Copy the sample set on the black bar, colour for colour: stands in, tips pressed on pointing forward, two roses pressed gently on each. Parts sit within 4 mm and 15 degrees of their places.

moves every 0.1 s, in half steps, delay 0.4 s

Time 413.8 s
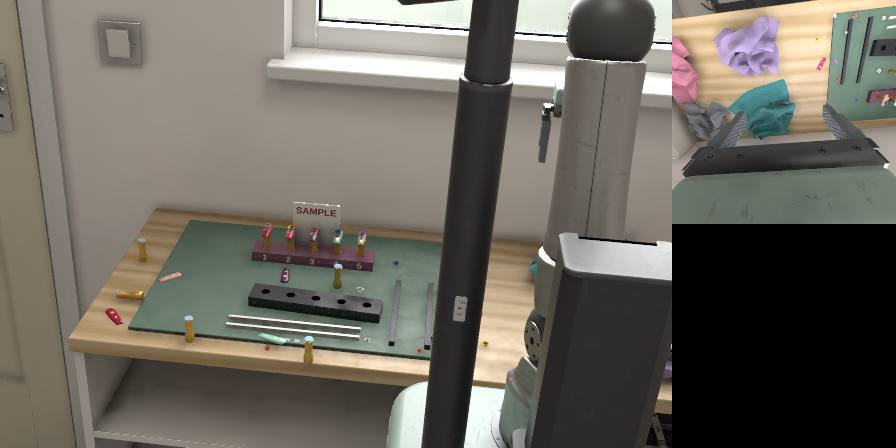C528 R603643585500600500401500514110e578564501

hold
B500502500
B500508500
B500515500
B500523500
B499531500
B499538501
B500544501
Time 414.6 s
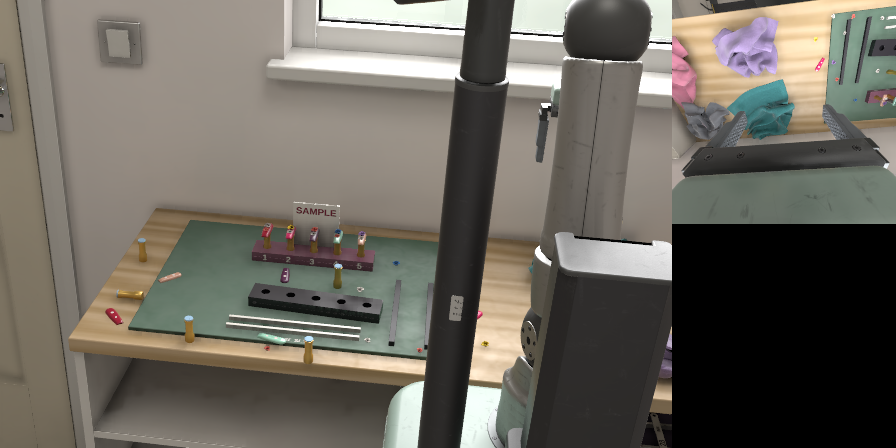C528 R601643586500600500401500514110e576564501

B500550500
B499555500
B499559501
B500563501
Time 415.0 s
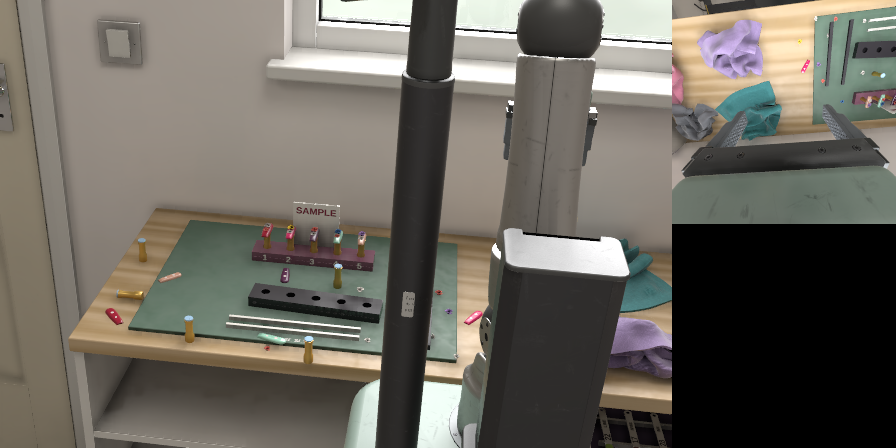C528 R586643587500600500401500514110e564564503

B500566500
B499568500
B499570501
B500570501
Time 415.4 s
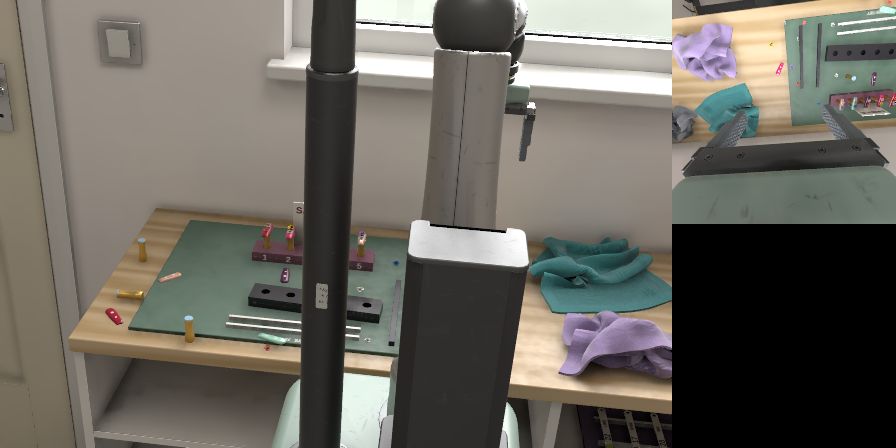C528 R561643591500600500401500514110e540564506

B500570501
B499569500
B499566500
B500563501
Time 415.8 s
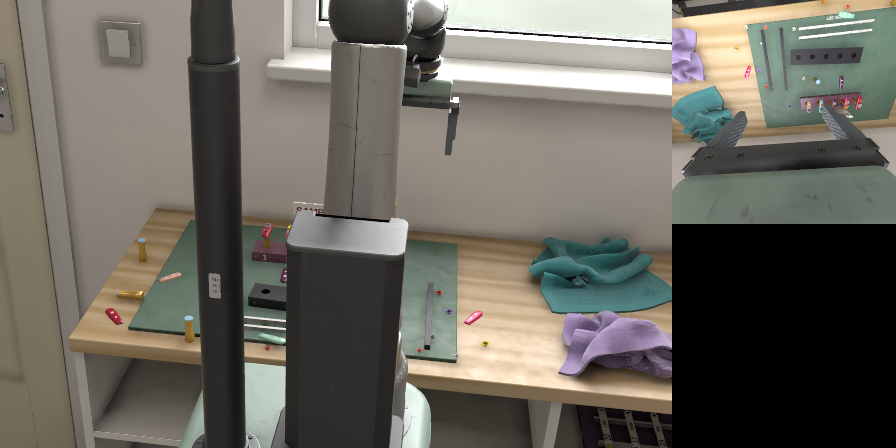C528 R531643595500600500401500513110e510564509

B500560501
B500556500
B500551500
B500545500
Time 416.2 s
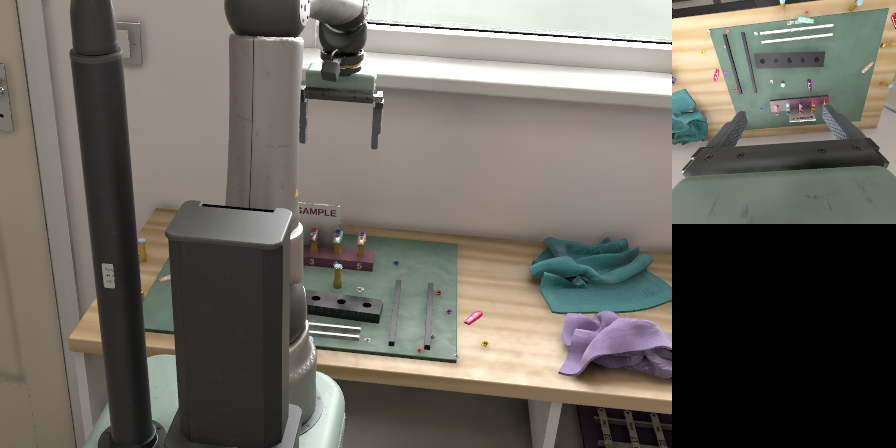C528 R501643598500600500401500513110e480564513

B500539501
B500532501
B500525500
B500518500
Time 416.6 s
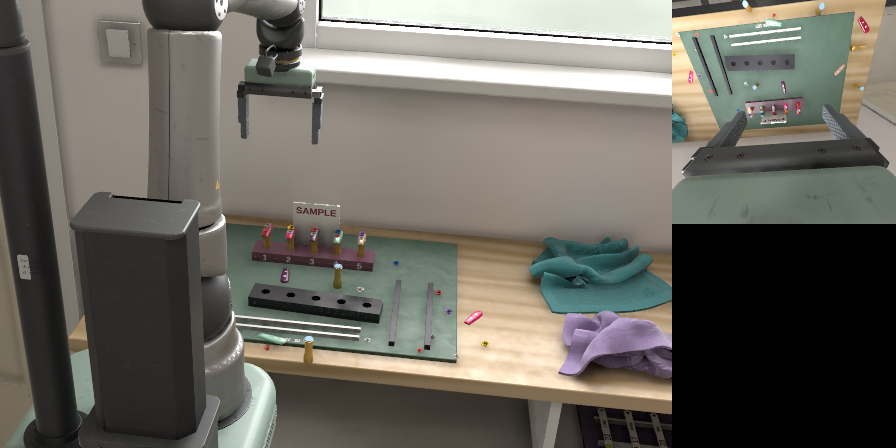C528 R479643601500600500401500513110e455564517

B500510500
hold
hold
hold
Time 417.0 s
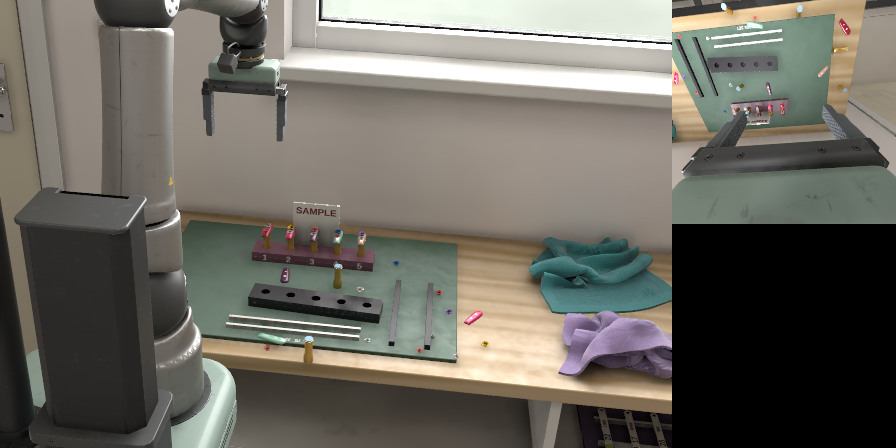C528 R463643603500600500401500513110e440564518

hold
hold
hold
hold
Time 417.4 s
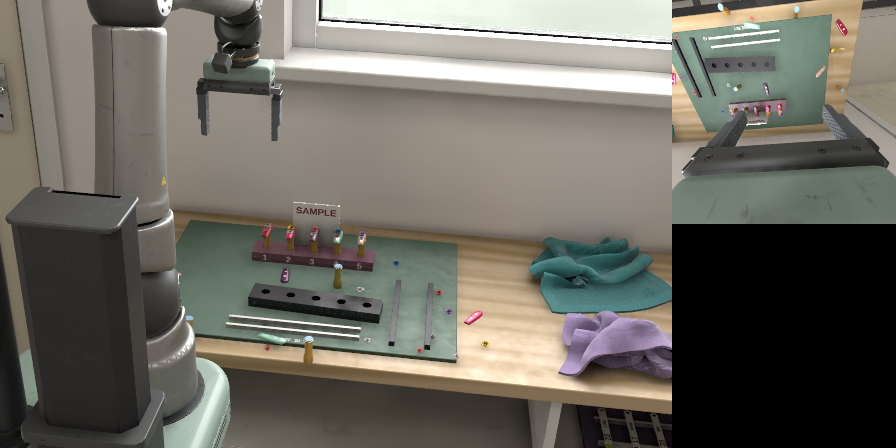C528 R462643604500600500401500513110e438564519

R500498500e501510498
Re500516496
Re500520496
Re500520496
Re501524494
Re503528495
Re500530496
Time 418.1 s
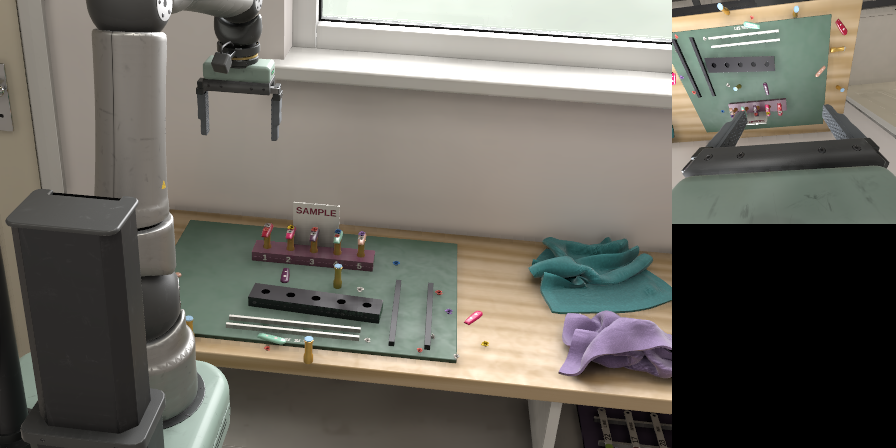C528 R462643604500600500401500513110e438566518

Re500534496
Re502536496
Re501538498
Re501540498
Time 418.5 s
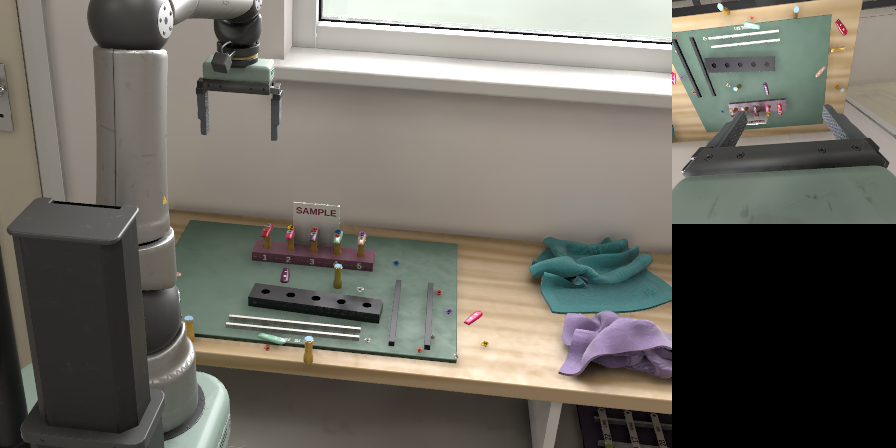C528 R462643604500600500401500513110e438571517

Re500542500
Re500542500
Re499542502
Re500542504
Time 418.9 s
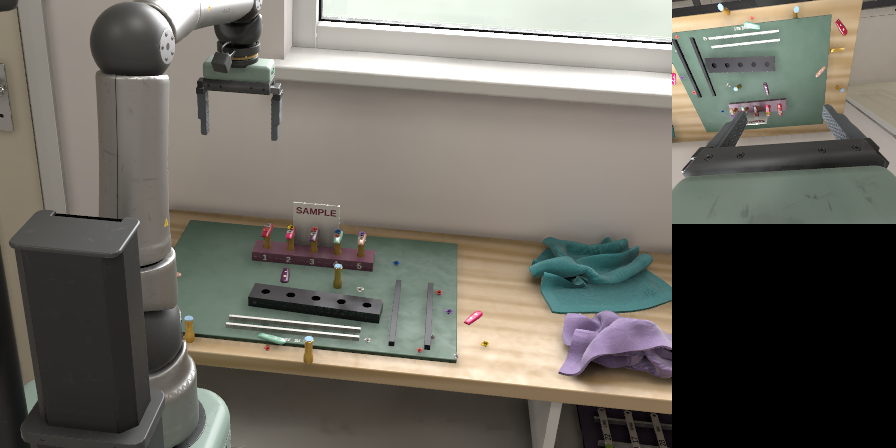C528 R462643604500600500401500513110e438579516

Re500542504
Re500542504
Re499542506
Re500542509
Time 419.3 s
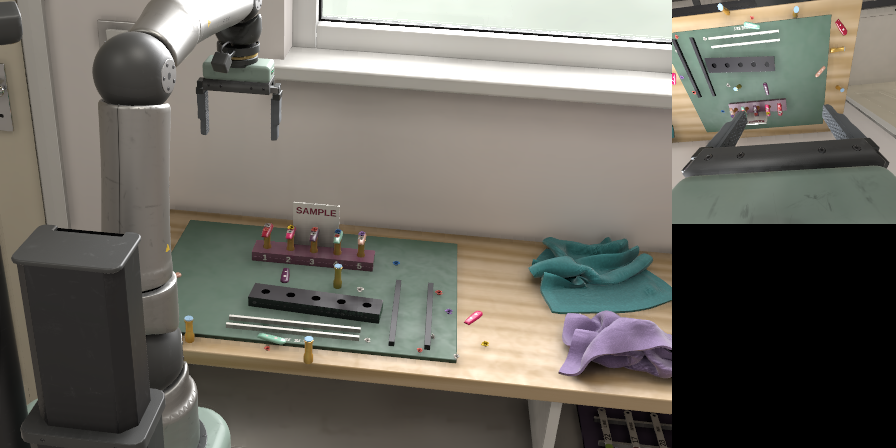C528 R462643604500600500401500513110e438588516

Re500542509
Re500542509
Re499542511
Re499542513
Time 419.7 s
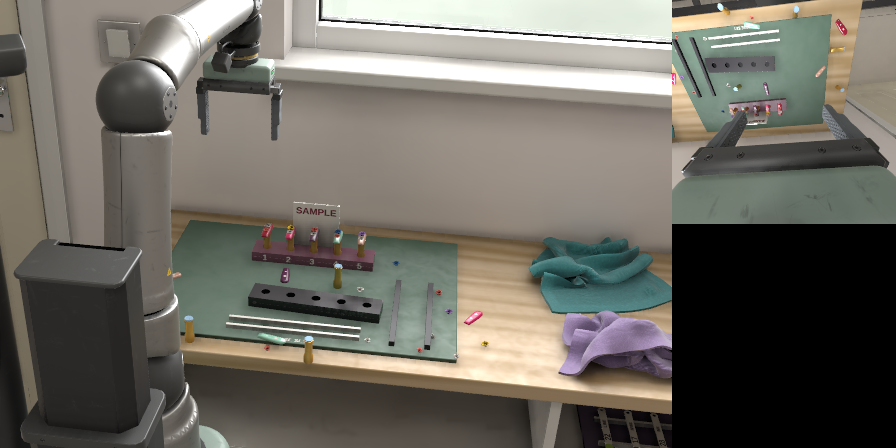C528 R462643604500600500401500513110e438597517

Re499540513
Re499534511
R500502500e500526509
Re501520507
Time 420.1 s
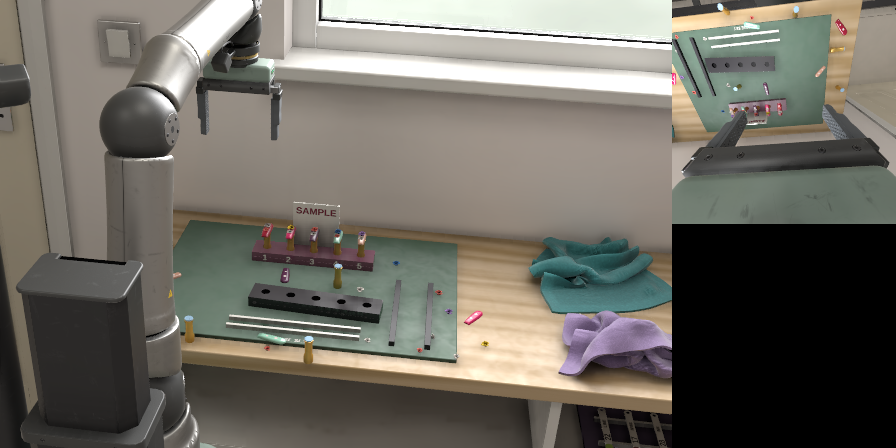C528 R462643603500600500401500513110e438607519

Re501516507
hold
Re500508504
hold
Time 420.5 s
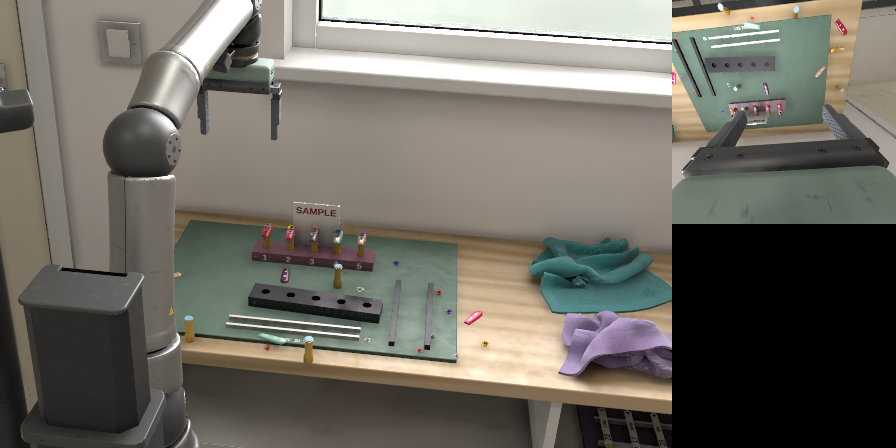C528 R462643604500600500401500513110e438614522

hold
hold
hold
R504492500500500500460
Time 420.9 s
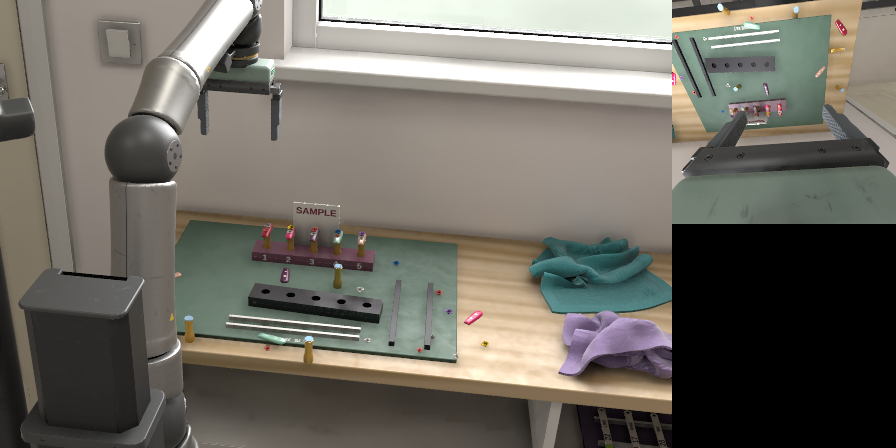C528 R462643603500600500401500513110e438617523

R512486500500500500460
R536510497500500500460
R562540495500500500460
R576562494500500500472
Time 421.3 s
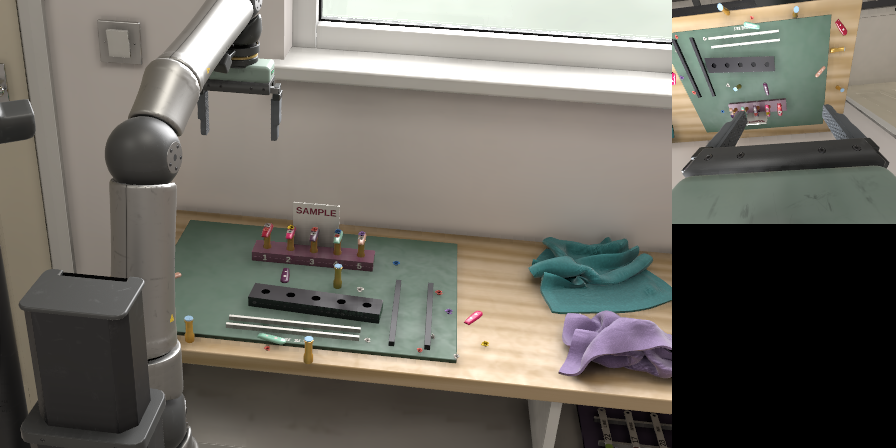C528 R462643604500600500401500513107e438617523

R578574495
R578578495
R578580495
R575582496
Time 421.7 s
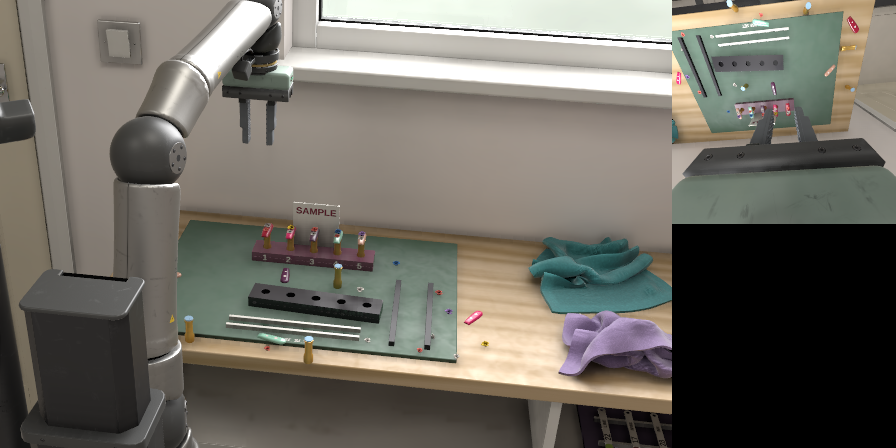C528 R472647603500600500401500513024e439617524

R574584495
R569582495
R564578496
R549570498500498500500
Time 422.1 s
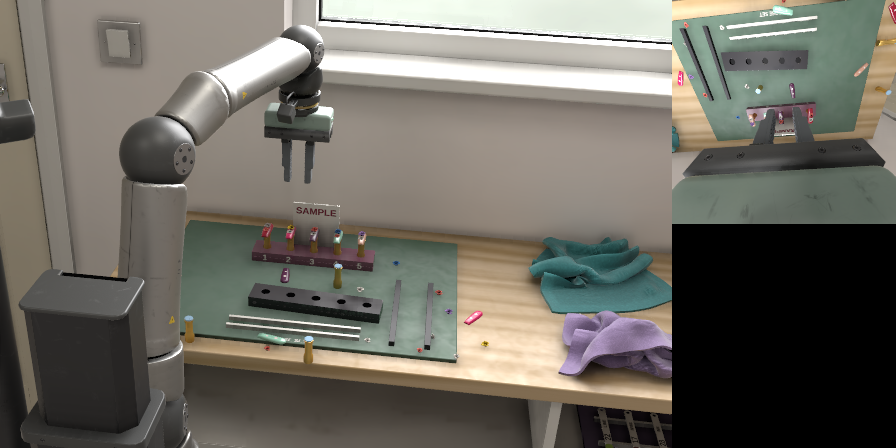C528 R489665602500600500401500513024e442618525

R533558498
R516540500501500498500
R505524498
R500512500
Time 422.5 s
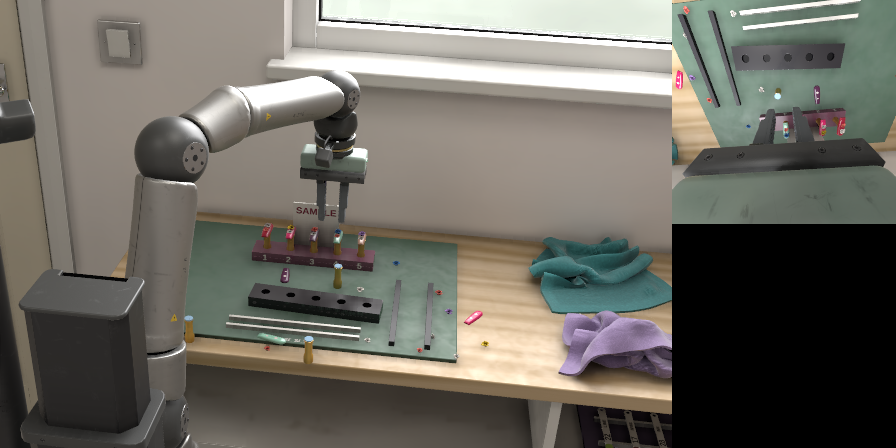C528 R504683601500600500401500513024e445620531

hold
hold
hold
hold
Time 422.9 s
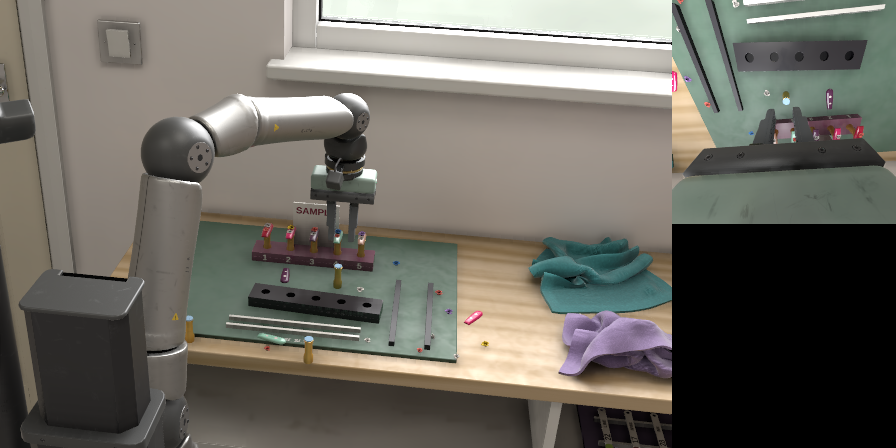C528 R507690601500600500401500512024e447621534

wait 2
R500512500
R499526502
R497540505
R494550506
R497556505
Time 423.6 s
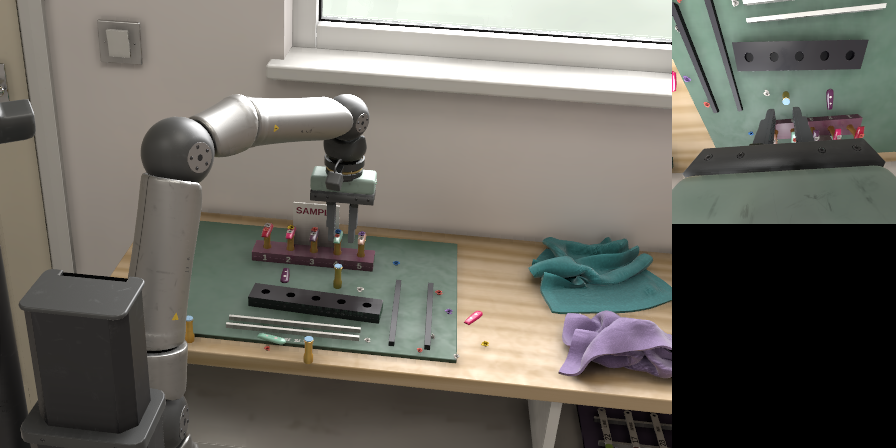C528 R507691601500600500401500512024e447621534

R499556502
R500550500e498508517
R500542500
R499530502
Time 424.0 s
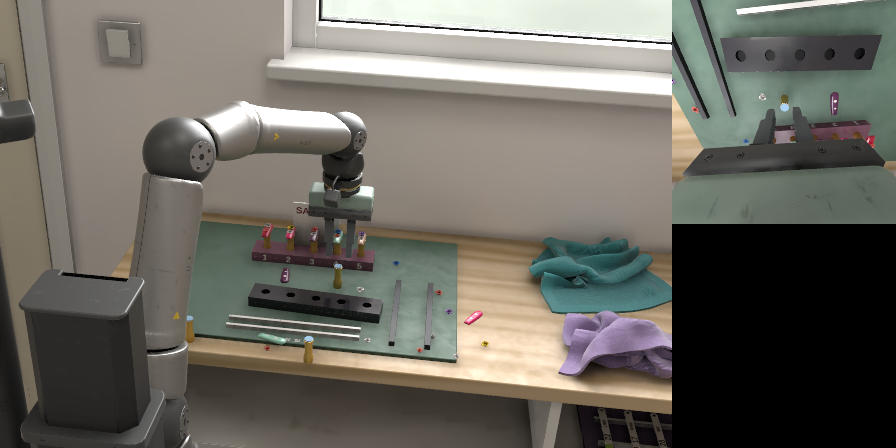C528 R506701602500600500401500512024e447622536

R500518500
R500510500
hold
hold
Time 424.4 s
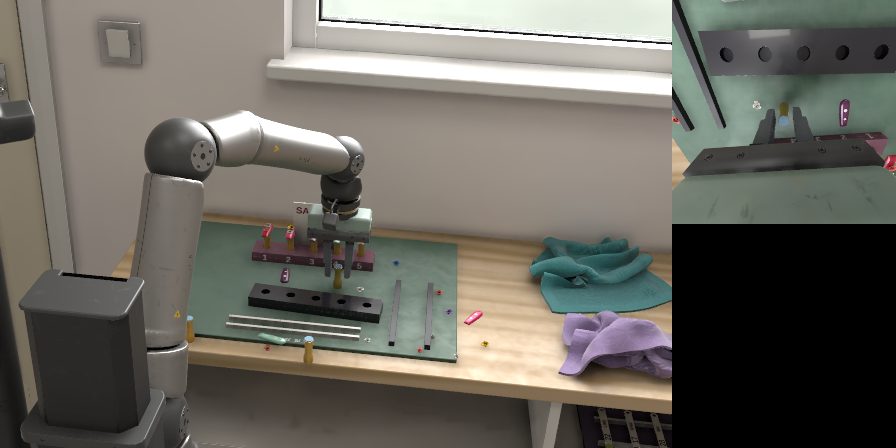C528 R506711602500600500401500512024e447624539

R500498500500500500495
hold
R500500500500500500495
R500500500500500500495
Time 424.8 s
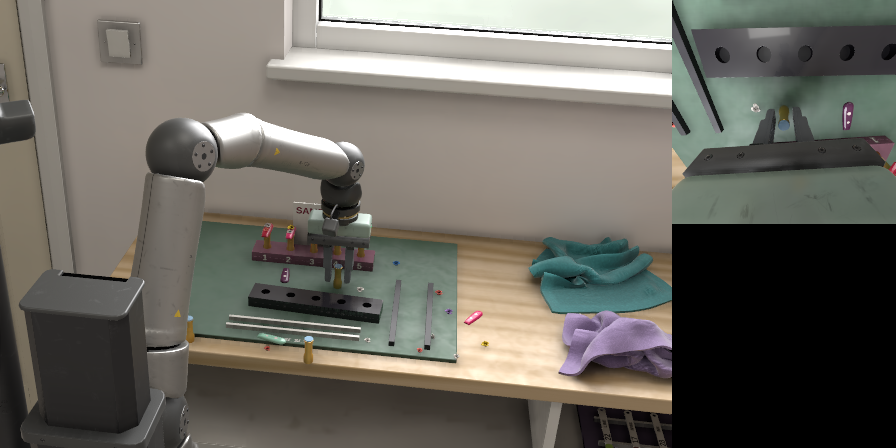C528 R506713602500600500401500512024e447624540

R500500500500500500495
R500500500500500500495
hold
R500500500500500500496
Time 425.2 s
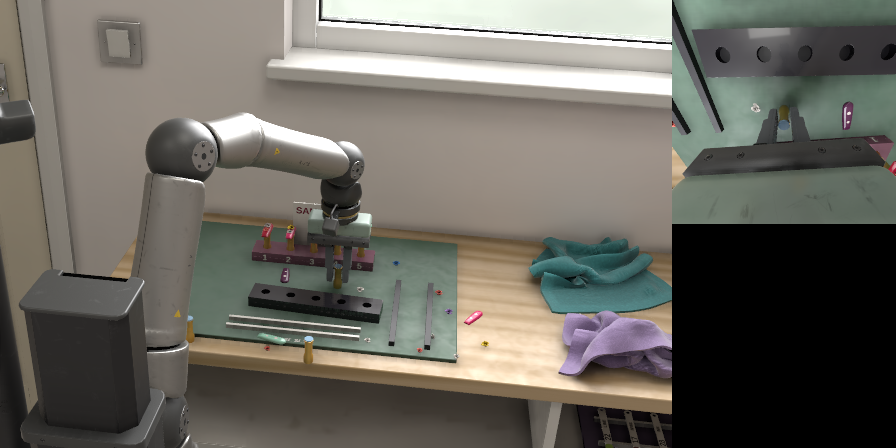C528 R506713602500600500401500512014e447624540

R500500500500500500504
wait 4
R500490500
R502478496
R508464482
R516456463
R525460443
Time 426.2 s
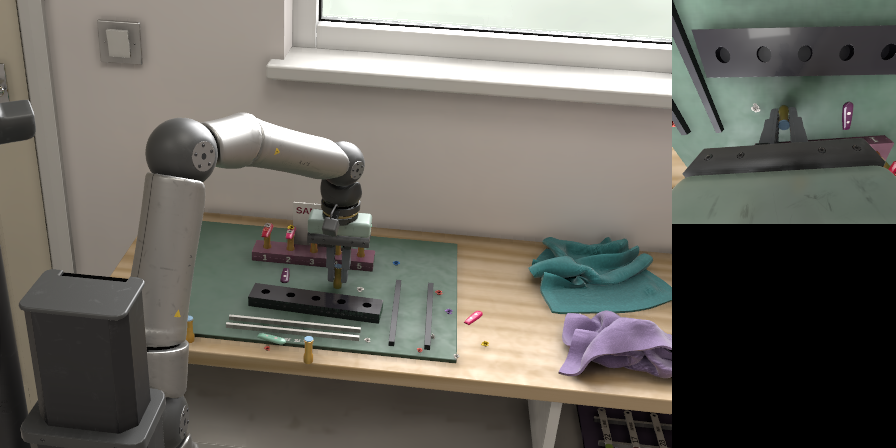C528 R506713602500600500401500512013e447624540

R527474435
R523494446
R515510465
R507518483
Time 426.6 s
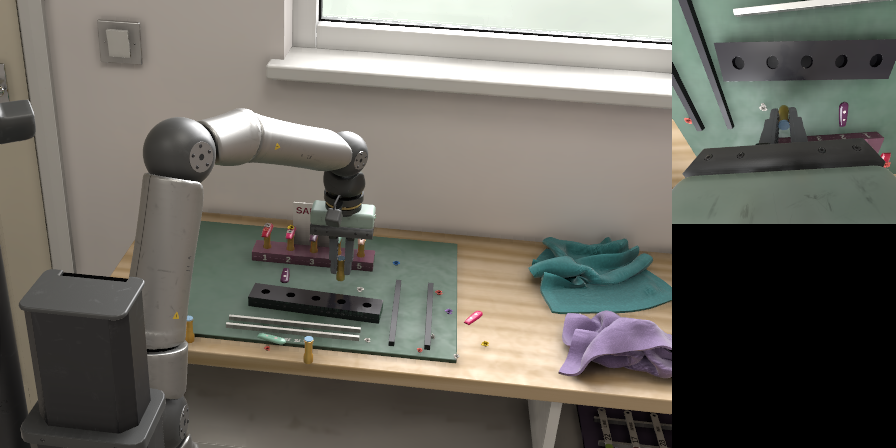C528 R507707599500600500401500512013e447622535

R503516495
R502510501
hold
hold
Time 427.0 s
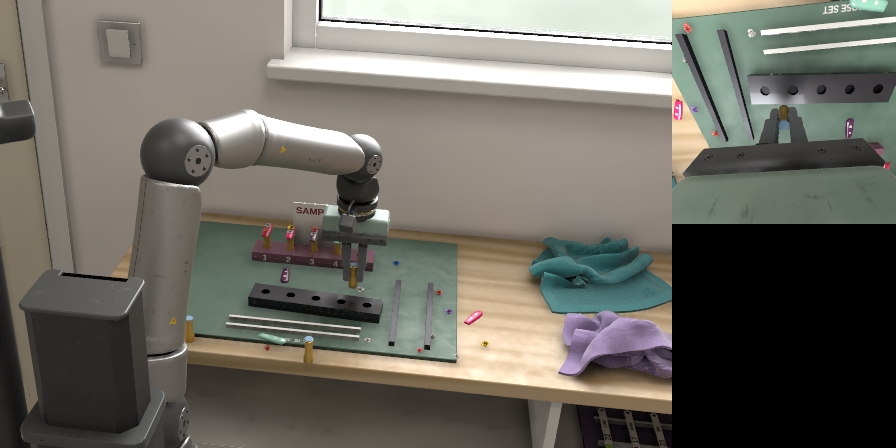C528 R513703587500600500401500512013e448620529

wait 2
R498506499
R498514499
R498516499
R500514500
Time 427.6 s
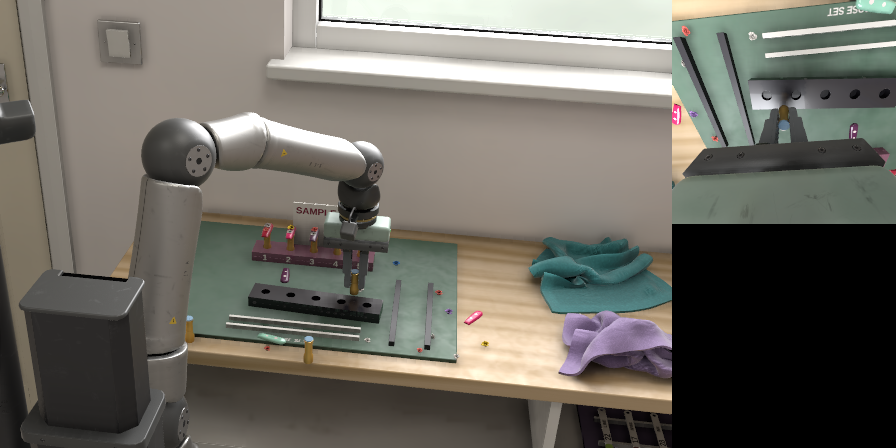C528 R513706586500600500401500512013e448620529

R501516498
R501520498
hold
hold
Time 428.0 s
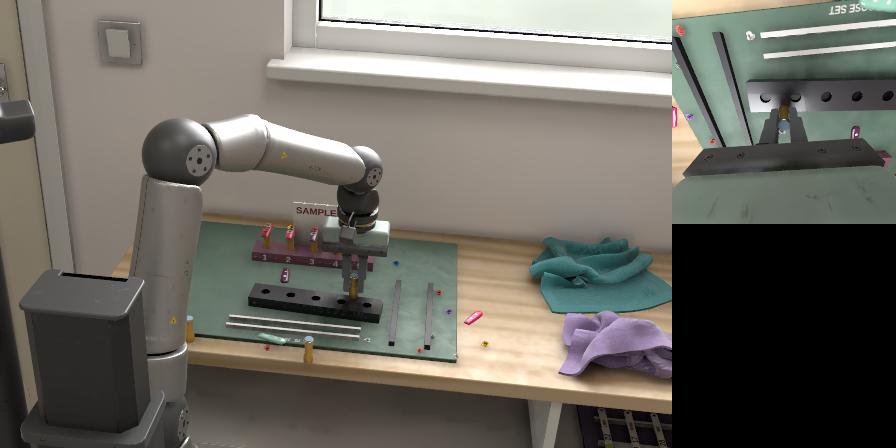C528 R513708586500600500401500512013e448620529

hold
R501510498
R501504498
R501496498
R500492500
R500492500
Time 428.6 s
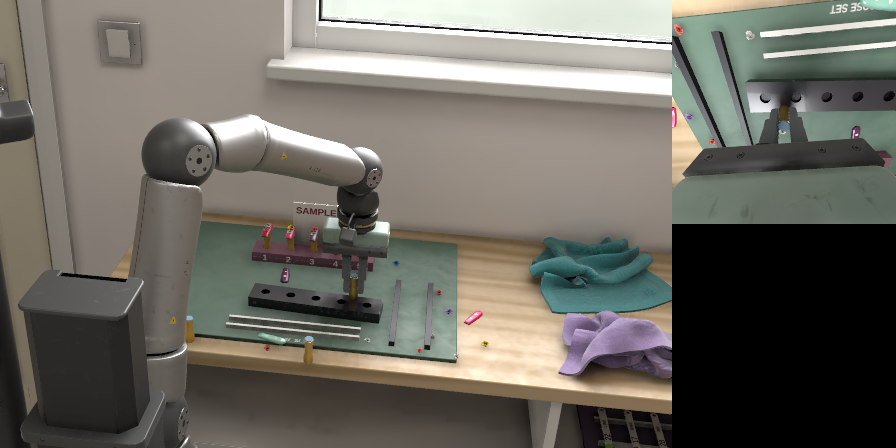C528 R513708586500600501401500512013e448620530

R500496500
hold
hold
hold
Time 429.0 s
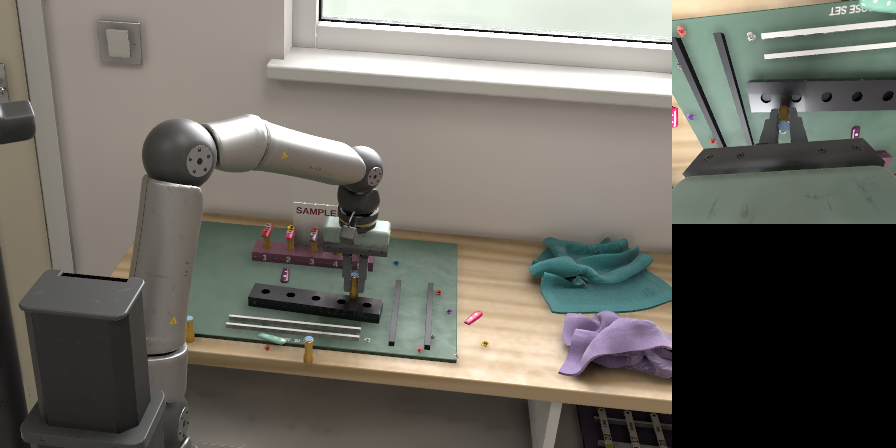C528 R513707586500600500401500512013e448620529

R500504500
R499508502
R499508502
R500508500
hold
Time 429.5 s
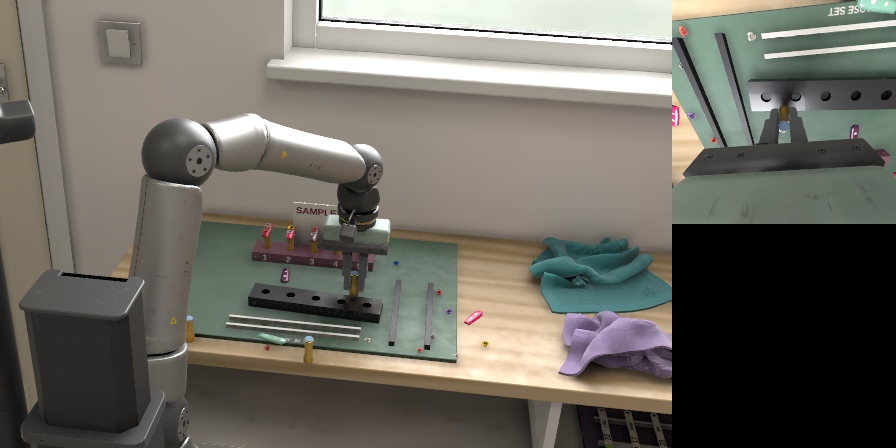C528 R513707586500600500401500512013e448620529

hold
hold
hold
hold
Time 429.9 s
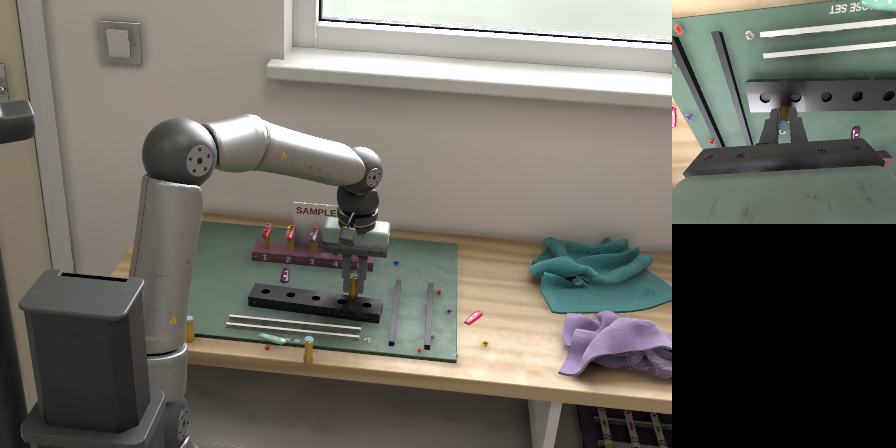C528 R513708586500600500401500512013e448620530

R502504501
R503504499
R502504501
hold
hold
R499504502
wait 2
R497504501
hold
R498504499
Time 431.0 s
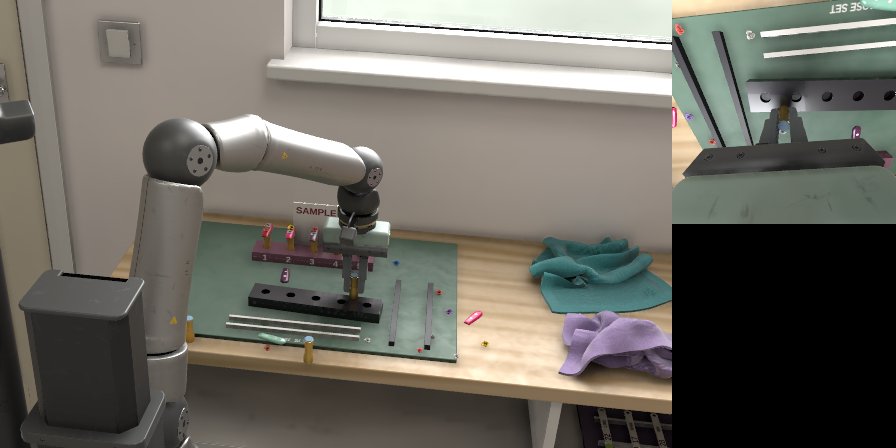C528 R513708586500600500401500512013e449620530

hold
R499504497
hold
R501504498
hold
R503504499
hold
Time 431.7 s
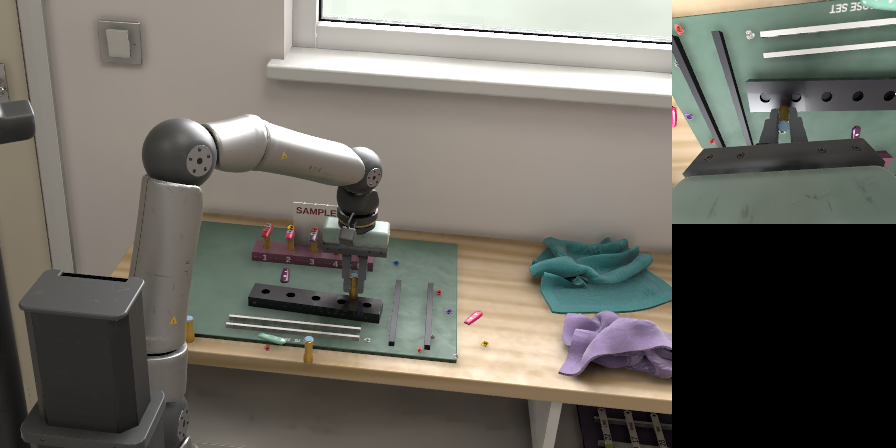C528 R513708586500600500401500512013e448620529

R500504500
hold
hold
hold
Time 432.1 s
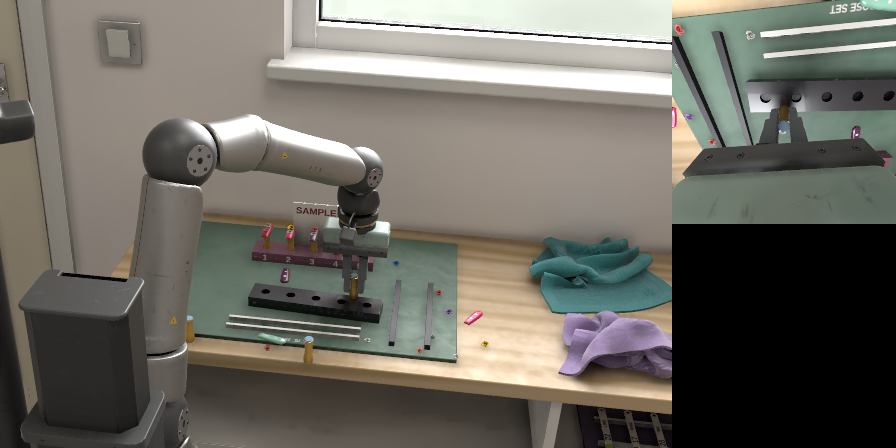C528 R513708586500600500401500512013e449620530

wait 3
R500504500
R503504499
R504504502
R501504503
R498504504
hold
R496504503
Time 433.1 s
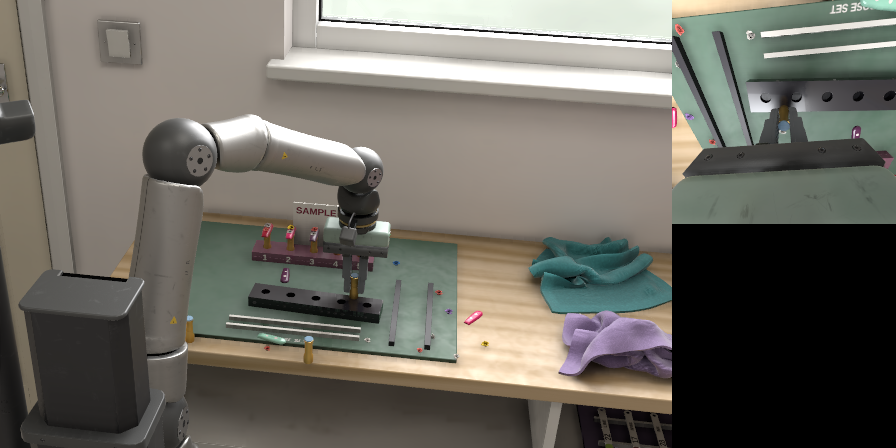C528 R513708586500600500401500512013e449620530

R495504502
R494504499
R495504497
R497504496
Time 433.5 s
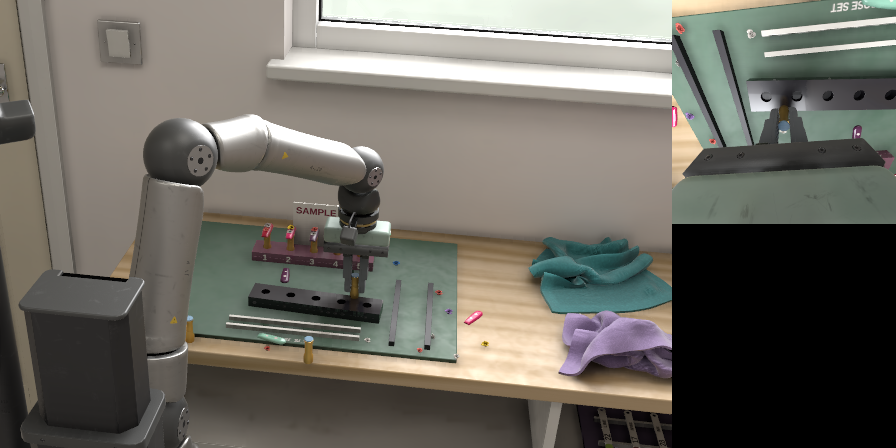C528 R513708586500600500401500512013e449620530

R500504496
hold
R502504496
R504504497
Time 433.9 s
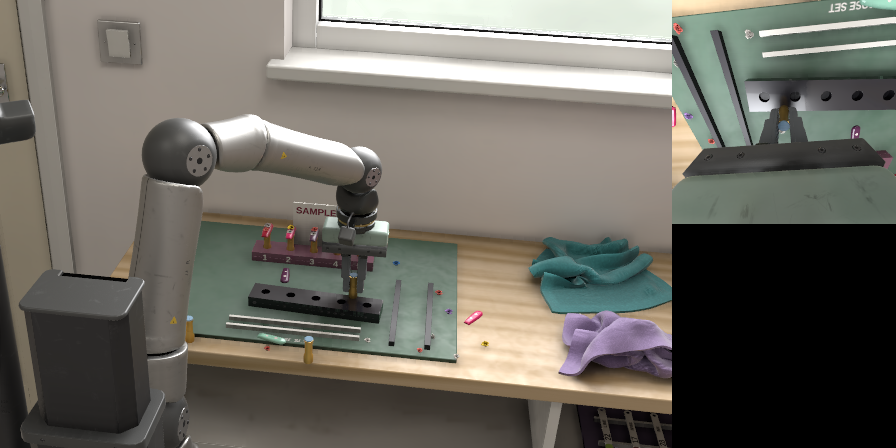C528 R513708586501600500401500512013e448620529

hold
R504504500
R504504502
R501504503
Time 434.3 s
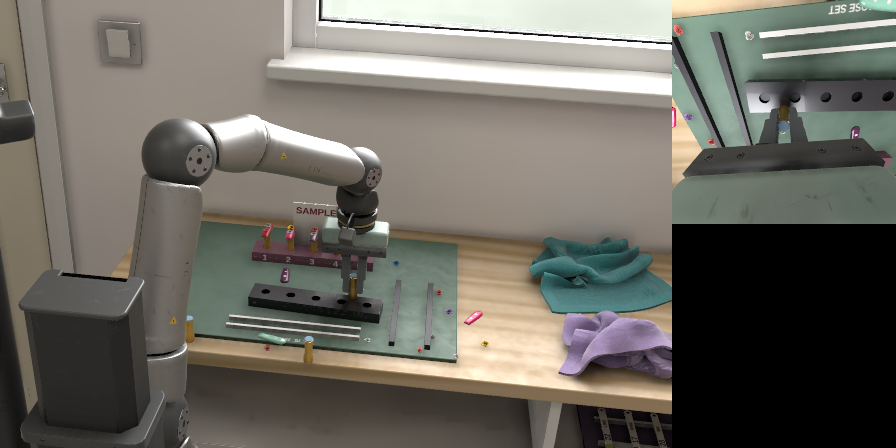C528 R513708586500600500401500512013e448620529

R497504501
hold
R497504501
hold
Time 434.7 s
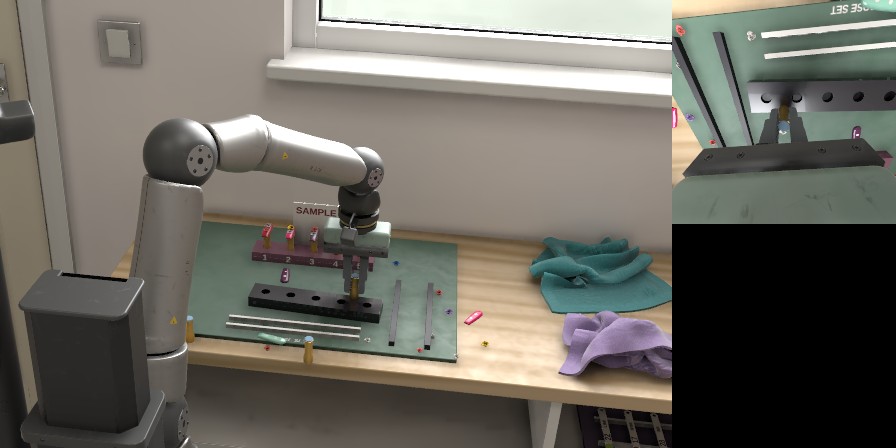C528 R513708586500600500401500512013e449620530

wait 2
R502504501
R504504500
R504504502
R500504504
R497504505
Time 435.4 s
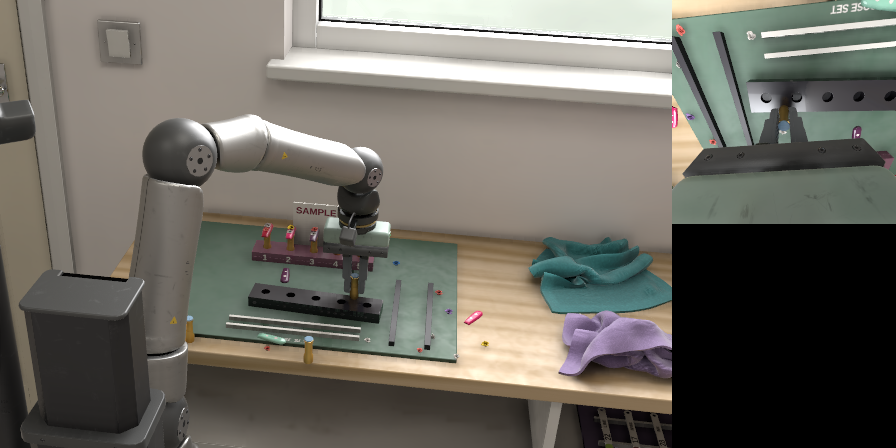C528 R513708586500600500401500512013e448620530

R495504504
R494504503
R493504501
R492504498
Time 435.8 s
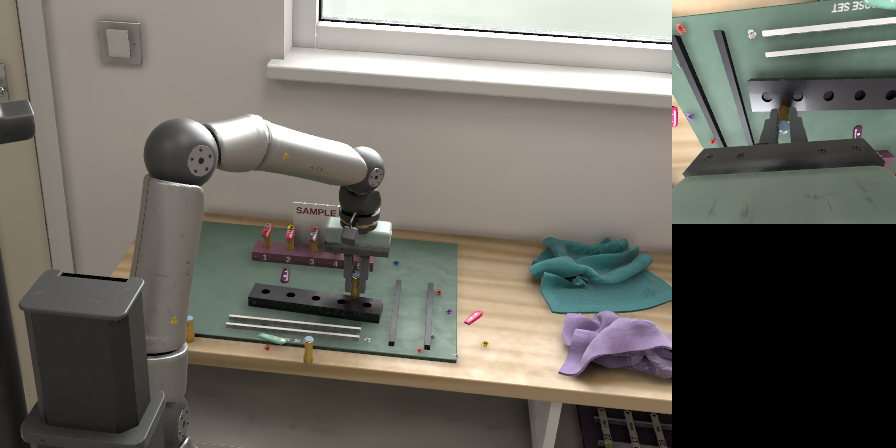C528 R514708586500600500401500512013e449620530

R493504496
R497504494
R499504493
R503504495
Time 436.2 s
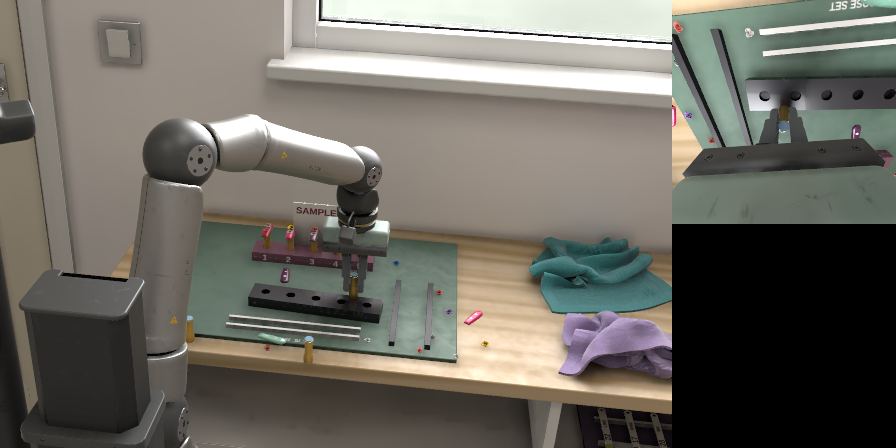C528 R513708587501600500401501512013e448620530

R505504496
R506504497
R507504499
R505504503
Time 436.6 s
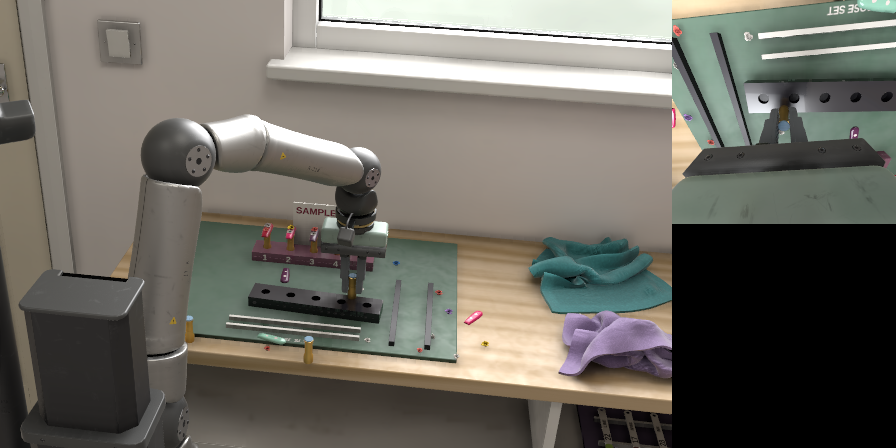C528 R512708586500600501401500512013e448620529

R504504505
R500504504
R495504502
R495504502
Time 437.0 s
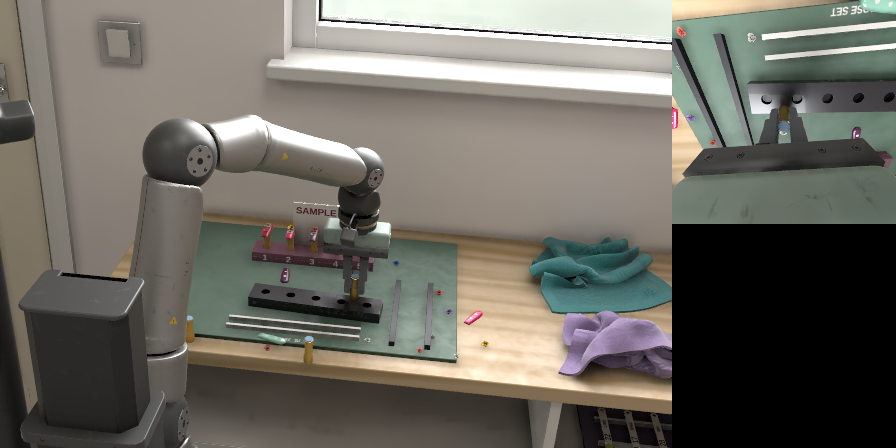C528 R513708585500600500401500512013e449620529

hold
hold
hold
hold
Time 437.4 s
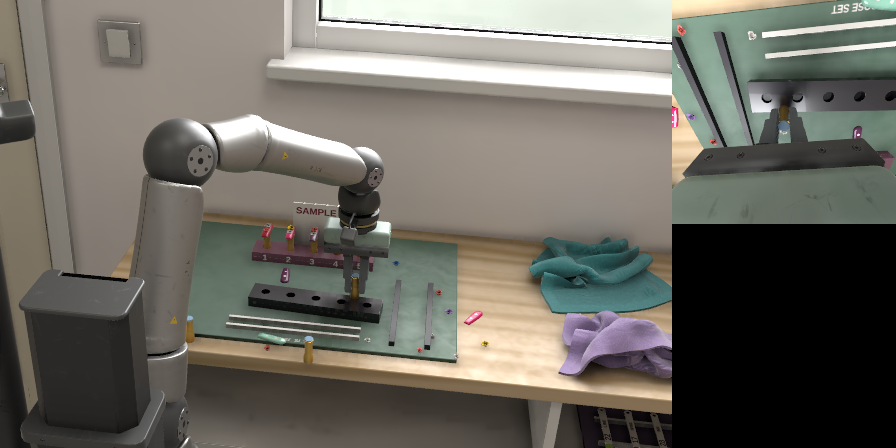C528 R513708586501600500401501512013e449620530

R497494501
R501484498
R515474485500504500500
R527474472500510500500
R527488472500510500500
R522506478500508500500
R511516488
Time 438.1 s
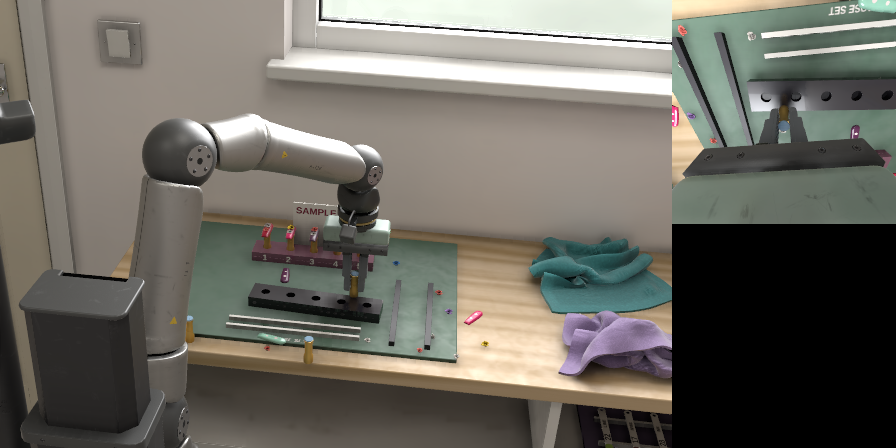C528 R513706586500600500401500512013e448620529

R504514497
R500510500
hold
R500500500
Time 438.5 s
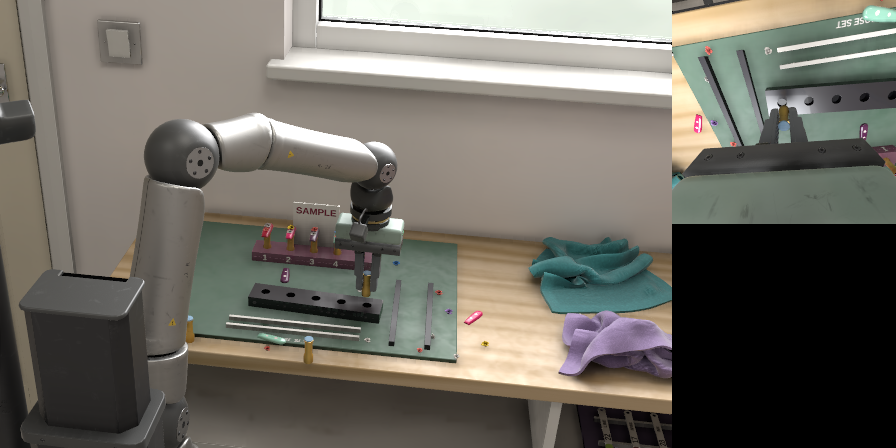C528 R519704580500600500402500519013e450619527

hold
hold
hold
R498506499
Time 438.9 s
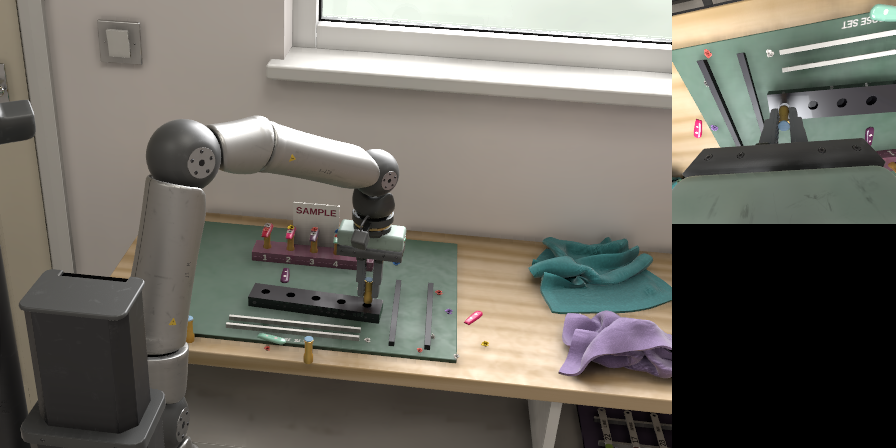C528 R519706580500600500402500519013e450620528

R498514499
R499516502
R499514502
R500512500
R500512500
hold
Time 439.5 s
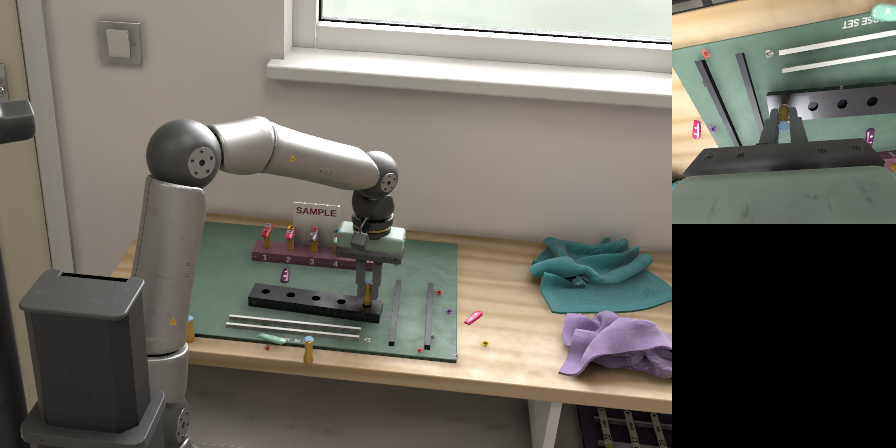C528 R519707580500600500402500519013e450620528

hold
hold
R501502498500500500511
hold
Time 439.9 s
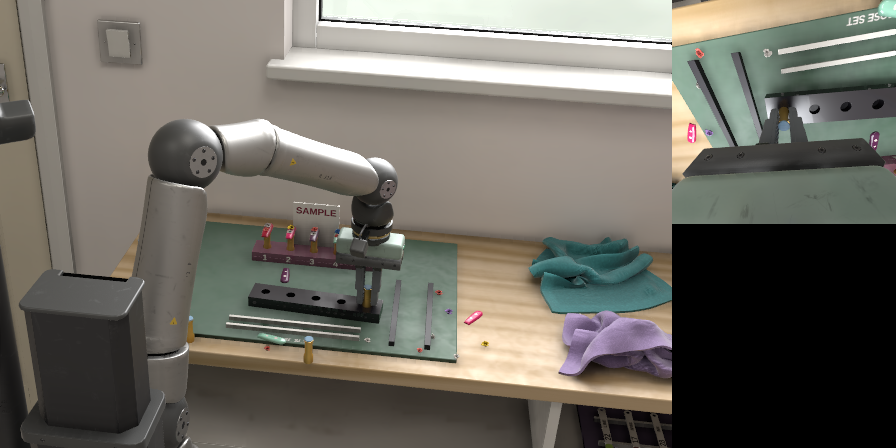C528 R519710580500600500402500519013e450620529

hold
hold
R500494500
R500482500
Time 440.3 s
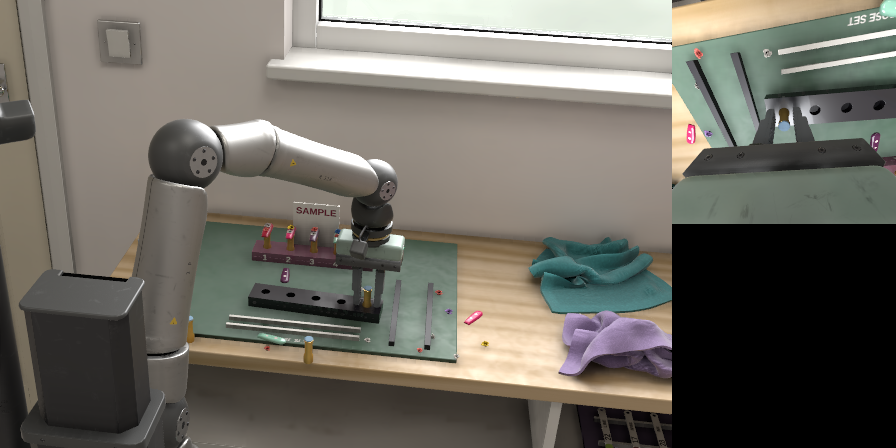C528 R519711580500600500402500519024e450620529

R496462498
R493440492
R477438471500498500500
R454456443500496500500
R440476423500496500500
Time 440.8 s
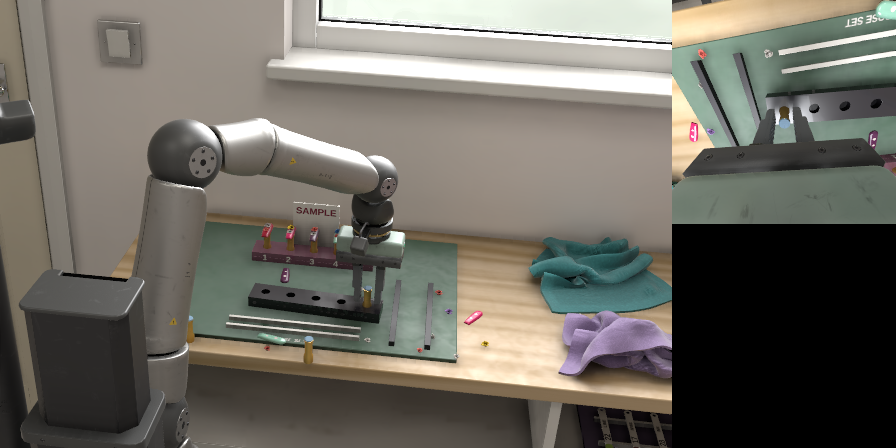C528 R519708580500600500402500519024e450620529

R436488417499496502500
R436496417499496502500
R438504418500496500500e483506378
R446514432500496500500e487510399
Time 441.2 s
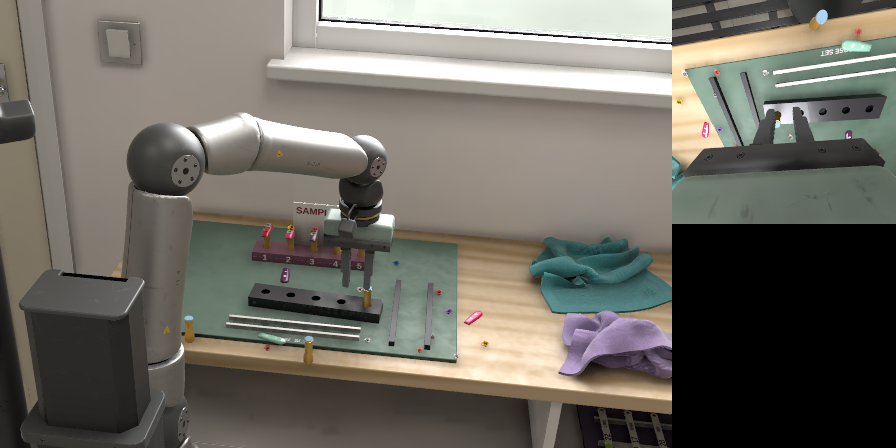C528 R512697571501600501402501518024e446616516

R461522451497496501500e486510438
R477526471e489506474
R491524488e496502495
R497516496e498498504
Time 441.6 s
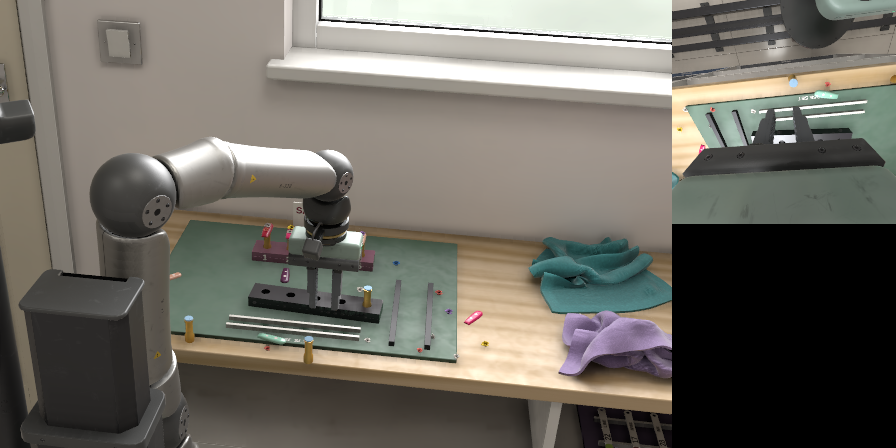C528 R498697553501600501401500514024e441615489

hold
hold
hold
hold
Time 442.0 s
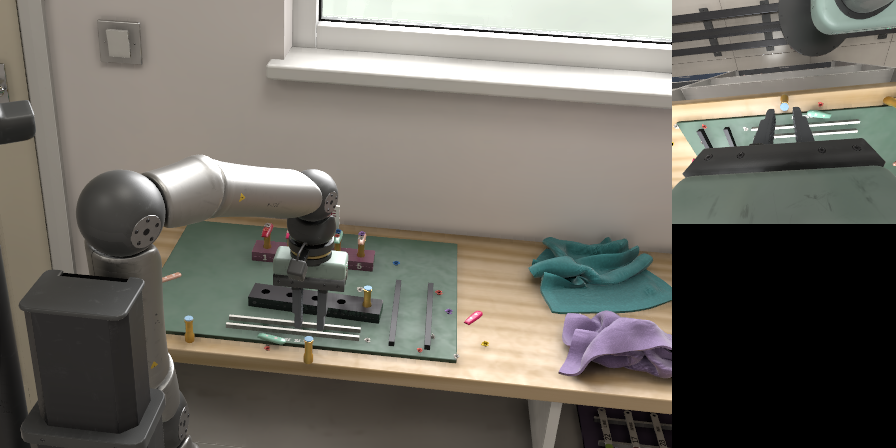C528 R494702547500600500401500513024e439617480

hold
R502516501502500501500
R501532503
R499544502
R498548499
R500540500
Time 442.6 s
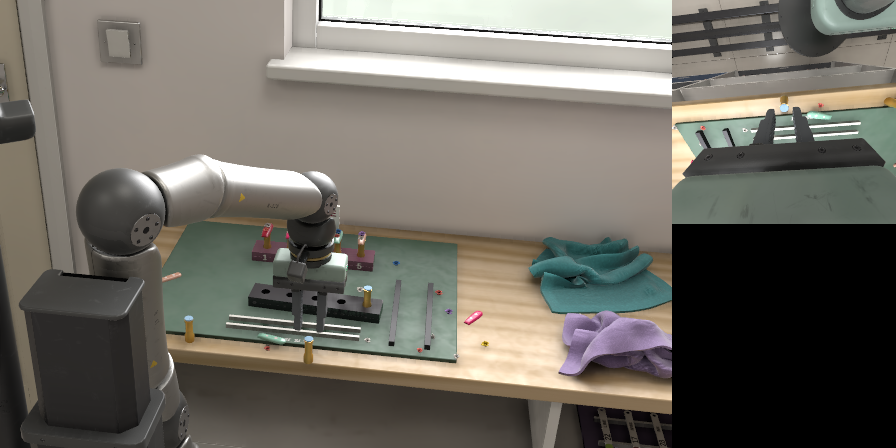C528 R494702547500600500401500513024e439617480

R500524500
R500512500
hold
hold
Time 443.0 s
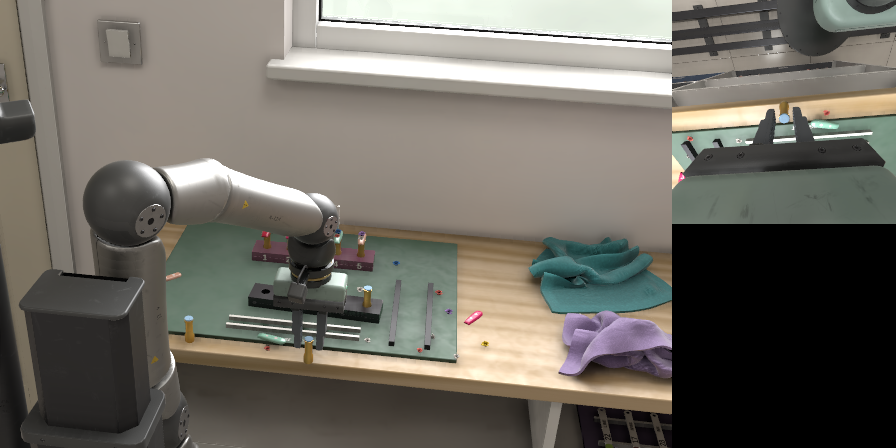C528 R494712547500600500401500513024e440616484

R500498500500500500495
hold
R500500500500500500495
hold
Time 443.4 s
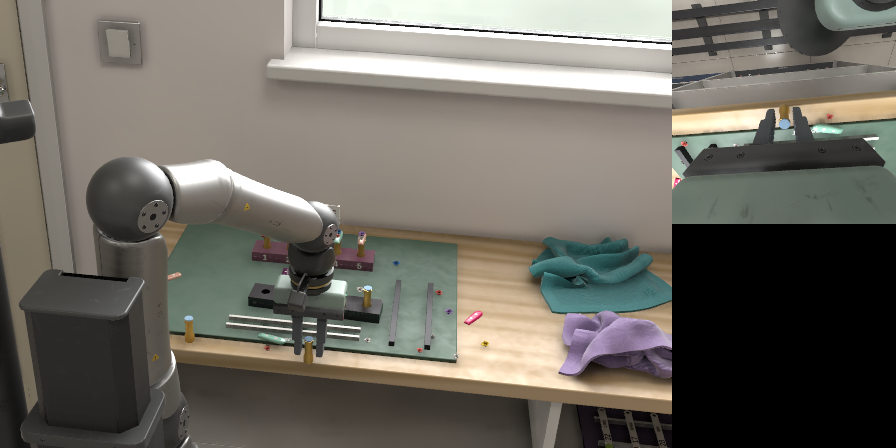C528 R494714548500600500401500513024e440615486

R500500500500500500495
hold
R500500500500500500496
R500500500500500500504
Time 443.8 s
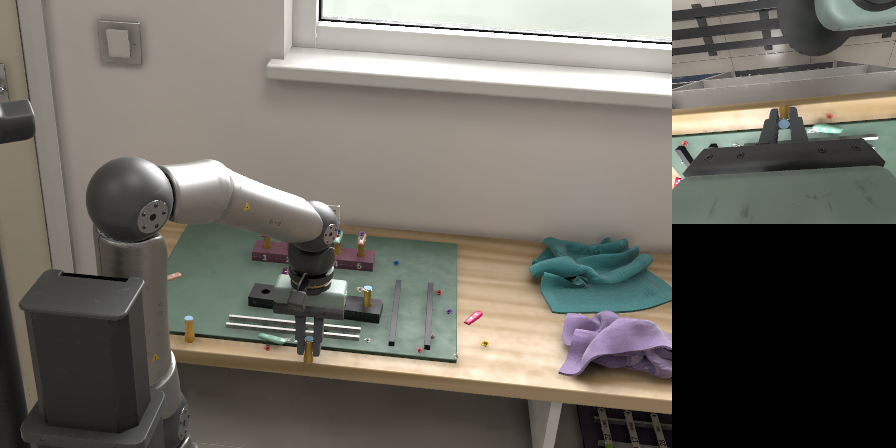C528 R494714548500600500401500513014e440616486

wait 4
R500486500
R503472506
R514462533
R523458561500502500500
R532460582500506500500
R537466594500506500500
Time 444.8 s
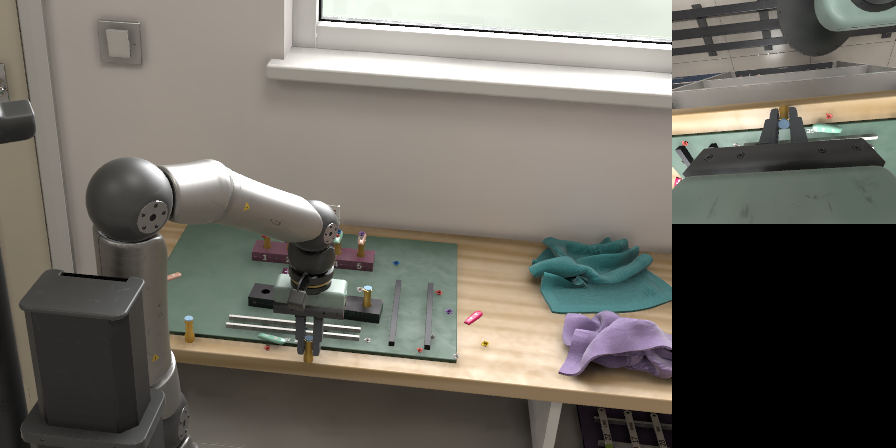C528 R494714547500600500401500513013e440616486

R539476599500504500500
R537486594500504500500
R530504574500504500500
R521518553503504499500
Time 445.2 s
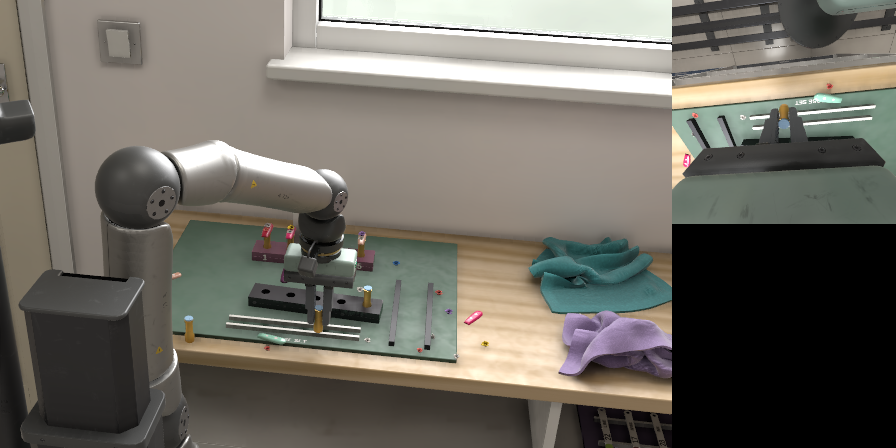C528 R499704559500600500401500515013e442615496

R512522527
R505520507
R501510498
R498504499
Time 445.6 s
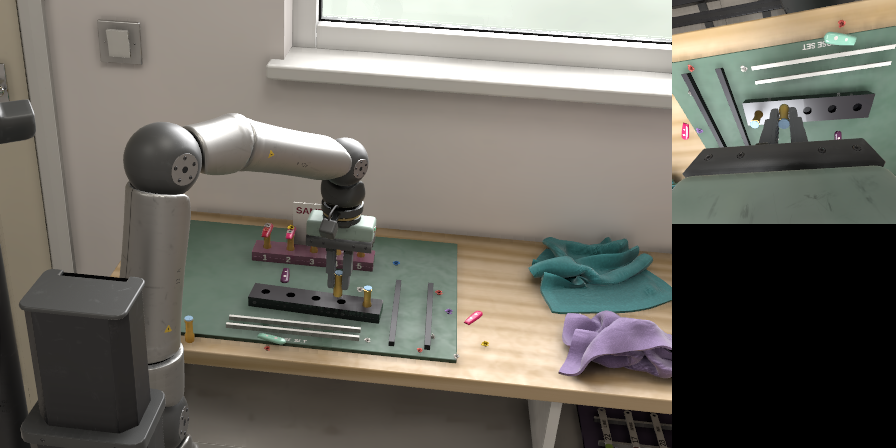C528 R506701579499600499402499518013e445617518

hold
hold
hold
R498506499
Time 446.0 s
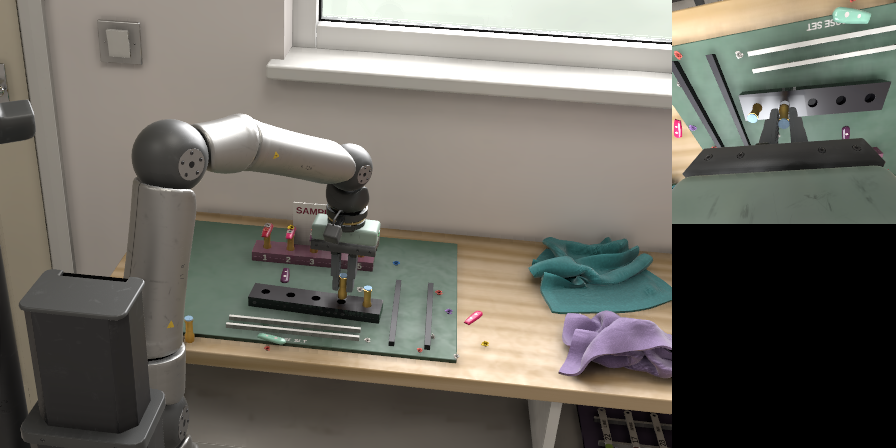C528 R508705583500600501402500519013e446618523

R498512499498500499500
R498516499
R500514500
R501514498
R500512500
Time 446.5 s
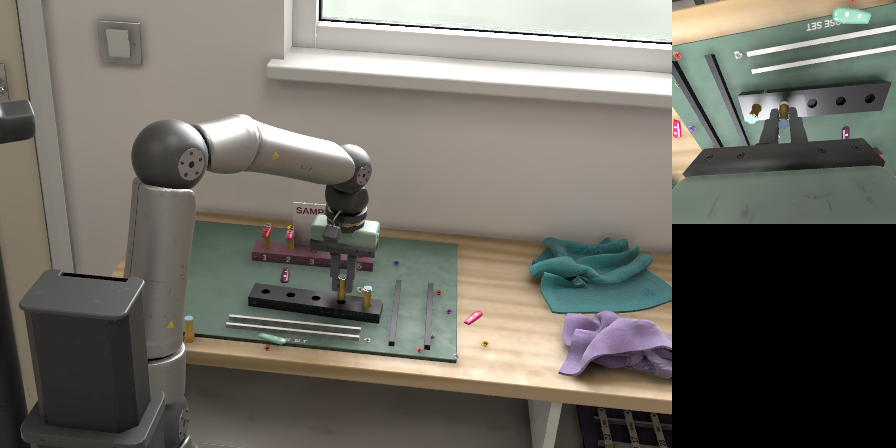C528 R508706582500600501402500519013e446618522

R500506500
hold
hold
R500502500500500500511
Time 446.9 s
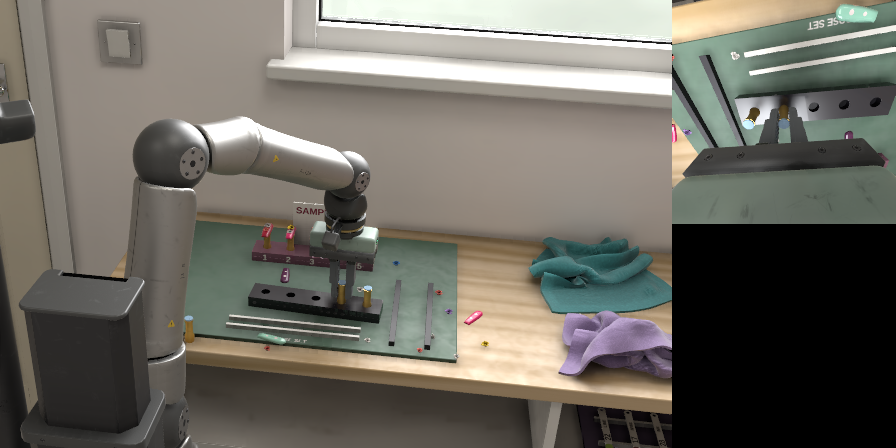C528 R508709582500600500402500519013e447618524

hold
hold
hold
hold
Re490502510
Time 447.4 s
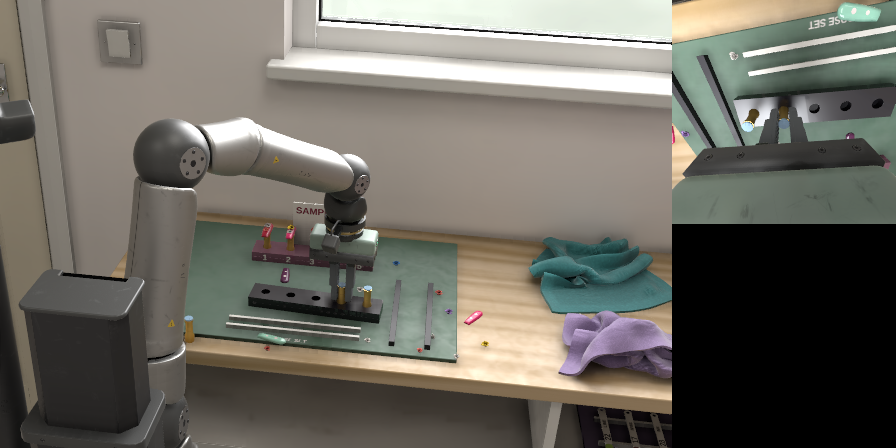C528 R508710582500600500402500519013e447618524

Re484504516
Re484504516
Re484504516
Re482504520
Re482504520
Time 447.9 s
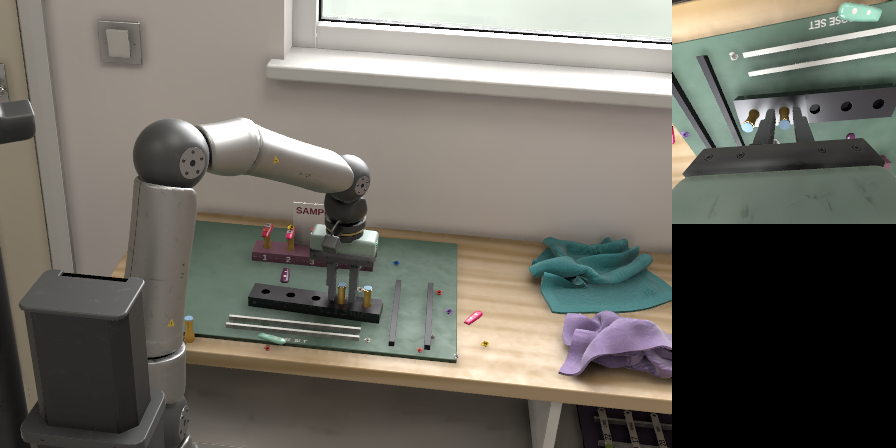C528 R508710582500600500402500519024e446618525

R500492500
R500480500e494500499
R493462496
R477446492
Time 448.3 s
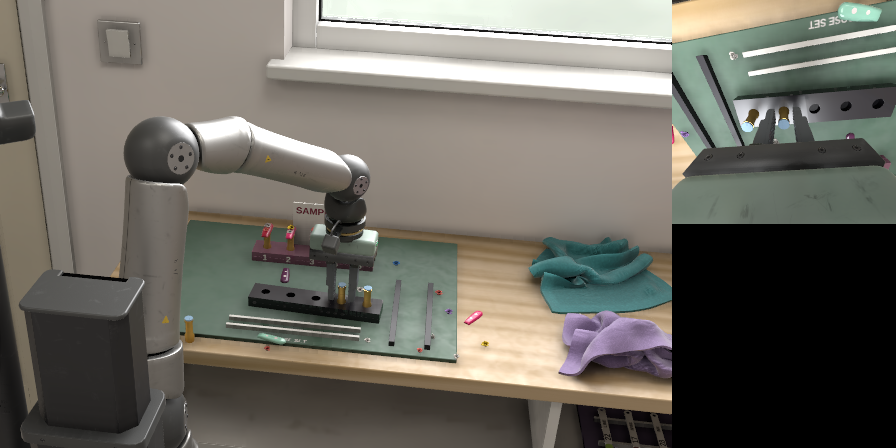C528 R508710582500600500402500519024e442619529

R452446483500498500500
R421466474
R403482465499498502500
R400488463499496502500
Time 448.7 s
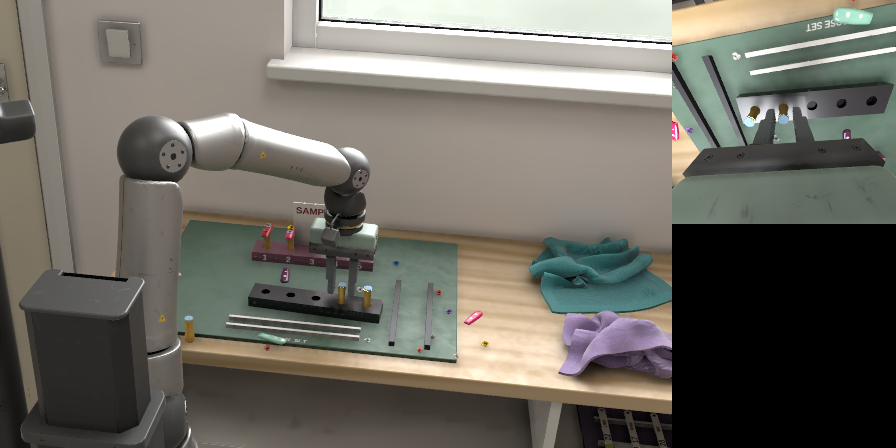C528 R507706582500600500402500519024e440619528

R399492464500496500500
R396496465
R398498466499498502500
R399500464499496502500e523516442
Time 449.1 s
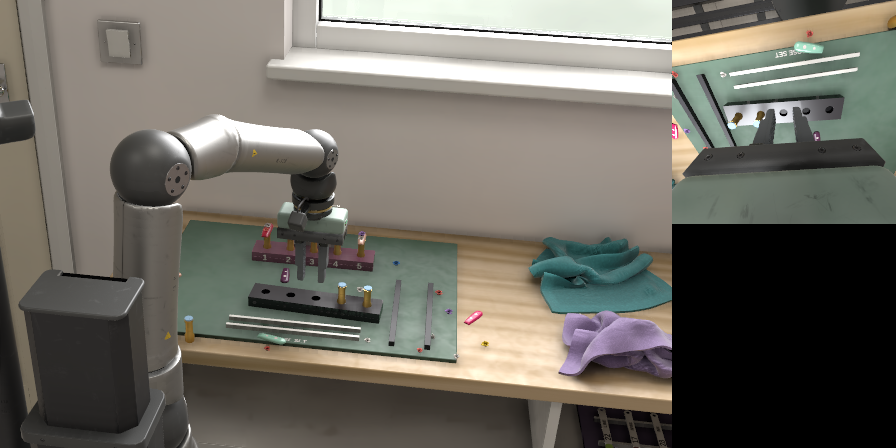C528 R491697577500600500402500518024e445615503

R399504464e541520452
R402508466499498502500e558522466
R417514472499498502500e548516483
R436522479499498502500e523508496
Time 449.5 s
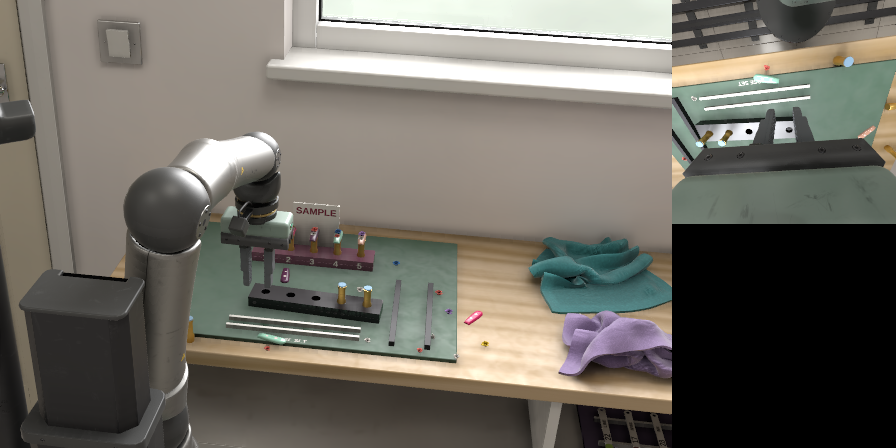C528 R469696569501600501401501516024e452618482

R462526486
R485522494
R496514498
hold
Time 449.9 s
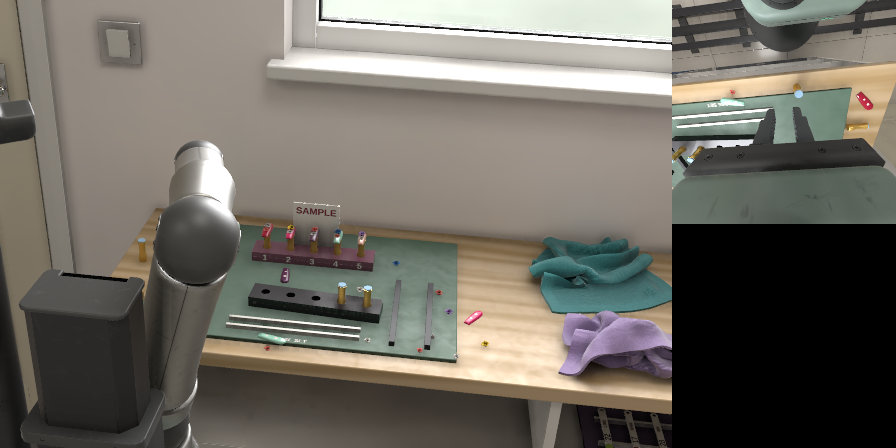C528 R449697562501600501401501514024e462622474

hold
hold
hold
R499516502500498500500
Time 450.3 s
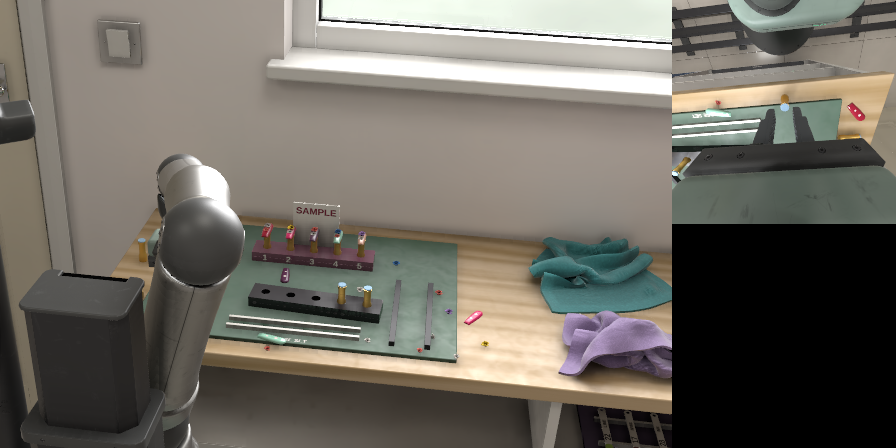C528 R444702560500600500401500513024e463622474

R499532502
R499544502
R500548500
R500538500
R500522500500500500500
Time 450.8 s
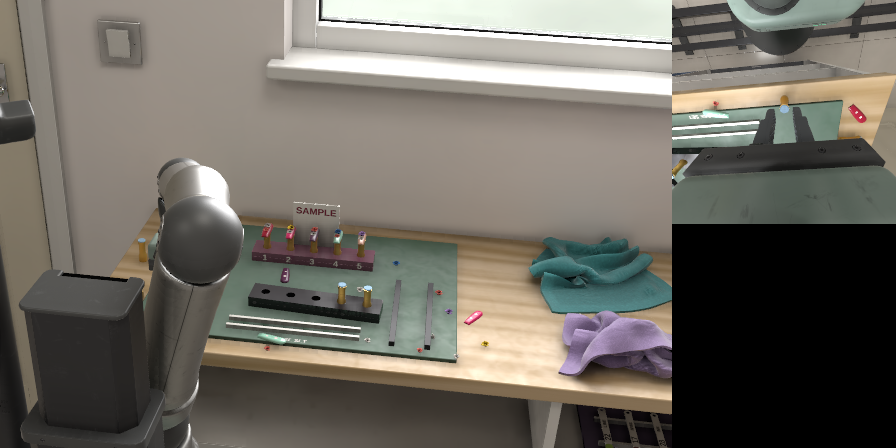C528 R444705560500600500401500513024e463622474

R500512500
R500504500
hold
R500498500500500500495
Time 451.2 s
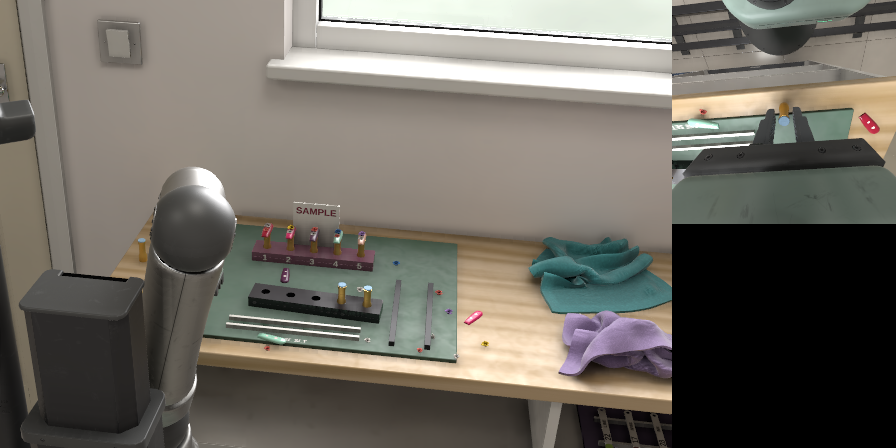C528 R444713560500600500401500513024e460620478

hold
R500500500500500500495
hold
R500500500500500500495
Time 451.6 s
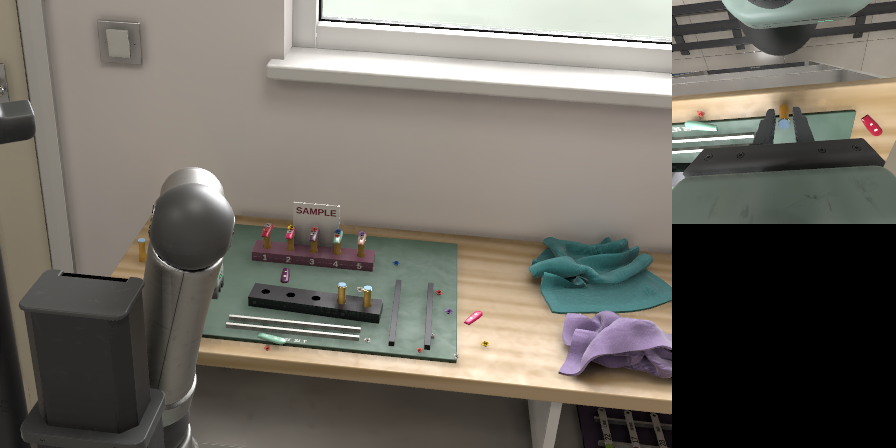C528 R444714560500600500401500513024e460620479

hold
R500500500500500500496
R500500500500500500504
hold
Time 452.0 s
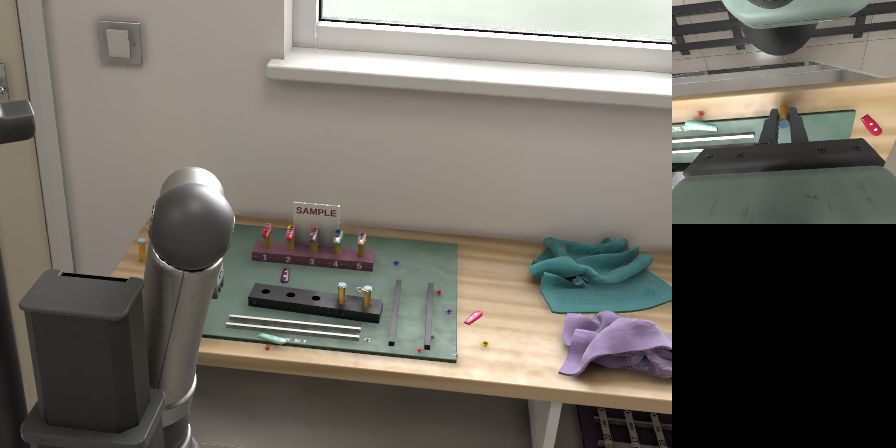C528 R444714560500600500401500513014e460620479

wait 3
R500488500
R506476501
R529468514e509502496
R554464526500502500500e503500506
R576466535500504500500e495494518
R590472540e485490531
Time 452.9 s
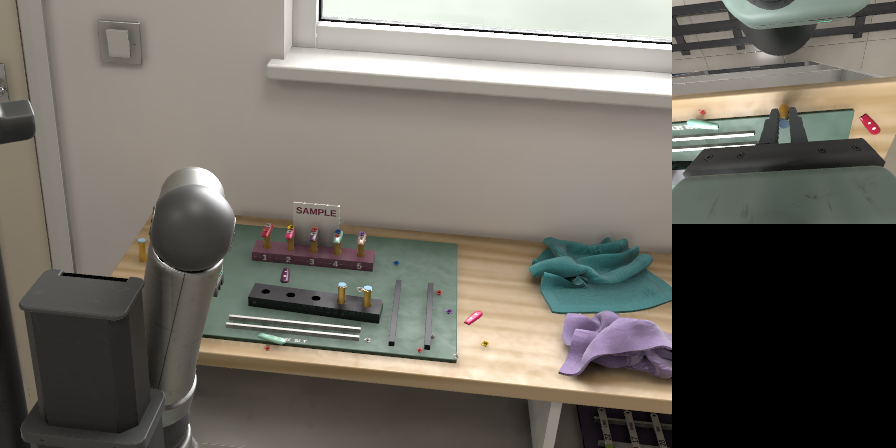C528 R444712560500600500401500513013e460620478

R595478543499504497500e480486544
R595482543499504497500
R596484546501504498500
R594488545500504500500
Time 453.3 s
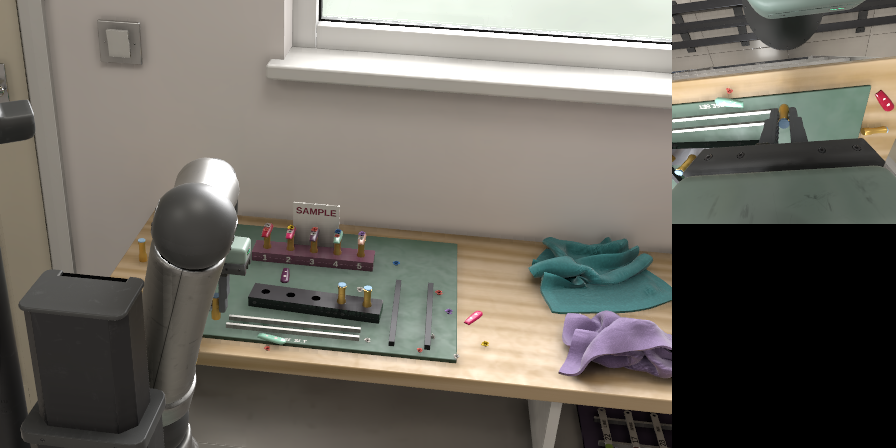C528 R454706565499600500401499514013e460620479

R587494541
R577496538501502498500
R565504531e425510614
R551518524501502498500e458516593
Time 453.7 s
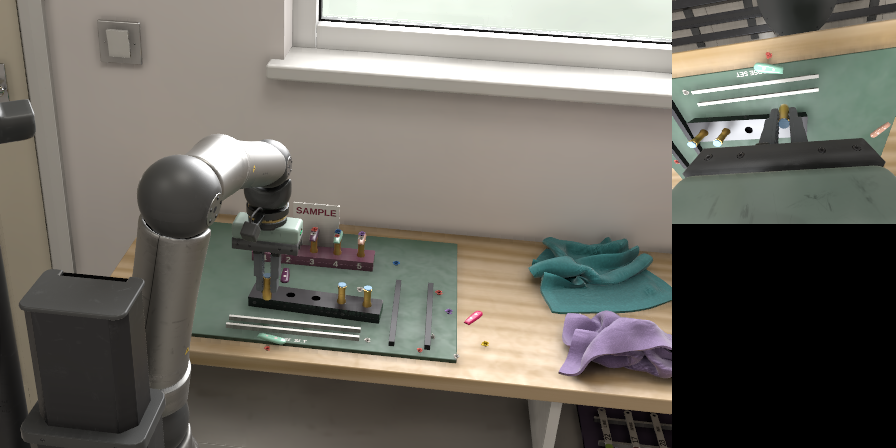C528 R478701576499600499401499517013e454616491

R534524512e480514562
R512522507
R502514501
hold
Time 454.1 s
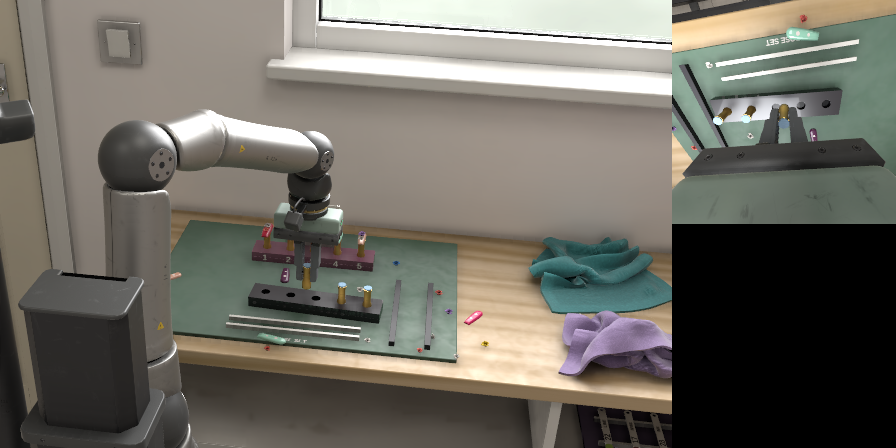C528 R494701583500600499402500519013e437616516

R498502499
hold
hold
hold
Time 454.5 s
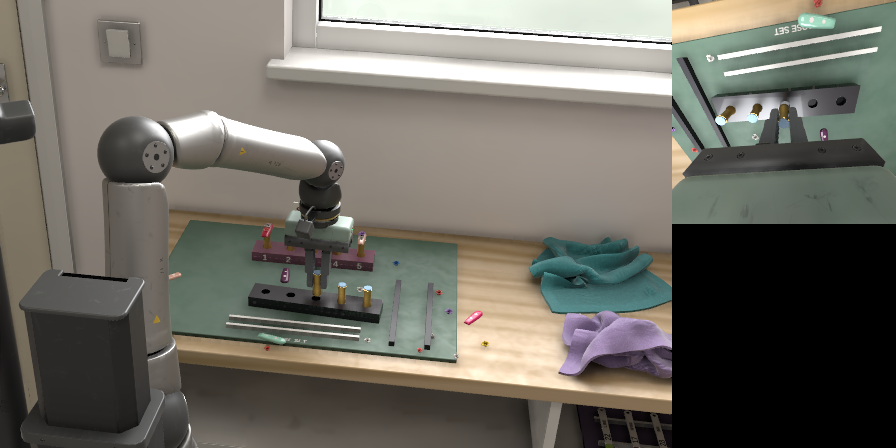C528 R497705585500600500402500519013e434618526

R499506502
R497512501
R500516500501500498500
R500514500
R500514500
R500512500
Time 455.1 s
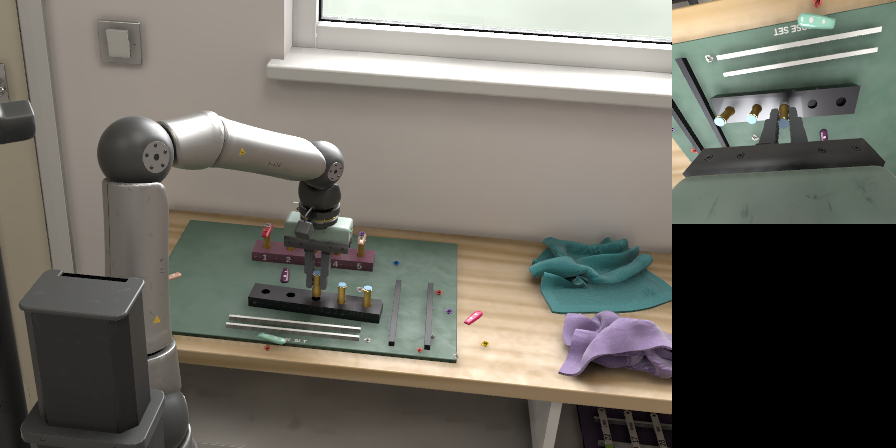C528 R496706585500600500402500519013e434618526

hold
R500502500
hold
hold
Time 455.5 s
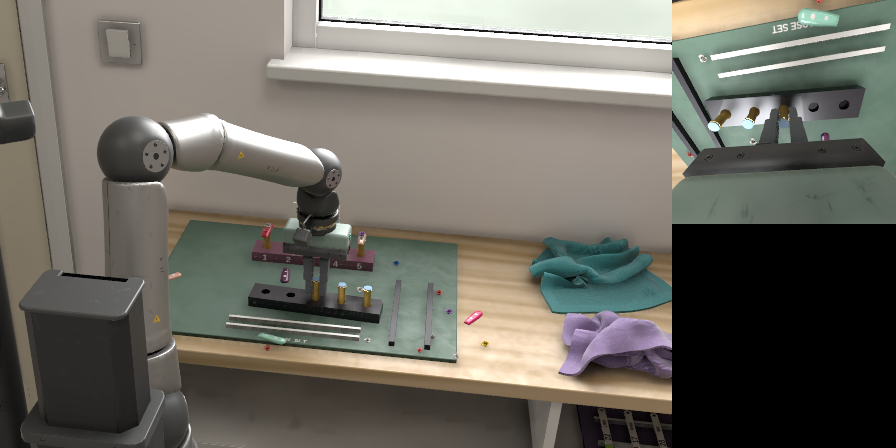C528 R496709585501600500402501519013e434618527

R500502500500500500511
hold
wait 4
R500492500
R500480500
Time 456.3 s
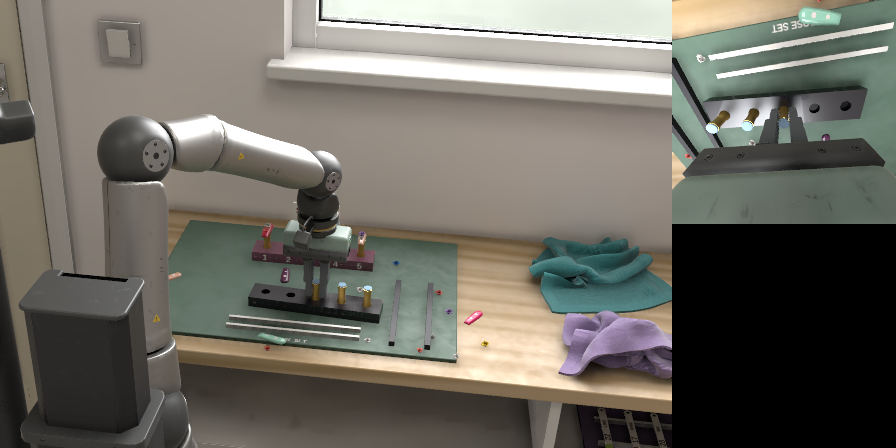C528 R496710585501600500402501519015e434619527

R492464502
R479450509
R455450523
R425466536
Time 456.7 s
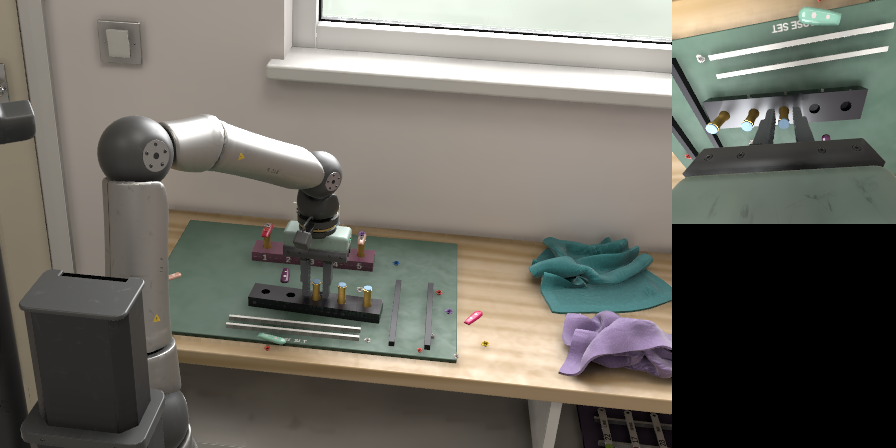C528 R496709585501600500402501519024e434618527

R406480546499498502500e489496483
R401488546e481500497
R400494548500498500500
R401494546500496500500
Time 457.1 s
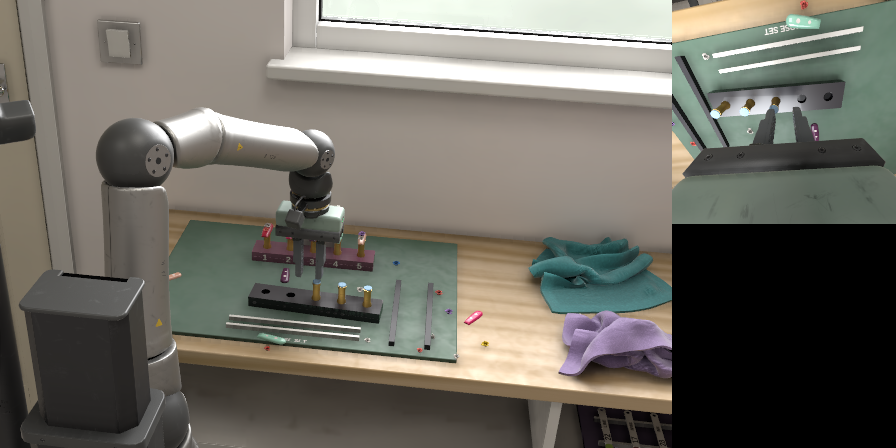C528 R491700587501600500402501519024e435617520

R402496549
R402498549
R402498549502498501500
R401500546e452514528
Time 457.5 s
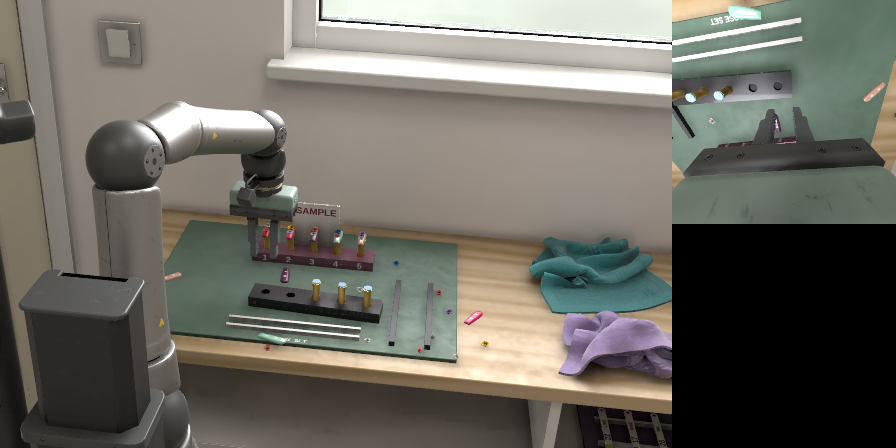C528 R470697597501600500402501518024e432616518

R401502546499498502500e445518534
R400504548499496502500e447520534
R406506546e452522533
R407508544502498501500e452526533
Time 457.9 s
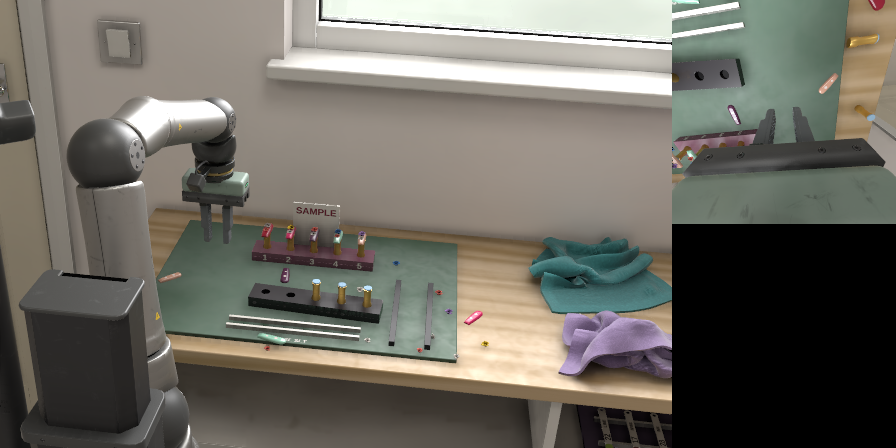C528 R448696608501600500401501516024e424618522

R419512540
R438518530500498500500
R463522518
R484522507
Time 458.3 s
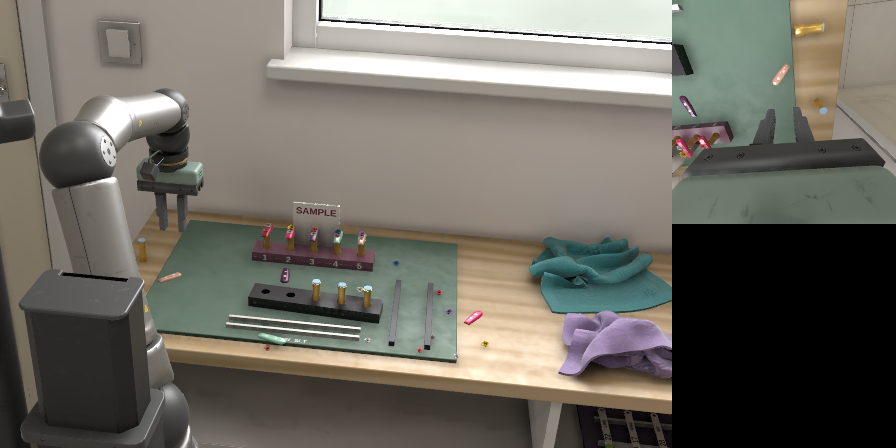C528 R426696618500600500401500514024e413623530

R499516502
hold
hold
hold
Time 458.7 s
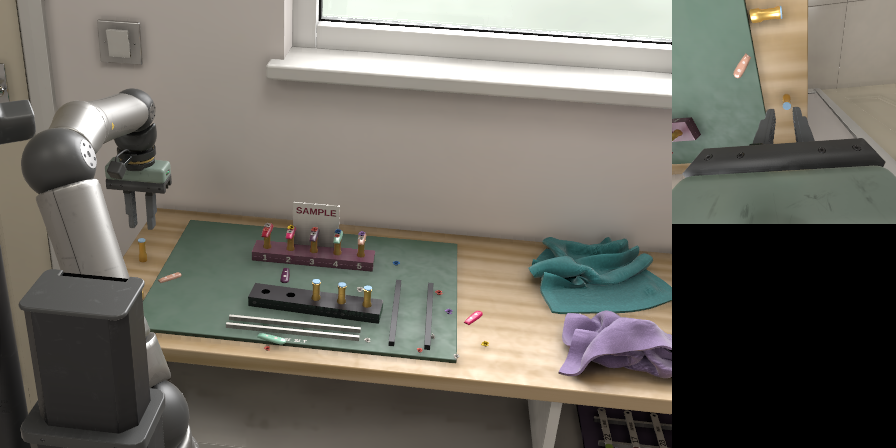C528 R412700625501600500401501513024e405628536

R500500500
hold
hold
R498514499
R497530501
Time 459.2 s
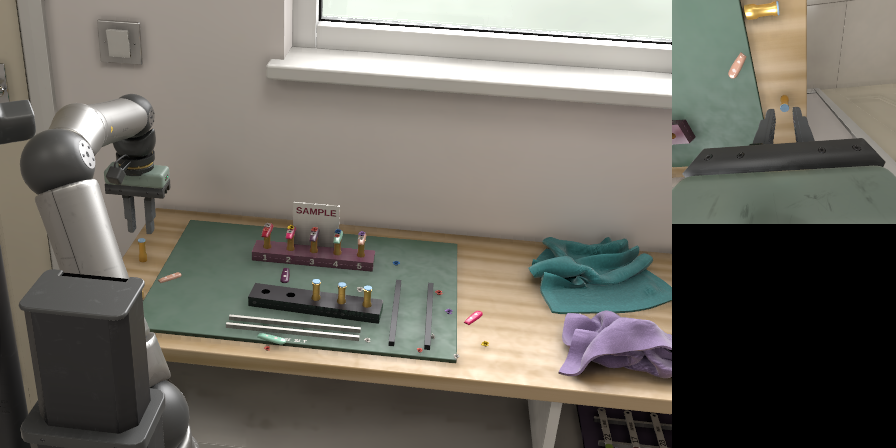C528 R412702625500600500401500513024e405628536

R499544502
R500548500
R500538500
R500524500
R500510500
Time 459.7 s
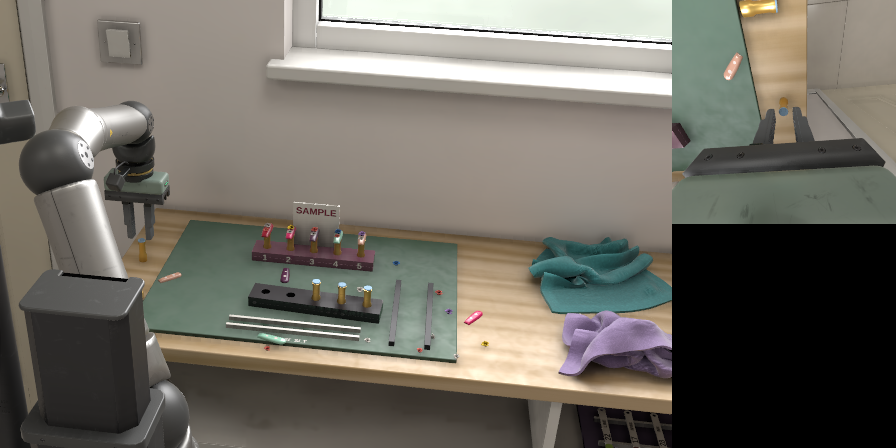C528 R411707625500600500401500513024e404628537

hold
R500500500
R500500500500500500495
hold
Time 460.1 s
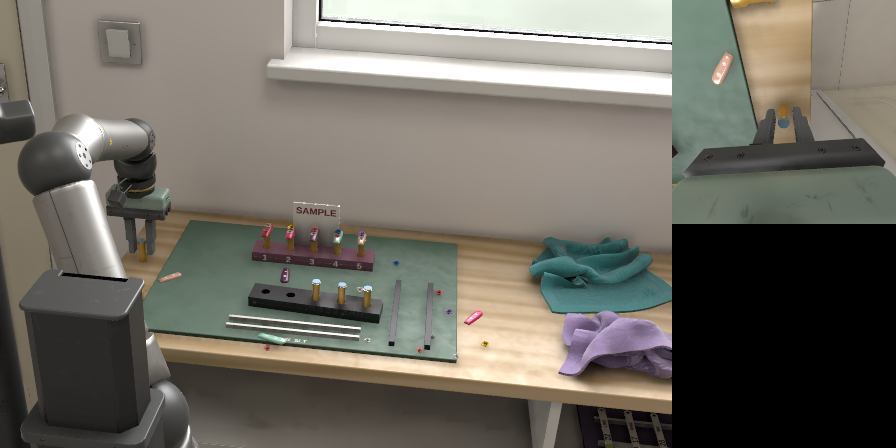C528 R412714625500600500401500513024e403630539

R501500498500500500495
hold
R500500500500500500495
hold
hold
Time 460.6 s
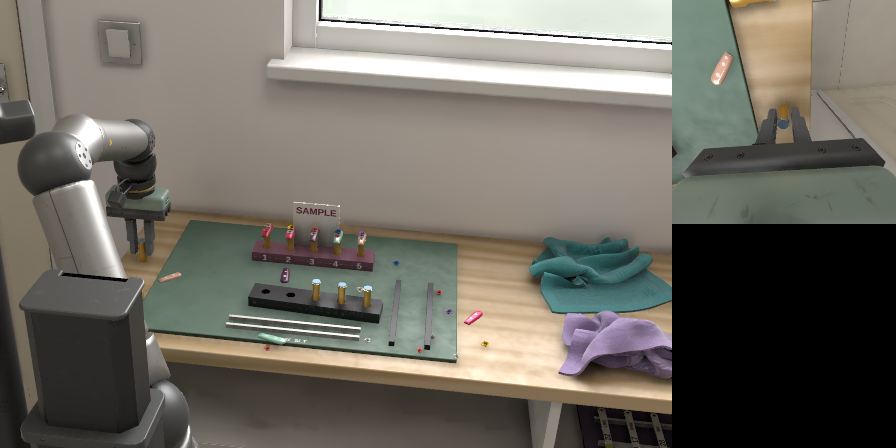C528 R412714625500600500401500513019e403630539

hold
R503488499
R509476496
R530470482
R555468466500502500500e529474468
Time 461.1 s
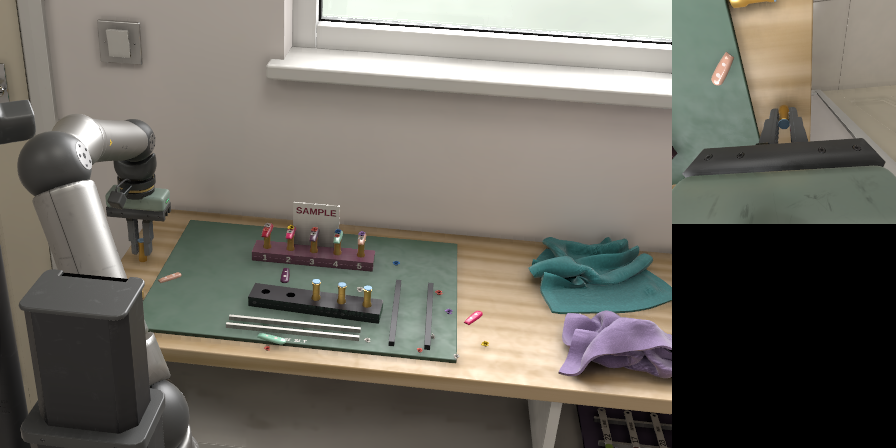C528 R412714625500600500401500513014e403630539

R575470455e540470460
R585474449500502500500e551470457
R591478447500504500500e554470457
R591482447
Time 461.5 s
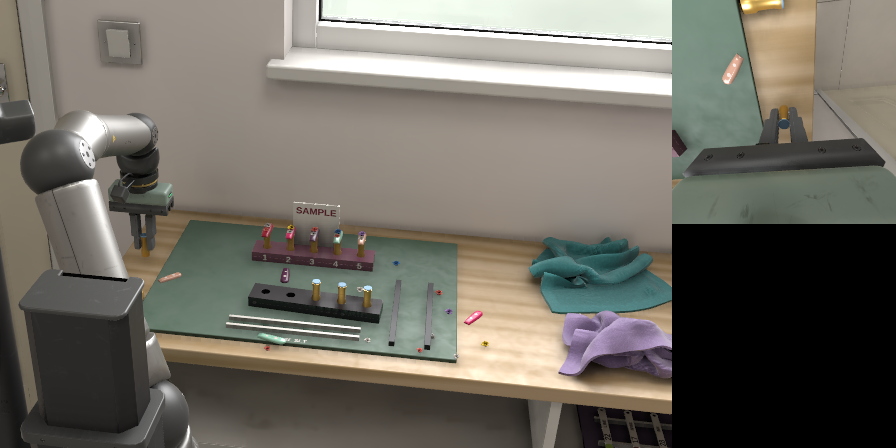C528 R415710623500600500401500513014e405628536

R592484446498502499500
R595486445498504499500
R594488447
R591492447498502499500
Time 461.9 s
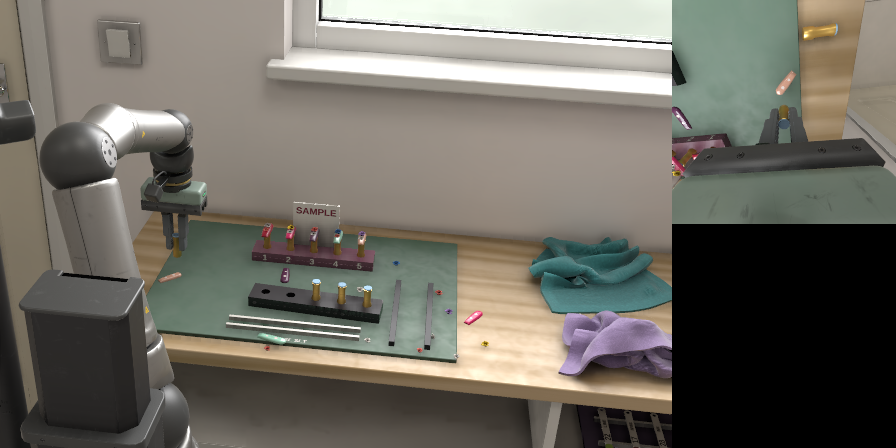C528 R433704612500600501401499515014e416621527

R588494448
R582500451500502500500
R564510462500504500500
R544520474
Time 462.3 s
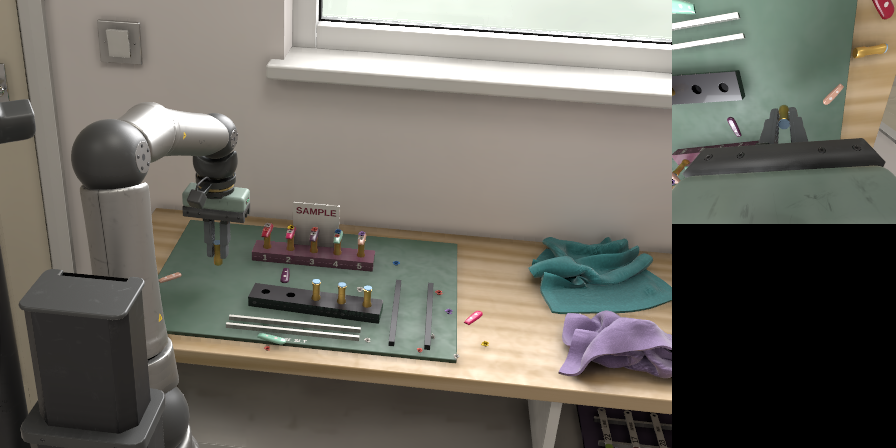C528 R454701601500600500401500517014e430616517

R523522488
R509520496
hold
R500502500501500498500
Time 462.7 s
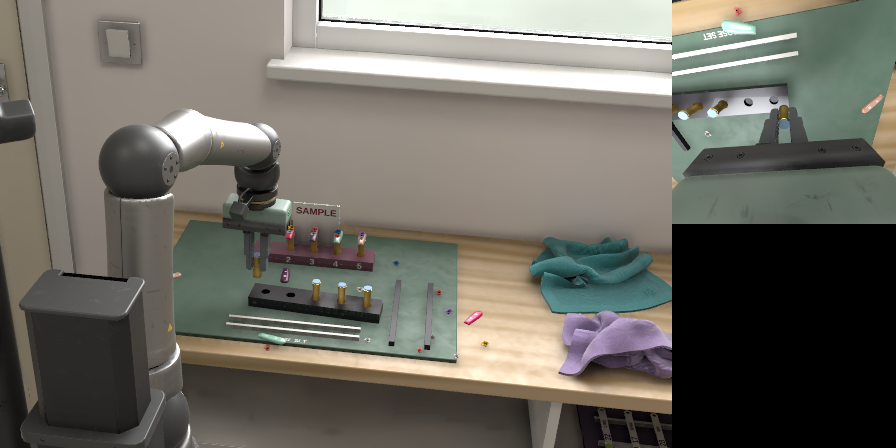C528 R471701590499600500402499519014e439615511

hold
hold
hold
R497508501
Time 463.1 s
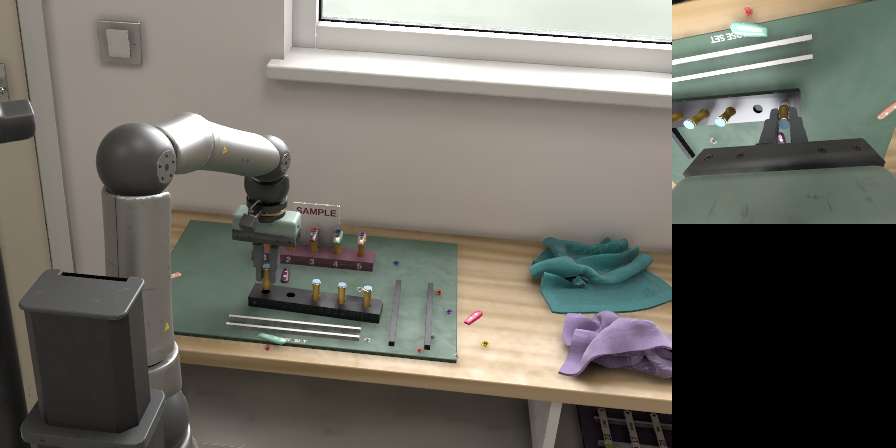C528 R474705589500600500402500519014e437615512

R495514502499500502500
R497516501
R500514500e483504514
R500514500
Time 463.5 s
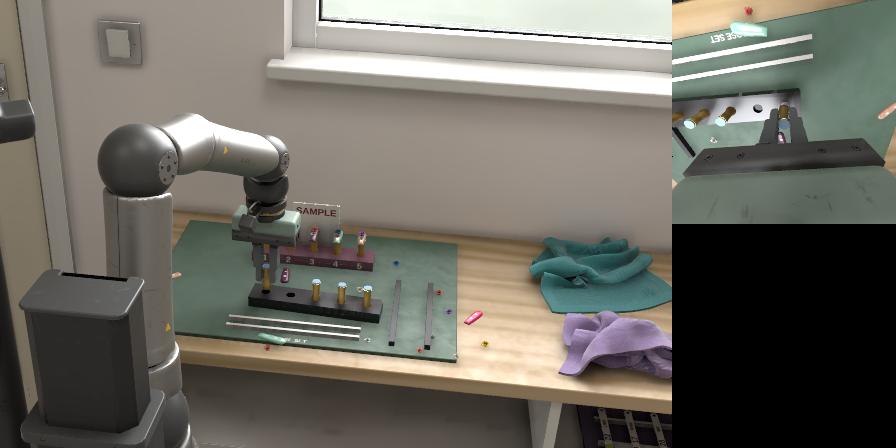C528 R474705589500600500402500519014e438615512

R497512501
hold
R500502500
hold
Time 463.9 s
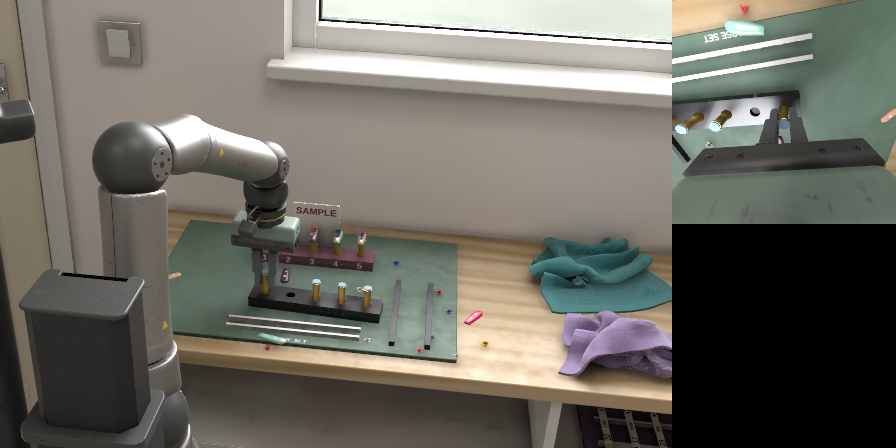C528 R474708589500600500402500519014e435616515

hold
R500502500500500500513
hold
hold
hold
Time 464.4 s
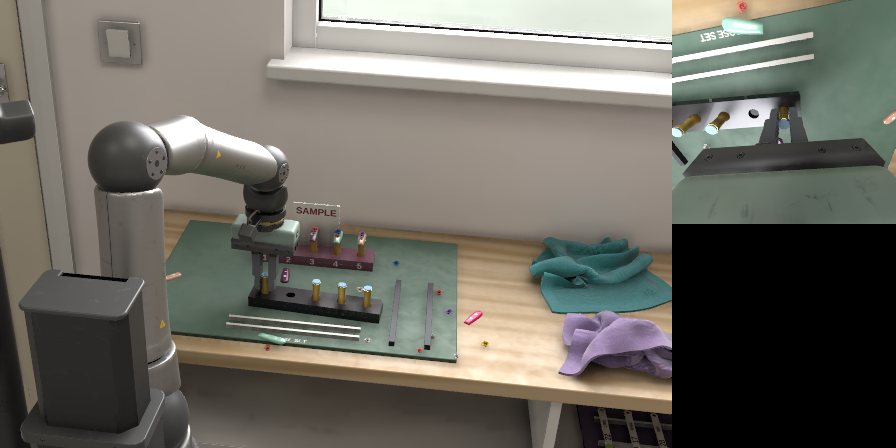C528 R474710589500600500402500519014e434616516

R500494500
R500482500
R491464500500506500500
R477446501500516500500
R452450503500532500500
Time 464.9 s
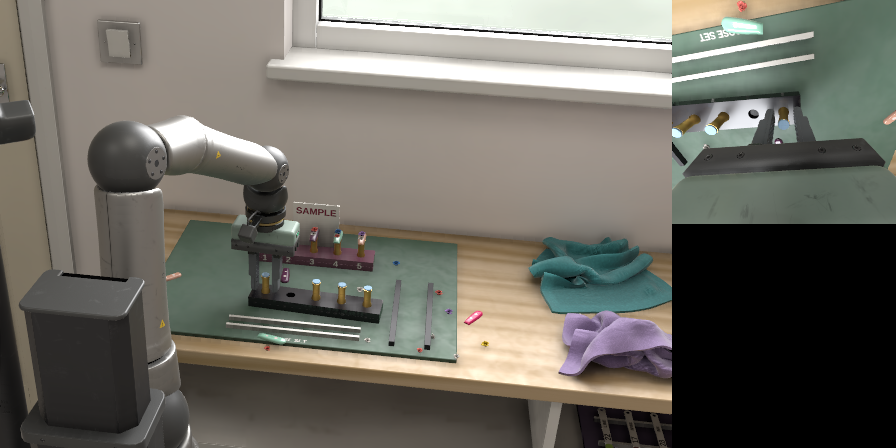C528 R474710589500600500402500519027e434616516

R425472507500552500500
R408490506498566499500
R404498504500570500500
R403502506500570500500
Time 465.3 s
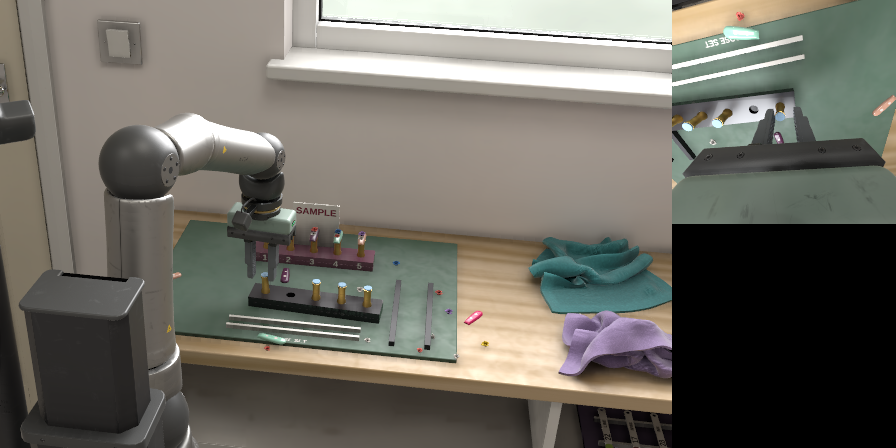C528 R471702589500600500403500525027e441615509

R406506505499570502500
R403510506499568502500
R403510506502568501500
R405512507502568501500
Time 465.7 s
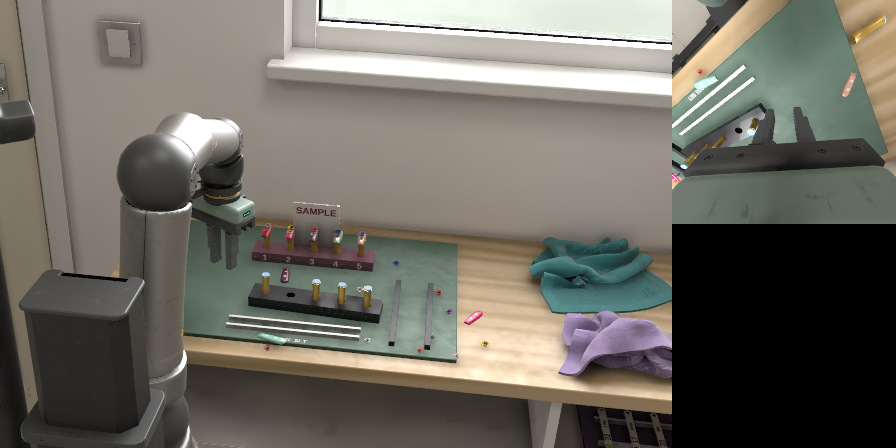C528 R452699590500600500424500565027e446615503

R410514505500566500500
R420520504500558500500
R436526504502544501500
R461526504501528503500
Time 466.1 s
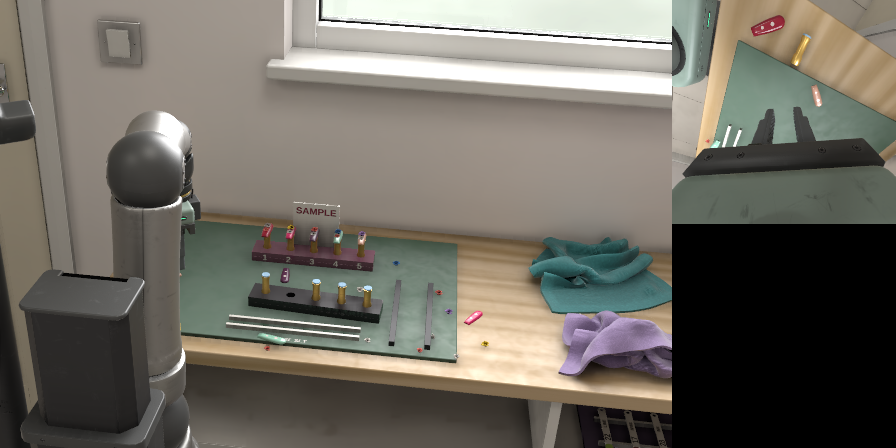C528 R431700591500600500467500594027e441615506

R483524502499512502500
R498518499500504500500
hold
R502500501
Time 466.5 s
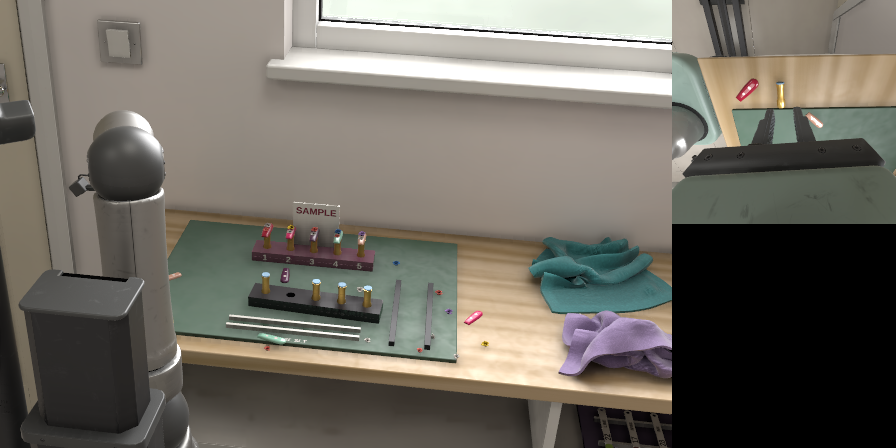C528 R414705592501600500509500600027e434615510

hold
hold
hold
R500502500500500496500
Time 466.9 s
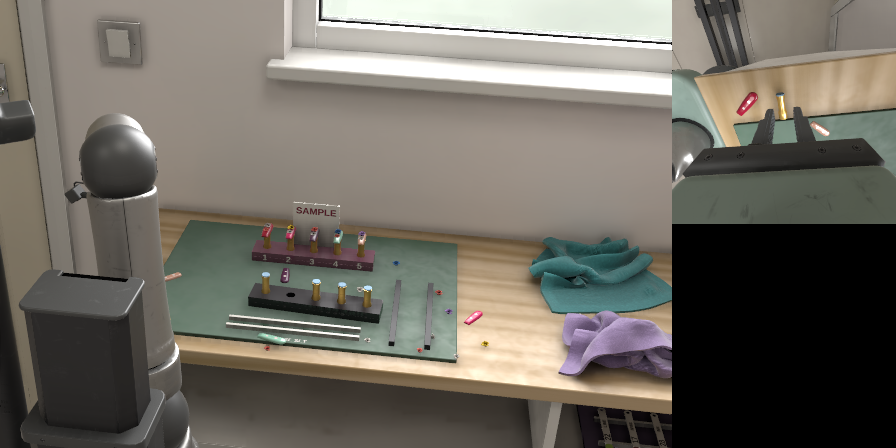C528 R412708592500600500515500599027e432615511

R500504500499498490500
R501506498497498480500
R502506496495498472500
R502506496493498467500e452508517
R504506497494498462500
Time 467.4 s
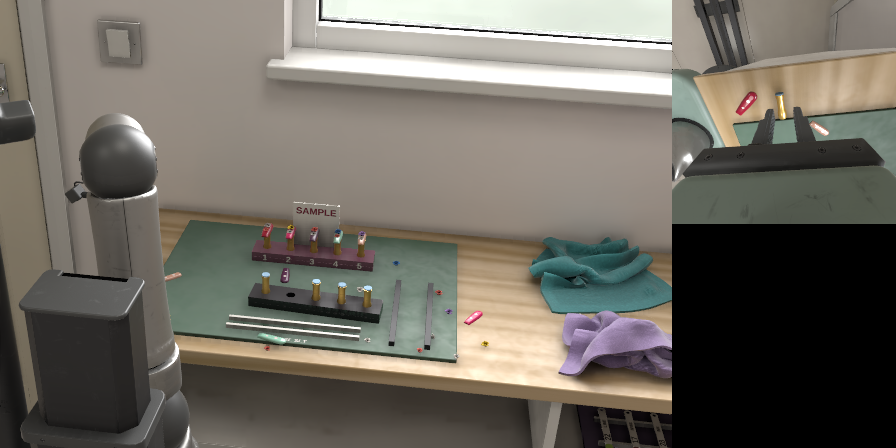C528 R412708592501600500515500599027e432615511

R502506496495498459500
R505506496495498459500
R504506497494498460500
R504506497494498460500
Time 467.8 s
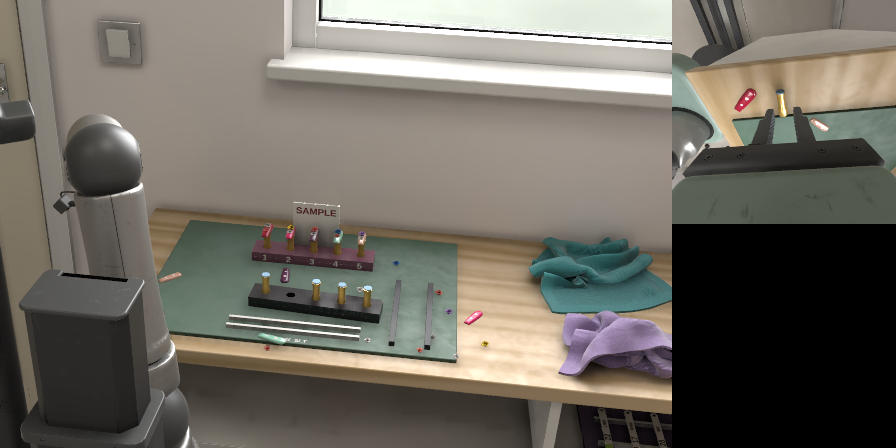C528 R412710592520598497514500599027e425617514

R502506496495500463500
R502506496497500469500
R502514496496498477500
R503520499498498487500
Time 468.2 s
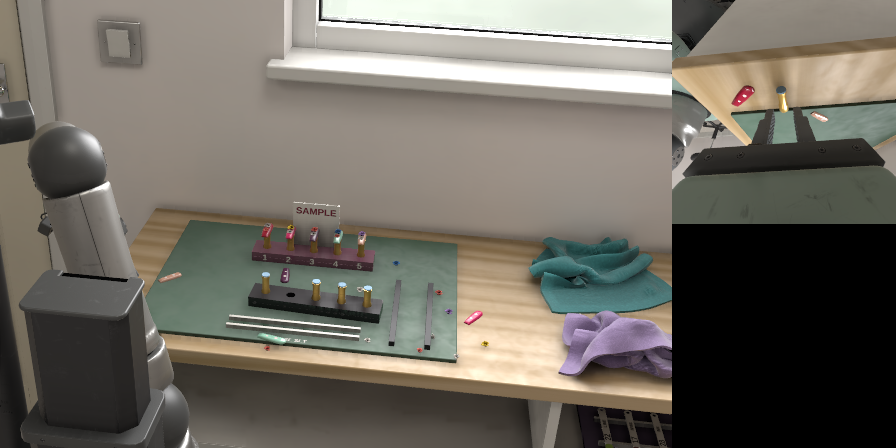C528 R413711591549587494512500599027e412620519

R500520500
R500516500501500498495
hold
R500502500500500500495
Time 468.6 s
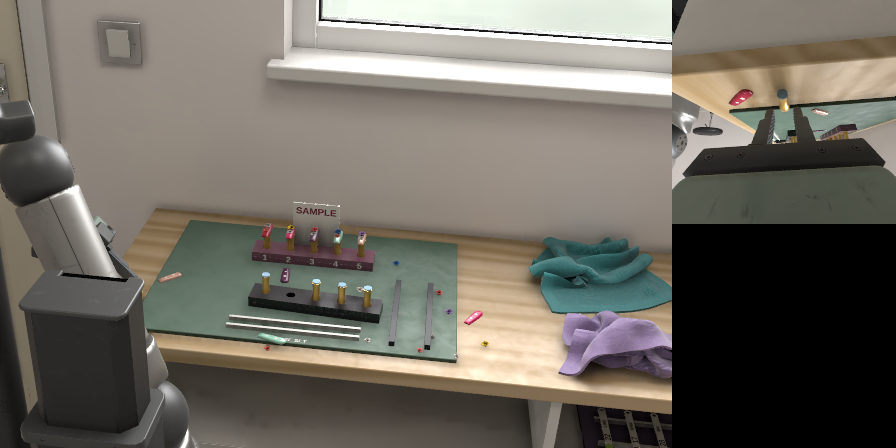C528 R414713591568573492511500599027e400625522

hold
R500500500500500500495
hold
R500500500500500500496
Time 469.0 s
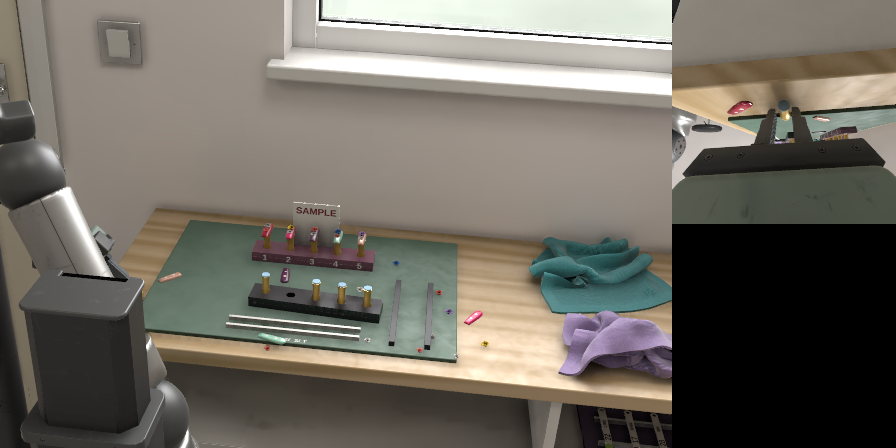C528 R414716591570571492511500599022e398626523

hold
hold
hold
R500488500499500502497
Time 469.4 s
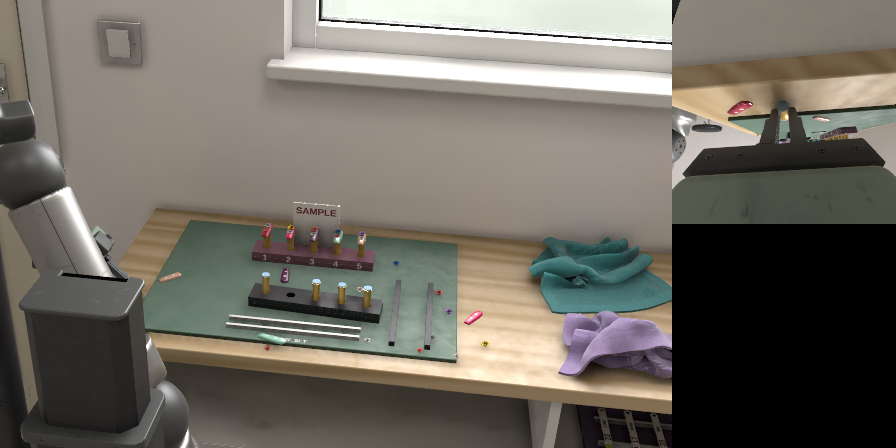C528 R414716591570571492511500599013e398626523

R504474500500496504497
R523466499501486514497
R540464497503476524497
R553464495500468532500
R557466495497464535497
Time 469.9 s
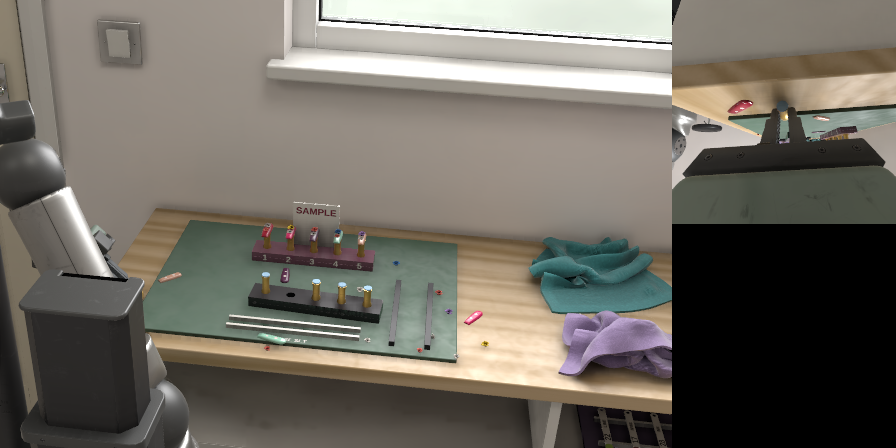C528 R414715591570571492511500599011e398626523

R559470496496464537500
R557472497493464537500
R557474497490464535500
R558476498488466534500
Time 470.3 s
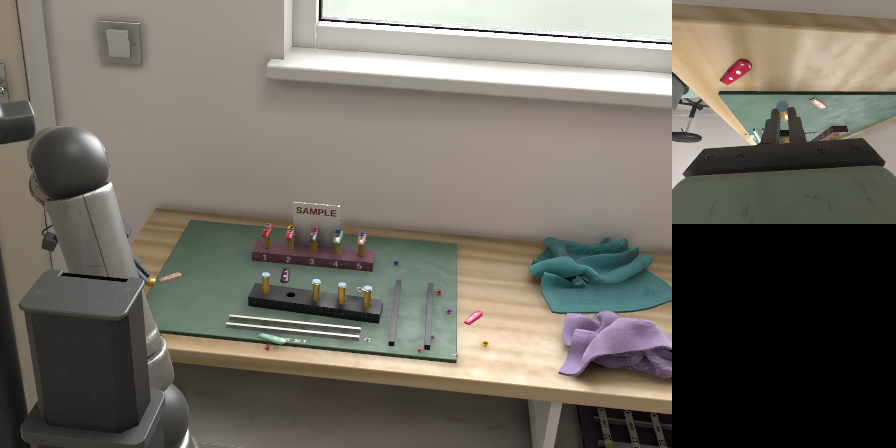C528 R421708590557582503494500600011e419617514

R559478496486466533500e573508476
R557480495483464532500e561510488
R557480497480462532500
R557482497478464531500
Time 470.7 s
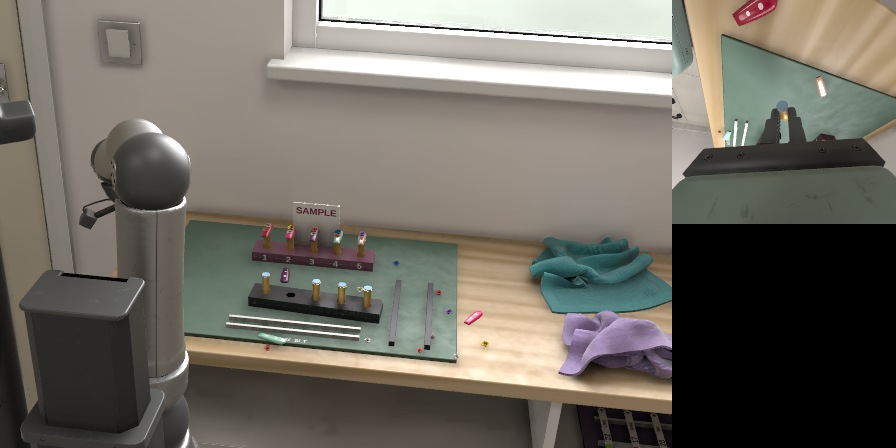C528 R434701589530595511467500594011e446615503

R557484497478464527500e511502534
R554484498478464524500e535510544
R557486497473464524500
R559490496470464522500
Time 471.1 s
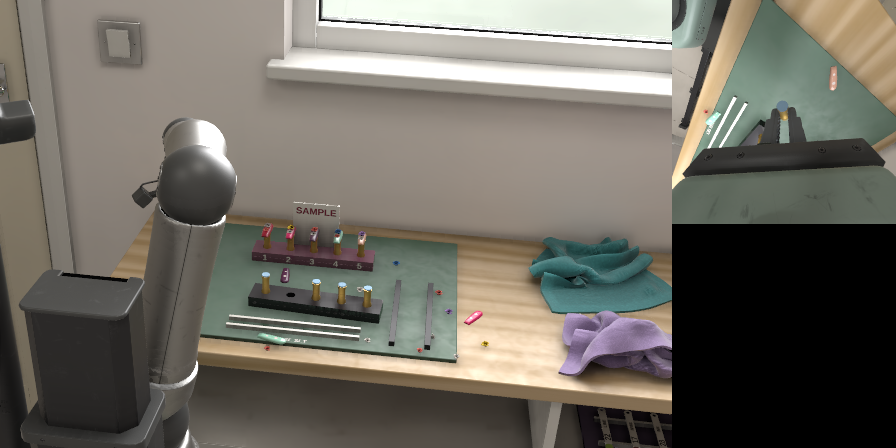C528 R447697589503600503443500582011e459617500

R561494497469464519500
R559496496469464519500
R557500495466464516500
R557504497465466513500
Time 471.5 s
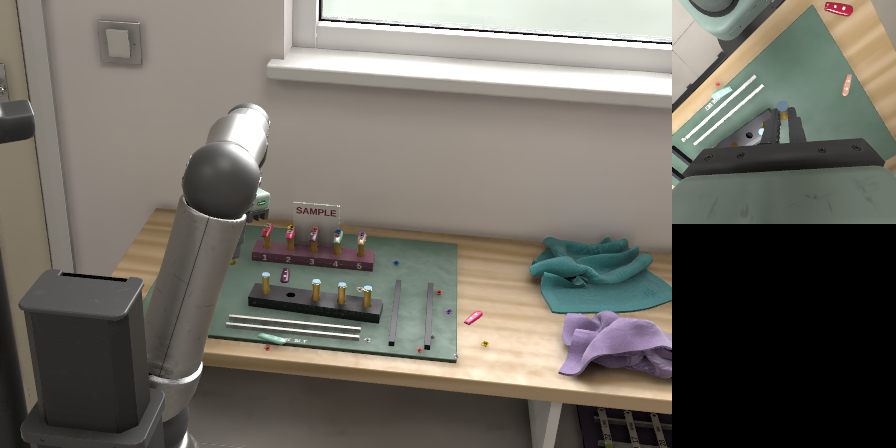C528 R459693588485597483422499563011e468620509

R545508497472472510500e530542558
R533514498478478506500e485508544
R526516498482482504500e440478542
R526514498485484503500e421470543
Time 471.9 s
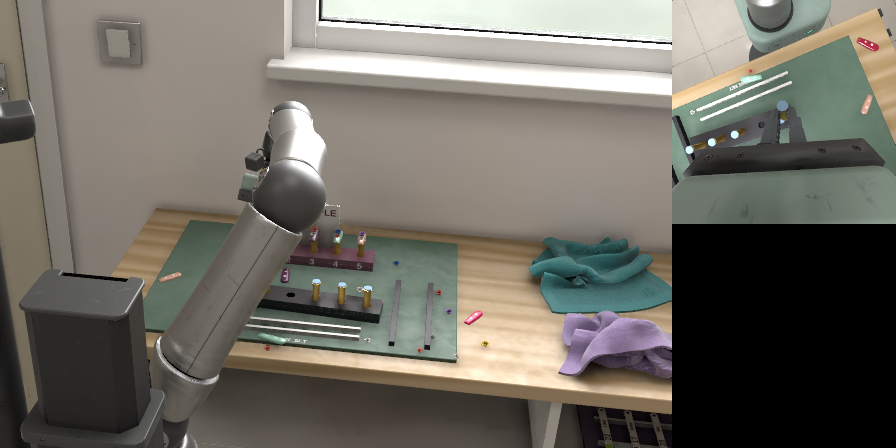C528 R473692587480587455408499539011e488632524

R524526497488486500500e457492536
R522544498491488500500e512520525
R514544499493492501500e531526515
R503528499e522516505
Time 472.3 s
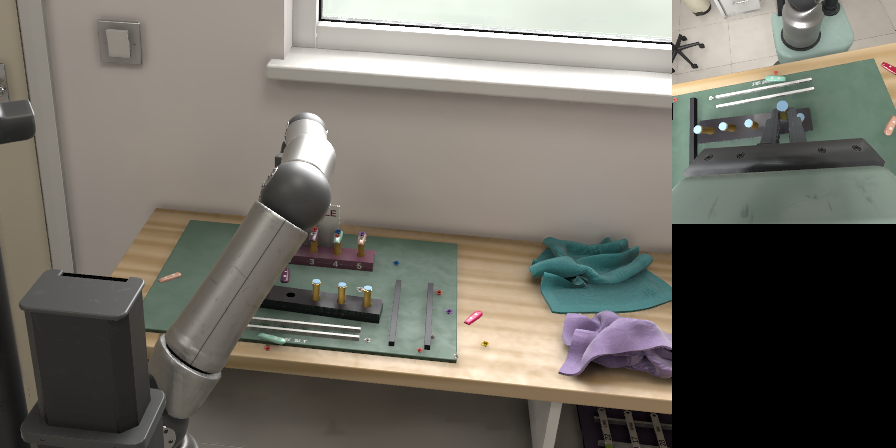C528 R481695587484575436403499522011e486636536

R498514499
hold
hold
hold
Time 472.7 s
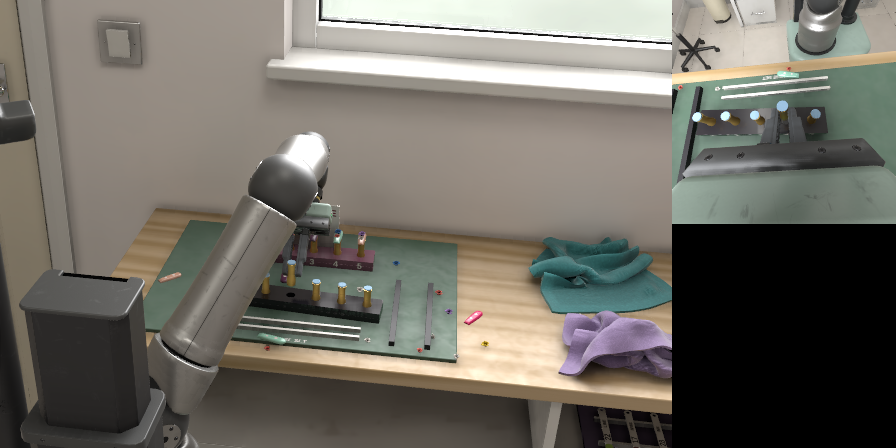C528 R485702587490570429401500514011e484638541

hold
R502508501
R501516503
R499518502
R500516500
R500514500
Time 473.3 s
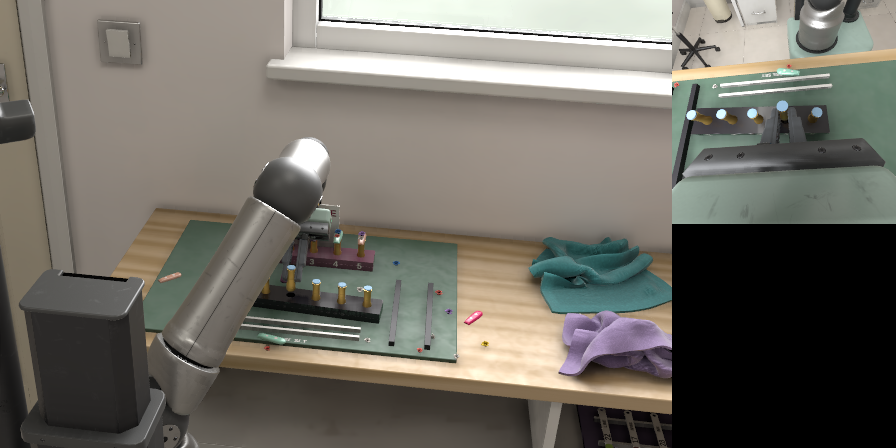C528 R485704587490570429401500514011e485638541

R500514500
hold
hold
hold
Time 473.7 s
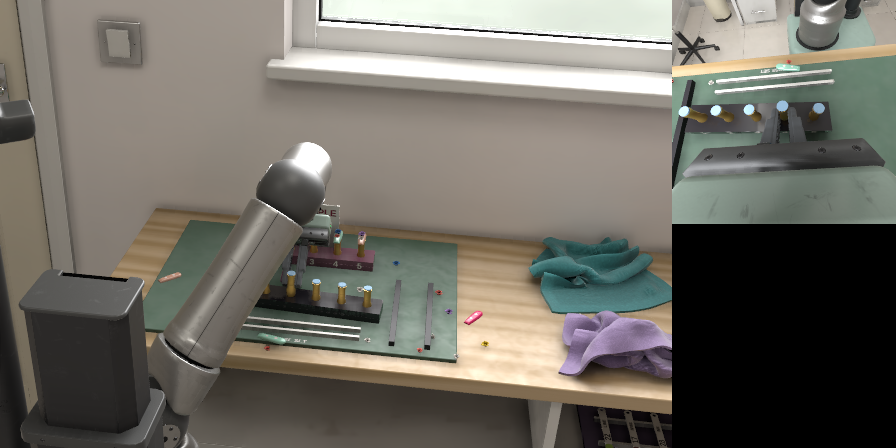C528 R485707587490570429401500514011e486640542

R500502500
hold
hold
hold
R500502500
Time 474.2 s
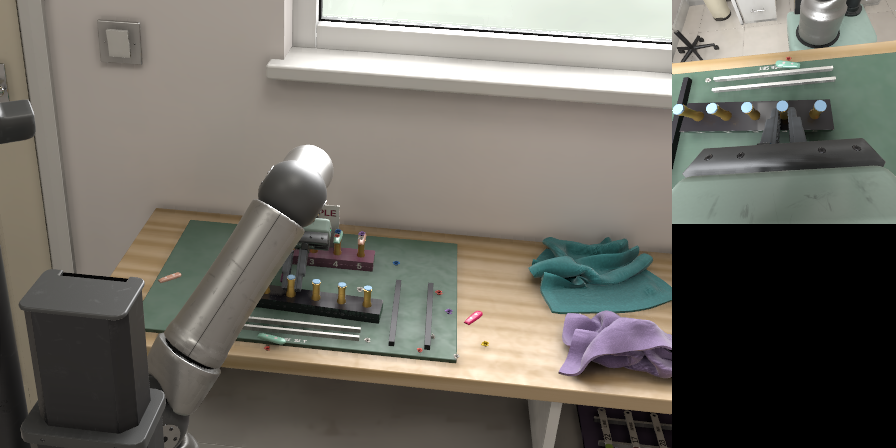C528 R485709587490570429401500514011e487640543

hold
hold
R500502500
R500504500
hold
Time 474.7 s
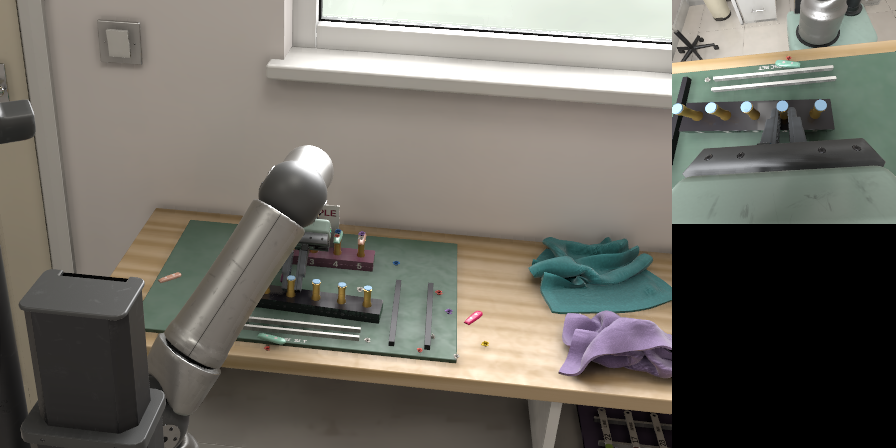C528 R485710587490570429401500514011e487640543

hold
R500504500500500500510
R500504500500500500509
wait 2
R500496500
R501482498
R498460499504502500500
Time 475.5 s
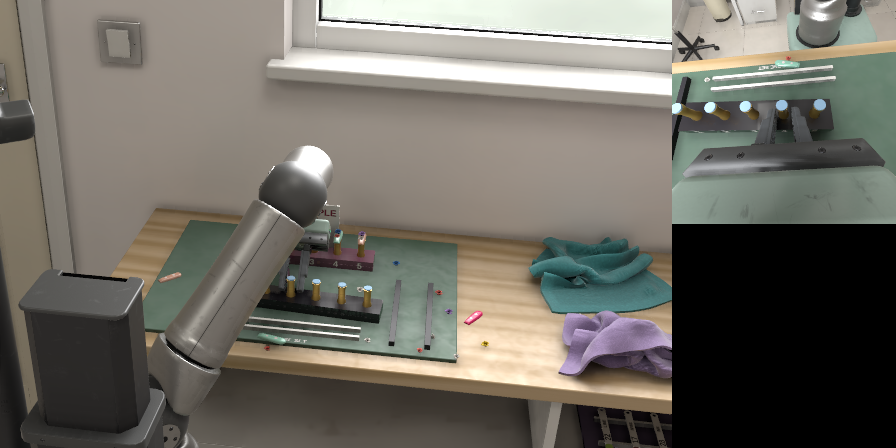C528 R485710587490569429401500514020e487641543

R498440499512504500500e476468473
R496438498523506496500
R492450498533510493500
R491464500539512492500
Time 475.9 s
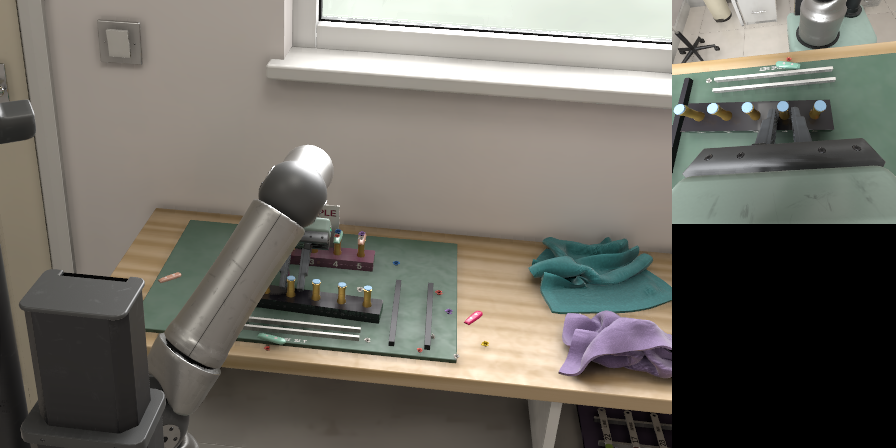C528 R485708587490570429401500514020e486640543

R491470500542514491500
R494474499540514490500
R494478499533510491500e432462446
R495486502523508492507e442474464
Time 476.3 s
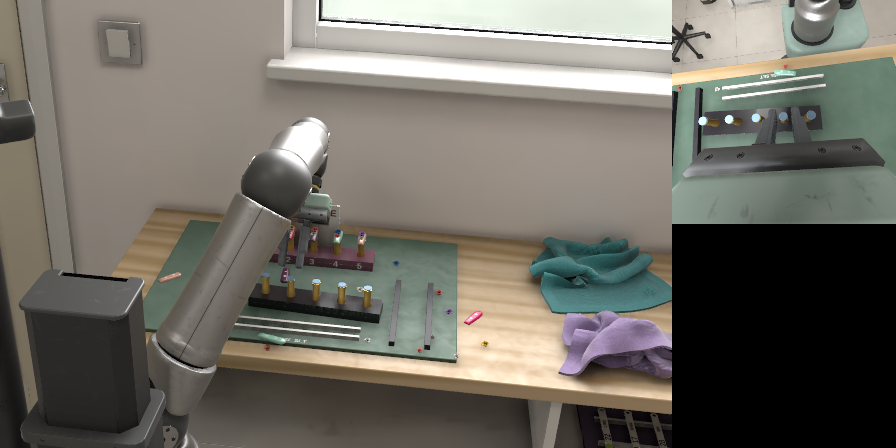C528 R484697587489578439402500517020e480631533

R497492501514506496500e462484477
R498498499508502498500e479492488
hold
hold
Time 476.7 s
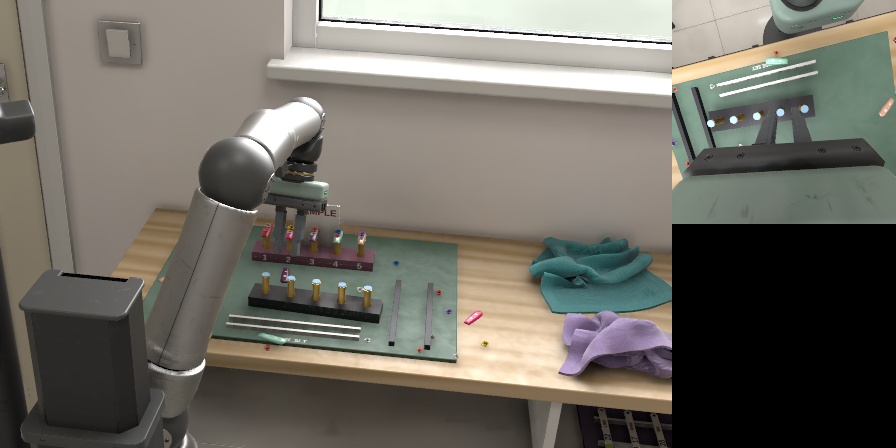C528 R483690586491594468404500528020e467621518

hold
hold
hold
hold
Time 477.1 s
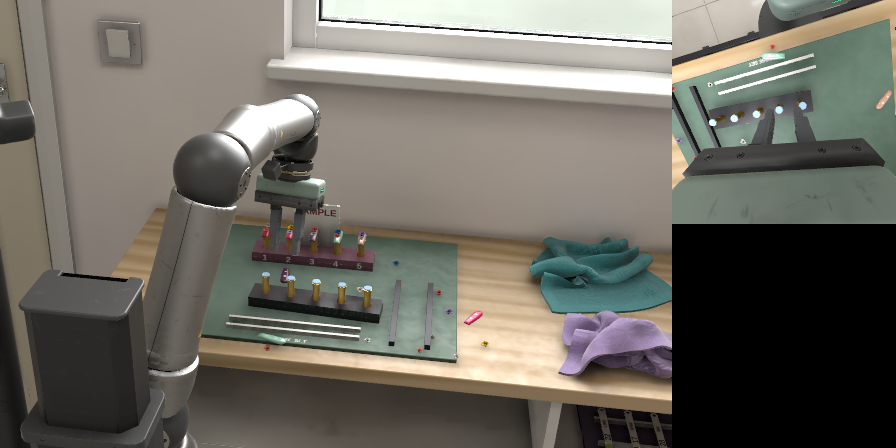C528 R482689586493597475405500530027e461619515

R497500501500502500500
R495498502501506498500
R489498503501510498500e498498495
R485496503504514497500e502498492
R481496505504518497500e500498488
R474494506503522495500e497498489
R469494506503524495500e495498488
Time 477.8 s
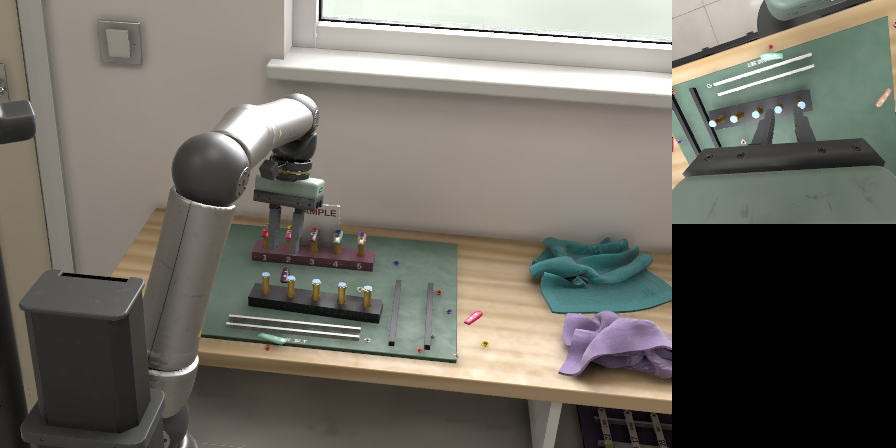C528 R481689587493597476406501533027e461619515

R468494505505528496500e494496485
R462494506506532494500e493496484
R458492506506536494500e493496484
R453490506506538494500e491496484
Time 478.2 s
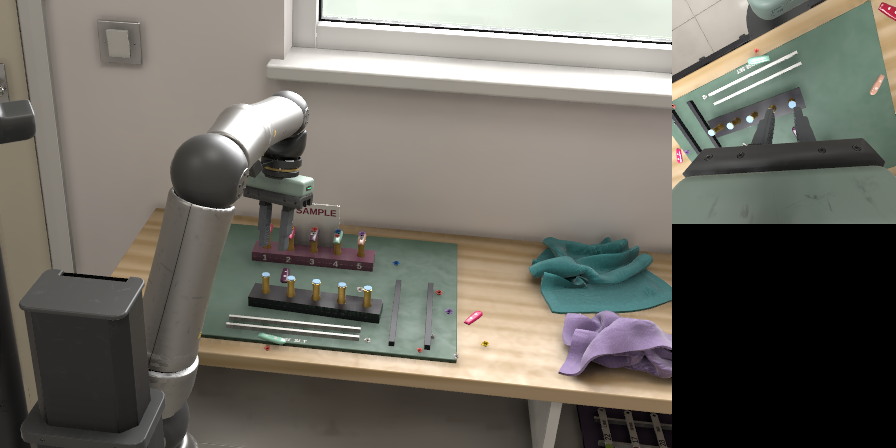C528 R476688588492598479411503546027e461618513

R450492504503540495500e489496483
R445492504503542495500e488496484
R443492503506546494500e487496482
R443494500506548494500e486496481
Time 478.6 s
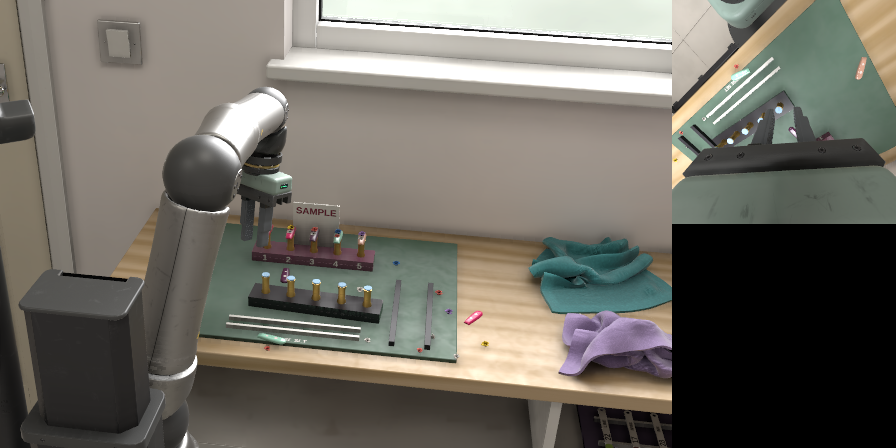C528 R467686589492599485426504567027e459617509

R441496499505548496500
R437498497502548496500
R436500496503550495500e480496487
R437504495503550495500e478496486
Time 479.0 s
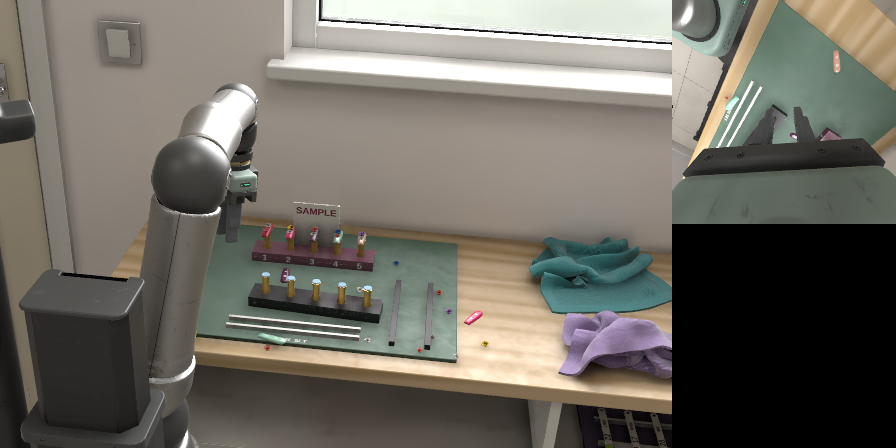C528 R455685590493599491453505588027e456616506

R439506494504550497500e477498487
R439508491501550498500e478498490
R440510489501548498500e480498491
R444514490501548498500e479498493
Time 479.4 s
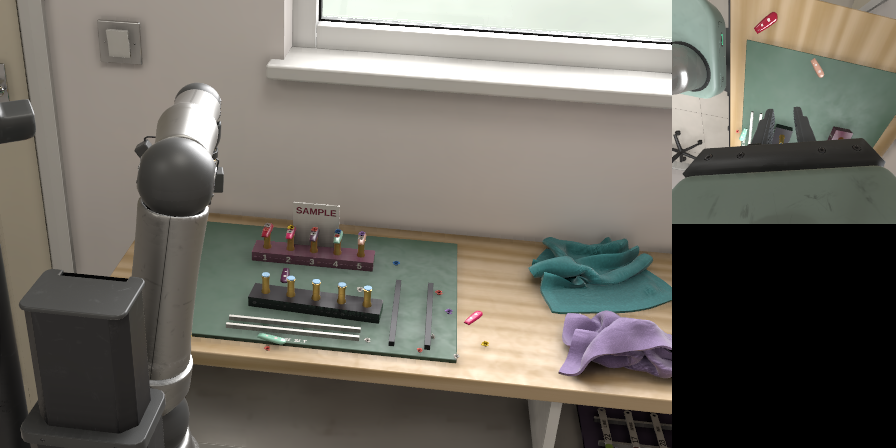C528 R443684589495600496484504599027e452616502

R447516489501546498500e481498494
R449516488501544498500e481498497
R452516487499542497500e481498497
R457518487499538497500e482500499
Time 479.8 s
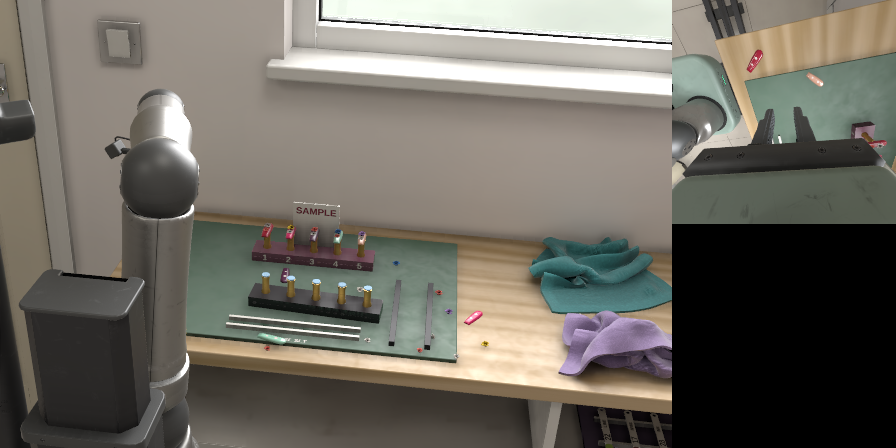C528 R428687587496600499526502596027e447615500

R461518488501534498500e485500498
R466516488500532500500e488500498
R468516487498530499500e488500500
R474516490498526499500e488500500
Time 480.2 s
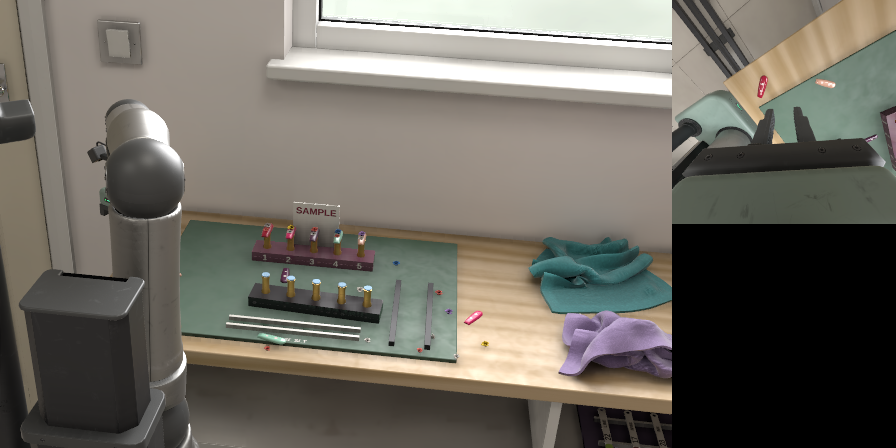C528 R417690584498600500557501582027e443615499

R478512490500522500500e491498500
R483510493500516500500e494500499
R485508494500512500500e496500500
R491506495500510500500
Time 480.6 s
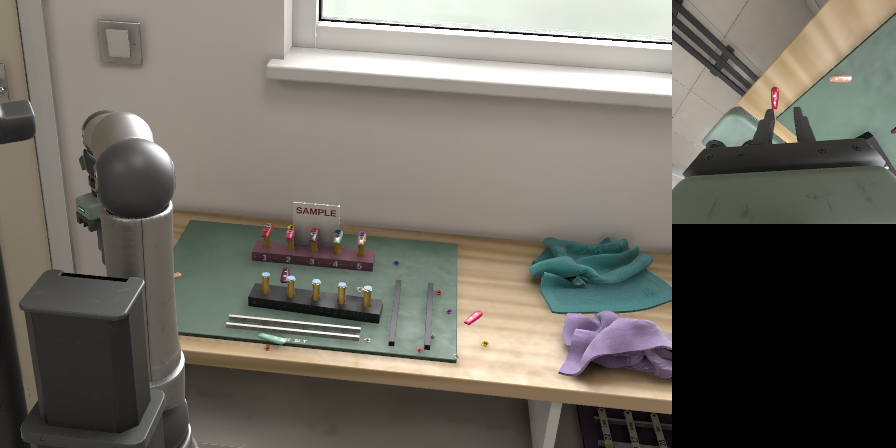C528 R410694582500600500575500566027e440615499

R495502497
hold
hold
hold
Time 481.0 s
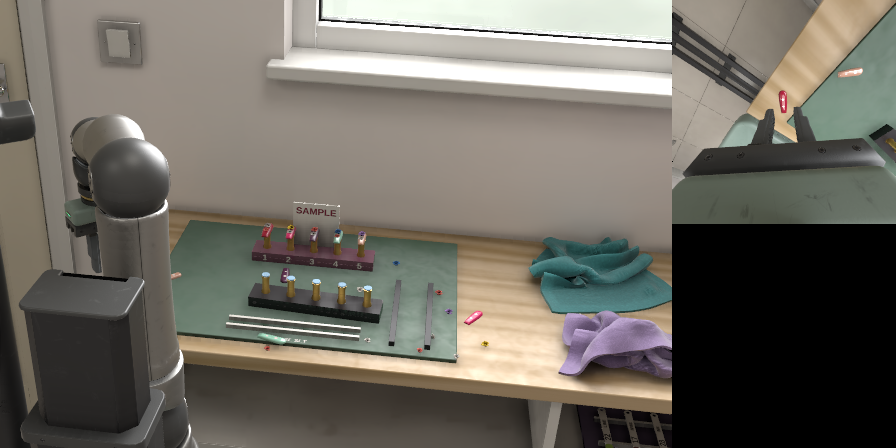C528 R406696580500600500582500557027e438615499

R502496501
hold
R501524498
R501554498
R502562501
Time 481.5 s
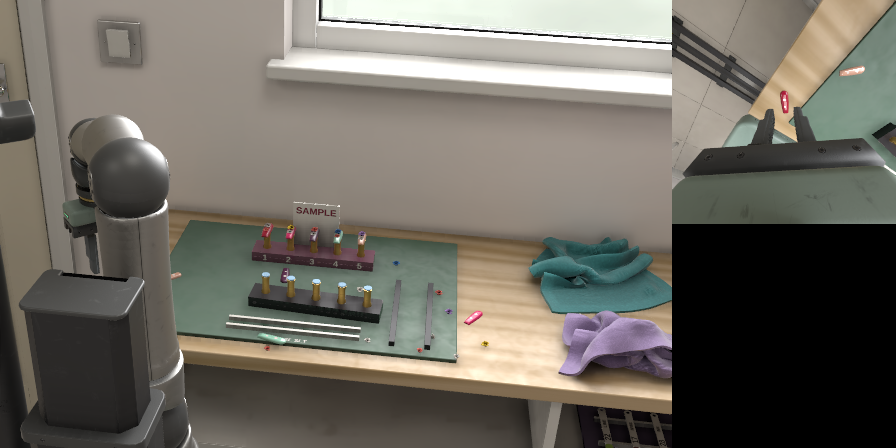C528 R406696580500600500583500556027e438614498

R502554501
R500536500
R500522500
R500510500
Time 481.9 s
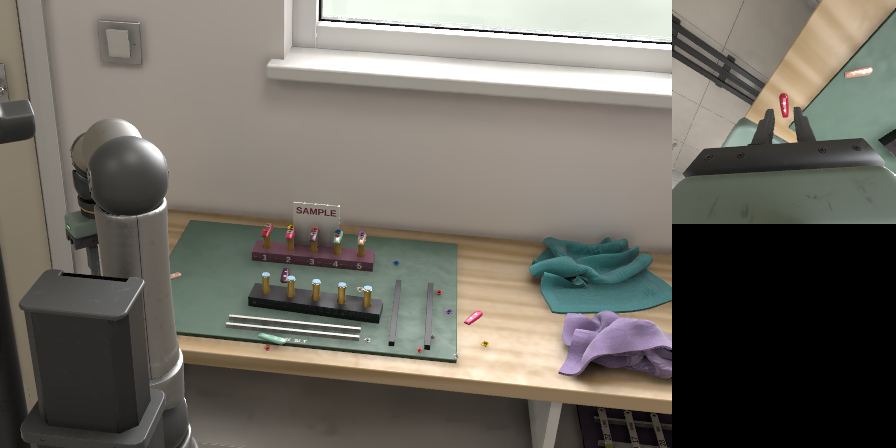C528 R406703580500600500583500556027e437614500

hold
hold
hold
hold
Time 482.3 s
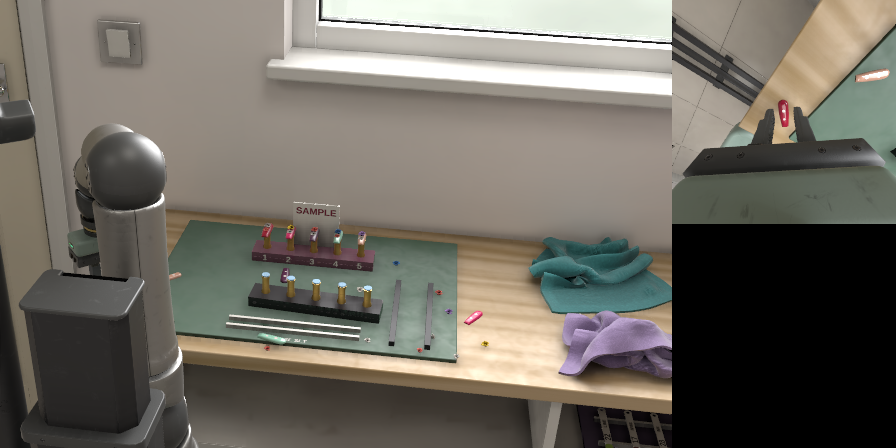C528 R406711580500600500583500556027e436615503

R498510499
R498522499
R498530499
R498530499500502500500
R498524499
R501516498
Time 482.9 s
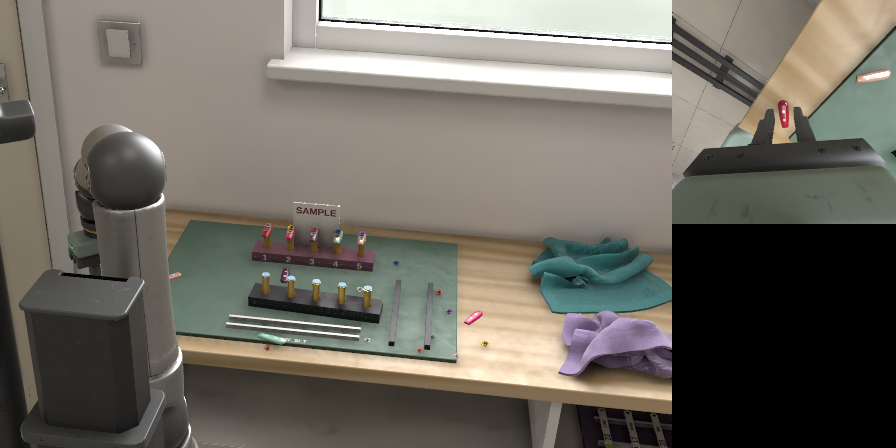C528 R406712580500600500583500556027e436615503

hold
hold
R500502500500500500497
hold
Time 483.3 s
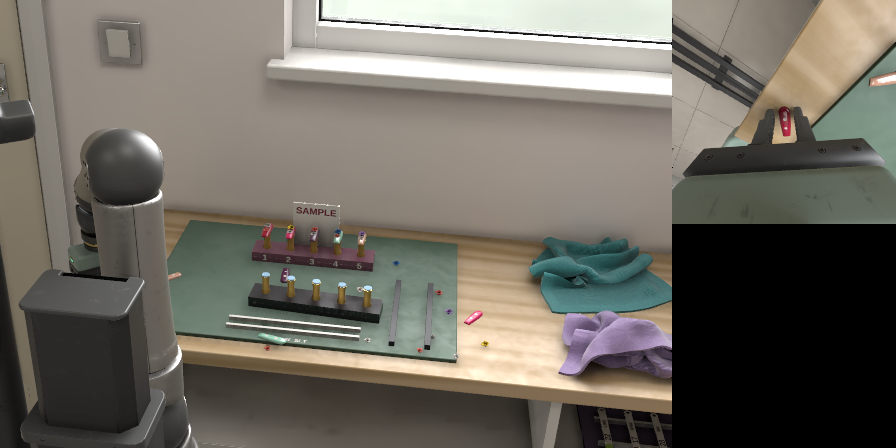C528 R406718580500600500583500555027e435615506

R500502500498500499497
hold
R500502500500500500497
hold
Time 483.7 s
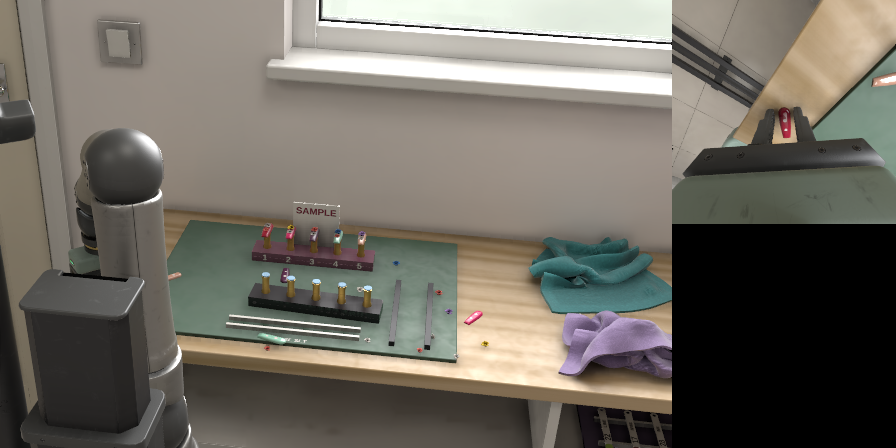C528 R406719580500600500583500555024e435615507

R500502500500500500497
hold
hold
hold
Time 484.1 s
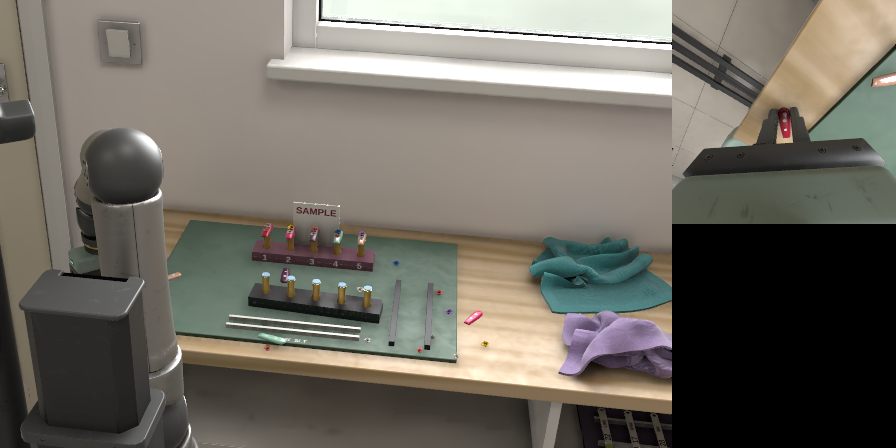C528 R406719580500600500583500555018e435615507

R500488500500498500500
R508472502500494500500
R535458508500478500500
R564452513500458500500
R588454514500444500500
R601462515500436500500
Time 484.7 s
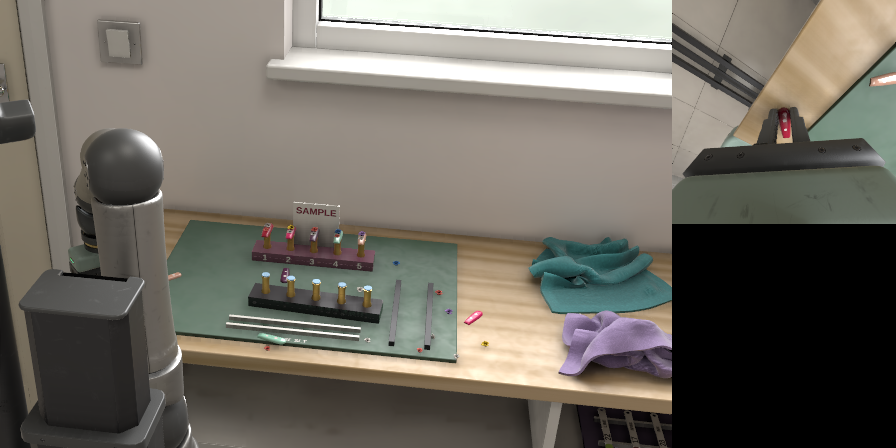C528 R406717580500600500583500556017e435615506

R609468514498434499500
R610472513498432499500
R610476508500432500500
R612478505501432498500
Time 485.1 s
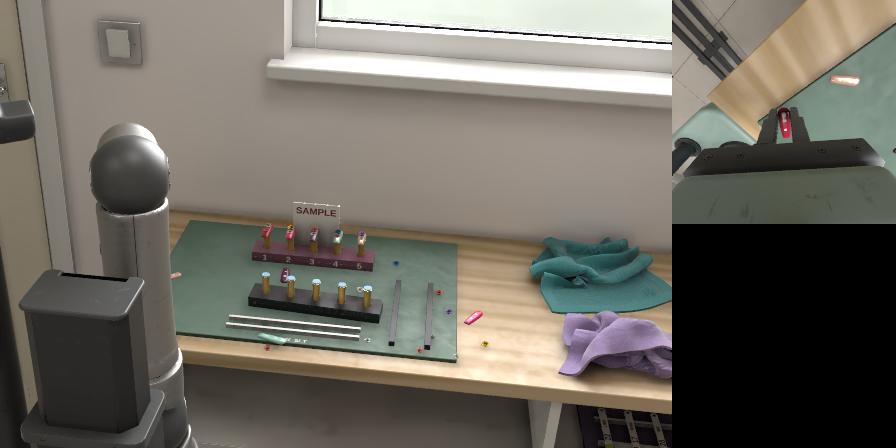C528 R421707582500600500559500581017e438614501

R614480501501432498500
R612482500500434500500
R612484496500434500500
R611486493499432497500
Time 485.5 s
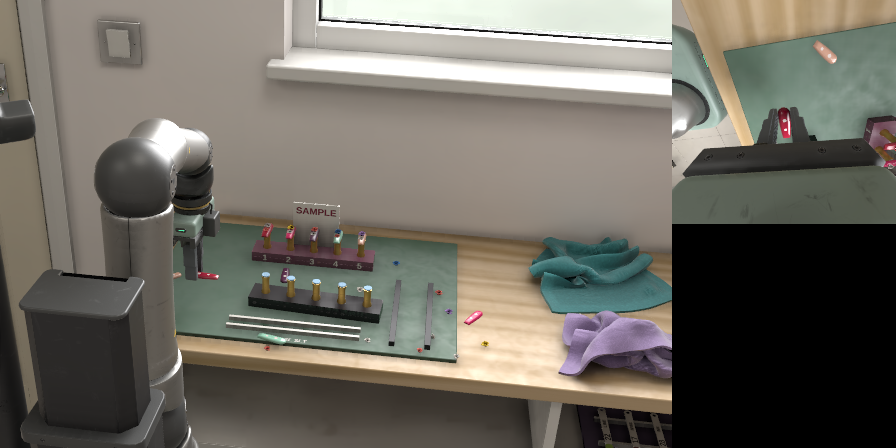C528 R446701585500600500512500599017e440615499

R613486490499432497500
R612488487500434500500
R612490484500434500500
R611494481501434498500
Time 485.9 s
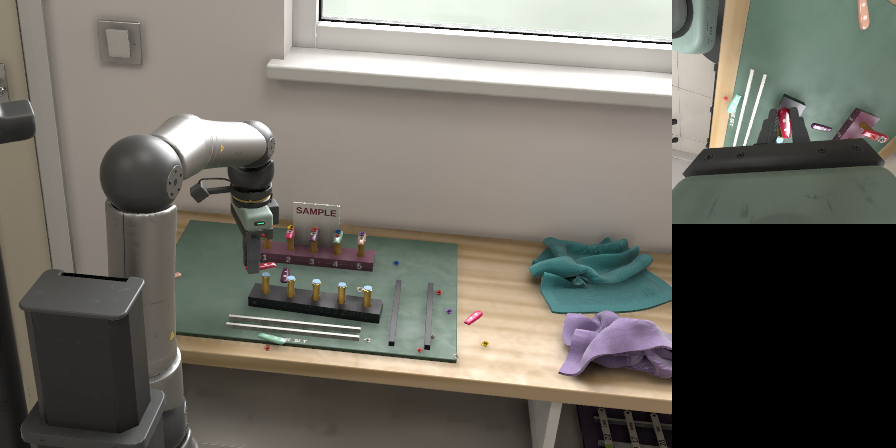C528 R471697584500600500462500592017e441615501

R608498478501436498500
R603502475501438498500
R582512479498450499500
R557522484498464499500
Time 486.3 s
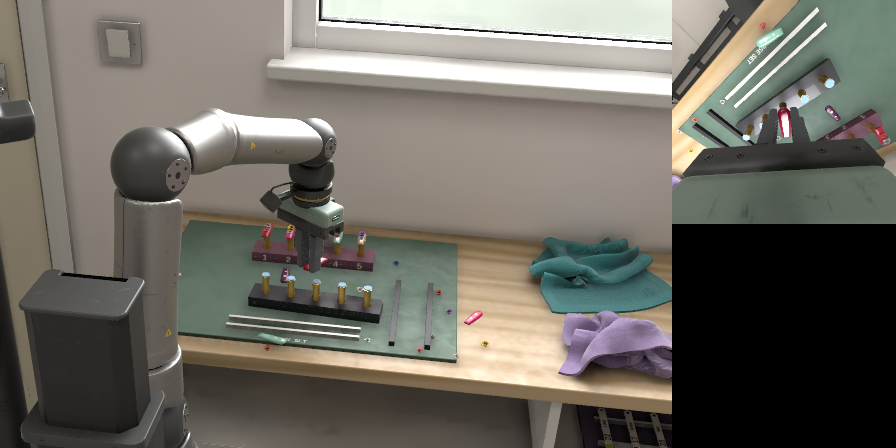C528 R496694581500600500422500562017e443615509

R529526493501480498500
R509522496
R500514500
hold
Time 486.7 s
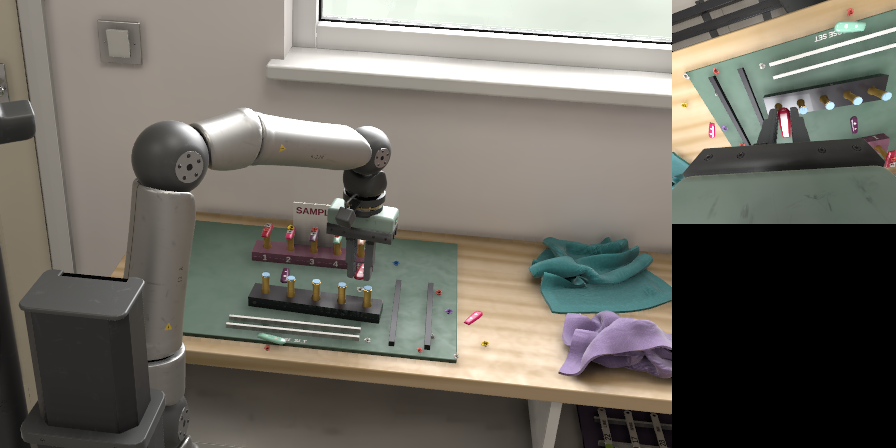C528 R516696576500600500403500526017e447617520

hold
hold
R499504502500496500500
R499510502500494500500
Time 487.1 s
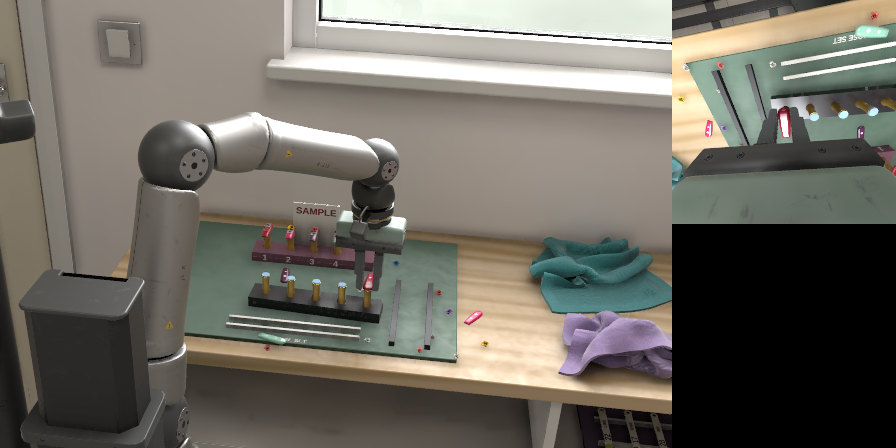C528 R518700576500600500402500520017e448618523

R500512500
R500510500500498500500
R500508500
R500506500
R500504500
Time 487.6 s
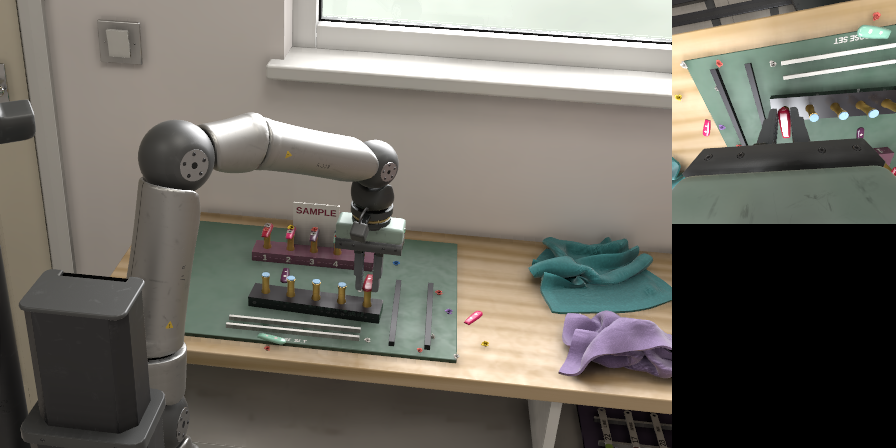C528 R518701576500600500402500518017e448618523

hold
hold
R502500501
hold
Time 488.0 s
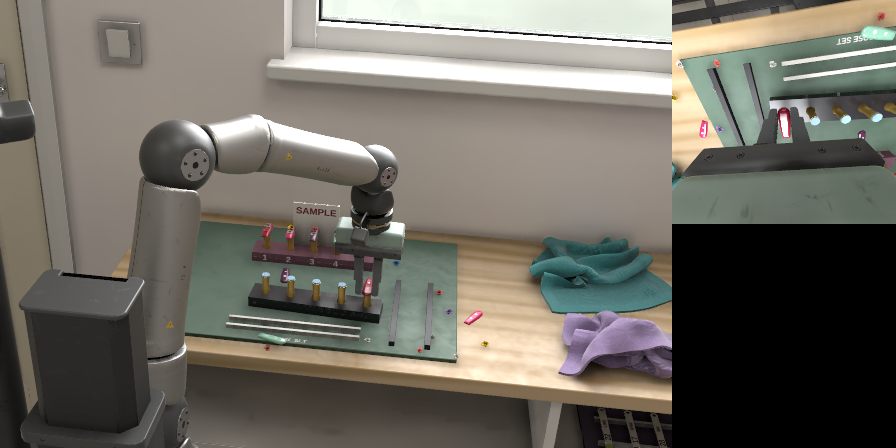C528 R518703576500600500401500517017e449618524

R500498500
R500496500
hold
hold
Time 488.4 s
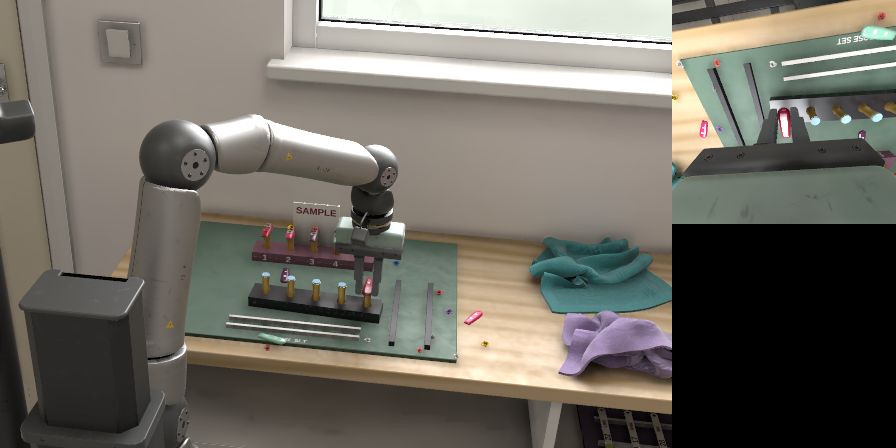C528 R518703576500600500401500517017e449618524

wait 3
R500498500
R500496500
R500496500
R500496500
hold
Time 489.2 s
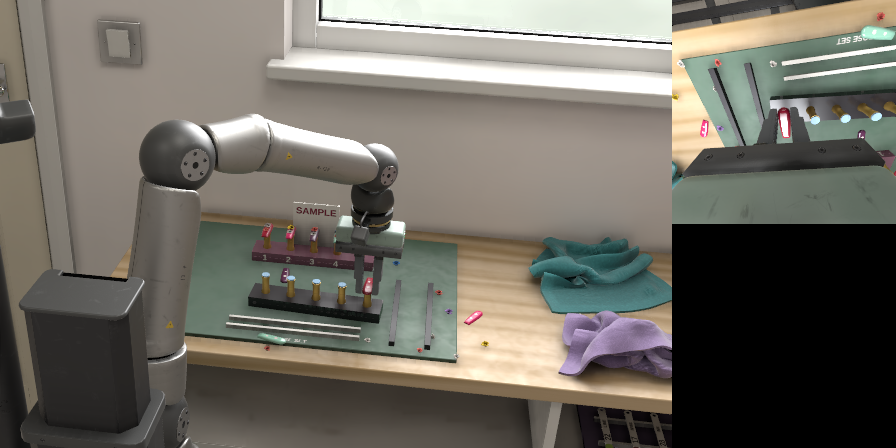C528 R518702576500600500401500517017e449618524

R500498500
hold
hold
hold
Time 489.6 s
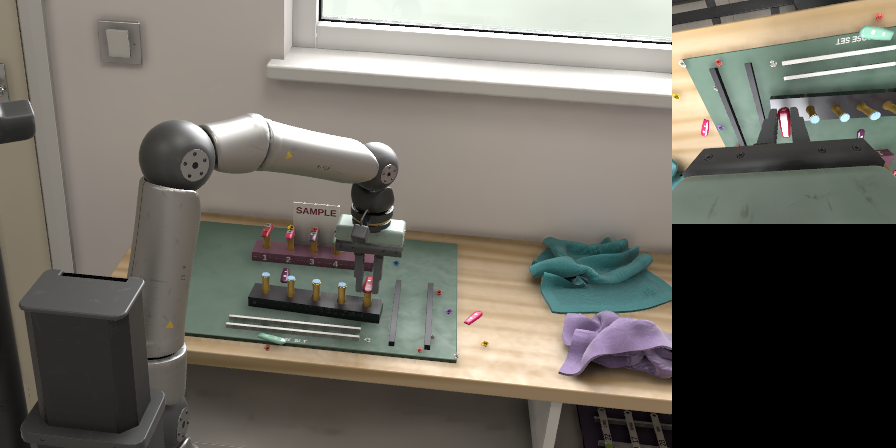C528 R518701576500600500401500517017e449618523

R500504500
R500508500
R500510500
R500508500
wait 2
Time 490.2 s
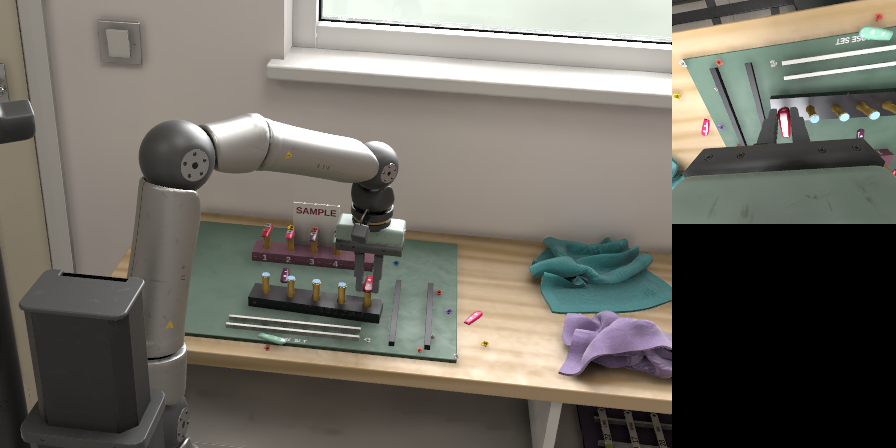C528 R518701576500600500401500517017e449618523

R500502500500500500509
hold
hold
hold
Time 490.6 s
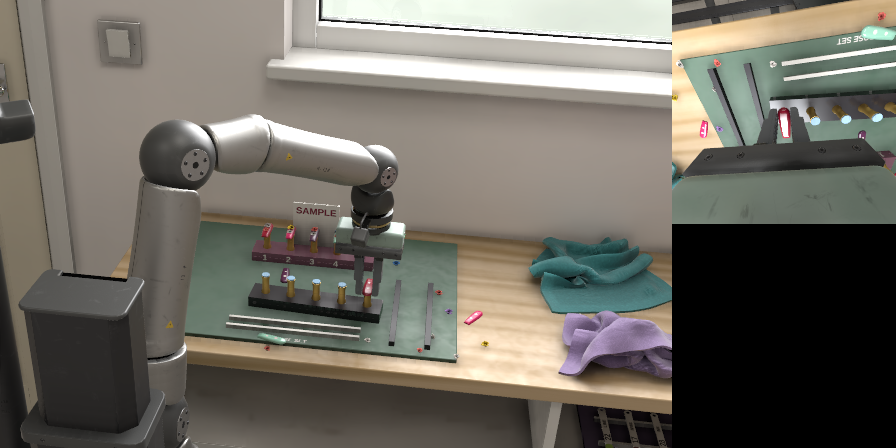C528 R518703576500600500401500517017e449618524

R500494500
R502482501500502500500
R508476502500518500500
R519480503500540500500e500506521
R528486507500556500500
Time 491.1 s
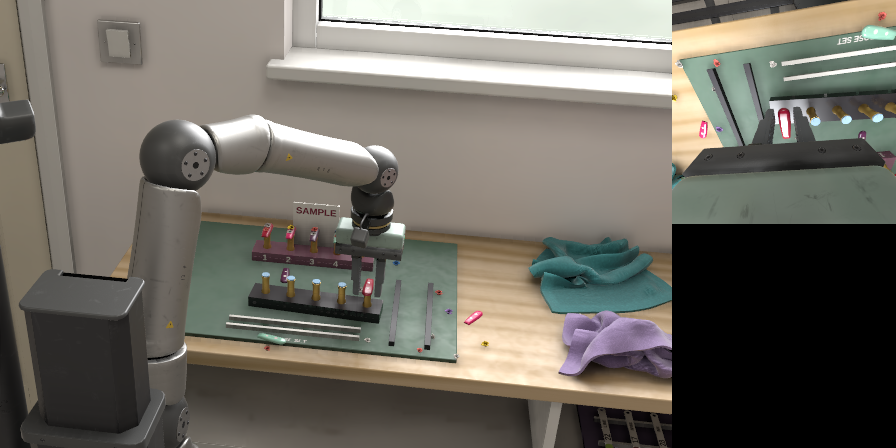C528 R518703576500600500401500517026e449618524

R533492507500566500500
R537496504500570500500
R536498506500570500500
R536500506500570500500
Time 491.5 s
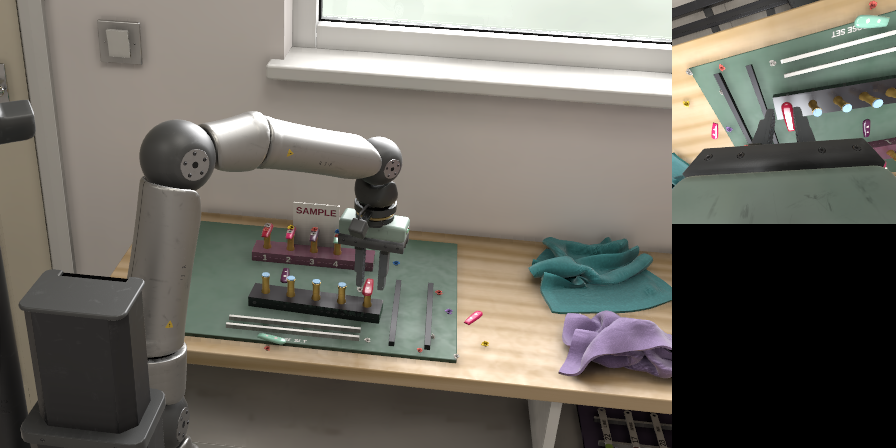C528 R520699576500600500404500527026e449619525

R536500506500570500500
R533502507500570500500
R536502506500572500500
R536502506500572500500
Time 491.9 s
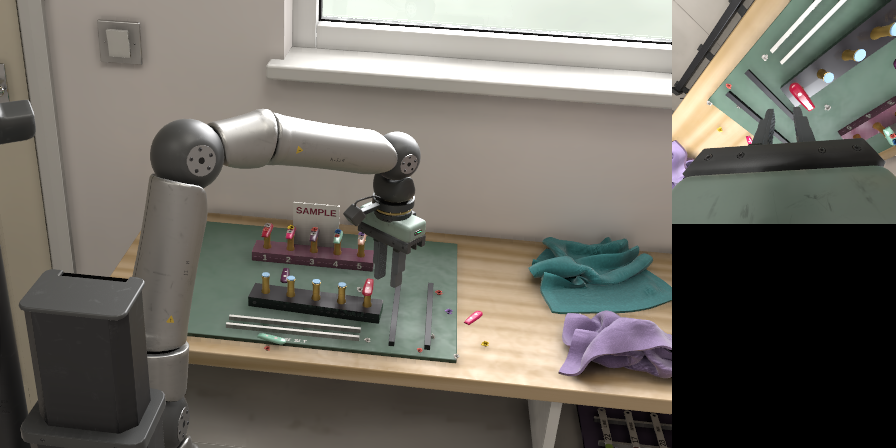C528 R528697578500600500434500575026e451621533

R536502506500570500500
R534504505500570500500
R536504506501570498500e516528541
R535504508501570498500
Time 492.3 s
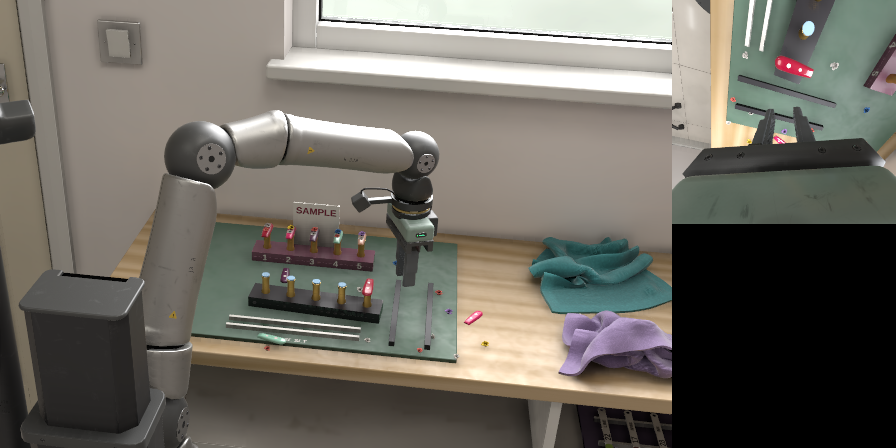C528 R536697579500600500483500598026e454626541

R535506508500570500500
R536506506500570500500
R536506506500570500500
R534508505500570500500
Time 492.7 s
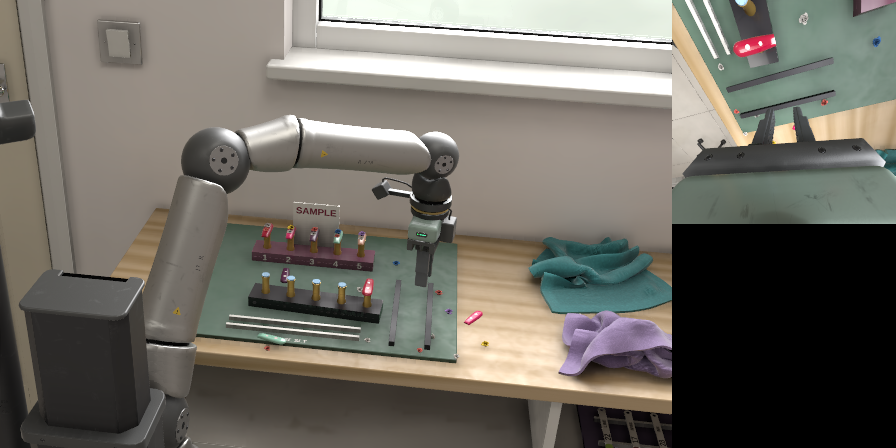C528 R544698580500600500536500593026e458632550

R536508506500570500500
R535508508501572498500
R536510506501572498500
R534510505500570500500e531538522
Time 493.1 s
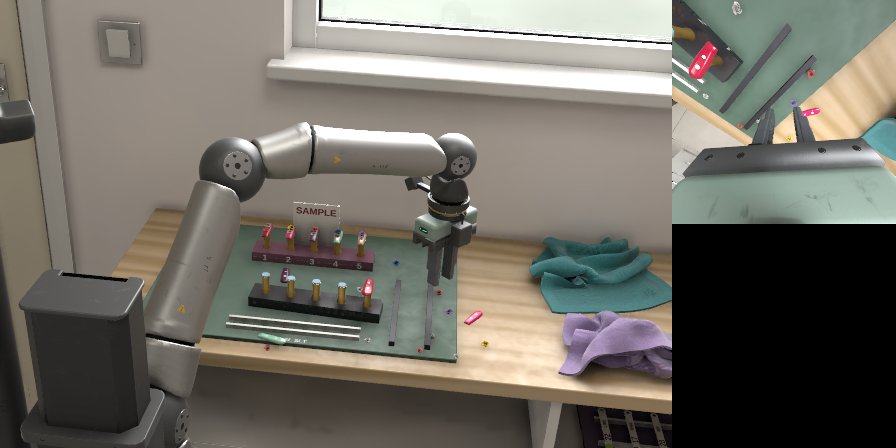C528 R551699582500600500579500561026e464639557

R536512506500570500500e534540521
R535514508500570500500e533538514
R534516505500568500500e532536508
R529520505501560498500
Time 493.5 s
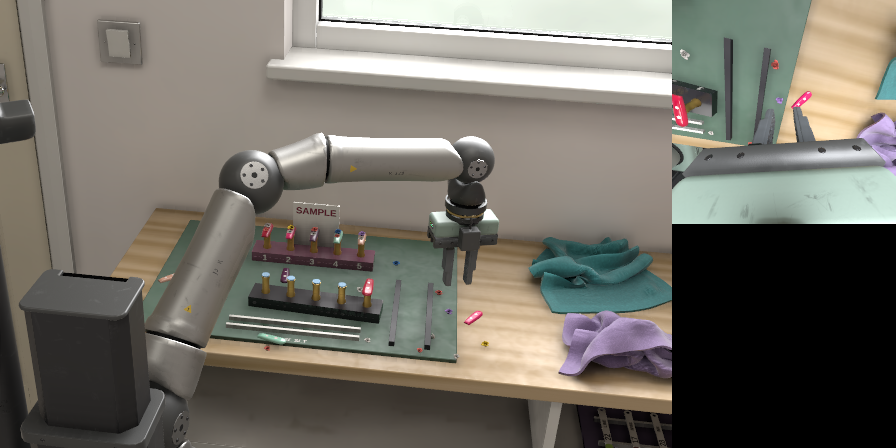C528 R559701584500600500599500511026e471646562

R523526504501548498500
R517528502500532500500
R507524499500514500500
R500518500
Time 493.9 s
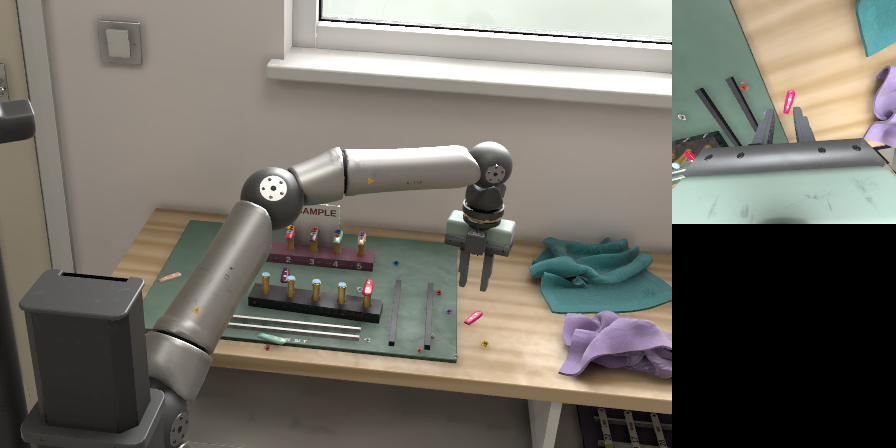C528 R566704585500600499594500465026e479655566

hold
hold
hold
hold
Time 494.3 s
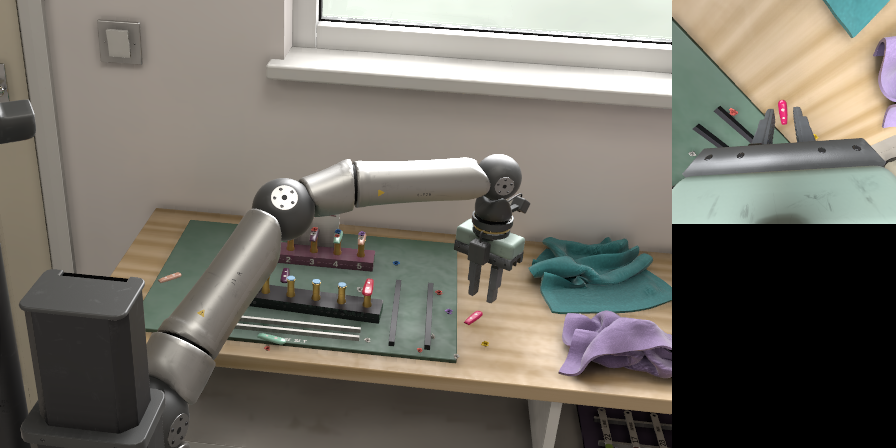C528 R570710585500600499578500437026e482659567

hold
R499510502
R499522502
R499530502502502501500
R498532499
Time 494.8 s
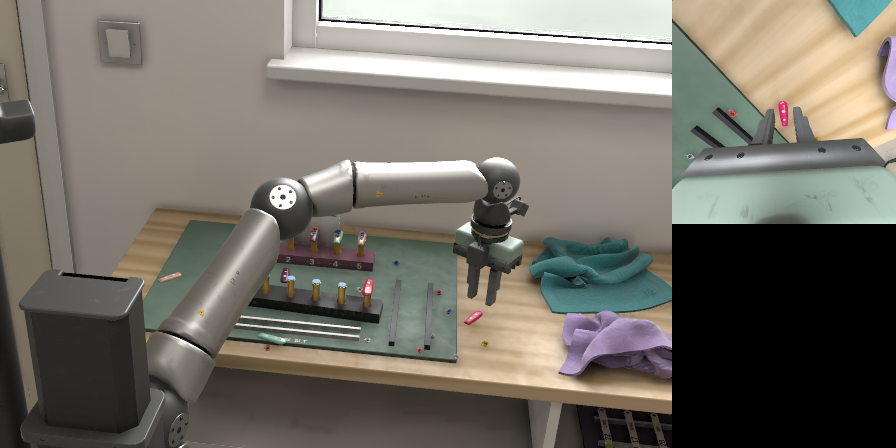C528 R570711585500600500578500437026e481659568

R500524500
R500514500
R500508500
hold
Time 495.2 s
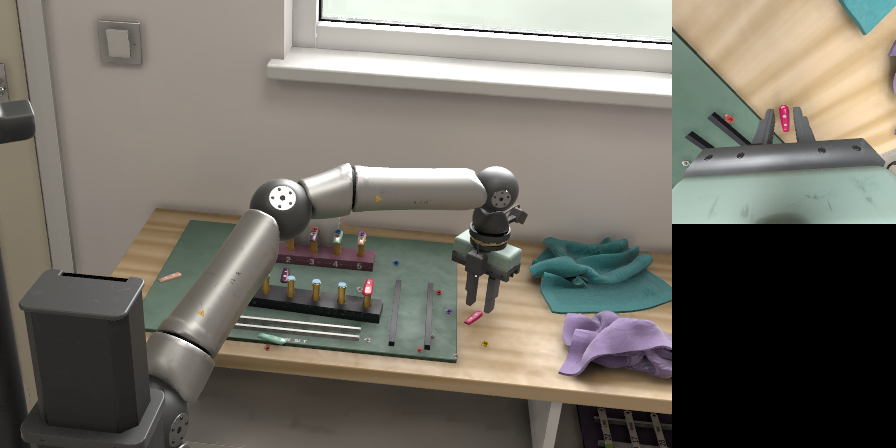C528 R570716586500600501577500437026e481660568

R500500500
R500500500500500500497
hold
R500500500500500500497
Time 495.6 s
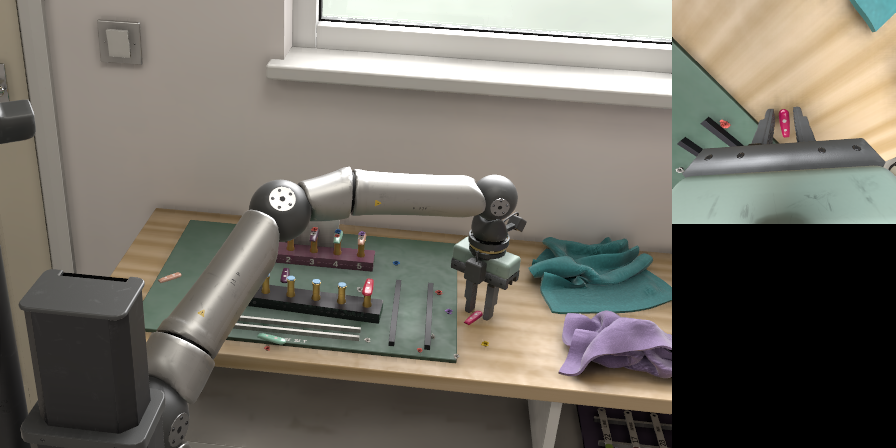C528 R570718586500600501577500437026e481661569

hold
R500500500500500500497
hold
R500500500500500500497
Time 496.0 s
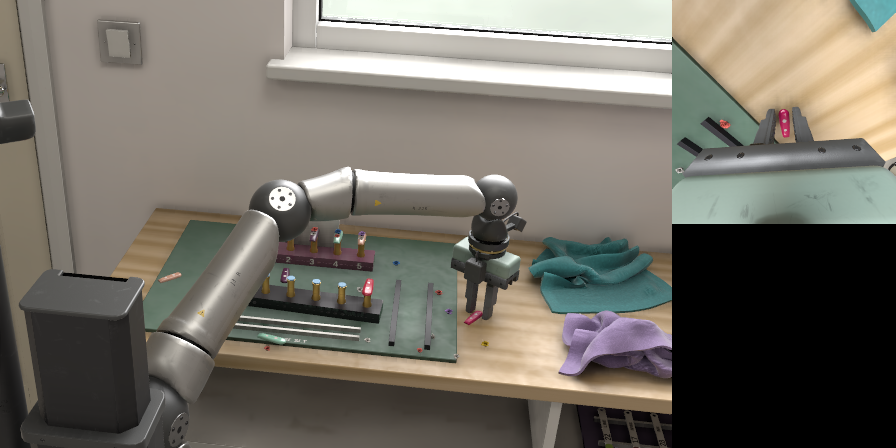C528 R570718586500600500577500437020e481661569

hold
R500500500500500500497
hold
hold
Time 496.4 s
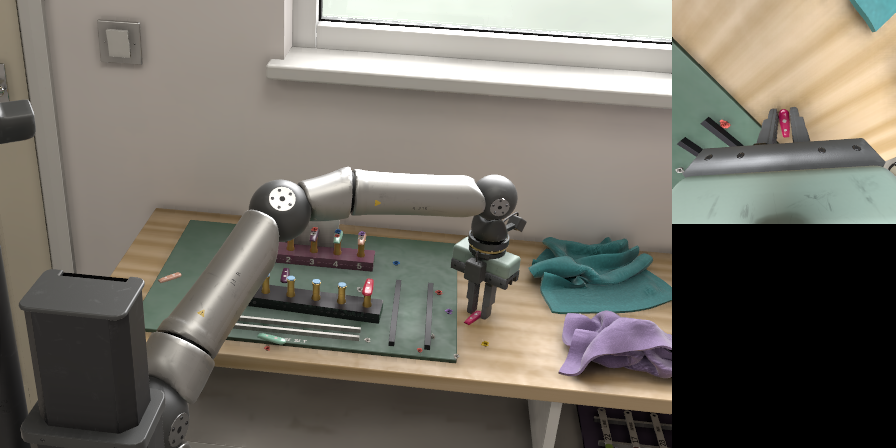C528 R570718586500600500577500437015e481661569

hold
R498488499500498500500
R494474499500490500500
R483466498500470500500
R470468497500450500500e472472496
R461470497500438500500
R459474496500432500500
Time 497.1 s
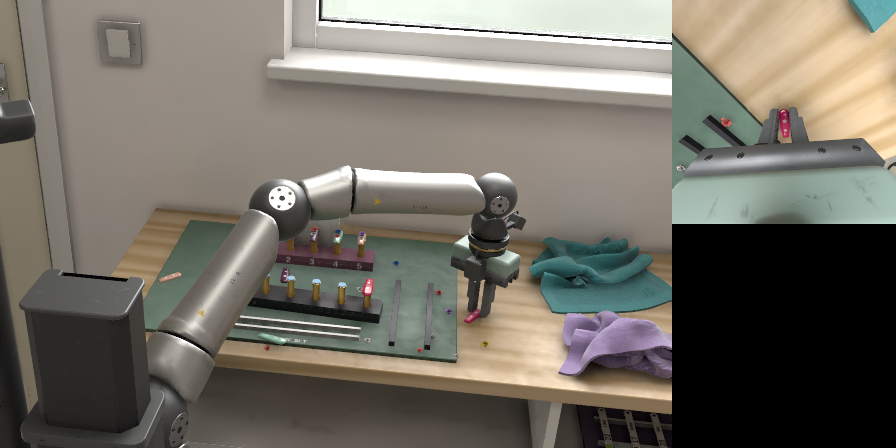C528 R569717585500600500578500438015e481660569

R458478493500430500500
R457480495499430502500
R457482495497430501500
R457484495500428500500
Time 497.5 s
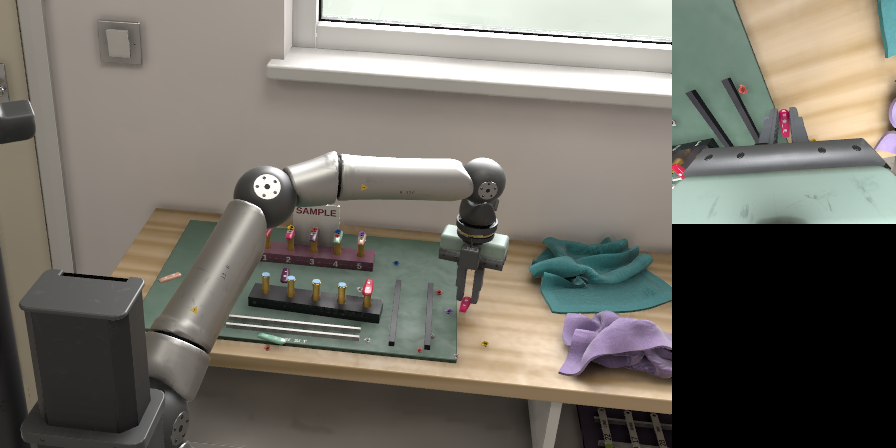C528 R564711585500600501594500466015e475654568

R456484496500428500500e463464475
R457484495500430500500e466466474
R459486496500430500500
R458484493499430502500
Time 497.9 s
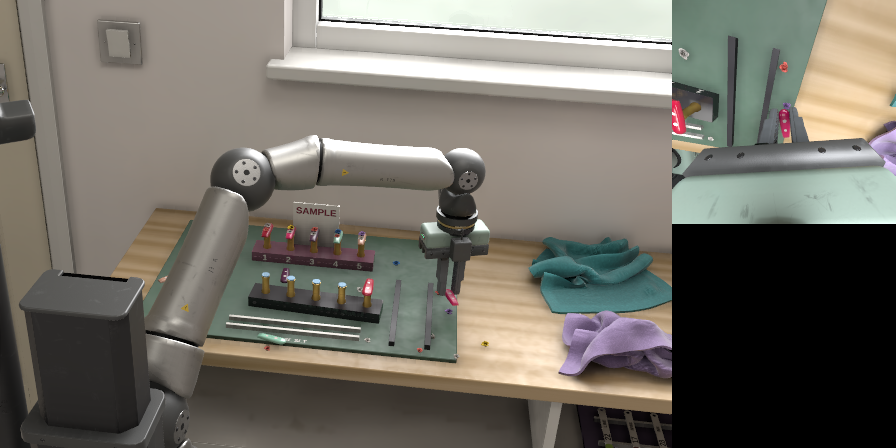C528 R553706584500600500596500526015e467644563

R457486495499430502500
R457488495500430500500
R459488496500428500500
R459488496500428500500
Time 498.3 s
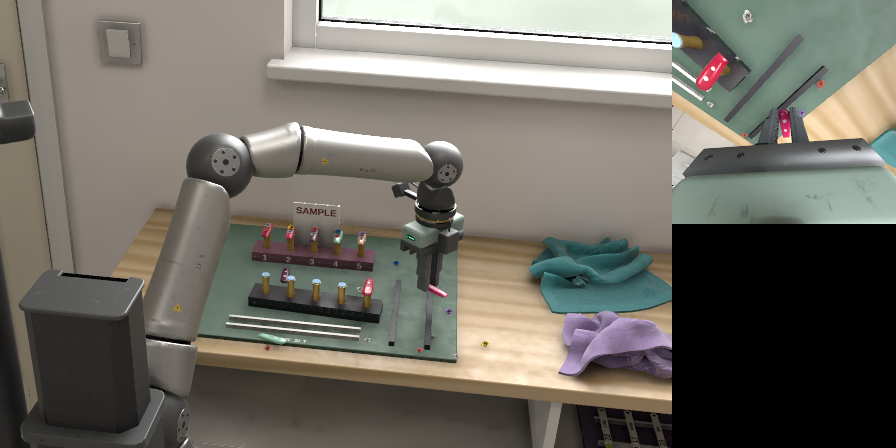C528 R544702582500600500569500573015e459636556

R457488495500430500500
R456490494499430502500
R457490495499430502500
R459490496500430500500
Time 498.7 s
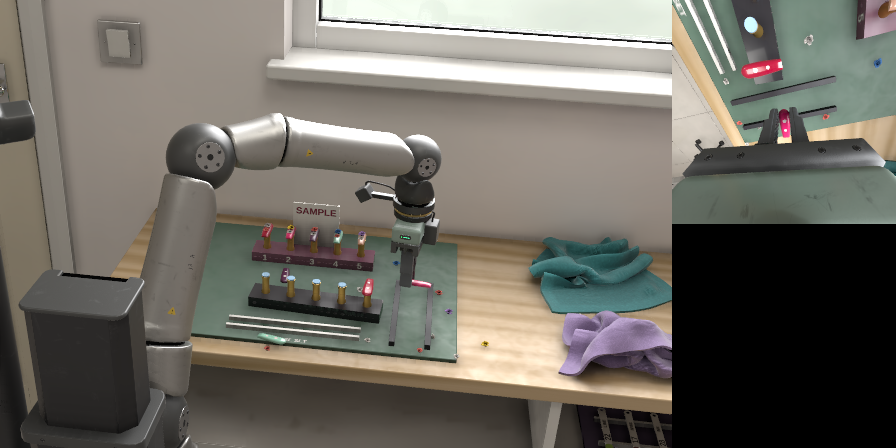C528 R535700581500600500521500598015e453628547

R459492496500430500500
R457492495500430500500
R456492496500430500500
R456494496500430500500
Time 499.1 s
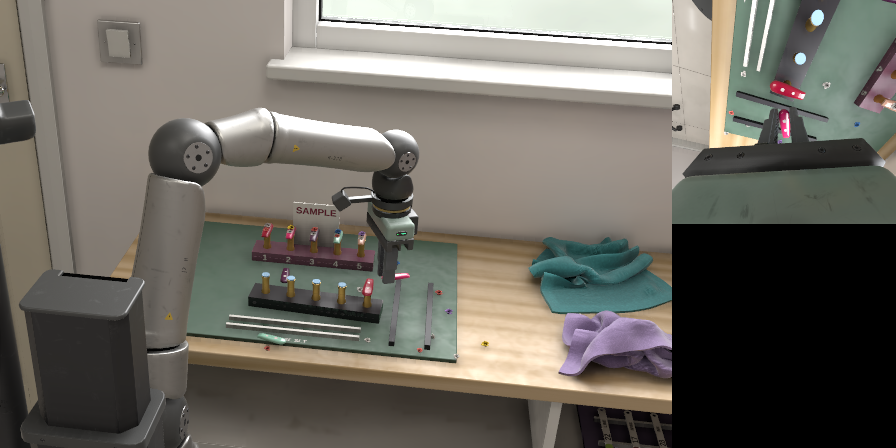C528 R525697580500600500467500594015e449622536

R459496496499432502500
R462498495499436502500
R468506496500446500500
R475514495500460500500
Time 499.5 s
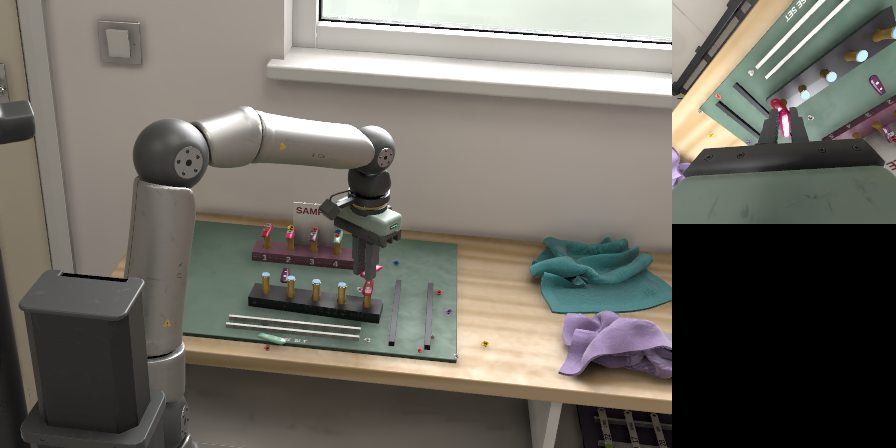C528 R516696579500600500423500564015e446618525

R488520498500478500500
R496520500
R500512500
hold
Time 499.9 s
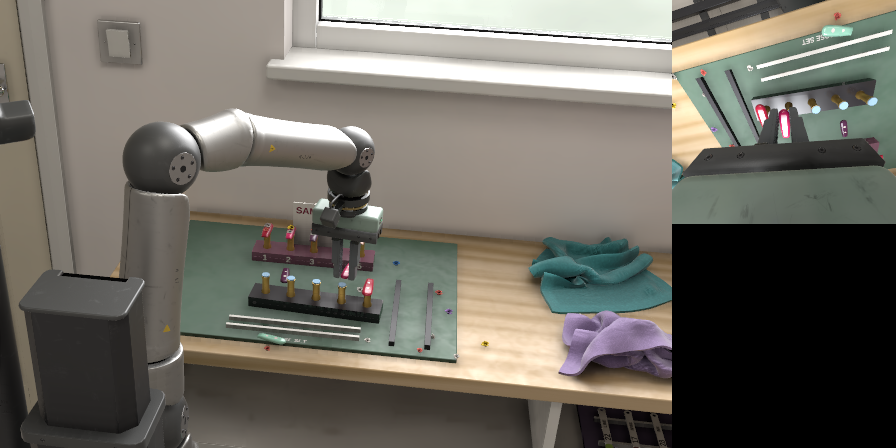C528 R508696578500600500403500524015e445616517

hold
R500500500
R500502500
R499508502
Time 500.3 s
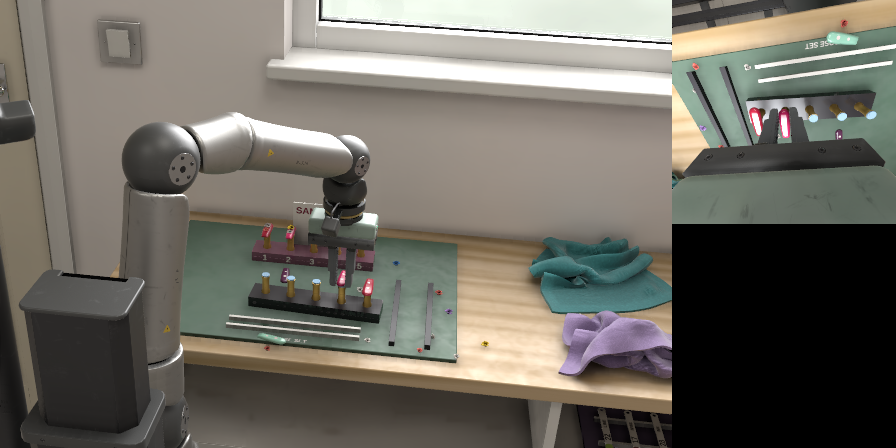C528 R507700578500600500402500518015e445616517

R499512502500502500500
R499512502
R500510500
R500508500
R500506500
R500504500
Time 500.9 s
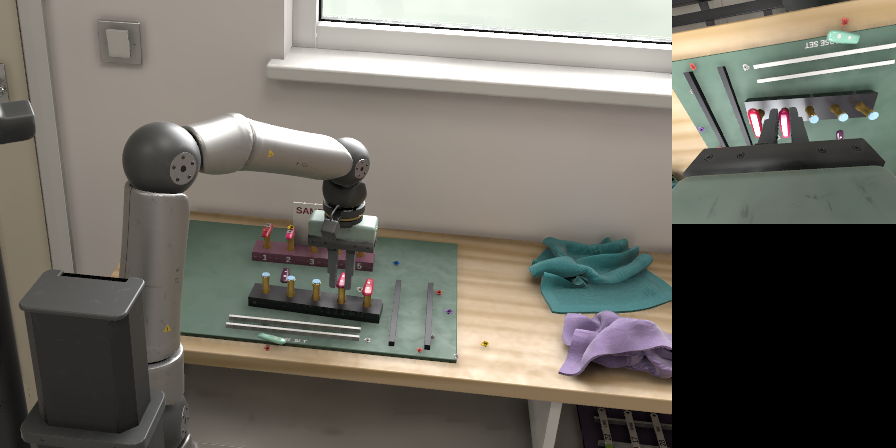C528 R507701578500600500402500518015e445616517

hold
hold
R500504500498500499511
hold
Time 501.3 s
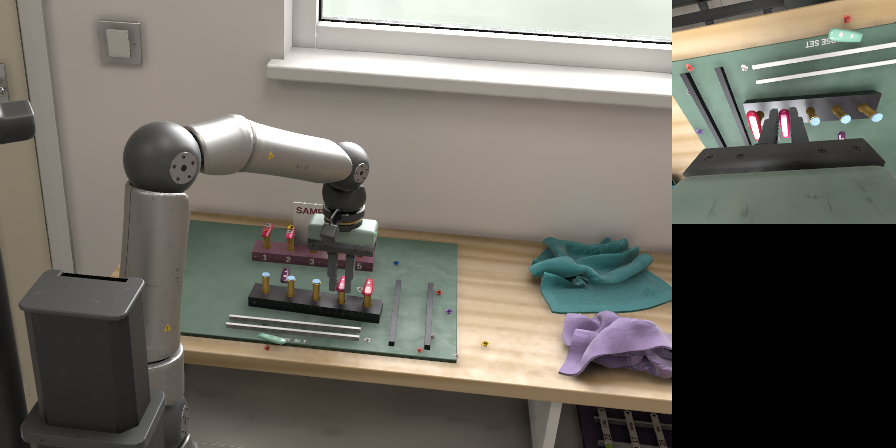C528 R507703578500600500402500519015e445617518

hold
hold
R500492500
R500480500
R487474516502498501500
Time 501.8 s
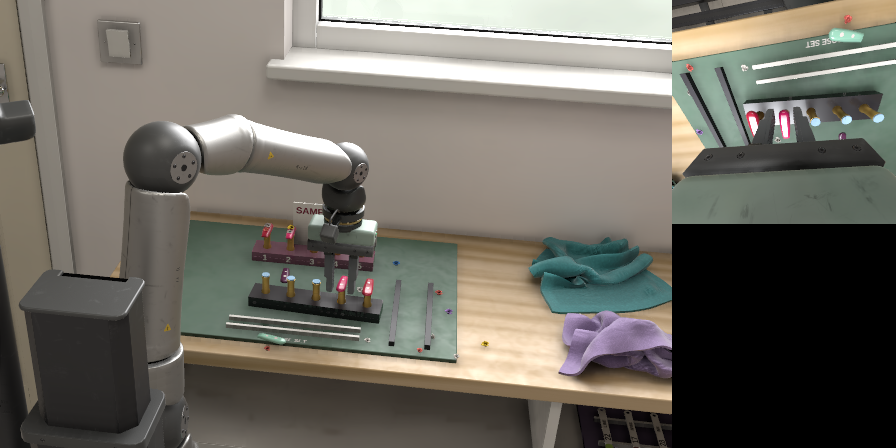C528 R507703578501600499402501519026e445617518

R463476541502494501500
R445486563500490500500
R435502576500488500500
R430514580500488500500e482508545
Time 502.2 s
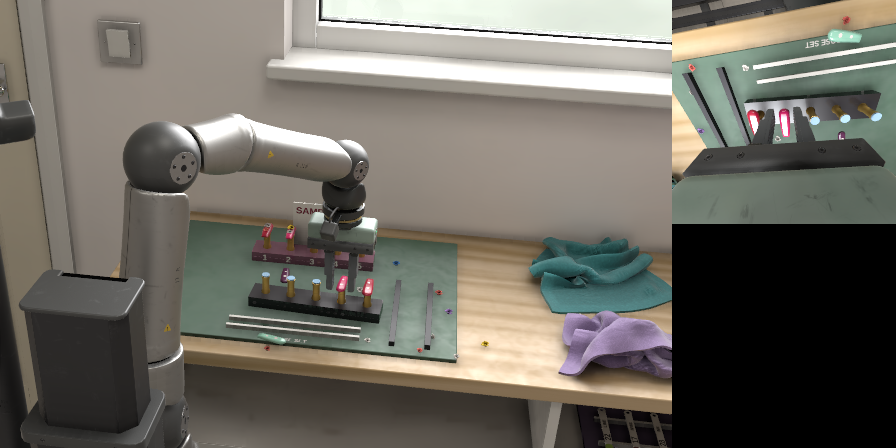C528 R507701578501600499402501519026e445616517

R431524579500488500500
R442530568500490500500
R457536549502492501500
R472534530
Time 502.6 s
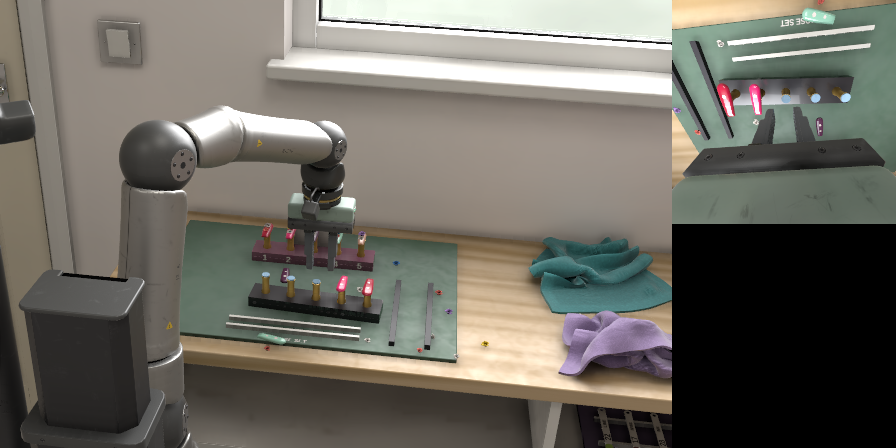C528 R496698590500600500401500512026e443617521

R489528512
R499518502
R501506498500500500500
hold
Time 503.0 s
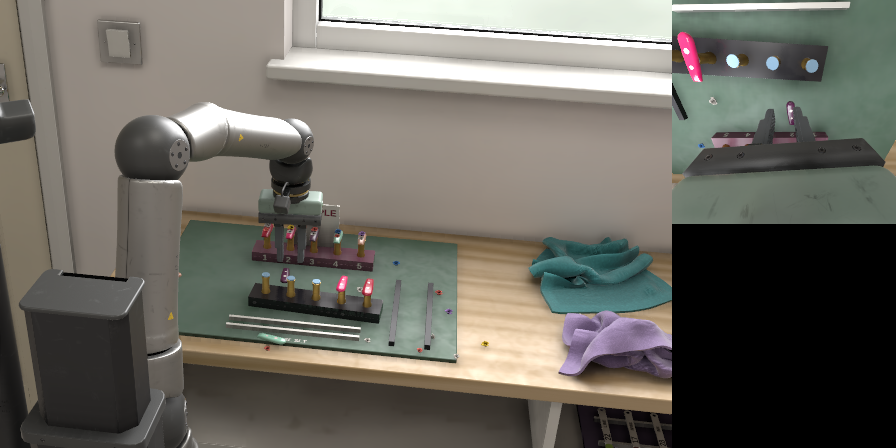C528 R483705605500600500400500504026e439619530

R500500500
hold
hold
hold
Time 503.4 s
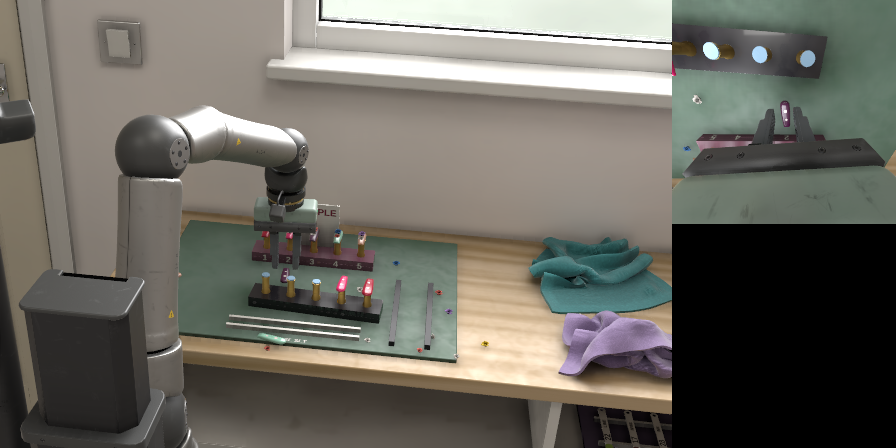C528 R482709606500600500400500504026e439620532

R500510500
R500522500
R499530502499498502500
R499530502
R500524500
R500516500
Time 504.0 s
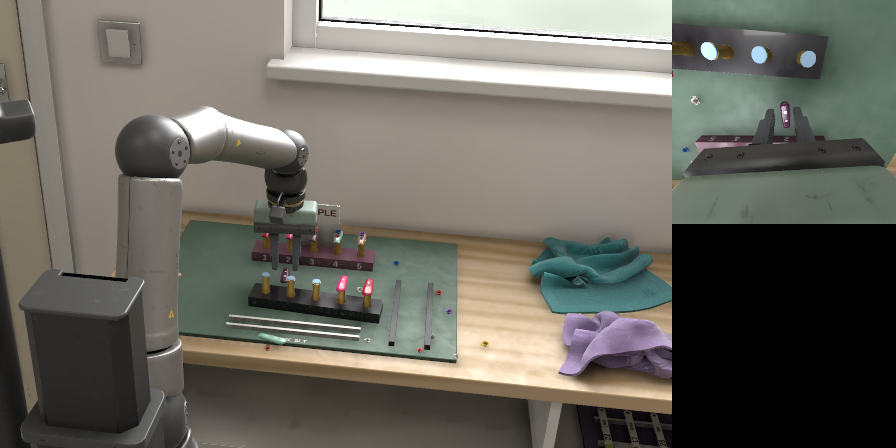C528 R482710606500600500400500504026e439620533

R500508500
hold
R500502500500500500497
hold
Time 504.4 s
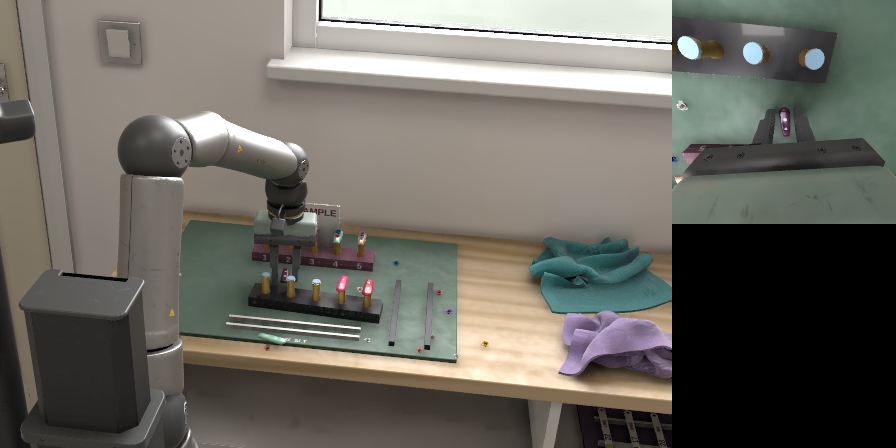C528 R482716606500600499400500503026e439621536

R500502500500500500497
R500500500500500500497
R500500500500500500497
R500500500500500500497
R500500500500500500497
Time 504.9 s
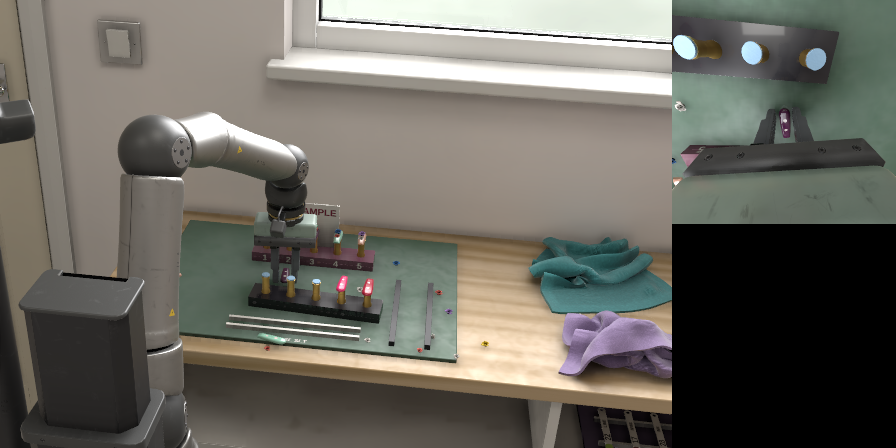C528 R482717607500600500400500503023e439621536

R500500500500500500497
hold
hold
hold
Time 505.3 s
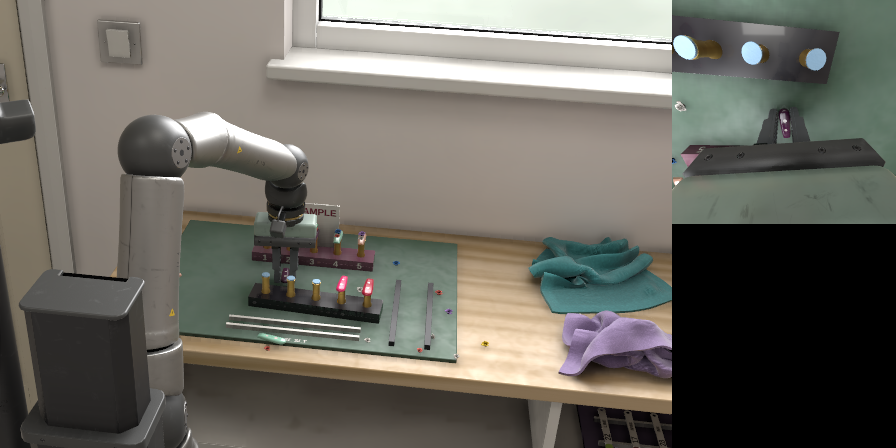C528 R482717607500600500400500503017e439621536

R500500500500500500497
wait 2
R500488500
R502474496
R508454482500504500500
R517438466500508500500
R528434445500510500500
R539442430500514500500
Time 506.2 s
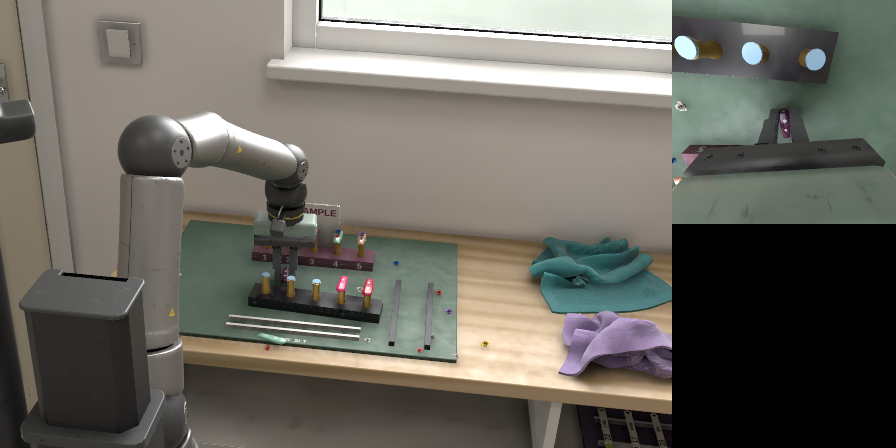C528 R482716606500600500400500503016e439621535

R542454420500516500500
R541468422498516499500
R533488436497512501500
R524508456499508502500
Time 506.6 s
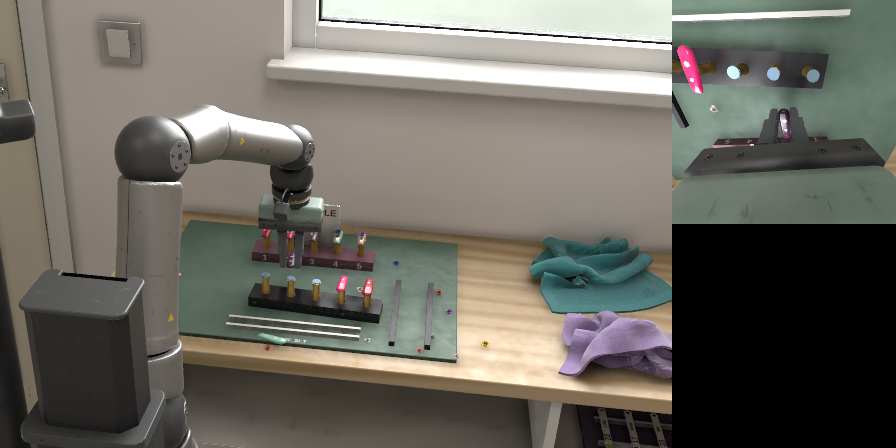C528 R485703599500600500400500508016e440618525

R513518477500506500500
R504518493
R500512500498500499500
hold
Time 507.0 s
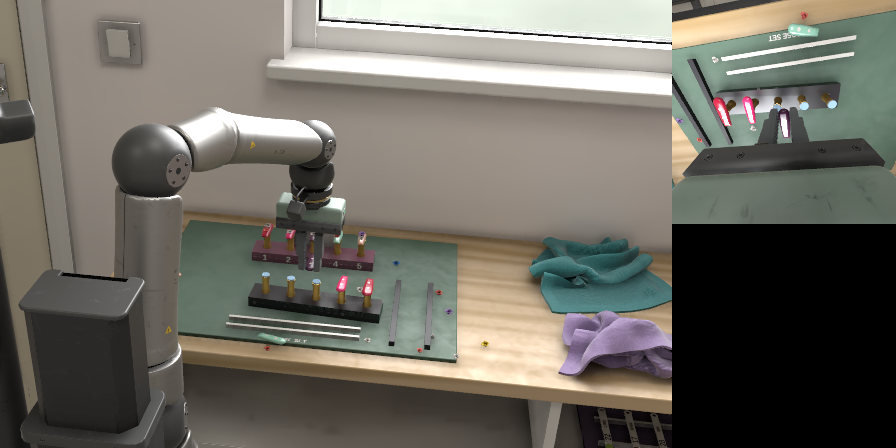C528 R494696583500600500402500519016e442615512

hold
R500506500
R498512499
R497512501502500501500
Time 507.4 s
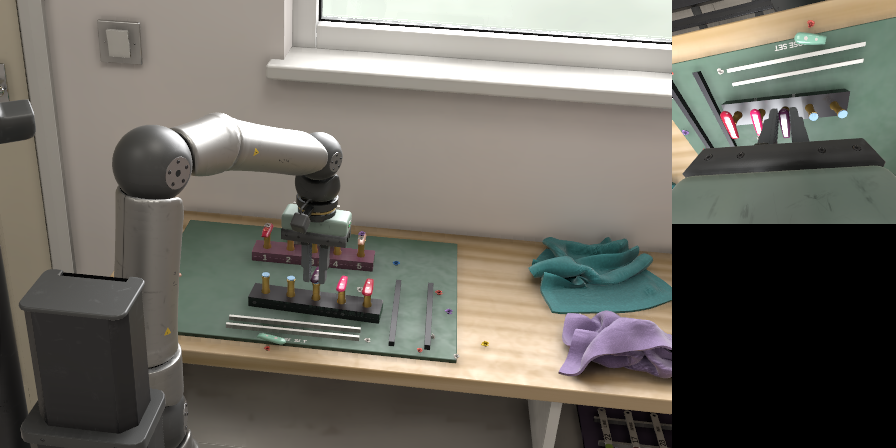C528 R496700580500600500402500521016e443615511

R499510502
R500508500
R500506500
hold
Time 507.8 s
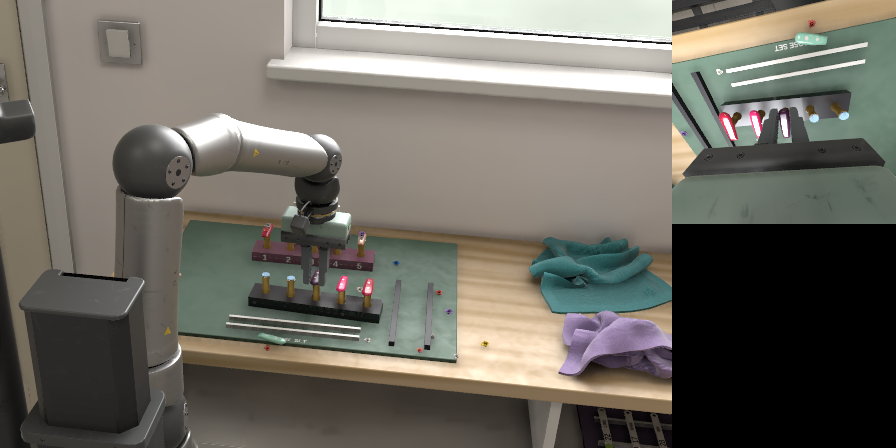C528 R495701580500600499402500521016e443615512

hold
R500504500500500500509
hold
hold
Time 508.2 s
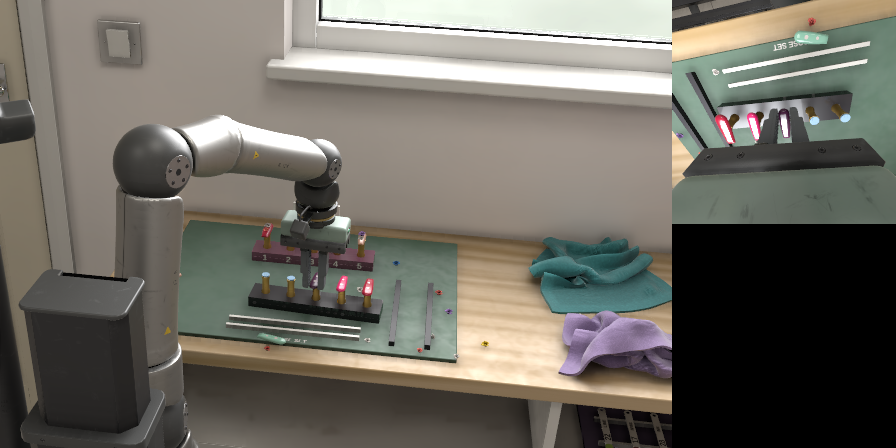C528 R495703580500600500402500521016e443615512

hold
R501492498
R499480497
R485476482500502500500
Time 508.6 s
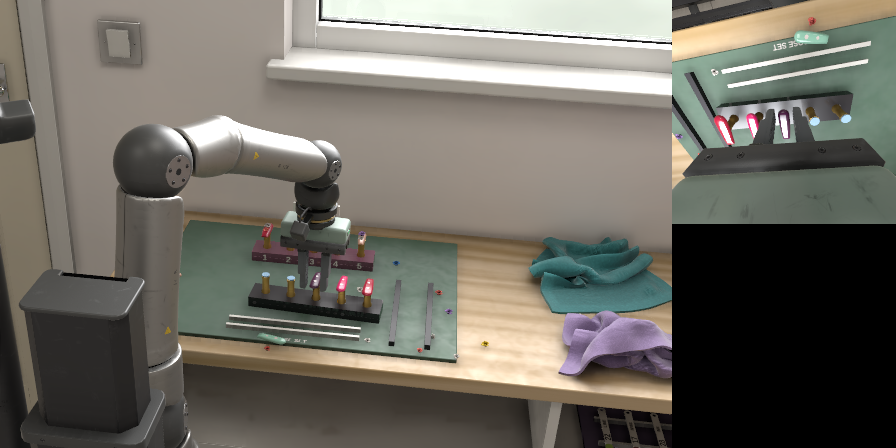C528 R495703580499600500402499521025e443615512

R461486455
R445500433500504500536
R439516425498504499500
R445528431498504499500e509510402
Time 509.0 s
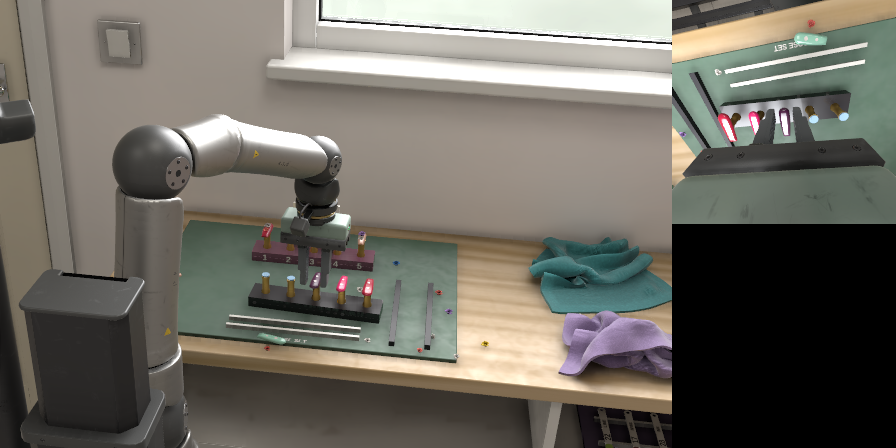C528 R495700579500600500402500521025e443615511

R457534446
R473532467499502502500
R489526487
R497518496
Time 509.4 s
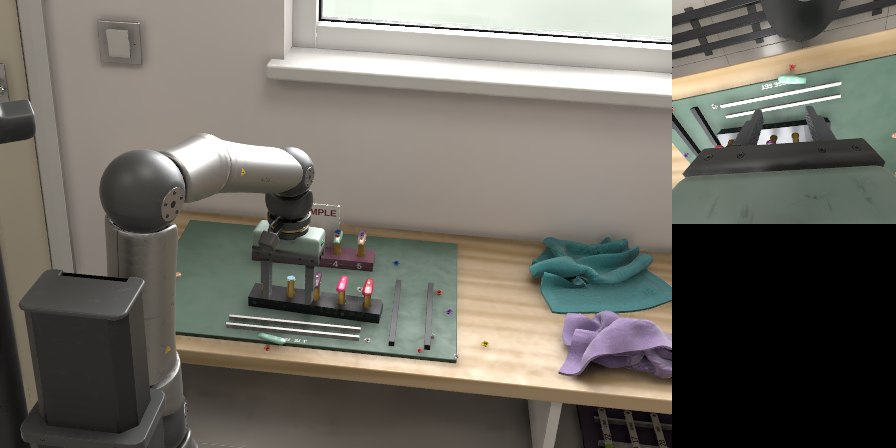C528 R483702565500600500403500524061e443615491

R500508500
hold
hold
hold
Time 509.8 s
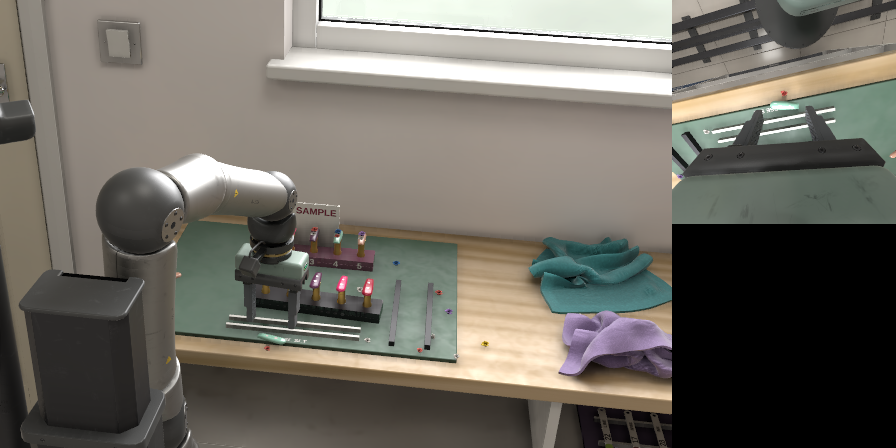C528 R478708559500600500403500525061e444617482

hold
R500510500
R499522502
R501530503501498498500
R502532501
R500524500
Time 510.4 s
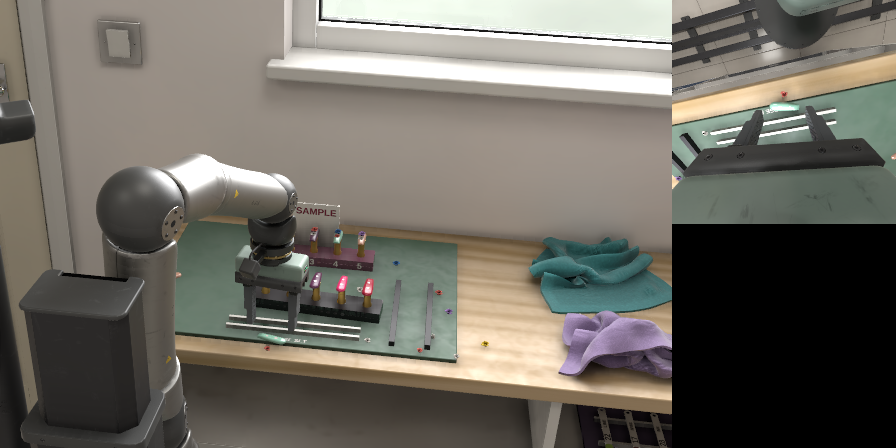C528 R478709559500600500403500525061e444616482

R500514500
R500506500
hold
R500500500500500500497
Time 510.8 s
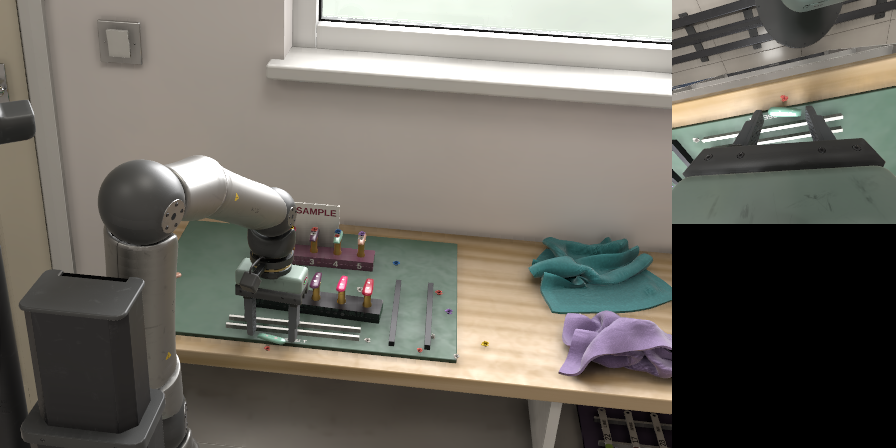C528 R478715559501600500403501524061e444616485

hold
R500502500500500500497
hold
R500500500500500500497
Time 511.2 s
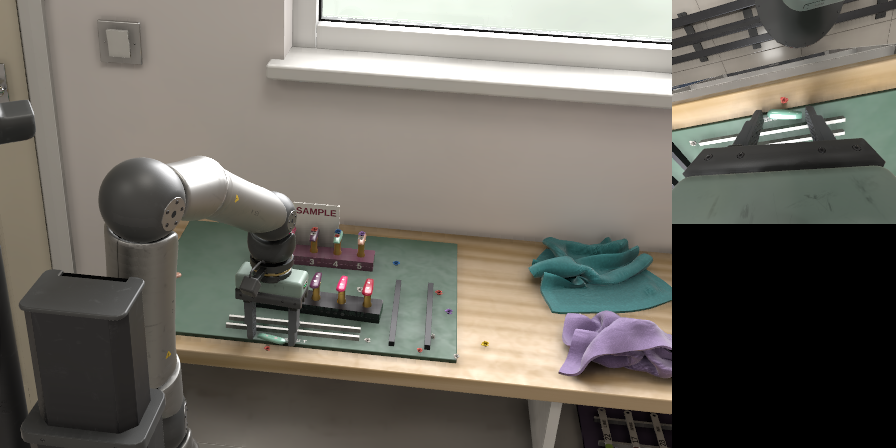C528 R478716559500600500403500524060e444616487

hold
R500500500500500500497
hold
R500500500500500500497
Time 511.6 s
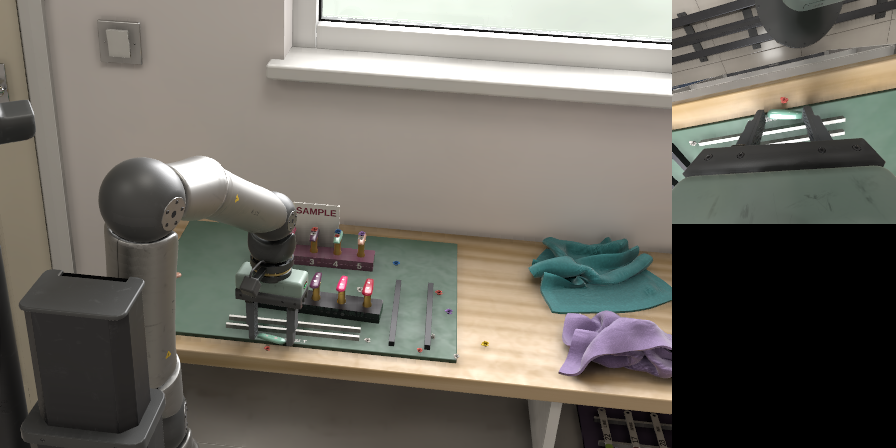C528 R478717559500600500403500524051e444616487

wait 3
R500488500
R501472503500504500500
R505458516500524500500
R508452532500544500500
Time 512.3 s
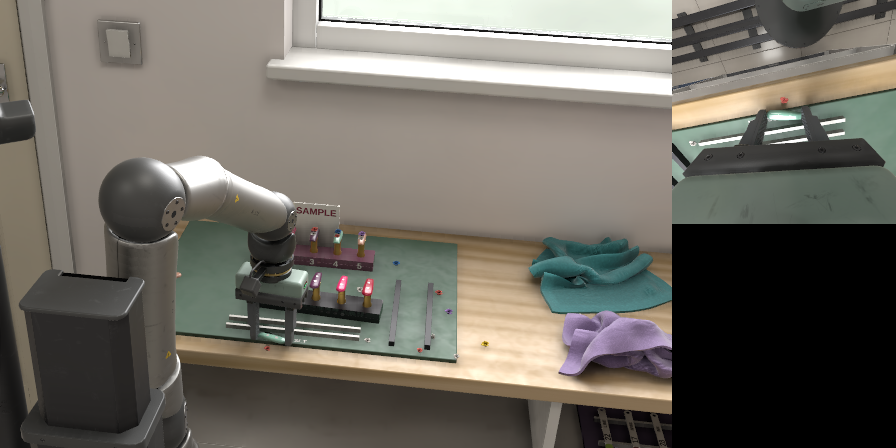C528 R478717559500600500403500524049e444616487

R509454542500558500500
R510460544500566500500
R511468547500570500500
R511472547500570500500
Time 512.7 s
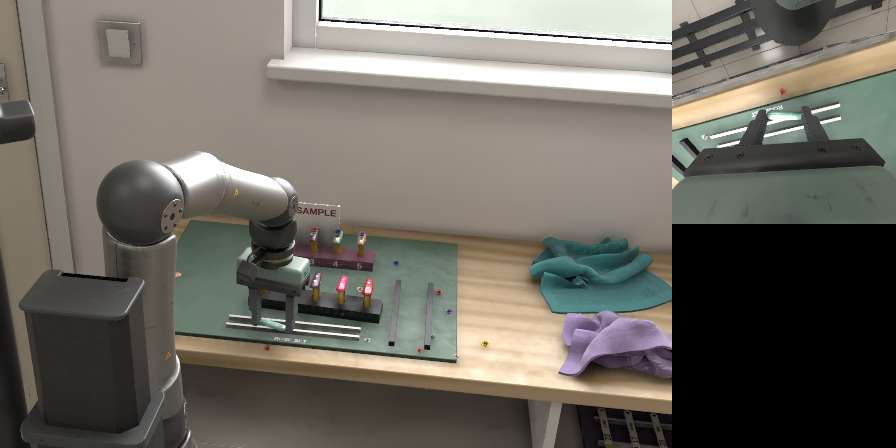C528 R479710562500600500407500536049e444616485

R510476549500570500500
R511478547500568500500
R512482545500566500500
R511486543500564500500
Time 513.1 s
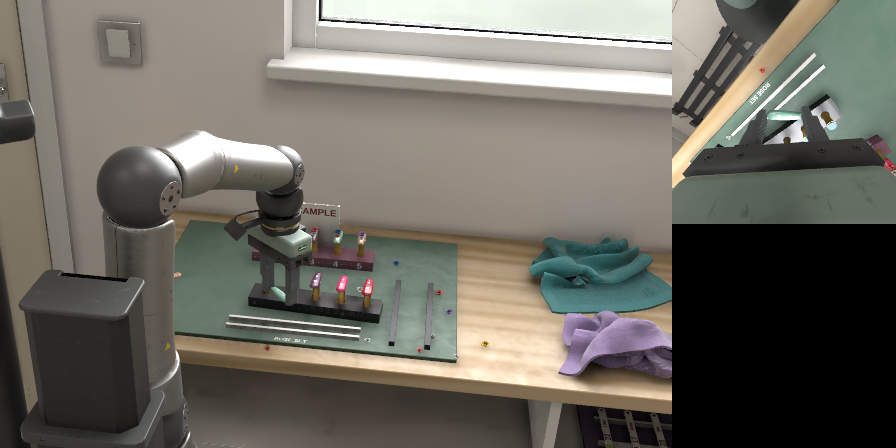C528 R481701572500600500436500577049e442615493

R507498536500552500500
R506510526500538500500
R504518514503520499500
R501520503
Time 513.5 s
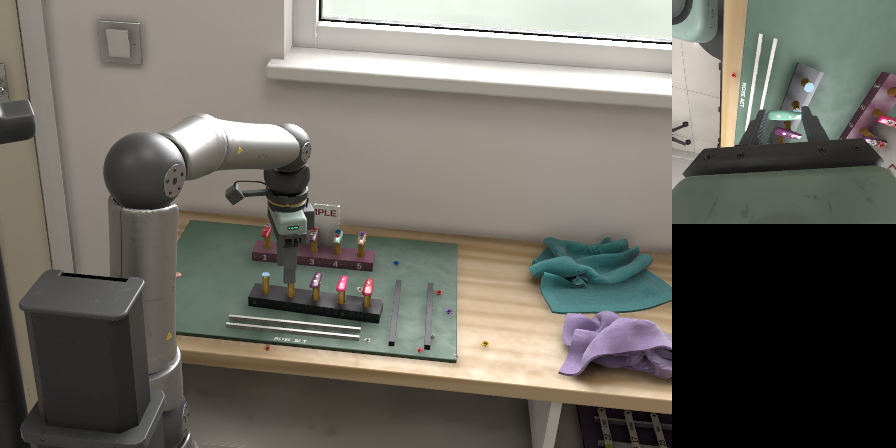C528 R483696582500600499483501599049e442615504

R501512498500500500500
hold
hold
hold
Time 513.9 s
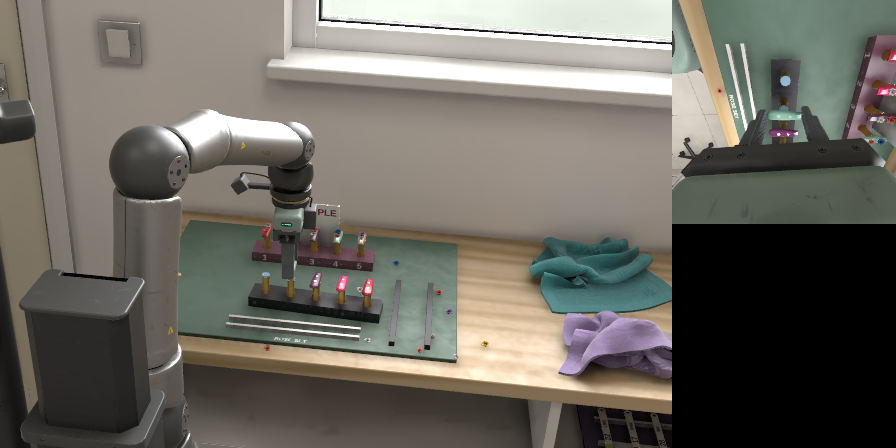C528 R484699587500600500507500600049e442615511

R499504502500504500500
R497510501500508500500
R498512499
R500510500501504498500
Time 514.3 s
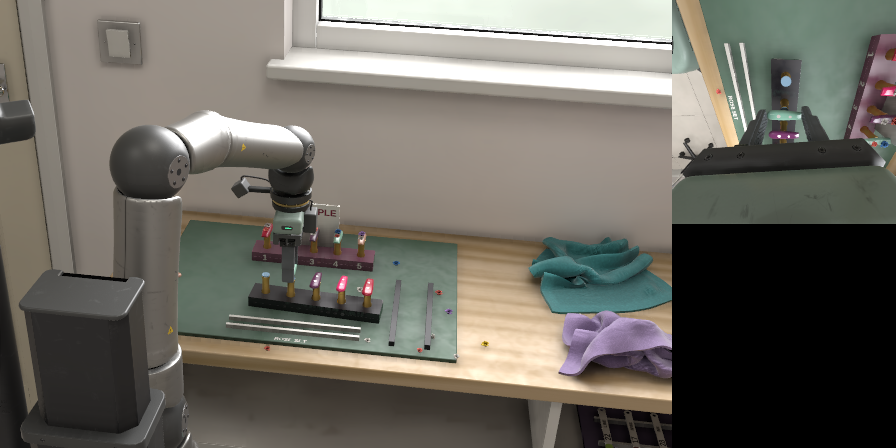C528 R485700586500600499507501600049e442615511

R500508500
R500506500
R500504500
hold
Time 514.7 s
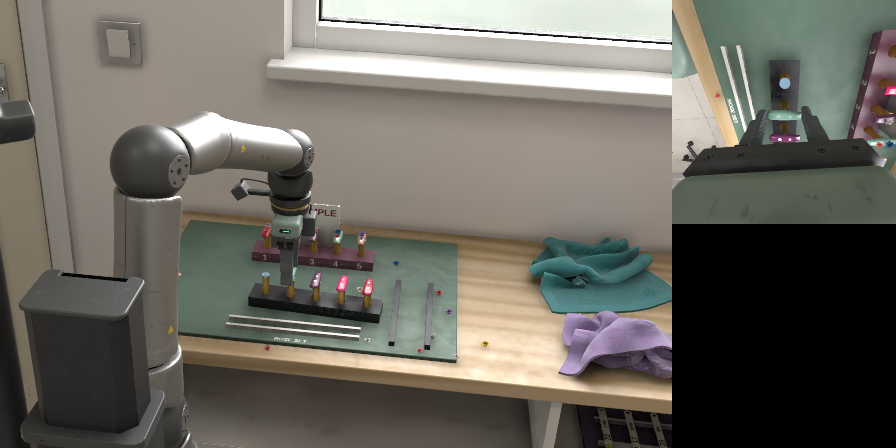C528 R484702587500600500511500599049e442615512

hold
hold
R500502500
hold
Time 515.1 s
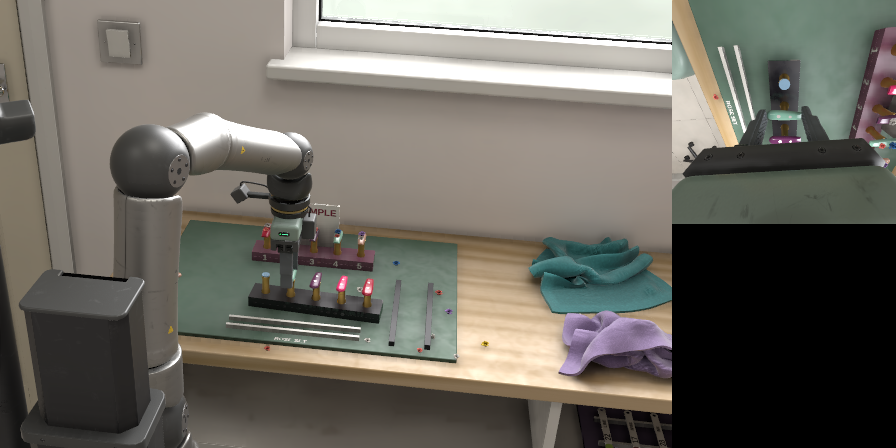C528 R484703587501600500512500599049e442615512

hold
R500504500502500501509
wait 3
R500492500
R500478500500498500500
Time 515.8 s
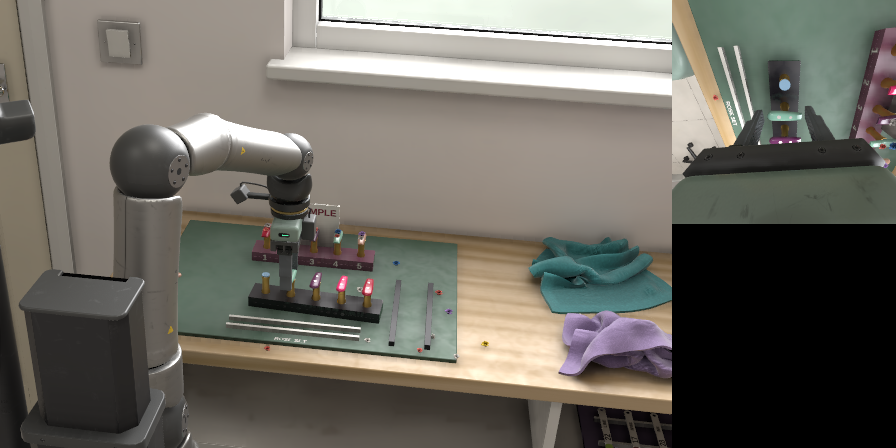C528 R484703587500600500512500599058e442615512

R494474503500484500500
R482478508497460501500
R473486512498442499466
R469492515500434500500
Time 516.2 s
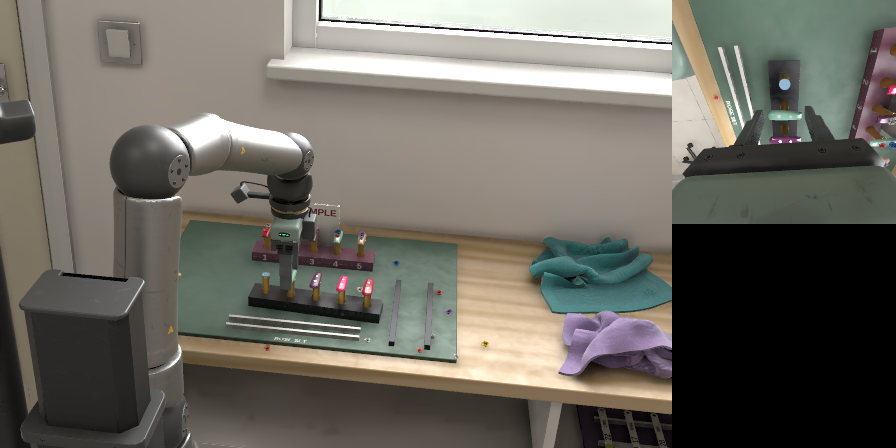C528 R484702586500600500512500599058e442615511

R467496514500430500500
R466498516499428502500
R465500513499430502500
R467502514500430500500
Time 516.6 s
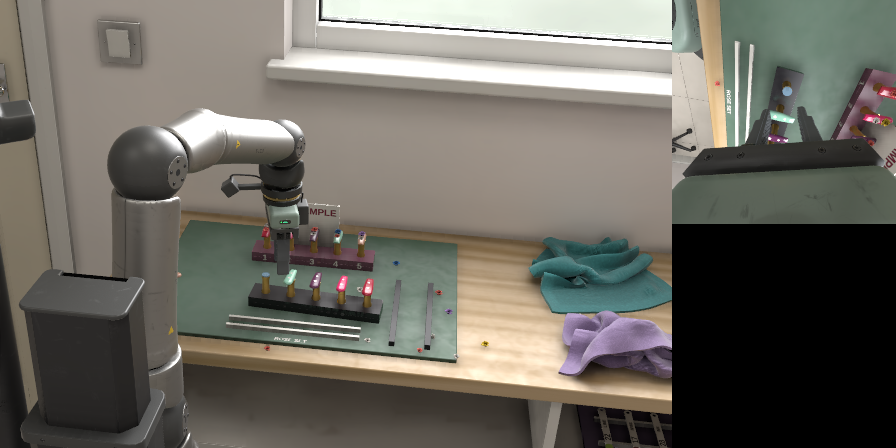C528 R480698588501600500478500598025e441615510

R467500514500428500500
R467500514500428500500
R466502516500430500500
R467504514500430500500
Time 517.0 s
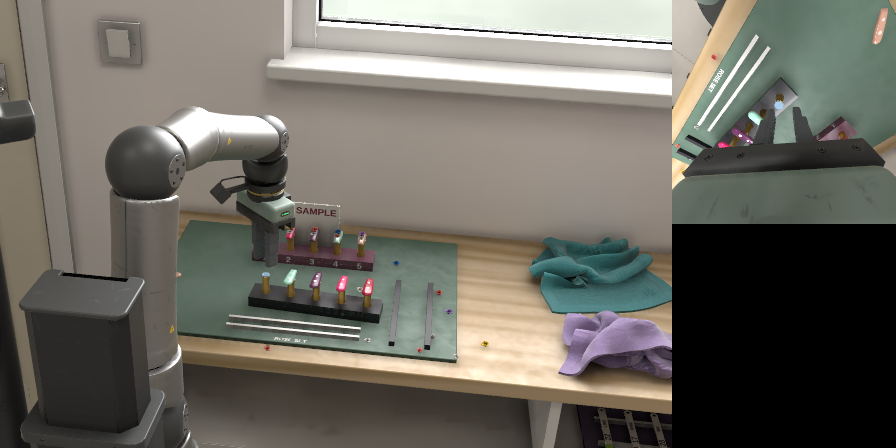C528 R472697591500600500431500572024e441615510

R469504515499430502500
R467502514499428502500
R466504516502428501500
R467504514502430501500
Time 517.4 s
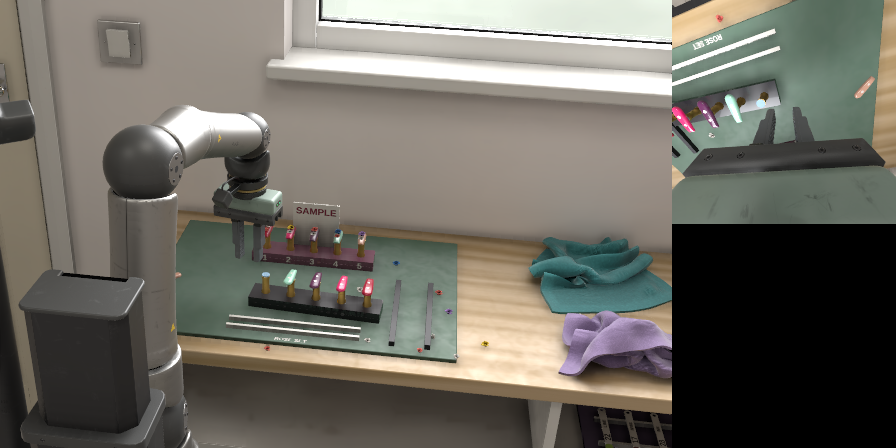C528 R466697594501600500405501532024e440615511

R467504514500430500500
R467504514500428500500
R467506514500428500500
R467506514500430500500
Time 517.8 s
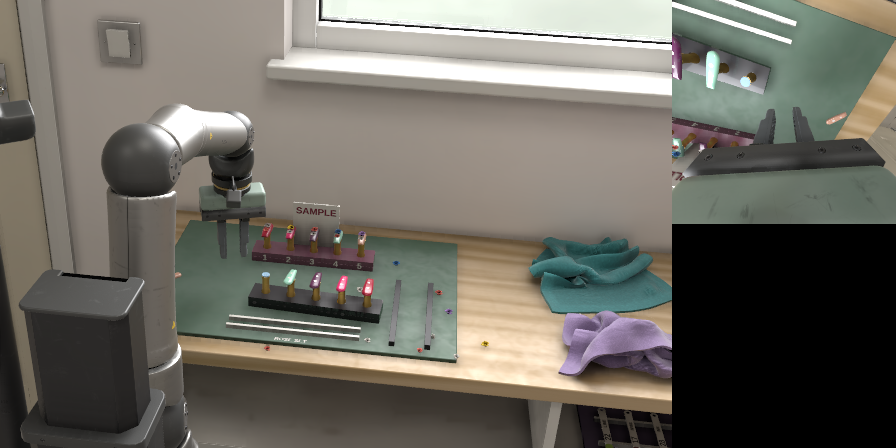C528 R458698598500600500404500471024e439615513

R467506514500430500500
R467506514500428500500
R467506514500428500500
R467508514500430500500
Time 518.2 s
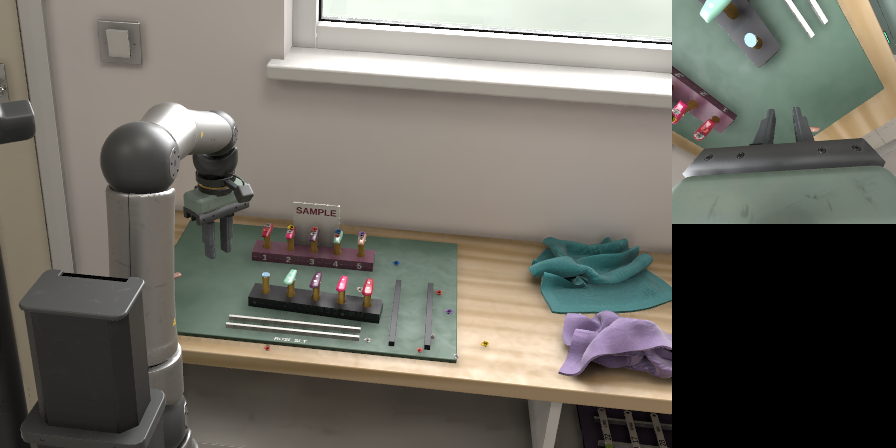C528 R450700601500600500433500426024e438616515

R467508514500430500500
R467508514502428501500
R467510514502430501500
R469512515500432500500
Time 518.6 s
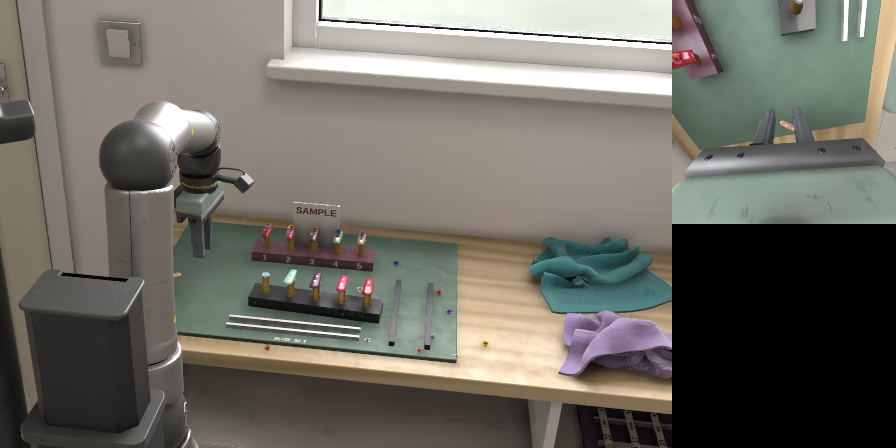C528 R444701604500600500475500403024e437616517

R472516514500438500500
R476518510500450500500
R484520505500468500500
R495522502499486502500e491502509
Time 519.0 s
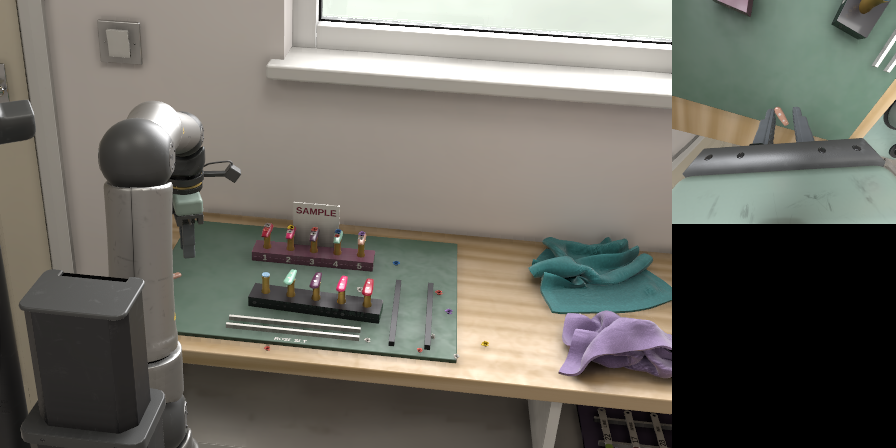C528 R436703607500600500535500406024e436617520

R500518500
hold
hold
hold
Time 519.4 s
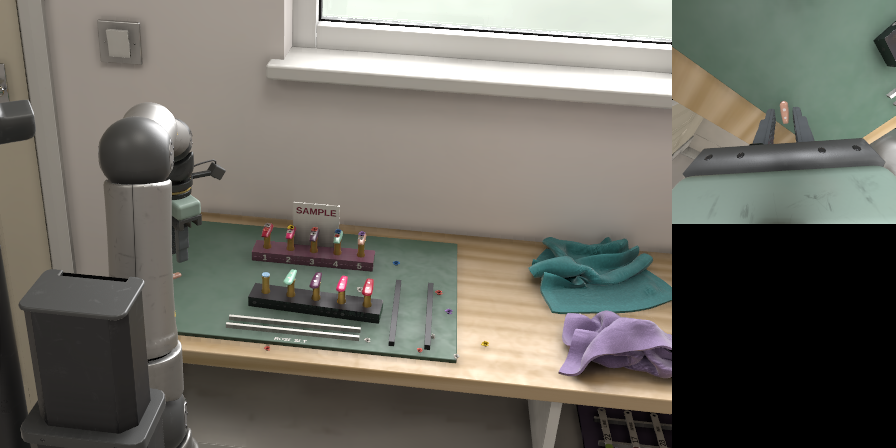C528 R431707609501600500562500422024e435618524

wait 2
R498510499
R498522499501500498500
R498530499
R498530499502502501500
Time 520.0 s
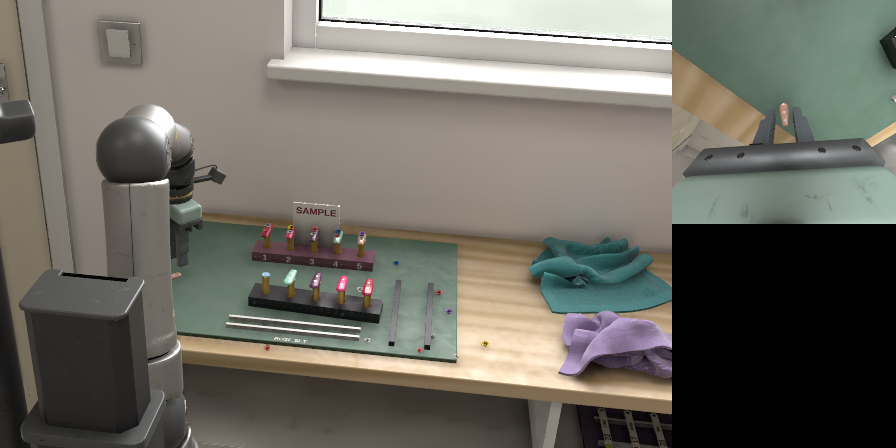C528 R432709609500600499564500423024e434618525

R500524500
R500514500500500500500
R500506500
R500502500
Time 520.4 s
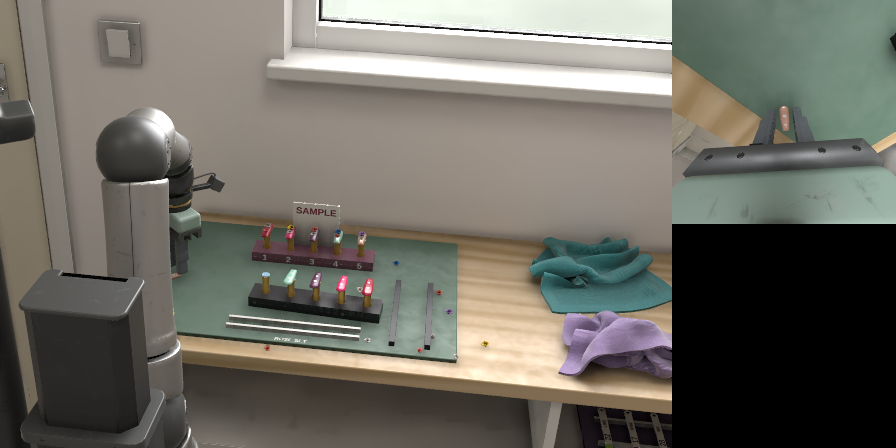C528 R431714609500600500563500423024e434618526

R500500500500500500497
hold
R500502500500500500497
hold
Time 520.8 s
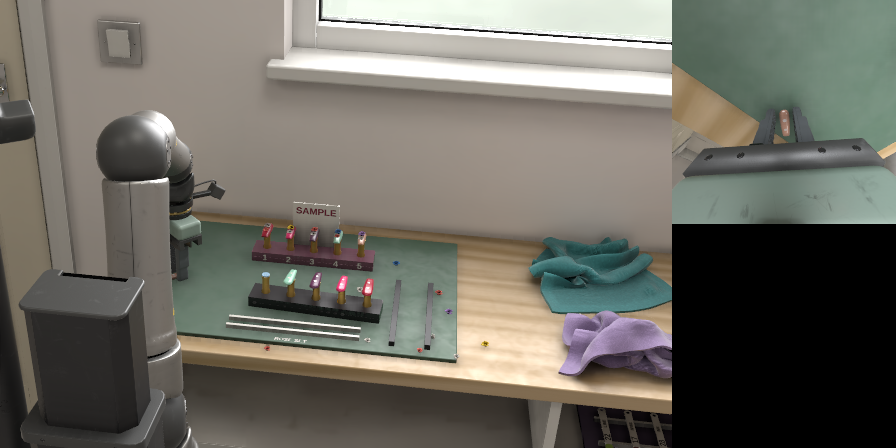C528 R431717609500600500563500422024e434618527

R500500500500500500497
hold
R500500500500500500497
hold
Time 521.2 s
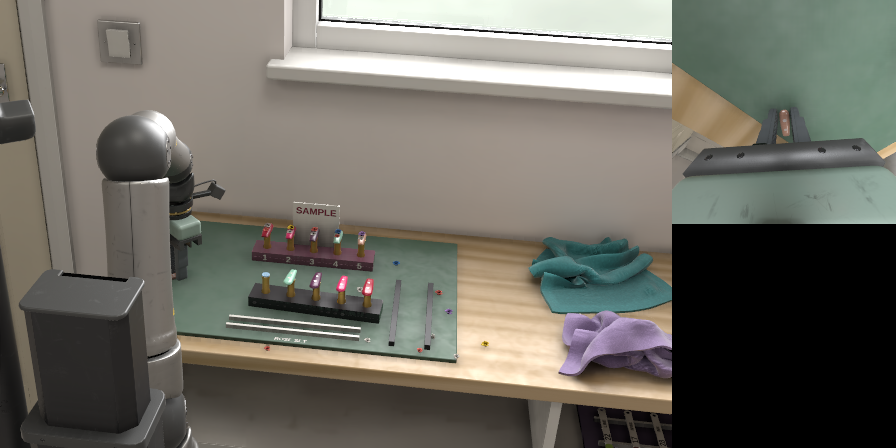C528 R431717609500600500563500422018e434618527

hold
hold
R502488501500502500500
R505476498500508500500
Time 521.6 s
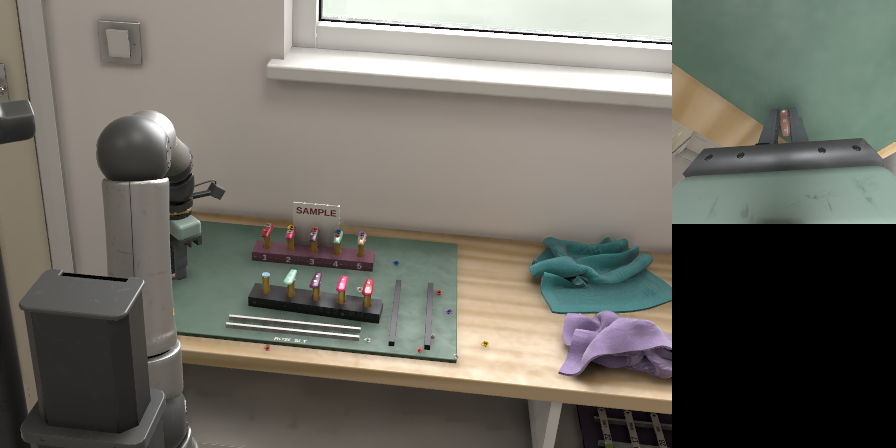C528 R431717609500600500563500422014e434618527

R516470491500528500500
R528468483500546500500
R535470478500558500500
R539474476500566500500
R540476477498568499500
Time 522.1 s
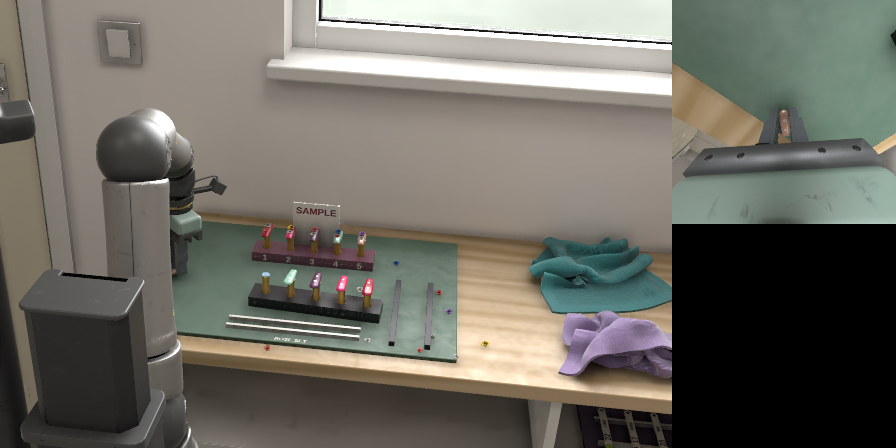C528 R432713608500600500559500419014e434618526

R542478478498568499500
R542480478500568500500
R541480475500568500500
R539480476498568499500
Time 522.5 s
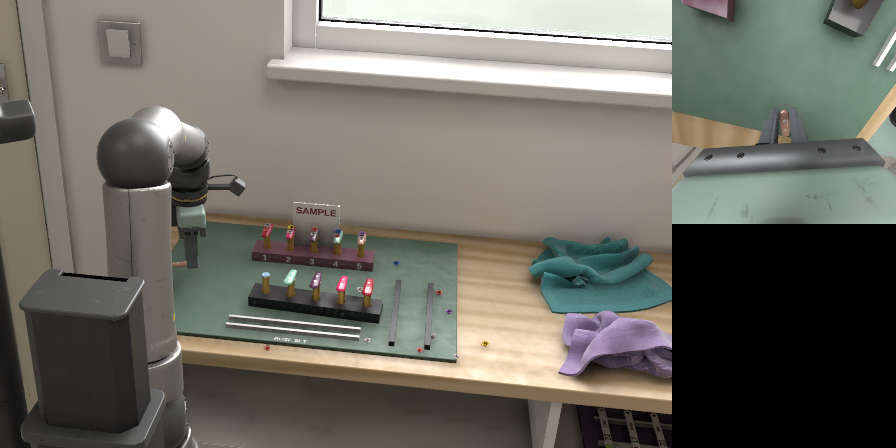C528 R440707604500600500516500401014e436616519

R540482477498568499500
R540484477500570500500
R540486477500568500500
R540486477500568500500
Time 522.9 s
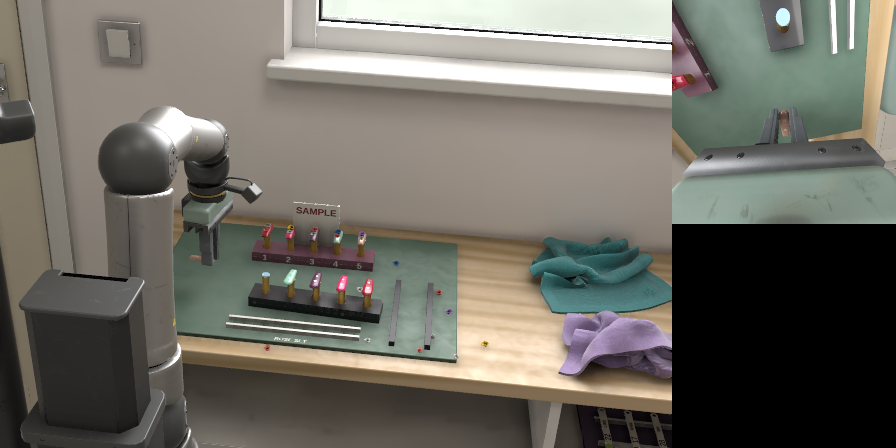C528 R449702598500600500465500406014e438615514

R540486477500568500500
R539488476498568499500
R540490477498568499500
R539490478500566500500
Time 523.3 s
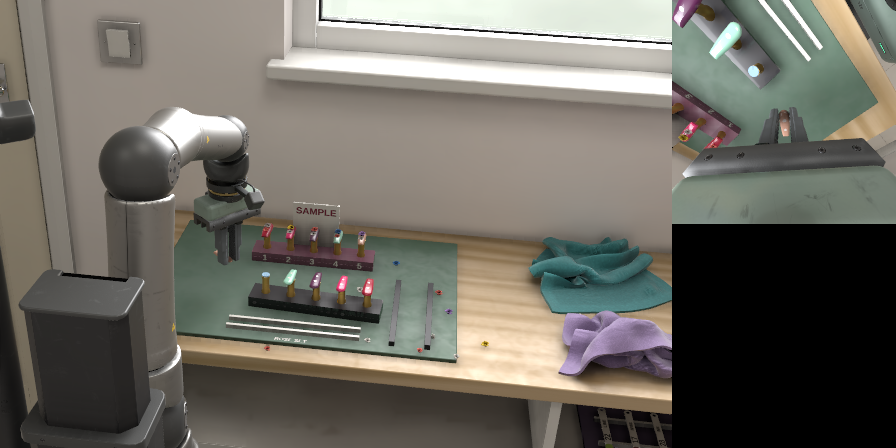C528 R458699593500600500422500437014e439615509

R537496479500562500500
R530506482500550500500
R523514488500536500500
R510520494500518500500
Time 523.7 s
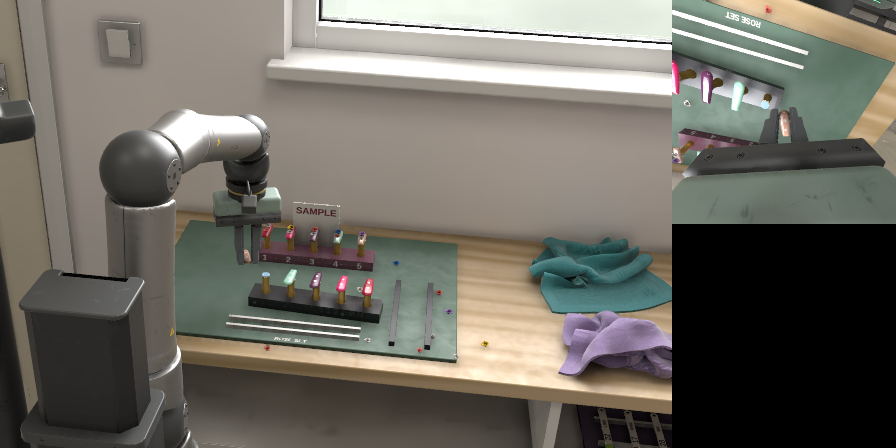C528 R467696588500600499401500485014e440615505

R503520499
R500512500
hold
hold
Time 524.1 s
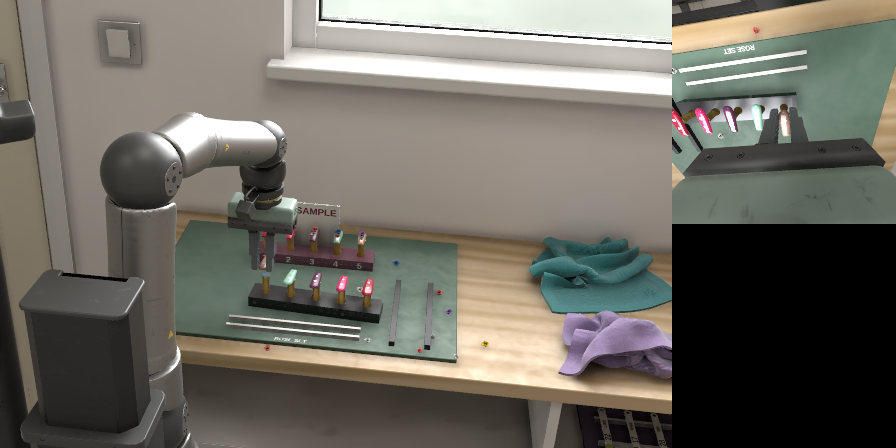C528 R473698585500600500402500519014e441615504

hold
R498506499501502498500
R498510499501506498500
R498510499
R500510500
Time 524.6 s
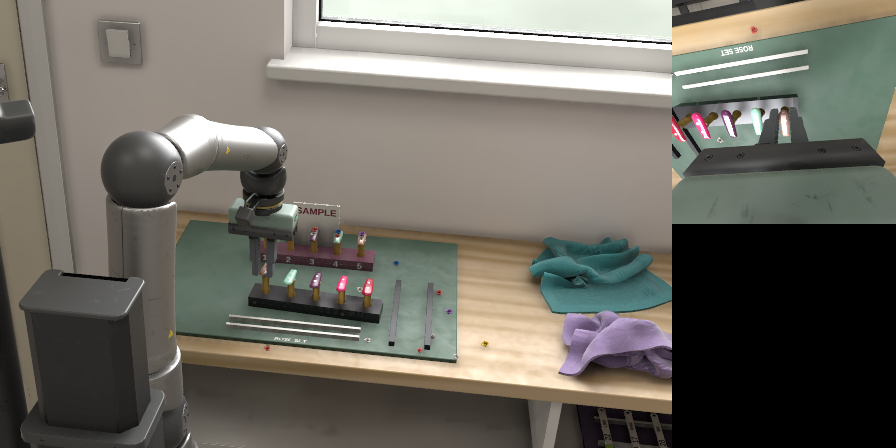C528 R473700585500600500402500519014e441615505

R500508500
R500506500
hold
hold
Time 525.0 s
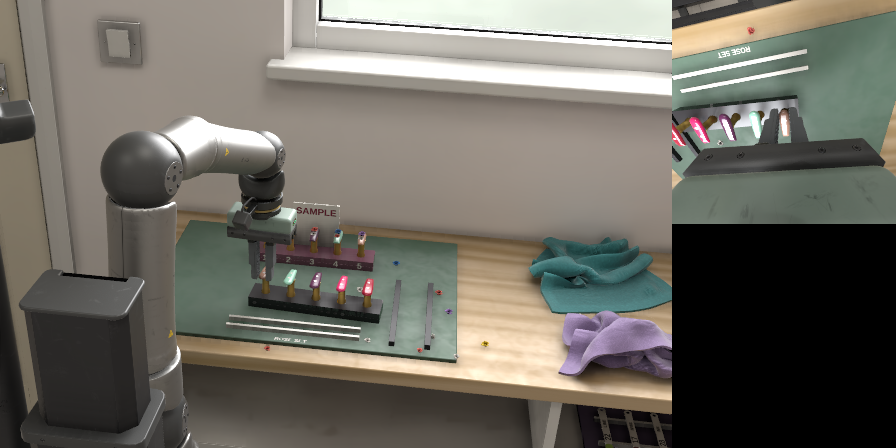C528 R473702585500600500402500522014e441615504

R500502500500500500509
hold
hold
hold
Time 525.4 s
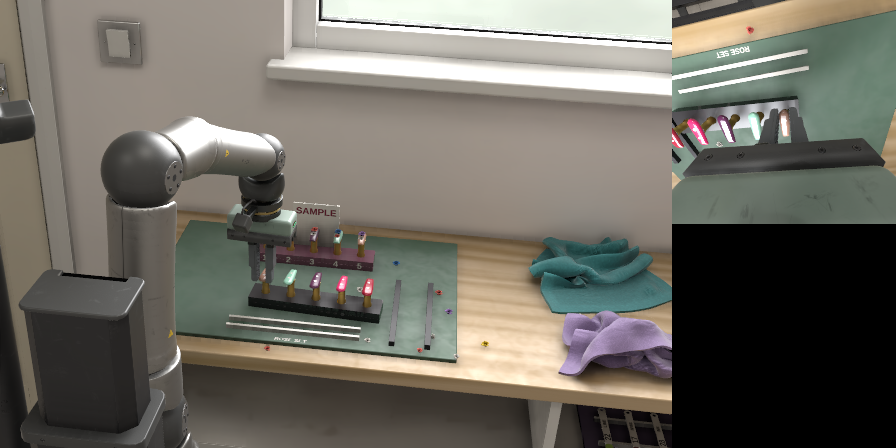C528 R473703585500600500402500522014e441615505

R499494497
R500480496
R503476474500498500500
R508488436500494500500
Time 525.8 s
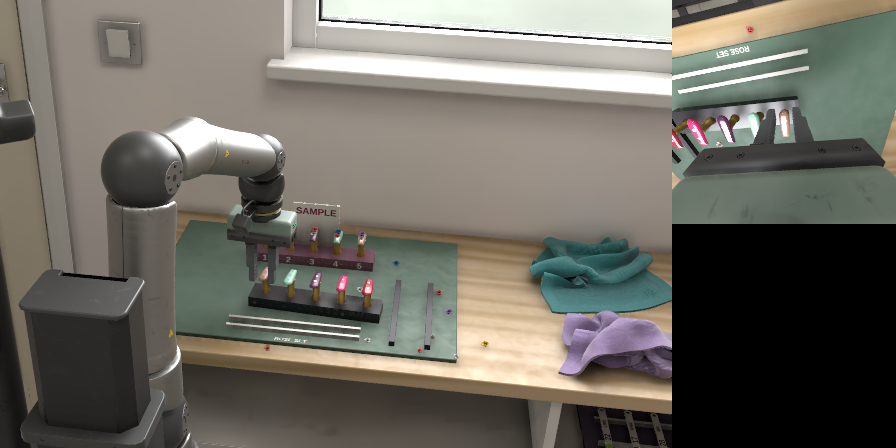C528 R473703585500600500402500522023e441615505

R511496431500494500500
R506500464
hold
R500500500500500500493e492500507
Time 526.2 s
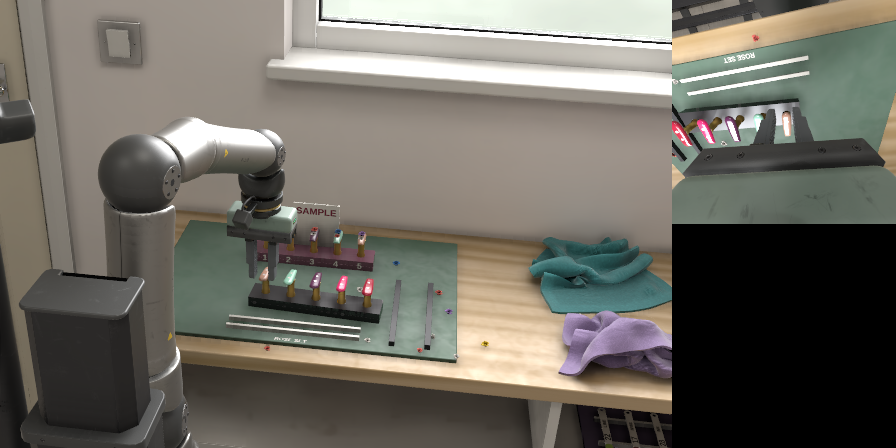C528 R473699580501600500402500520023e441615501

R504508472499498502500e486502483
R510522428499494502500e487506445
R511532410500492500500
R508538427498494499500
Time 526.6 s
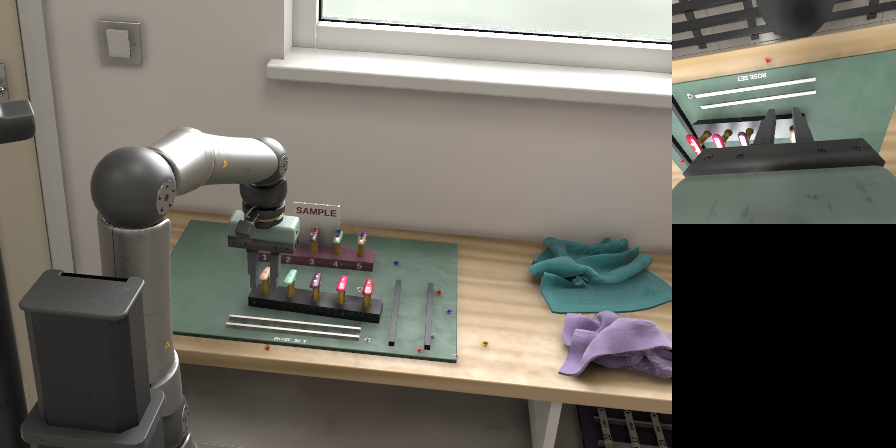C528 R474699573501600500402500518023e440615493

R505536457498496499500
R503528481
R502518496
R500508500
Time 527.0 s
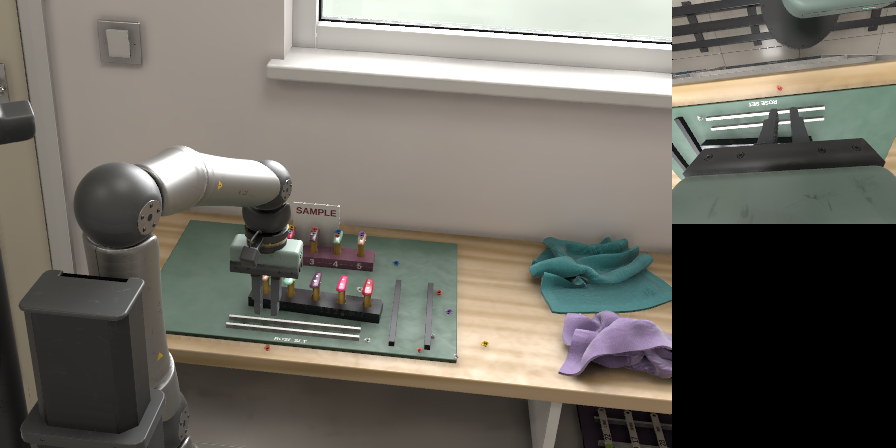C528 R476705559500600500401500514016e438616484

hold
hold
hold
R498508495500500500496
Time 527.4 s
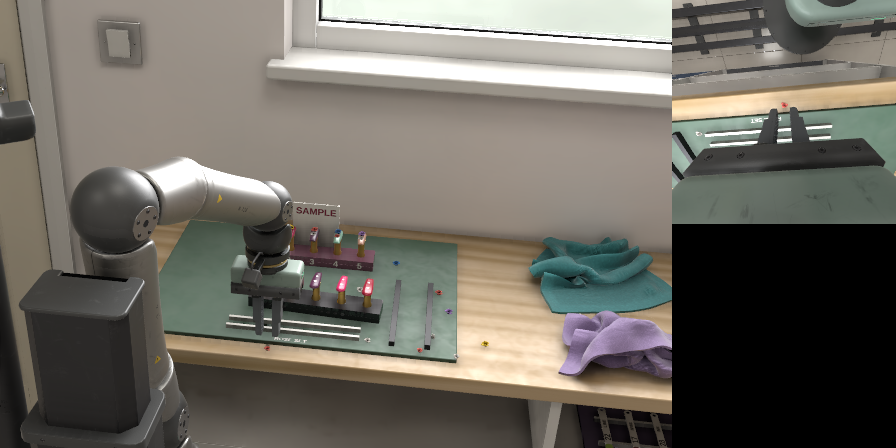C528 R477710555500600500401500513016e437616481

R496518486
R497526480502500501500
R497532480
R498528487
R499518497
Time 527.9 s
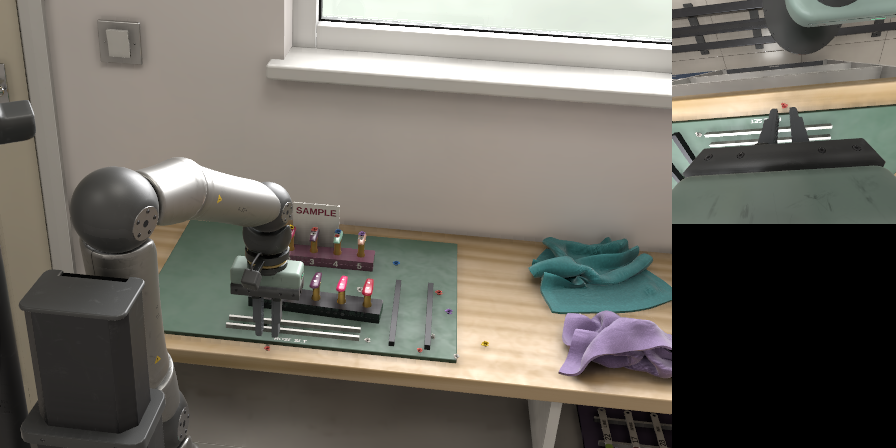C528 R477711554500600500401500513012e437616481

R500508504
R501502510
R502500513
R502500513
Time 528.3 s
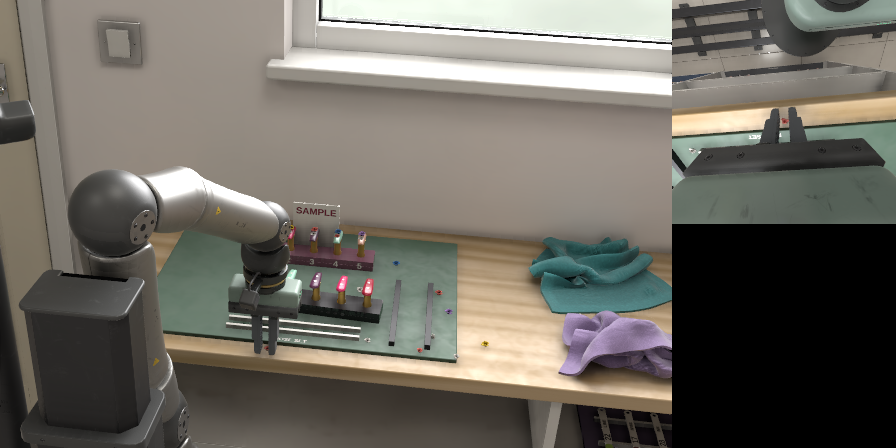C528 R476717551500600500401500513012e437617480

R500500512
R501500510
R502500505
hold
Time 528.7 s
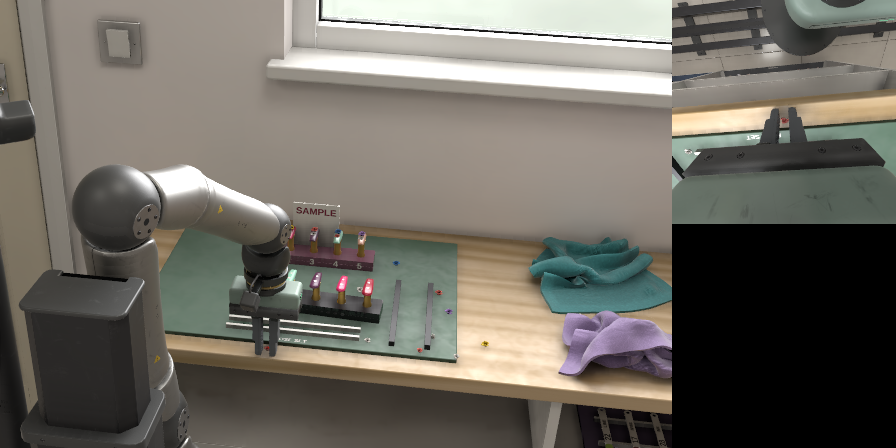C528 R476718552500600500401500513012e437616483

hold
hold
hold
R500500500500500500497
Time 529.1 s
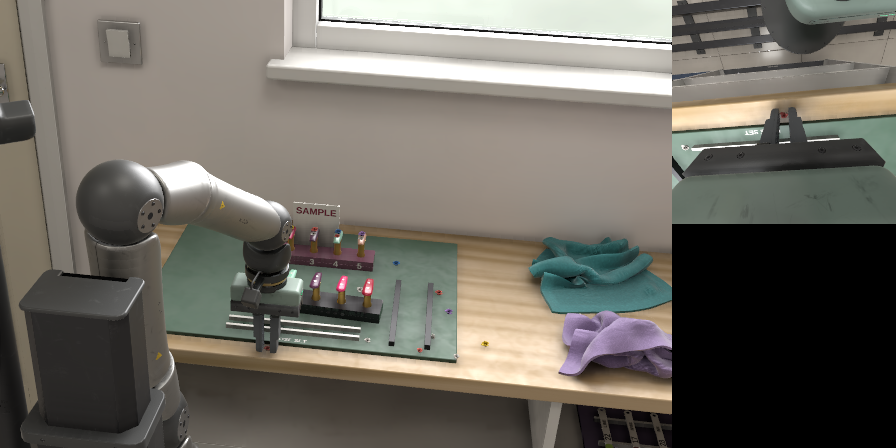C528 R476718554500600500401500513012e438616485

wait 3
R500492500
R502480501
R517464511
R544452529500502500500
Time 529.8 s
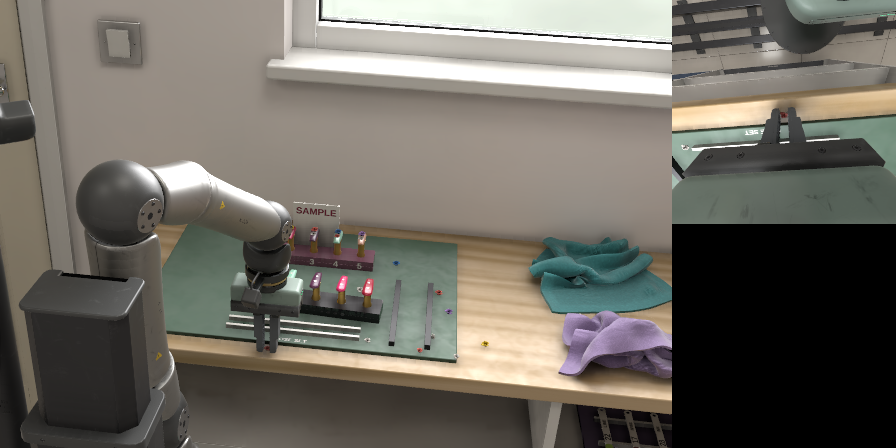C528 R476718554500600500401500513011e438616485

R565446543500504500500
R579448551500504500500
R588452556500504500500
R592456558500504500500
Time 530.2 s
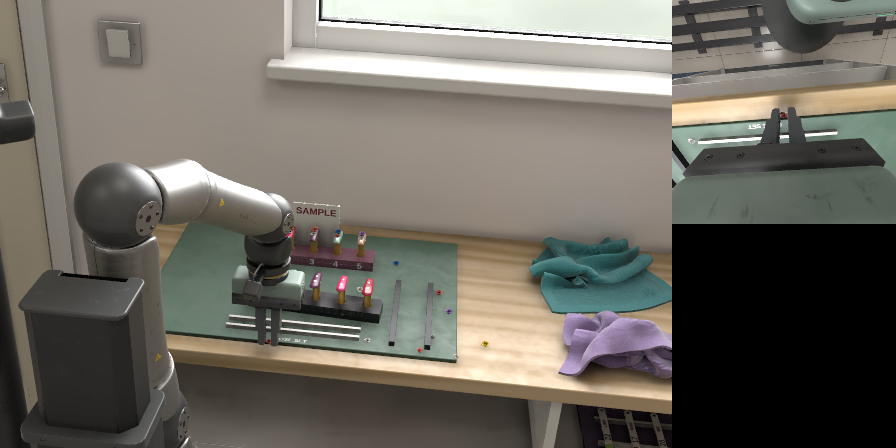C528 R477715555500600501401500513011e438616484

R592462558500504500500
R592468558
R581480552501504498500
R564496542
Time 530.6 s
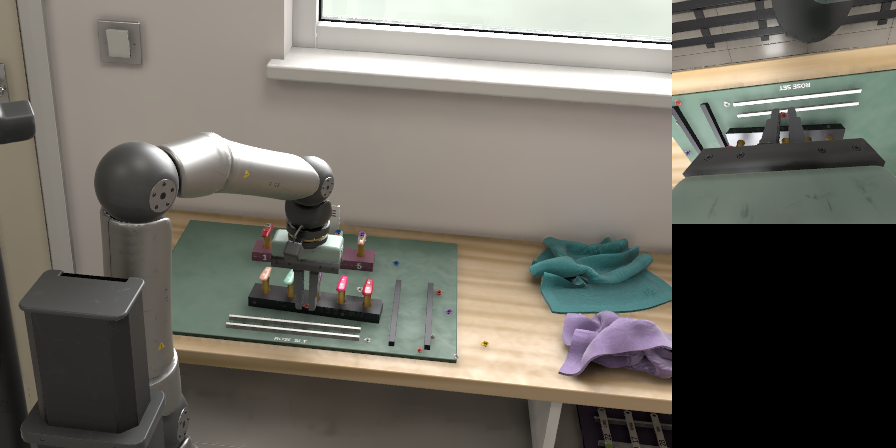C528 R495702566499600500401499516011e441615499

R541510525
R518520510
R504518502
hold
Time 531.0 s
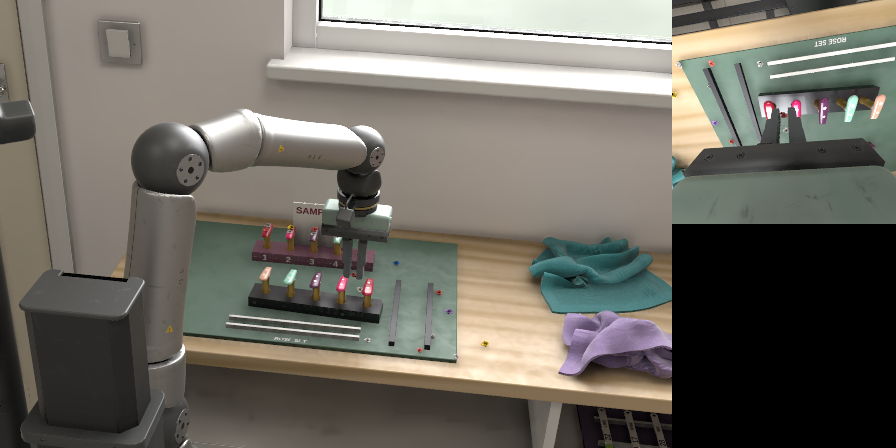C528 R514695578499600500402499519011e448617520

hold
hold
hold
hold
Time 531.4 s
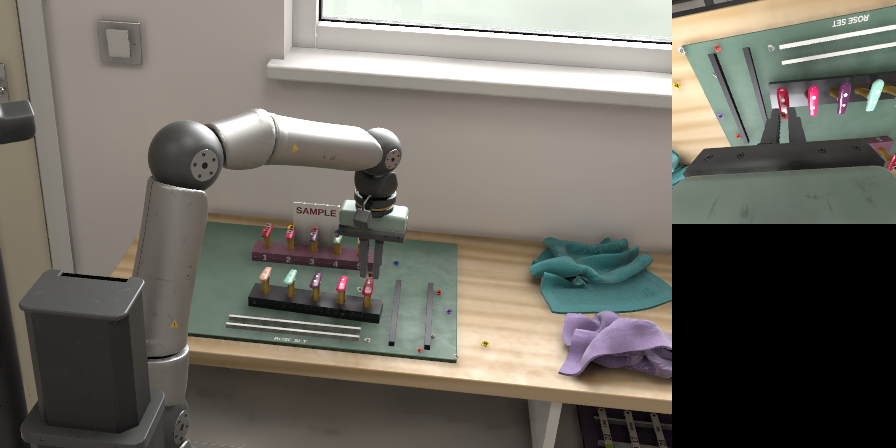C528 R519698582500600500402500519011e451619526

R498508499
R498514499
R500514500498500499500
R500512500498500499503
hold
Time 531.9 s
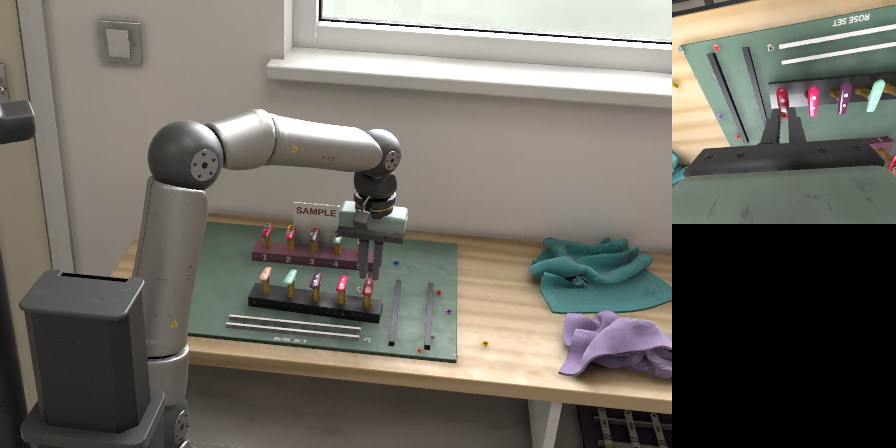C528 R519698582500600501402500519011e451619526

hold
R500492500
R503484499
R511488501
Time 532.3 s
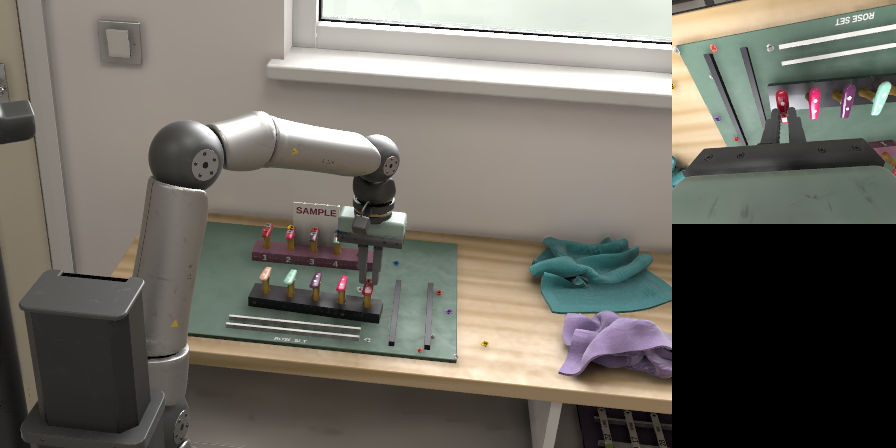C528 R519701582500600500402500519011e451619526

R519496503
R516502504
R506506501
R501508498
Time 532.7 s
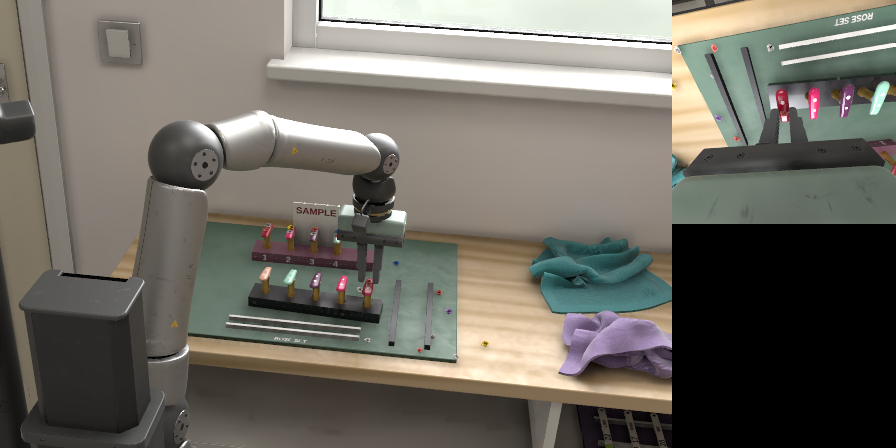C528 R519700582500600500402500519014e451619526

R500506500
R500504500
hold
hold
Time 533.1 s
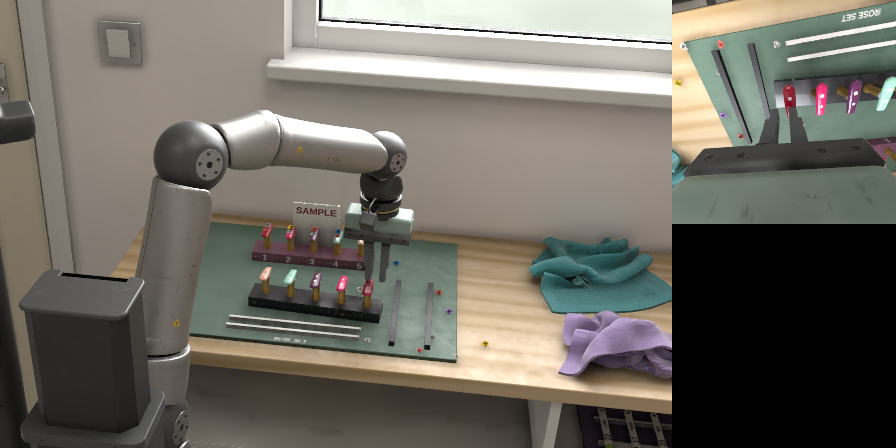C528 R522700582500600500402500519014e452620528

hold
R500492500500500500506
R497484505
R492486532500498500500
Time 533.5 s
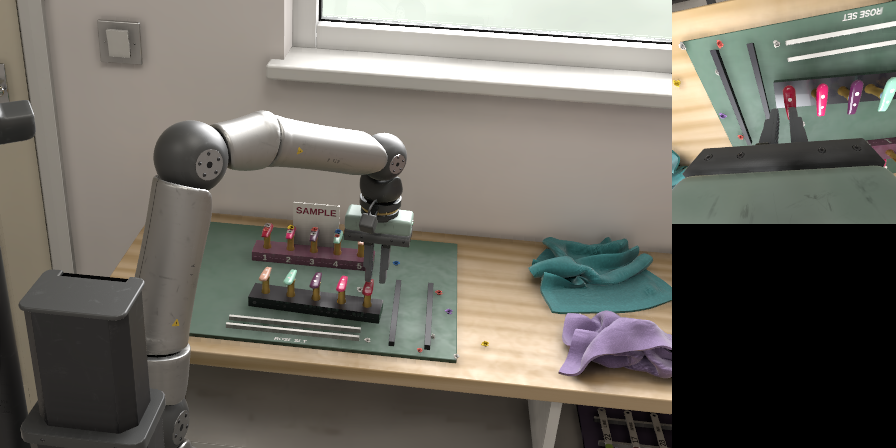C528 R522700582500600500402500519014e452620528

R485496560500494500500
R483514573499492502500
R481528572500494500500
R485540556500496500500
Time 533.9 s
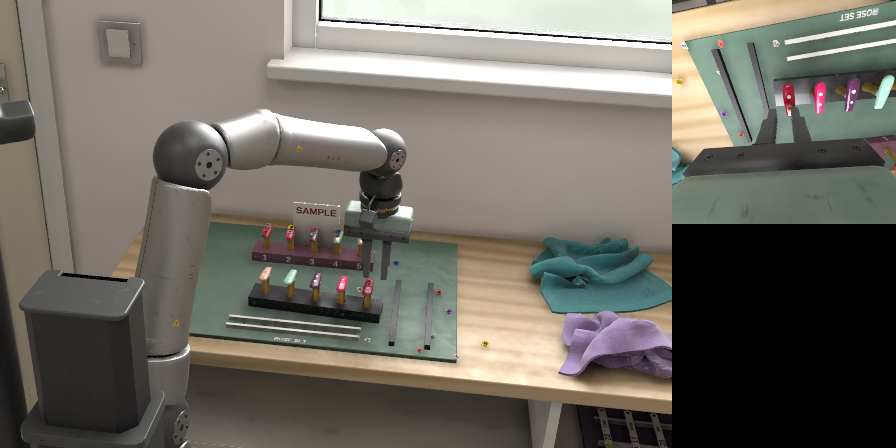C528 R522698584500600500402500519020e452620528

R492540532500496500500
R497532514
R500520504
R500510500
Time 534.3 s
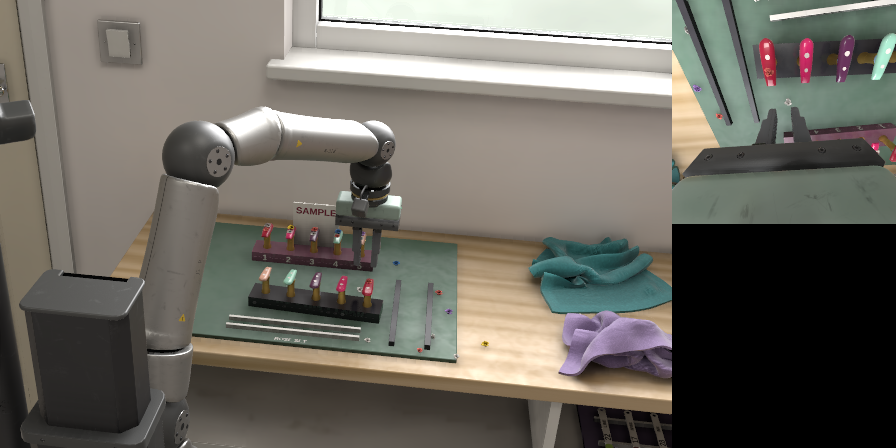C528 R518702599500600500401500514020e454623537

hold
hold
hold
hold
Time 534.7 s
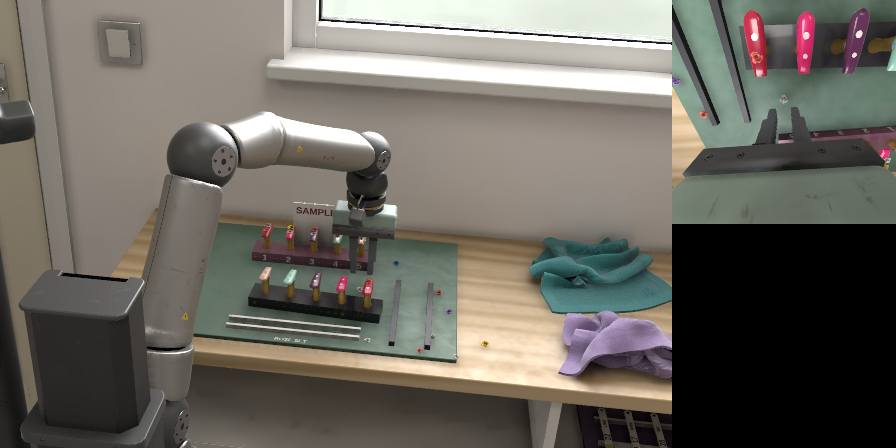C528 R517708602500600499401500513020e455626541

R501508503500500500496
R502518505
R502530508
R501532507501500498500
R500526504
R499518502
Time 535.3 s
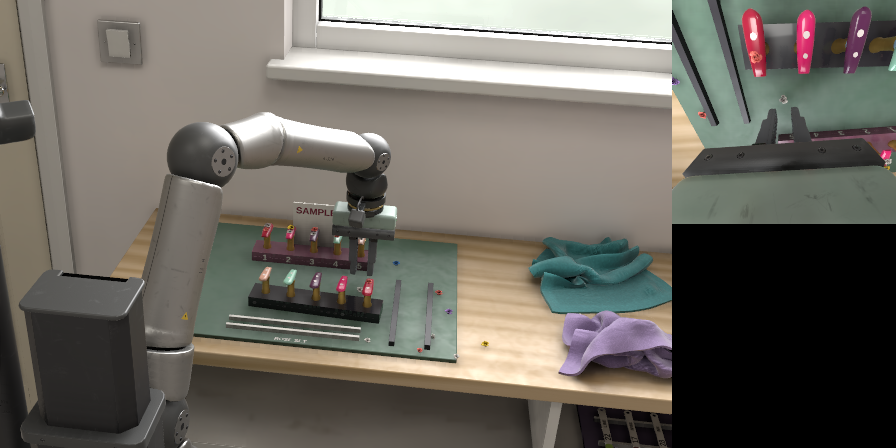C528 R517708602500600500401500513020e455626541

R500510496
R499502490
R499498486
R497500485
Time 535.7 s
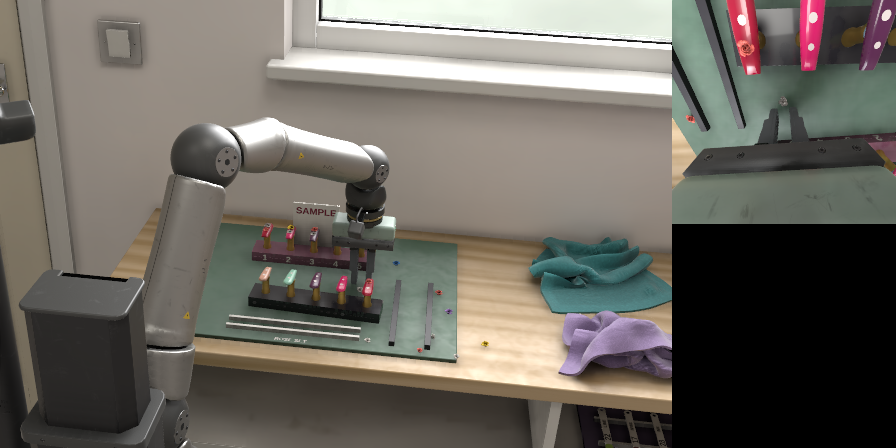C528 R517715603501600500401501513016e455627544

R498500487
R499500490
R499500493
hold
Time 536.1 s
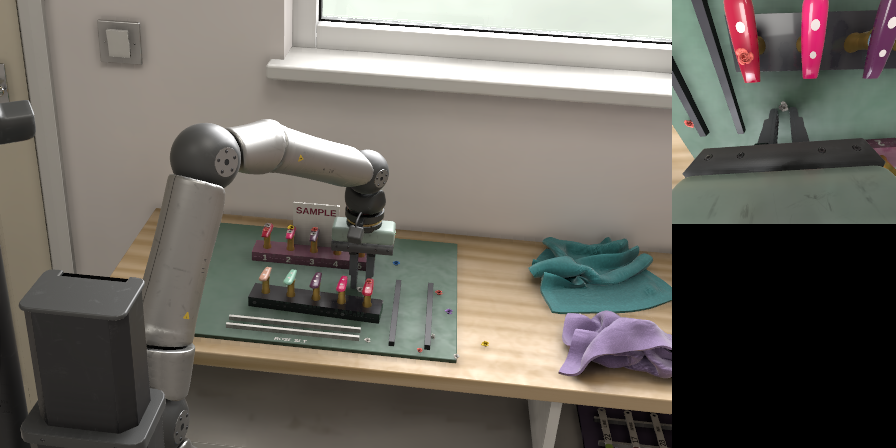C528 R517716602501600500401501513016e455627543

hold
hold
hold
R500500500500500500497
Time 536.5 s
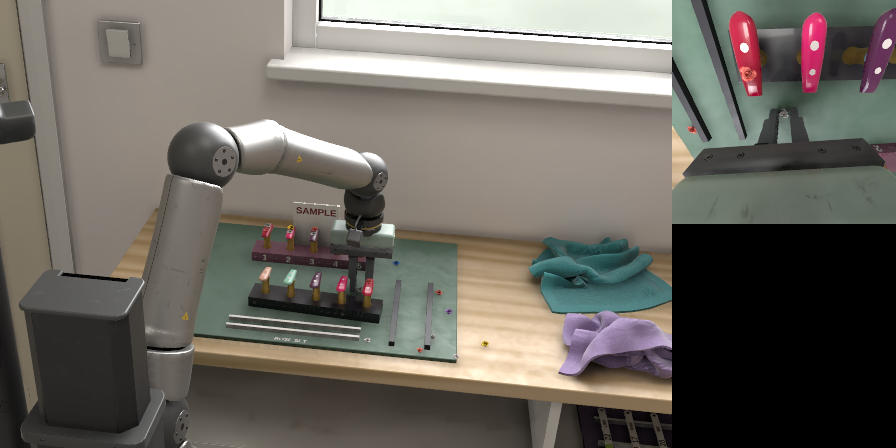C528 R517716599501600500401501513016e455626541

R500500500500500500496
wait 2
R500494500
R500484500
R501464498
R499444493500502500500
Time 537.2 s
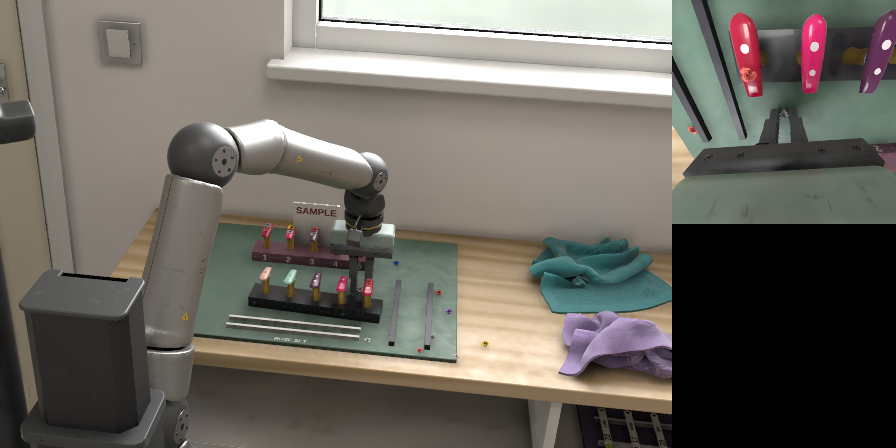C528 R517716599501600500401501513014e455626541

R501428478
R505422457500504500500
R507434438500506500500
R507454426500506500500
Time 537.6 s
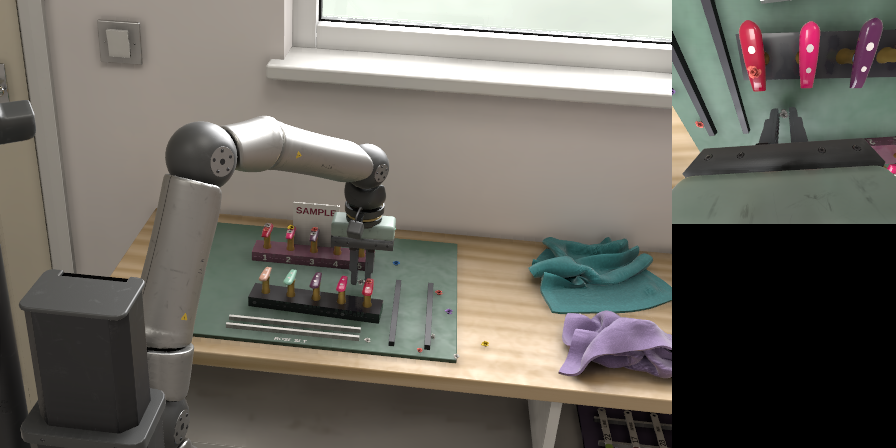C528 R517710599501600500401501513014e454625540

R506482432499506502500
R506508448
R503522470498502499500
R501520487
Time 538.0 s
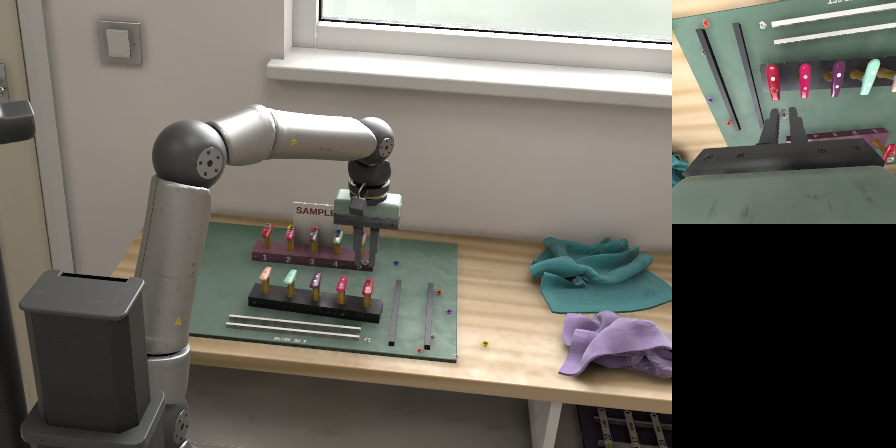C528 R518695588501600500401501517014e452621530

R499514497
hold
hold
hold
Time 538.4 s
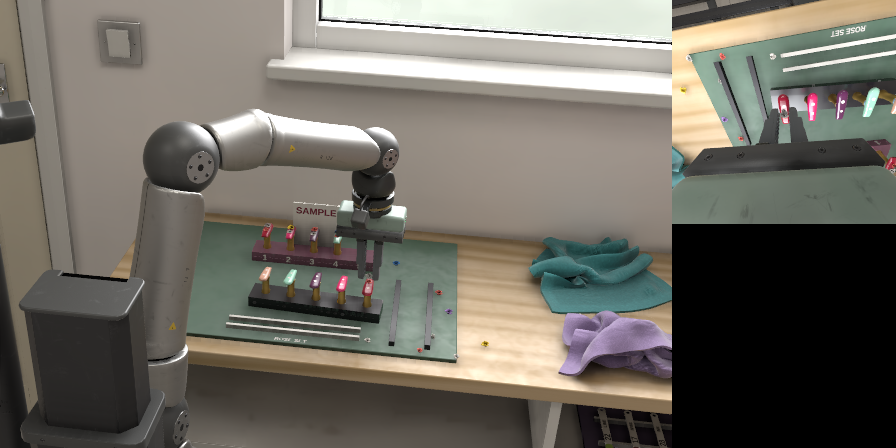C528 R519697578501600500402501519014e450618522

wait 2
R502506501
R502512501
R500512500
R500510500502500501500
R499510502
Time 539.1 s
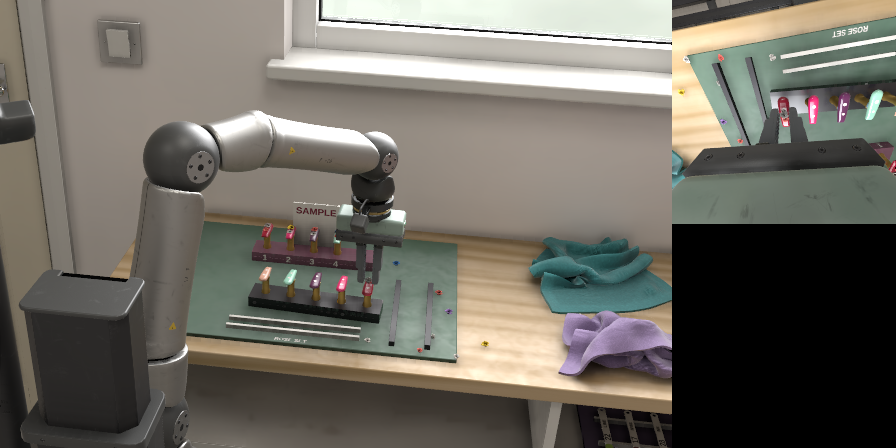C528 R519698578501600500402501519014e450618522

R500508500500500500504
hold
R500500500
R500488500
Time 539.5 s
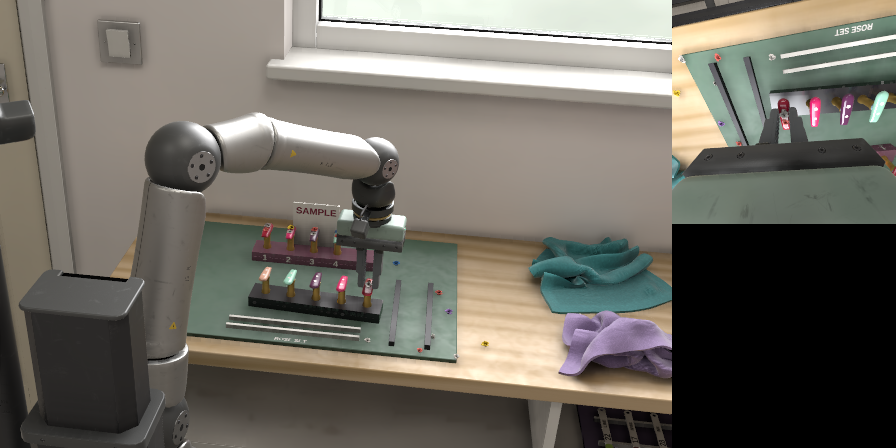C528 R519701578501600500402500519014e451618523

R501480498
R510486494
R520496488
R515502490
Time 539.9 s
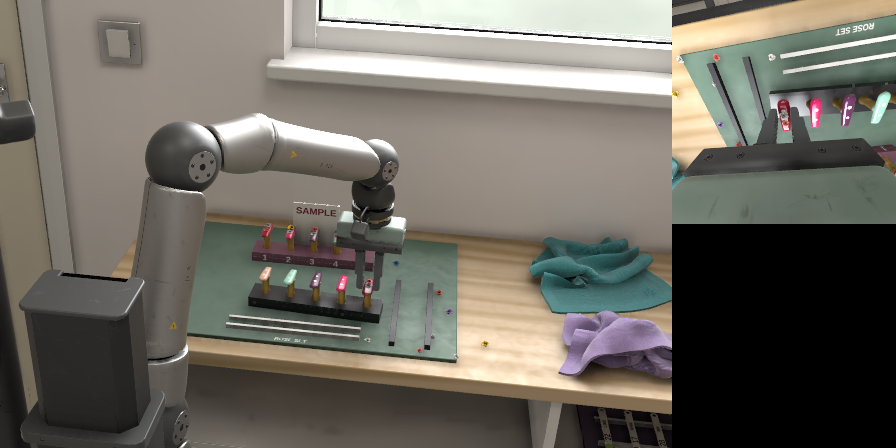C528 R519701578501600500402501519018e451619523

R505506496
R500508500
R502506501
R500504500
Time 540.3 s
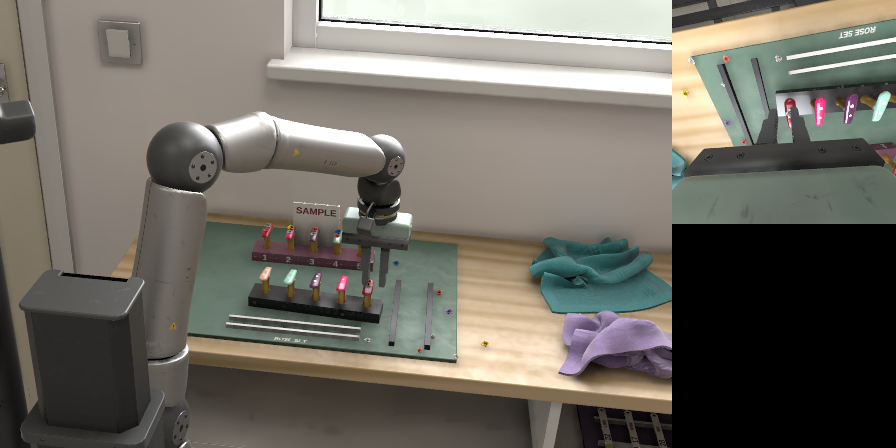C528 R522699577501600500402501519018e451618523

hold
hold
hold
R500492500
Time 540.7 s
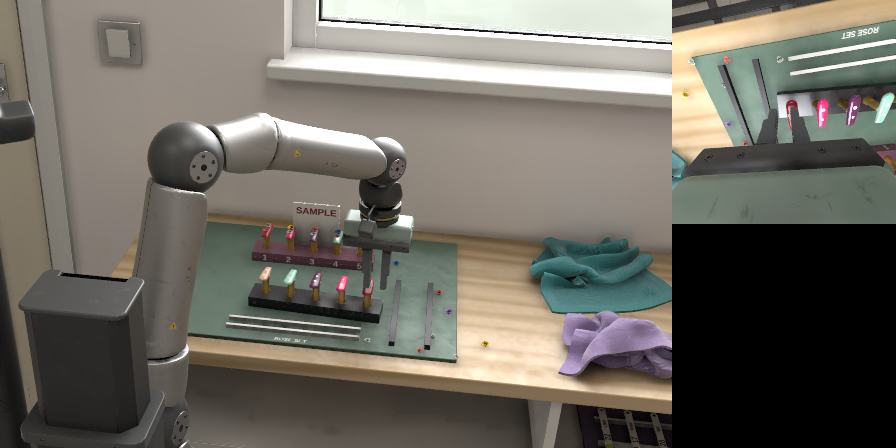C528 R522700577501600500402501519018e451619523

R501480498500506500500
R500474488500524500500
R499480477500544500500
R499494470500558500500
R498508467499566502500
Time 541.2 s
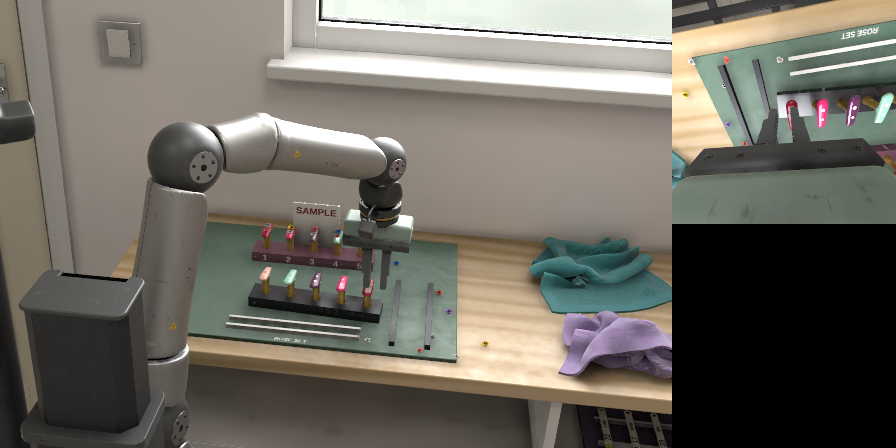C528 R522699577501600500402500519018e451619523

R499516465499568502500
R497522464500568500500
R498528467500566500500
R500530468500562500500
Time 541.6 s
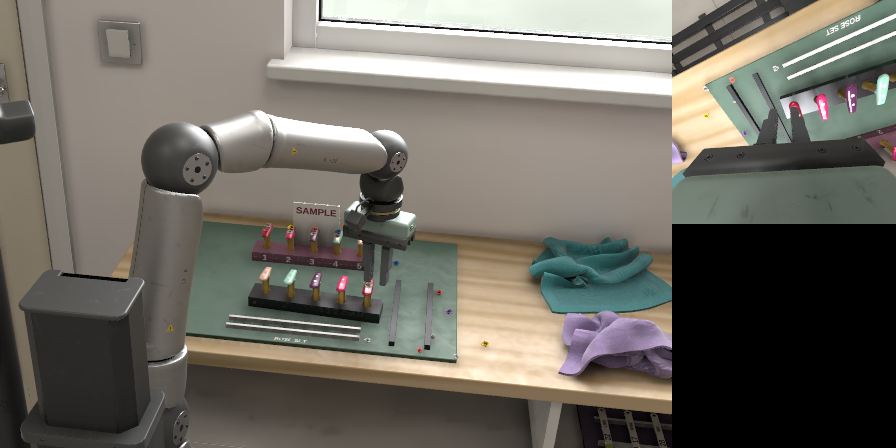C528 R522695572501600500412501548018e450618520

R499530472500550500500
R499530481500536500500
R499528490500520500500
R500522496
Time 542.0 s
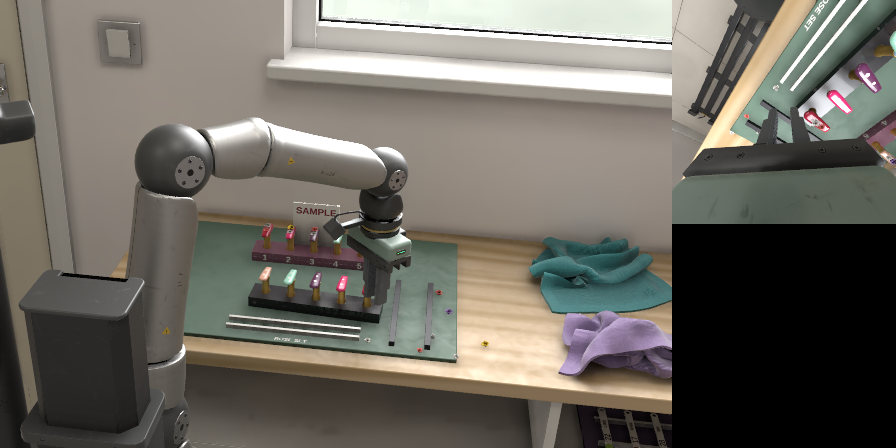C528 R521700565500600500447500585018e449617516

R500512500
hold
hold
hold
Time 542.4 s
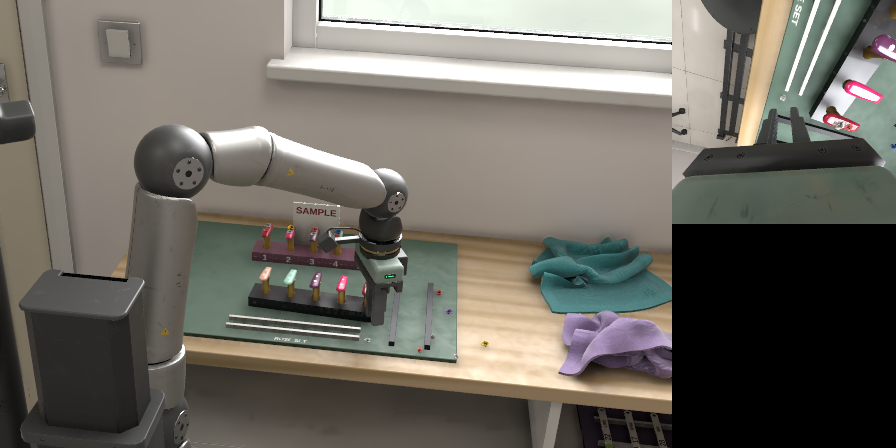C528 R521707560500600500474500596018e449617516

hold
R503508499500502500495
R506518501
R508530502
R506534501e507506529
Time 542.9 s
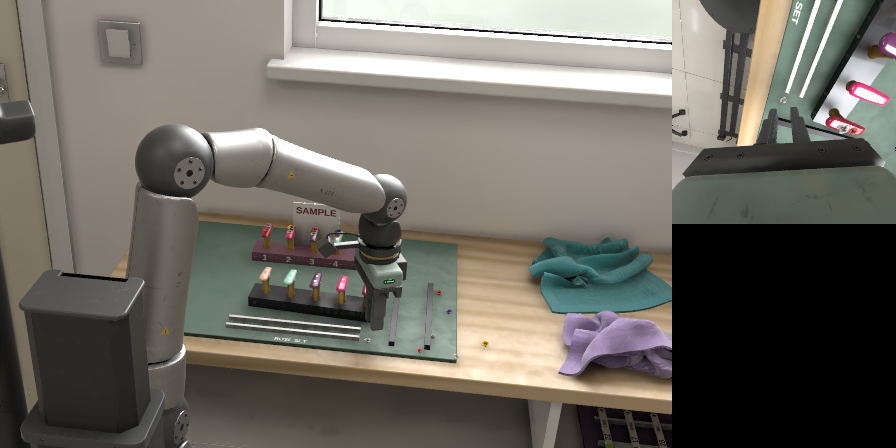C528 R521708560500600500474500596018e449617516

R504526500
R499516502
R495508497
R489502496
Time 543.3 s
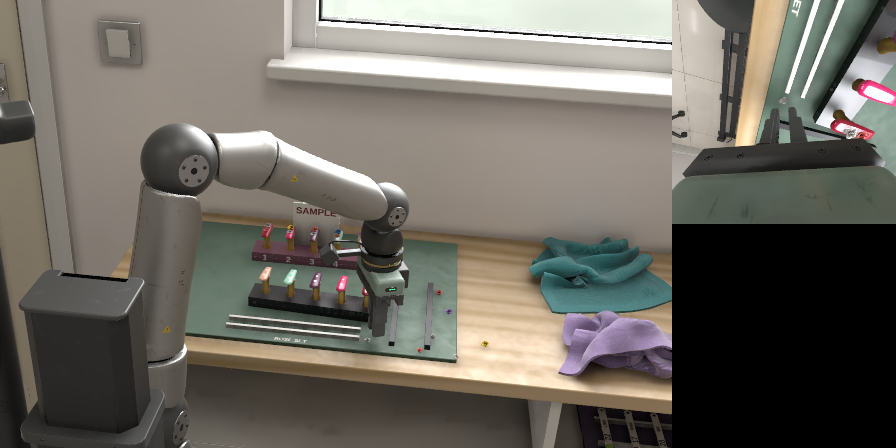C528 R522713560500600500475500597013e450617519

R486500497
R488500498
hold
hold
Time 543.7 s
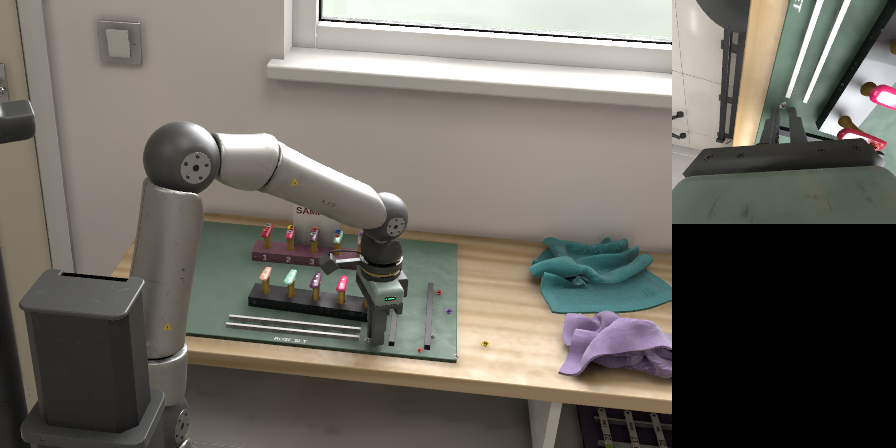C528 R522716560500600500475500597013e450618521

hold
R498500499
hold
hold
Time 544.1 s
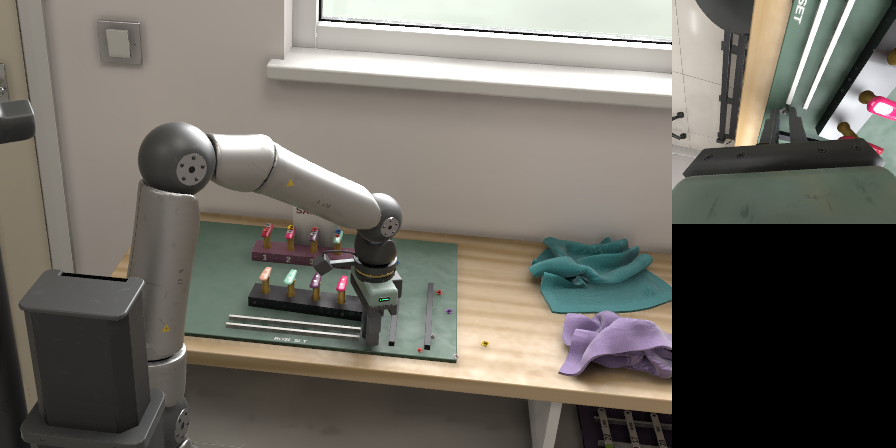C528 R520716560500600500475500597013e449617519

hold
R500500500500500500497
hold
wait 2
R500492500
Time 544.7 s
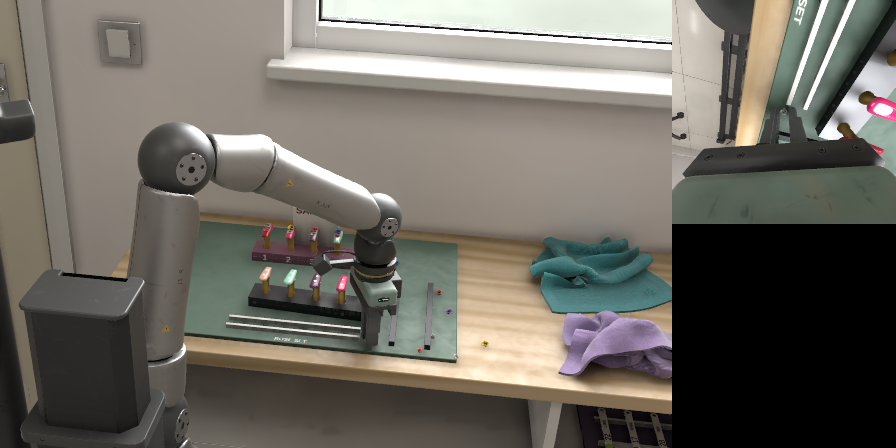C528 R519716560500600500475500597013e449617519

R500478500
R499454506500492500500
R493426517500478500500
R486418533500460500500
R480430548498442499500
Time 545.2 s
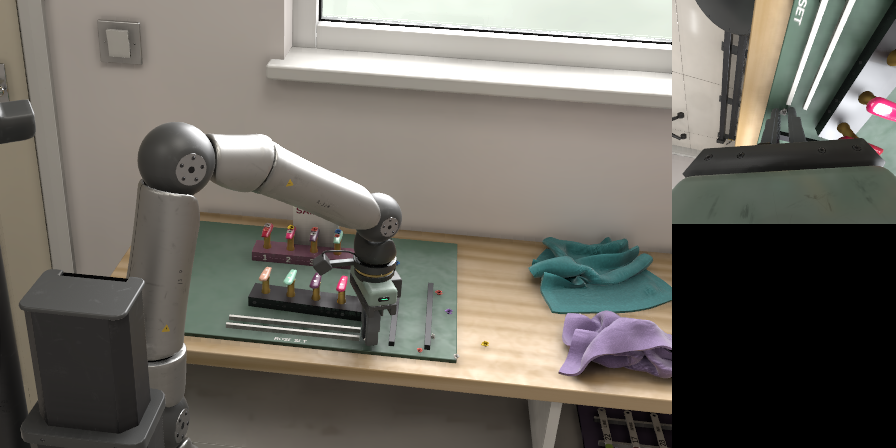C528 R519715560500600500475500597010e449617519

R477450558497430501500
R473466561499426502500
R475482562502426501500
R475492557502428501500
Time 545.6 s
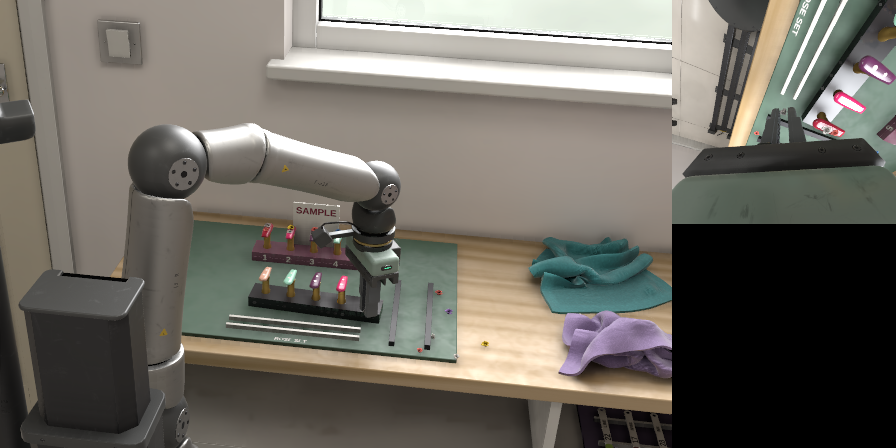C528 R518701563500600500459500591010e447616514

R478504552500438500500
R482516540500450500500
R490524526500466500500
R496524511
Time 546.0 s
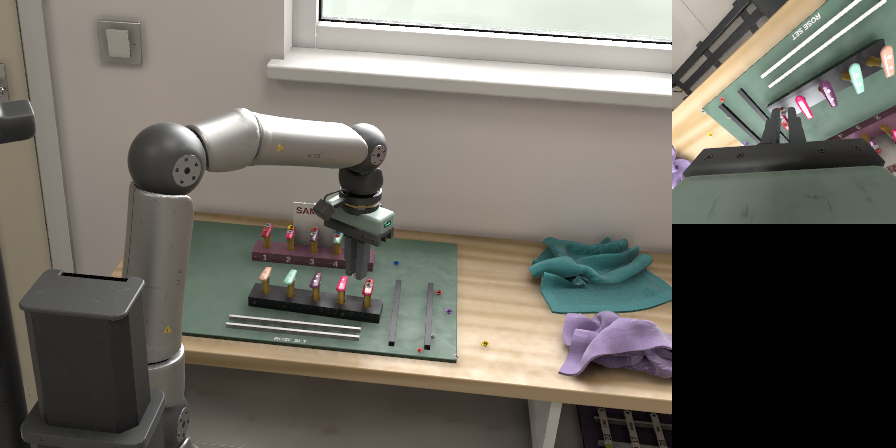C528 R512693576500600500417500556010e447616517

R499518502
hold
hold
hold
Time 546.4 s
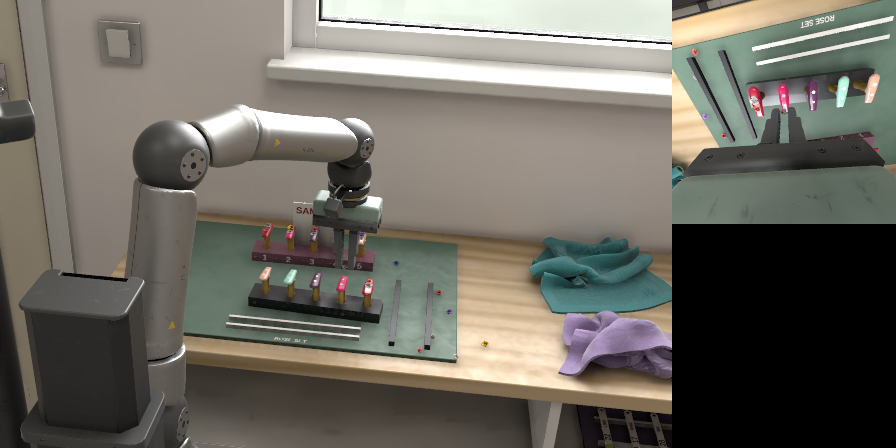C528 R509696585500600500402500520010e447618522

hold
hold
R498506499
R498512499
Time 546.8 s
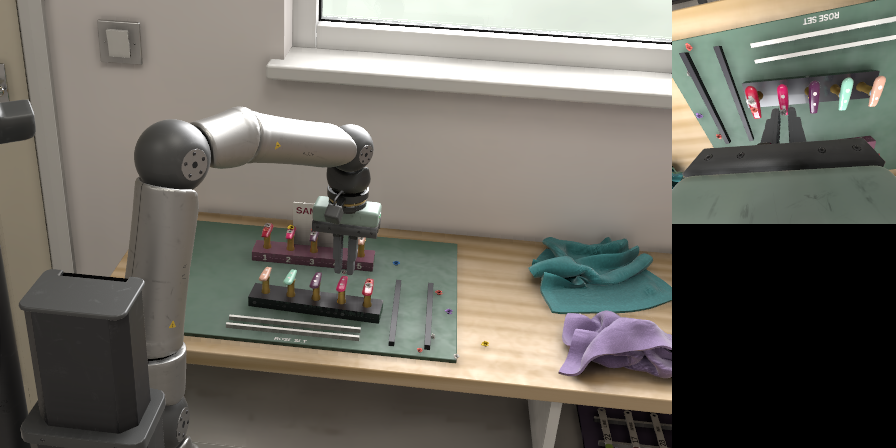C528 R508698586500600500402500520010e447618523

R498512499
R500510500
R500508500
R500506500502500501504
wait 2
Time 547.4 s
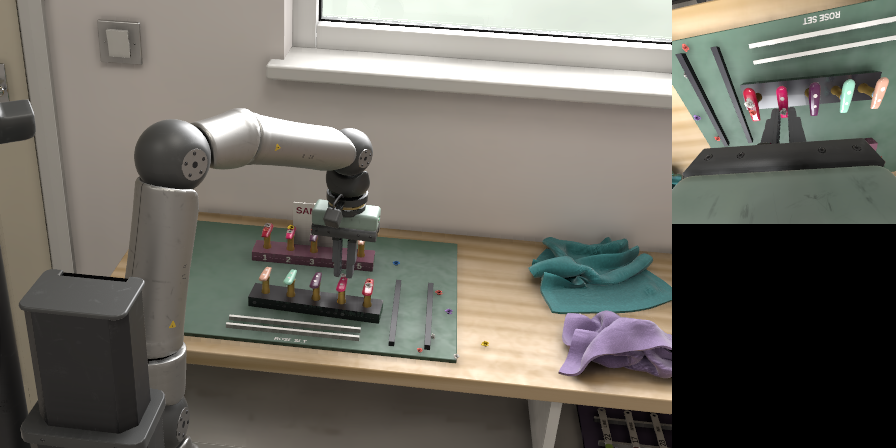C528 R508700585500600500402500520010e447618523

R500492500
R503486499
R511488497
R517496494
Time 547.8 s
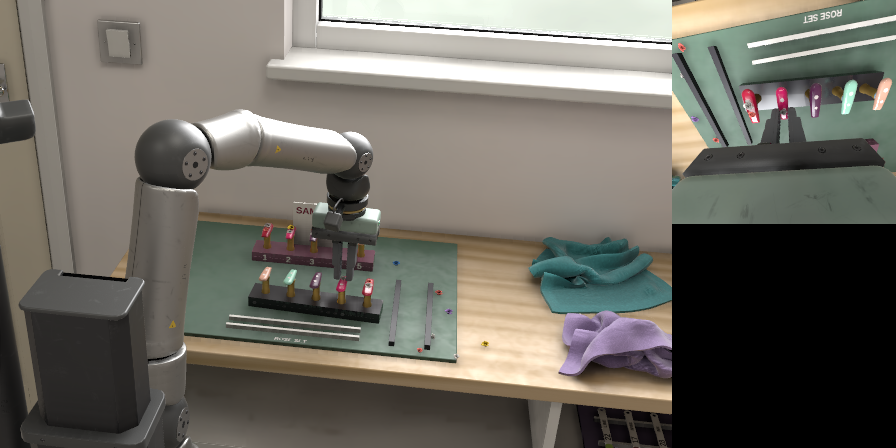C528 R508701585500600501402500520010e447618523

R514502496
R505506498
R501508498
R500506500
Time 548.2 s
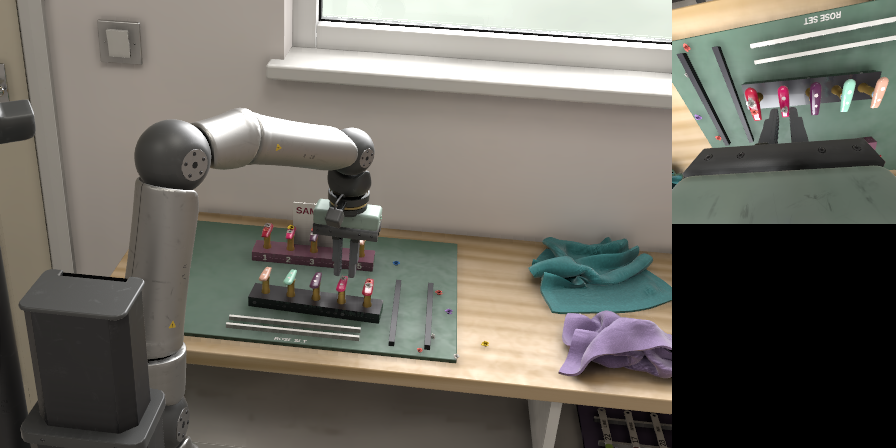C528 R509699585500600501402500520014e448618523

R500504500
hold
hold
hold
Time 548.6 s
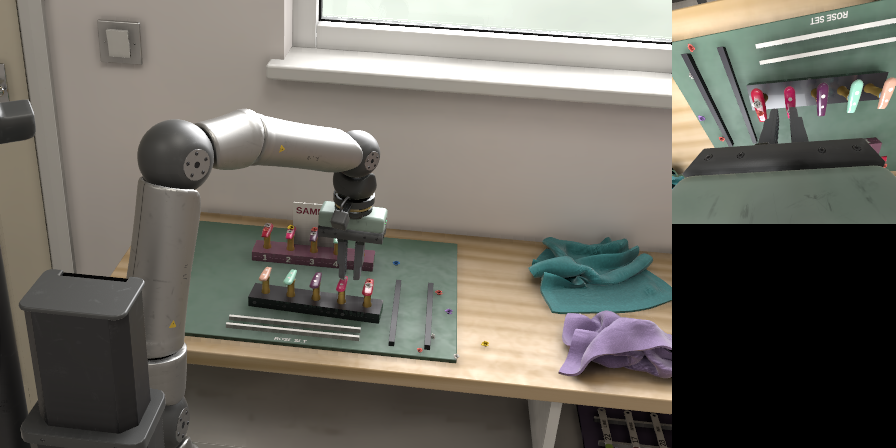C528 R511700584500600501402499520014e448618523

R503492499498500499505
R508480498
R535474487500498500500
R566478475
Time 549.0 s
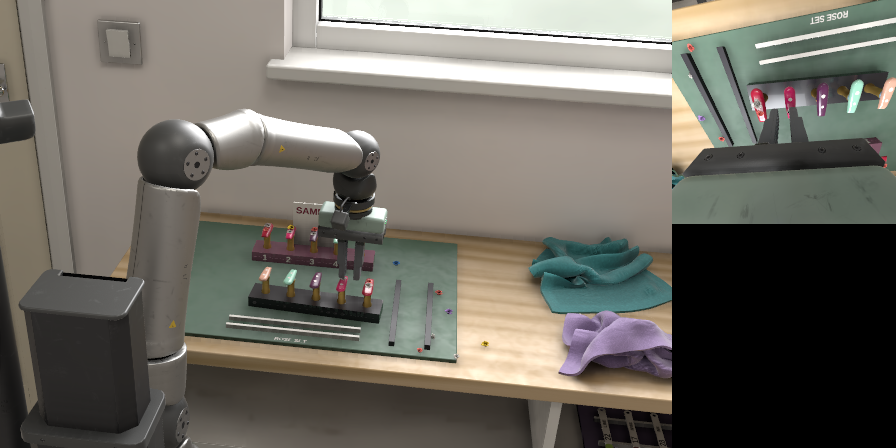C528 R511700585500600501402499520014e448618523

R591490468500498500500
R599504466500496500500
R603512463500496500500
R603516463
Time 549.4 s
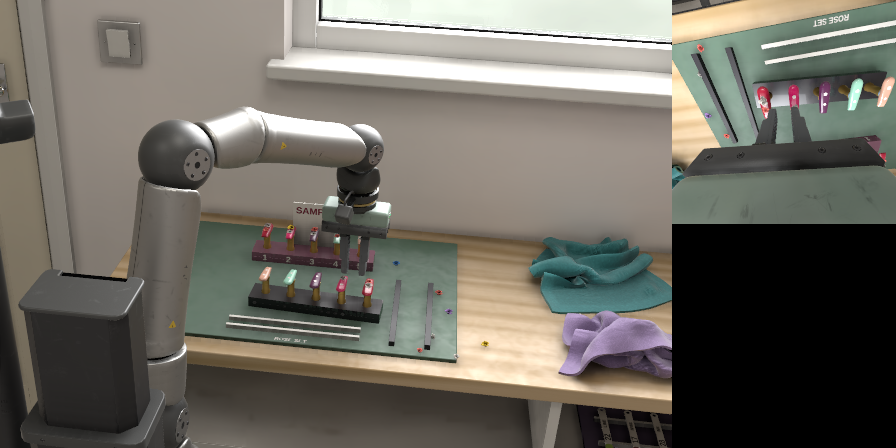C528 R514696583500600500402500519019e449618524

R603520463501496498500
R603524463
R597528465498498499500
R591532468498498499500
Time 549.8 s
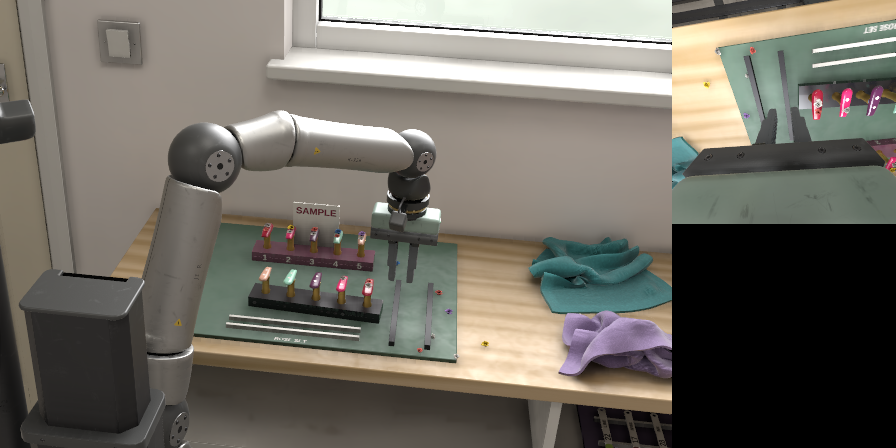C528 R532696577499600500401499517019e458622531

R571534475501498498500e554536518
R549534481501498498500
R524528493
R508522498
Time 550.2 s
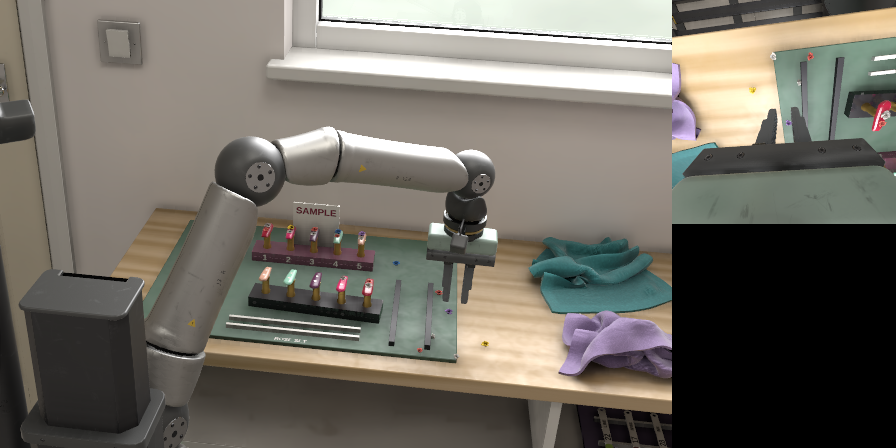C528 R558701568499600500401499515019e474630538

R500512500
hold
hold
hold
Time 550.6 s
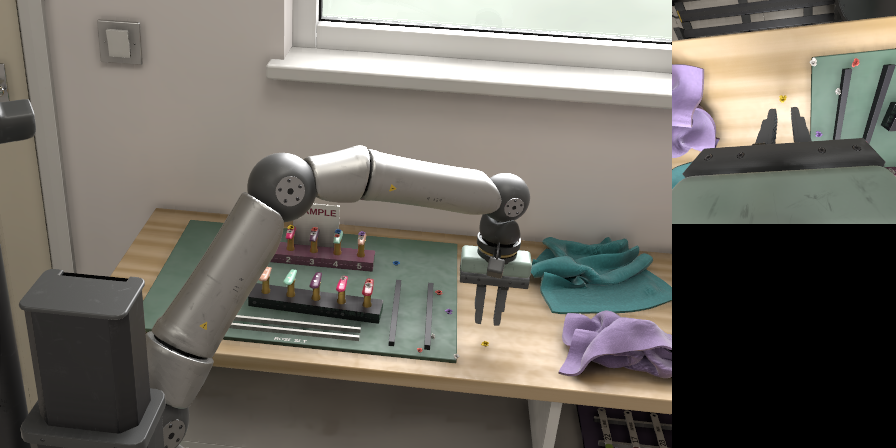C528 R569708564500600500401500513019e483637541

hold
R500510504500500500496
R501520507
R500528509
R500532509
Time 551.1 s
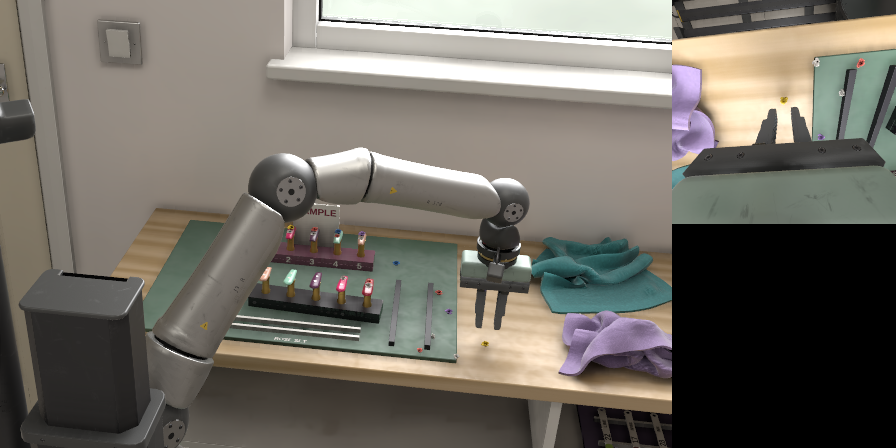C528 R569710564500600500401500513019e483637541

R500528504
R500518500
R498508495
R499502490
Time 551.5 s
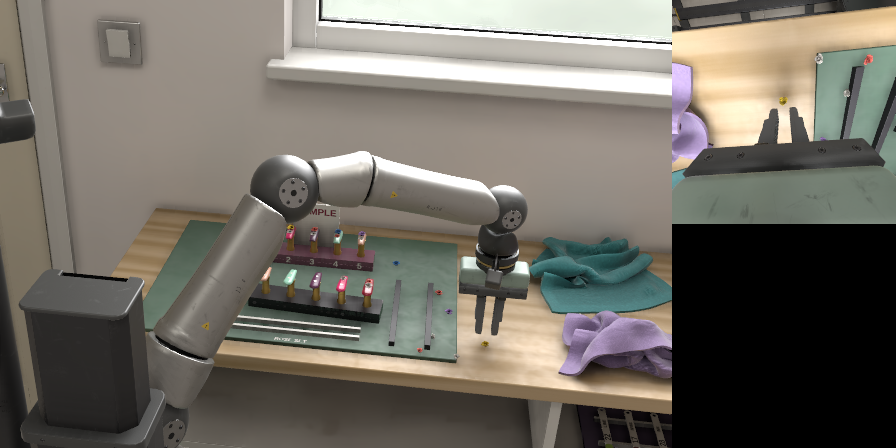C528 R569715565500600500401500513015e484638542

R499498486
R499500486
R500500488
R499500490
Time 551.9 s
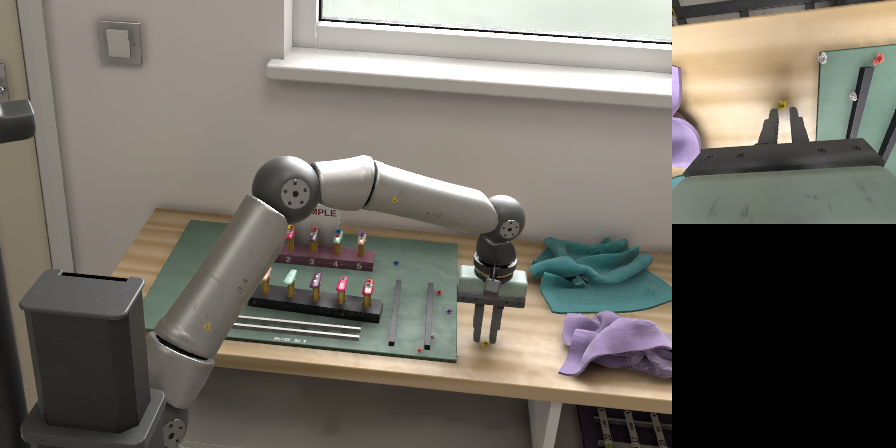C528 R569718565500600500401500513015e484638543

R499500493
hold
hold
hold
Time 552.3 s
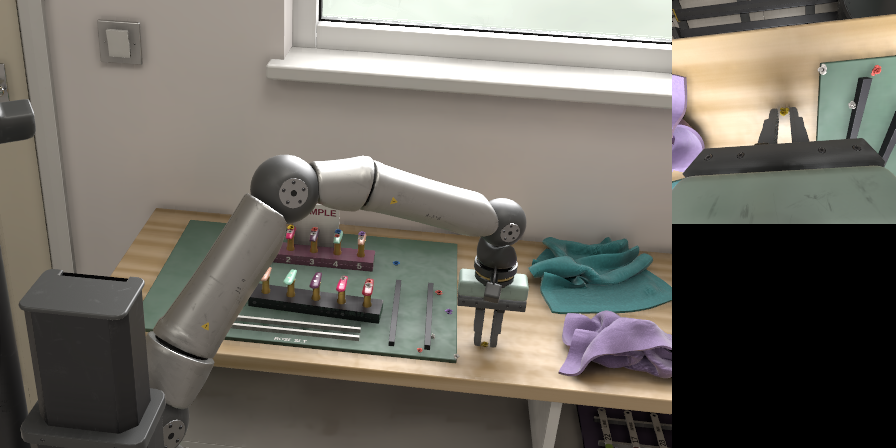C528 R569718562500600500401500513015e484637541

hold
R500500500500500500497
R500500500500500500496
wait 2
R497492501
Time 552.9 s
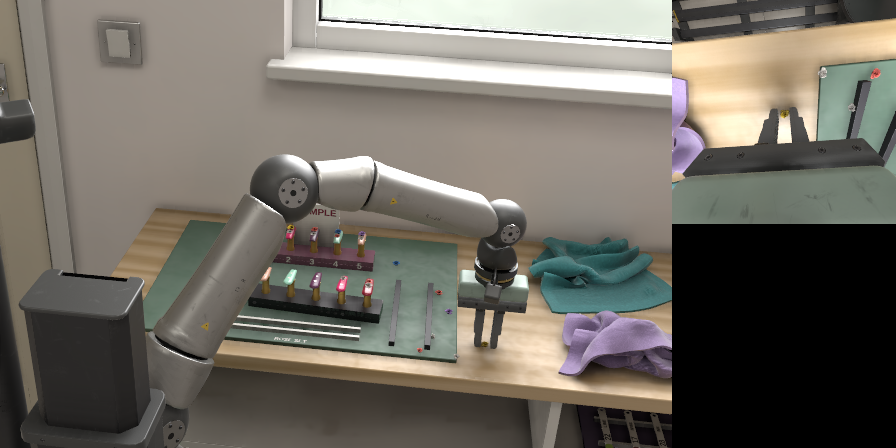C528 R569718562500600500401500513015e484637541

R495478502
R477464508
R447456517
R422450525500502500500
R407450528500504500500
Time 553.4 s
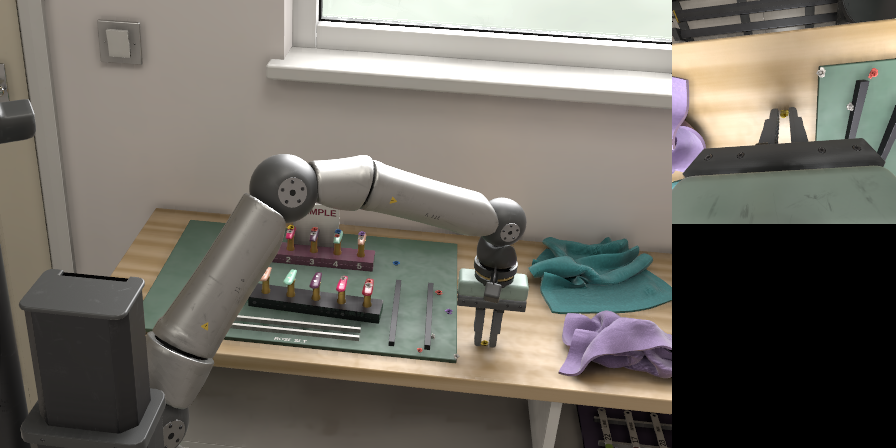C528 R569717562500600500401500513014e483637541

R400454532
R397458534499502502500
R395462533499504502500
R395464533
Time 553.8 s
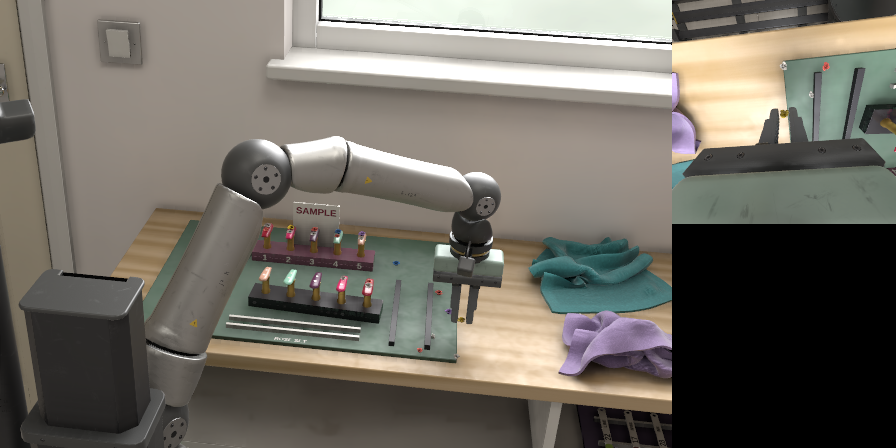C528 R556707566501600500401501514014e474630538

R395468533499504502500
R395476533
R408488529500502500500
R429508525500502500500
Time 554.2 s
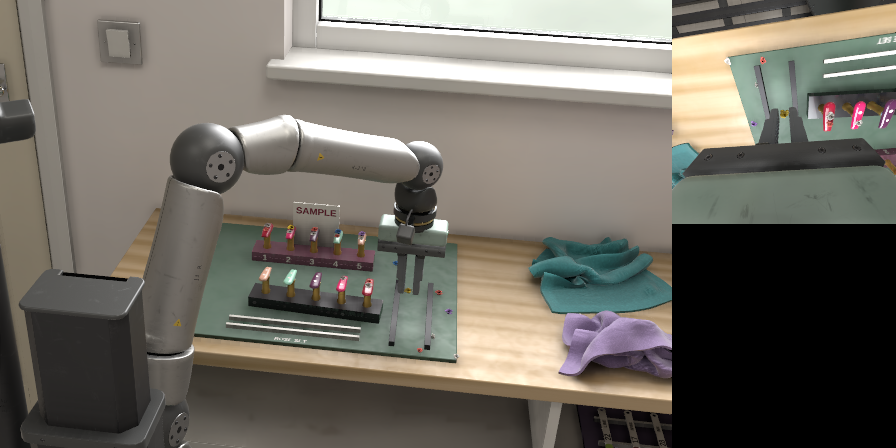C528 R533698573501600500401501517014e458621529

R456520514
R481522505
R497518501
hold
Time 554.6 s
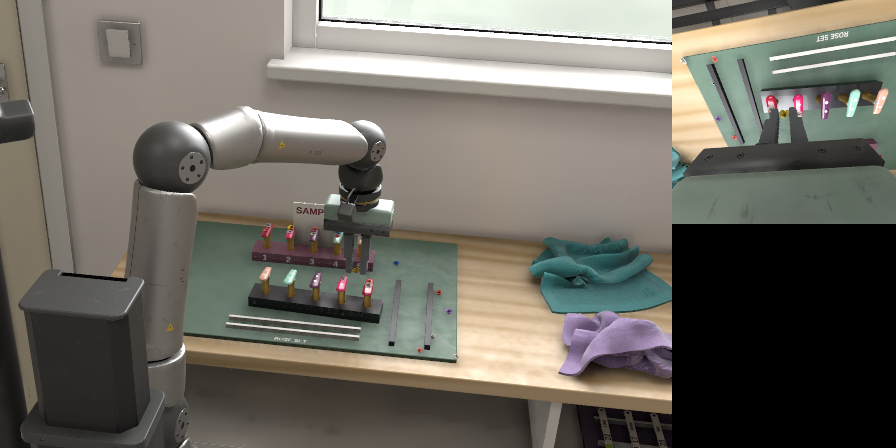C528 R513694579501600500402501519014e448617519

R500502500
hold
hold
hold
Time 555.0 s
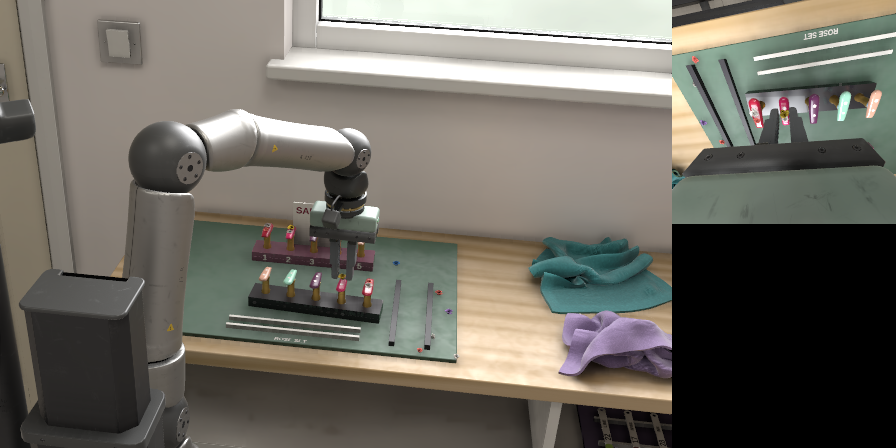C528 R508698581501600499402501519014e446617518

R500506500
R498510499
R498512499
R500510500502500501500
R500508500
R500506500500500500504
hold
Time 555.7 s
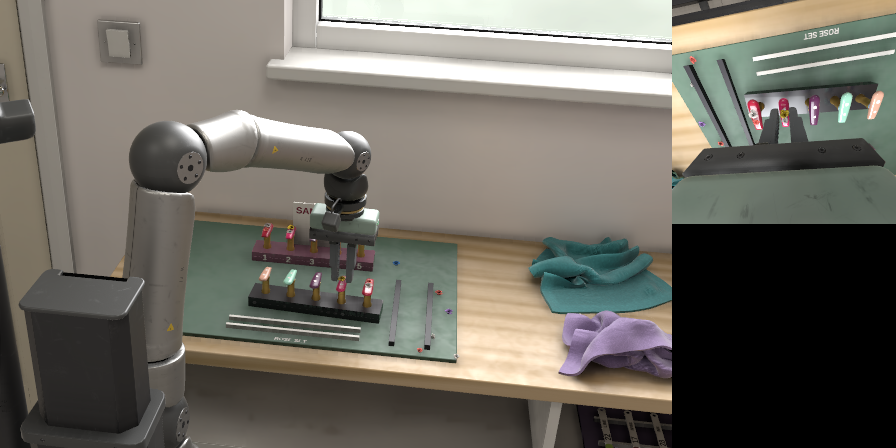C528 R507699581500600499402500519014e446617518

R500500500
R500492500
R503482499
R511484492
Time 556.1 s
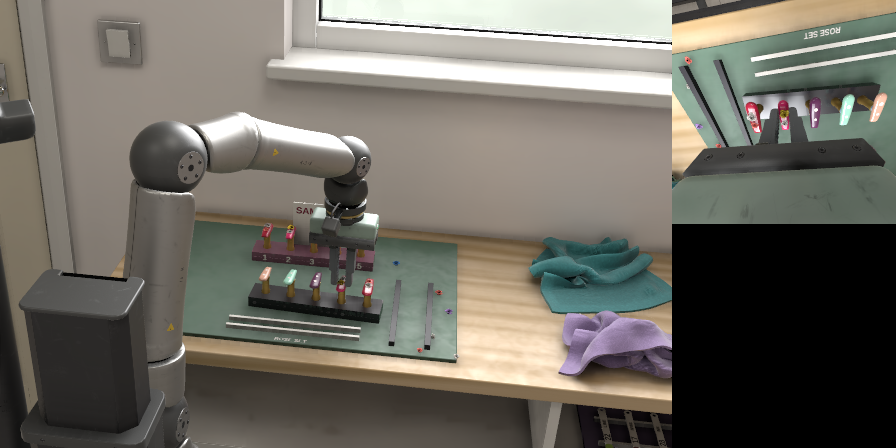C528 R507701581500600500402500519014e447617519

R518494487
R514502492
R505506498
R500508500
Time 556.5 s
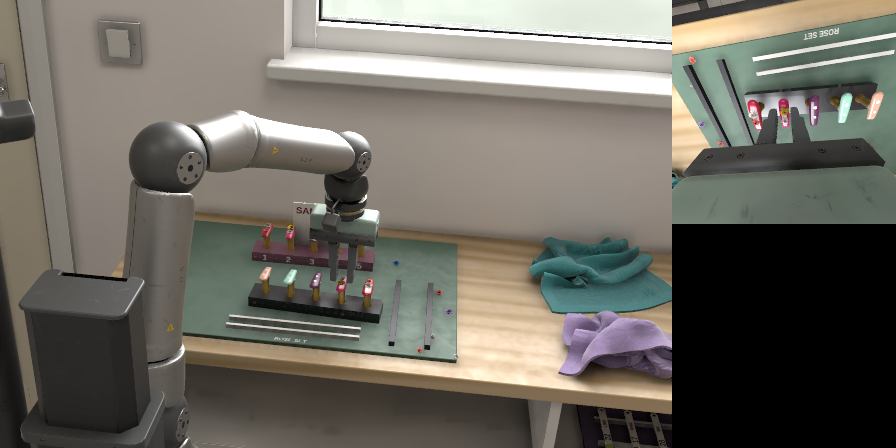C528 R508699580500600500402500519018e446617518

R500508500
R500504500
hold
hold
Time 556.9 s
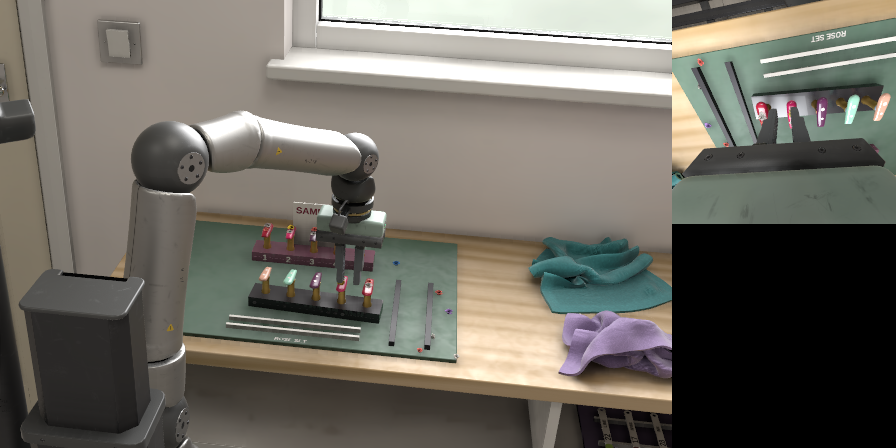C528 R510699579500600500402500519018e447617518

R501490498500502500500
R508478493500506500500
R533476473500522500500
R559484451500540500500
R575496434500552500500
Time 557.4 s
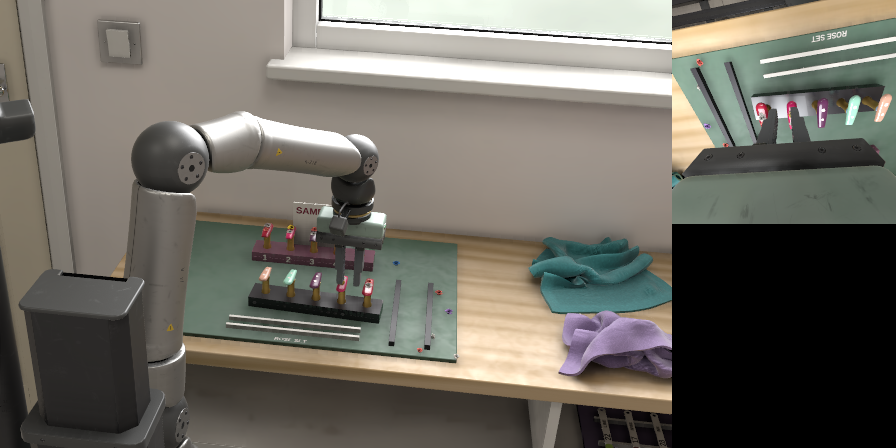C528 R510699579500600500402500519018e447617519

R581510428498558499500
R583524429498558499500
R577532435500552500500e531514535
R558540450500540500500
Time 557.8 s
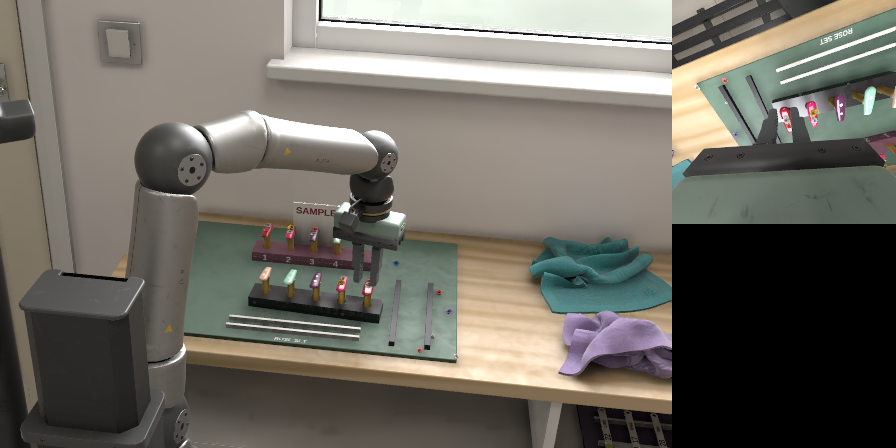C528 R517695573500600500406500535018e448617518

R536542467500526500500
R519536483501514498500
R505526496
R500512500
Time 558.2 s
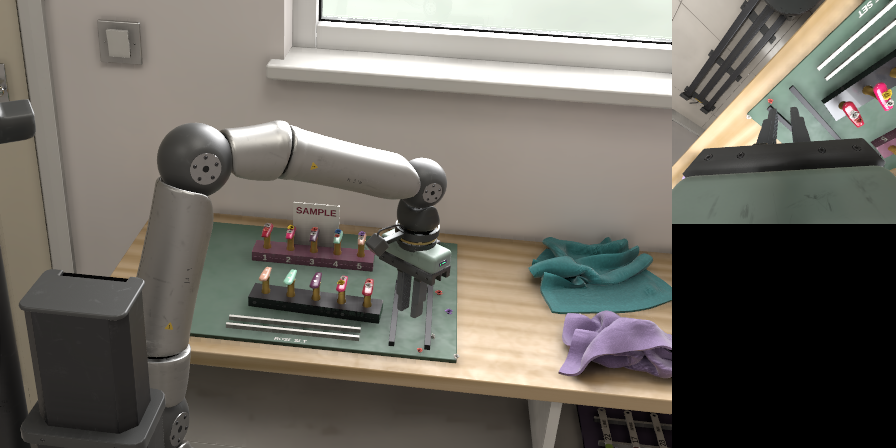C528 R537701556500600500432500574018e455619523

hold
hold
hold
hold
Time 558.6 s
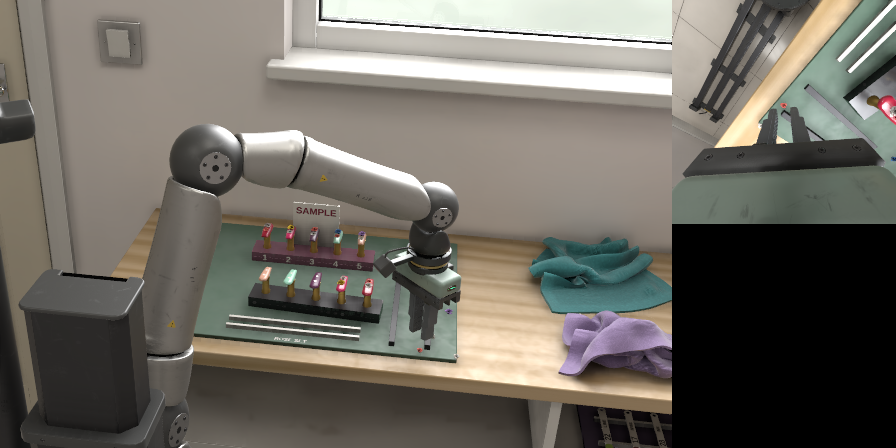C528 R540708553500600500439500579018e458621527

R495510497500500500494
R490520492
R488528489
R486532488
R490528492497500501500
R498518499
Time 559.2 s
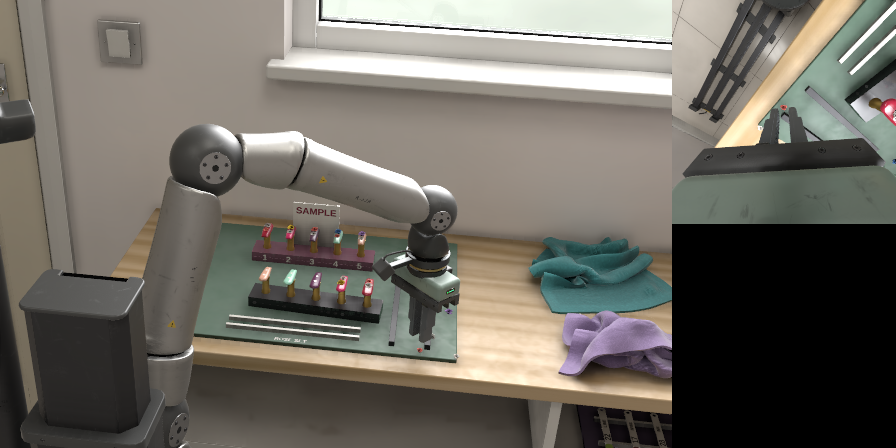C528 R539710553500600500439500579012e458621527

R504510505500500500500
R507502504
R510500508
R510500508
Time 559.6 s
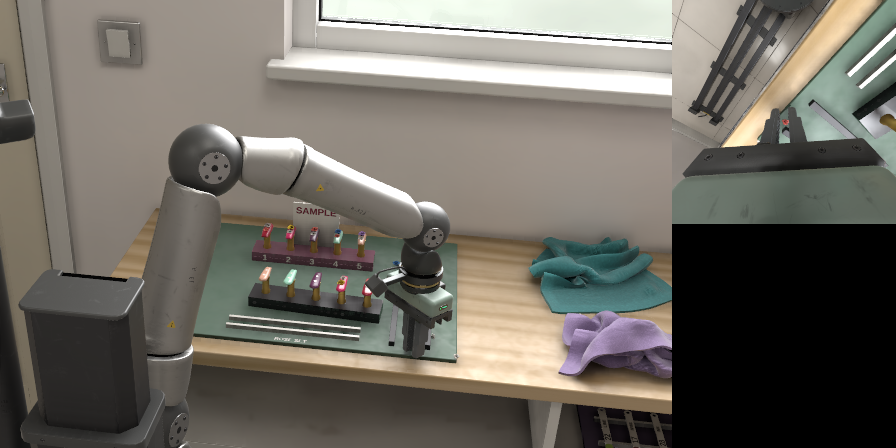C528 R537716551500600499439501579012e458621527

R510500508
R508500507
hold
R502500501
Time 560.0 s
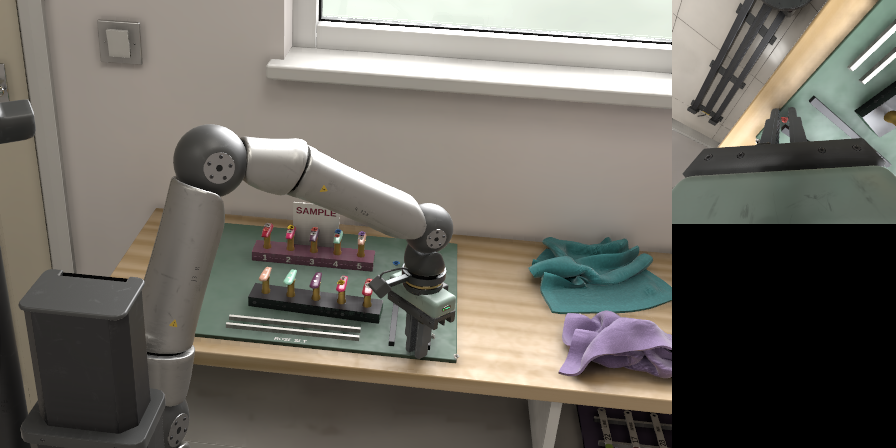C528 R539716552500600500439500579012e459621528

hold
hold
hold
R500500500500500500497
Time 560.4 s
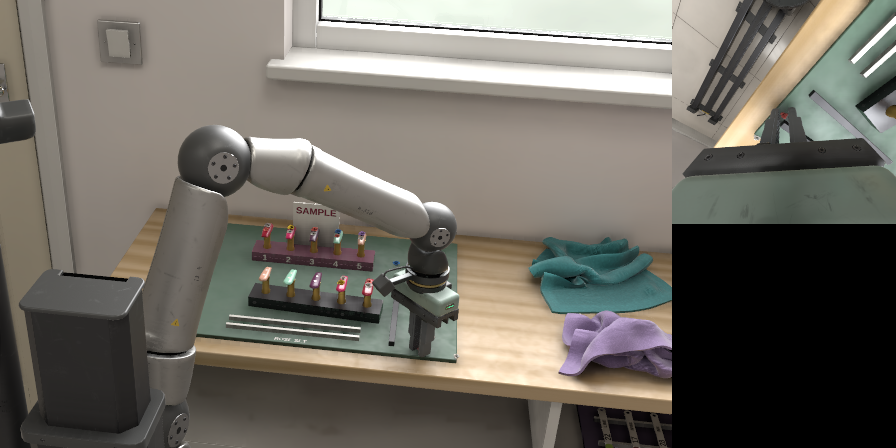C528 R540716553500600500439500579012e460622530

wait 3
R500494500
R500482500
R490466506500496500500
R471452519500488500500
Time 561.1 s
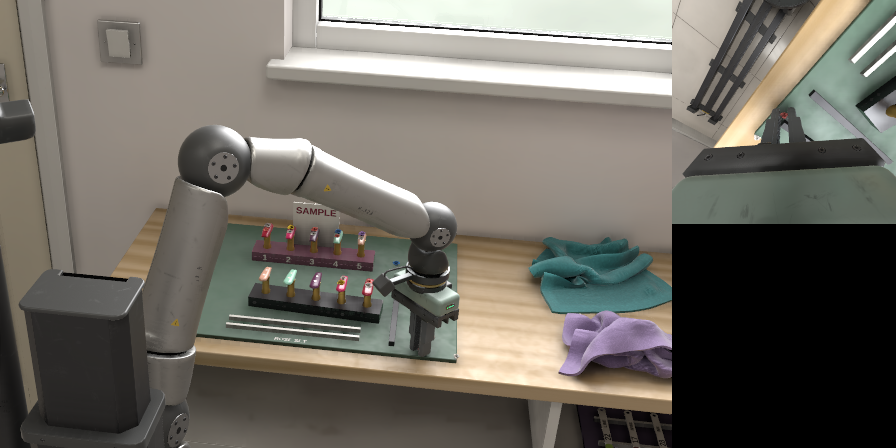C528 R540716553500600500439500579010e460622530

R450448532500480500500
R433452543500474500500
R422458550500472500500
R415464554499470502500
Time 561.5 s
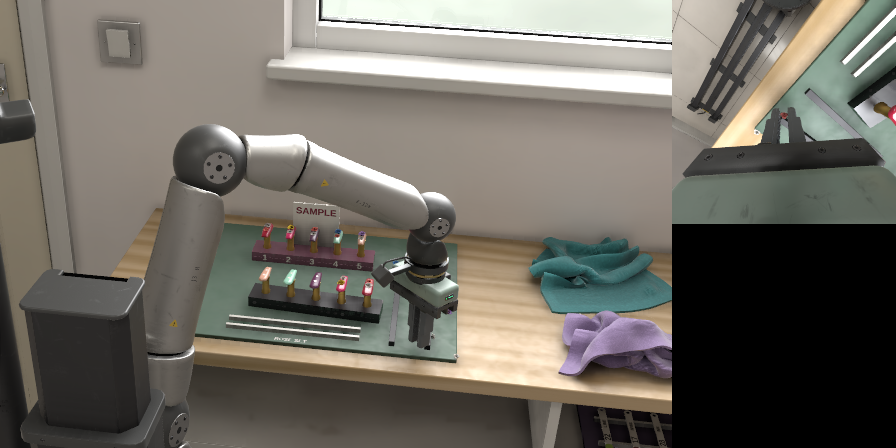C528 R538711554500600500437500578010e459621528

R414468556499468502500
R414472556500468500500
R414476556500468500500
R414480556499466502500
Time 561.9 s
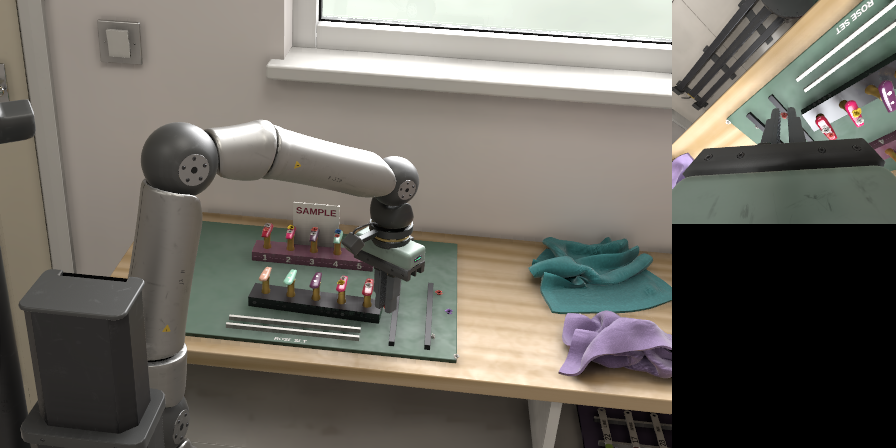C528 R523701564501600500423501564010e450617519

R414484556499468502500
R418490553500470500500
R430504544502474501500
R450520532502480501500
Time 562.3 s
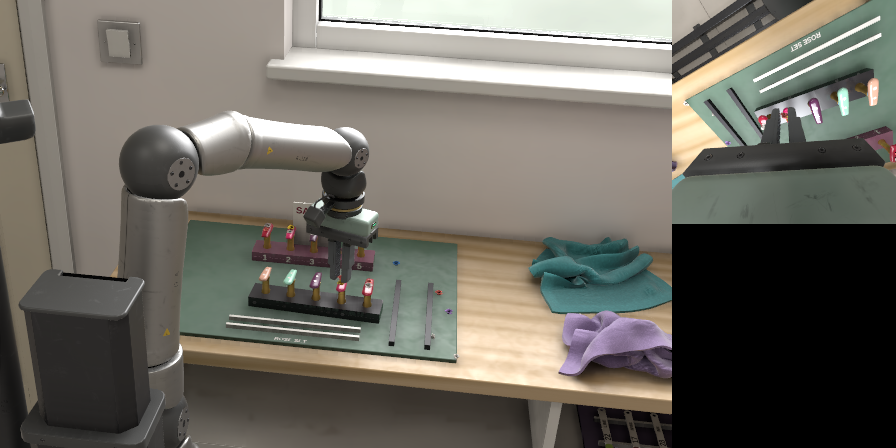C528 R504695576501600499410501543010e445615512

R471526519500490500500
R489522508500496500500
R497516501
hold
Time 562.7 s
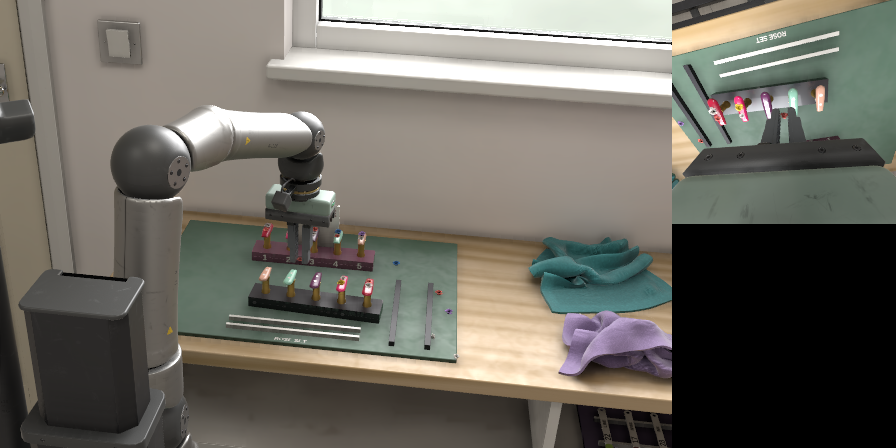C528 R488694587501600500403501523010e442615511

hold
hold
hold
hold
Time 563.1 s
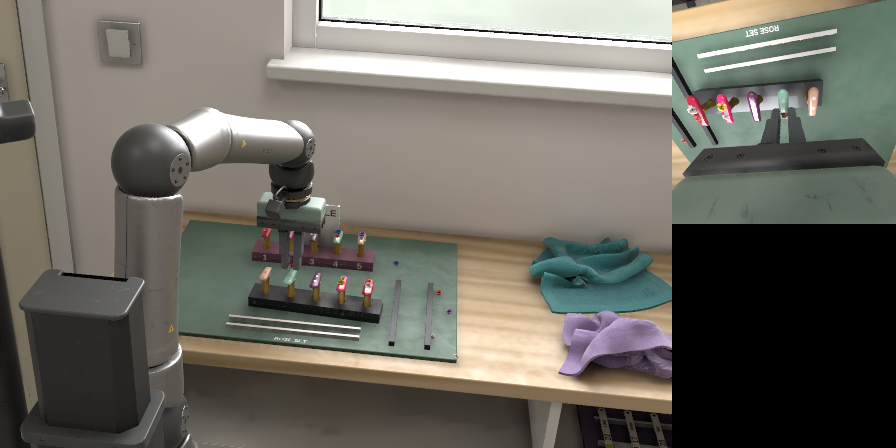C528 R485698588501600499402501519010e442615513

R502508501
R502514501501500503500
R500516500
R501512498500500500504
R500506500
R500500500
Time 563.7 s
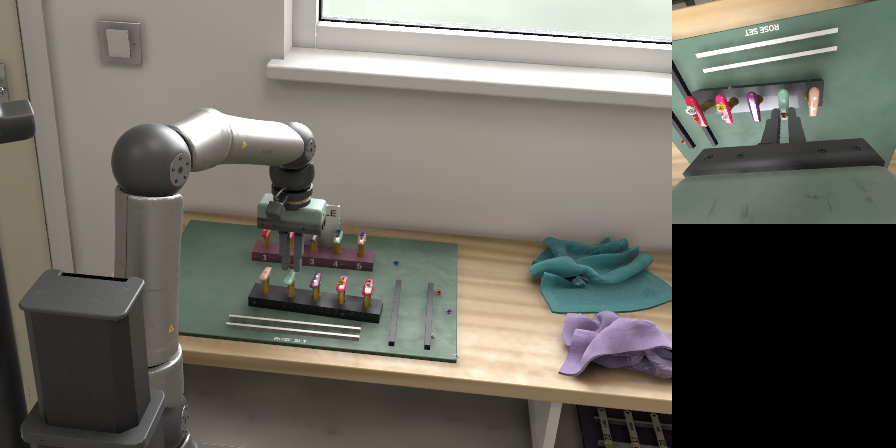C528 R485700589500600500402501519010e442615513

R500490500
R502482501
R511486501
R519496503
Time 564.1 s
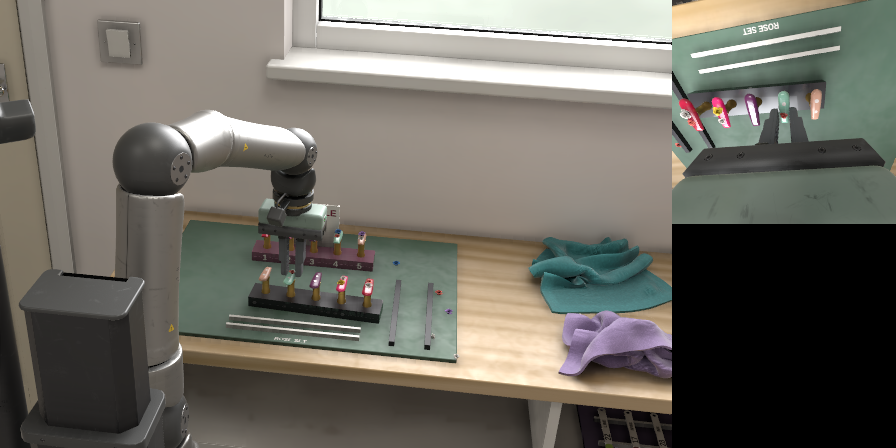C528 R485702588500600500402500519014e442616514

R515504502
R506506501
R500506500
R500508500
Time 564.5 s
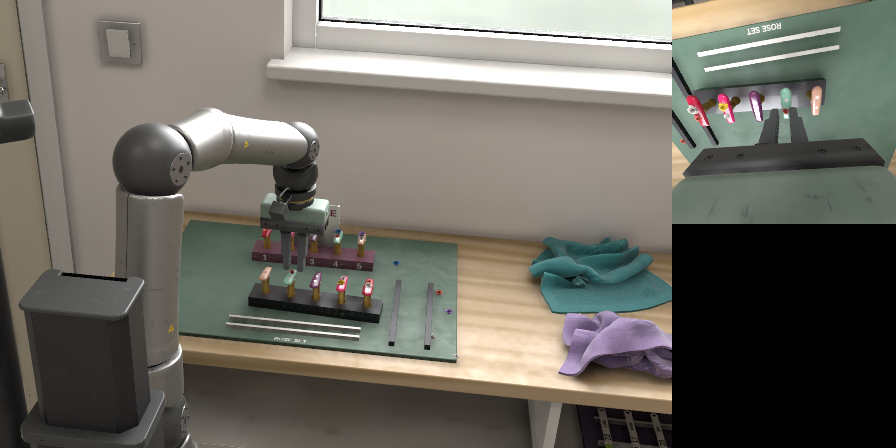C528 R487699589500600500402500519014e442616514

hold
hold
hold
R502492501500500500505
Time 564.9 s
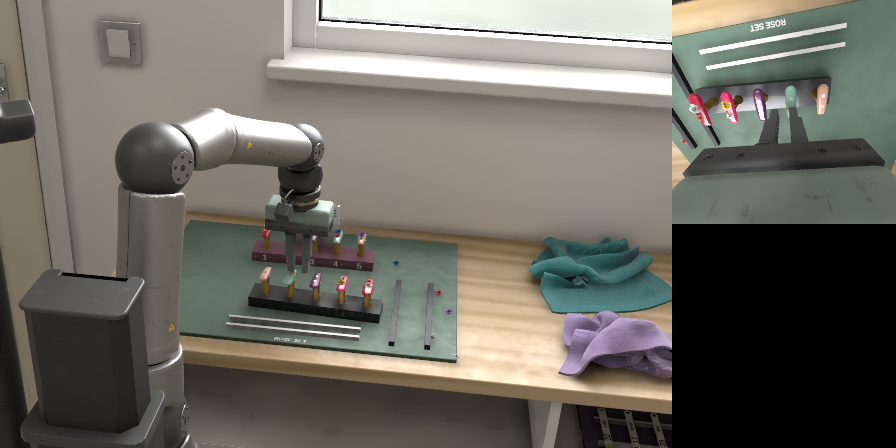C528 R488700589500600500402500519014e443616515

R508478507
R532472525
R557474545500498500500
R575482560500496500500
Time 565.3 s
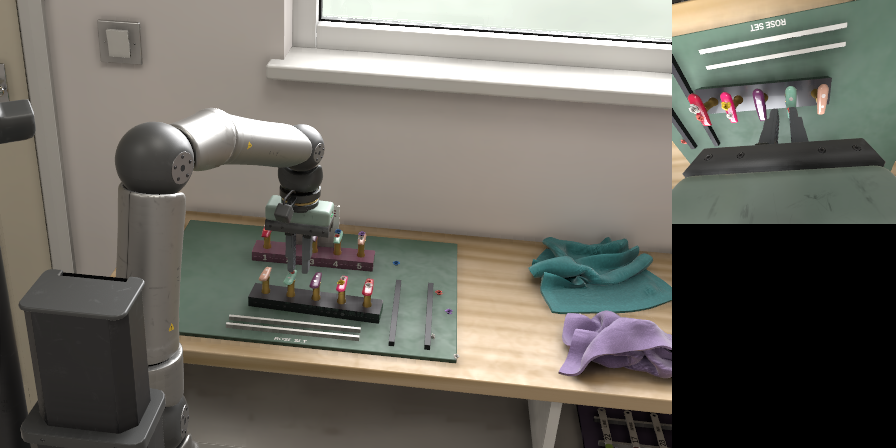C528 R488700589500600500402500519014e443616515

R582488566
R588496569500498500500
R588502569500496500500
R588510569501496498500e553558591
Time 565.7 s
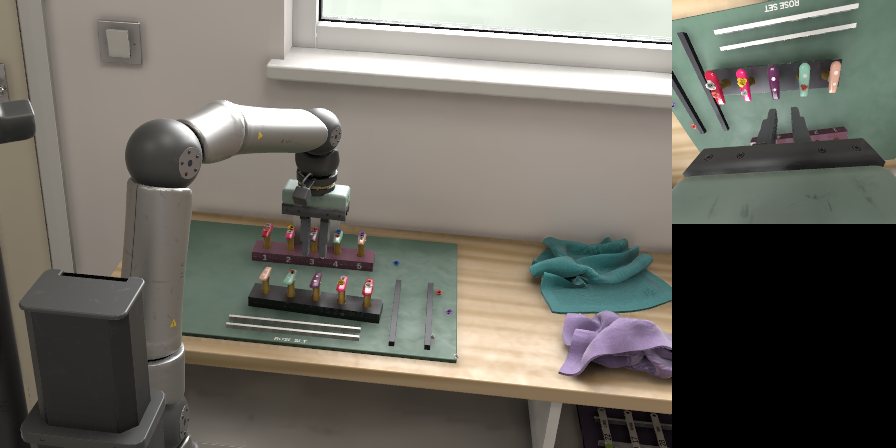C528 R495695594500600500402500519019e444617522

R586518568501496498500
R582528563
R574538557501498498500
R551546540
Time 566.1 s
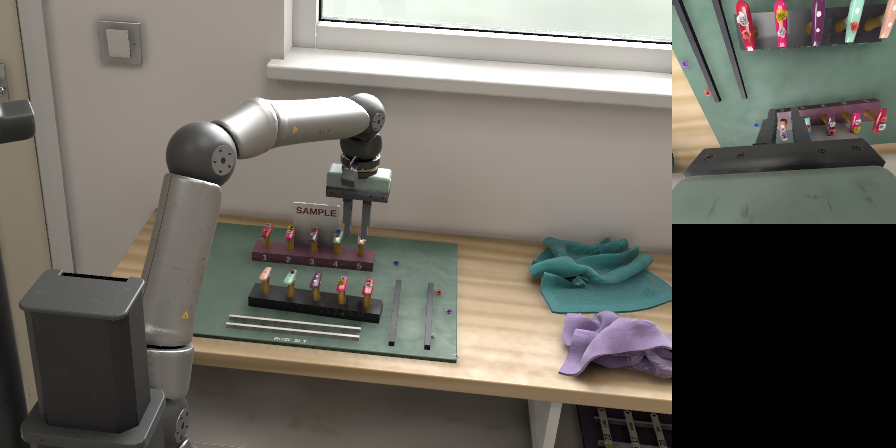C528 R516694611499600499401499516019e454626543

R530550524
R514540512
R504528505502498501500
hold
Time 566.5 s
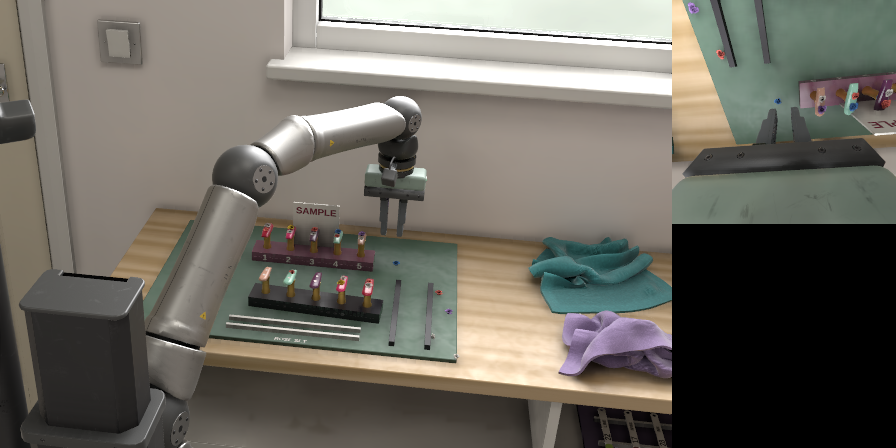C528 R533700624500600499401500513019e468642560

R500502500
hold
hold
hold
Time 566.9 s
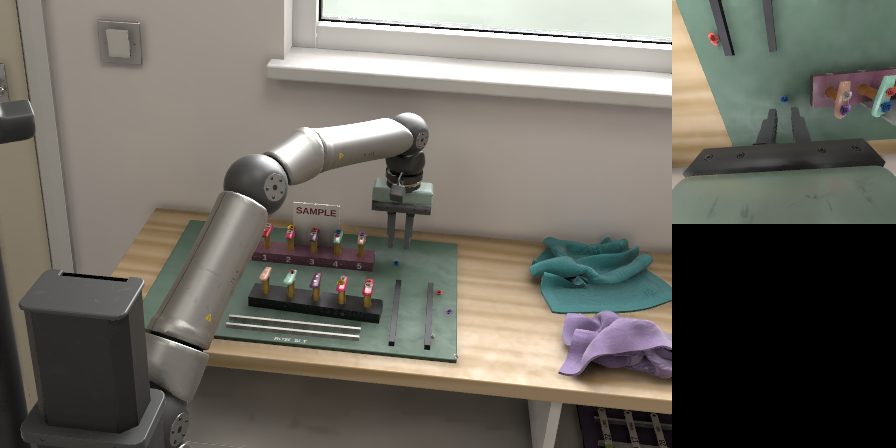C528 R536708627500600500401500513019e472647563

R498508504500502500496
R499518506
R498528508
R498534508
R500528504
R500516500
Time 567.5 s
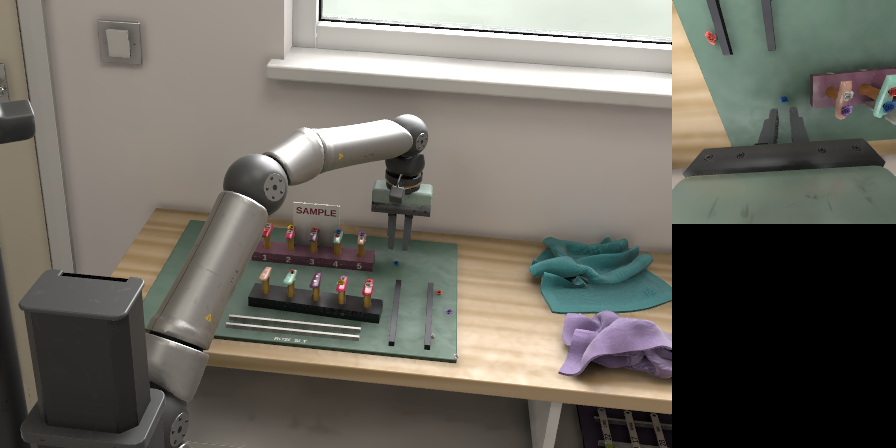C528 R535709627500600500401500513015e471647563

R498506495
R499502490
R499500486
R499500486
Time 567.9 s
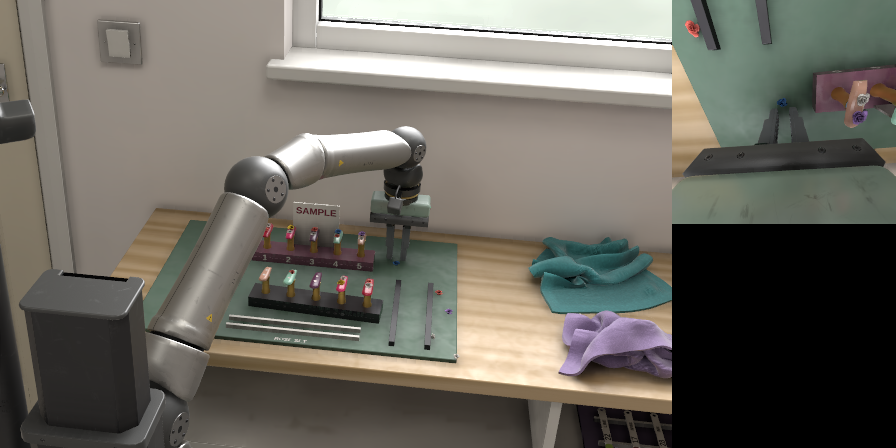C528 R535715628500600500401500513015e472649565

R498500487
R499498490
R499500493
hold
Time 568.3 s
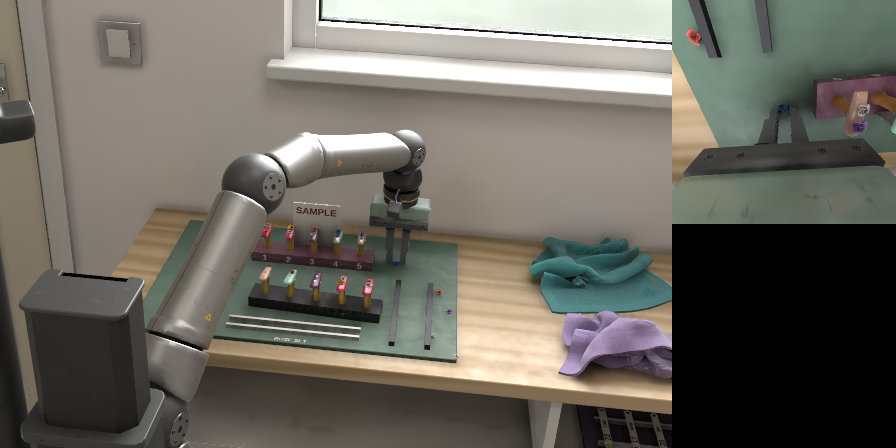C528 R535716626500600500401500513015e471647564

hold
hold
hold
R500500500498500499497
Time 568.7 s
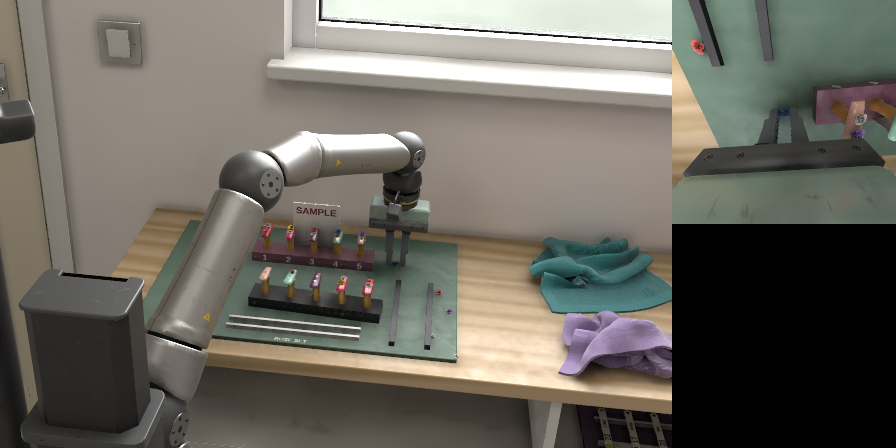C528 R535716624500600500401500513015e470645562

R500500500498500499496
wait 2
R500492500
R500480500
R495460497
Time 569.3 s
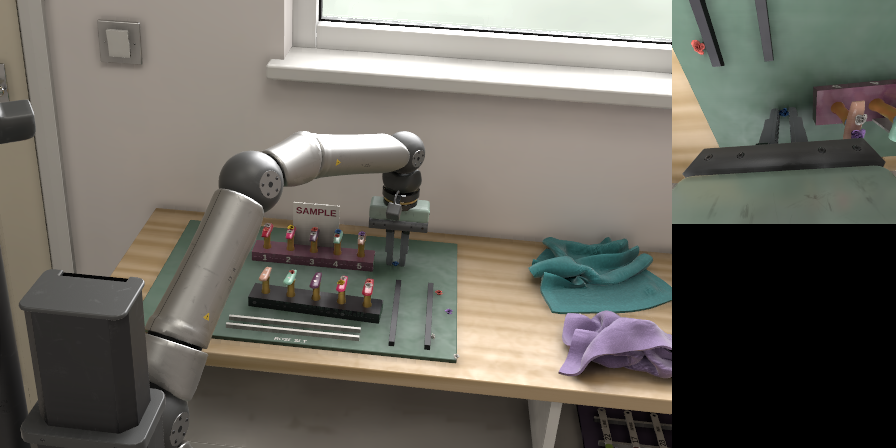C528 R535716624500600499401500513013e470645562

R487436491
R471422477
R451424464502502501500
R433434452
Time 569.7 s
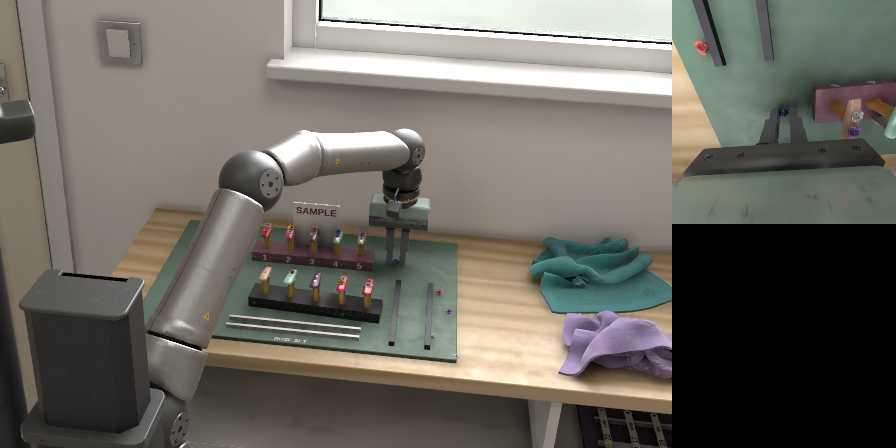C528 R535714624500600499401500513013e470645562

R423450441500502500500
R418466437498504499500
R415478435
R413488434499502502500
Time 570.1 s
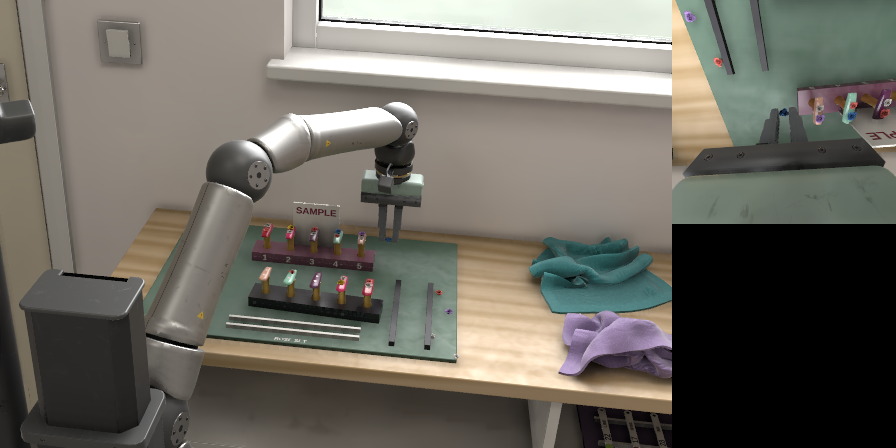C528 R528699619500600500401500514013e464637555

R411496433499504502500
R415504435
R418512437499502502500
R432520446499502502500
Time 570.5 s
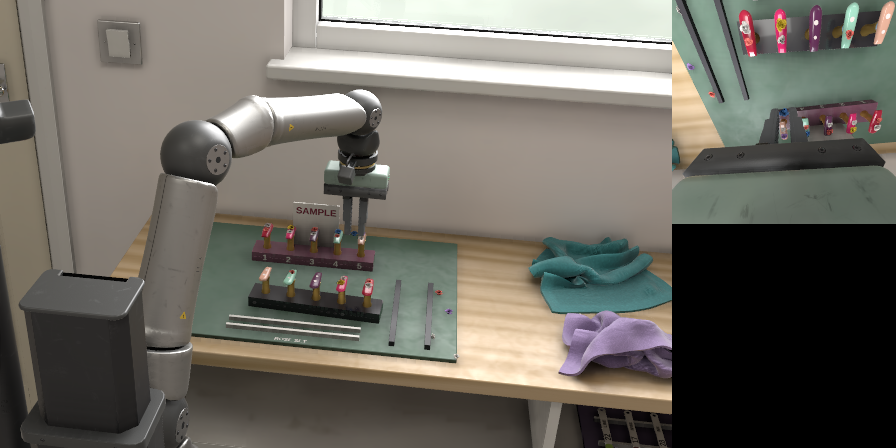C528 R511690606501600500401501516013e451623538

R449528460
R469530478
R489526491
R498518499
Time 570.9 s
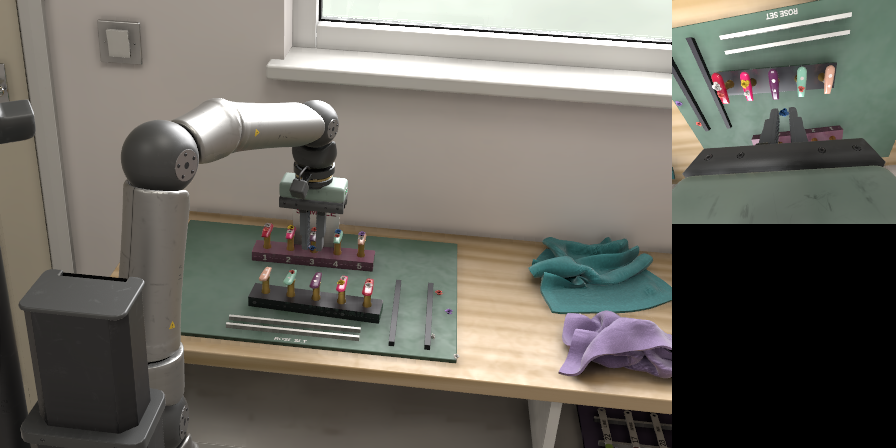C528 R492691591500600500402500518013e443616516

hold
R500500500500502500500
hold
hold
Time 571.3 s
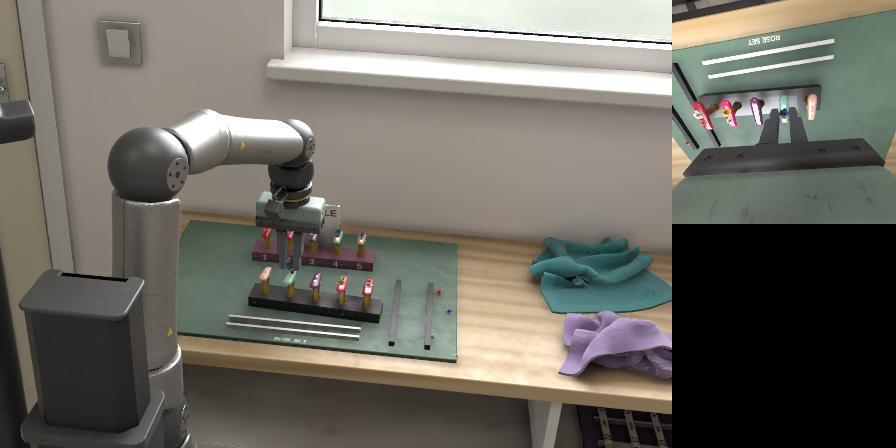C528 R485697585500600500402500519013e442615509

hold
R499506502
R499512502
R500512500
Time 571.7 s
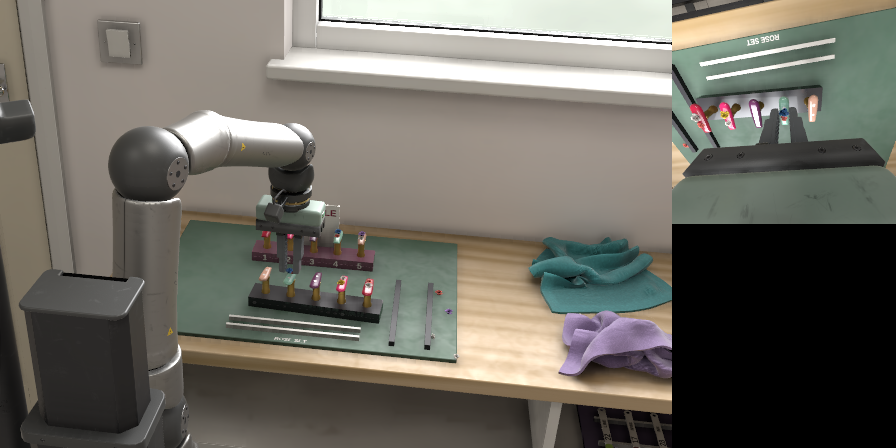C528 R485698585500600500402500520013e442615509

R500510500
R500510500
R500508500500500500504
hold
R500500500
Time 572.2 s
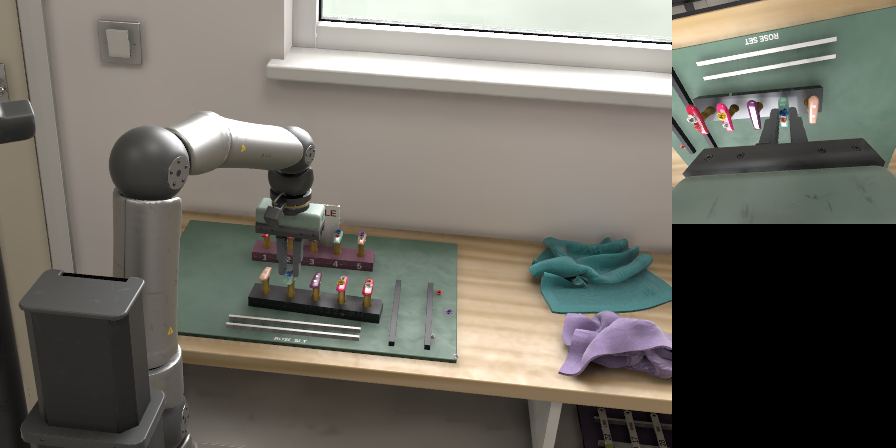C528 R484700586500600500402500520013e442615510

R498488499
R501478498
R511484492
R519496486
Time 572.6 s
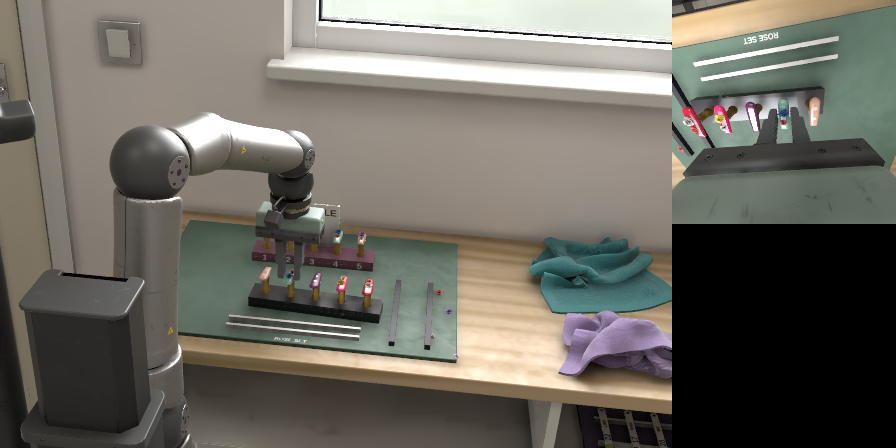C528 R484702586500600500402500520017e442615511

R515502490
R505506496
R500508500
R500506500
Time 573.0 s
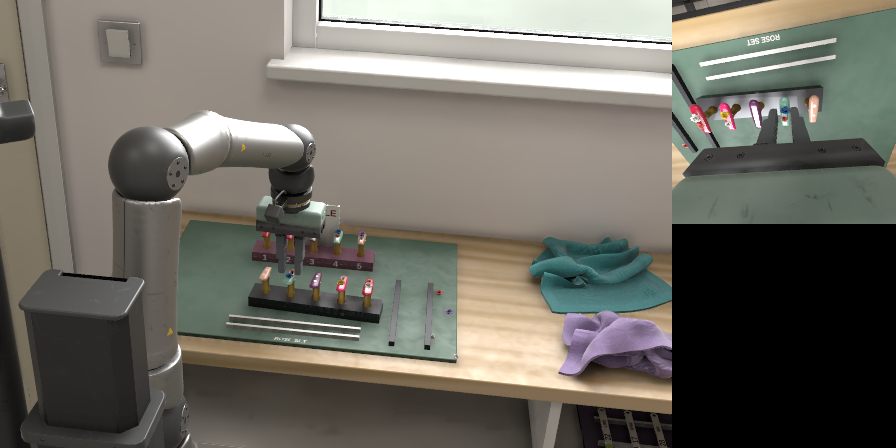C528 R485699585500600500402500520017e442615509

R500504500
hold
hold
R504492497
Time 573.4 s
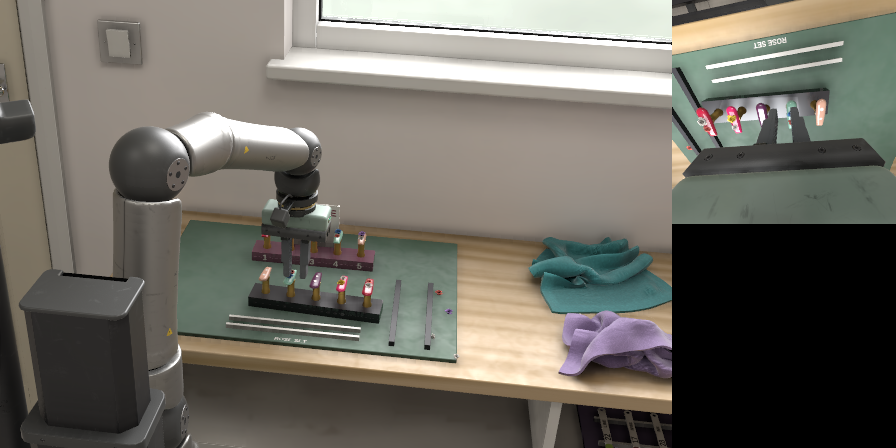C528 R487699583500600500402500520017e442615509

R512480495500506500500
R540476481500520500500
R570482468500534500500
R589490458500546500500
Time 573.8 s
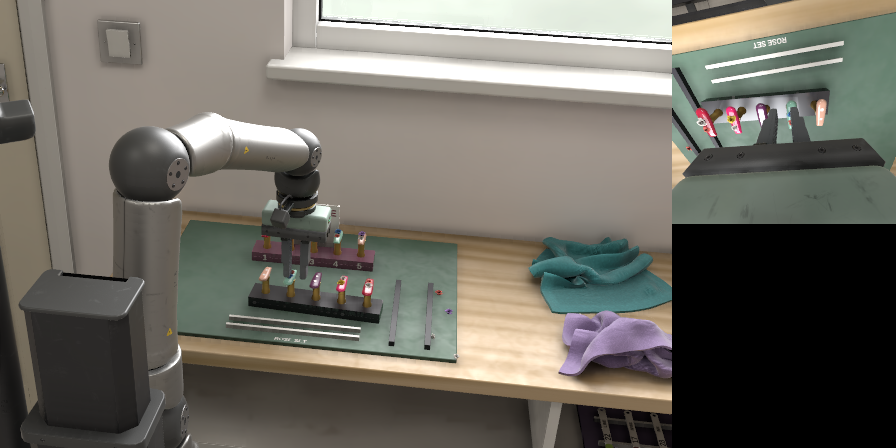C528 R487700583500600500402500520017e442615509

R599496454500550500500
R601502450500552500500
R602506451501552498500
R602508451499552497500
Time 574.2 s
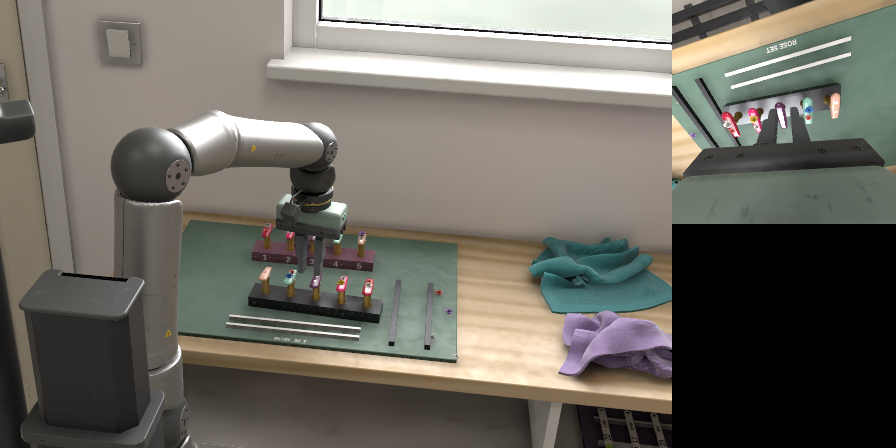C528 R496695579500600500406500534017e443615509

R602510451498552499500e533516557
R600514452500552500500
R600516452500550500500
R598520451498548499500
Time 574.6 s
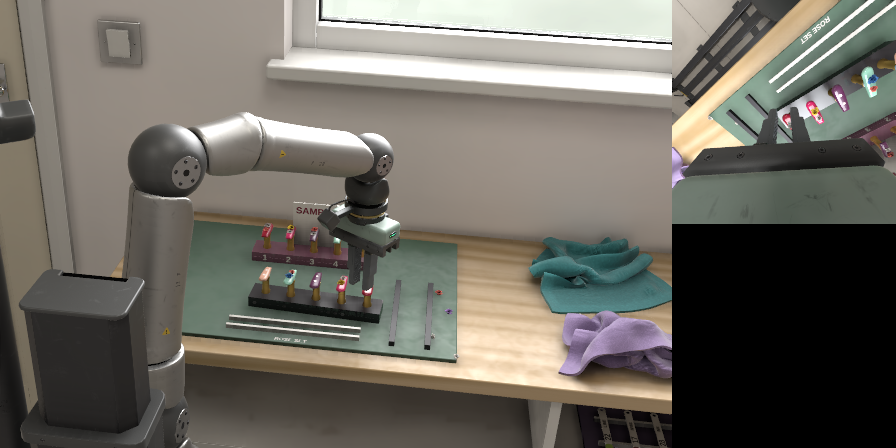C528 R518695569500600500426499567017e448616516

R591526459499546497500
R571532466501538498500
R550534475501526498500
R525530488
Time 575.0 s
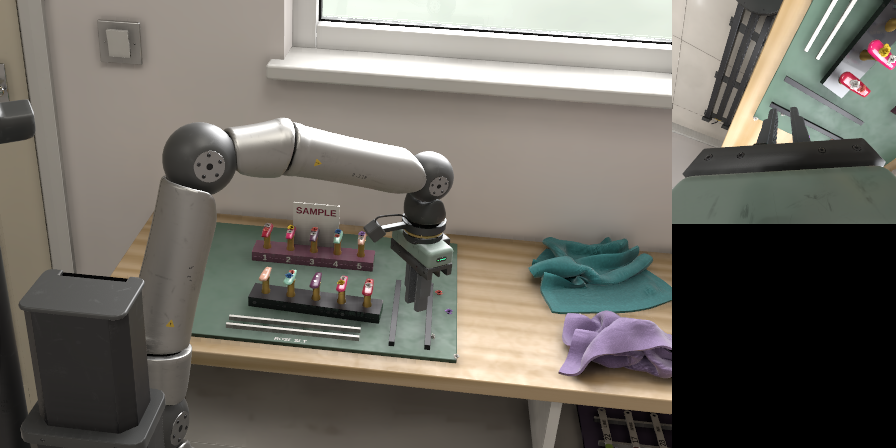C528 R540698558499600500458500591017e457621529

R508524498500504500500
R500512500
hold
hold
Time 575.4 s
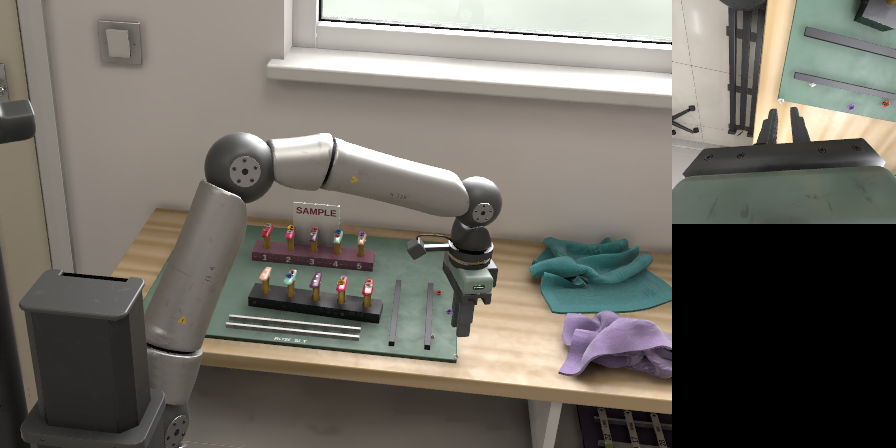C528 R557705551500600500486500599017e469628536

hold
hold
R502510501500498500495
R504520500
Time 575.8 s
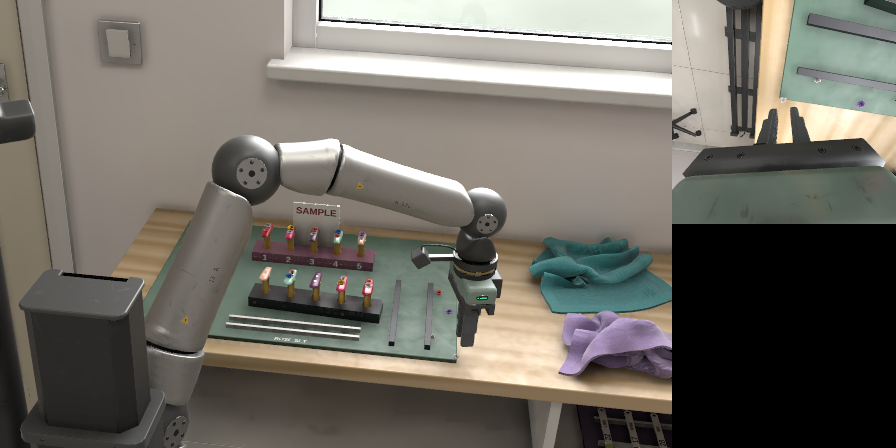C528 R558708550500600500487500599017e471629537

R505530498
R504534500
R502528501
R500516500
R496508500
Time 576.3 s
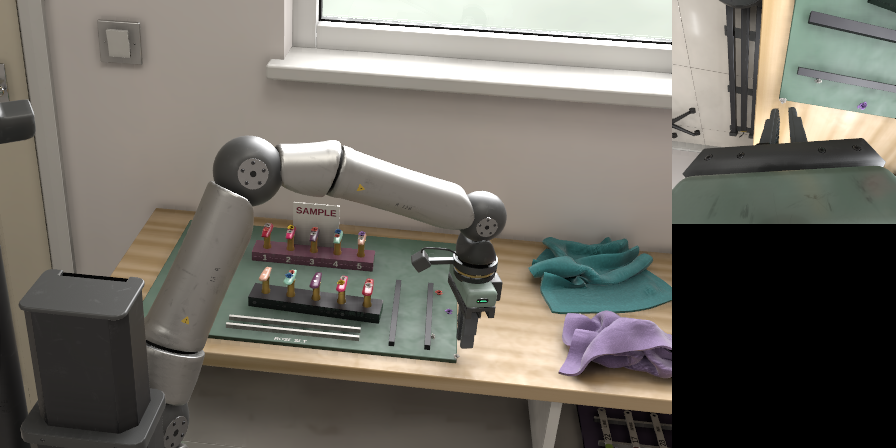C528 R558710550500600500487500599012e471629538

R491502500
R488498498
R488500498
R488500498
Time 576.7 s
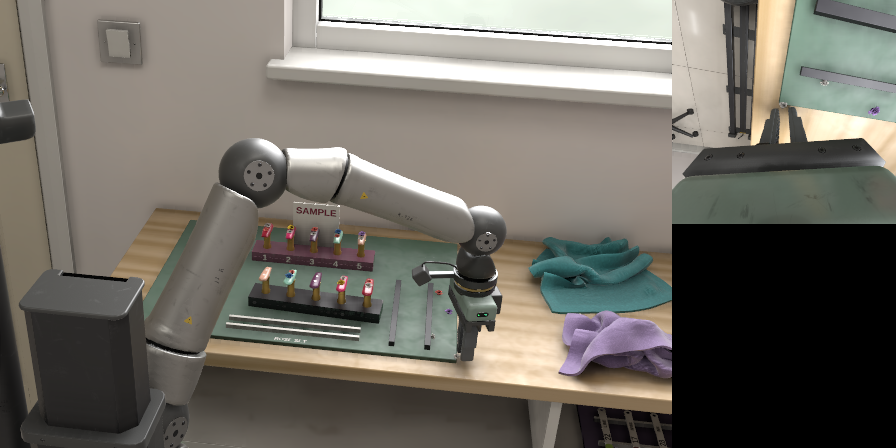C528 R558716550500600500487500599012e473630539

R489500499
hold
hold
hold
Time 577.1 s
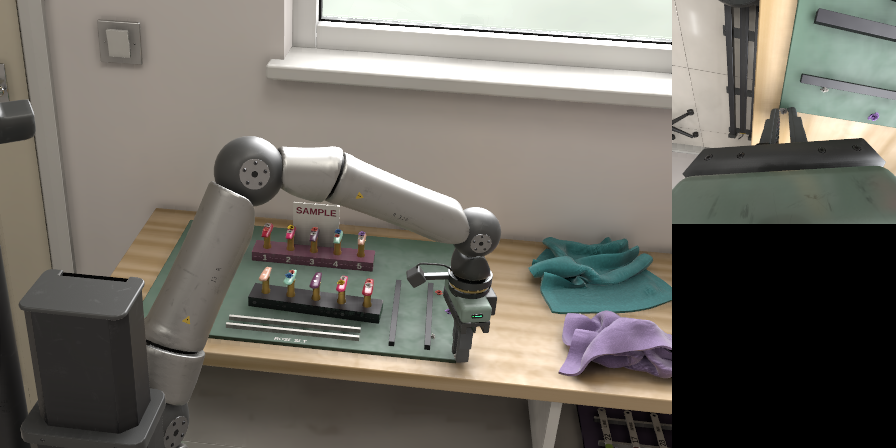C528 R556716550500600500486500599012e471629538

hold
hold
R500500500500500500497
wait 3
R500492500
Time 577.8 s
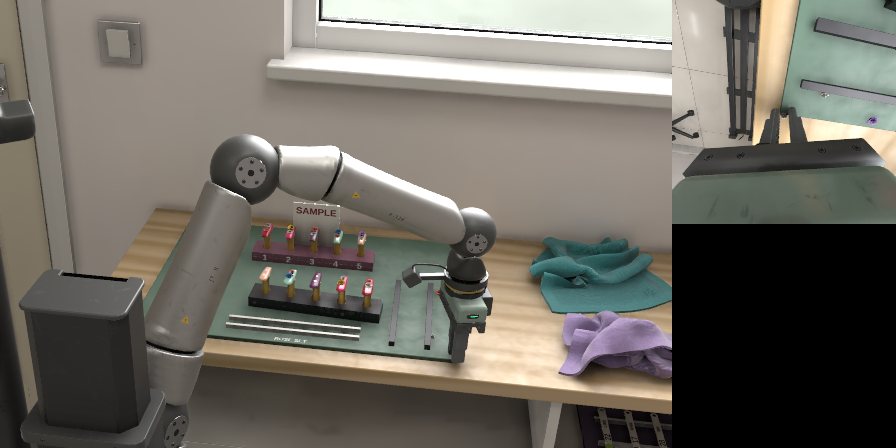C528 R555716550500600500487500599012e470629538

R497478501
R482462508500492500500
R458446522500480500500
R432444536500470500500
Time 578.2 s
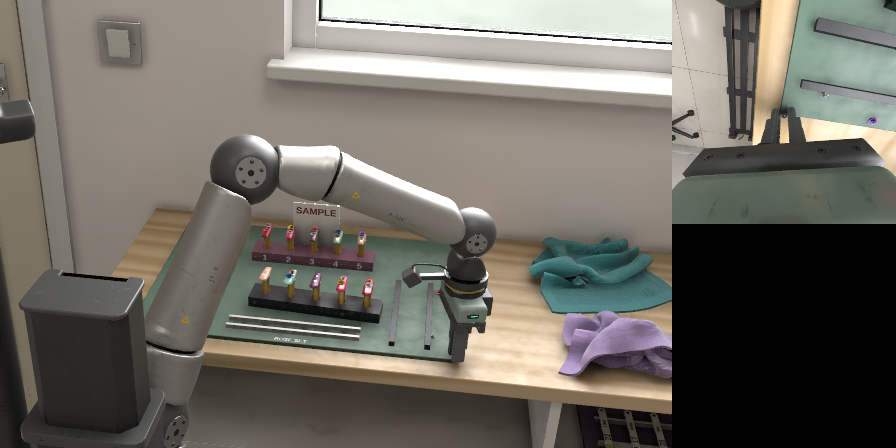C528 R555716550500600500487500599010e470629538

R414452544500462500500
R404462550500458500500
R401468550500456500500
R400474552500456500500
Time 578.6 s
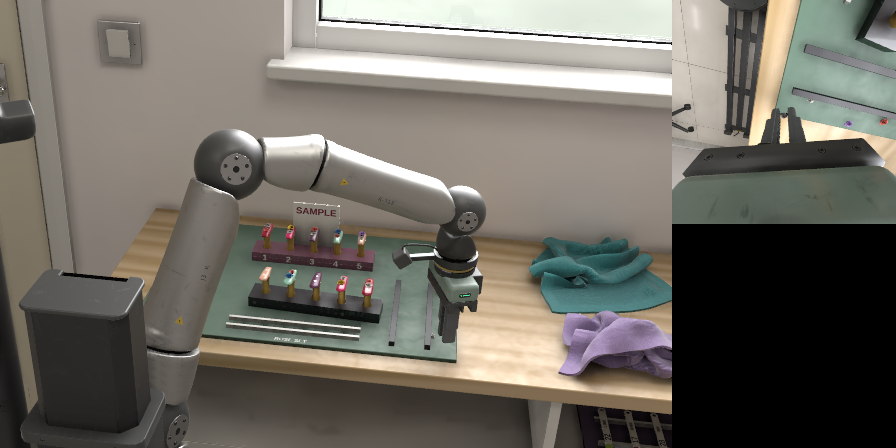C528 R548707553500600500477500597010e465625534

R398478553499456502500
R398482553499454502500
R398484553499454502500
R398486553499454502500
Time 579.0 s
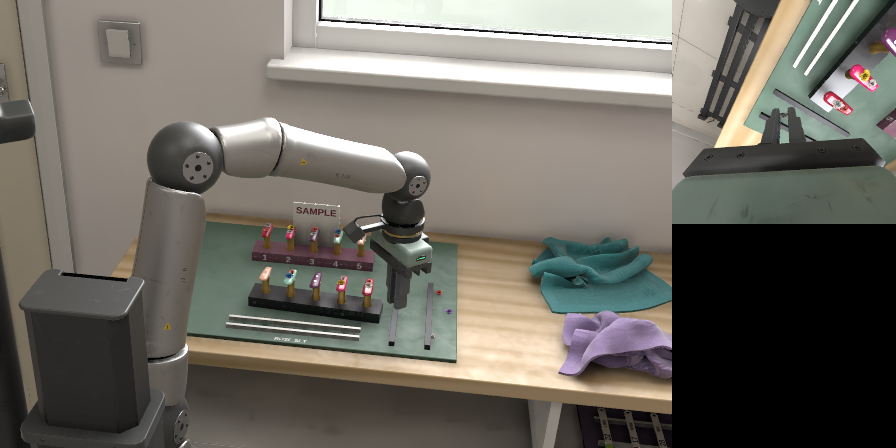C528 R530699562501600500450500587010e452618522

R397490555499454502500
R398494553500456500500
R398498551502456501500
R411504545501460503500
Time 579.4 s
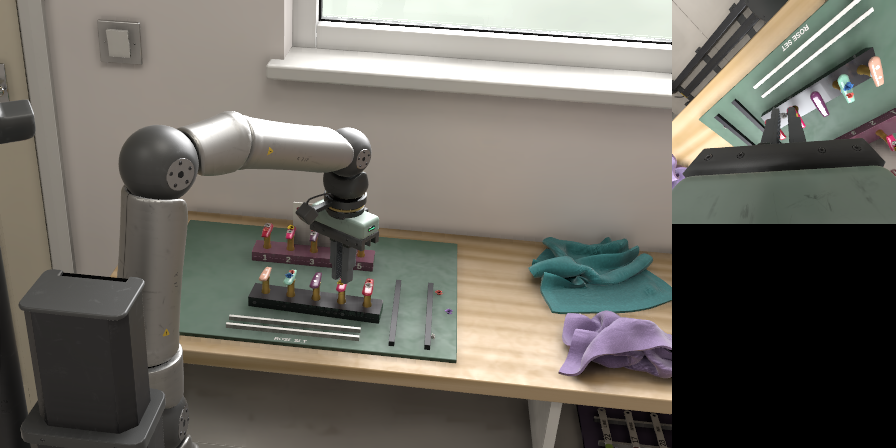C528 R504695576500600500421501561010e445615512

R430514536499470502500
R455522523500482500500
R481524510502492501500
R497518501
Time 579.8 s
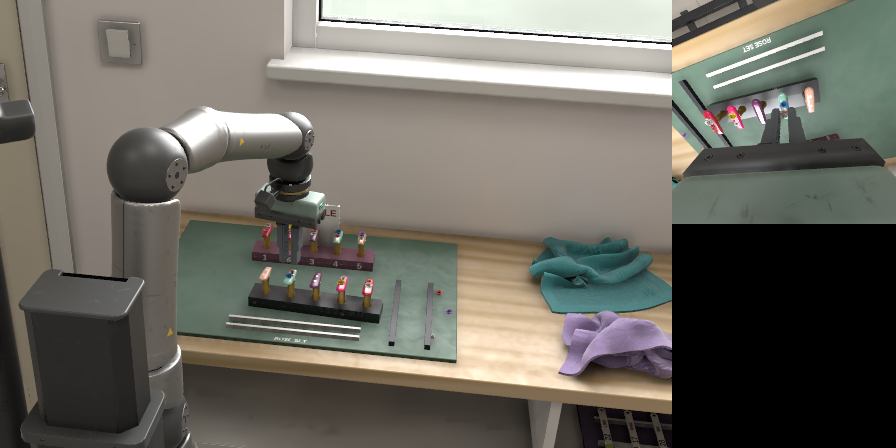C528 R482694587500600500405501531010e442615508

hold
hold
hold
hold
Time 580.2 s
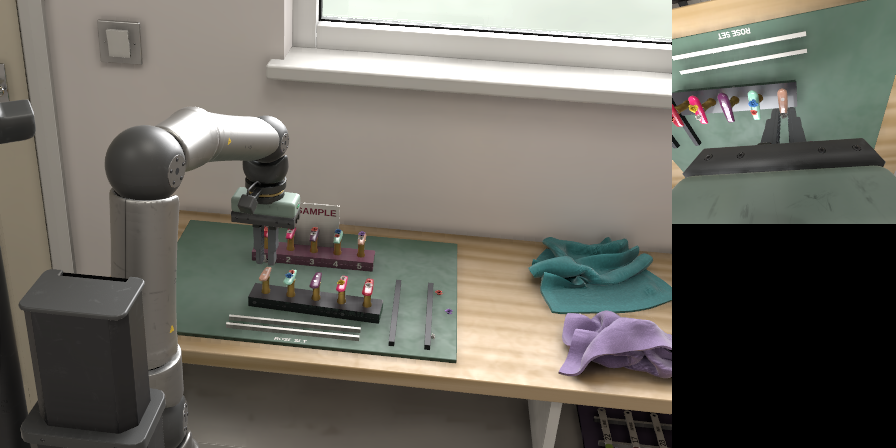C528 R474698591500600500402500519010e441615510

hold
R500508500
R500514500
R500514500
R500510500498500499503
hold
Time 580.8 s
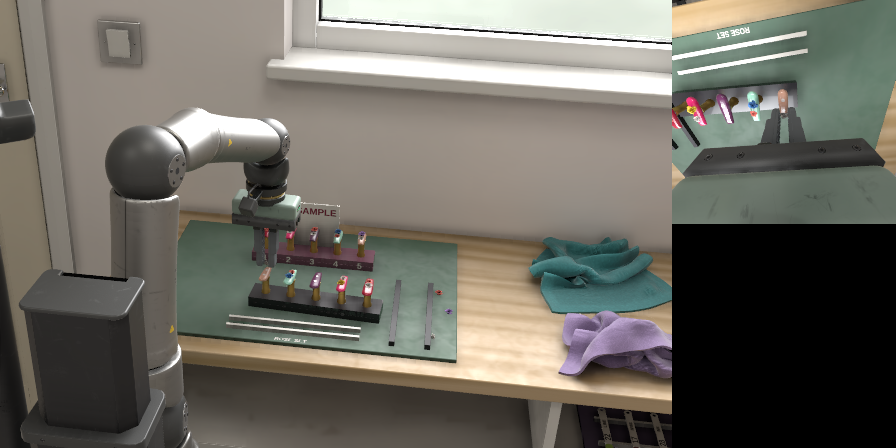C528 R474698591500600500402500519010e441615510

R500500500
R500490500
R502484501
R511488501
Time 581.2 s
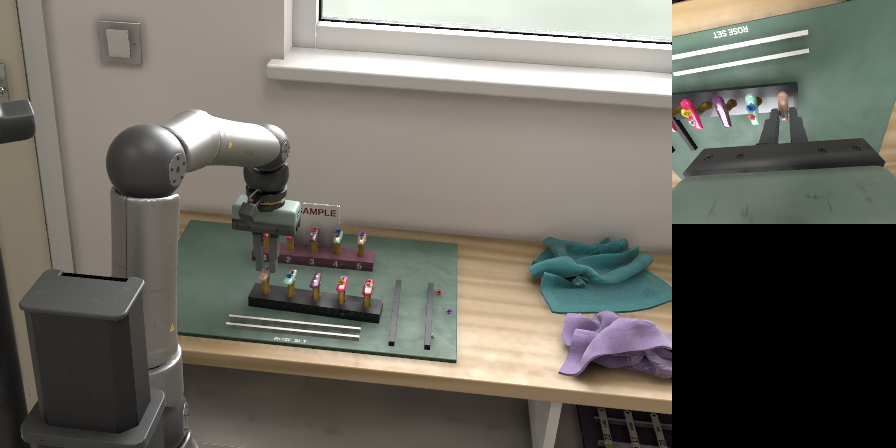C528 R474701591500600499402500519013e441615512

R520496502
R515502502
R506506501
R500508500
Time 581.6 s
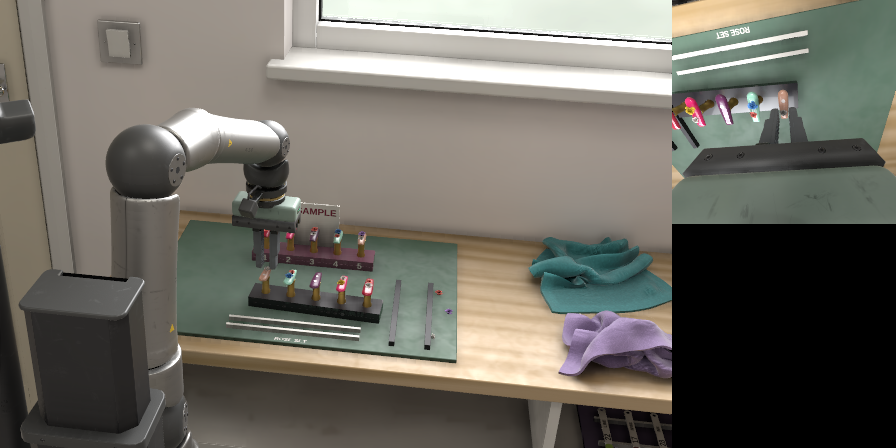C528 R474700591500600499402500519013e441615511

R500508500
hold
hold
hold
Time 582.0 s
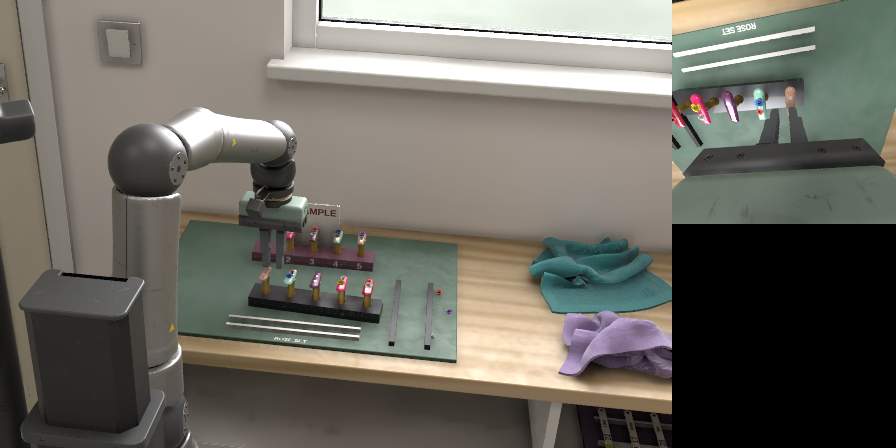C528 R477700591500600499402500519013e441615513

R503490499500500500506
R511476497
R544472495
R578476495500498500500
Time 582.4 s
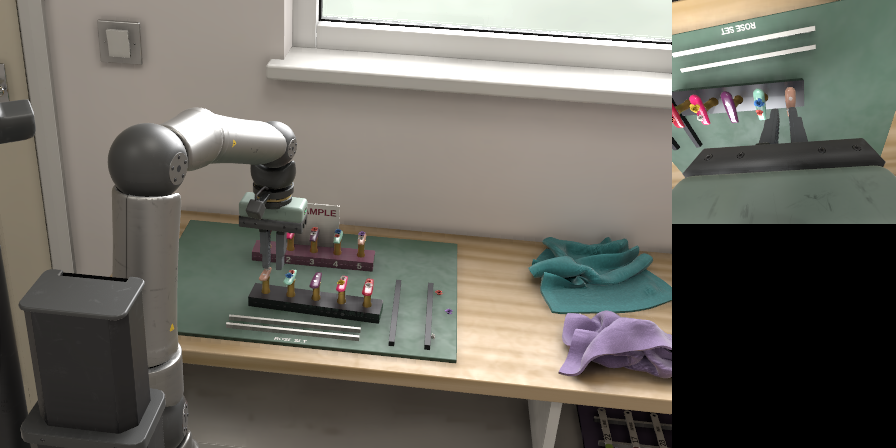C528 R477700591500600499402500519013e441615513

R600486493500496500500
R611494490
R616502489500498500500
R617506491e529520564
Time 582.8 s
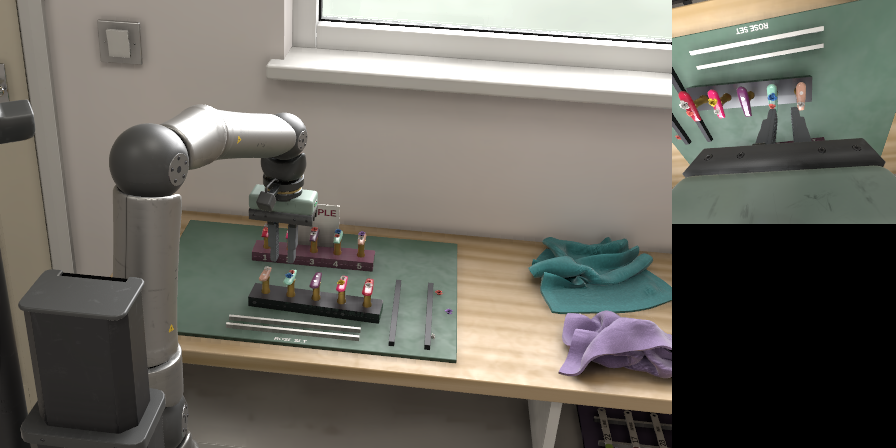C528 R484695591500600499402500519019e442615513

R614508492501498498500e536524568
R612512491501496498500
R616516489
R615520490500498500500
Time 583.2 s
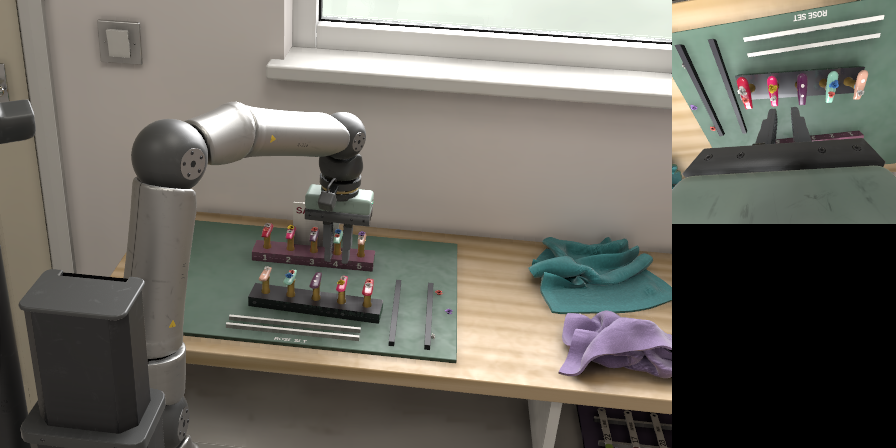C528 R508694589500600499401500517019e446618523

R611522490500498500500
R605528492501498498500
R582534493501498498500
R557538495501498498500
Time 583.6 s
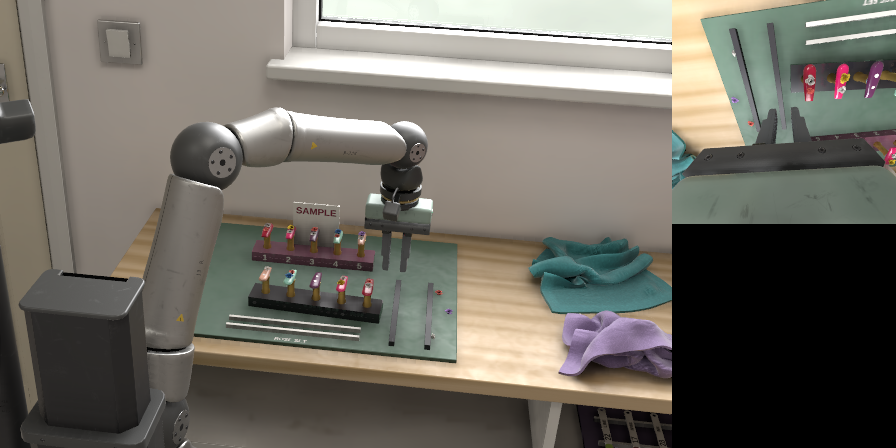C528 R534697587500600500401500515019e456624537

R530532499
R509524500
R499512502
R499504502
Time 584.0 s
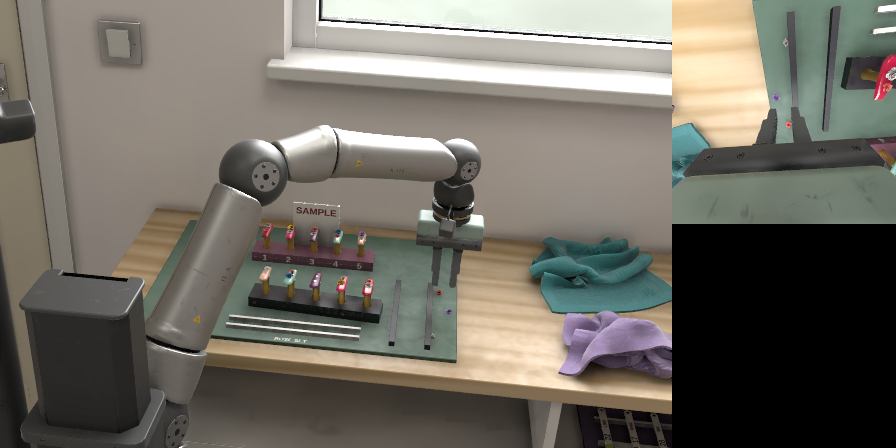C528 R554704585500600499401500513019e472634546

hold
hold
hold
R501508503500500500496
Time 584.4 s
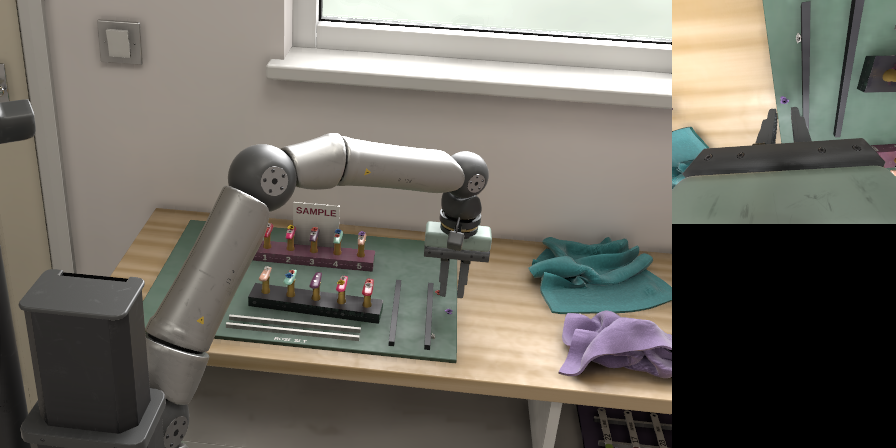C528 R556708585500600500401500513019e475636547

R501518507
R500528509
R500532509
R500526504
R500516500
R498508495
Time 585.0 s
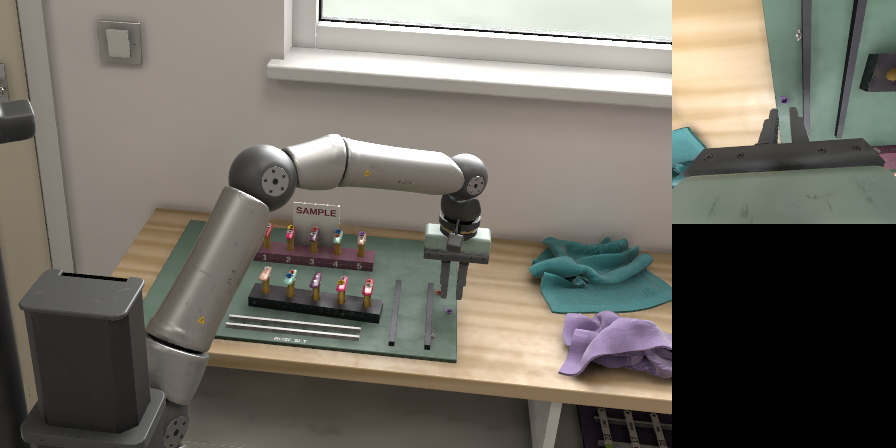C528 R556710586500600500401500513015e475637548

R499504490
R498498487
R499498486
R499500486
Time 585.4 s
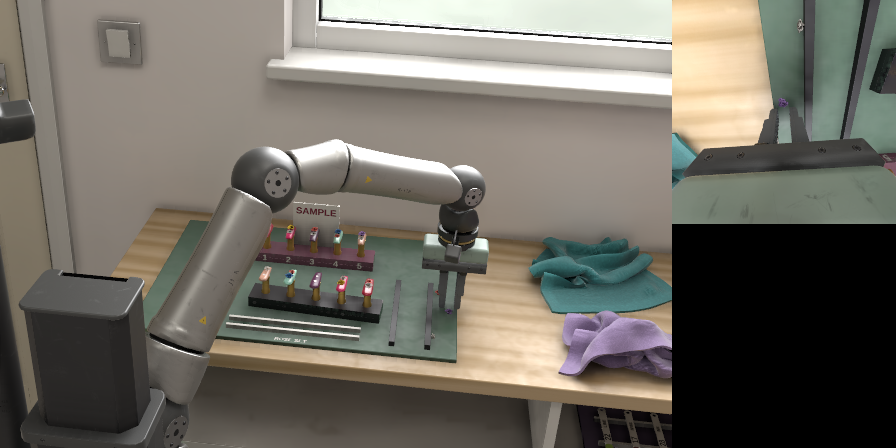C528 R556716587500600500401500513015e476638549

R500500488
R498500495
R499500497
hold
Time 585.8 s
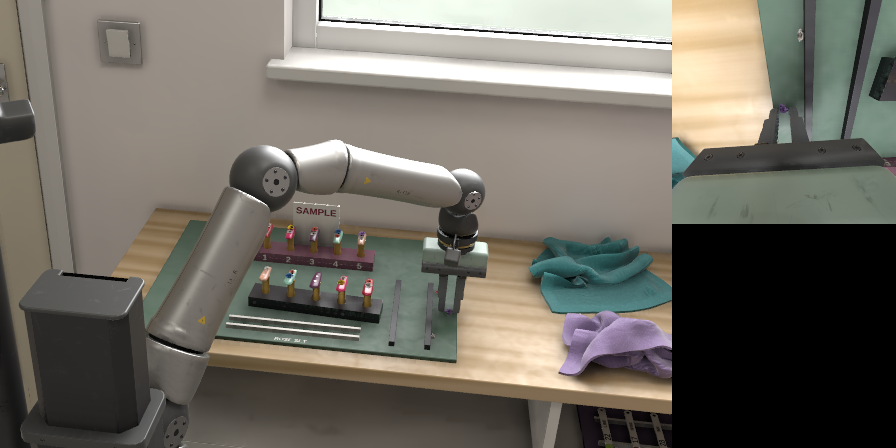C528 R556716584500600500401500513015e475637548

hold
hold
R500500500500500500497
R500500500500500500496
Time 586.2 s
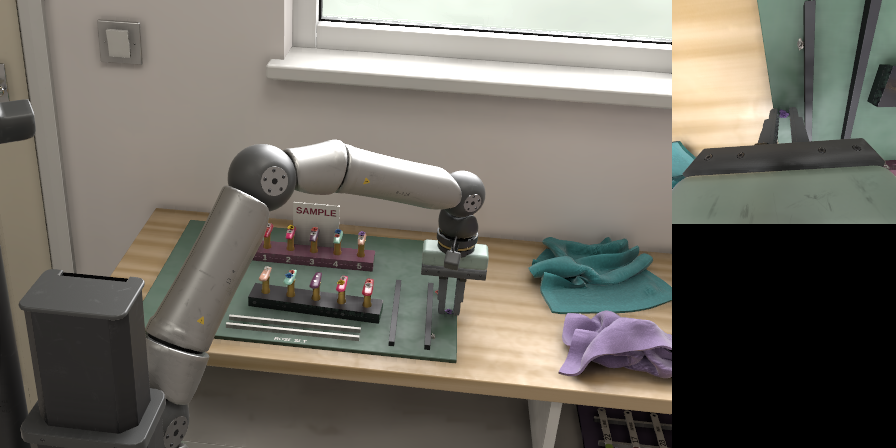C528 R556716583500600500401500513015e475636547

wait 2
R500492500
R499480502
R487462502
R465444501
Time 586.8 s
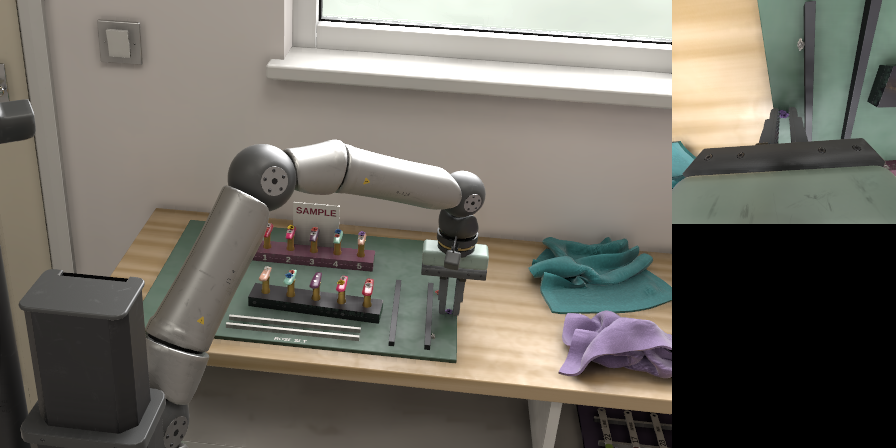C528 R556716583500600500401500513013e475636547

R439436503500502500500
R415442505e432460469
R400452507499502502500e427458462
R396462506
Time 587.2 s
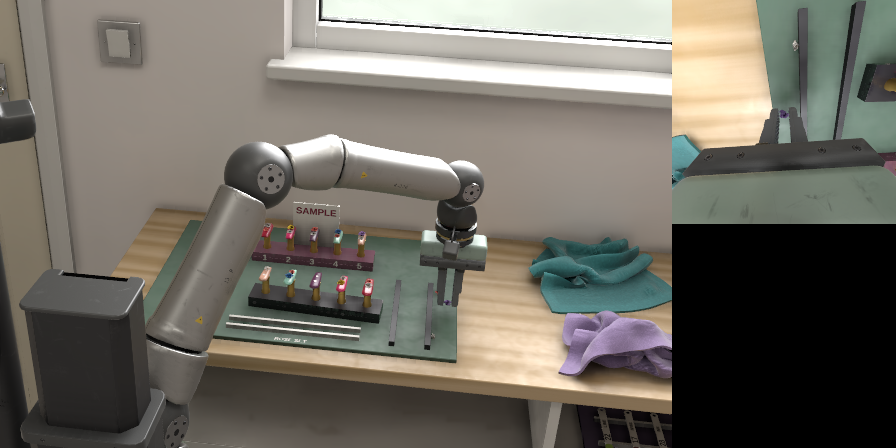C528 R555712583500600500401500513013e474635546

R394470505500502500500
R390476508500504500500
R389480507
R389484507499502502500
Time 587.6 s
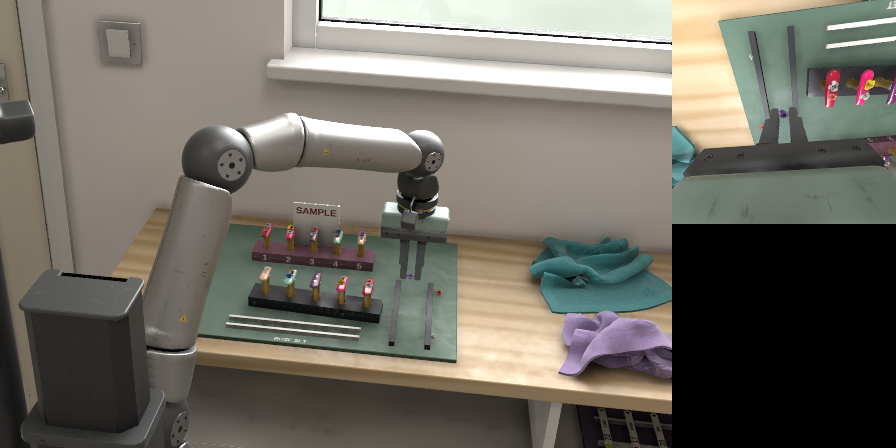C528 R535698584500600500401500515013e460626539

R389488507499502502500
R389492507499502502500
R390496505500502500500
R394502505500502500500
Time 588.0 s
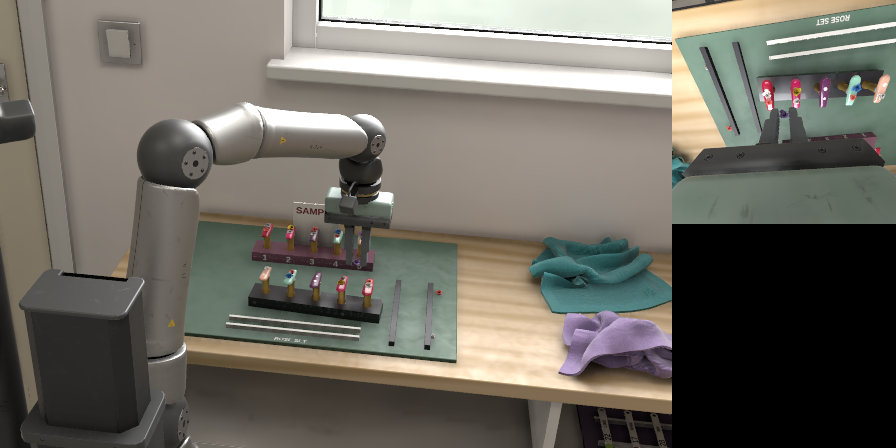C528 R510693585501600500401501516013e448618525

R409514507499502502500
R434526504499502502500
R461530501
R484526500
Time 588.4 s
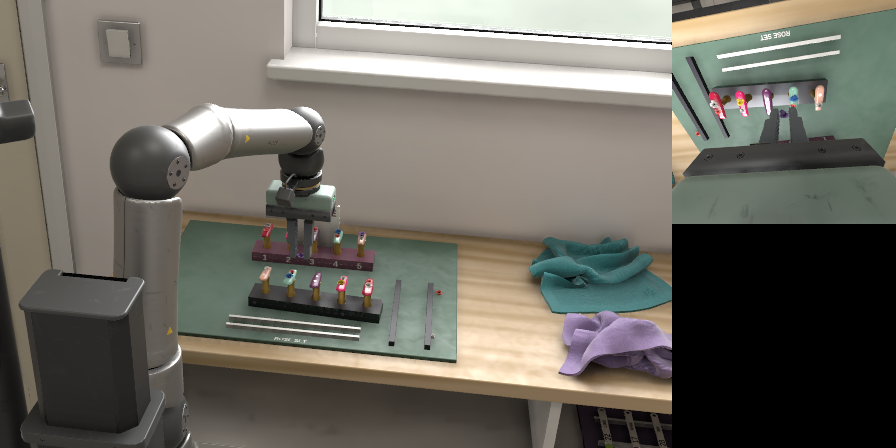C528 R489691586501600500402501518013e442615511

R496516500
R500506500
hold
hold
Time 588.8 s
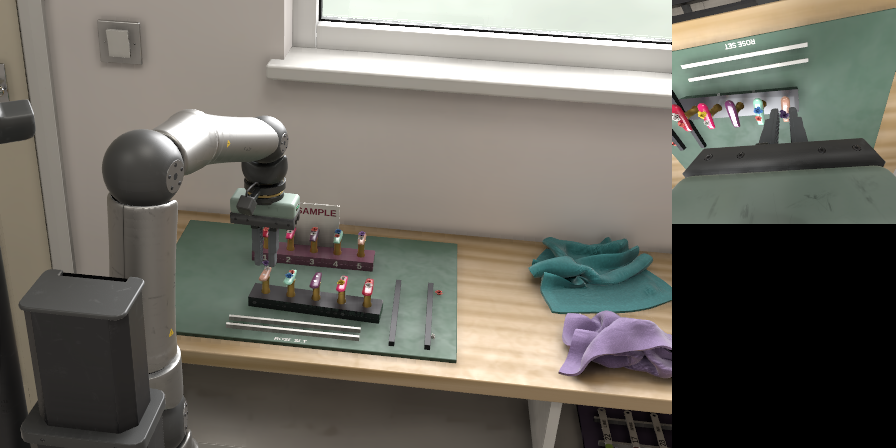C528 R473697587501600500402501519013e441615506

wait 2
R499506502
R499512502
R500512500
R500510500
R500508500
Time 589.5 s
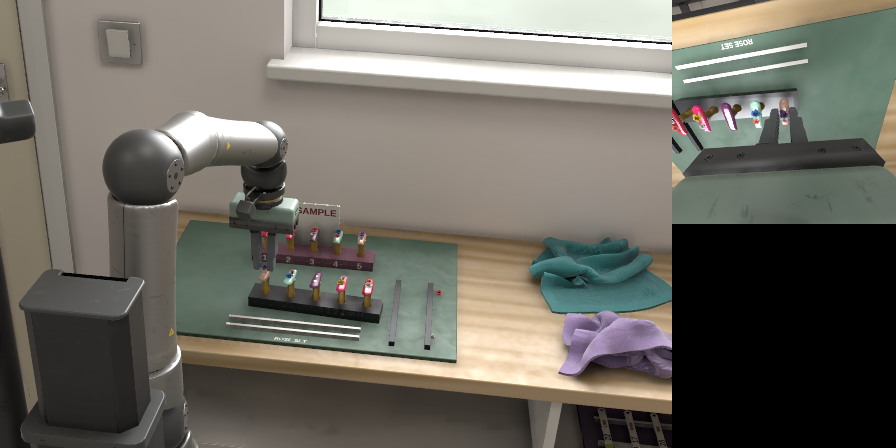C528 R473698587500600500402500519013e441615506

R500506500500500500504
hold
R500502500
R500488500
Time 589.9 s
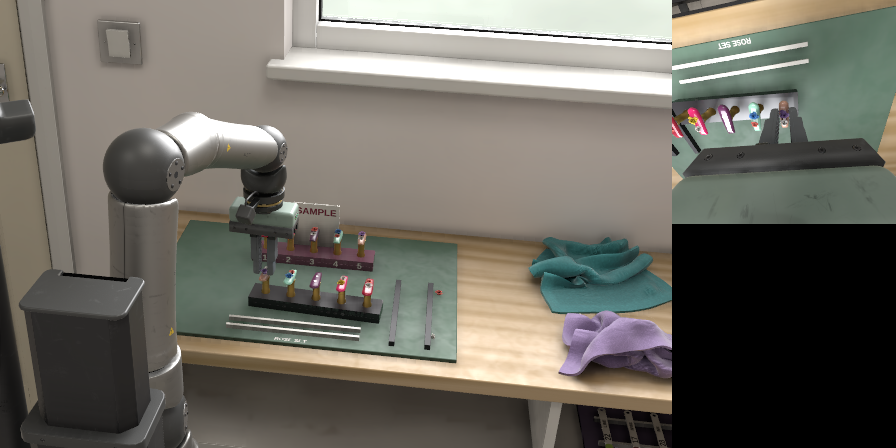C528 R473701587500600500402500519013e441615507

R503480499
R512486495
R519496490
R514502492
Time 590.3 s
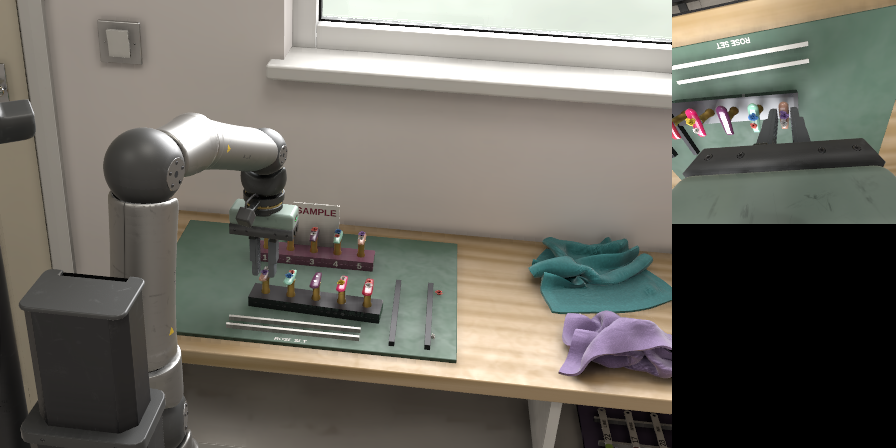C528 R473701587500600500402500519017e441615508

R506506497
R503508499
R500506500
hold
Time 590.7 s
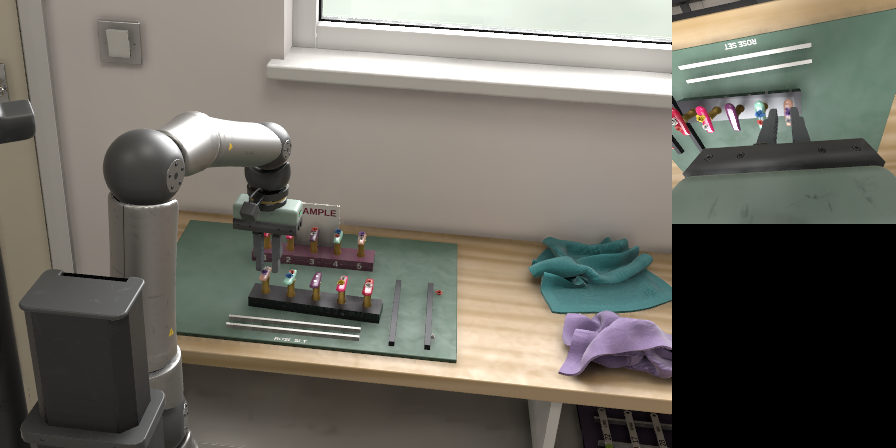C528 R475699586500600500402500519017e441615506

R500504500
R500504500
hold
R500502500
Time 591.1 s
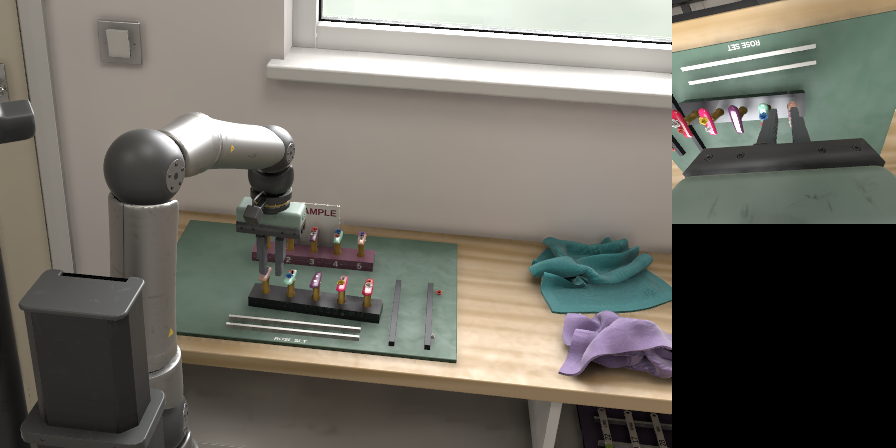C528 R476700586500600500402500519017e441615507

R503492499500498500500
R511480497500492500500
R542476487500474500500
R575478475500454500500
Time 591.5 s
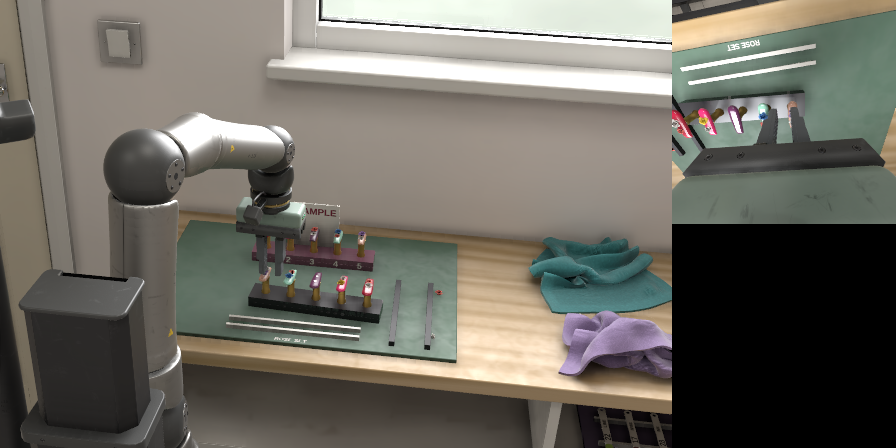C528 R476700586500600500402500519017e441615507

R597486469500440500500
R605494467500432500500
R608500466500430500500
R609504464500430500500
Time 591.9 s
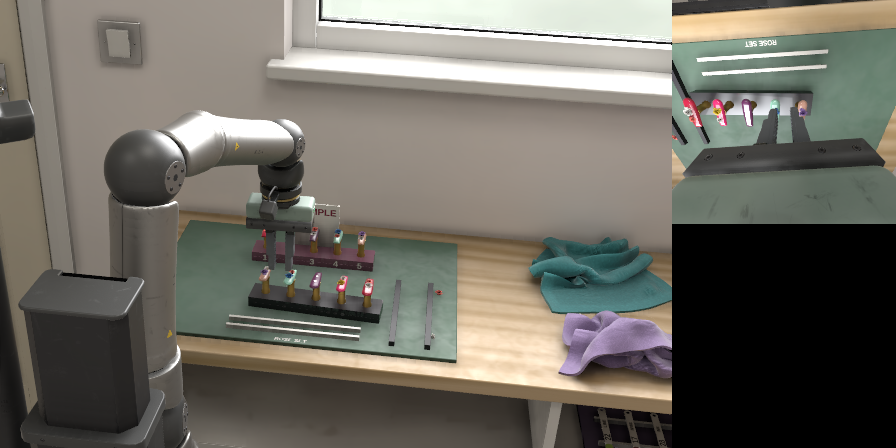C528 R483696584500600500400500505017e441615506

R609508464501430498500
R608510466501430498500
R608512466501432498500
R608518466500432500500
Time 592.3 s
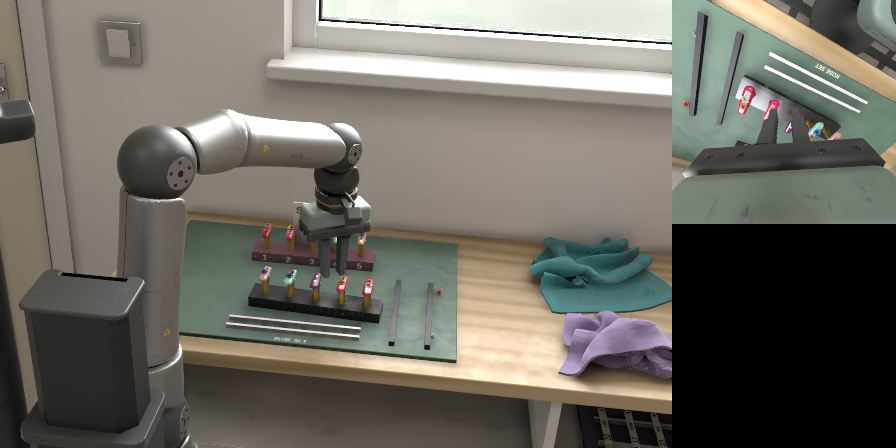C528 R503694577500600500408500462017e444615512

R603524466498432499500
R597530469499438497500e559530542
R574538477501452498500e549526532
R549544486501468498500
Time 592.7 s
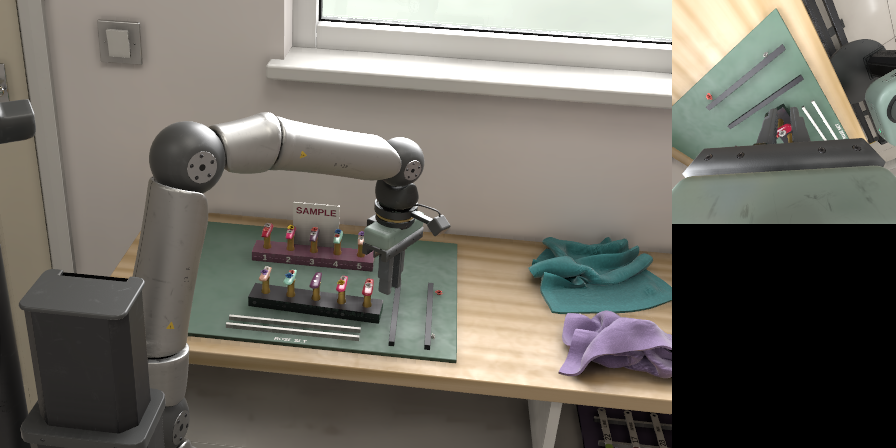C528 R530697569499600500444500417017e452618523

R524536493501484498500
R506524497
R500512500
hold
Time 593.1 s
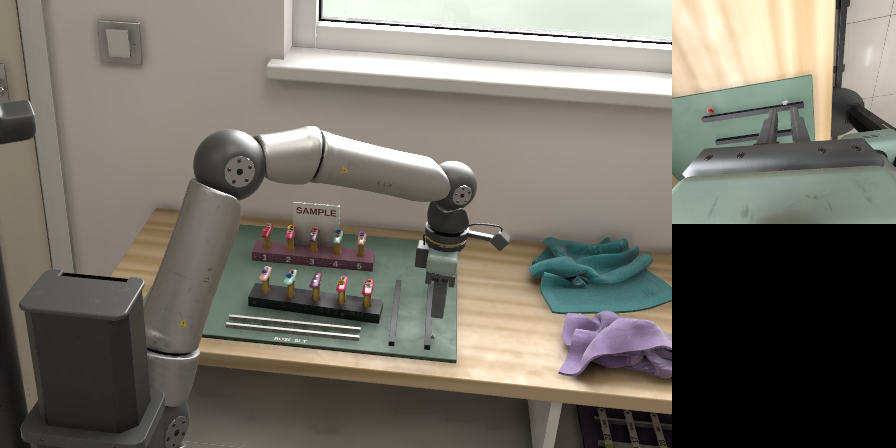C528 R549704563500600500483500402017e465625533

hold
hold
hold
R497508501500500500495
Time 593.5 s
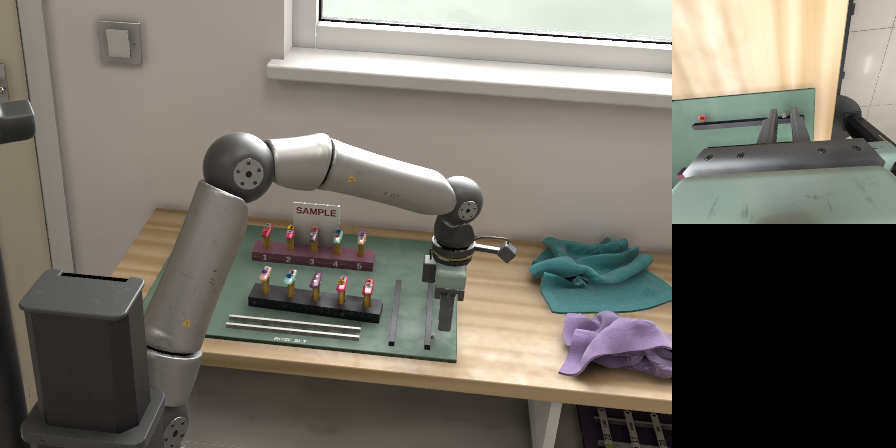C528 R551709562500600500487500401017e468626534

R497518501
R498526499
R500530500
R500524500
R499516502
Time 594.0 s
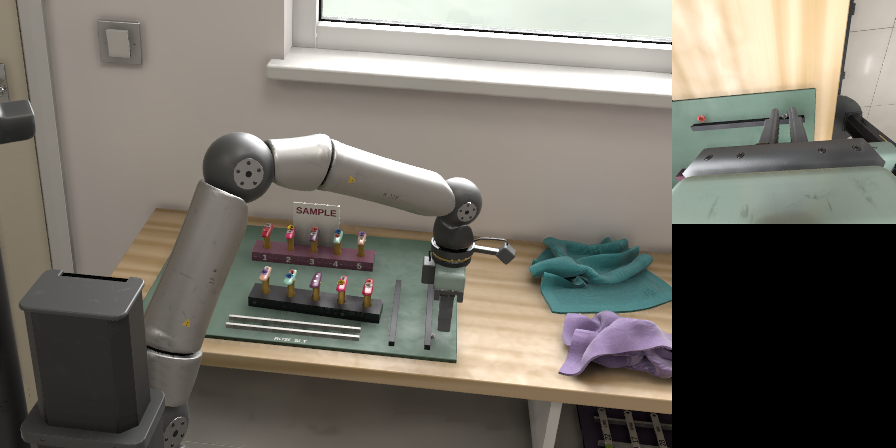C528 R550710562500600500487500401012e468626534

R496506500
R492502502
R490498501
R490500501
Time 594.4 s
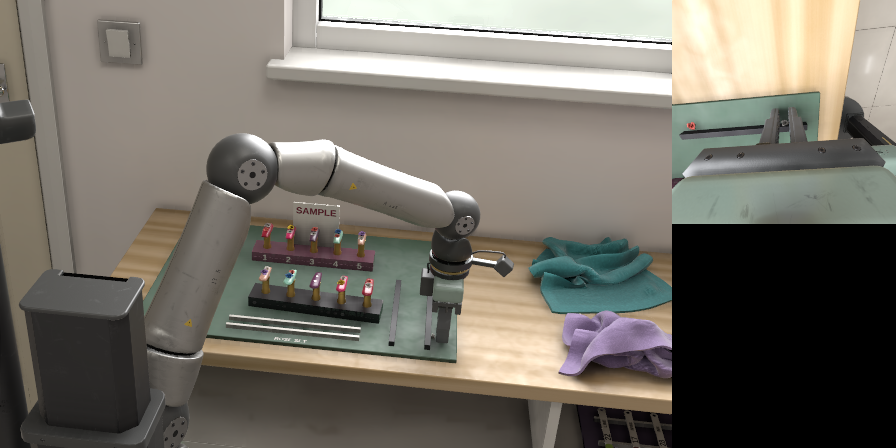C528 R550715562500600500487500401012e469627535

hold
hold
hold
hold
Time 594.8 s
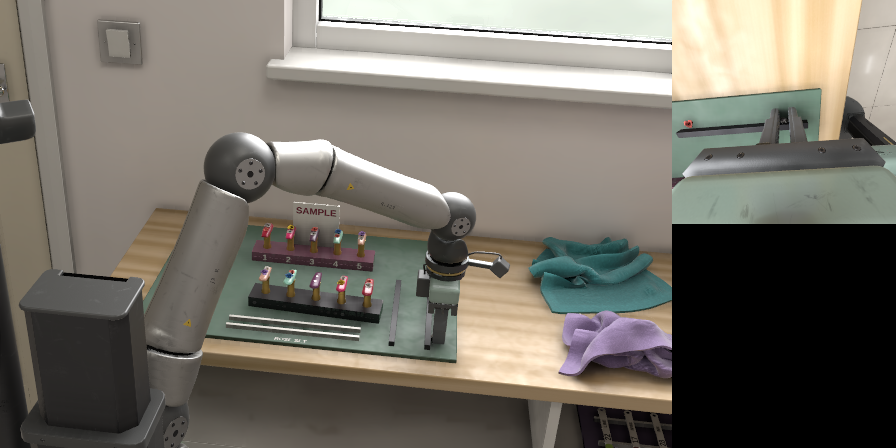C528 R549716562500600500487500401012e468627535

hold
R500500500500500500497
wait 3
R500498500
R504496500500500496500
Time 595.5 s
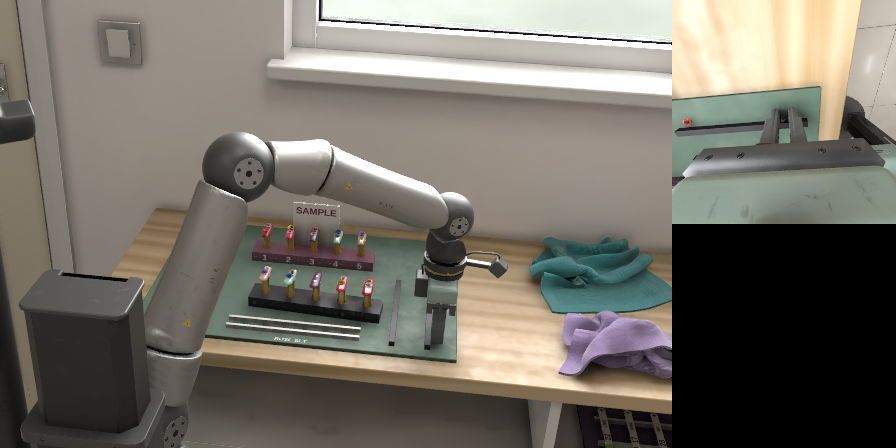C528 R548716562500600500487500401010e468626535

R507496499498500487500
R507496499496498477500
R510494499496500470500
R510494499496500466500
R507496499495500463500
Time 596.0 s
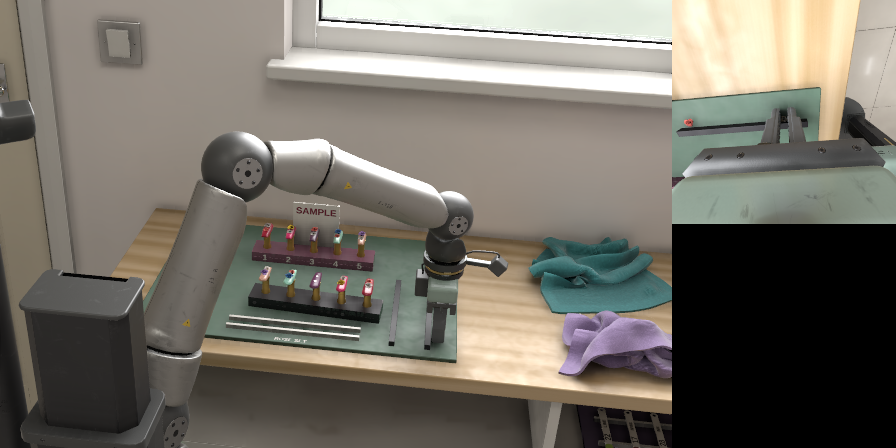C528 R549716562503600500487500401010e467626535

R508498498495500463500
R507500499496500470500
R507500499497500476500
R507500499496500482500e478500511
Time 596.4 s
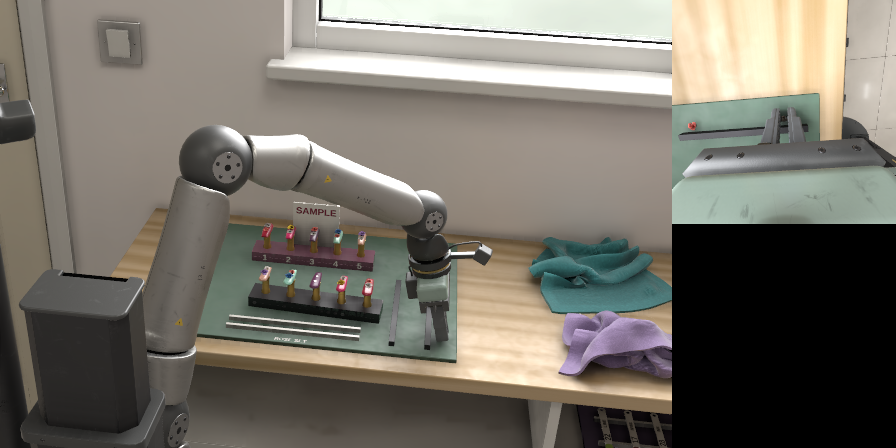C528 R551715562526597497487500401010e460623532

R505502498498500487500
R504502500
R503500499
hold
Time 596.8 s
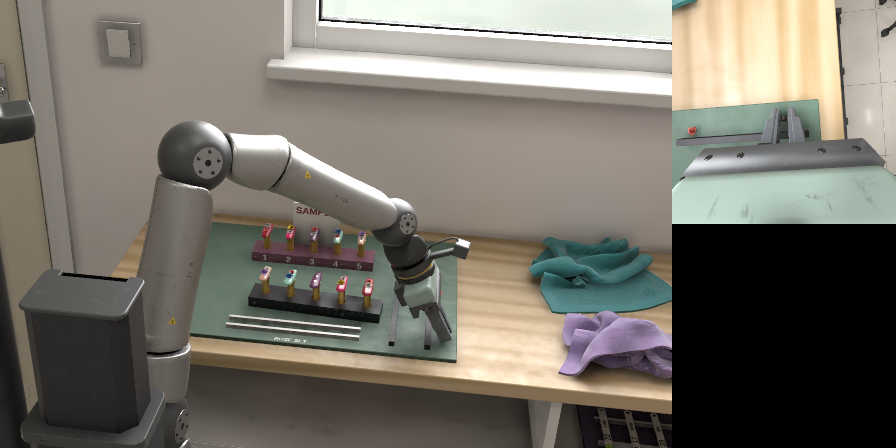C528 R552715562546589495487501401010e453621531

hold
hold
hold
R500500500500500500506
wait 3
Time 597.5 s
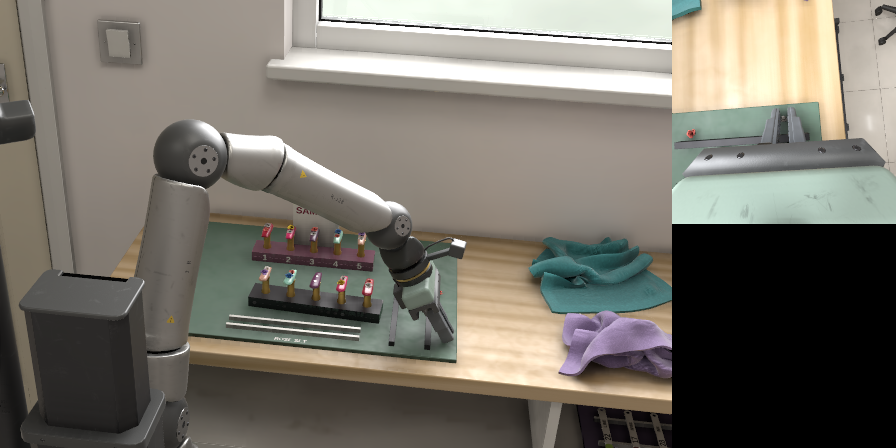C528 R553715562549587494487500401010e452621532

hold
hold
R500496500
R500486500
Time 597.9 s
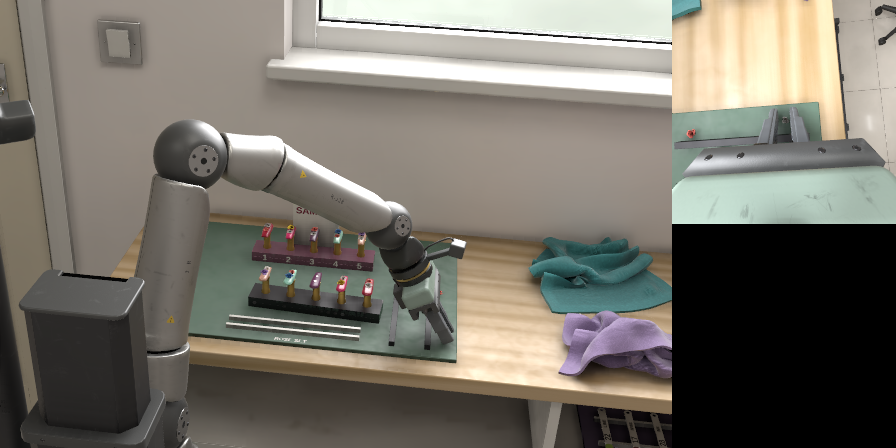C528 R553715562549587494487500401016e452621532

R498482499501500507500
R498486499503500520500
R497490501504500530500
R495490502505500537500
R495490502504500539500
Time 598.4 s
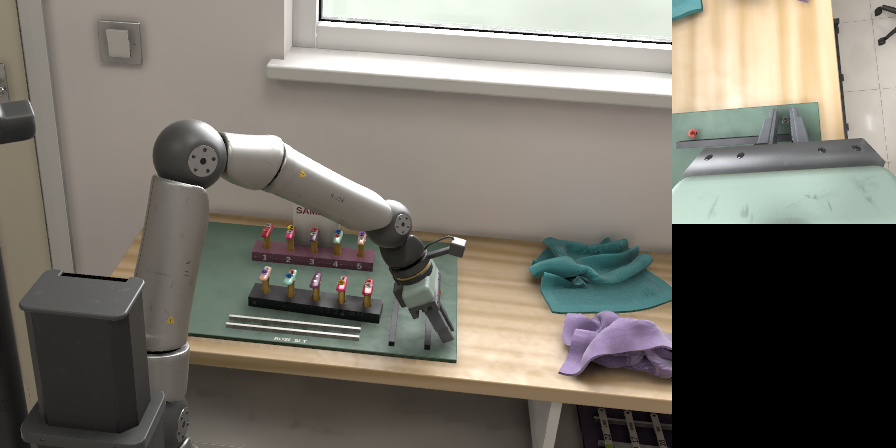C528 R553713562549587494487500401016e451621531

R495490502505500537500
R496492503505500532500
R497494501503500527500
R497496501503500520500
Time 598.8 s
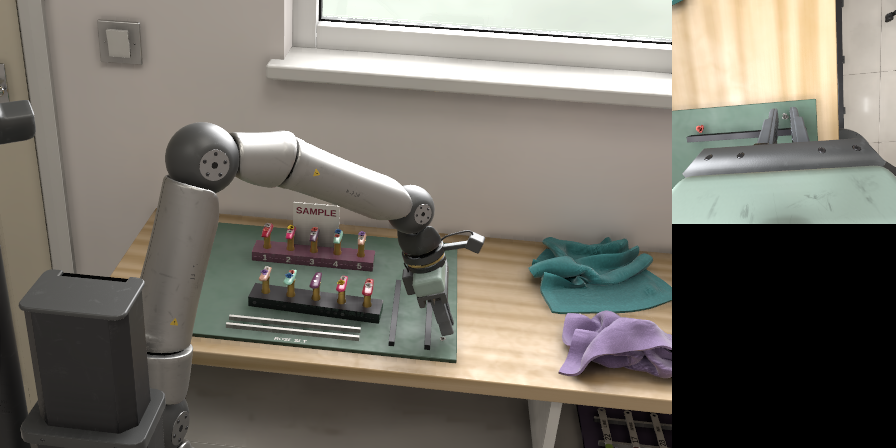C528 R552711562530595496487500401016e457622531

R497496501502500513500
hold
R500500500501500503500
hold
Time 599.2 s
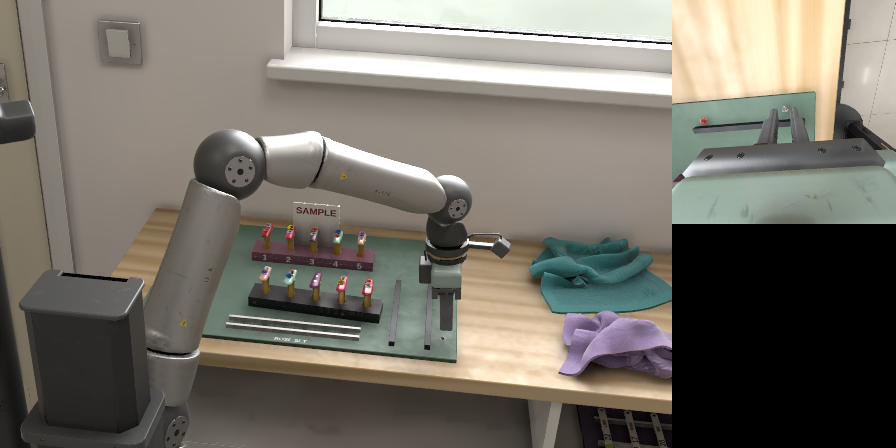C528 R552709562506600499487500401016e466625533

hold
hold
hold
R506508497500500500496
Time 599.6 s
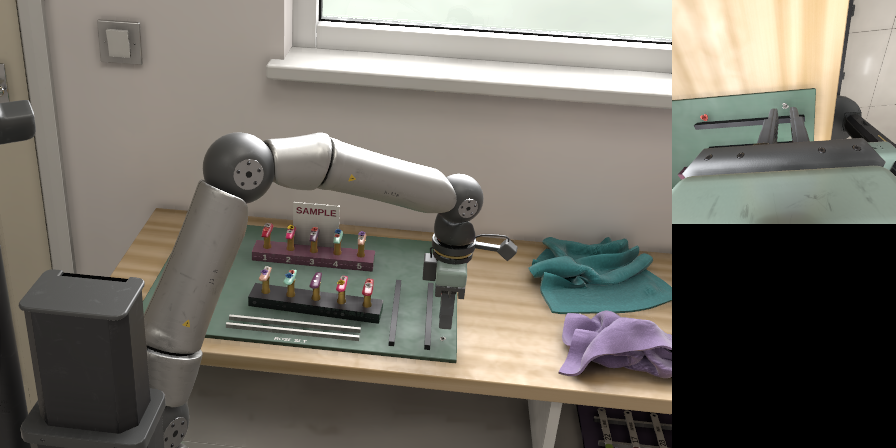C528 R551708562500600500487500401016e468626534

R514518496
R516528495500502500500
R515532497
R511528497
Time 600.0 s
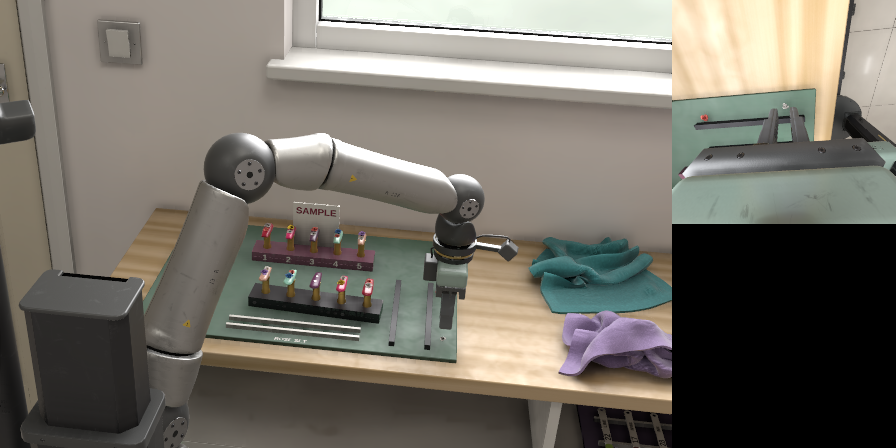C528 R551708562500600500487500401016e468626534

R503518499
R495508502
R490502501
R488500500
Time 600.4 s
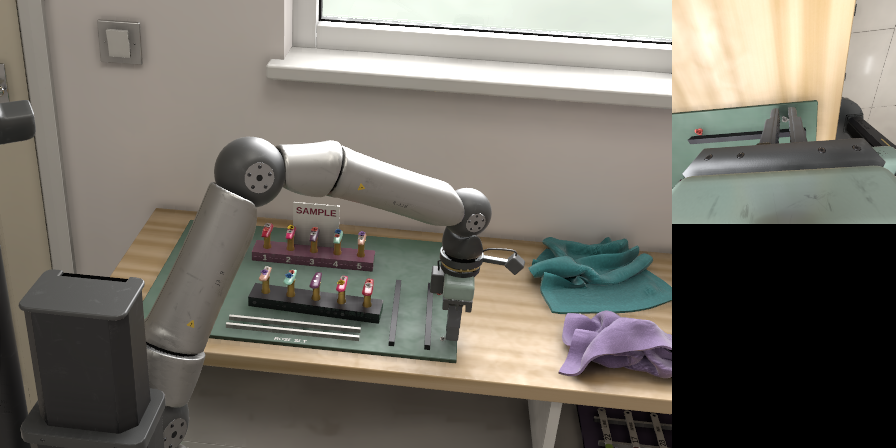C528 R555715561500600500486500401012e472629536

R487500502
R487500502
R490500501
hold
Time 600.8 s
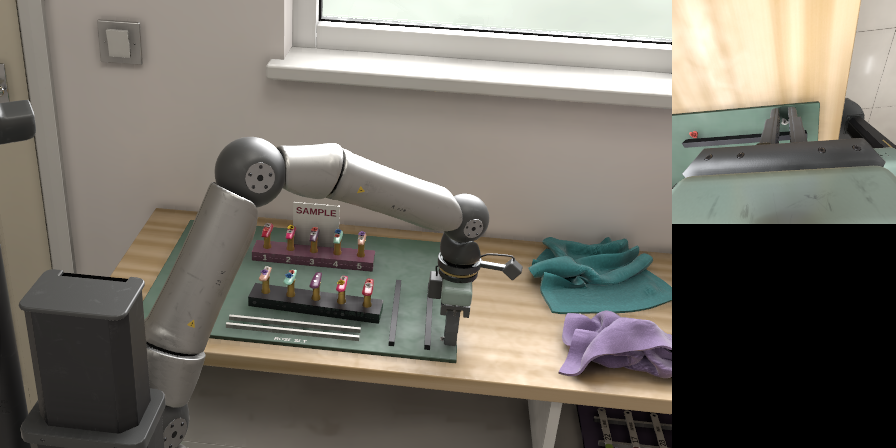C528 R553716561500600500486500401012e472629536

hold
hold
hold
hold
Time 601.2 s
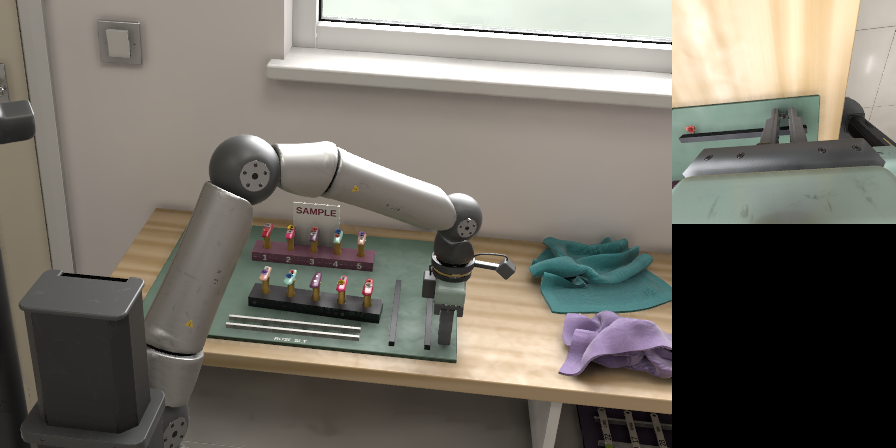C528 R551716562500600500486500401012e470628535

R500500500500500500497
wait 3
R498492499
R497480501e490496501
R486464508500512500500
R464448516500532500500
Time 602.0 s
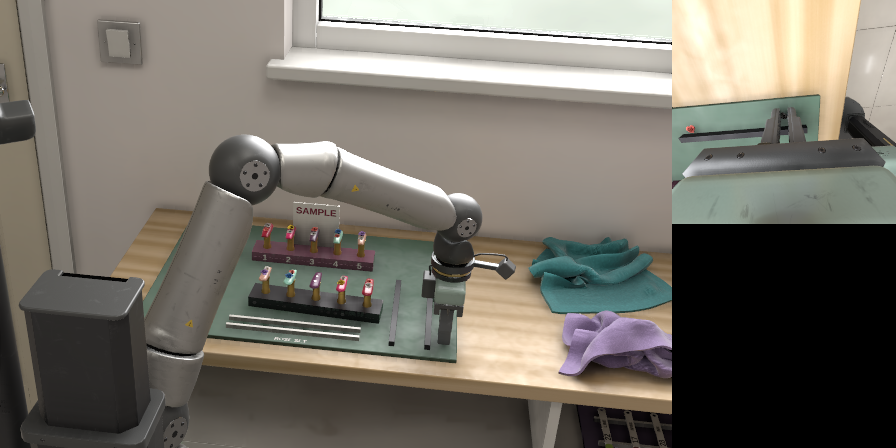C528 R551716562500600500486500401010e470628535

R443442525500550500500
R427448533500560500500
R421458536500566500500
R419464535499570502500
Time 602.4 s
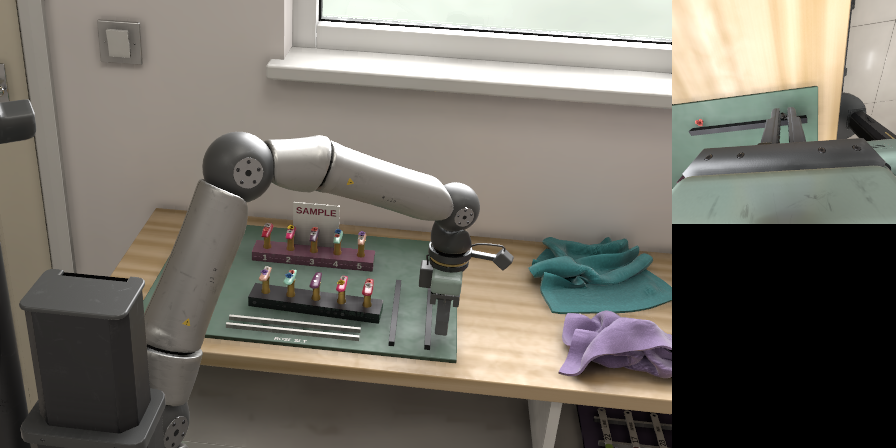C528 R549710563500600500479500402010e468627535

R421470536499570502500
R421474536500570500500
R421478536500570500500
R421484536499570502500
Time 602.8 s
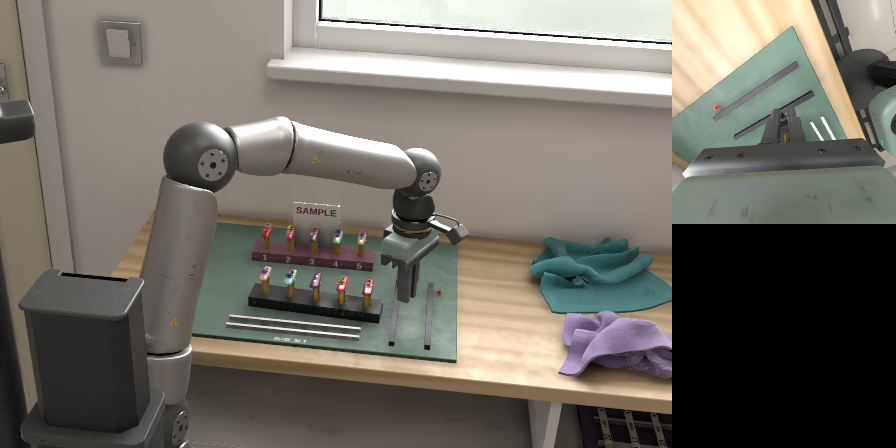C528 R532700570501600500437501422010e456621529

R421488536499570502500
R423492535500568500500
R432504531502558501500
R451520523502544501500
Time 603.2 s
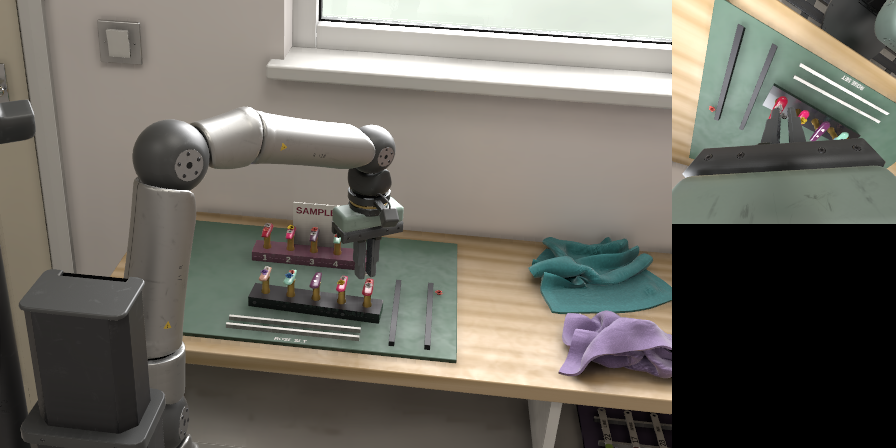C528 R515694578501600500406501465010e447618522

R470526513499528502500
R485524506
R496518503
hold
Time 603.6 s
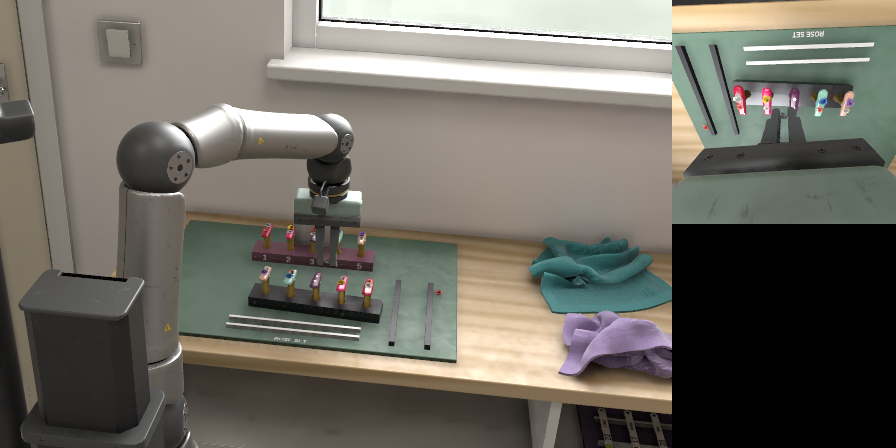C528 R499694585501600500401501511010e443616517

hold
hold
hold
hold
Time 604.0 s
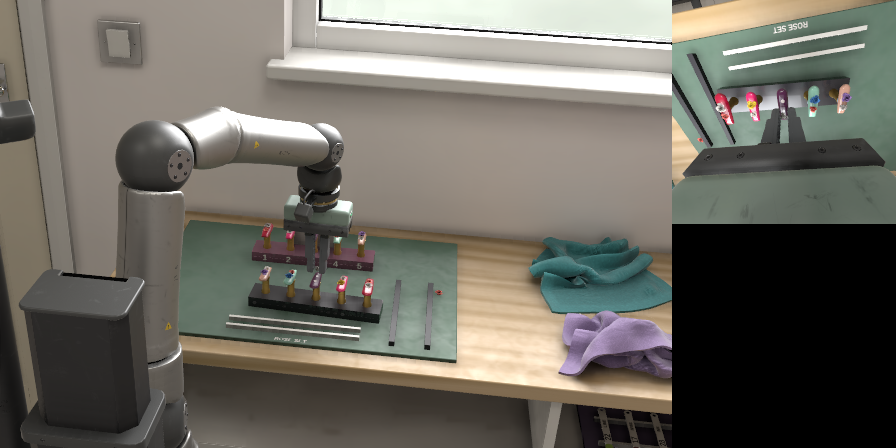C528 R496699586500600500402500519010e442616518

R501506498
R501514498
R501514498
R500510500503500499504
hold
R500500500500500500500
R500492500
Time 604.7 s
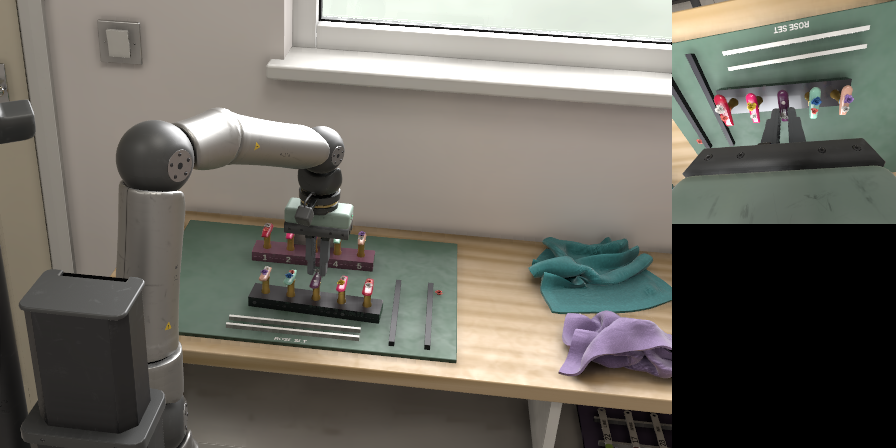C528 R497699586500600500402500519010e442616518

R503484499
R511486501
R519496506
R516504504
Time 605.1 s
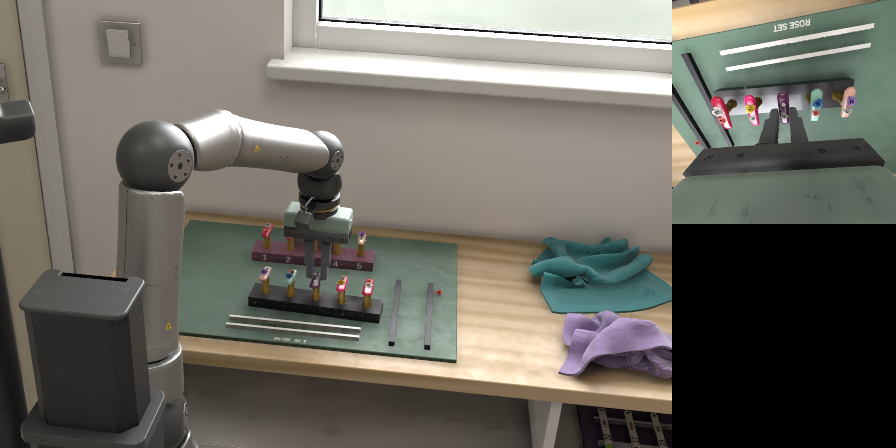C528 R497701586500600501402500519014e442616518

R506506501
R500506500
R497508501
hold
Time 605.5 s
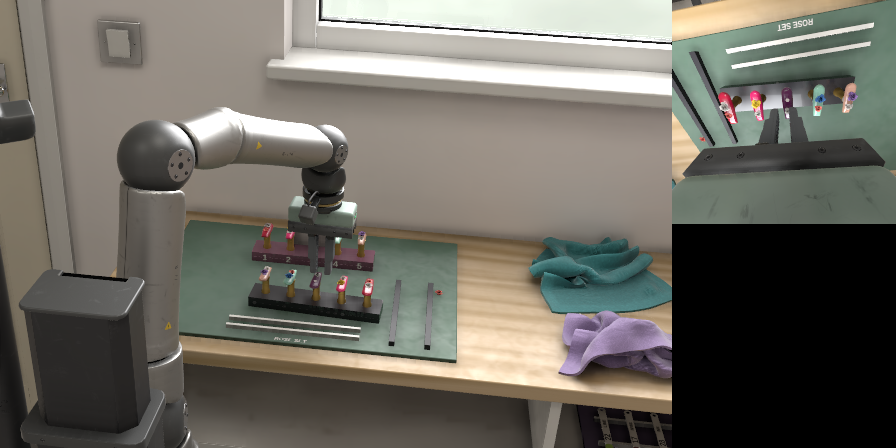C528 R499699587500600500402500519014e443617519

hold
R500504500
hold
hold
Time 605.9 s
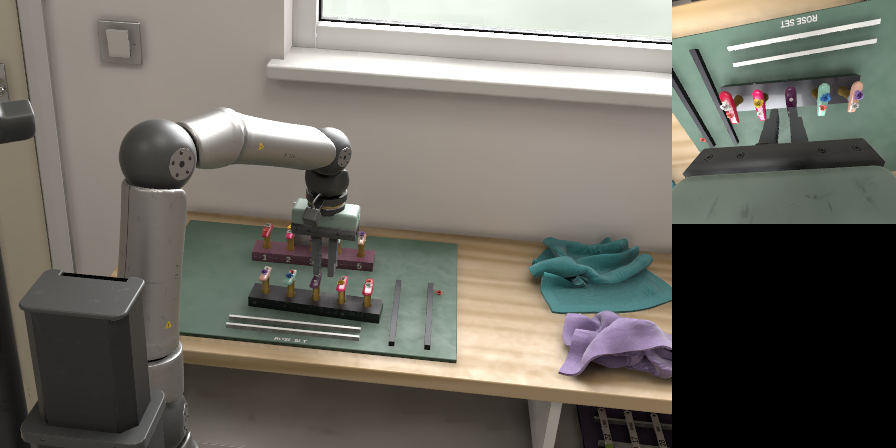C528 R500700587500600501402500519014e443617520

R503490499500504500505
R511478501500510500500
R539478508500530500500e499508534
R566488513500550500500
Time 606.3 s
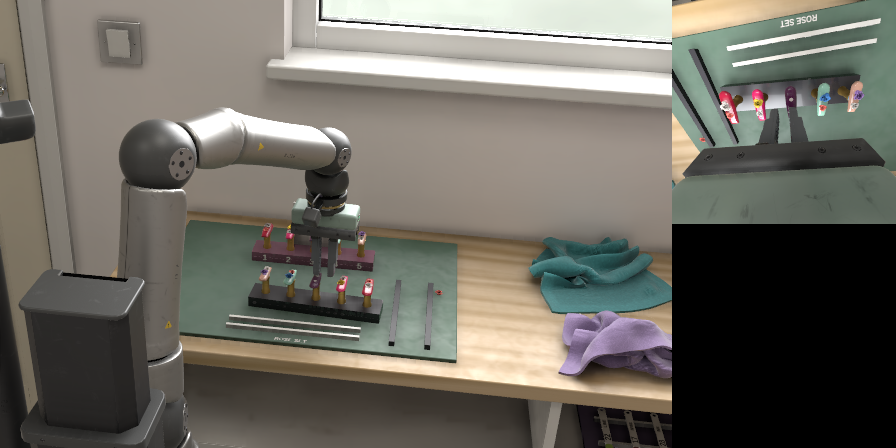C528 R500700587500600501402500519014e443617520

R583496519500564500500
R592500516500570500500
R595508518498572499500
R593512517500572500500
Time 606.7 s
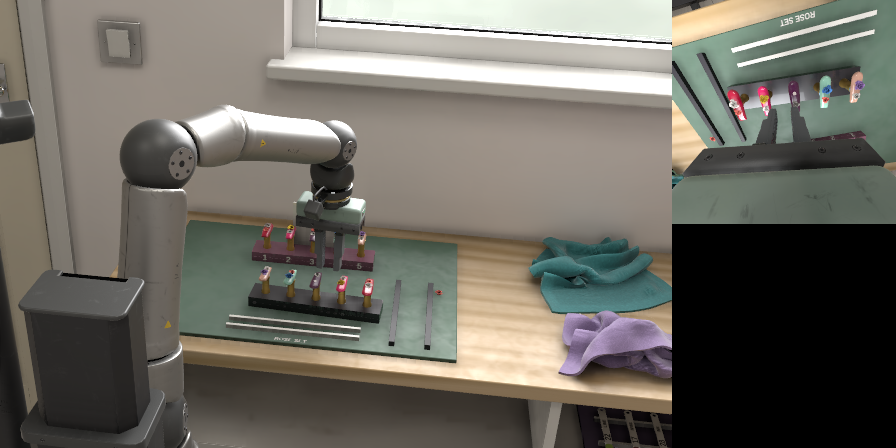C528 R503697587500600501405500530019e443617523

R593516517500572500500
R593516517500572500500
R592520519501570498500
R586524518501566498500
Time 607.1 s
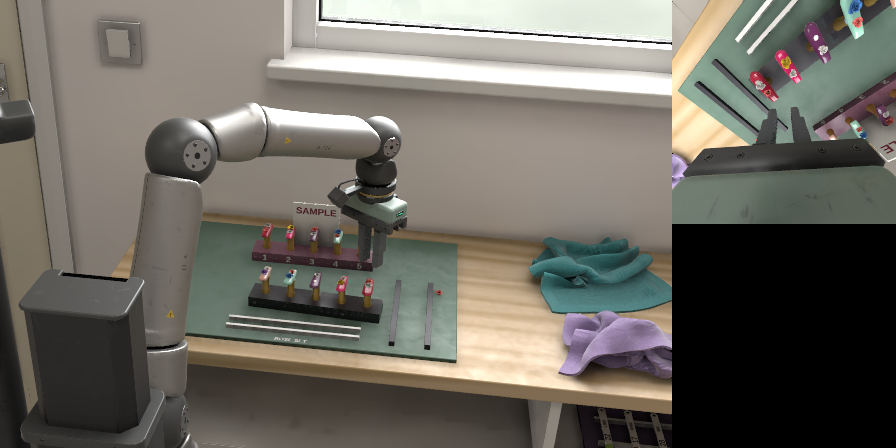C528 R523696591500600500432500574019e449625541

R572528515500554500500
R556532510500542500500
R529528505501524498500
R509522500e500510512
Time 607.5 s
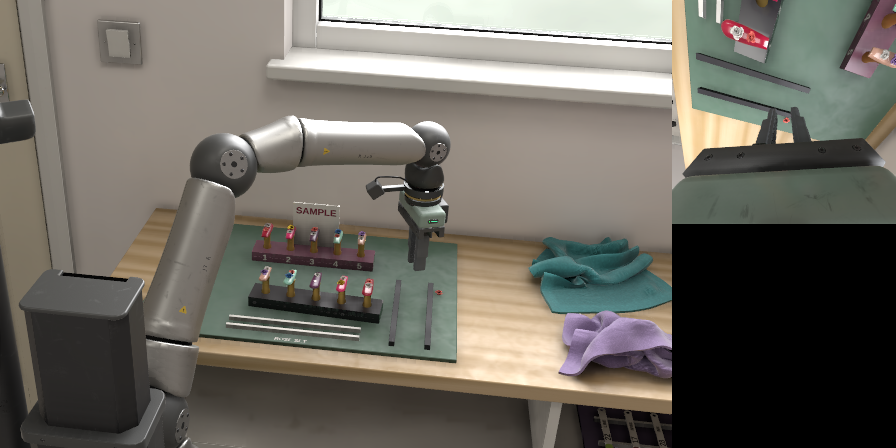C528 R543700596500600500481500598019e462637557

R500512500
hold
hold
hold
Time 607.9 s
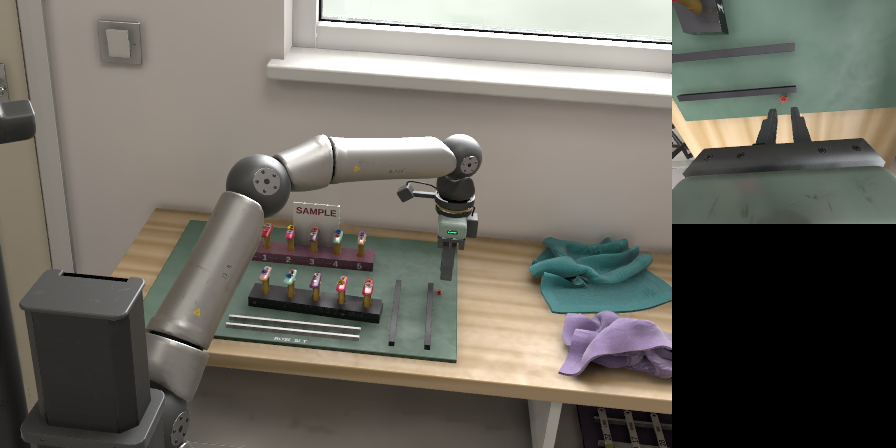C528 R556707598500600499513501599019e473647563

hold
R503508499500500500496
R507518499
R510528499502500501500
R508532498
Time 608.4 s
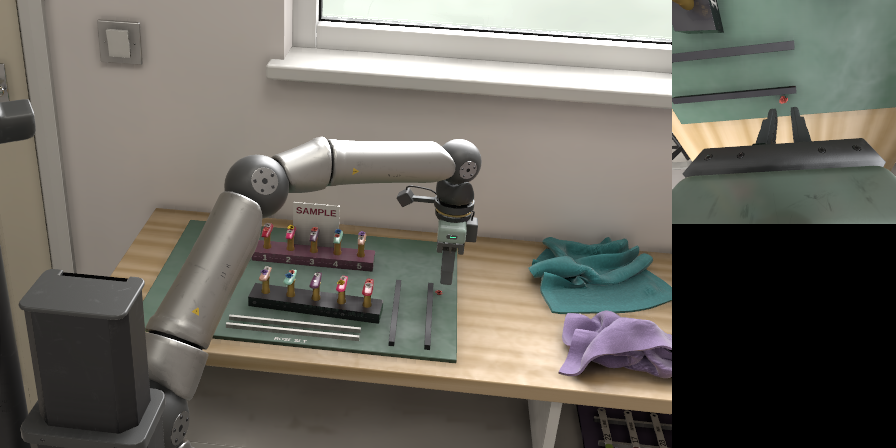C528 R556708598500600500513500599019e472647564

R504526497
R500518500
R495508502
R492502502
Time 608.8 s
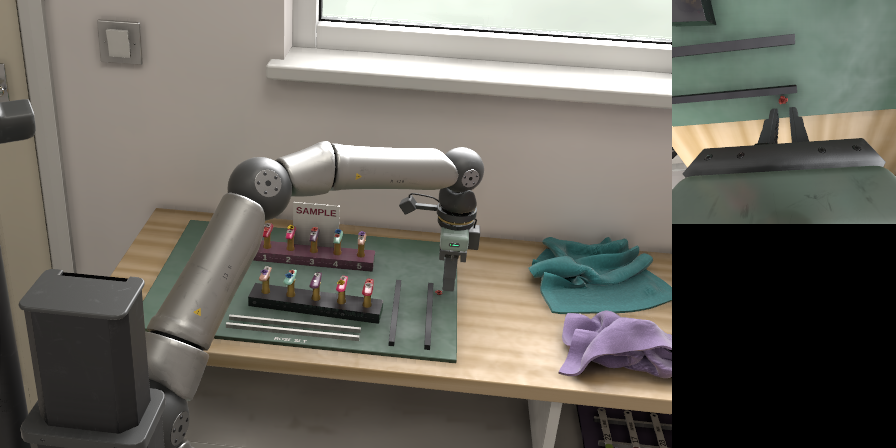C528 R557713598500600500513500599015e473649564

R490498501
R490500501
R490500501
R490500501
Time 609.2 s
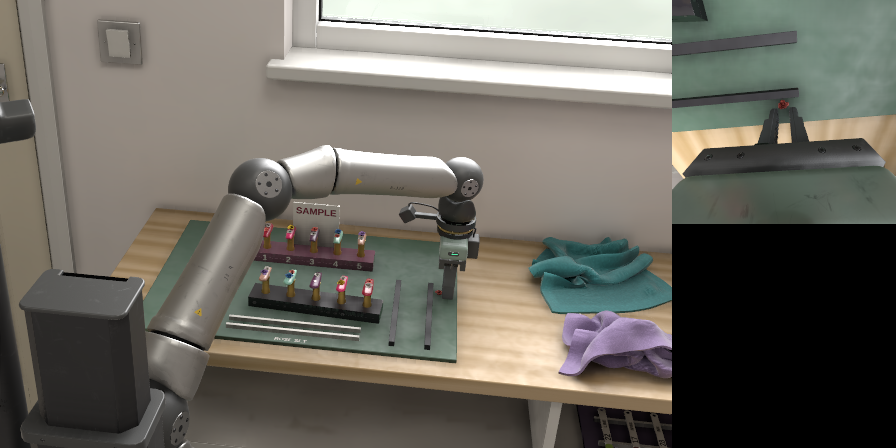C528 R557716598500600500513500599015e473649565

hold
R497500501
hold
hold
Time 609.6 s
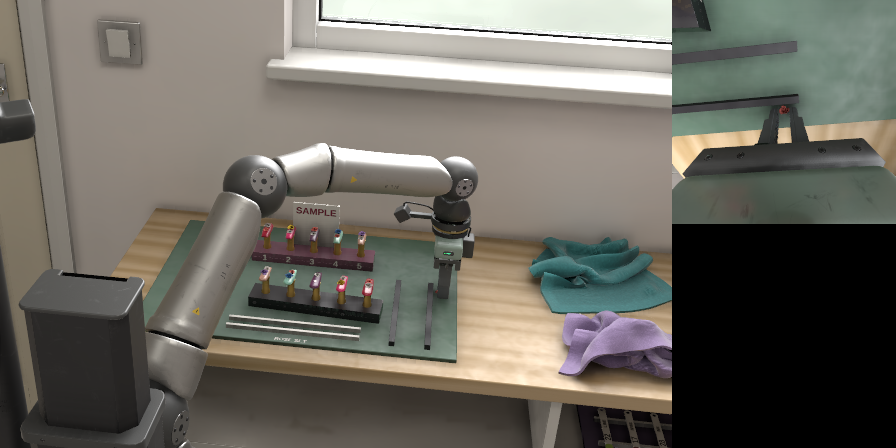C528 R554716598500600500513500599015e471648565

hold
R500500500500500500497
R500500500500500500496
hold
R500500500500500500496
R500494500500500500508
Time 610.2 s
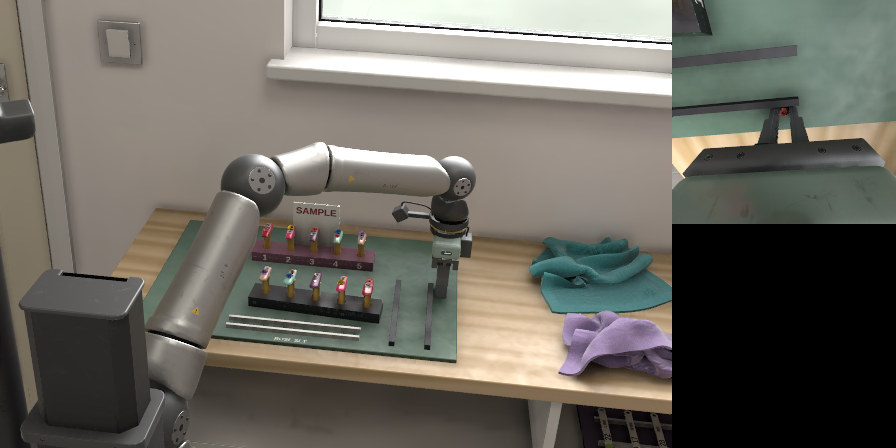C528 R554716598500600500513500599015e470648565

R500482500
R489466496500490500500
R466452491500474500500
R442446486500456500500
R423452482500442500500
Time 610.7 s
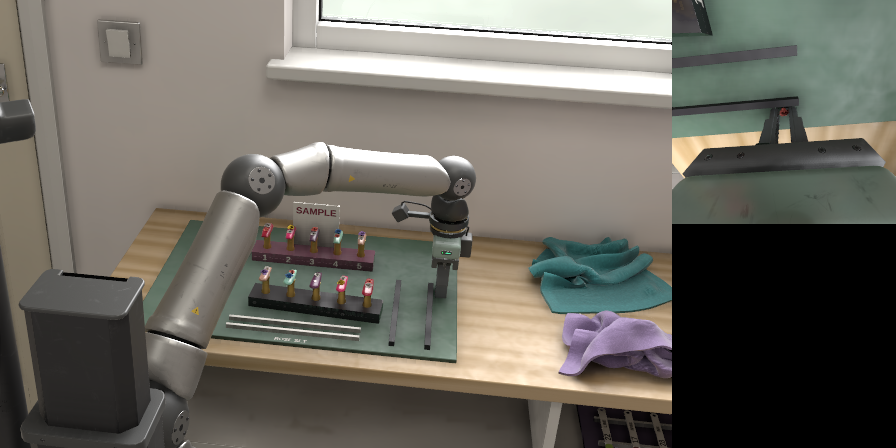C528 R554716598500600500513500599014e470648564

R413458479497436501500e432440449
R410464477497436501500e436444442
R411468478499434502500e443448430
R412470477499434502500
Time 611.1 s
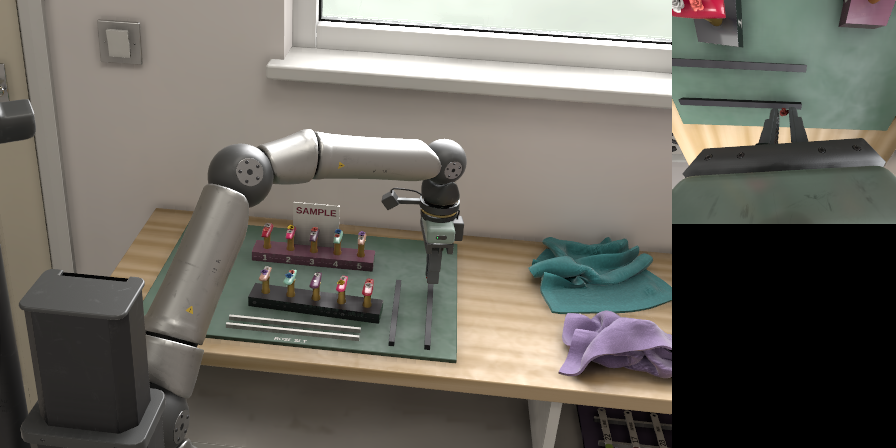C528 R549708597500600501499499600014e464640559

R411476478499434502500
R411480478500434500500
R413484479500436500500
R417490481499438502500
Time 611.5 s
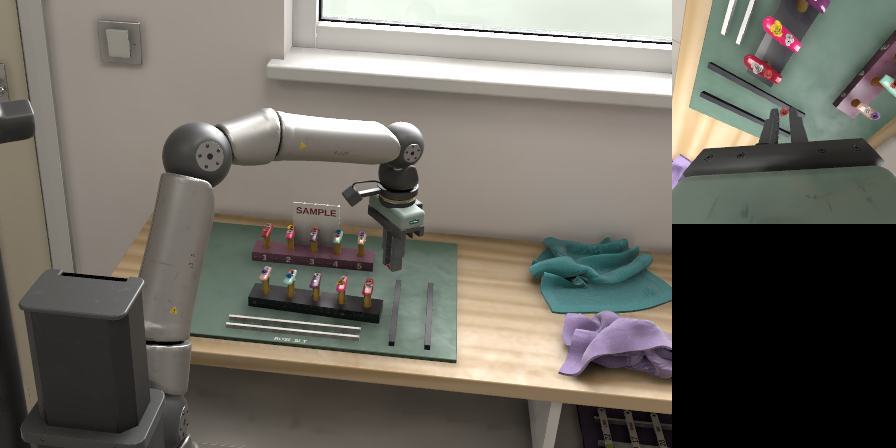C528 R527698591500600500447500585014e450627545

R432502483499448502500
R450518486500464500500
R470526492500478500500
R488522498
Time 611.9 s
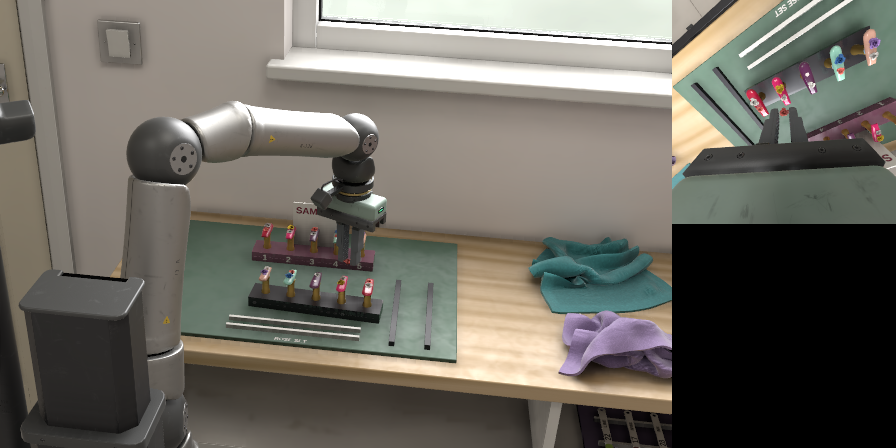C528 R508693587500600501412500548014e443618525

R497516501
hold
hold
hold
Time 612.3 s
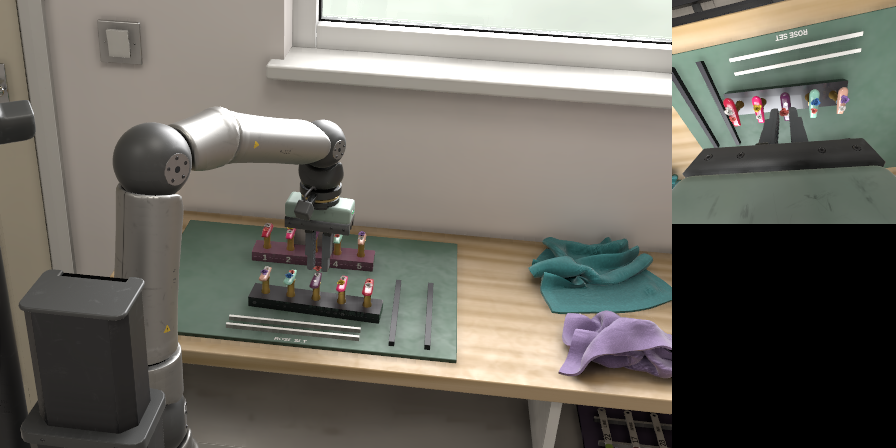C528 R496696584500600500402500520014e442616515

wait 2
R498508499
R498514499
R498514499
R500510500499500502510
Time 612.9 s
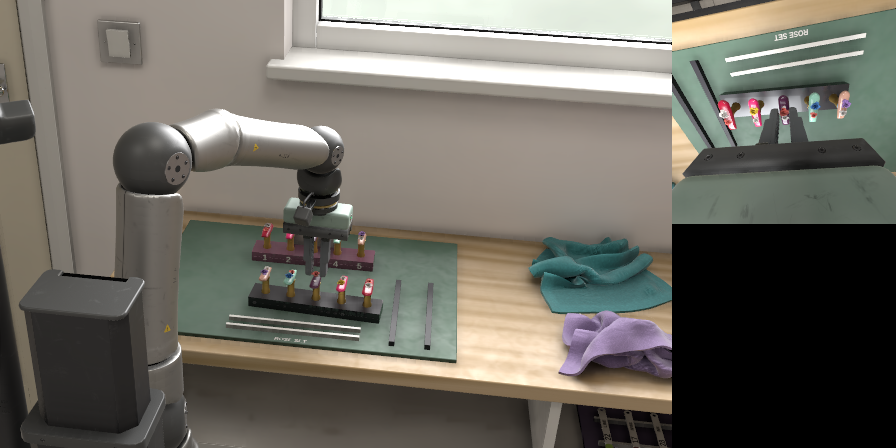C528 R496698584500600500402500520014e442616515

R500506500500500500504
hold
hold
R500498500
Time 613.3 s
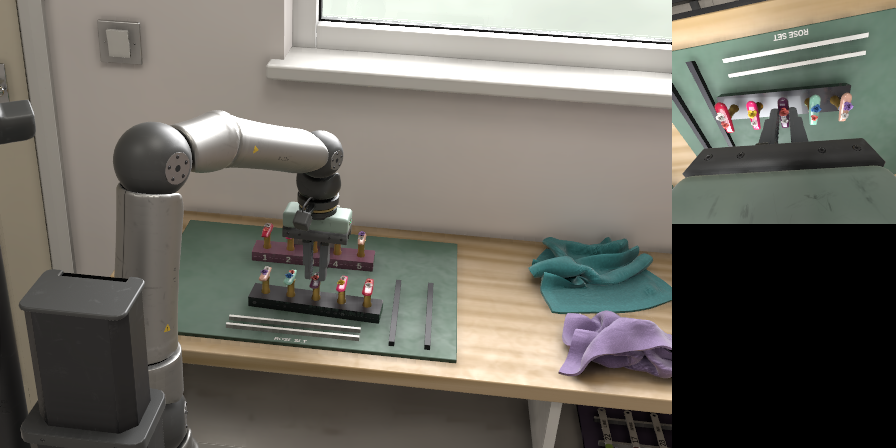C528 R496701583500600500402500520014e442616516

R500488500
R503480499
R511486492
R518496485
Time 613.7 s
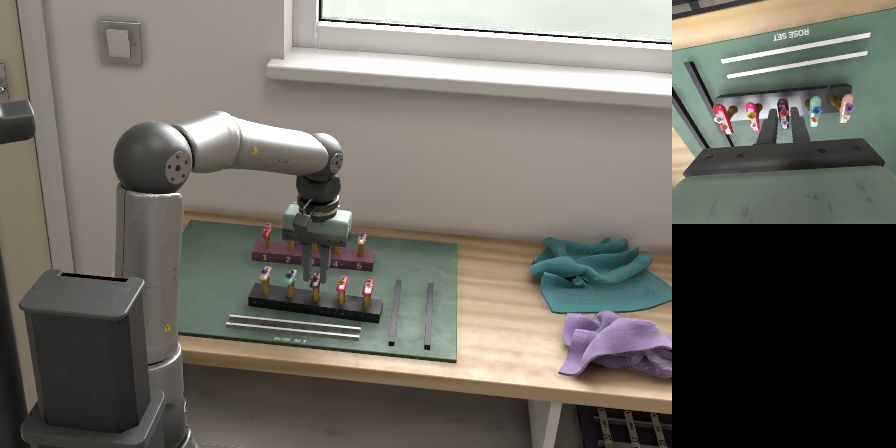C528 R496701583500600500402500520018e442616516

R514504487
R506506494
R500508500
R500506500
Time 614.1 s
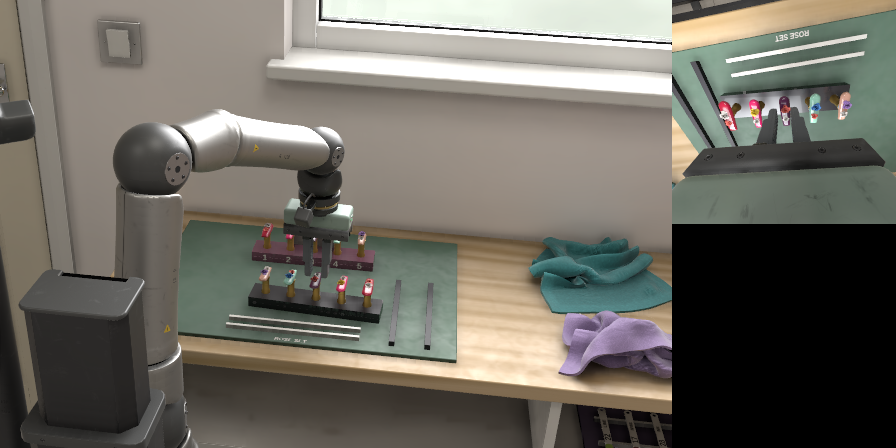C528 R497698583500600500402500520018e442616515

R500504500
hold
hold
R500490500
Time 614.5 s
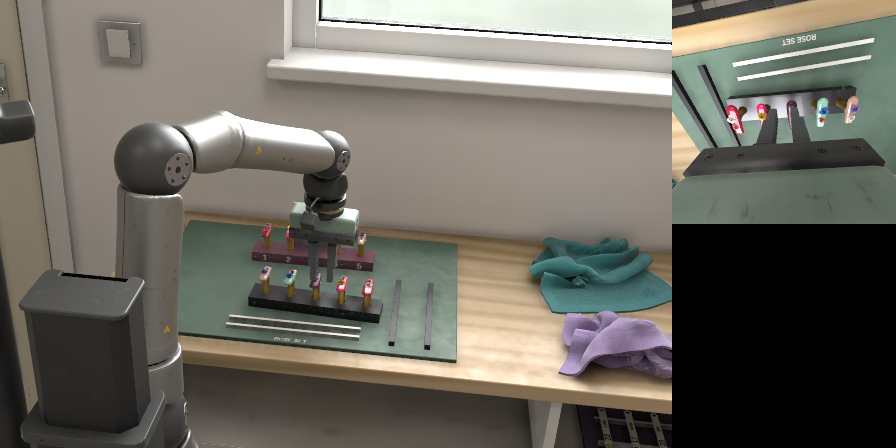C528 R499700581500600500402500520018e443616515

R499474502
R496450507500498500500
R494430515500496500540
R489420524500496500540
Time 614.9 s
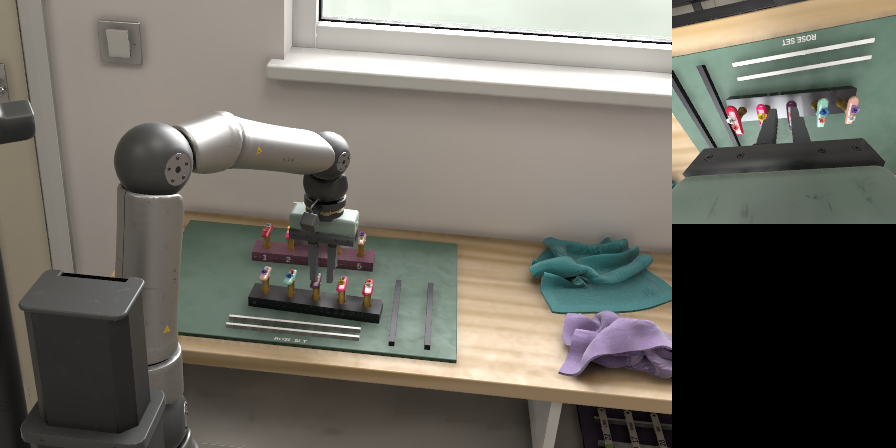C528 R499700581500600500402499520018e443616515

R486422533500494500530
R486432533498494499500
R488444530498494499500
R490464522500496500500
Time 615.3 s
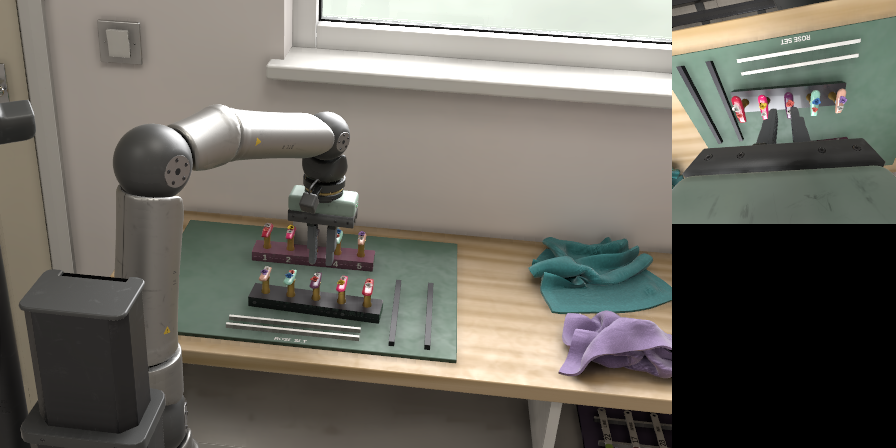C528 R498689583500600500402500518029e442616513

R494482515
hold
R499500502
hold
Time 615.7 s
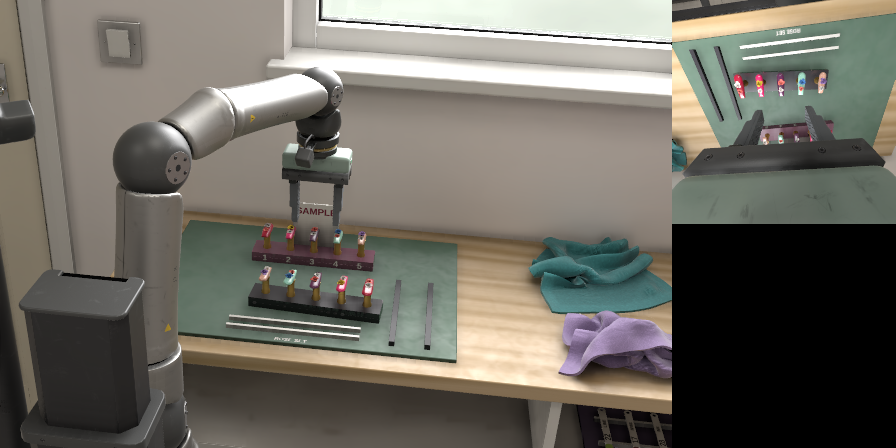C528 R495675589500600500401500515059e442616516

R500500500
hold
hold
hold
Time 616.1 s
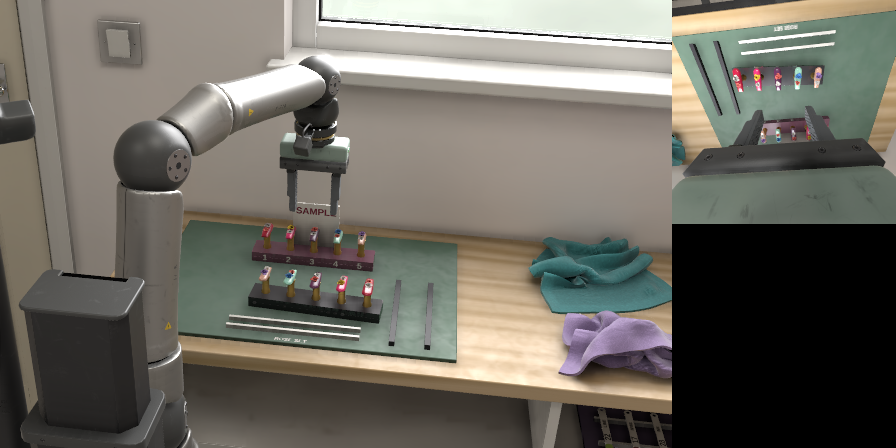C528 R494672591500600500401500513059e442616518

hold
hold
hold
hold
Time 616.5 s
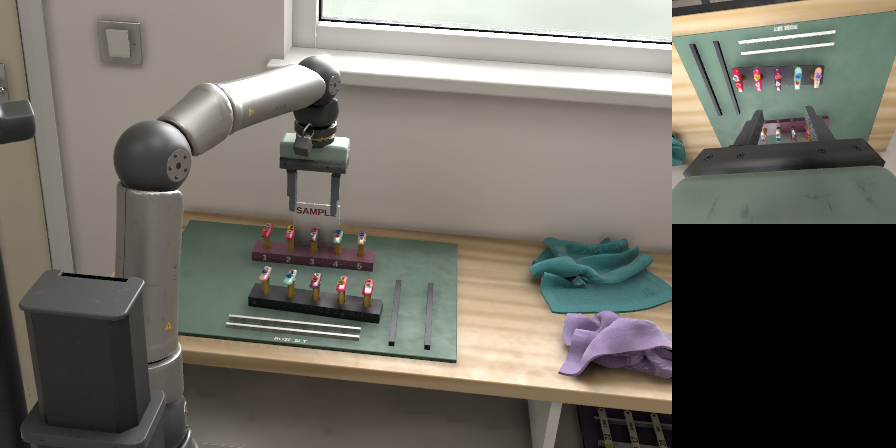C528 R494672591500600500401500513059e442616518

hold
hold
hold
hold
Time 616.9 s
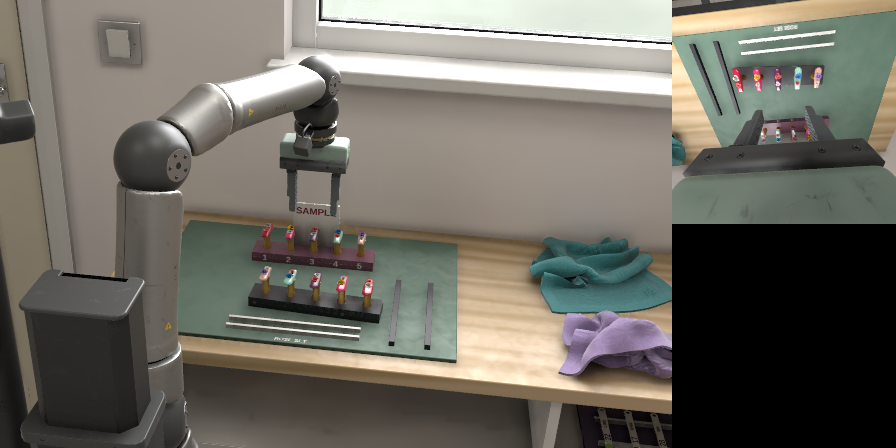C528 R494672591500600500401500513059e442616518

done
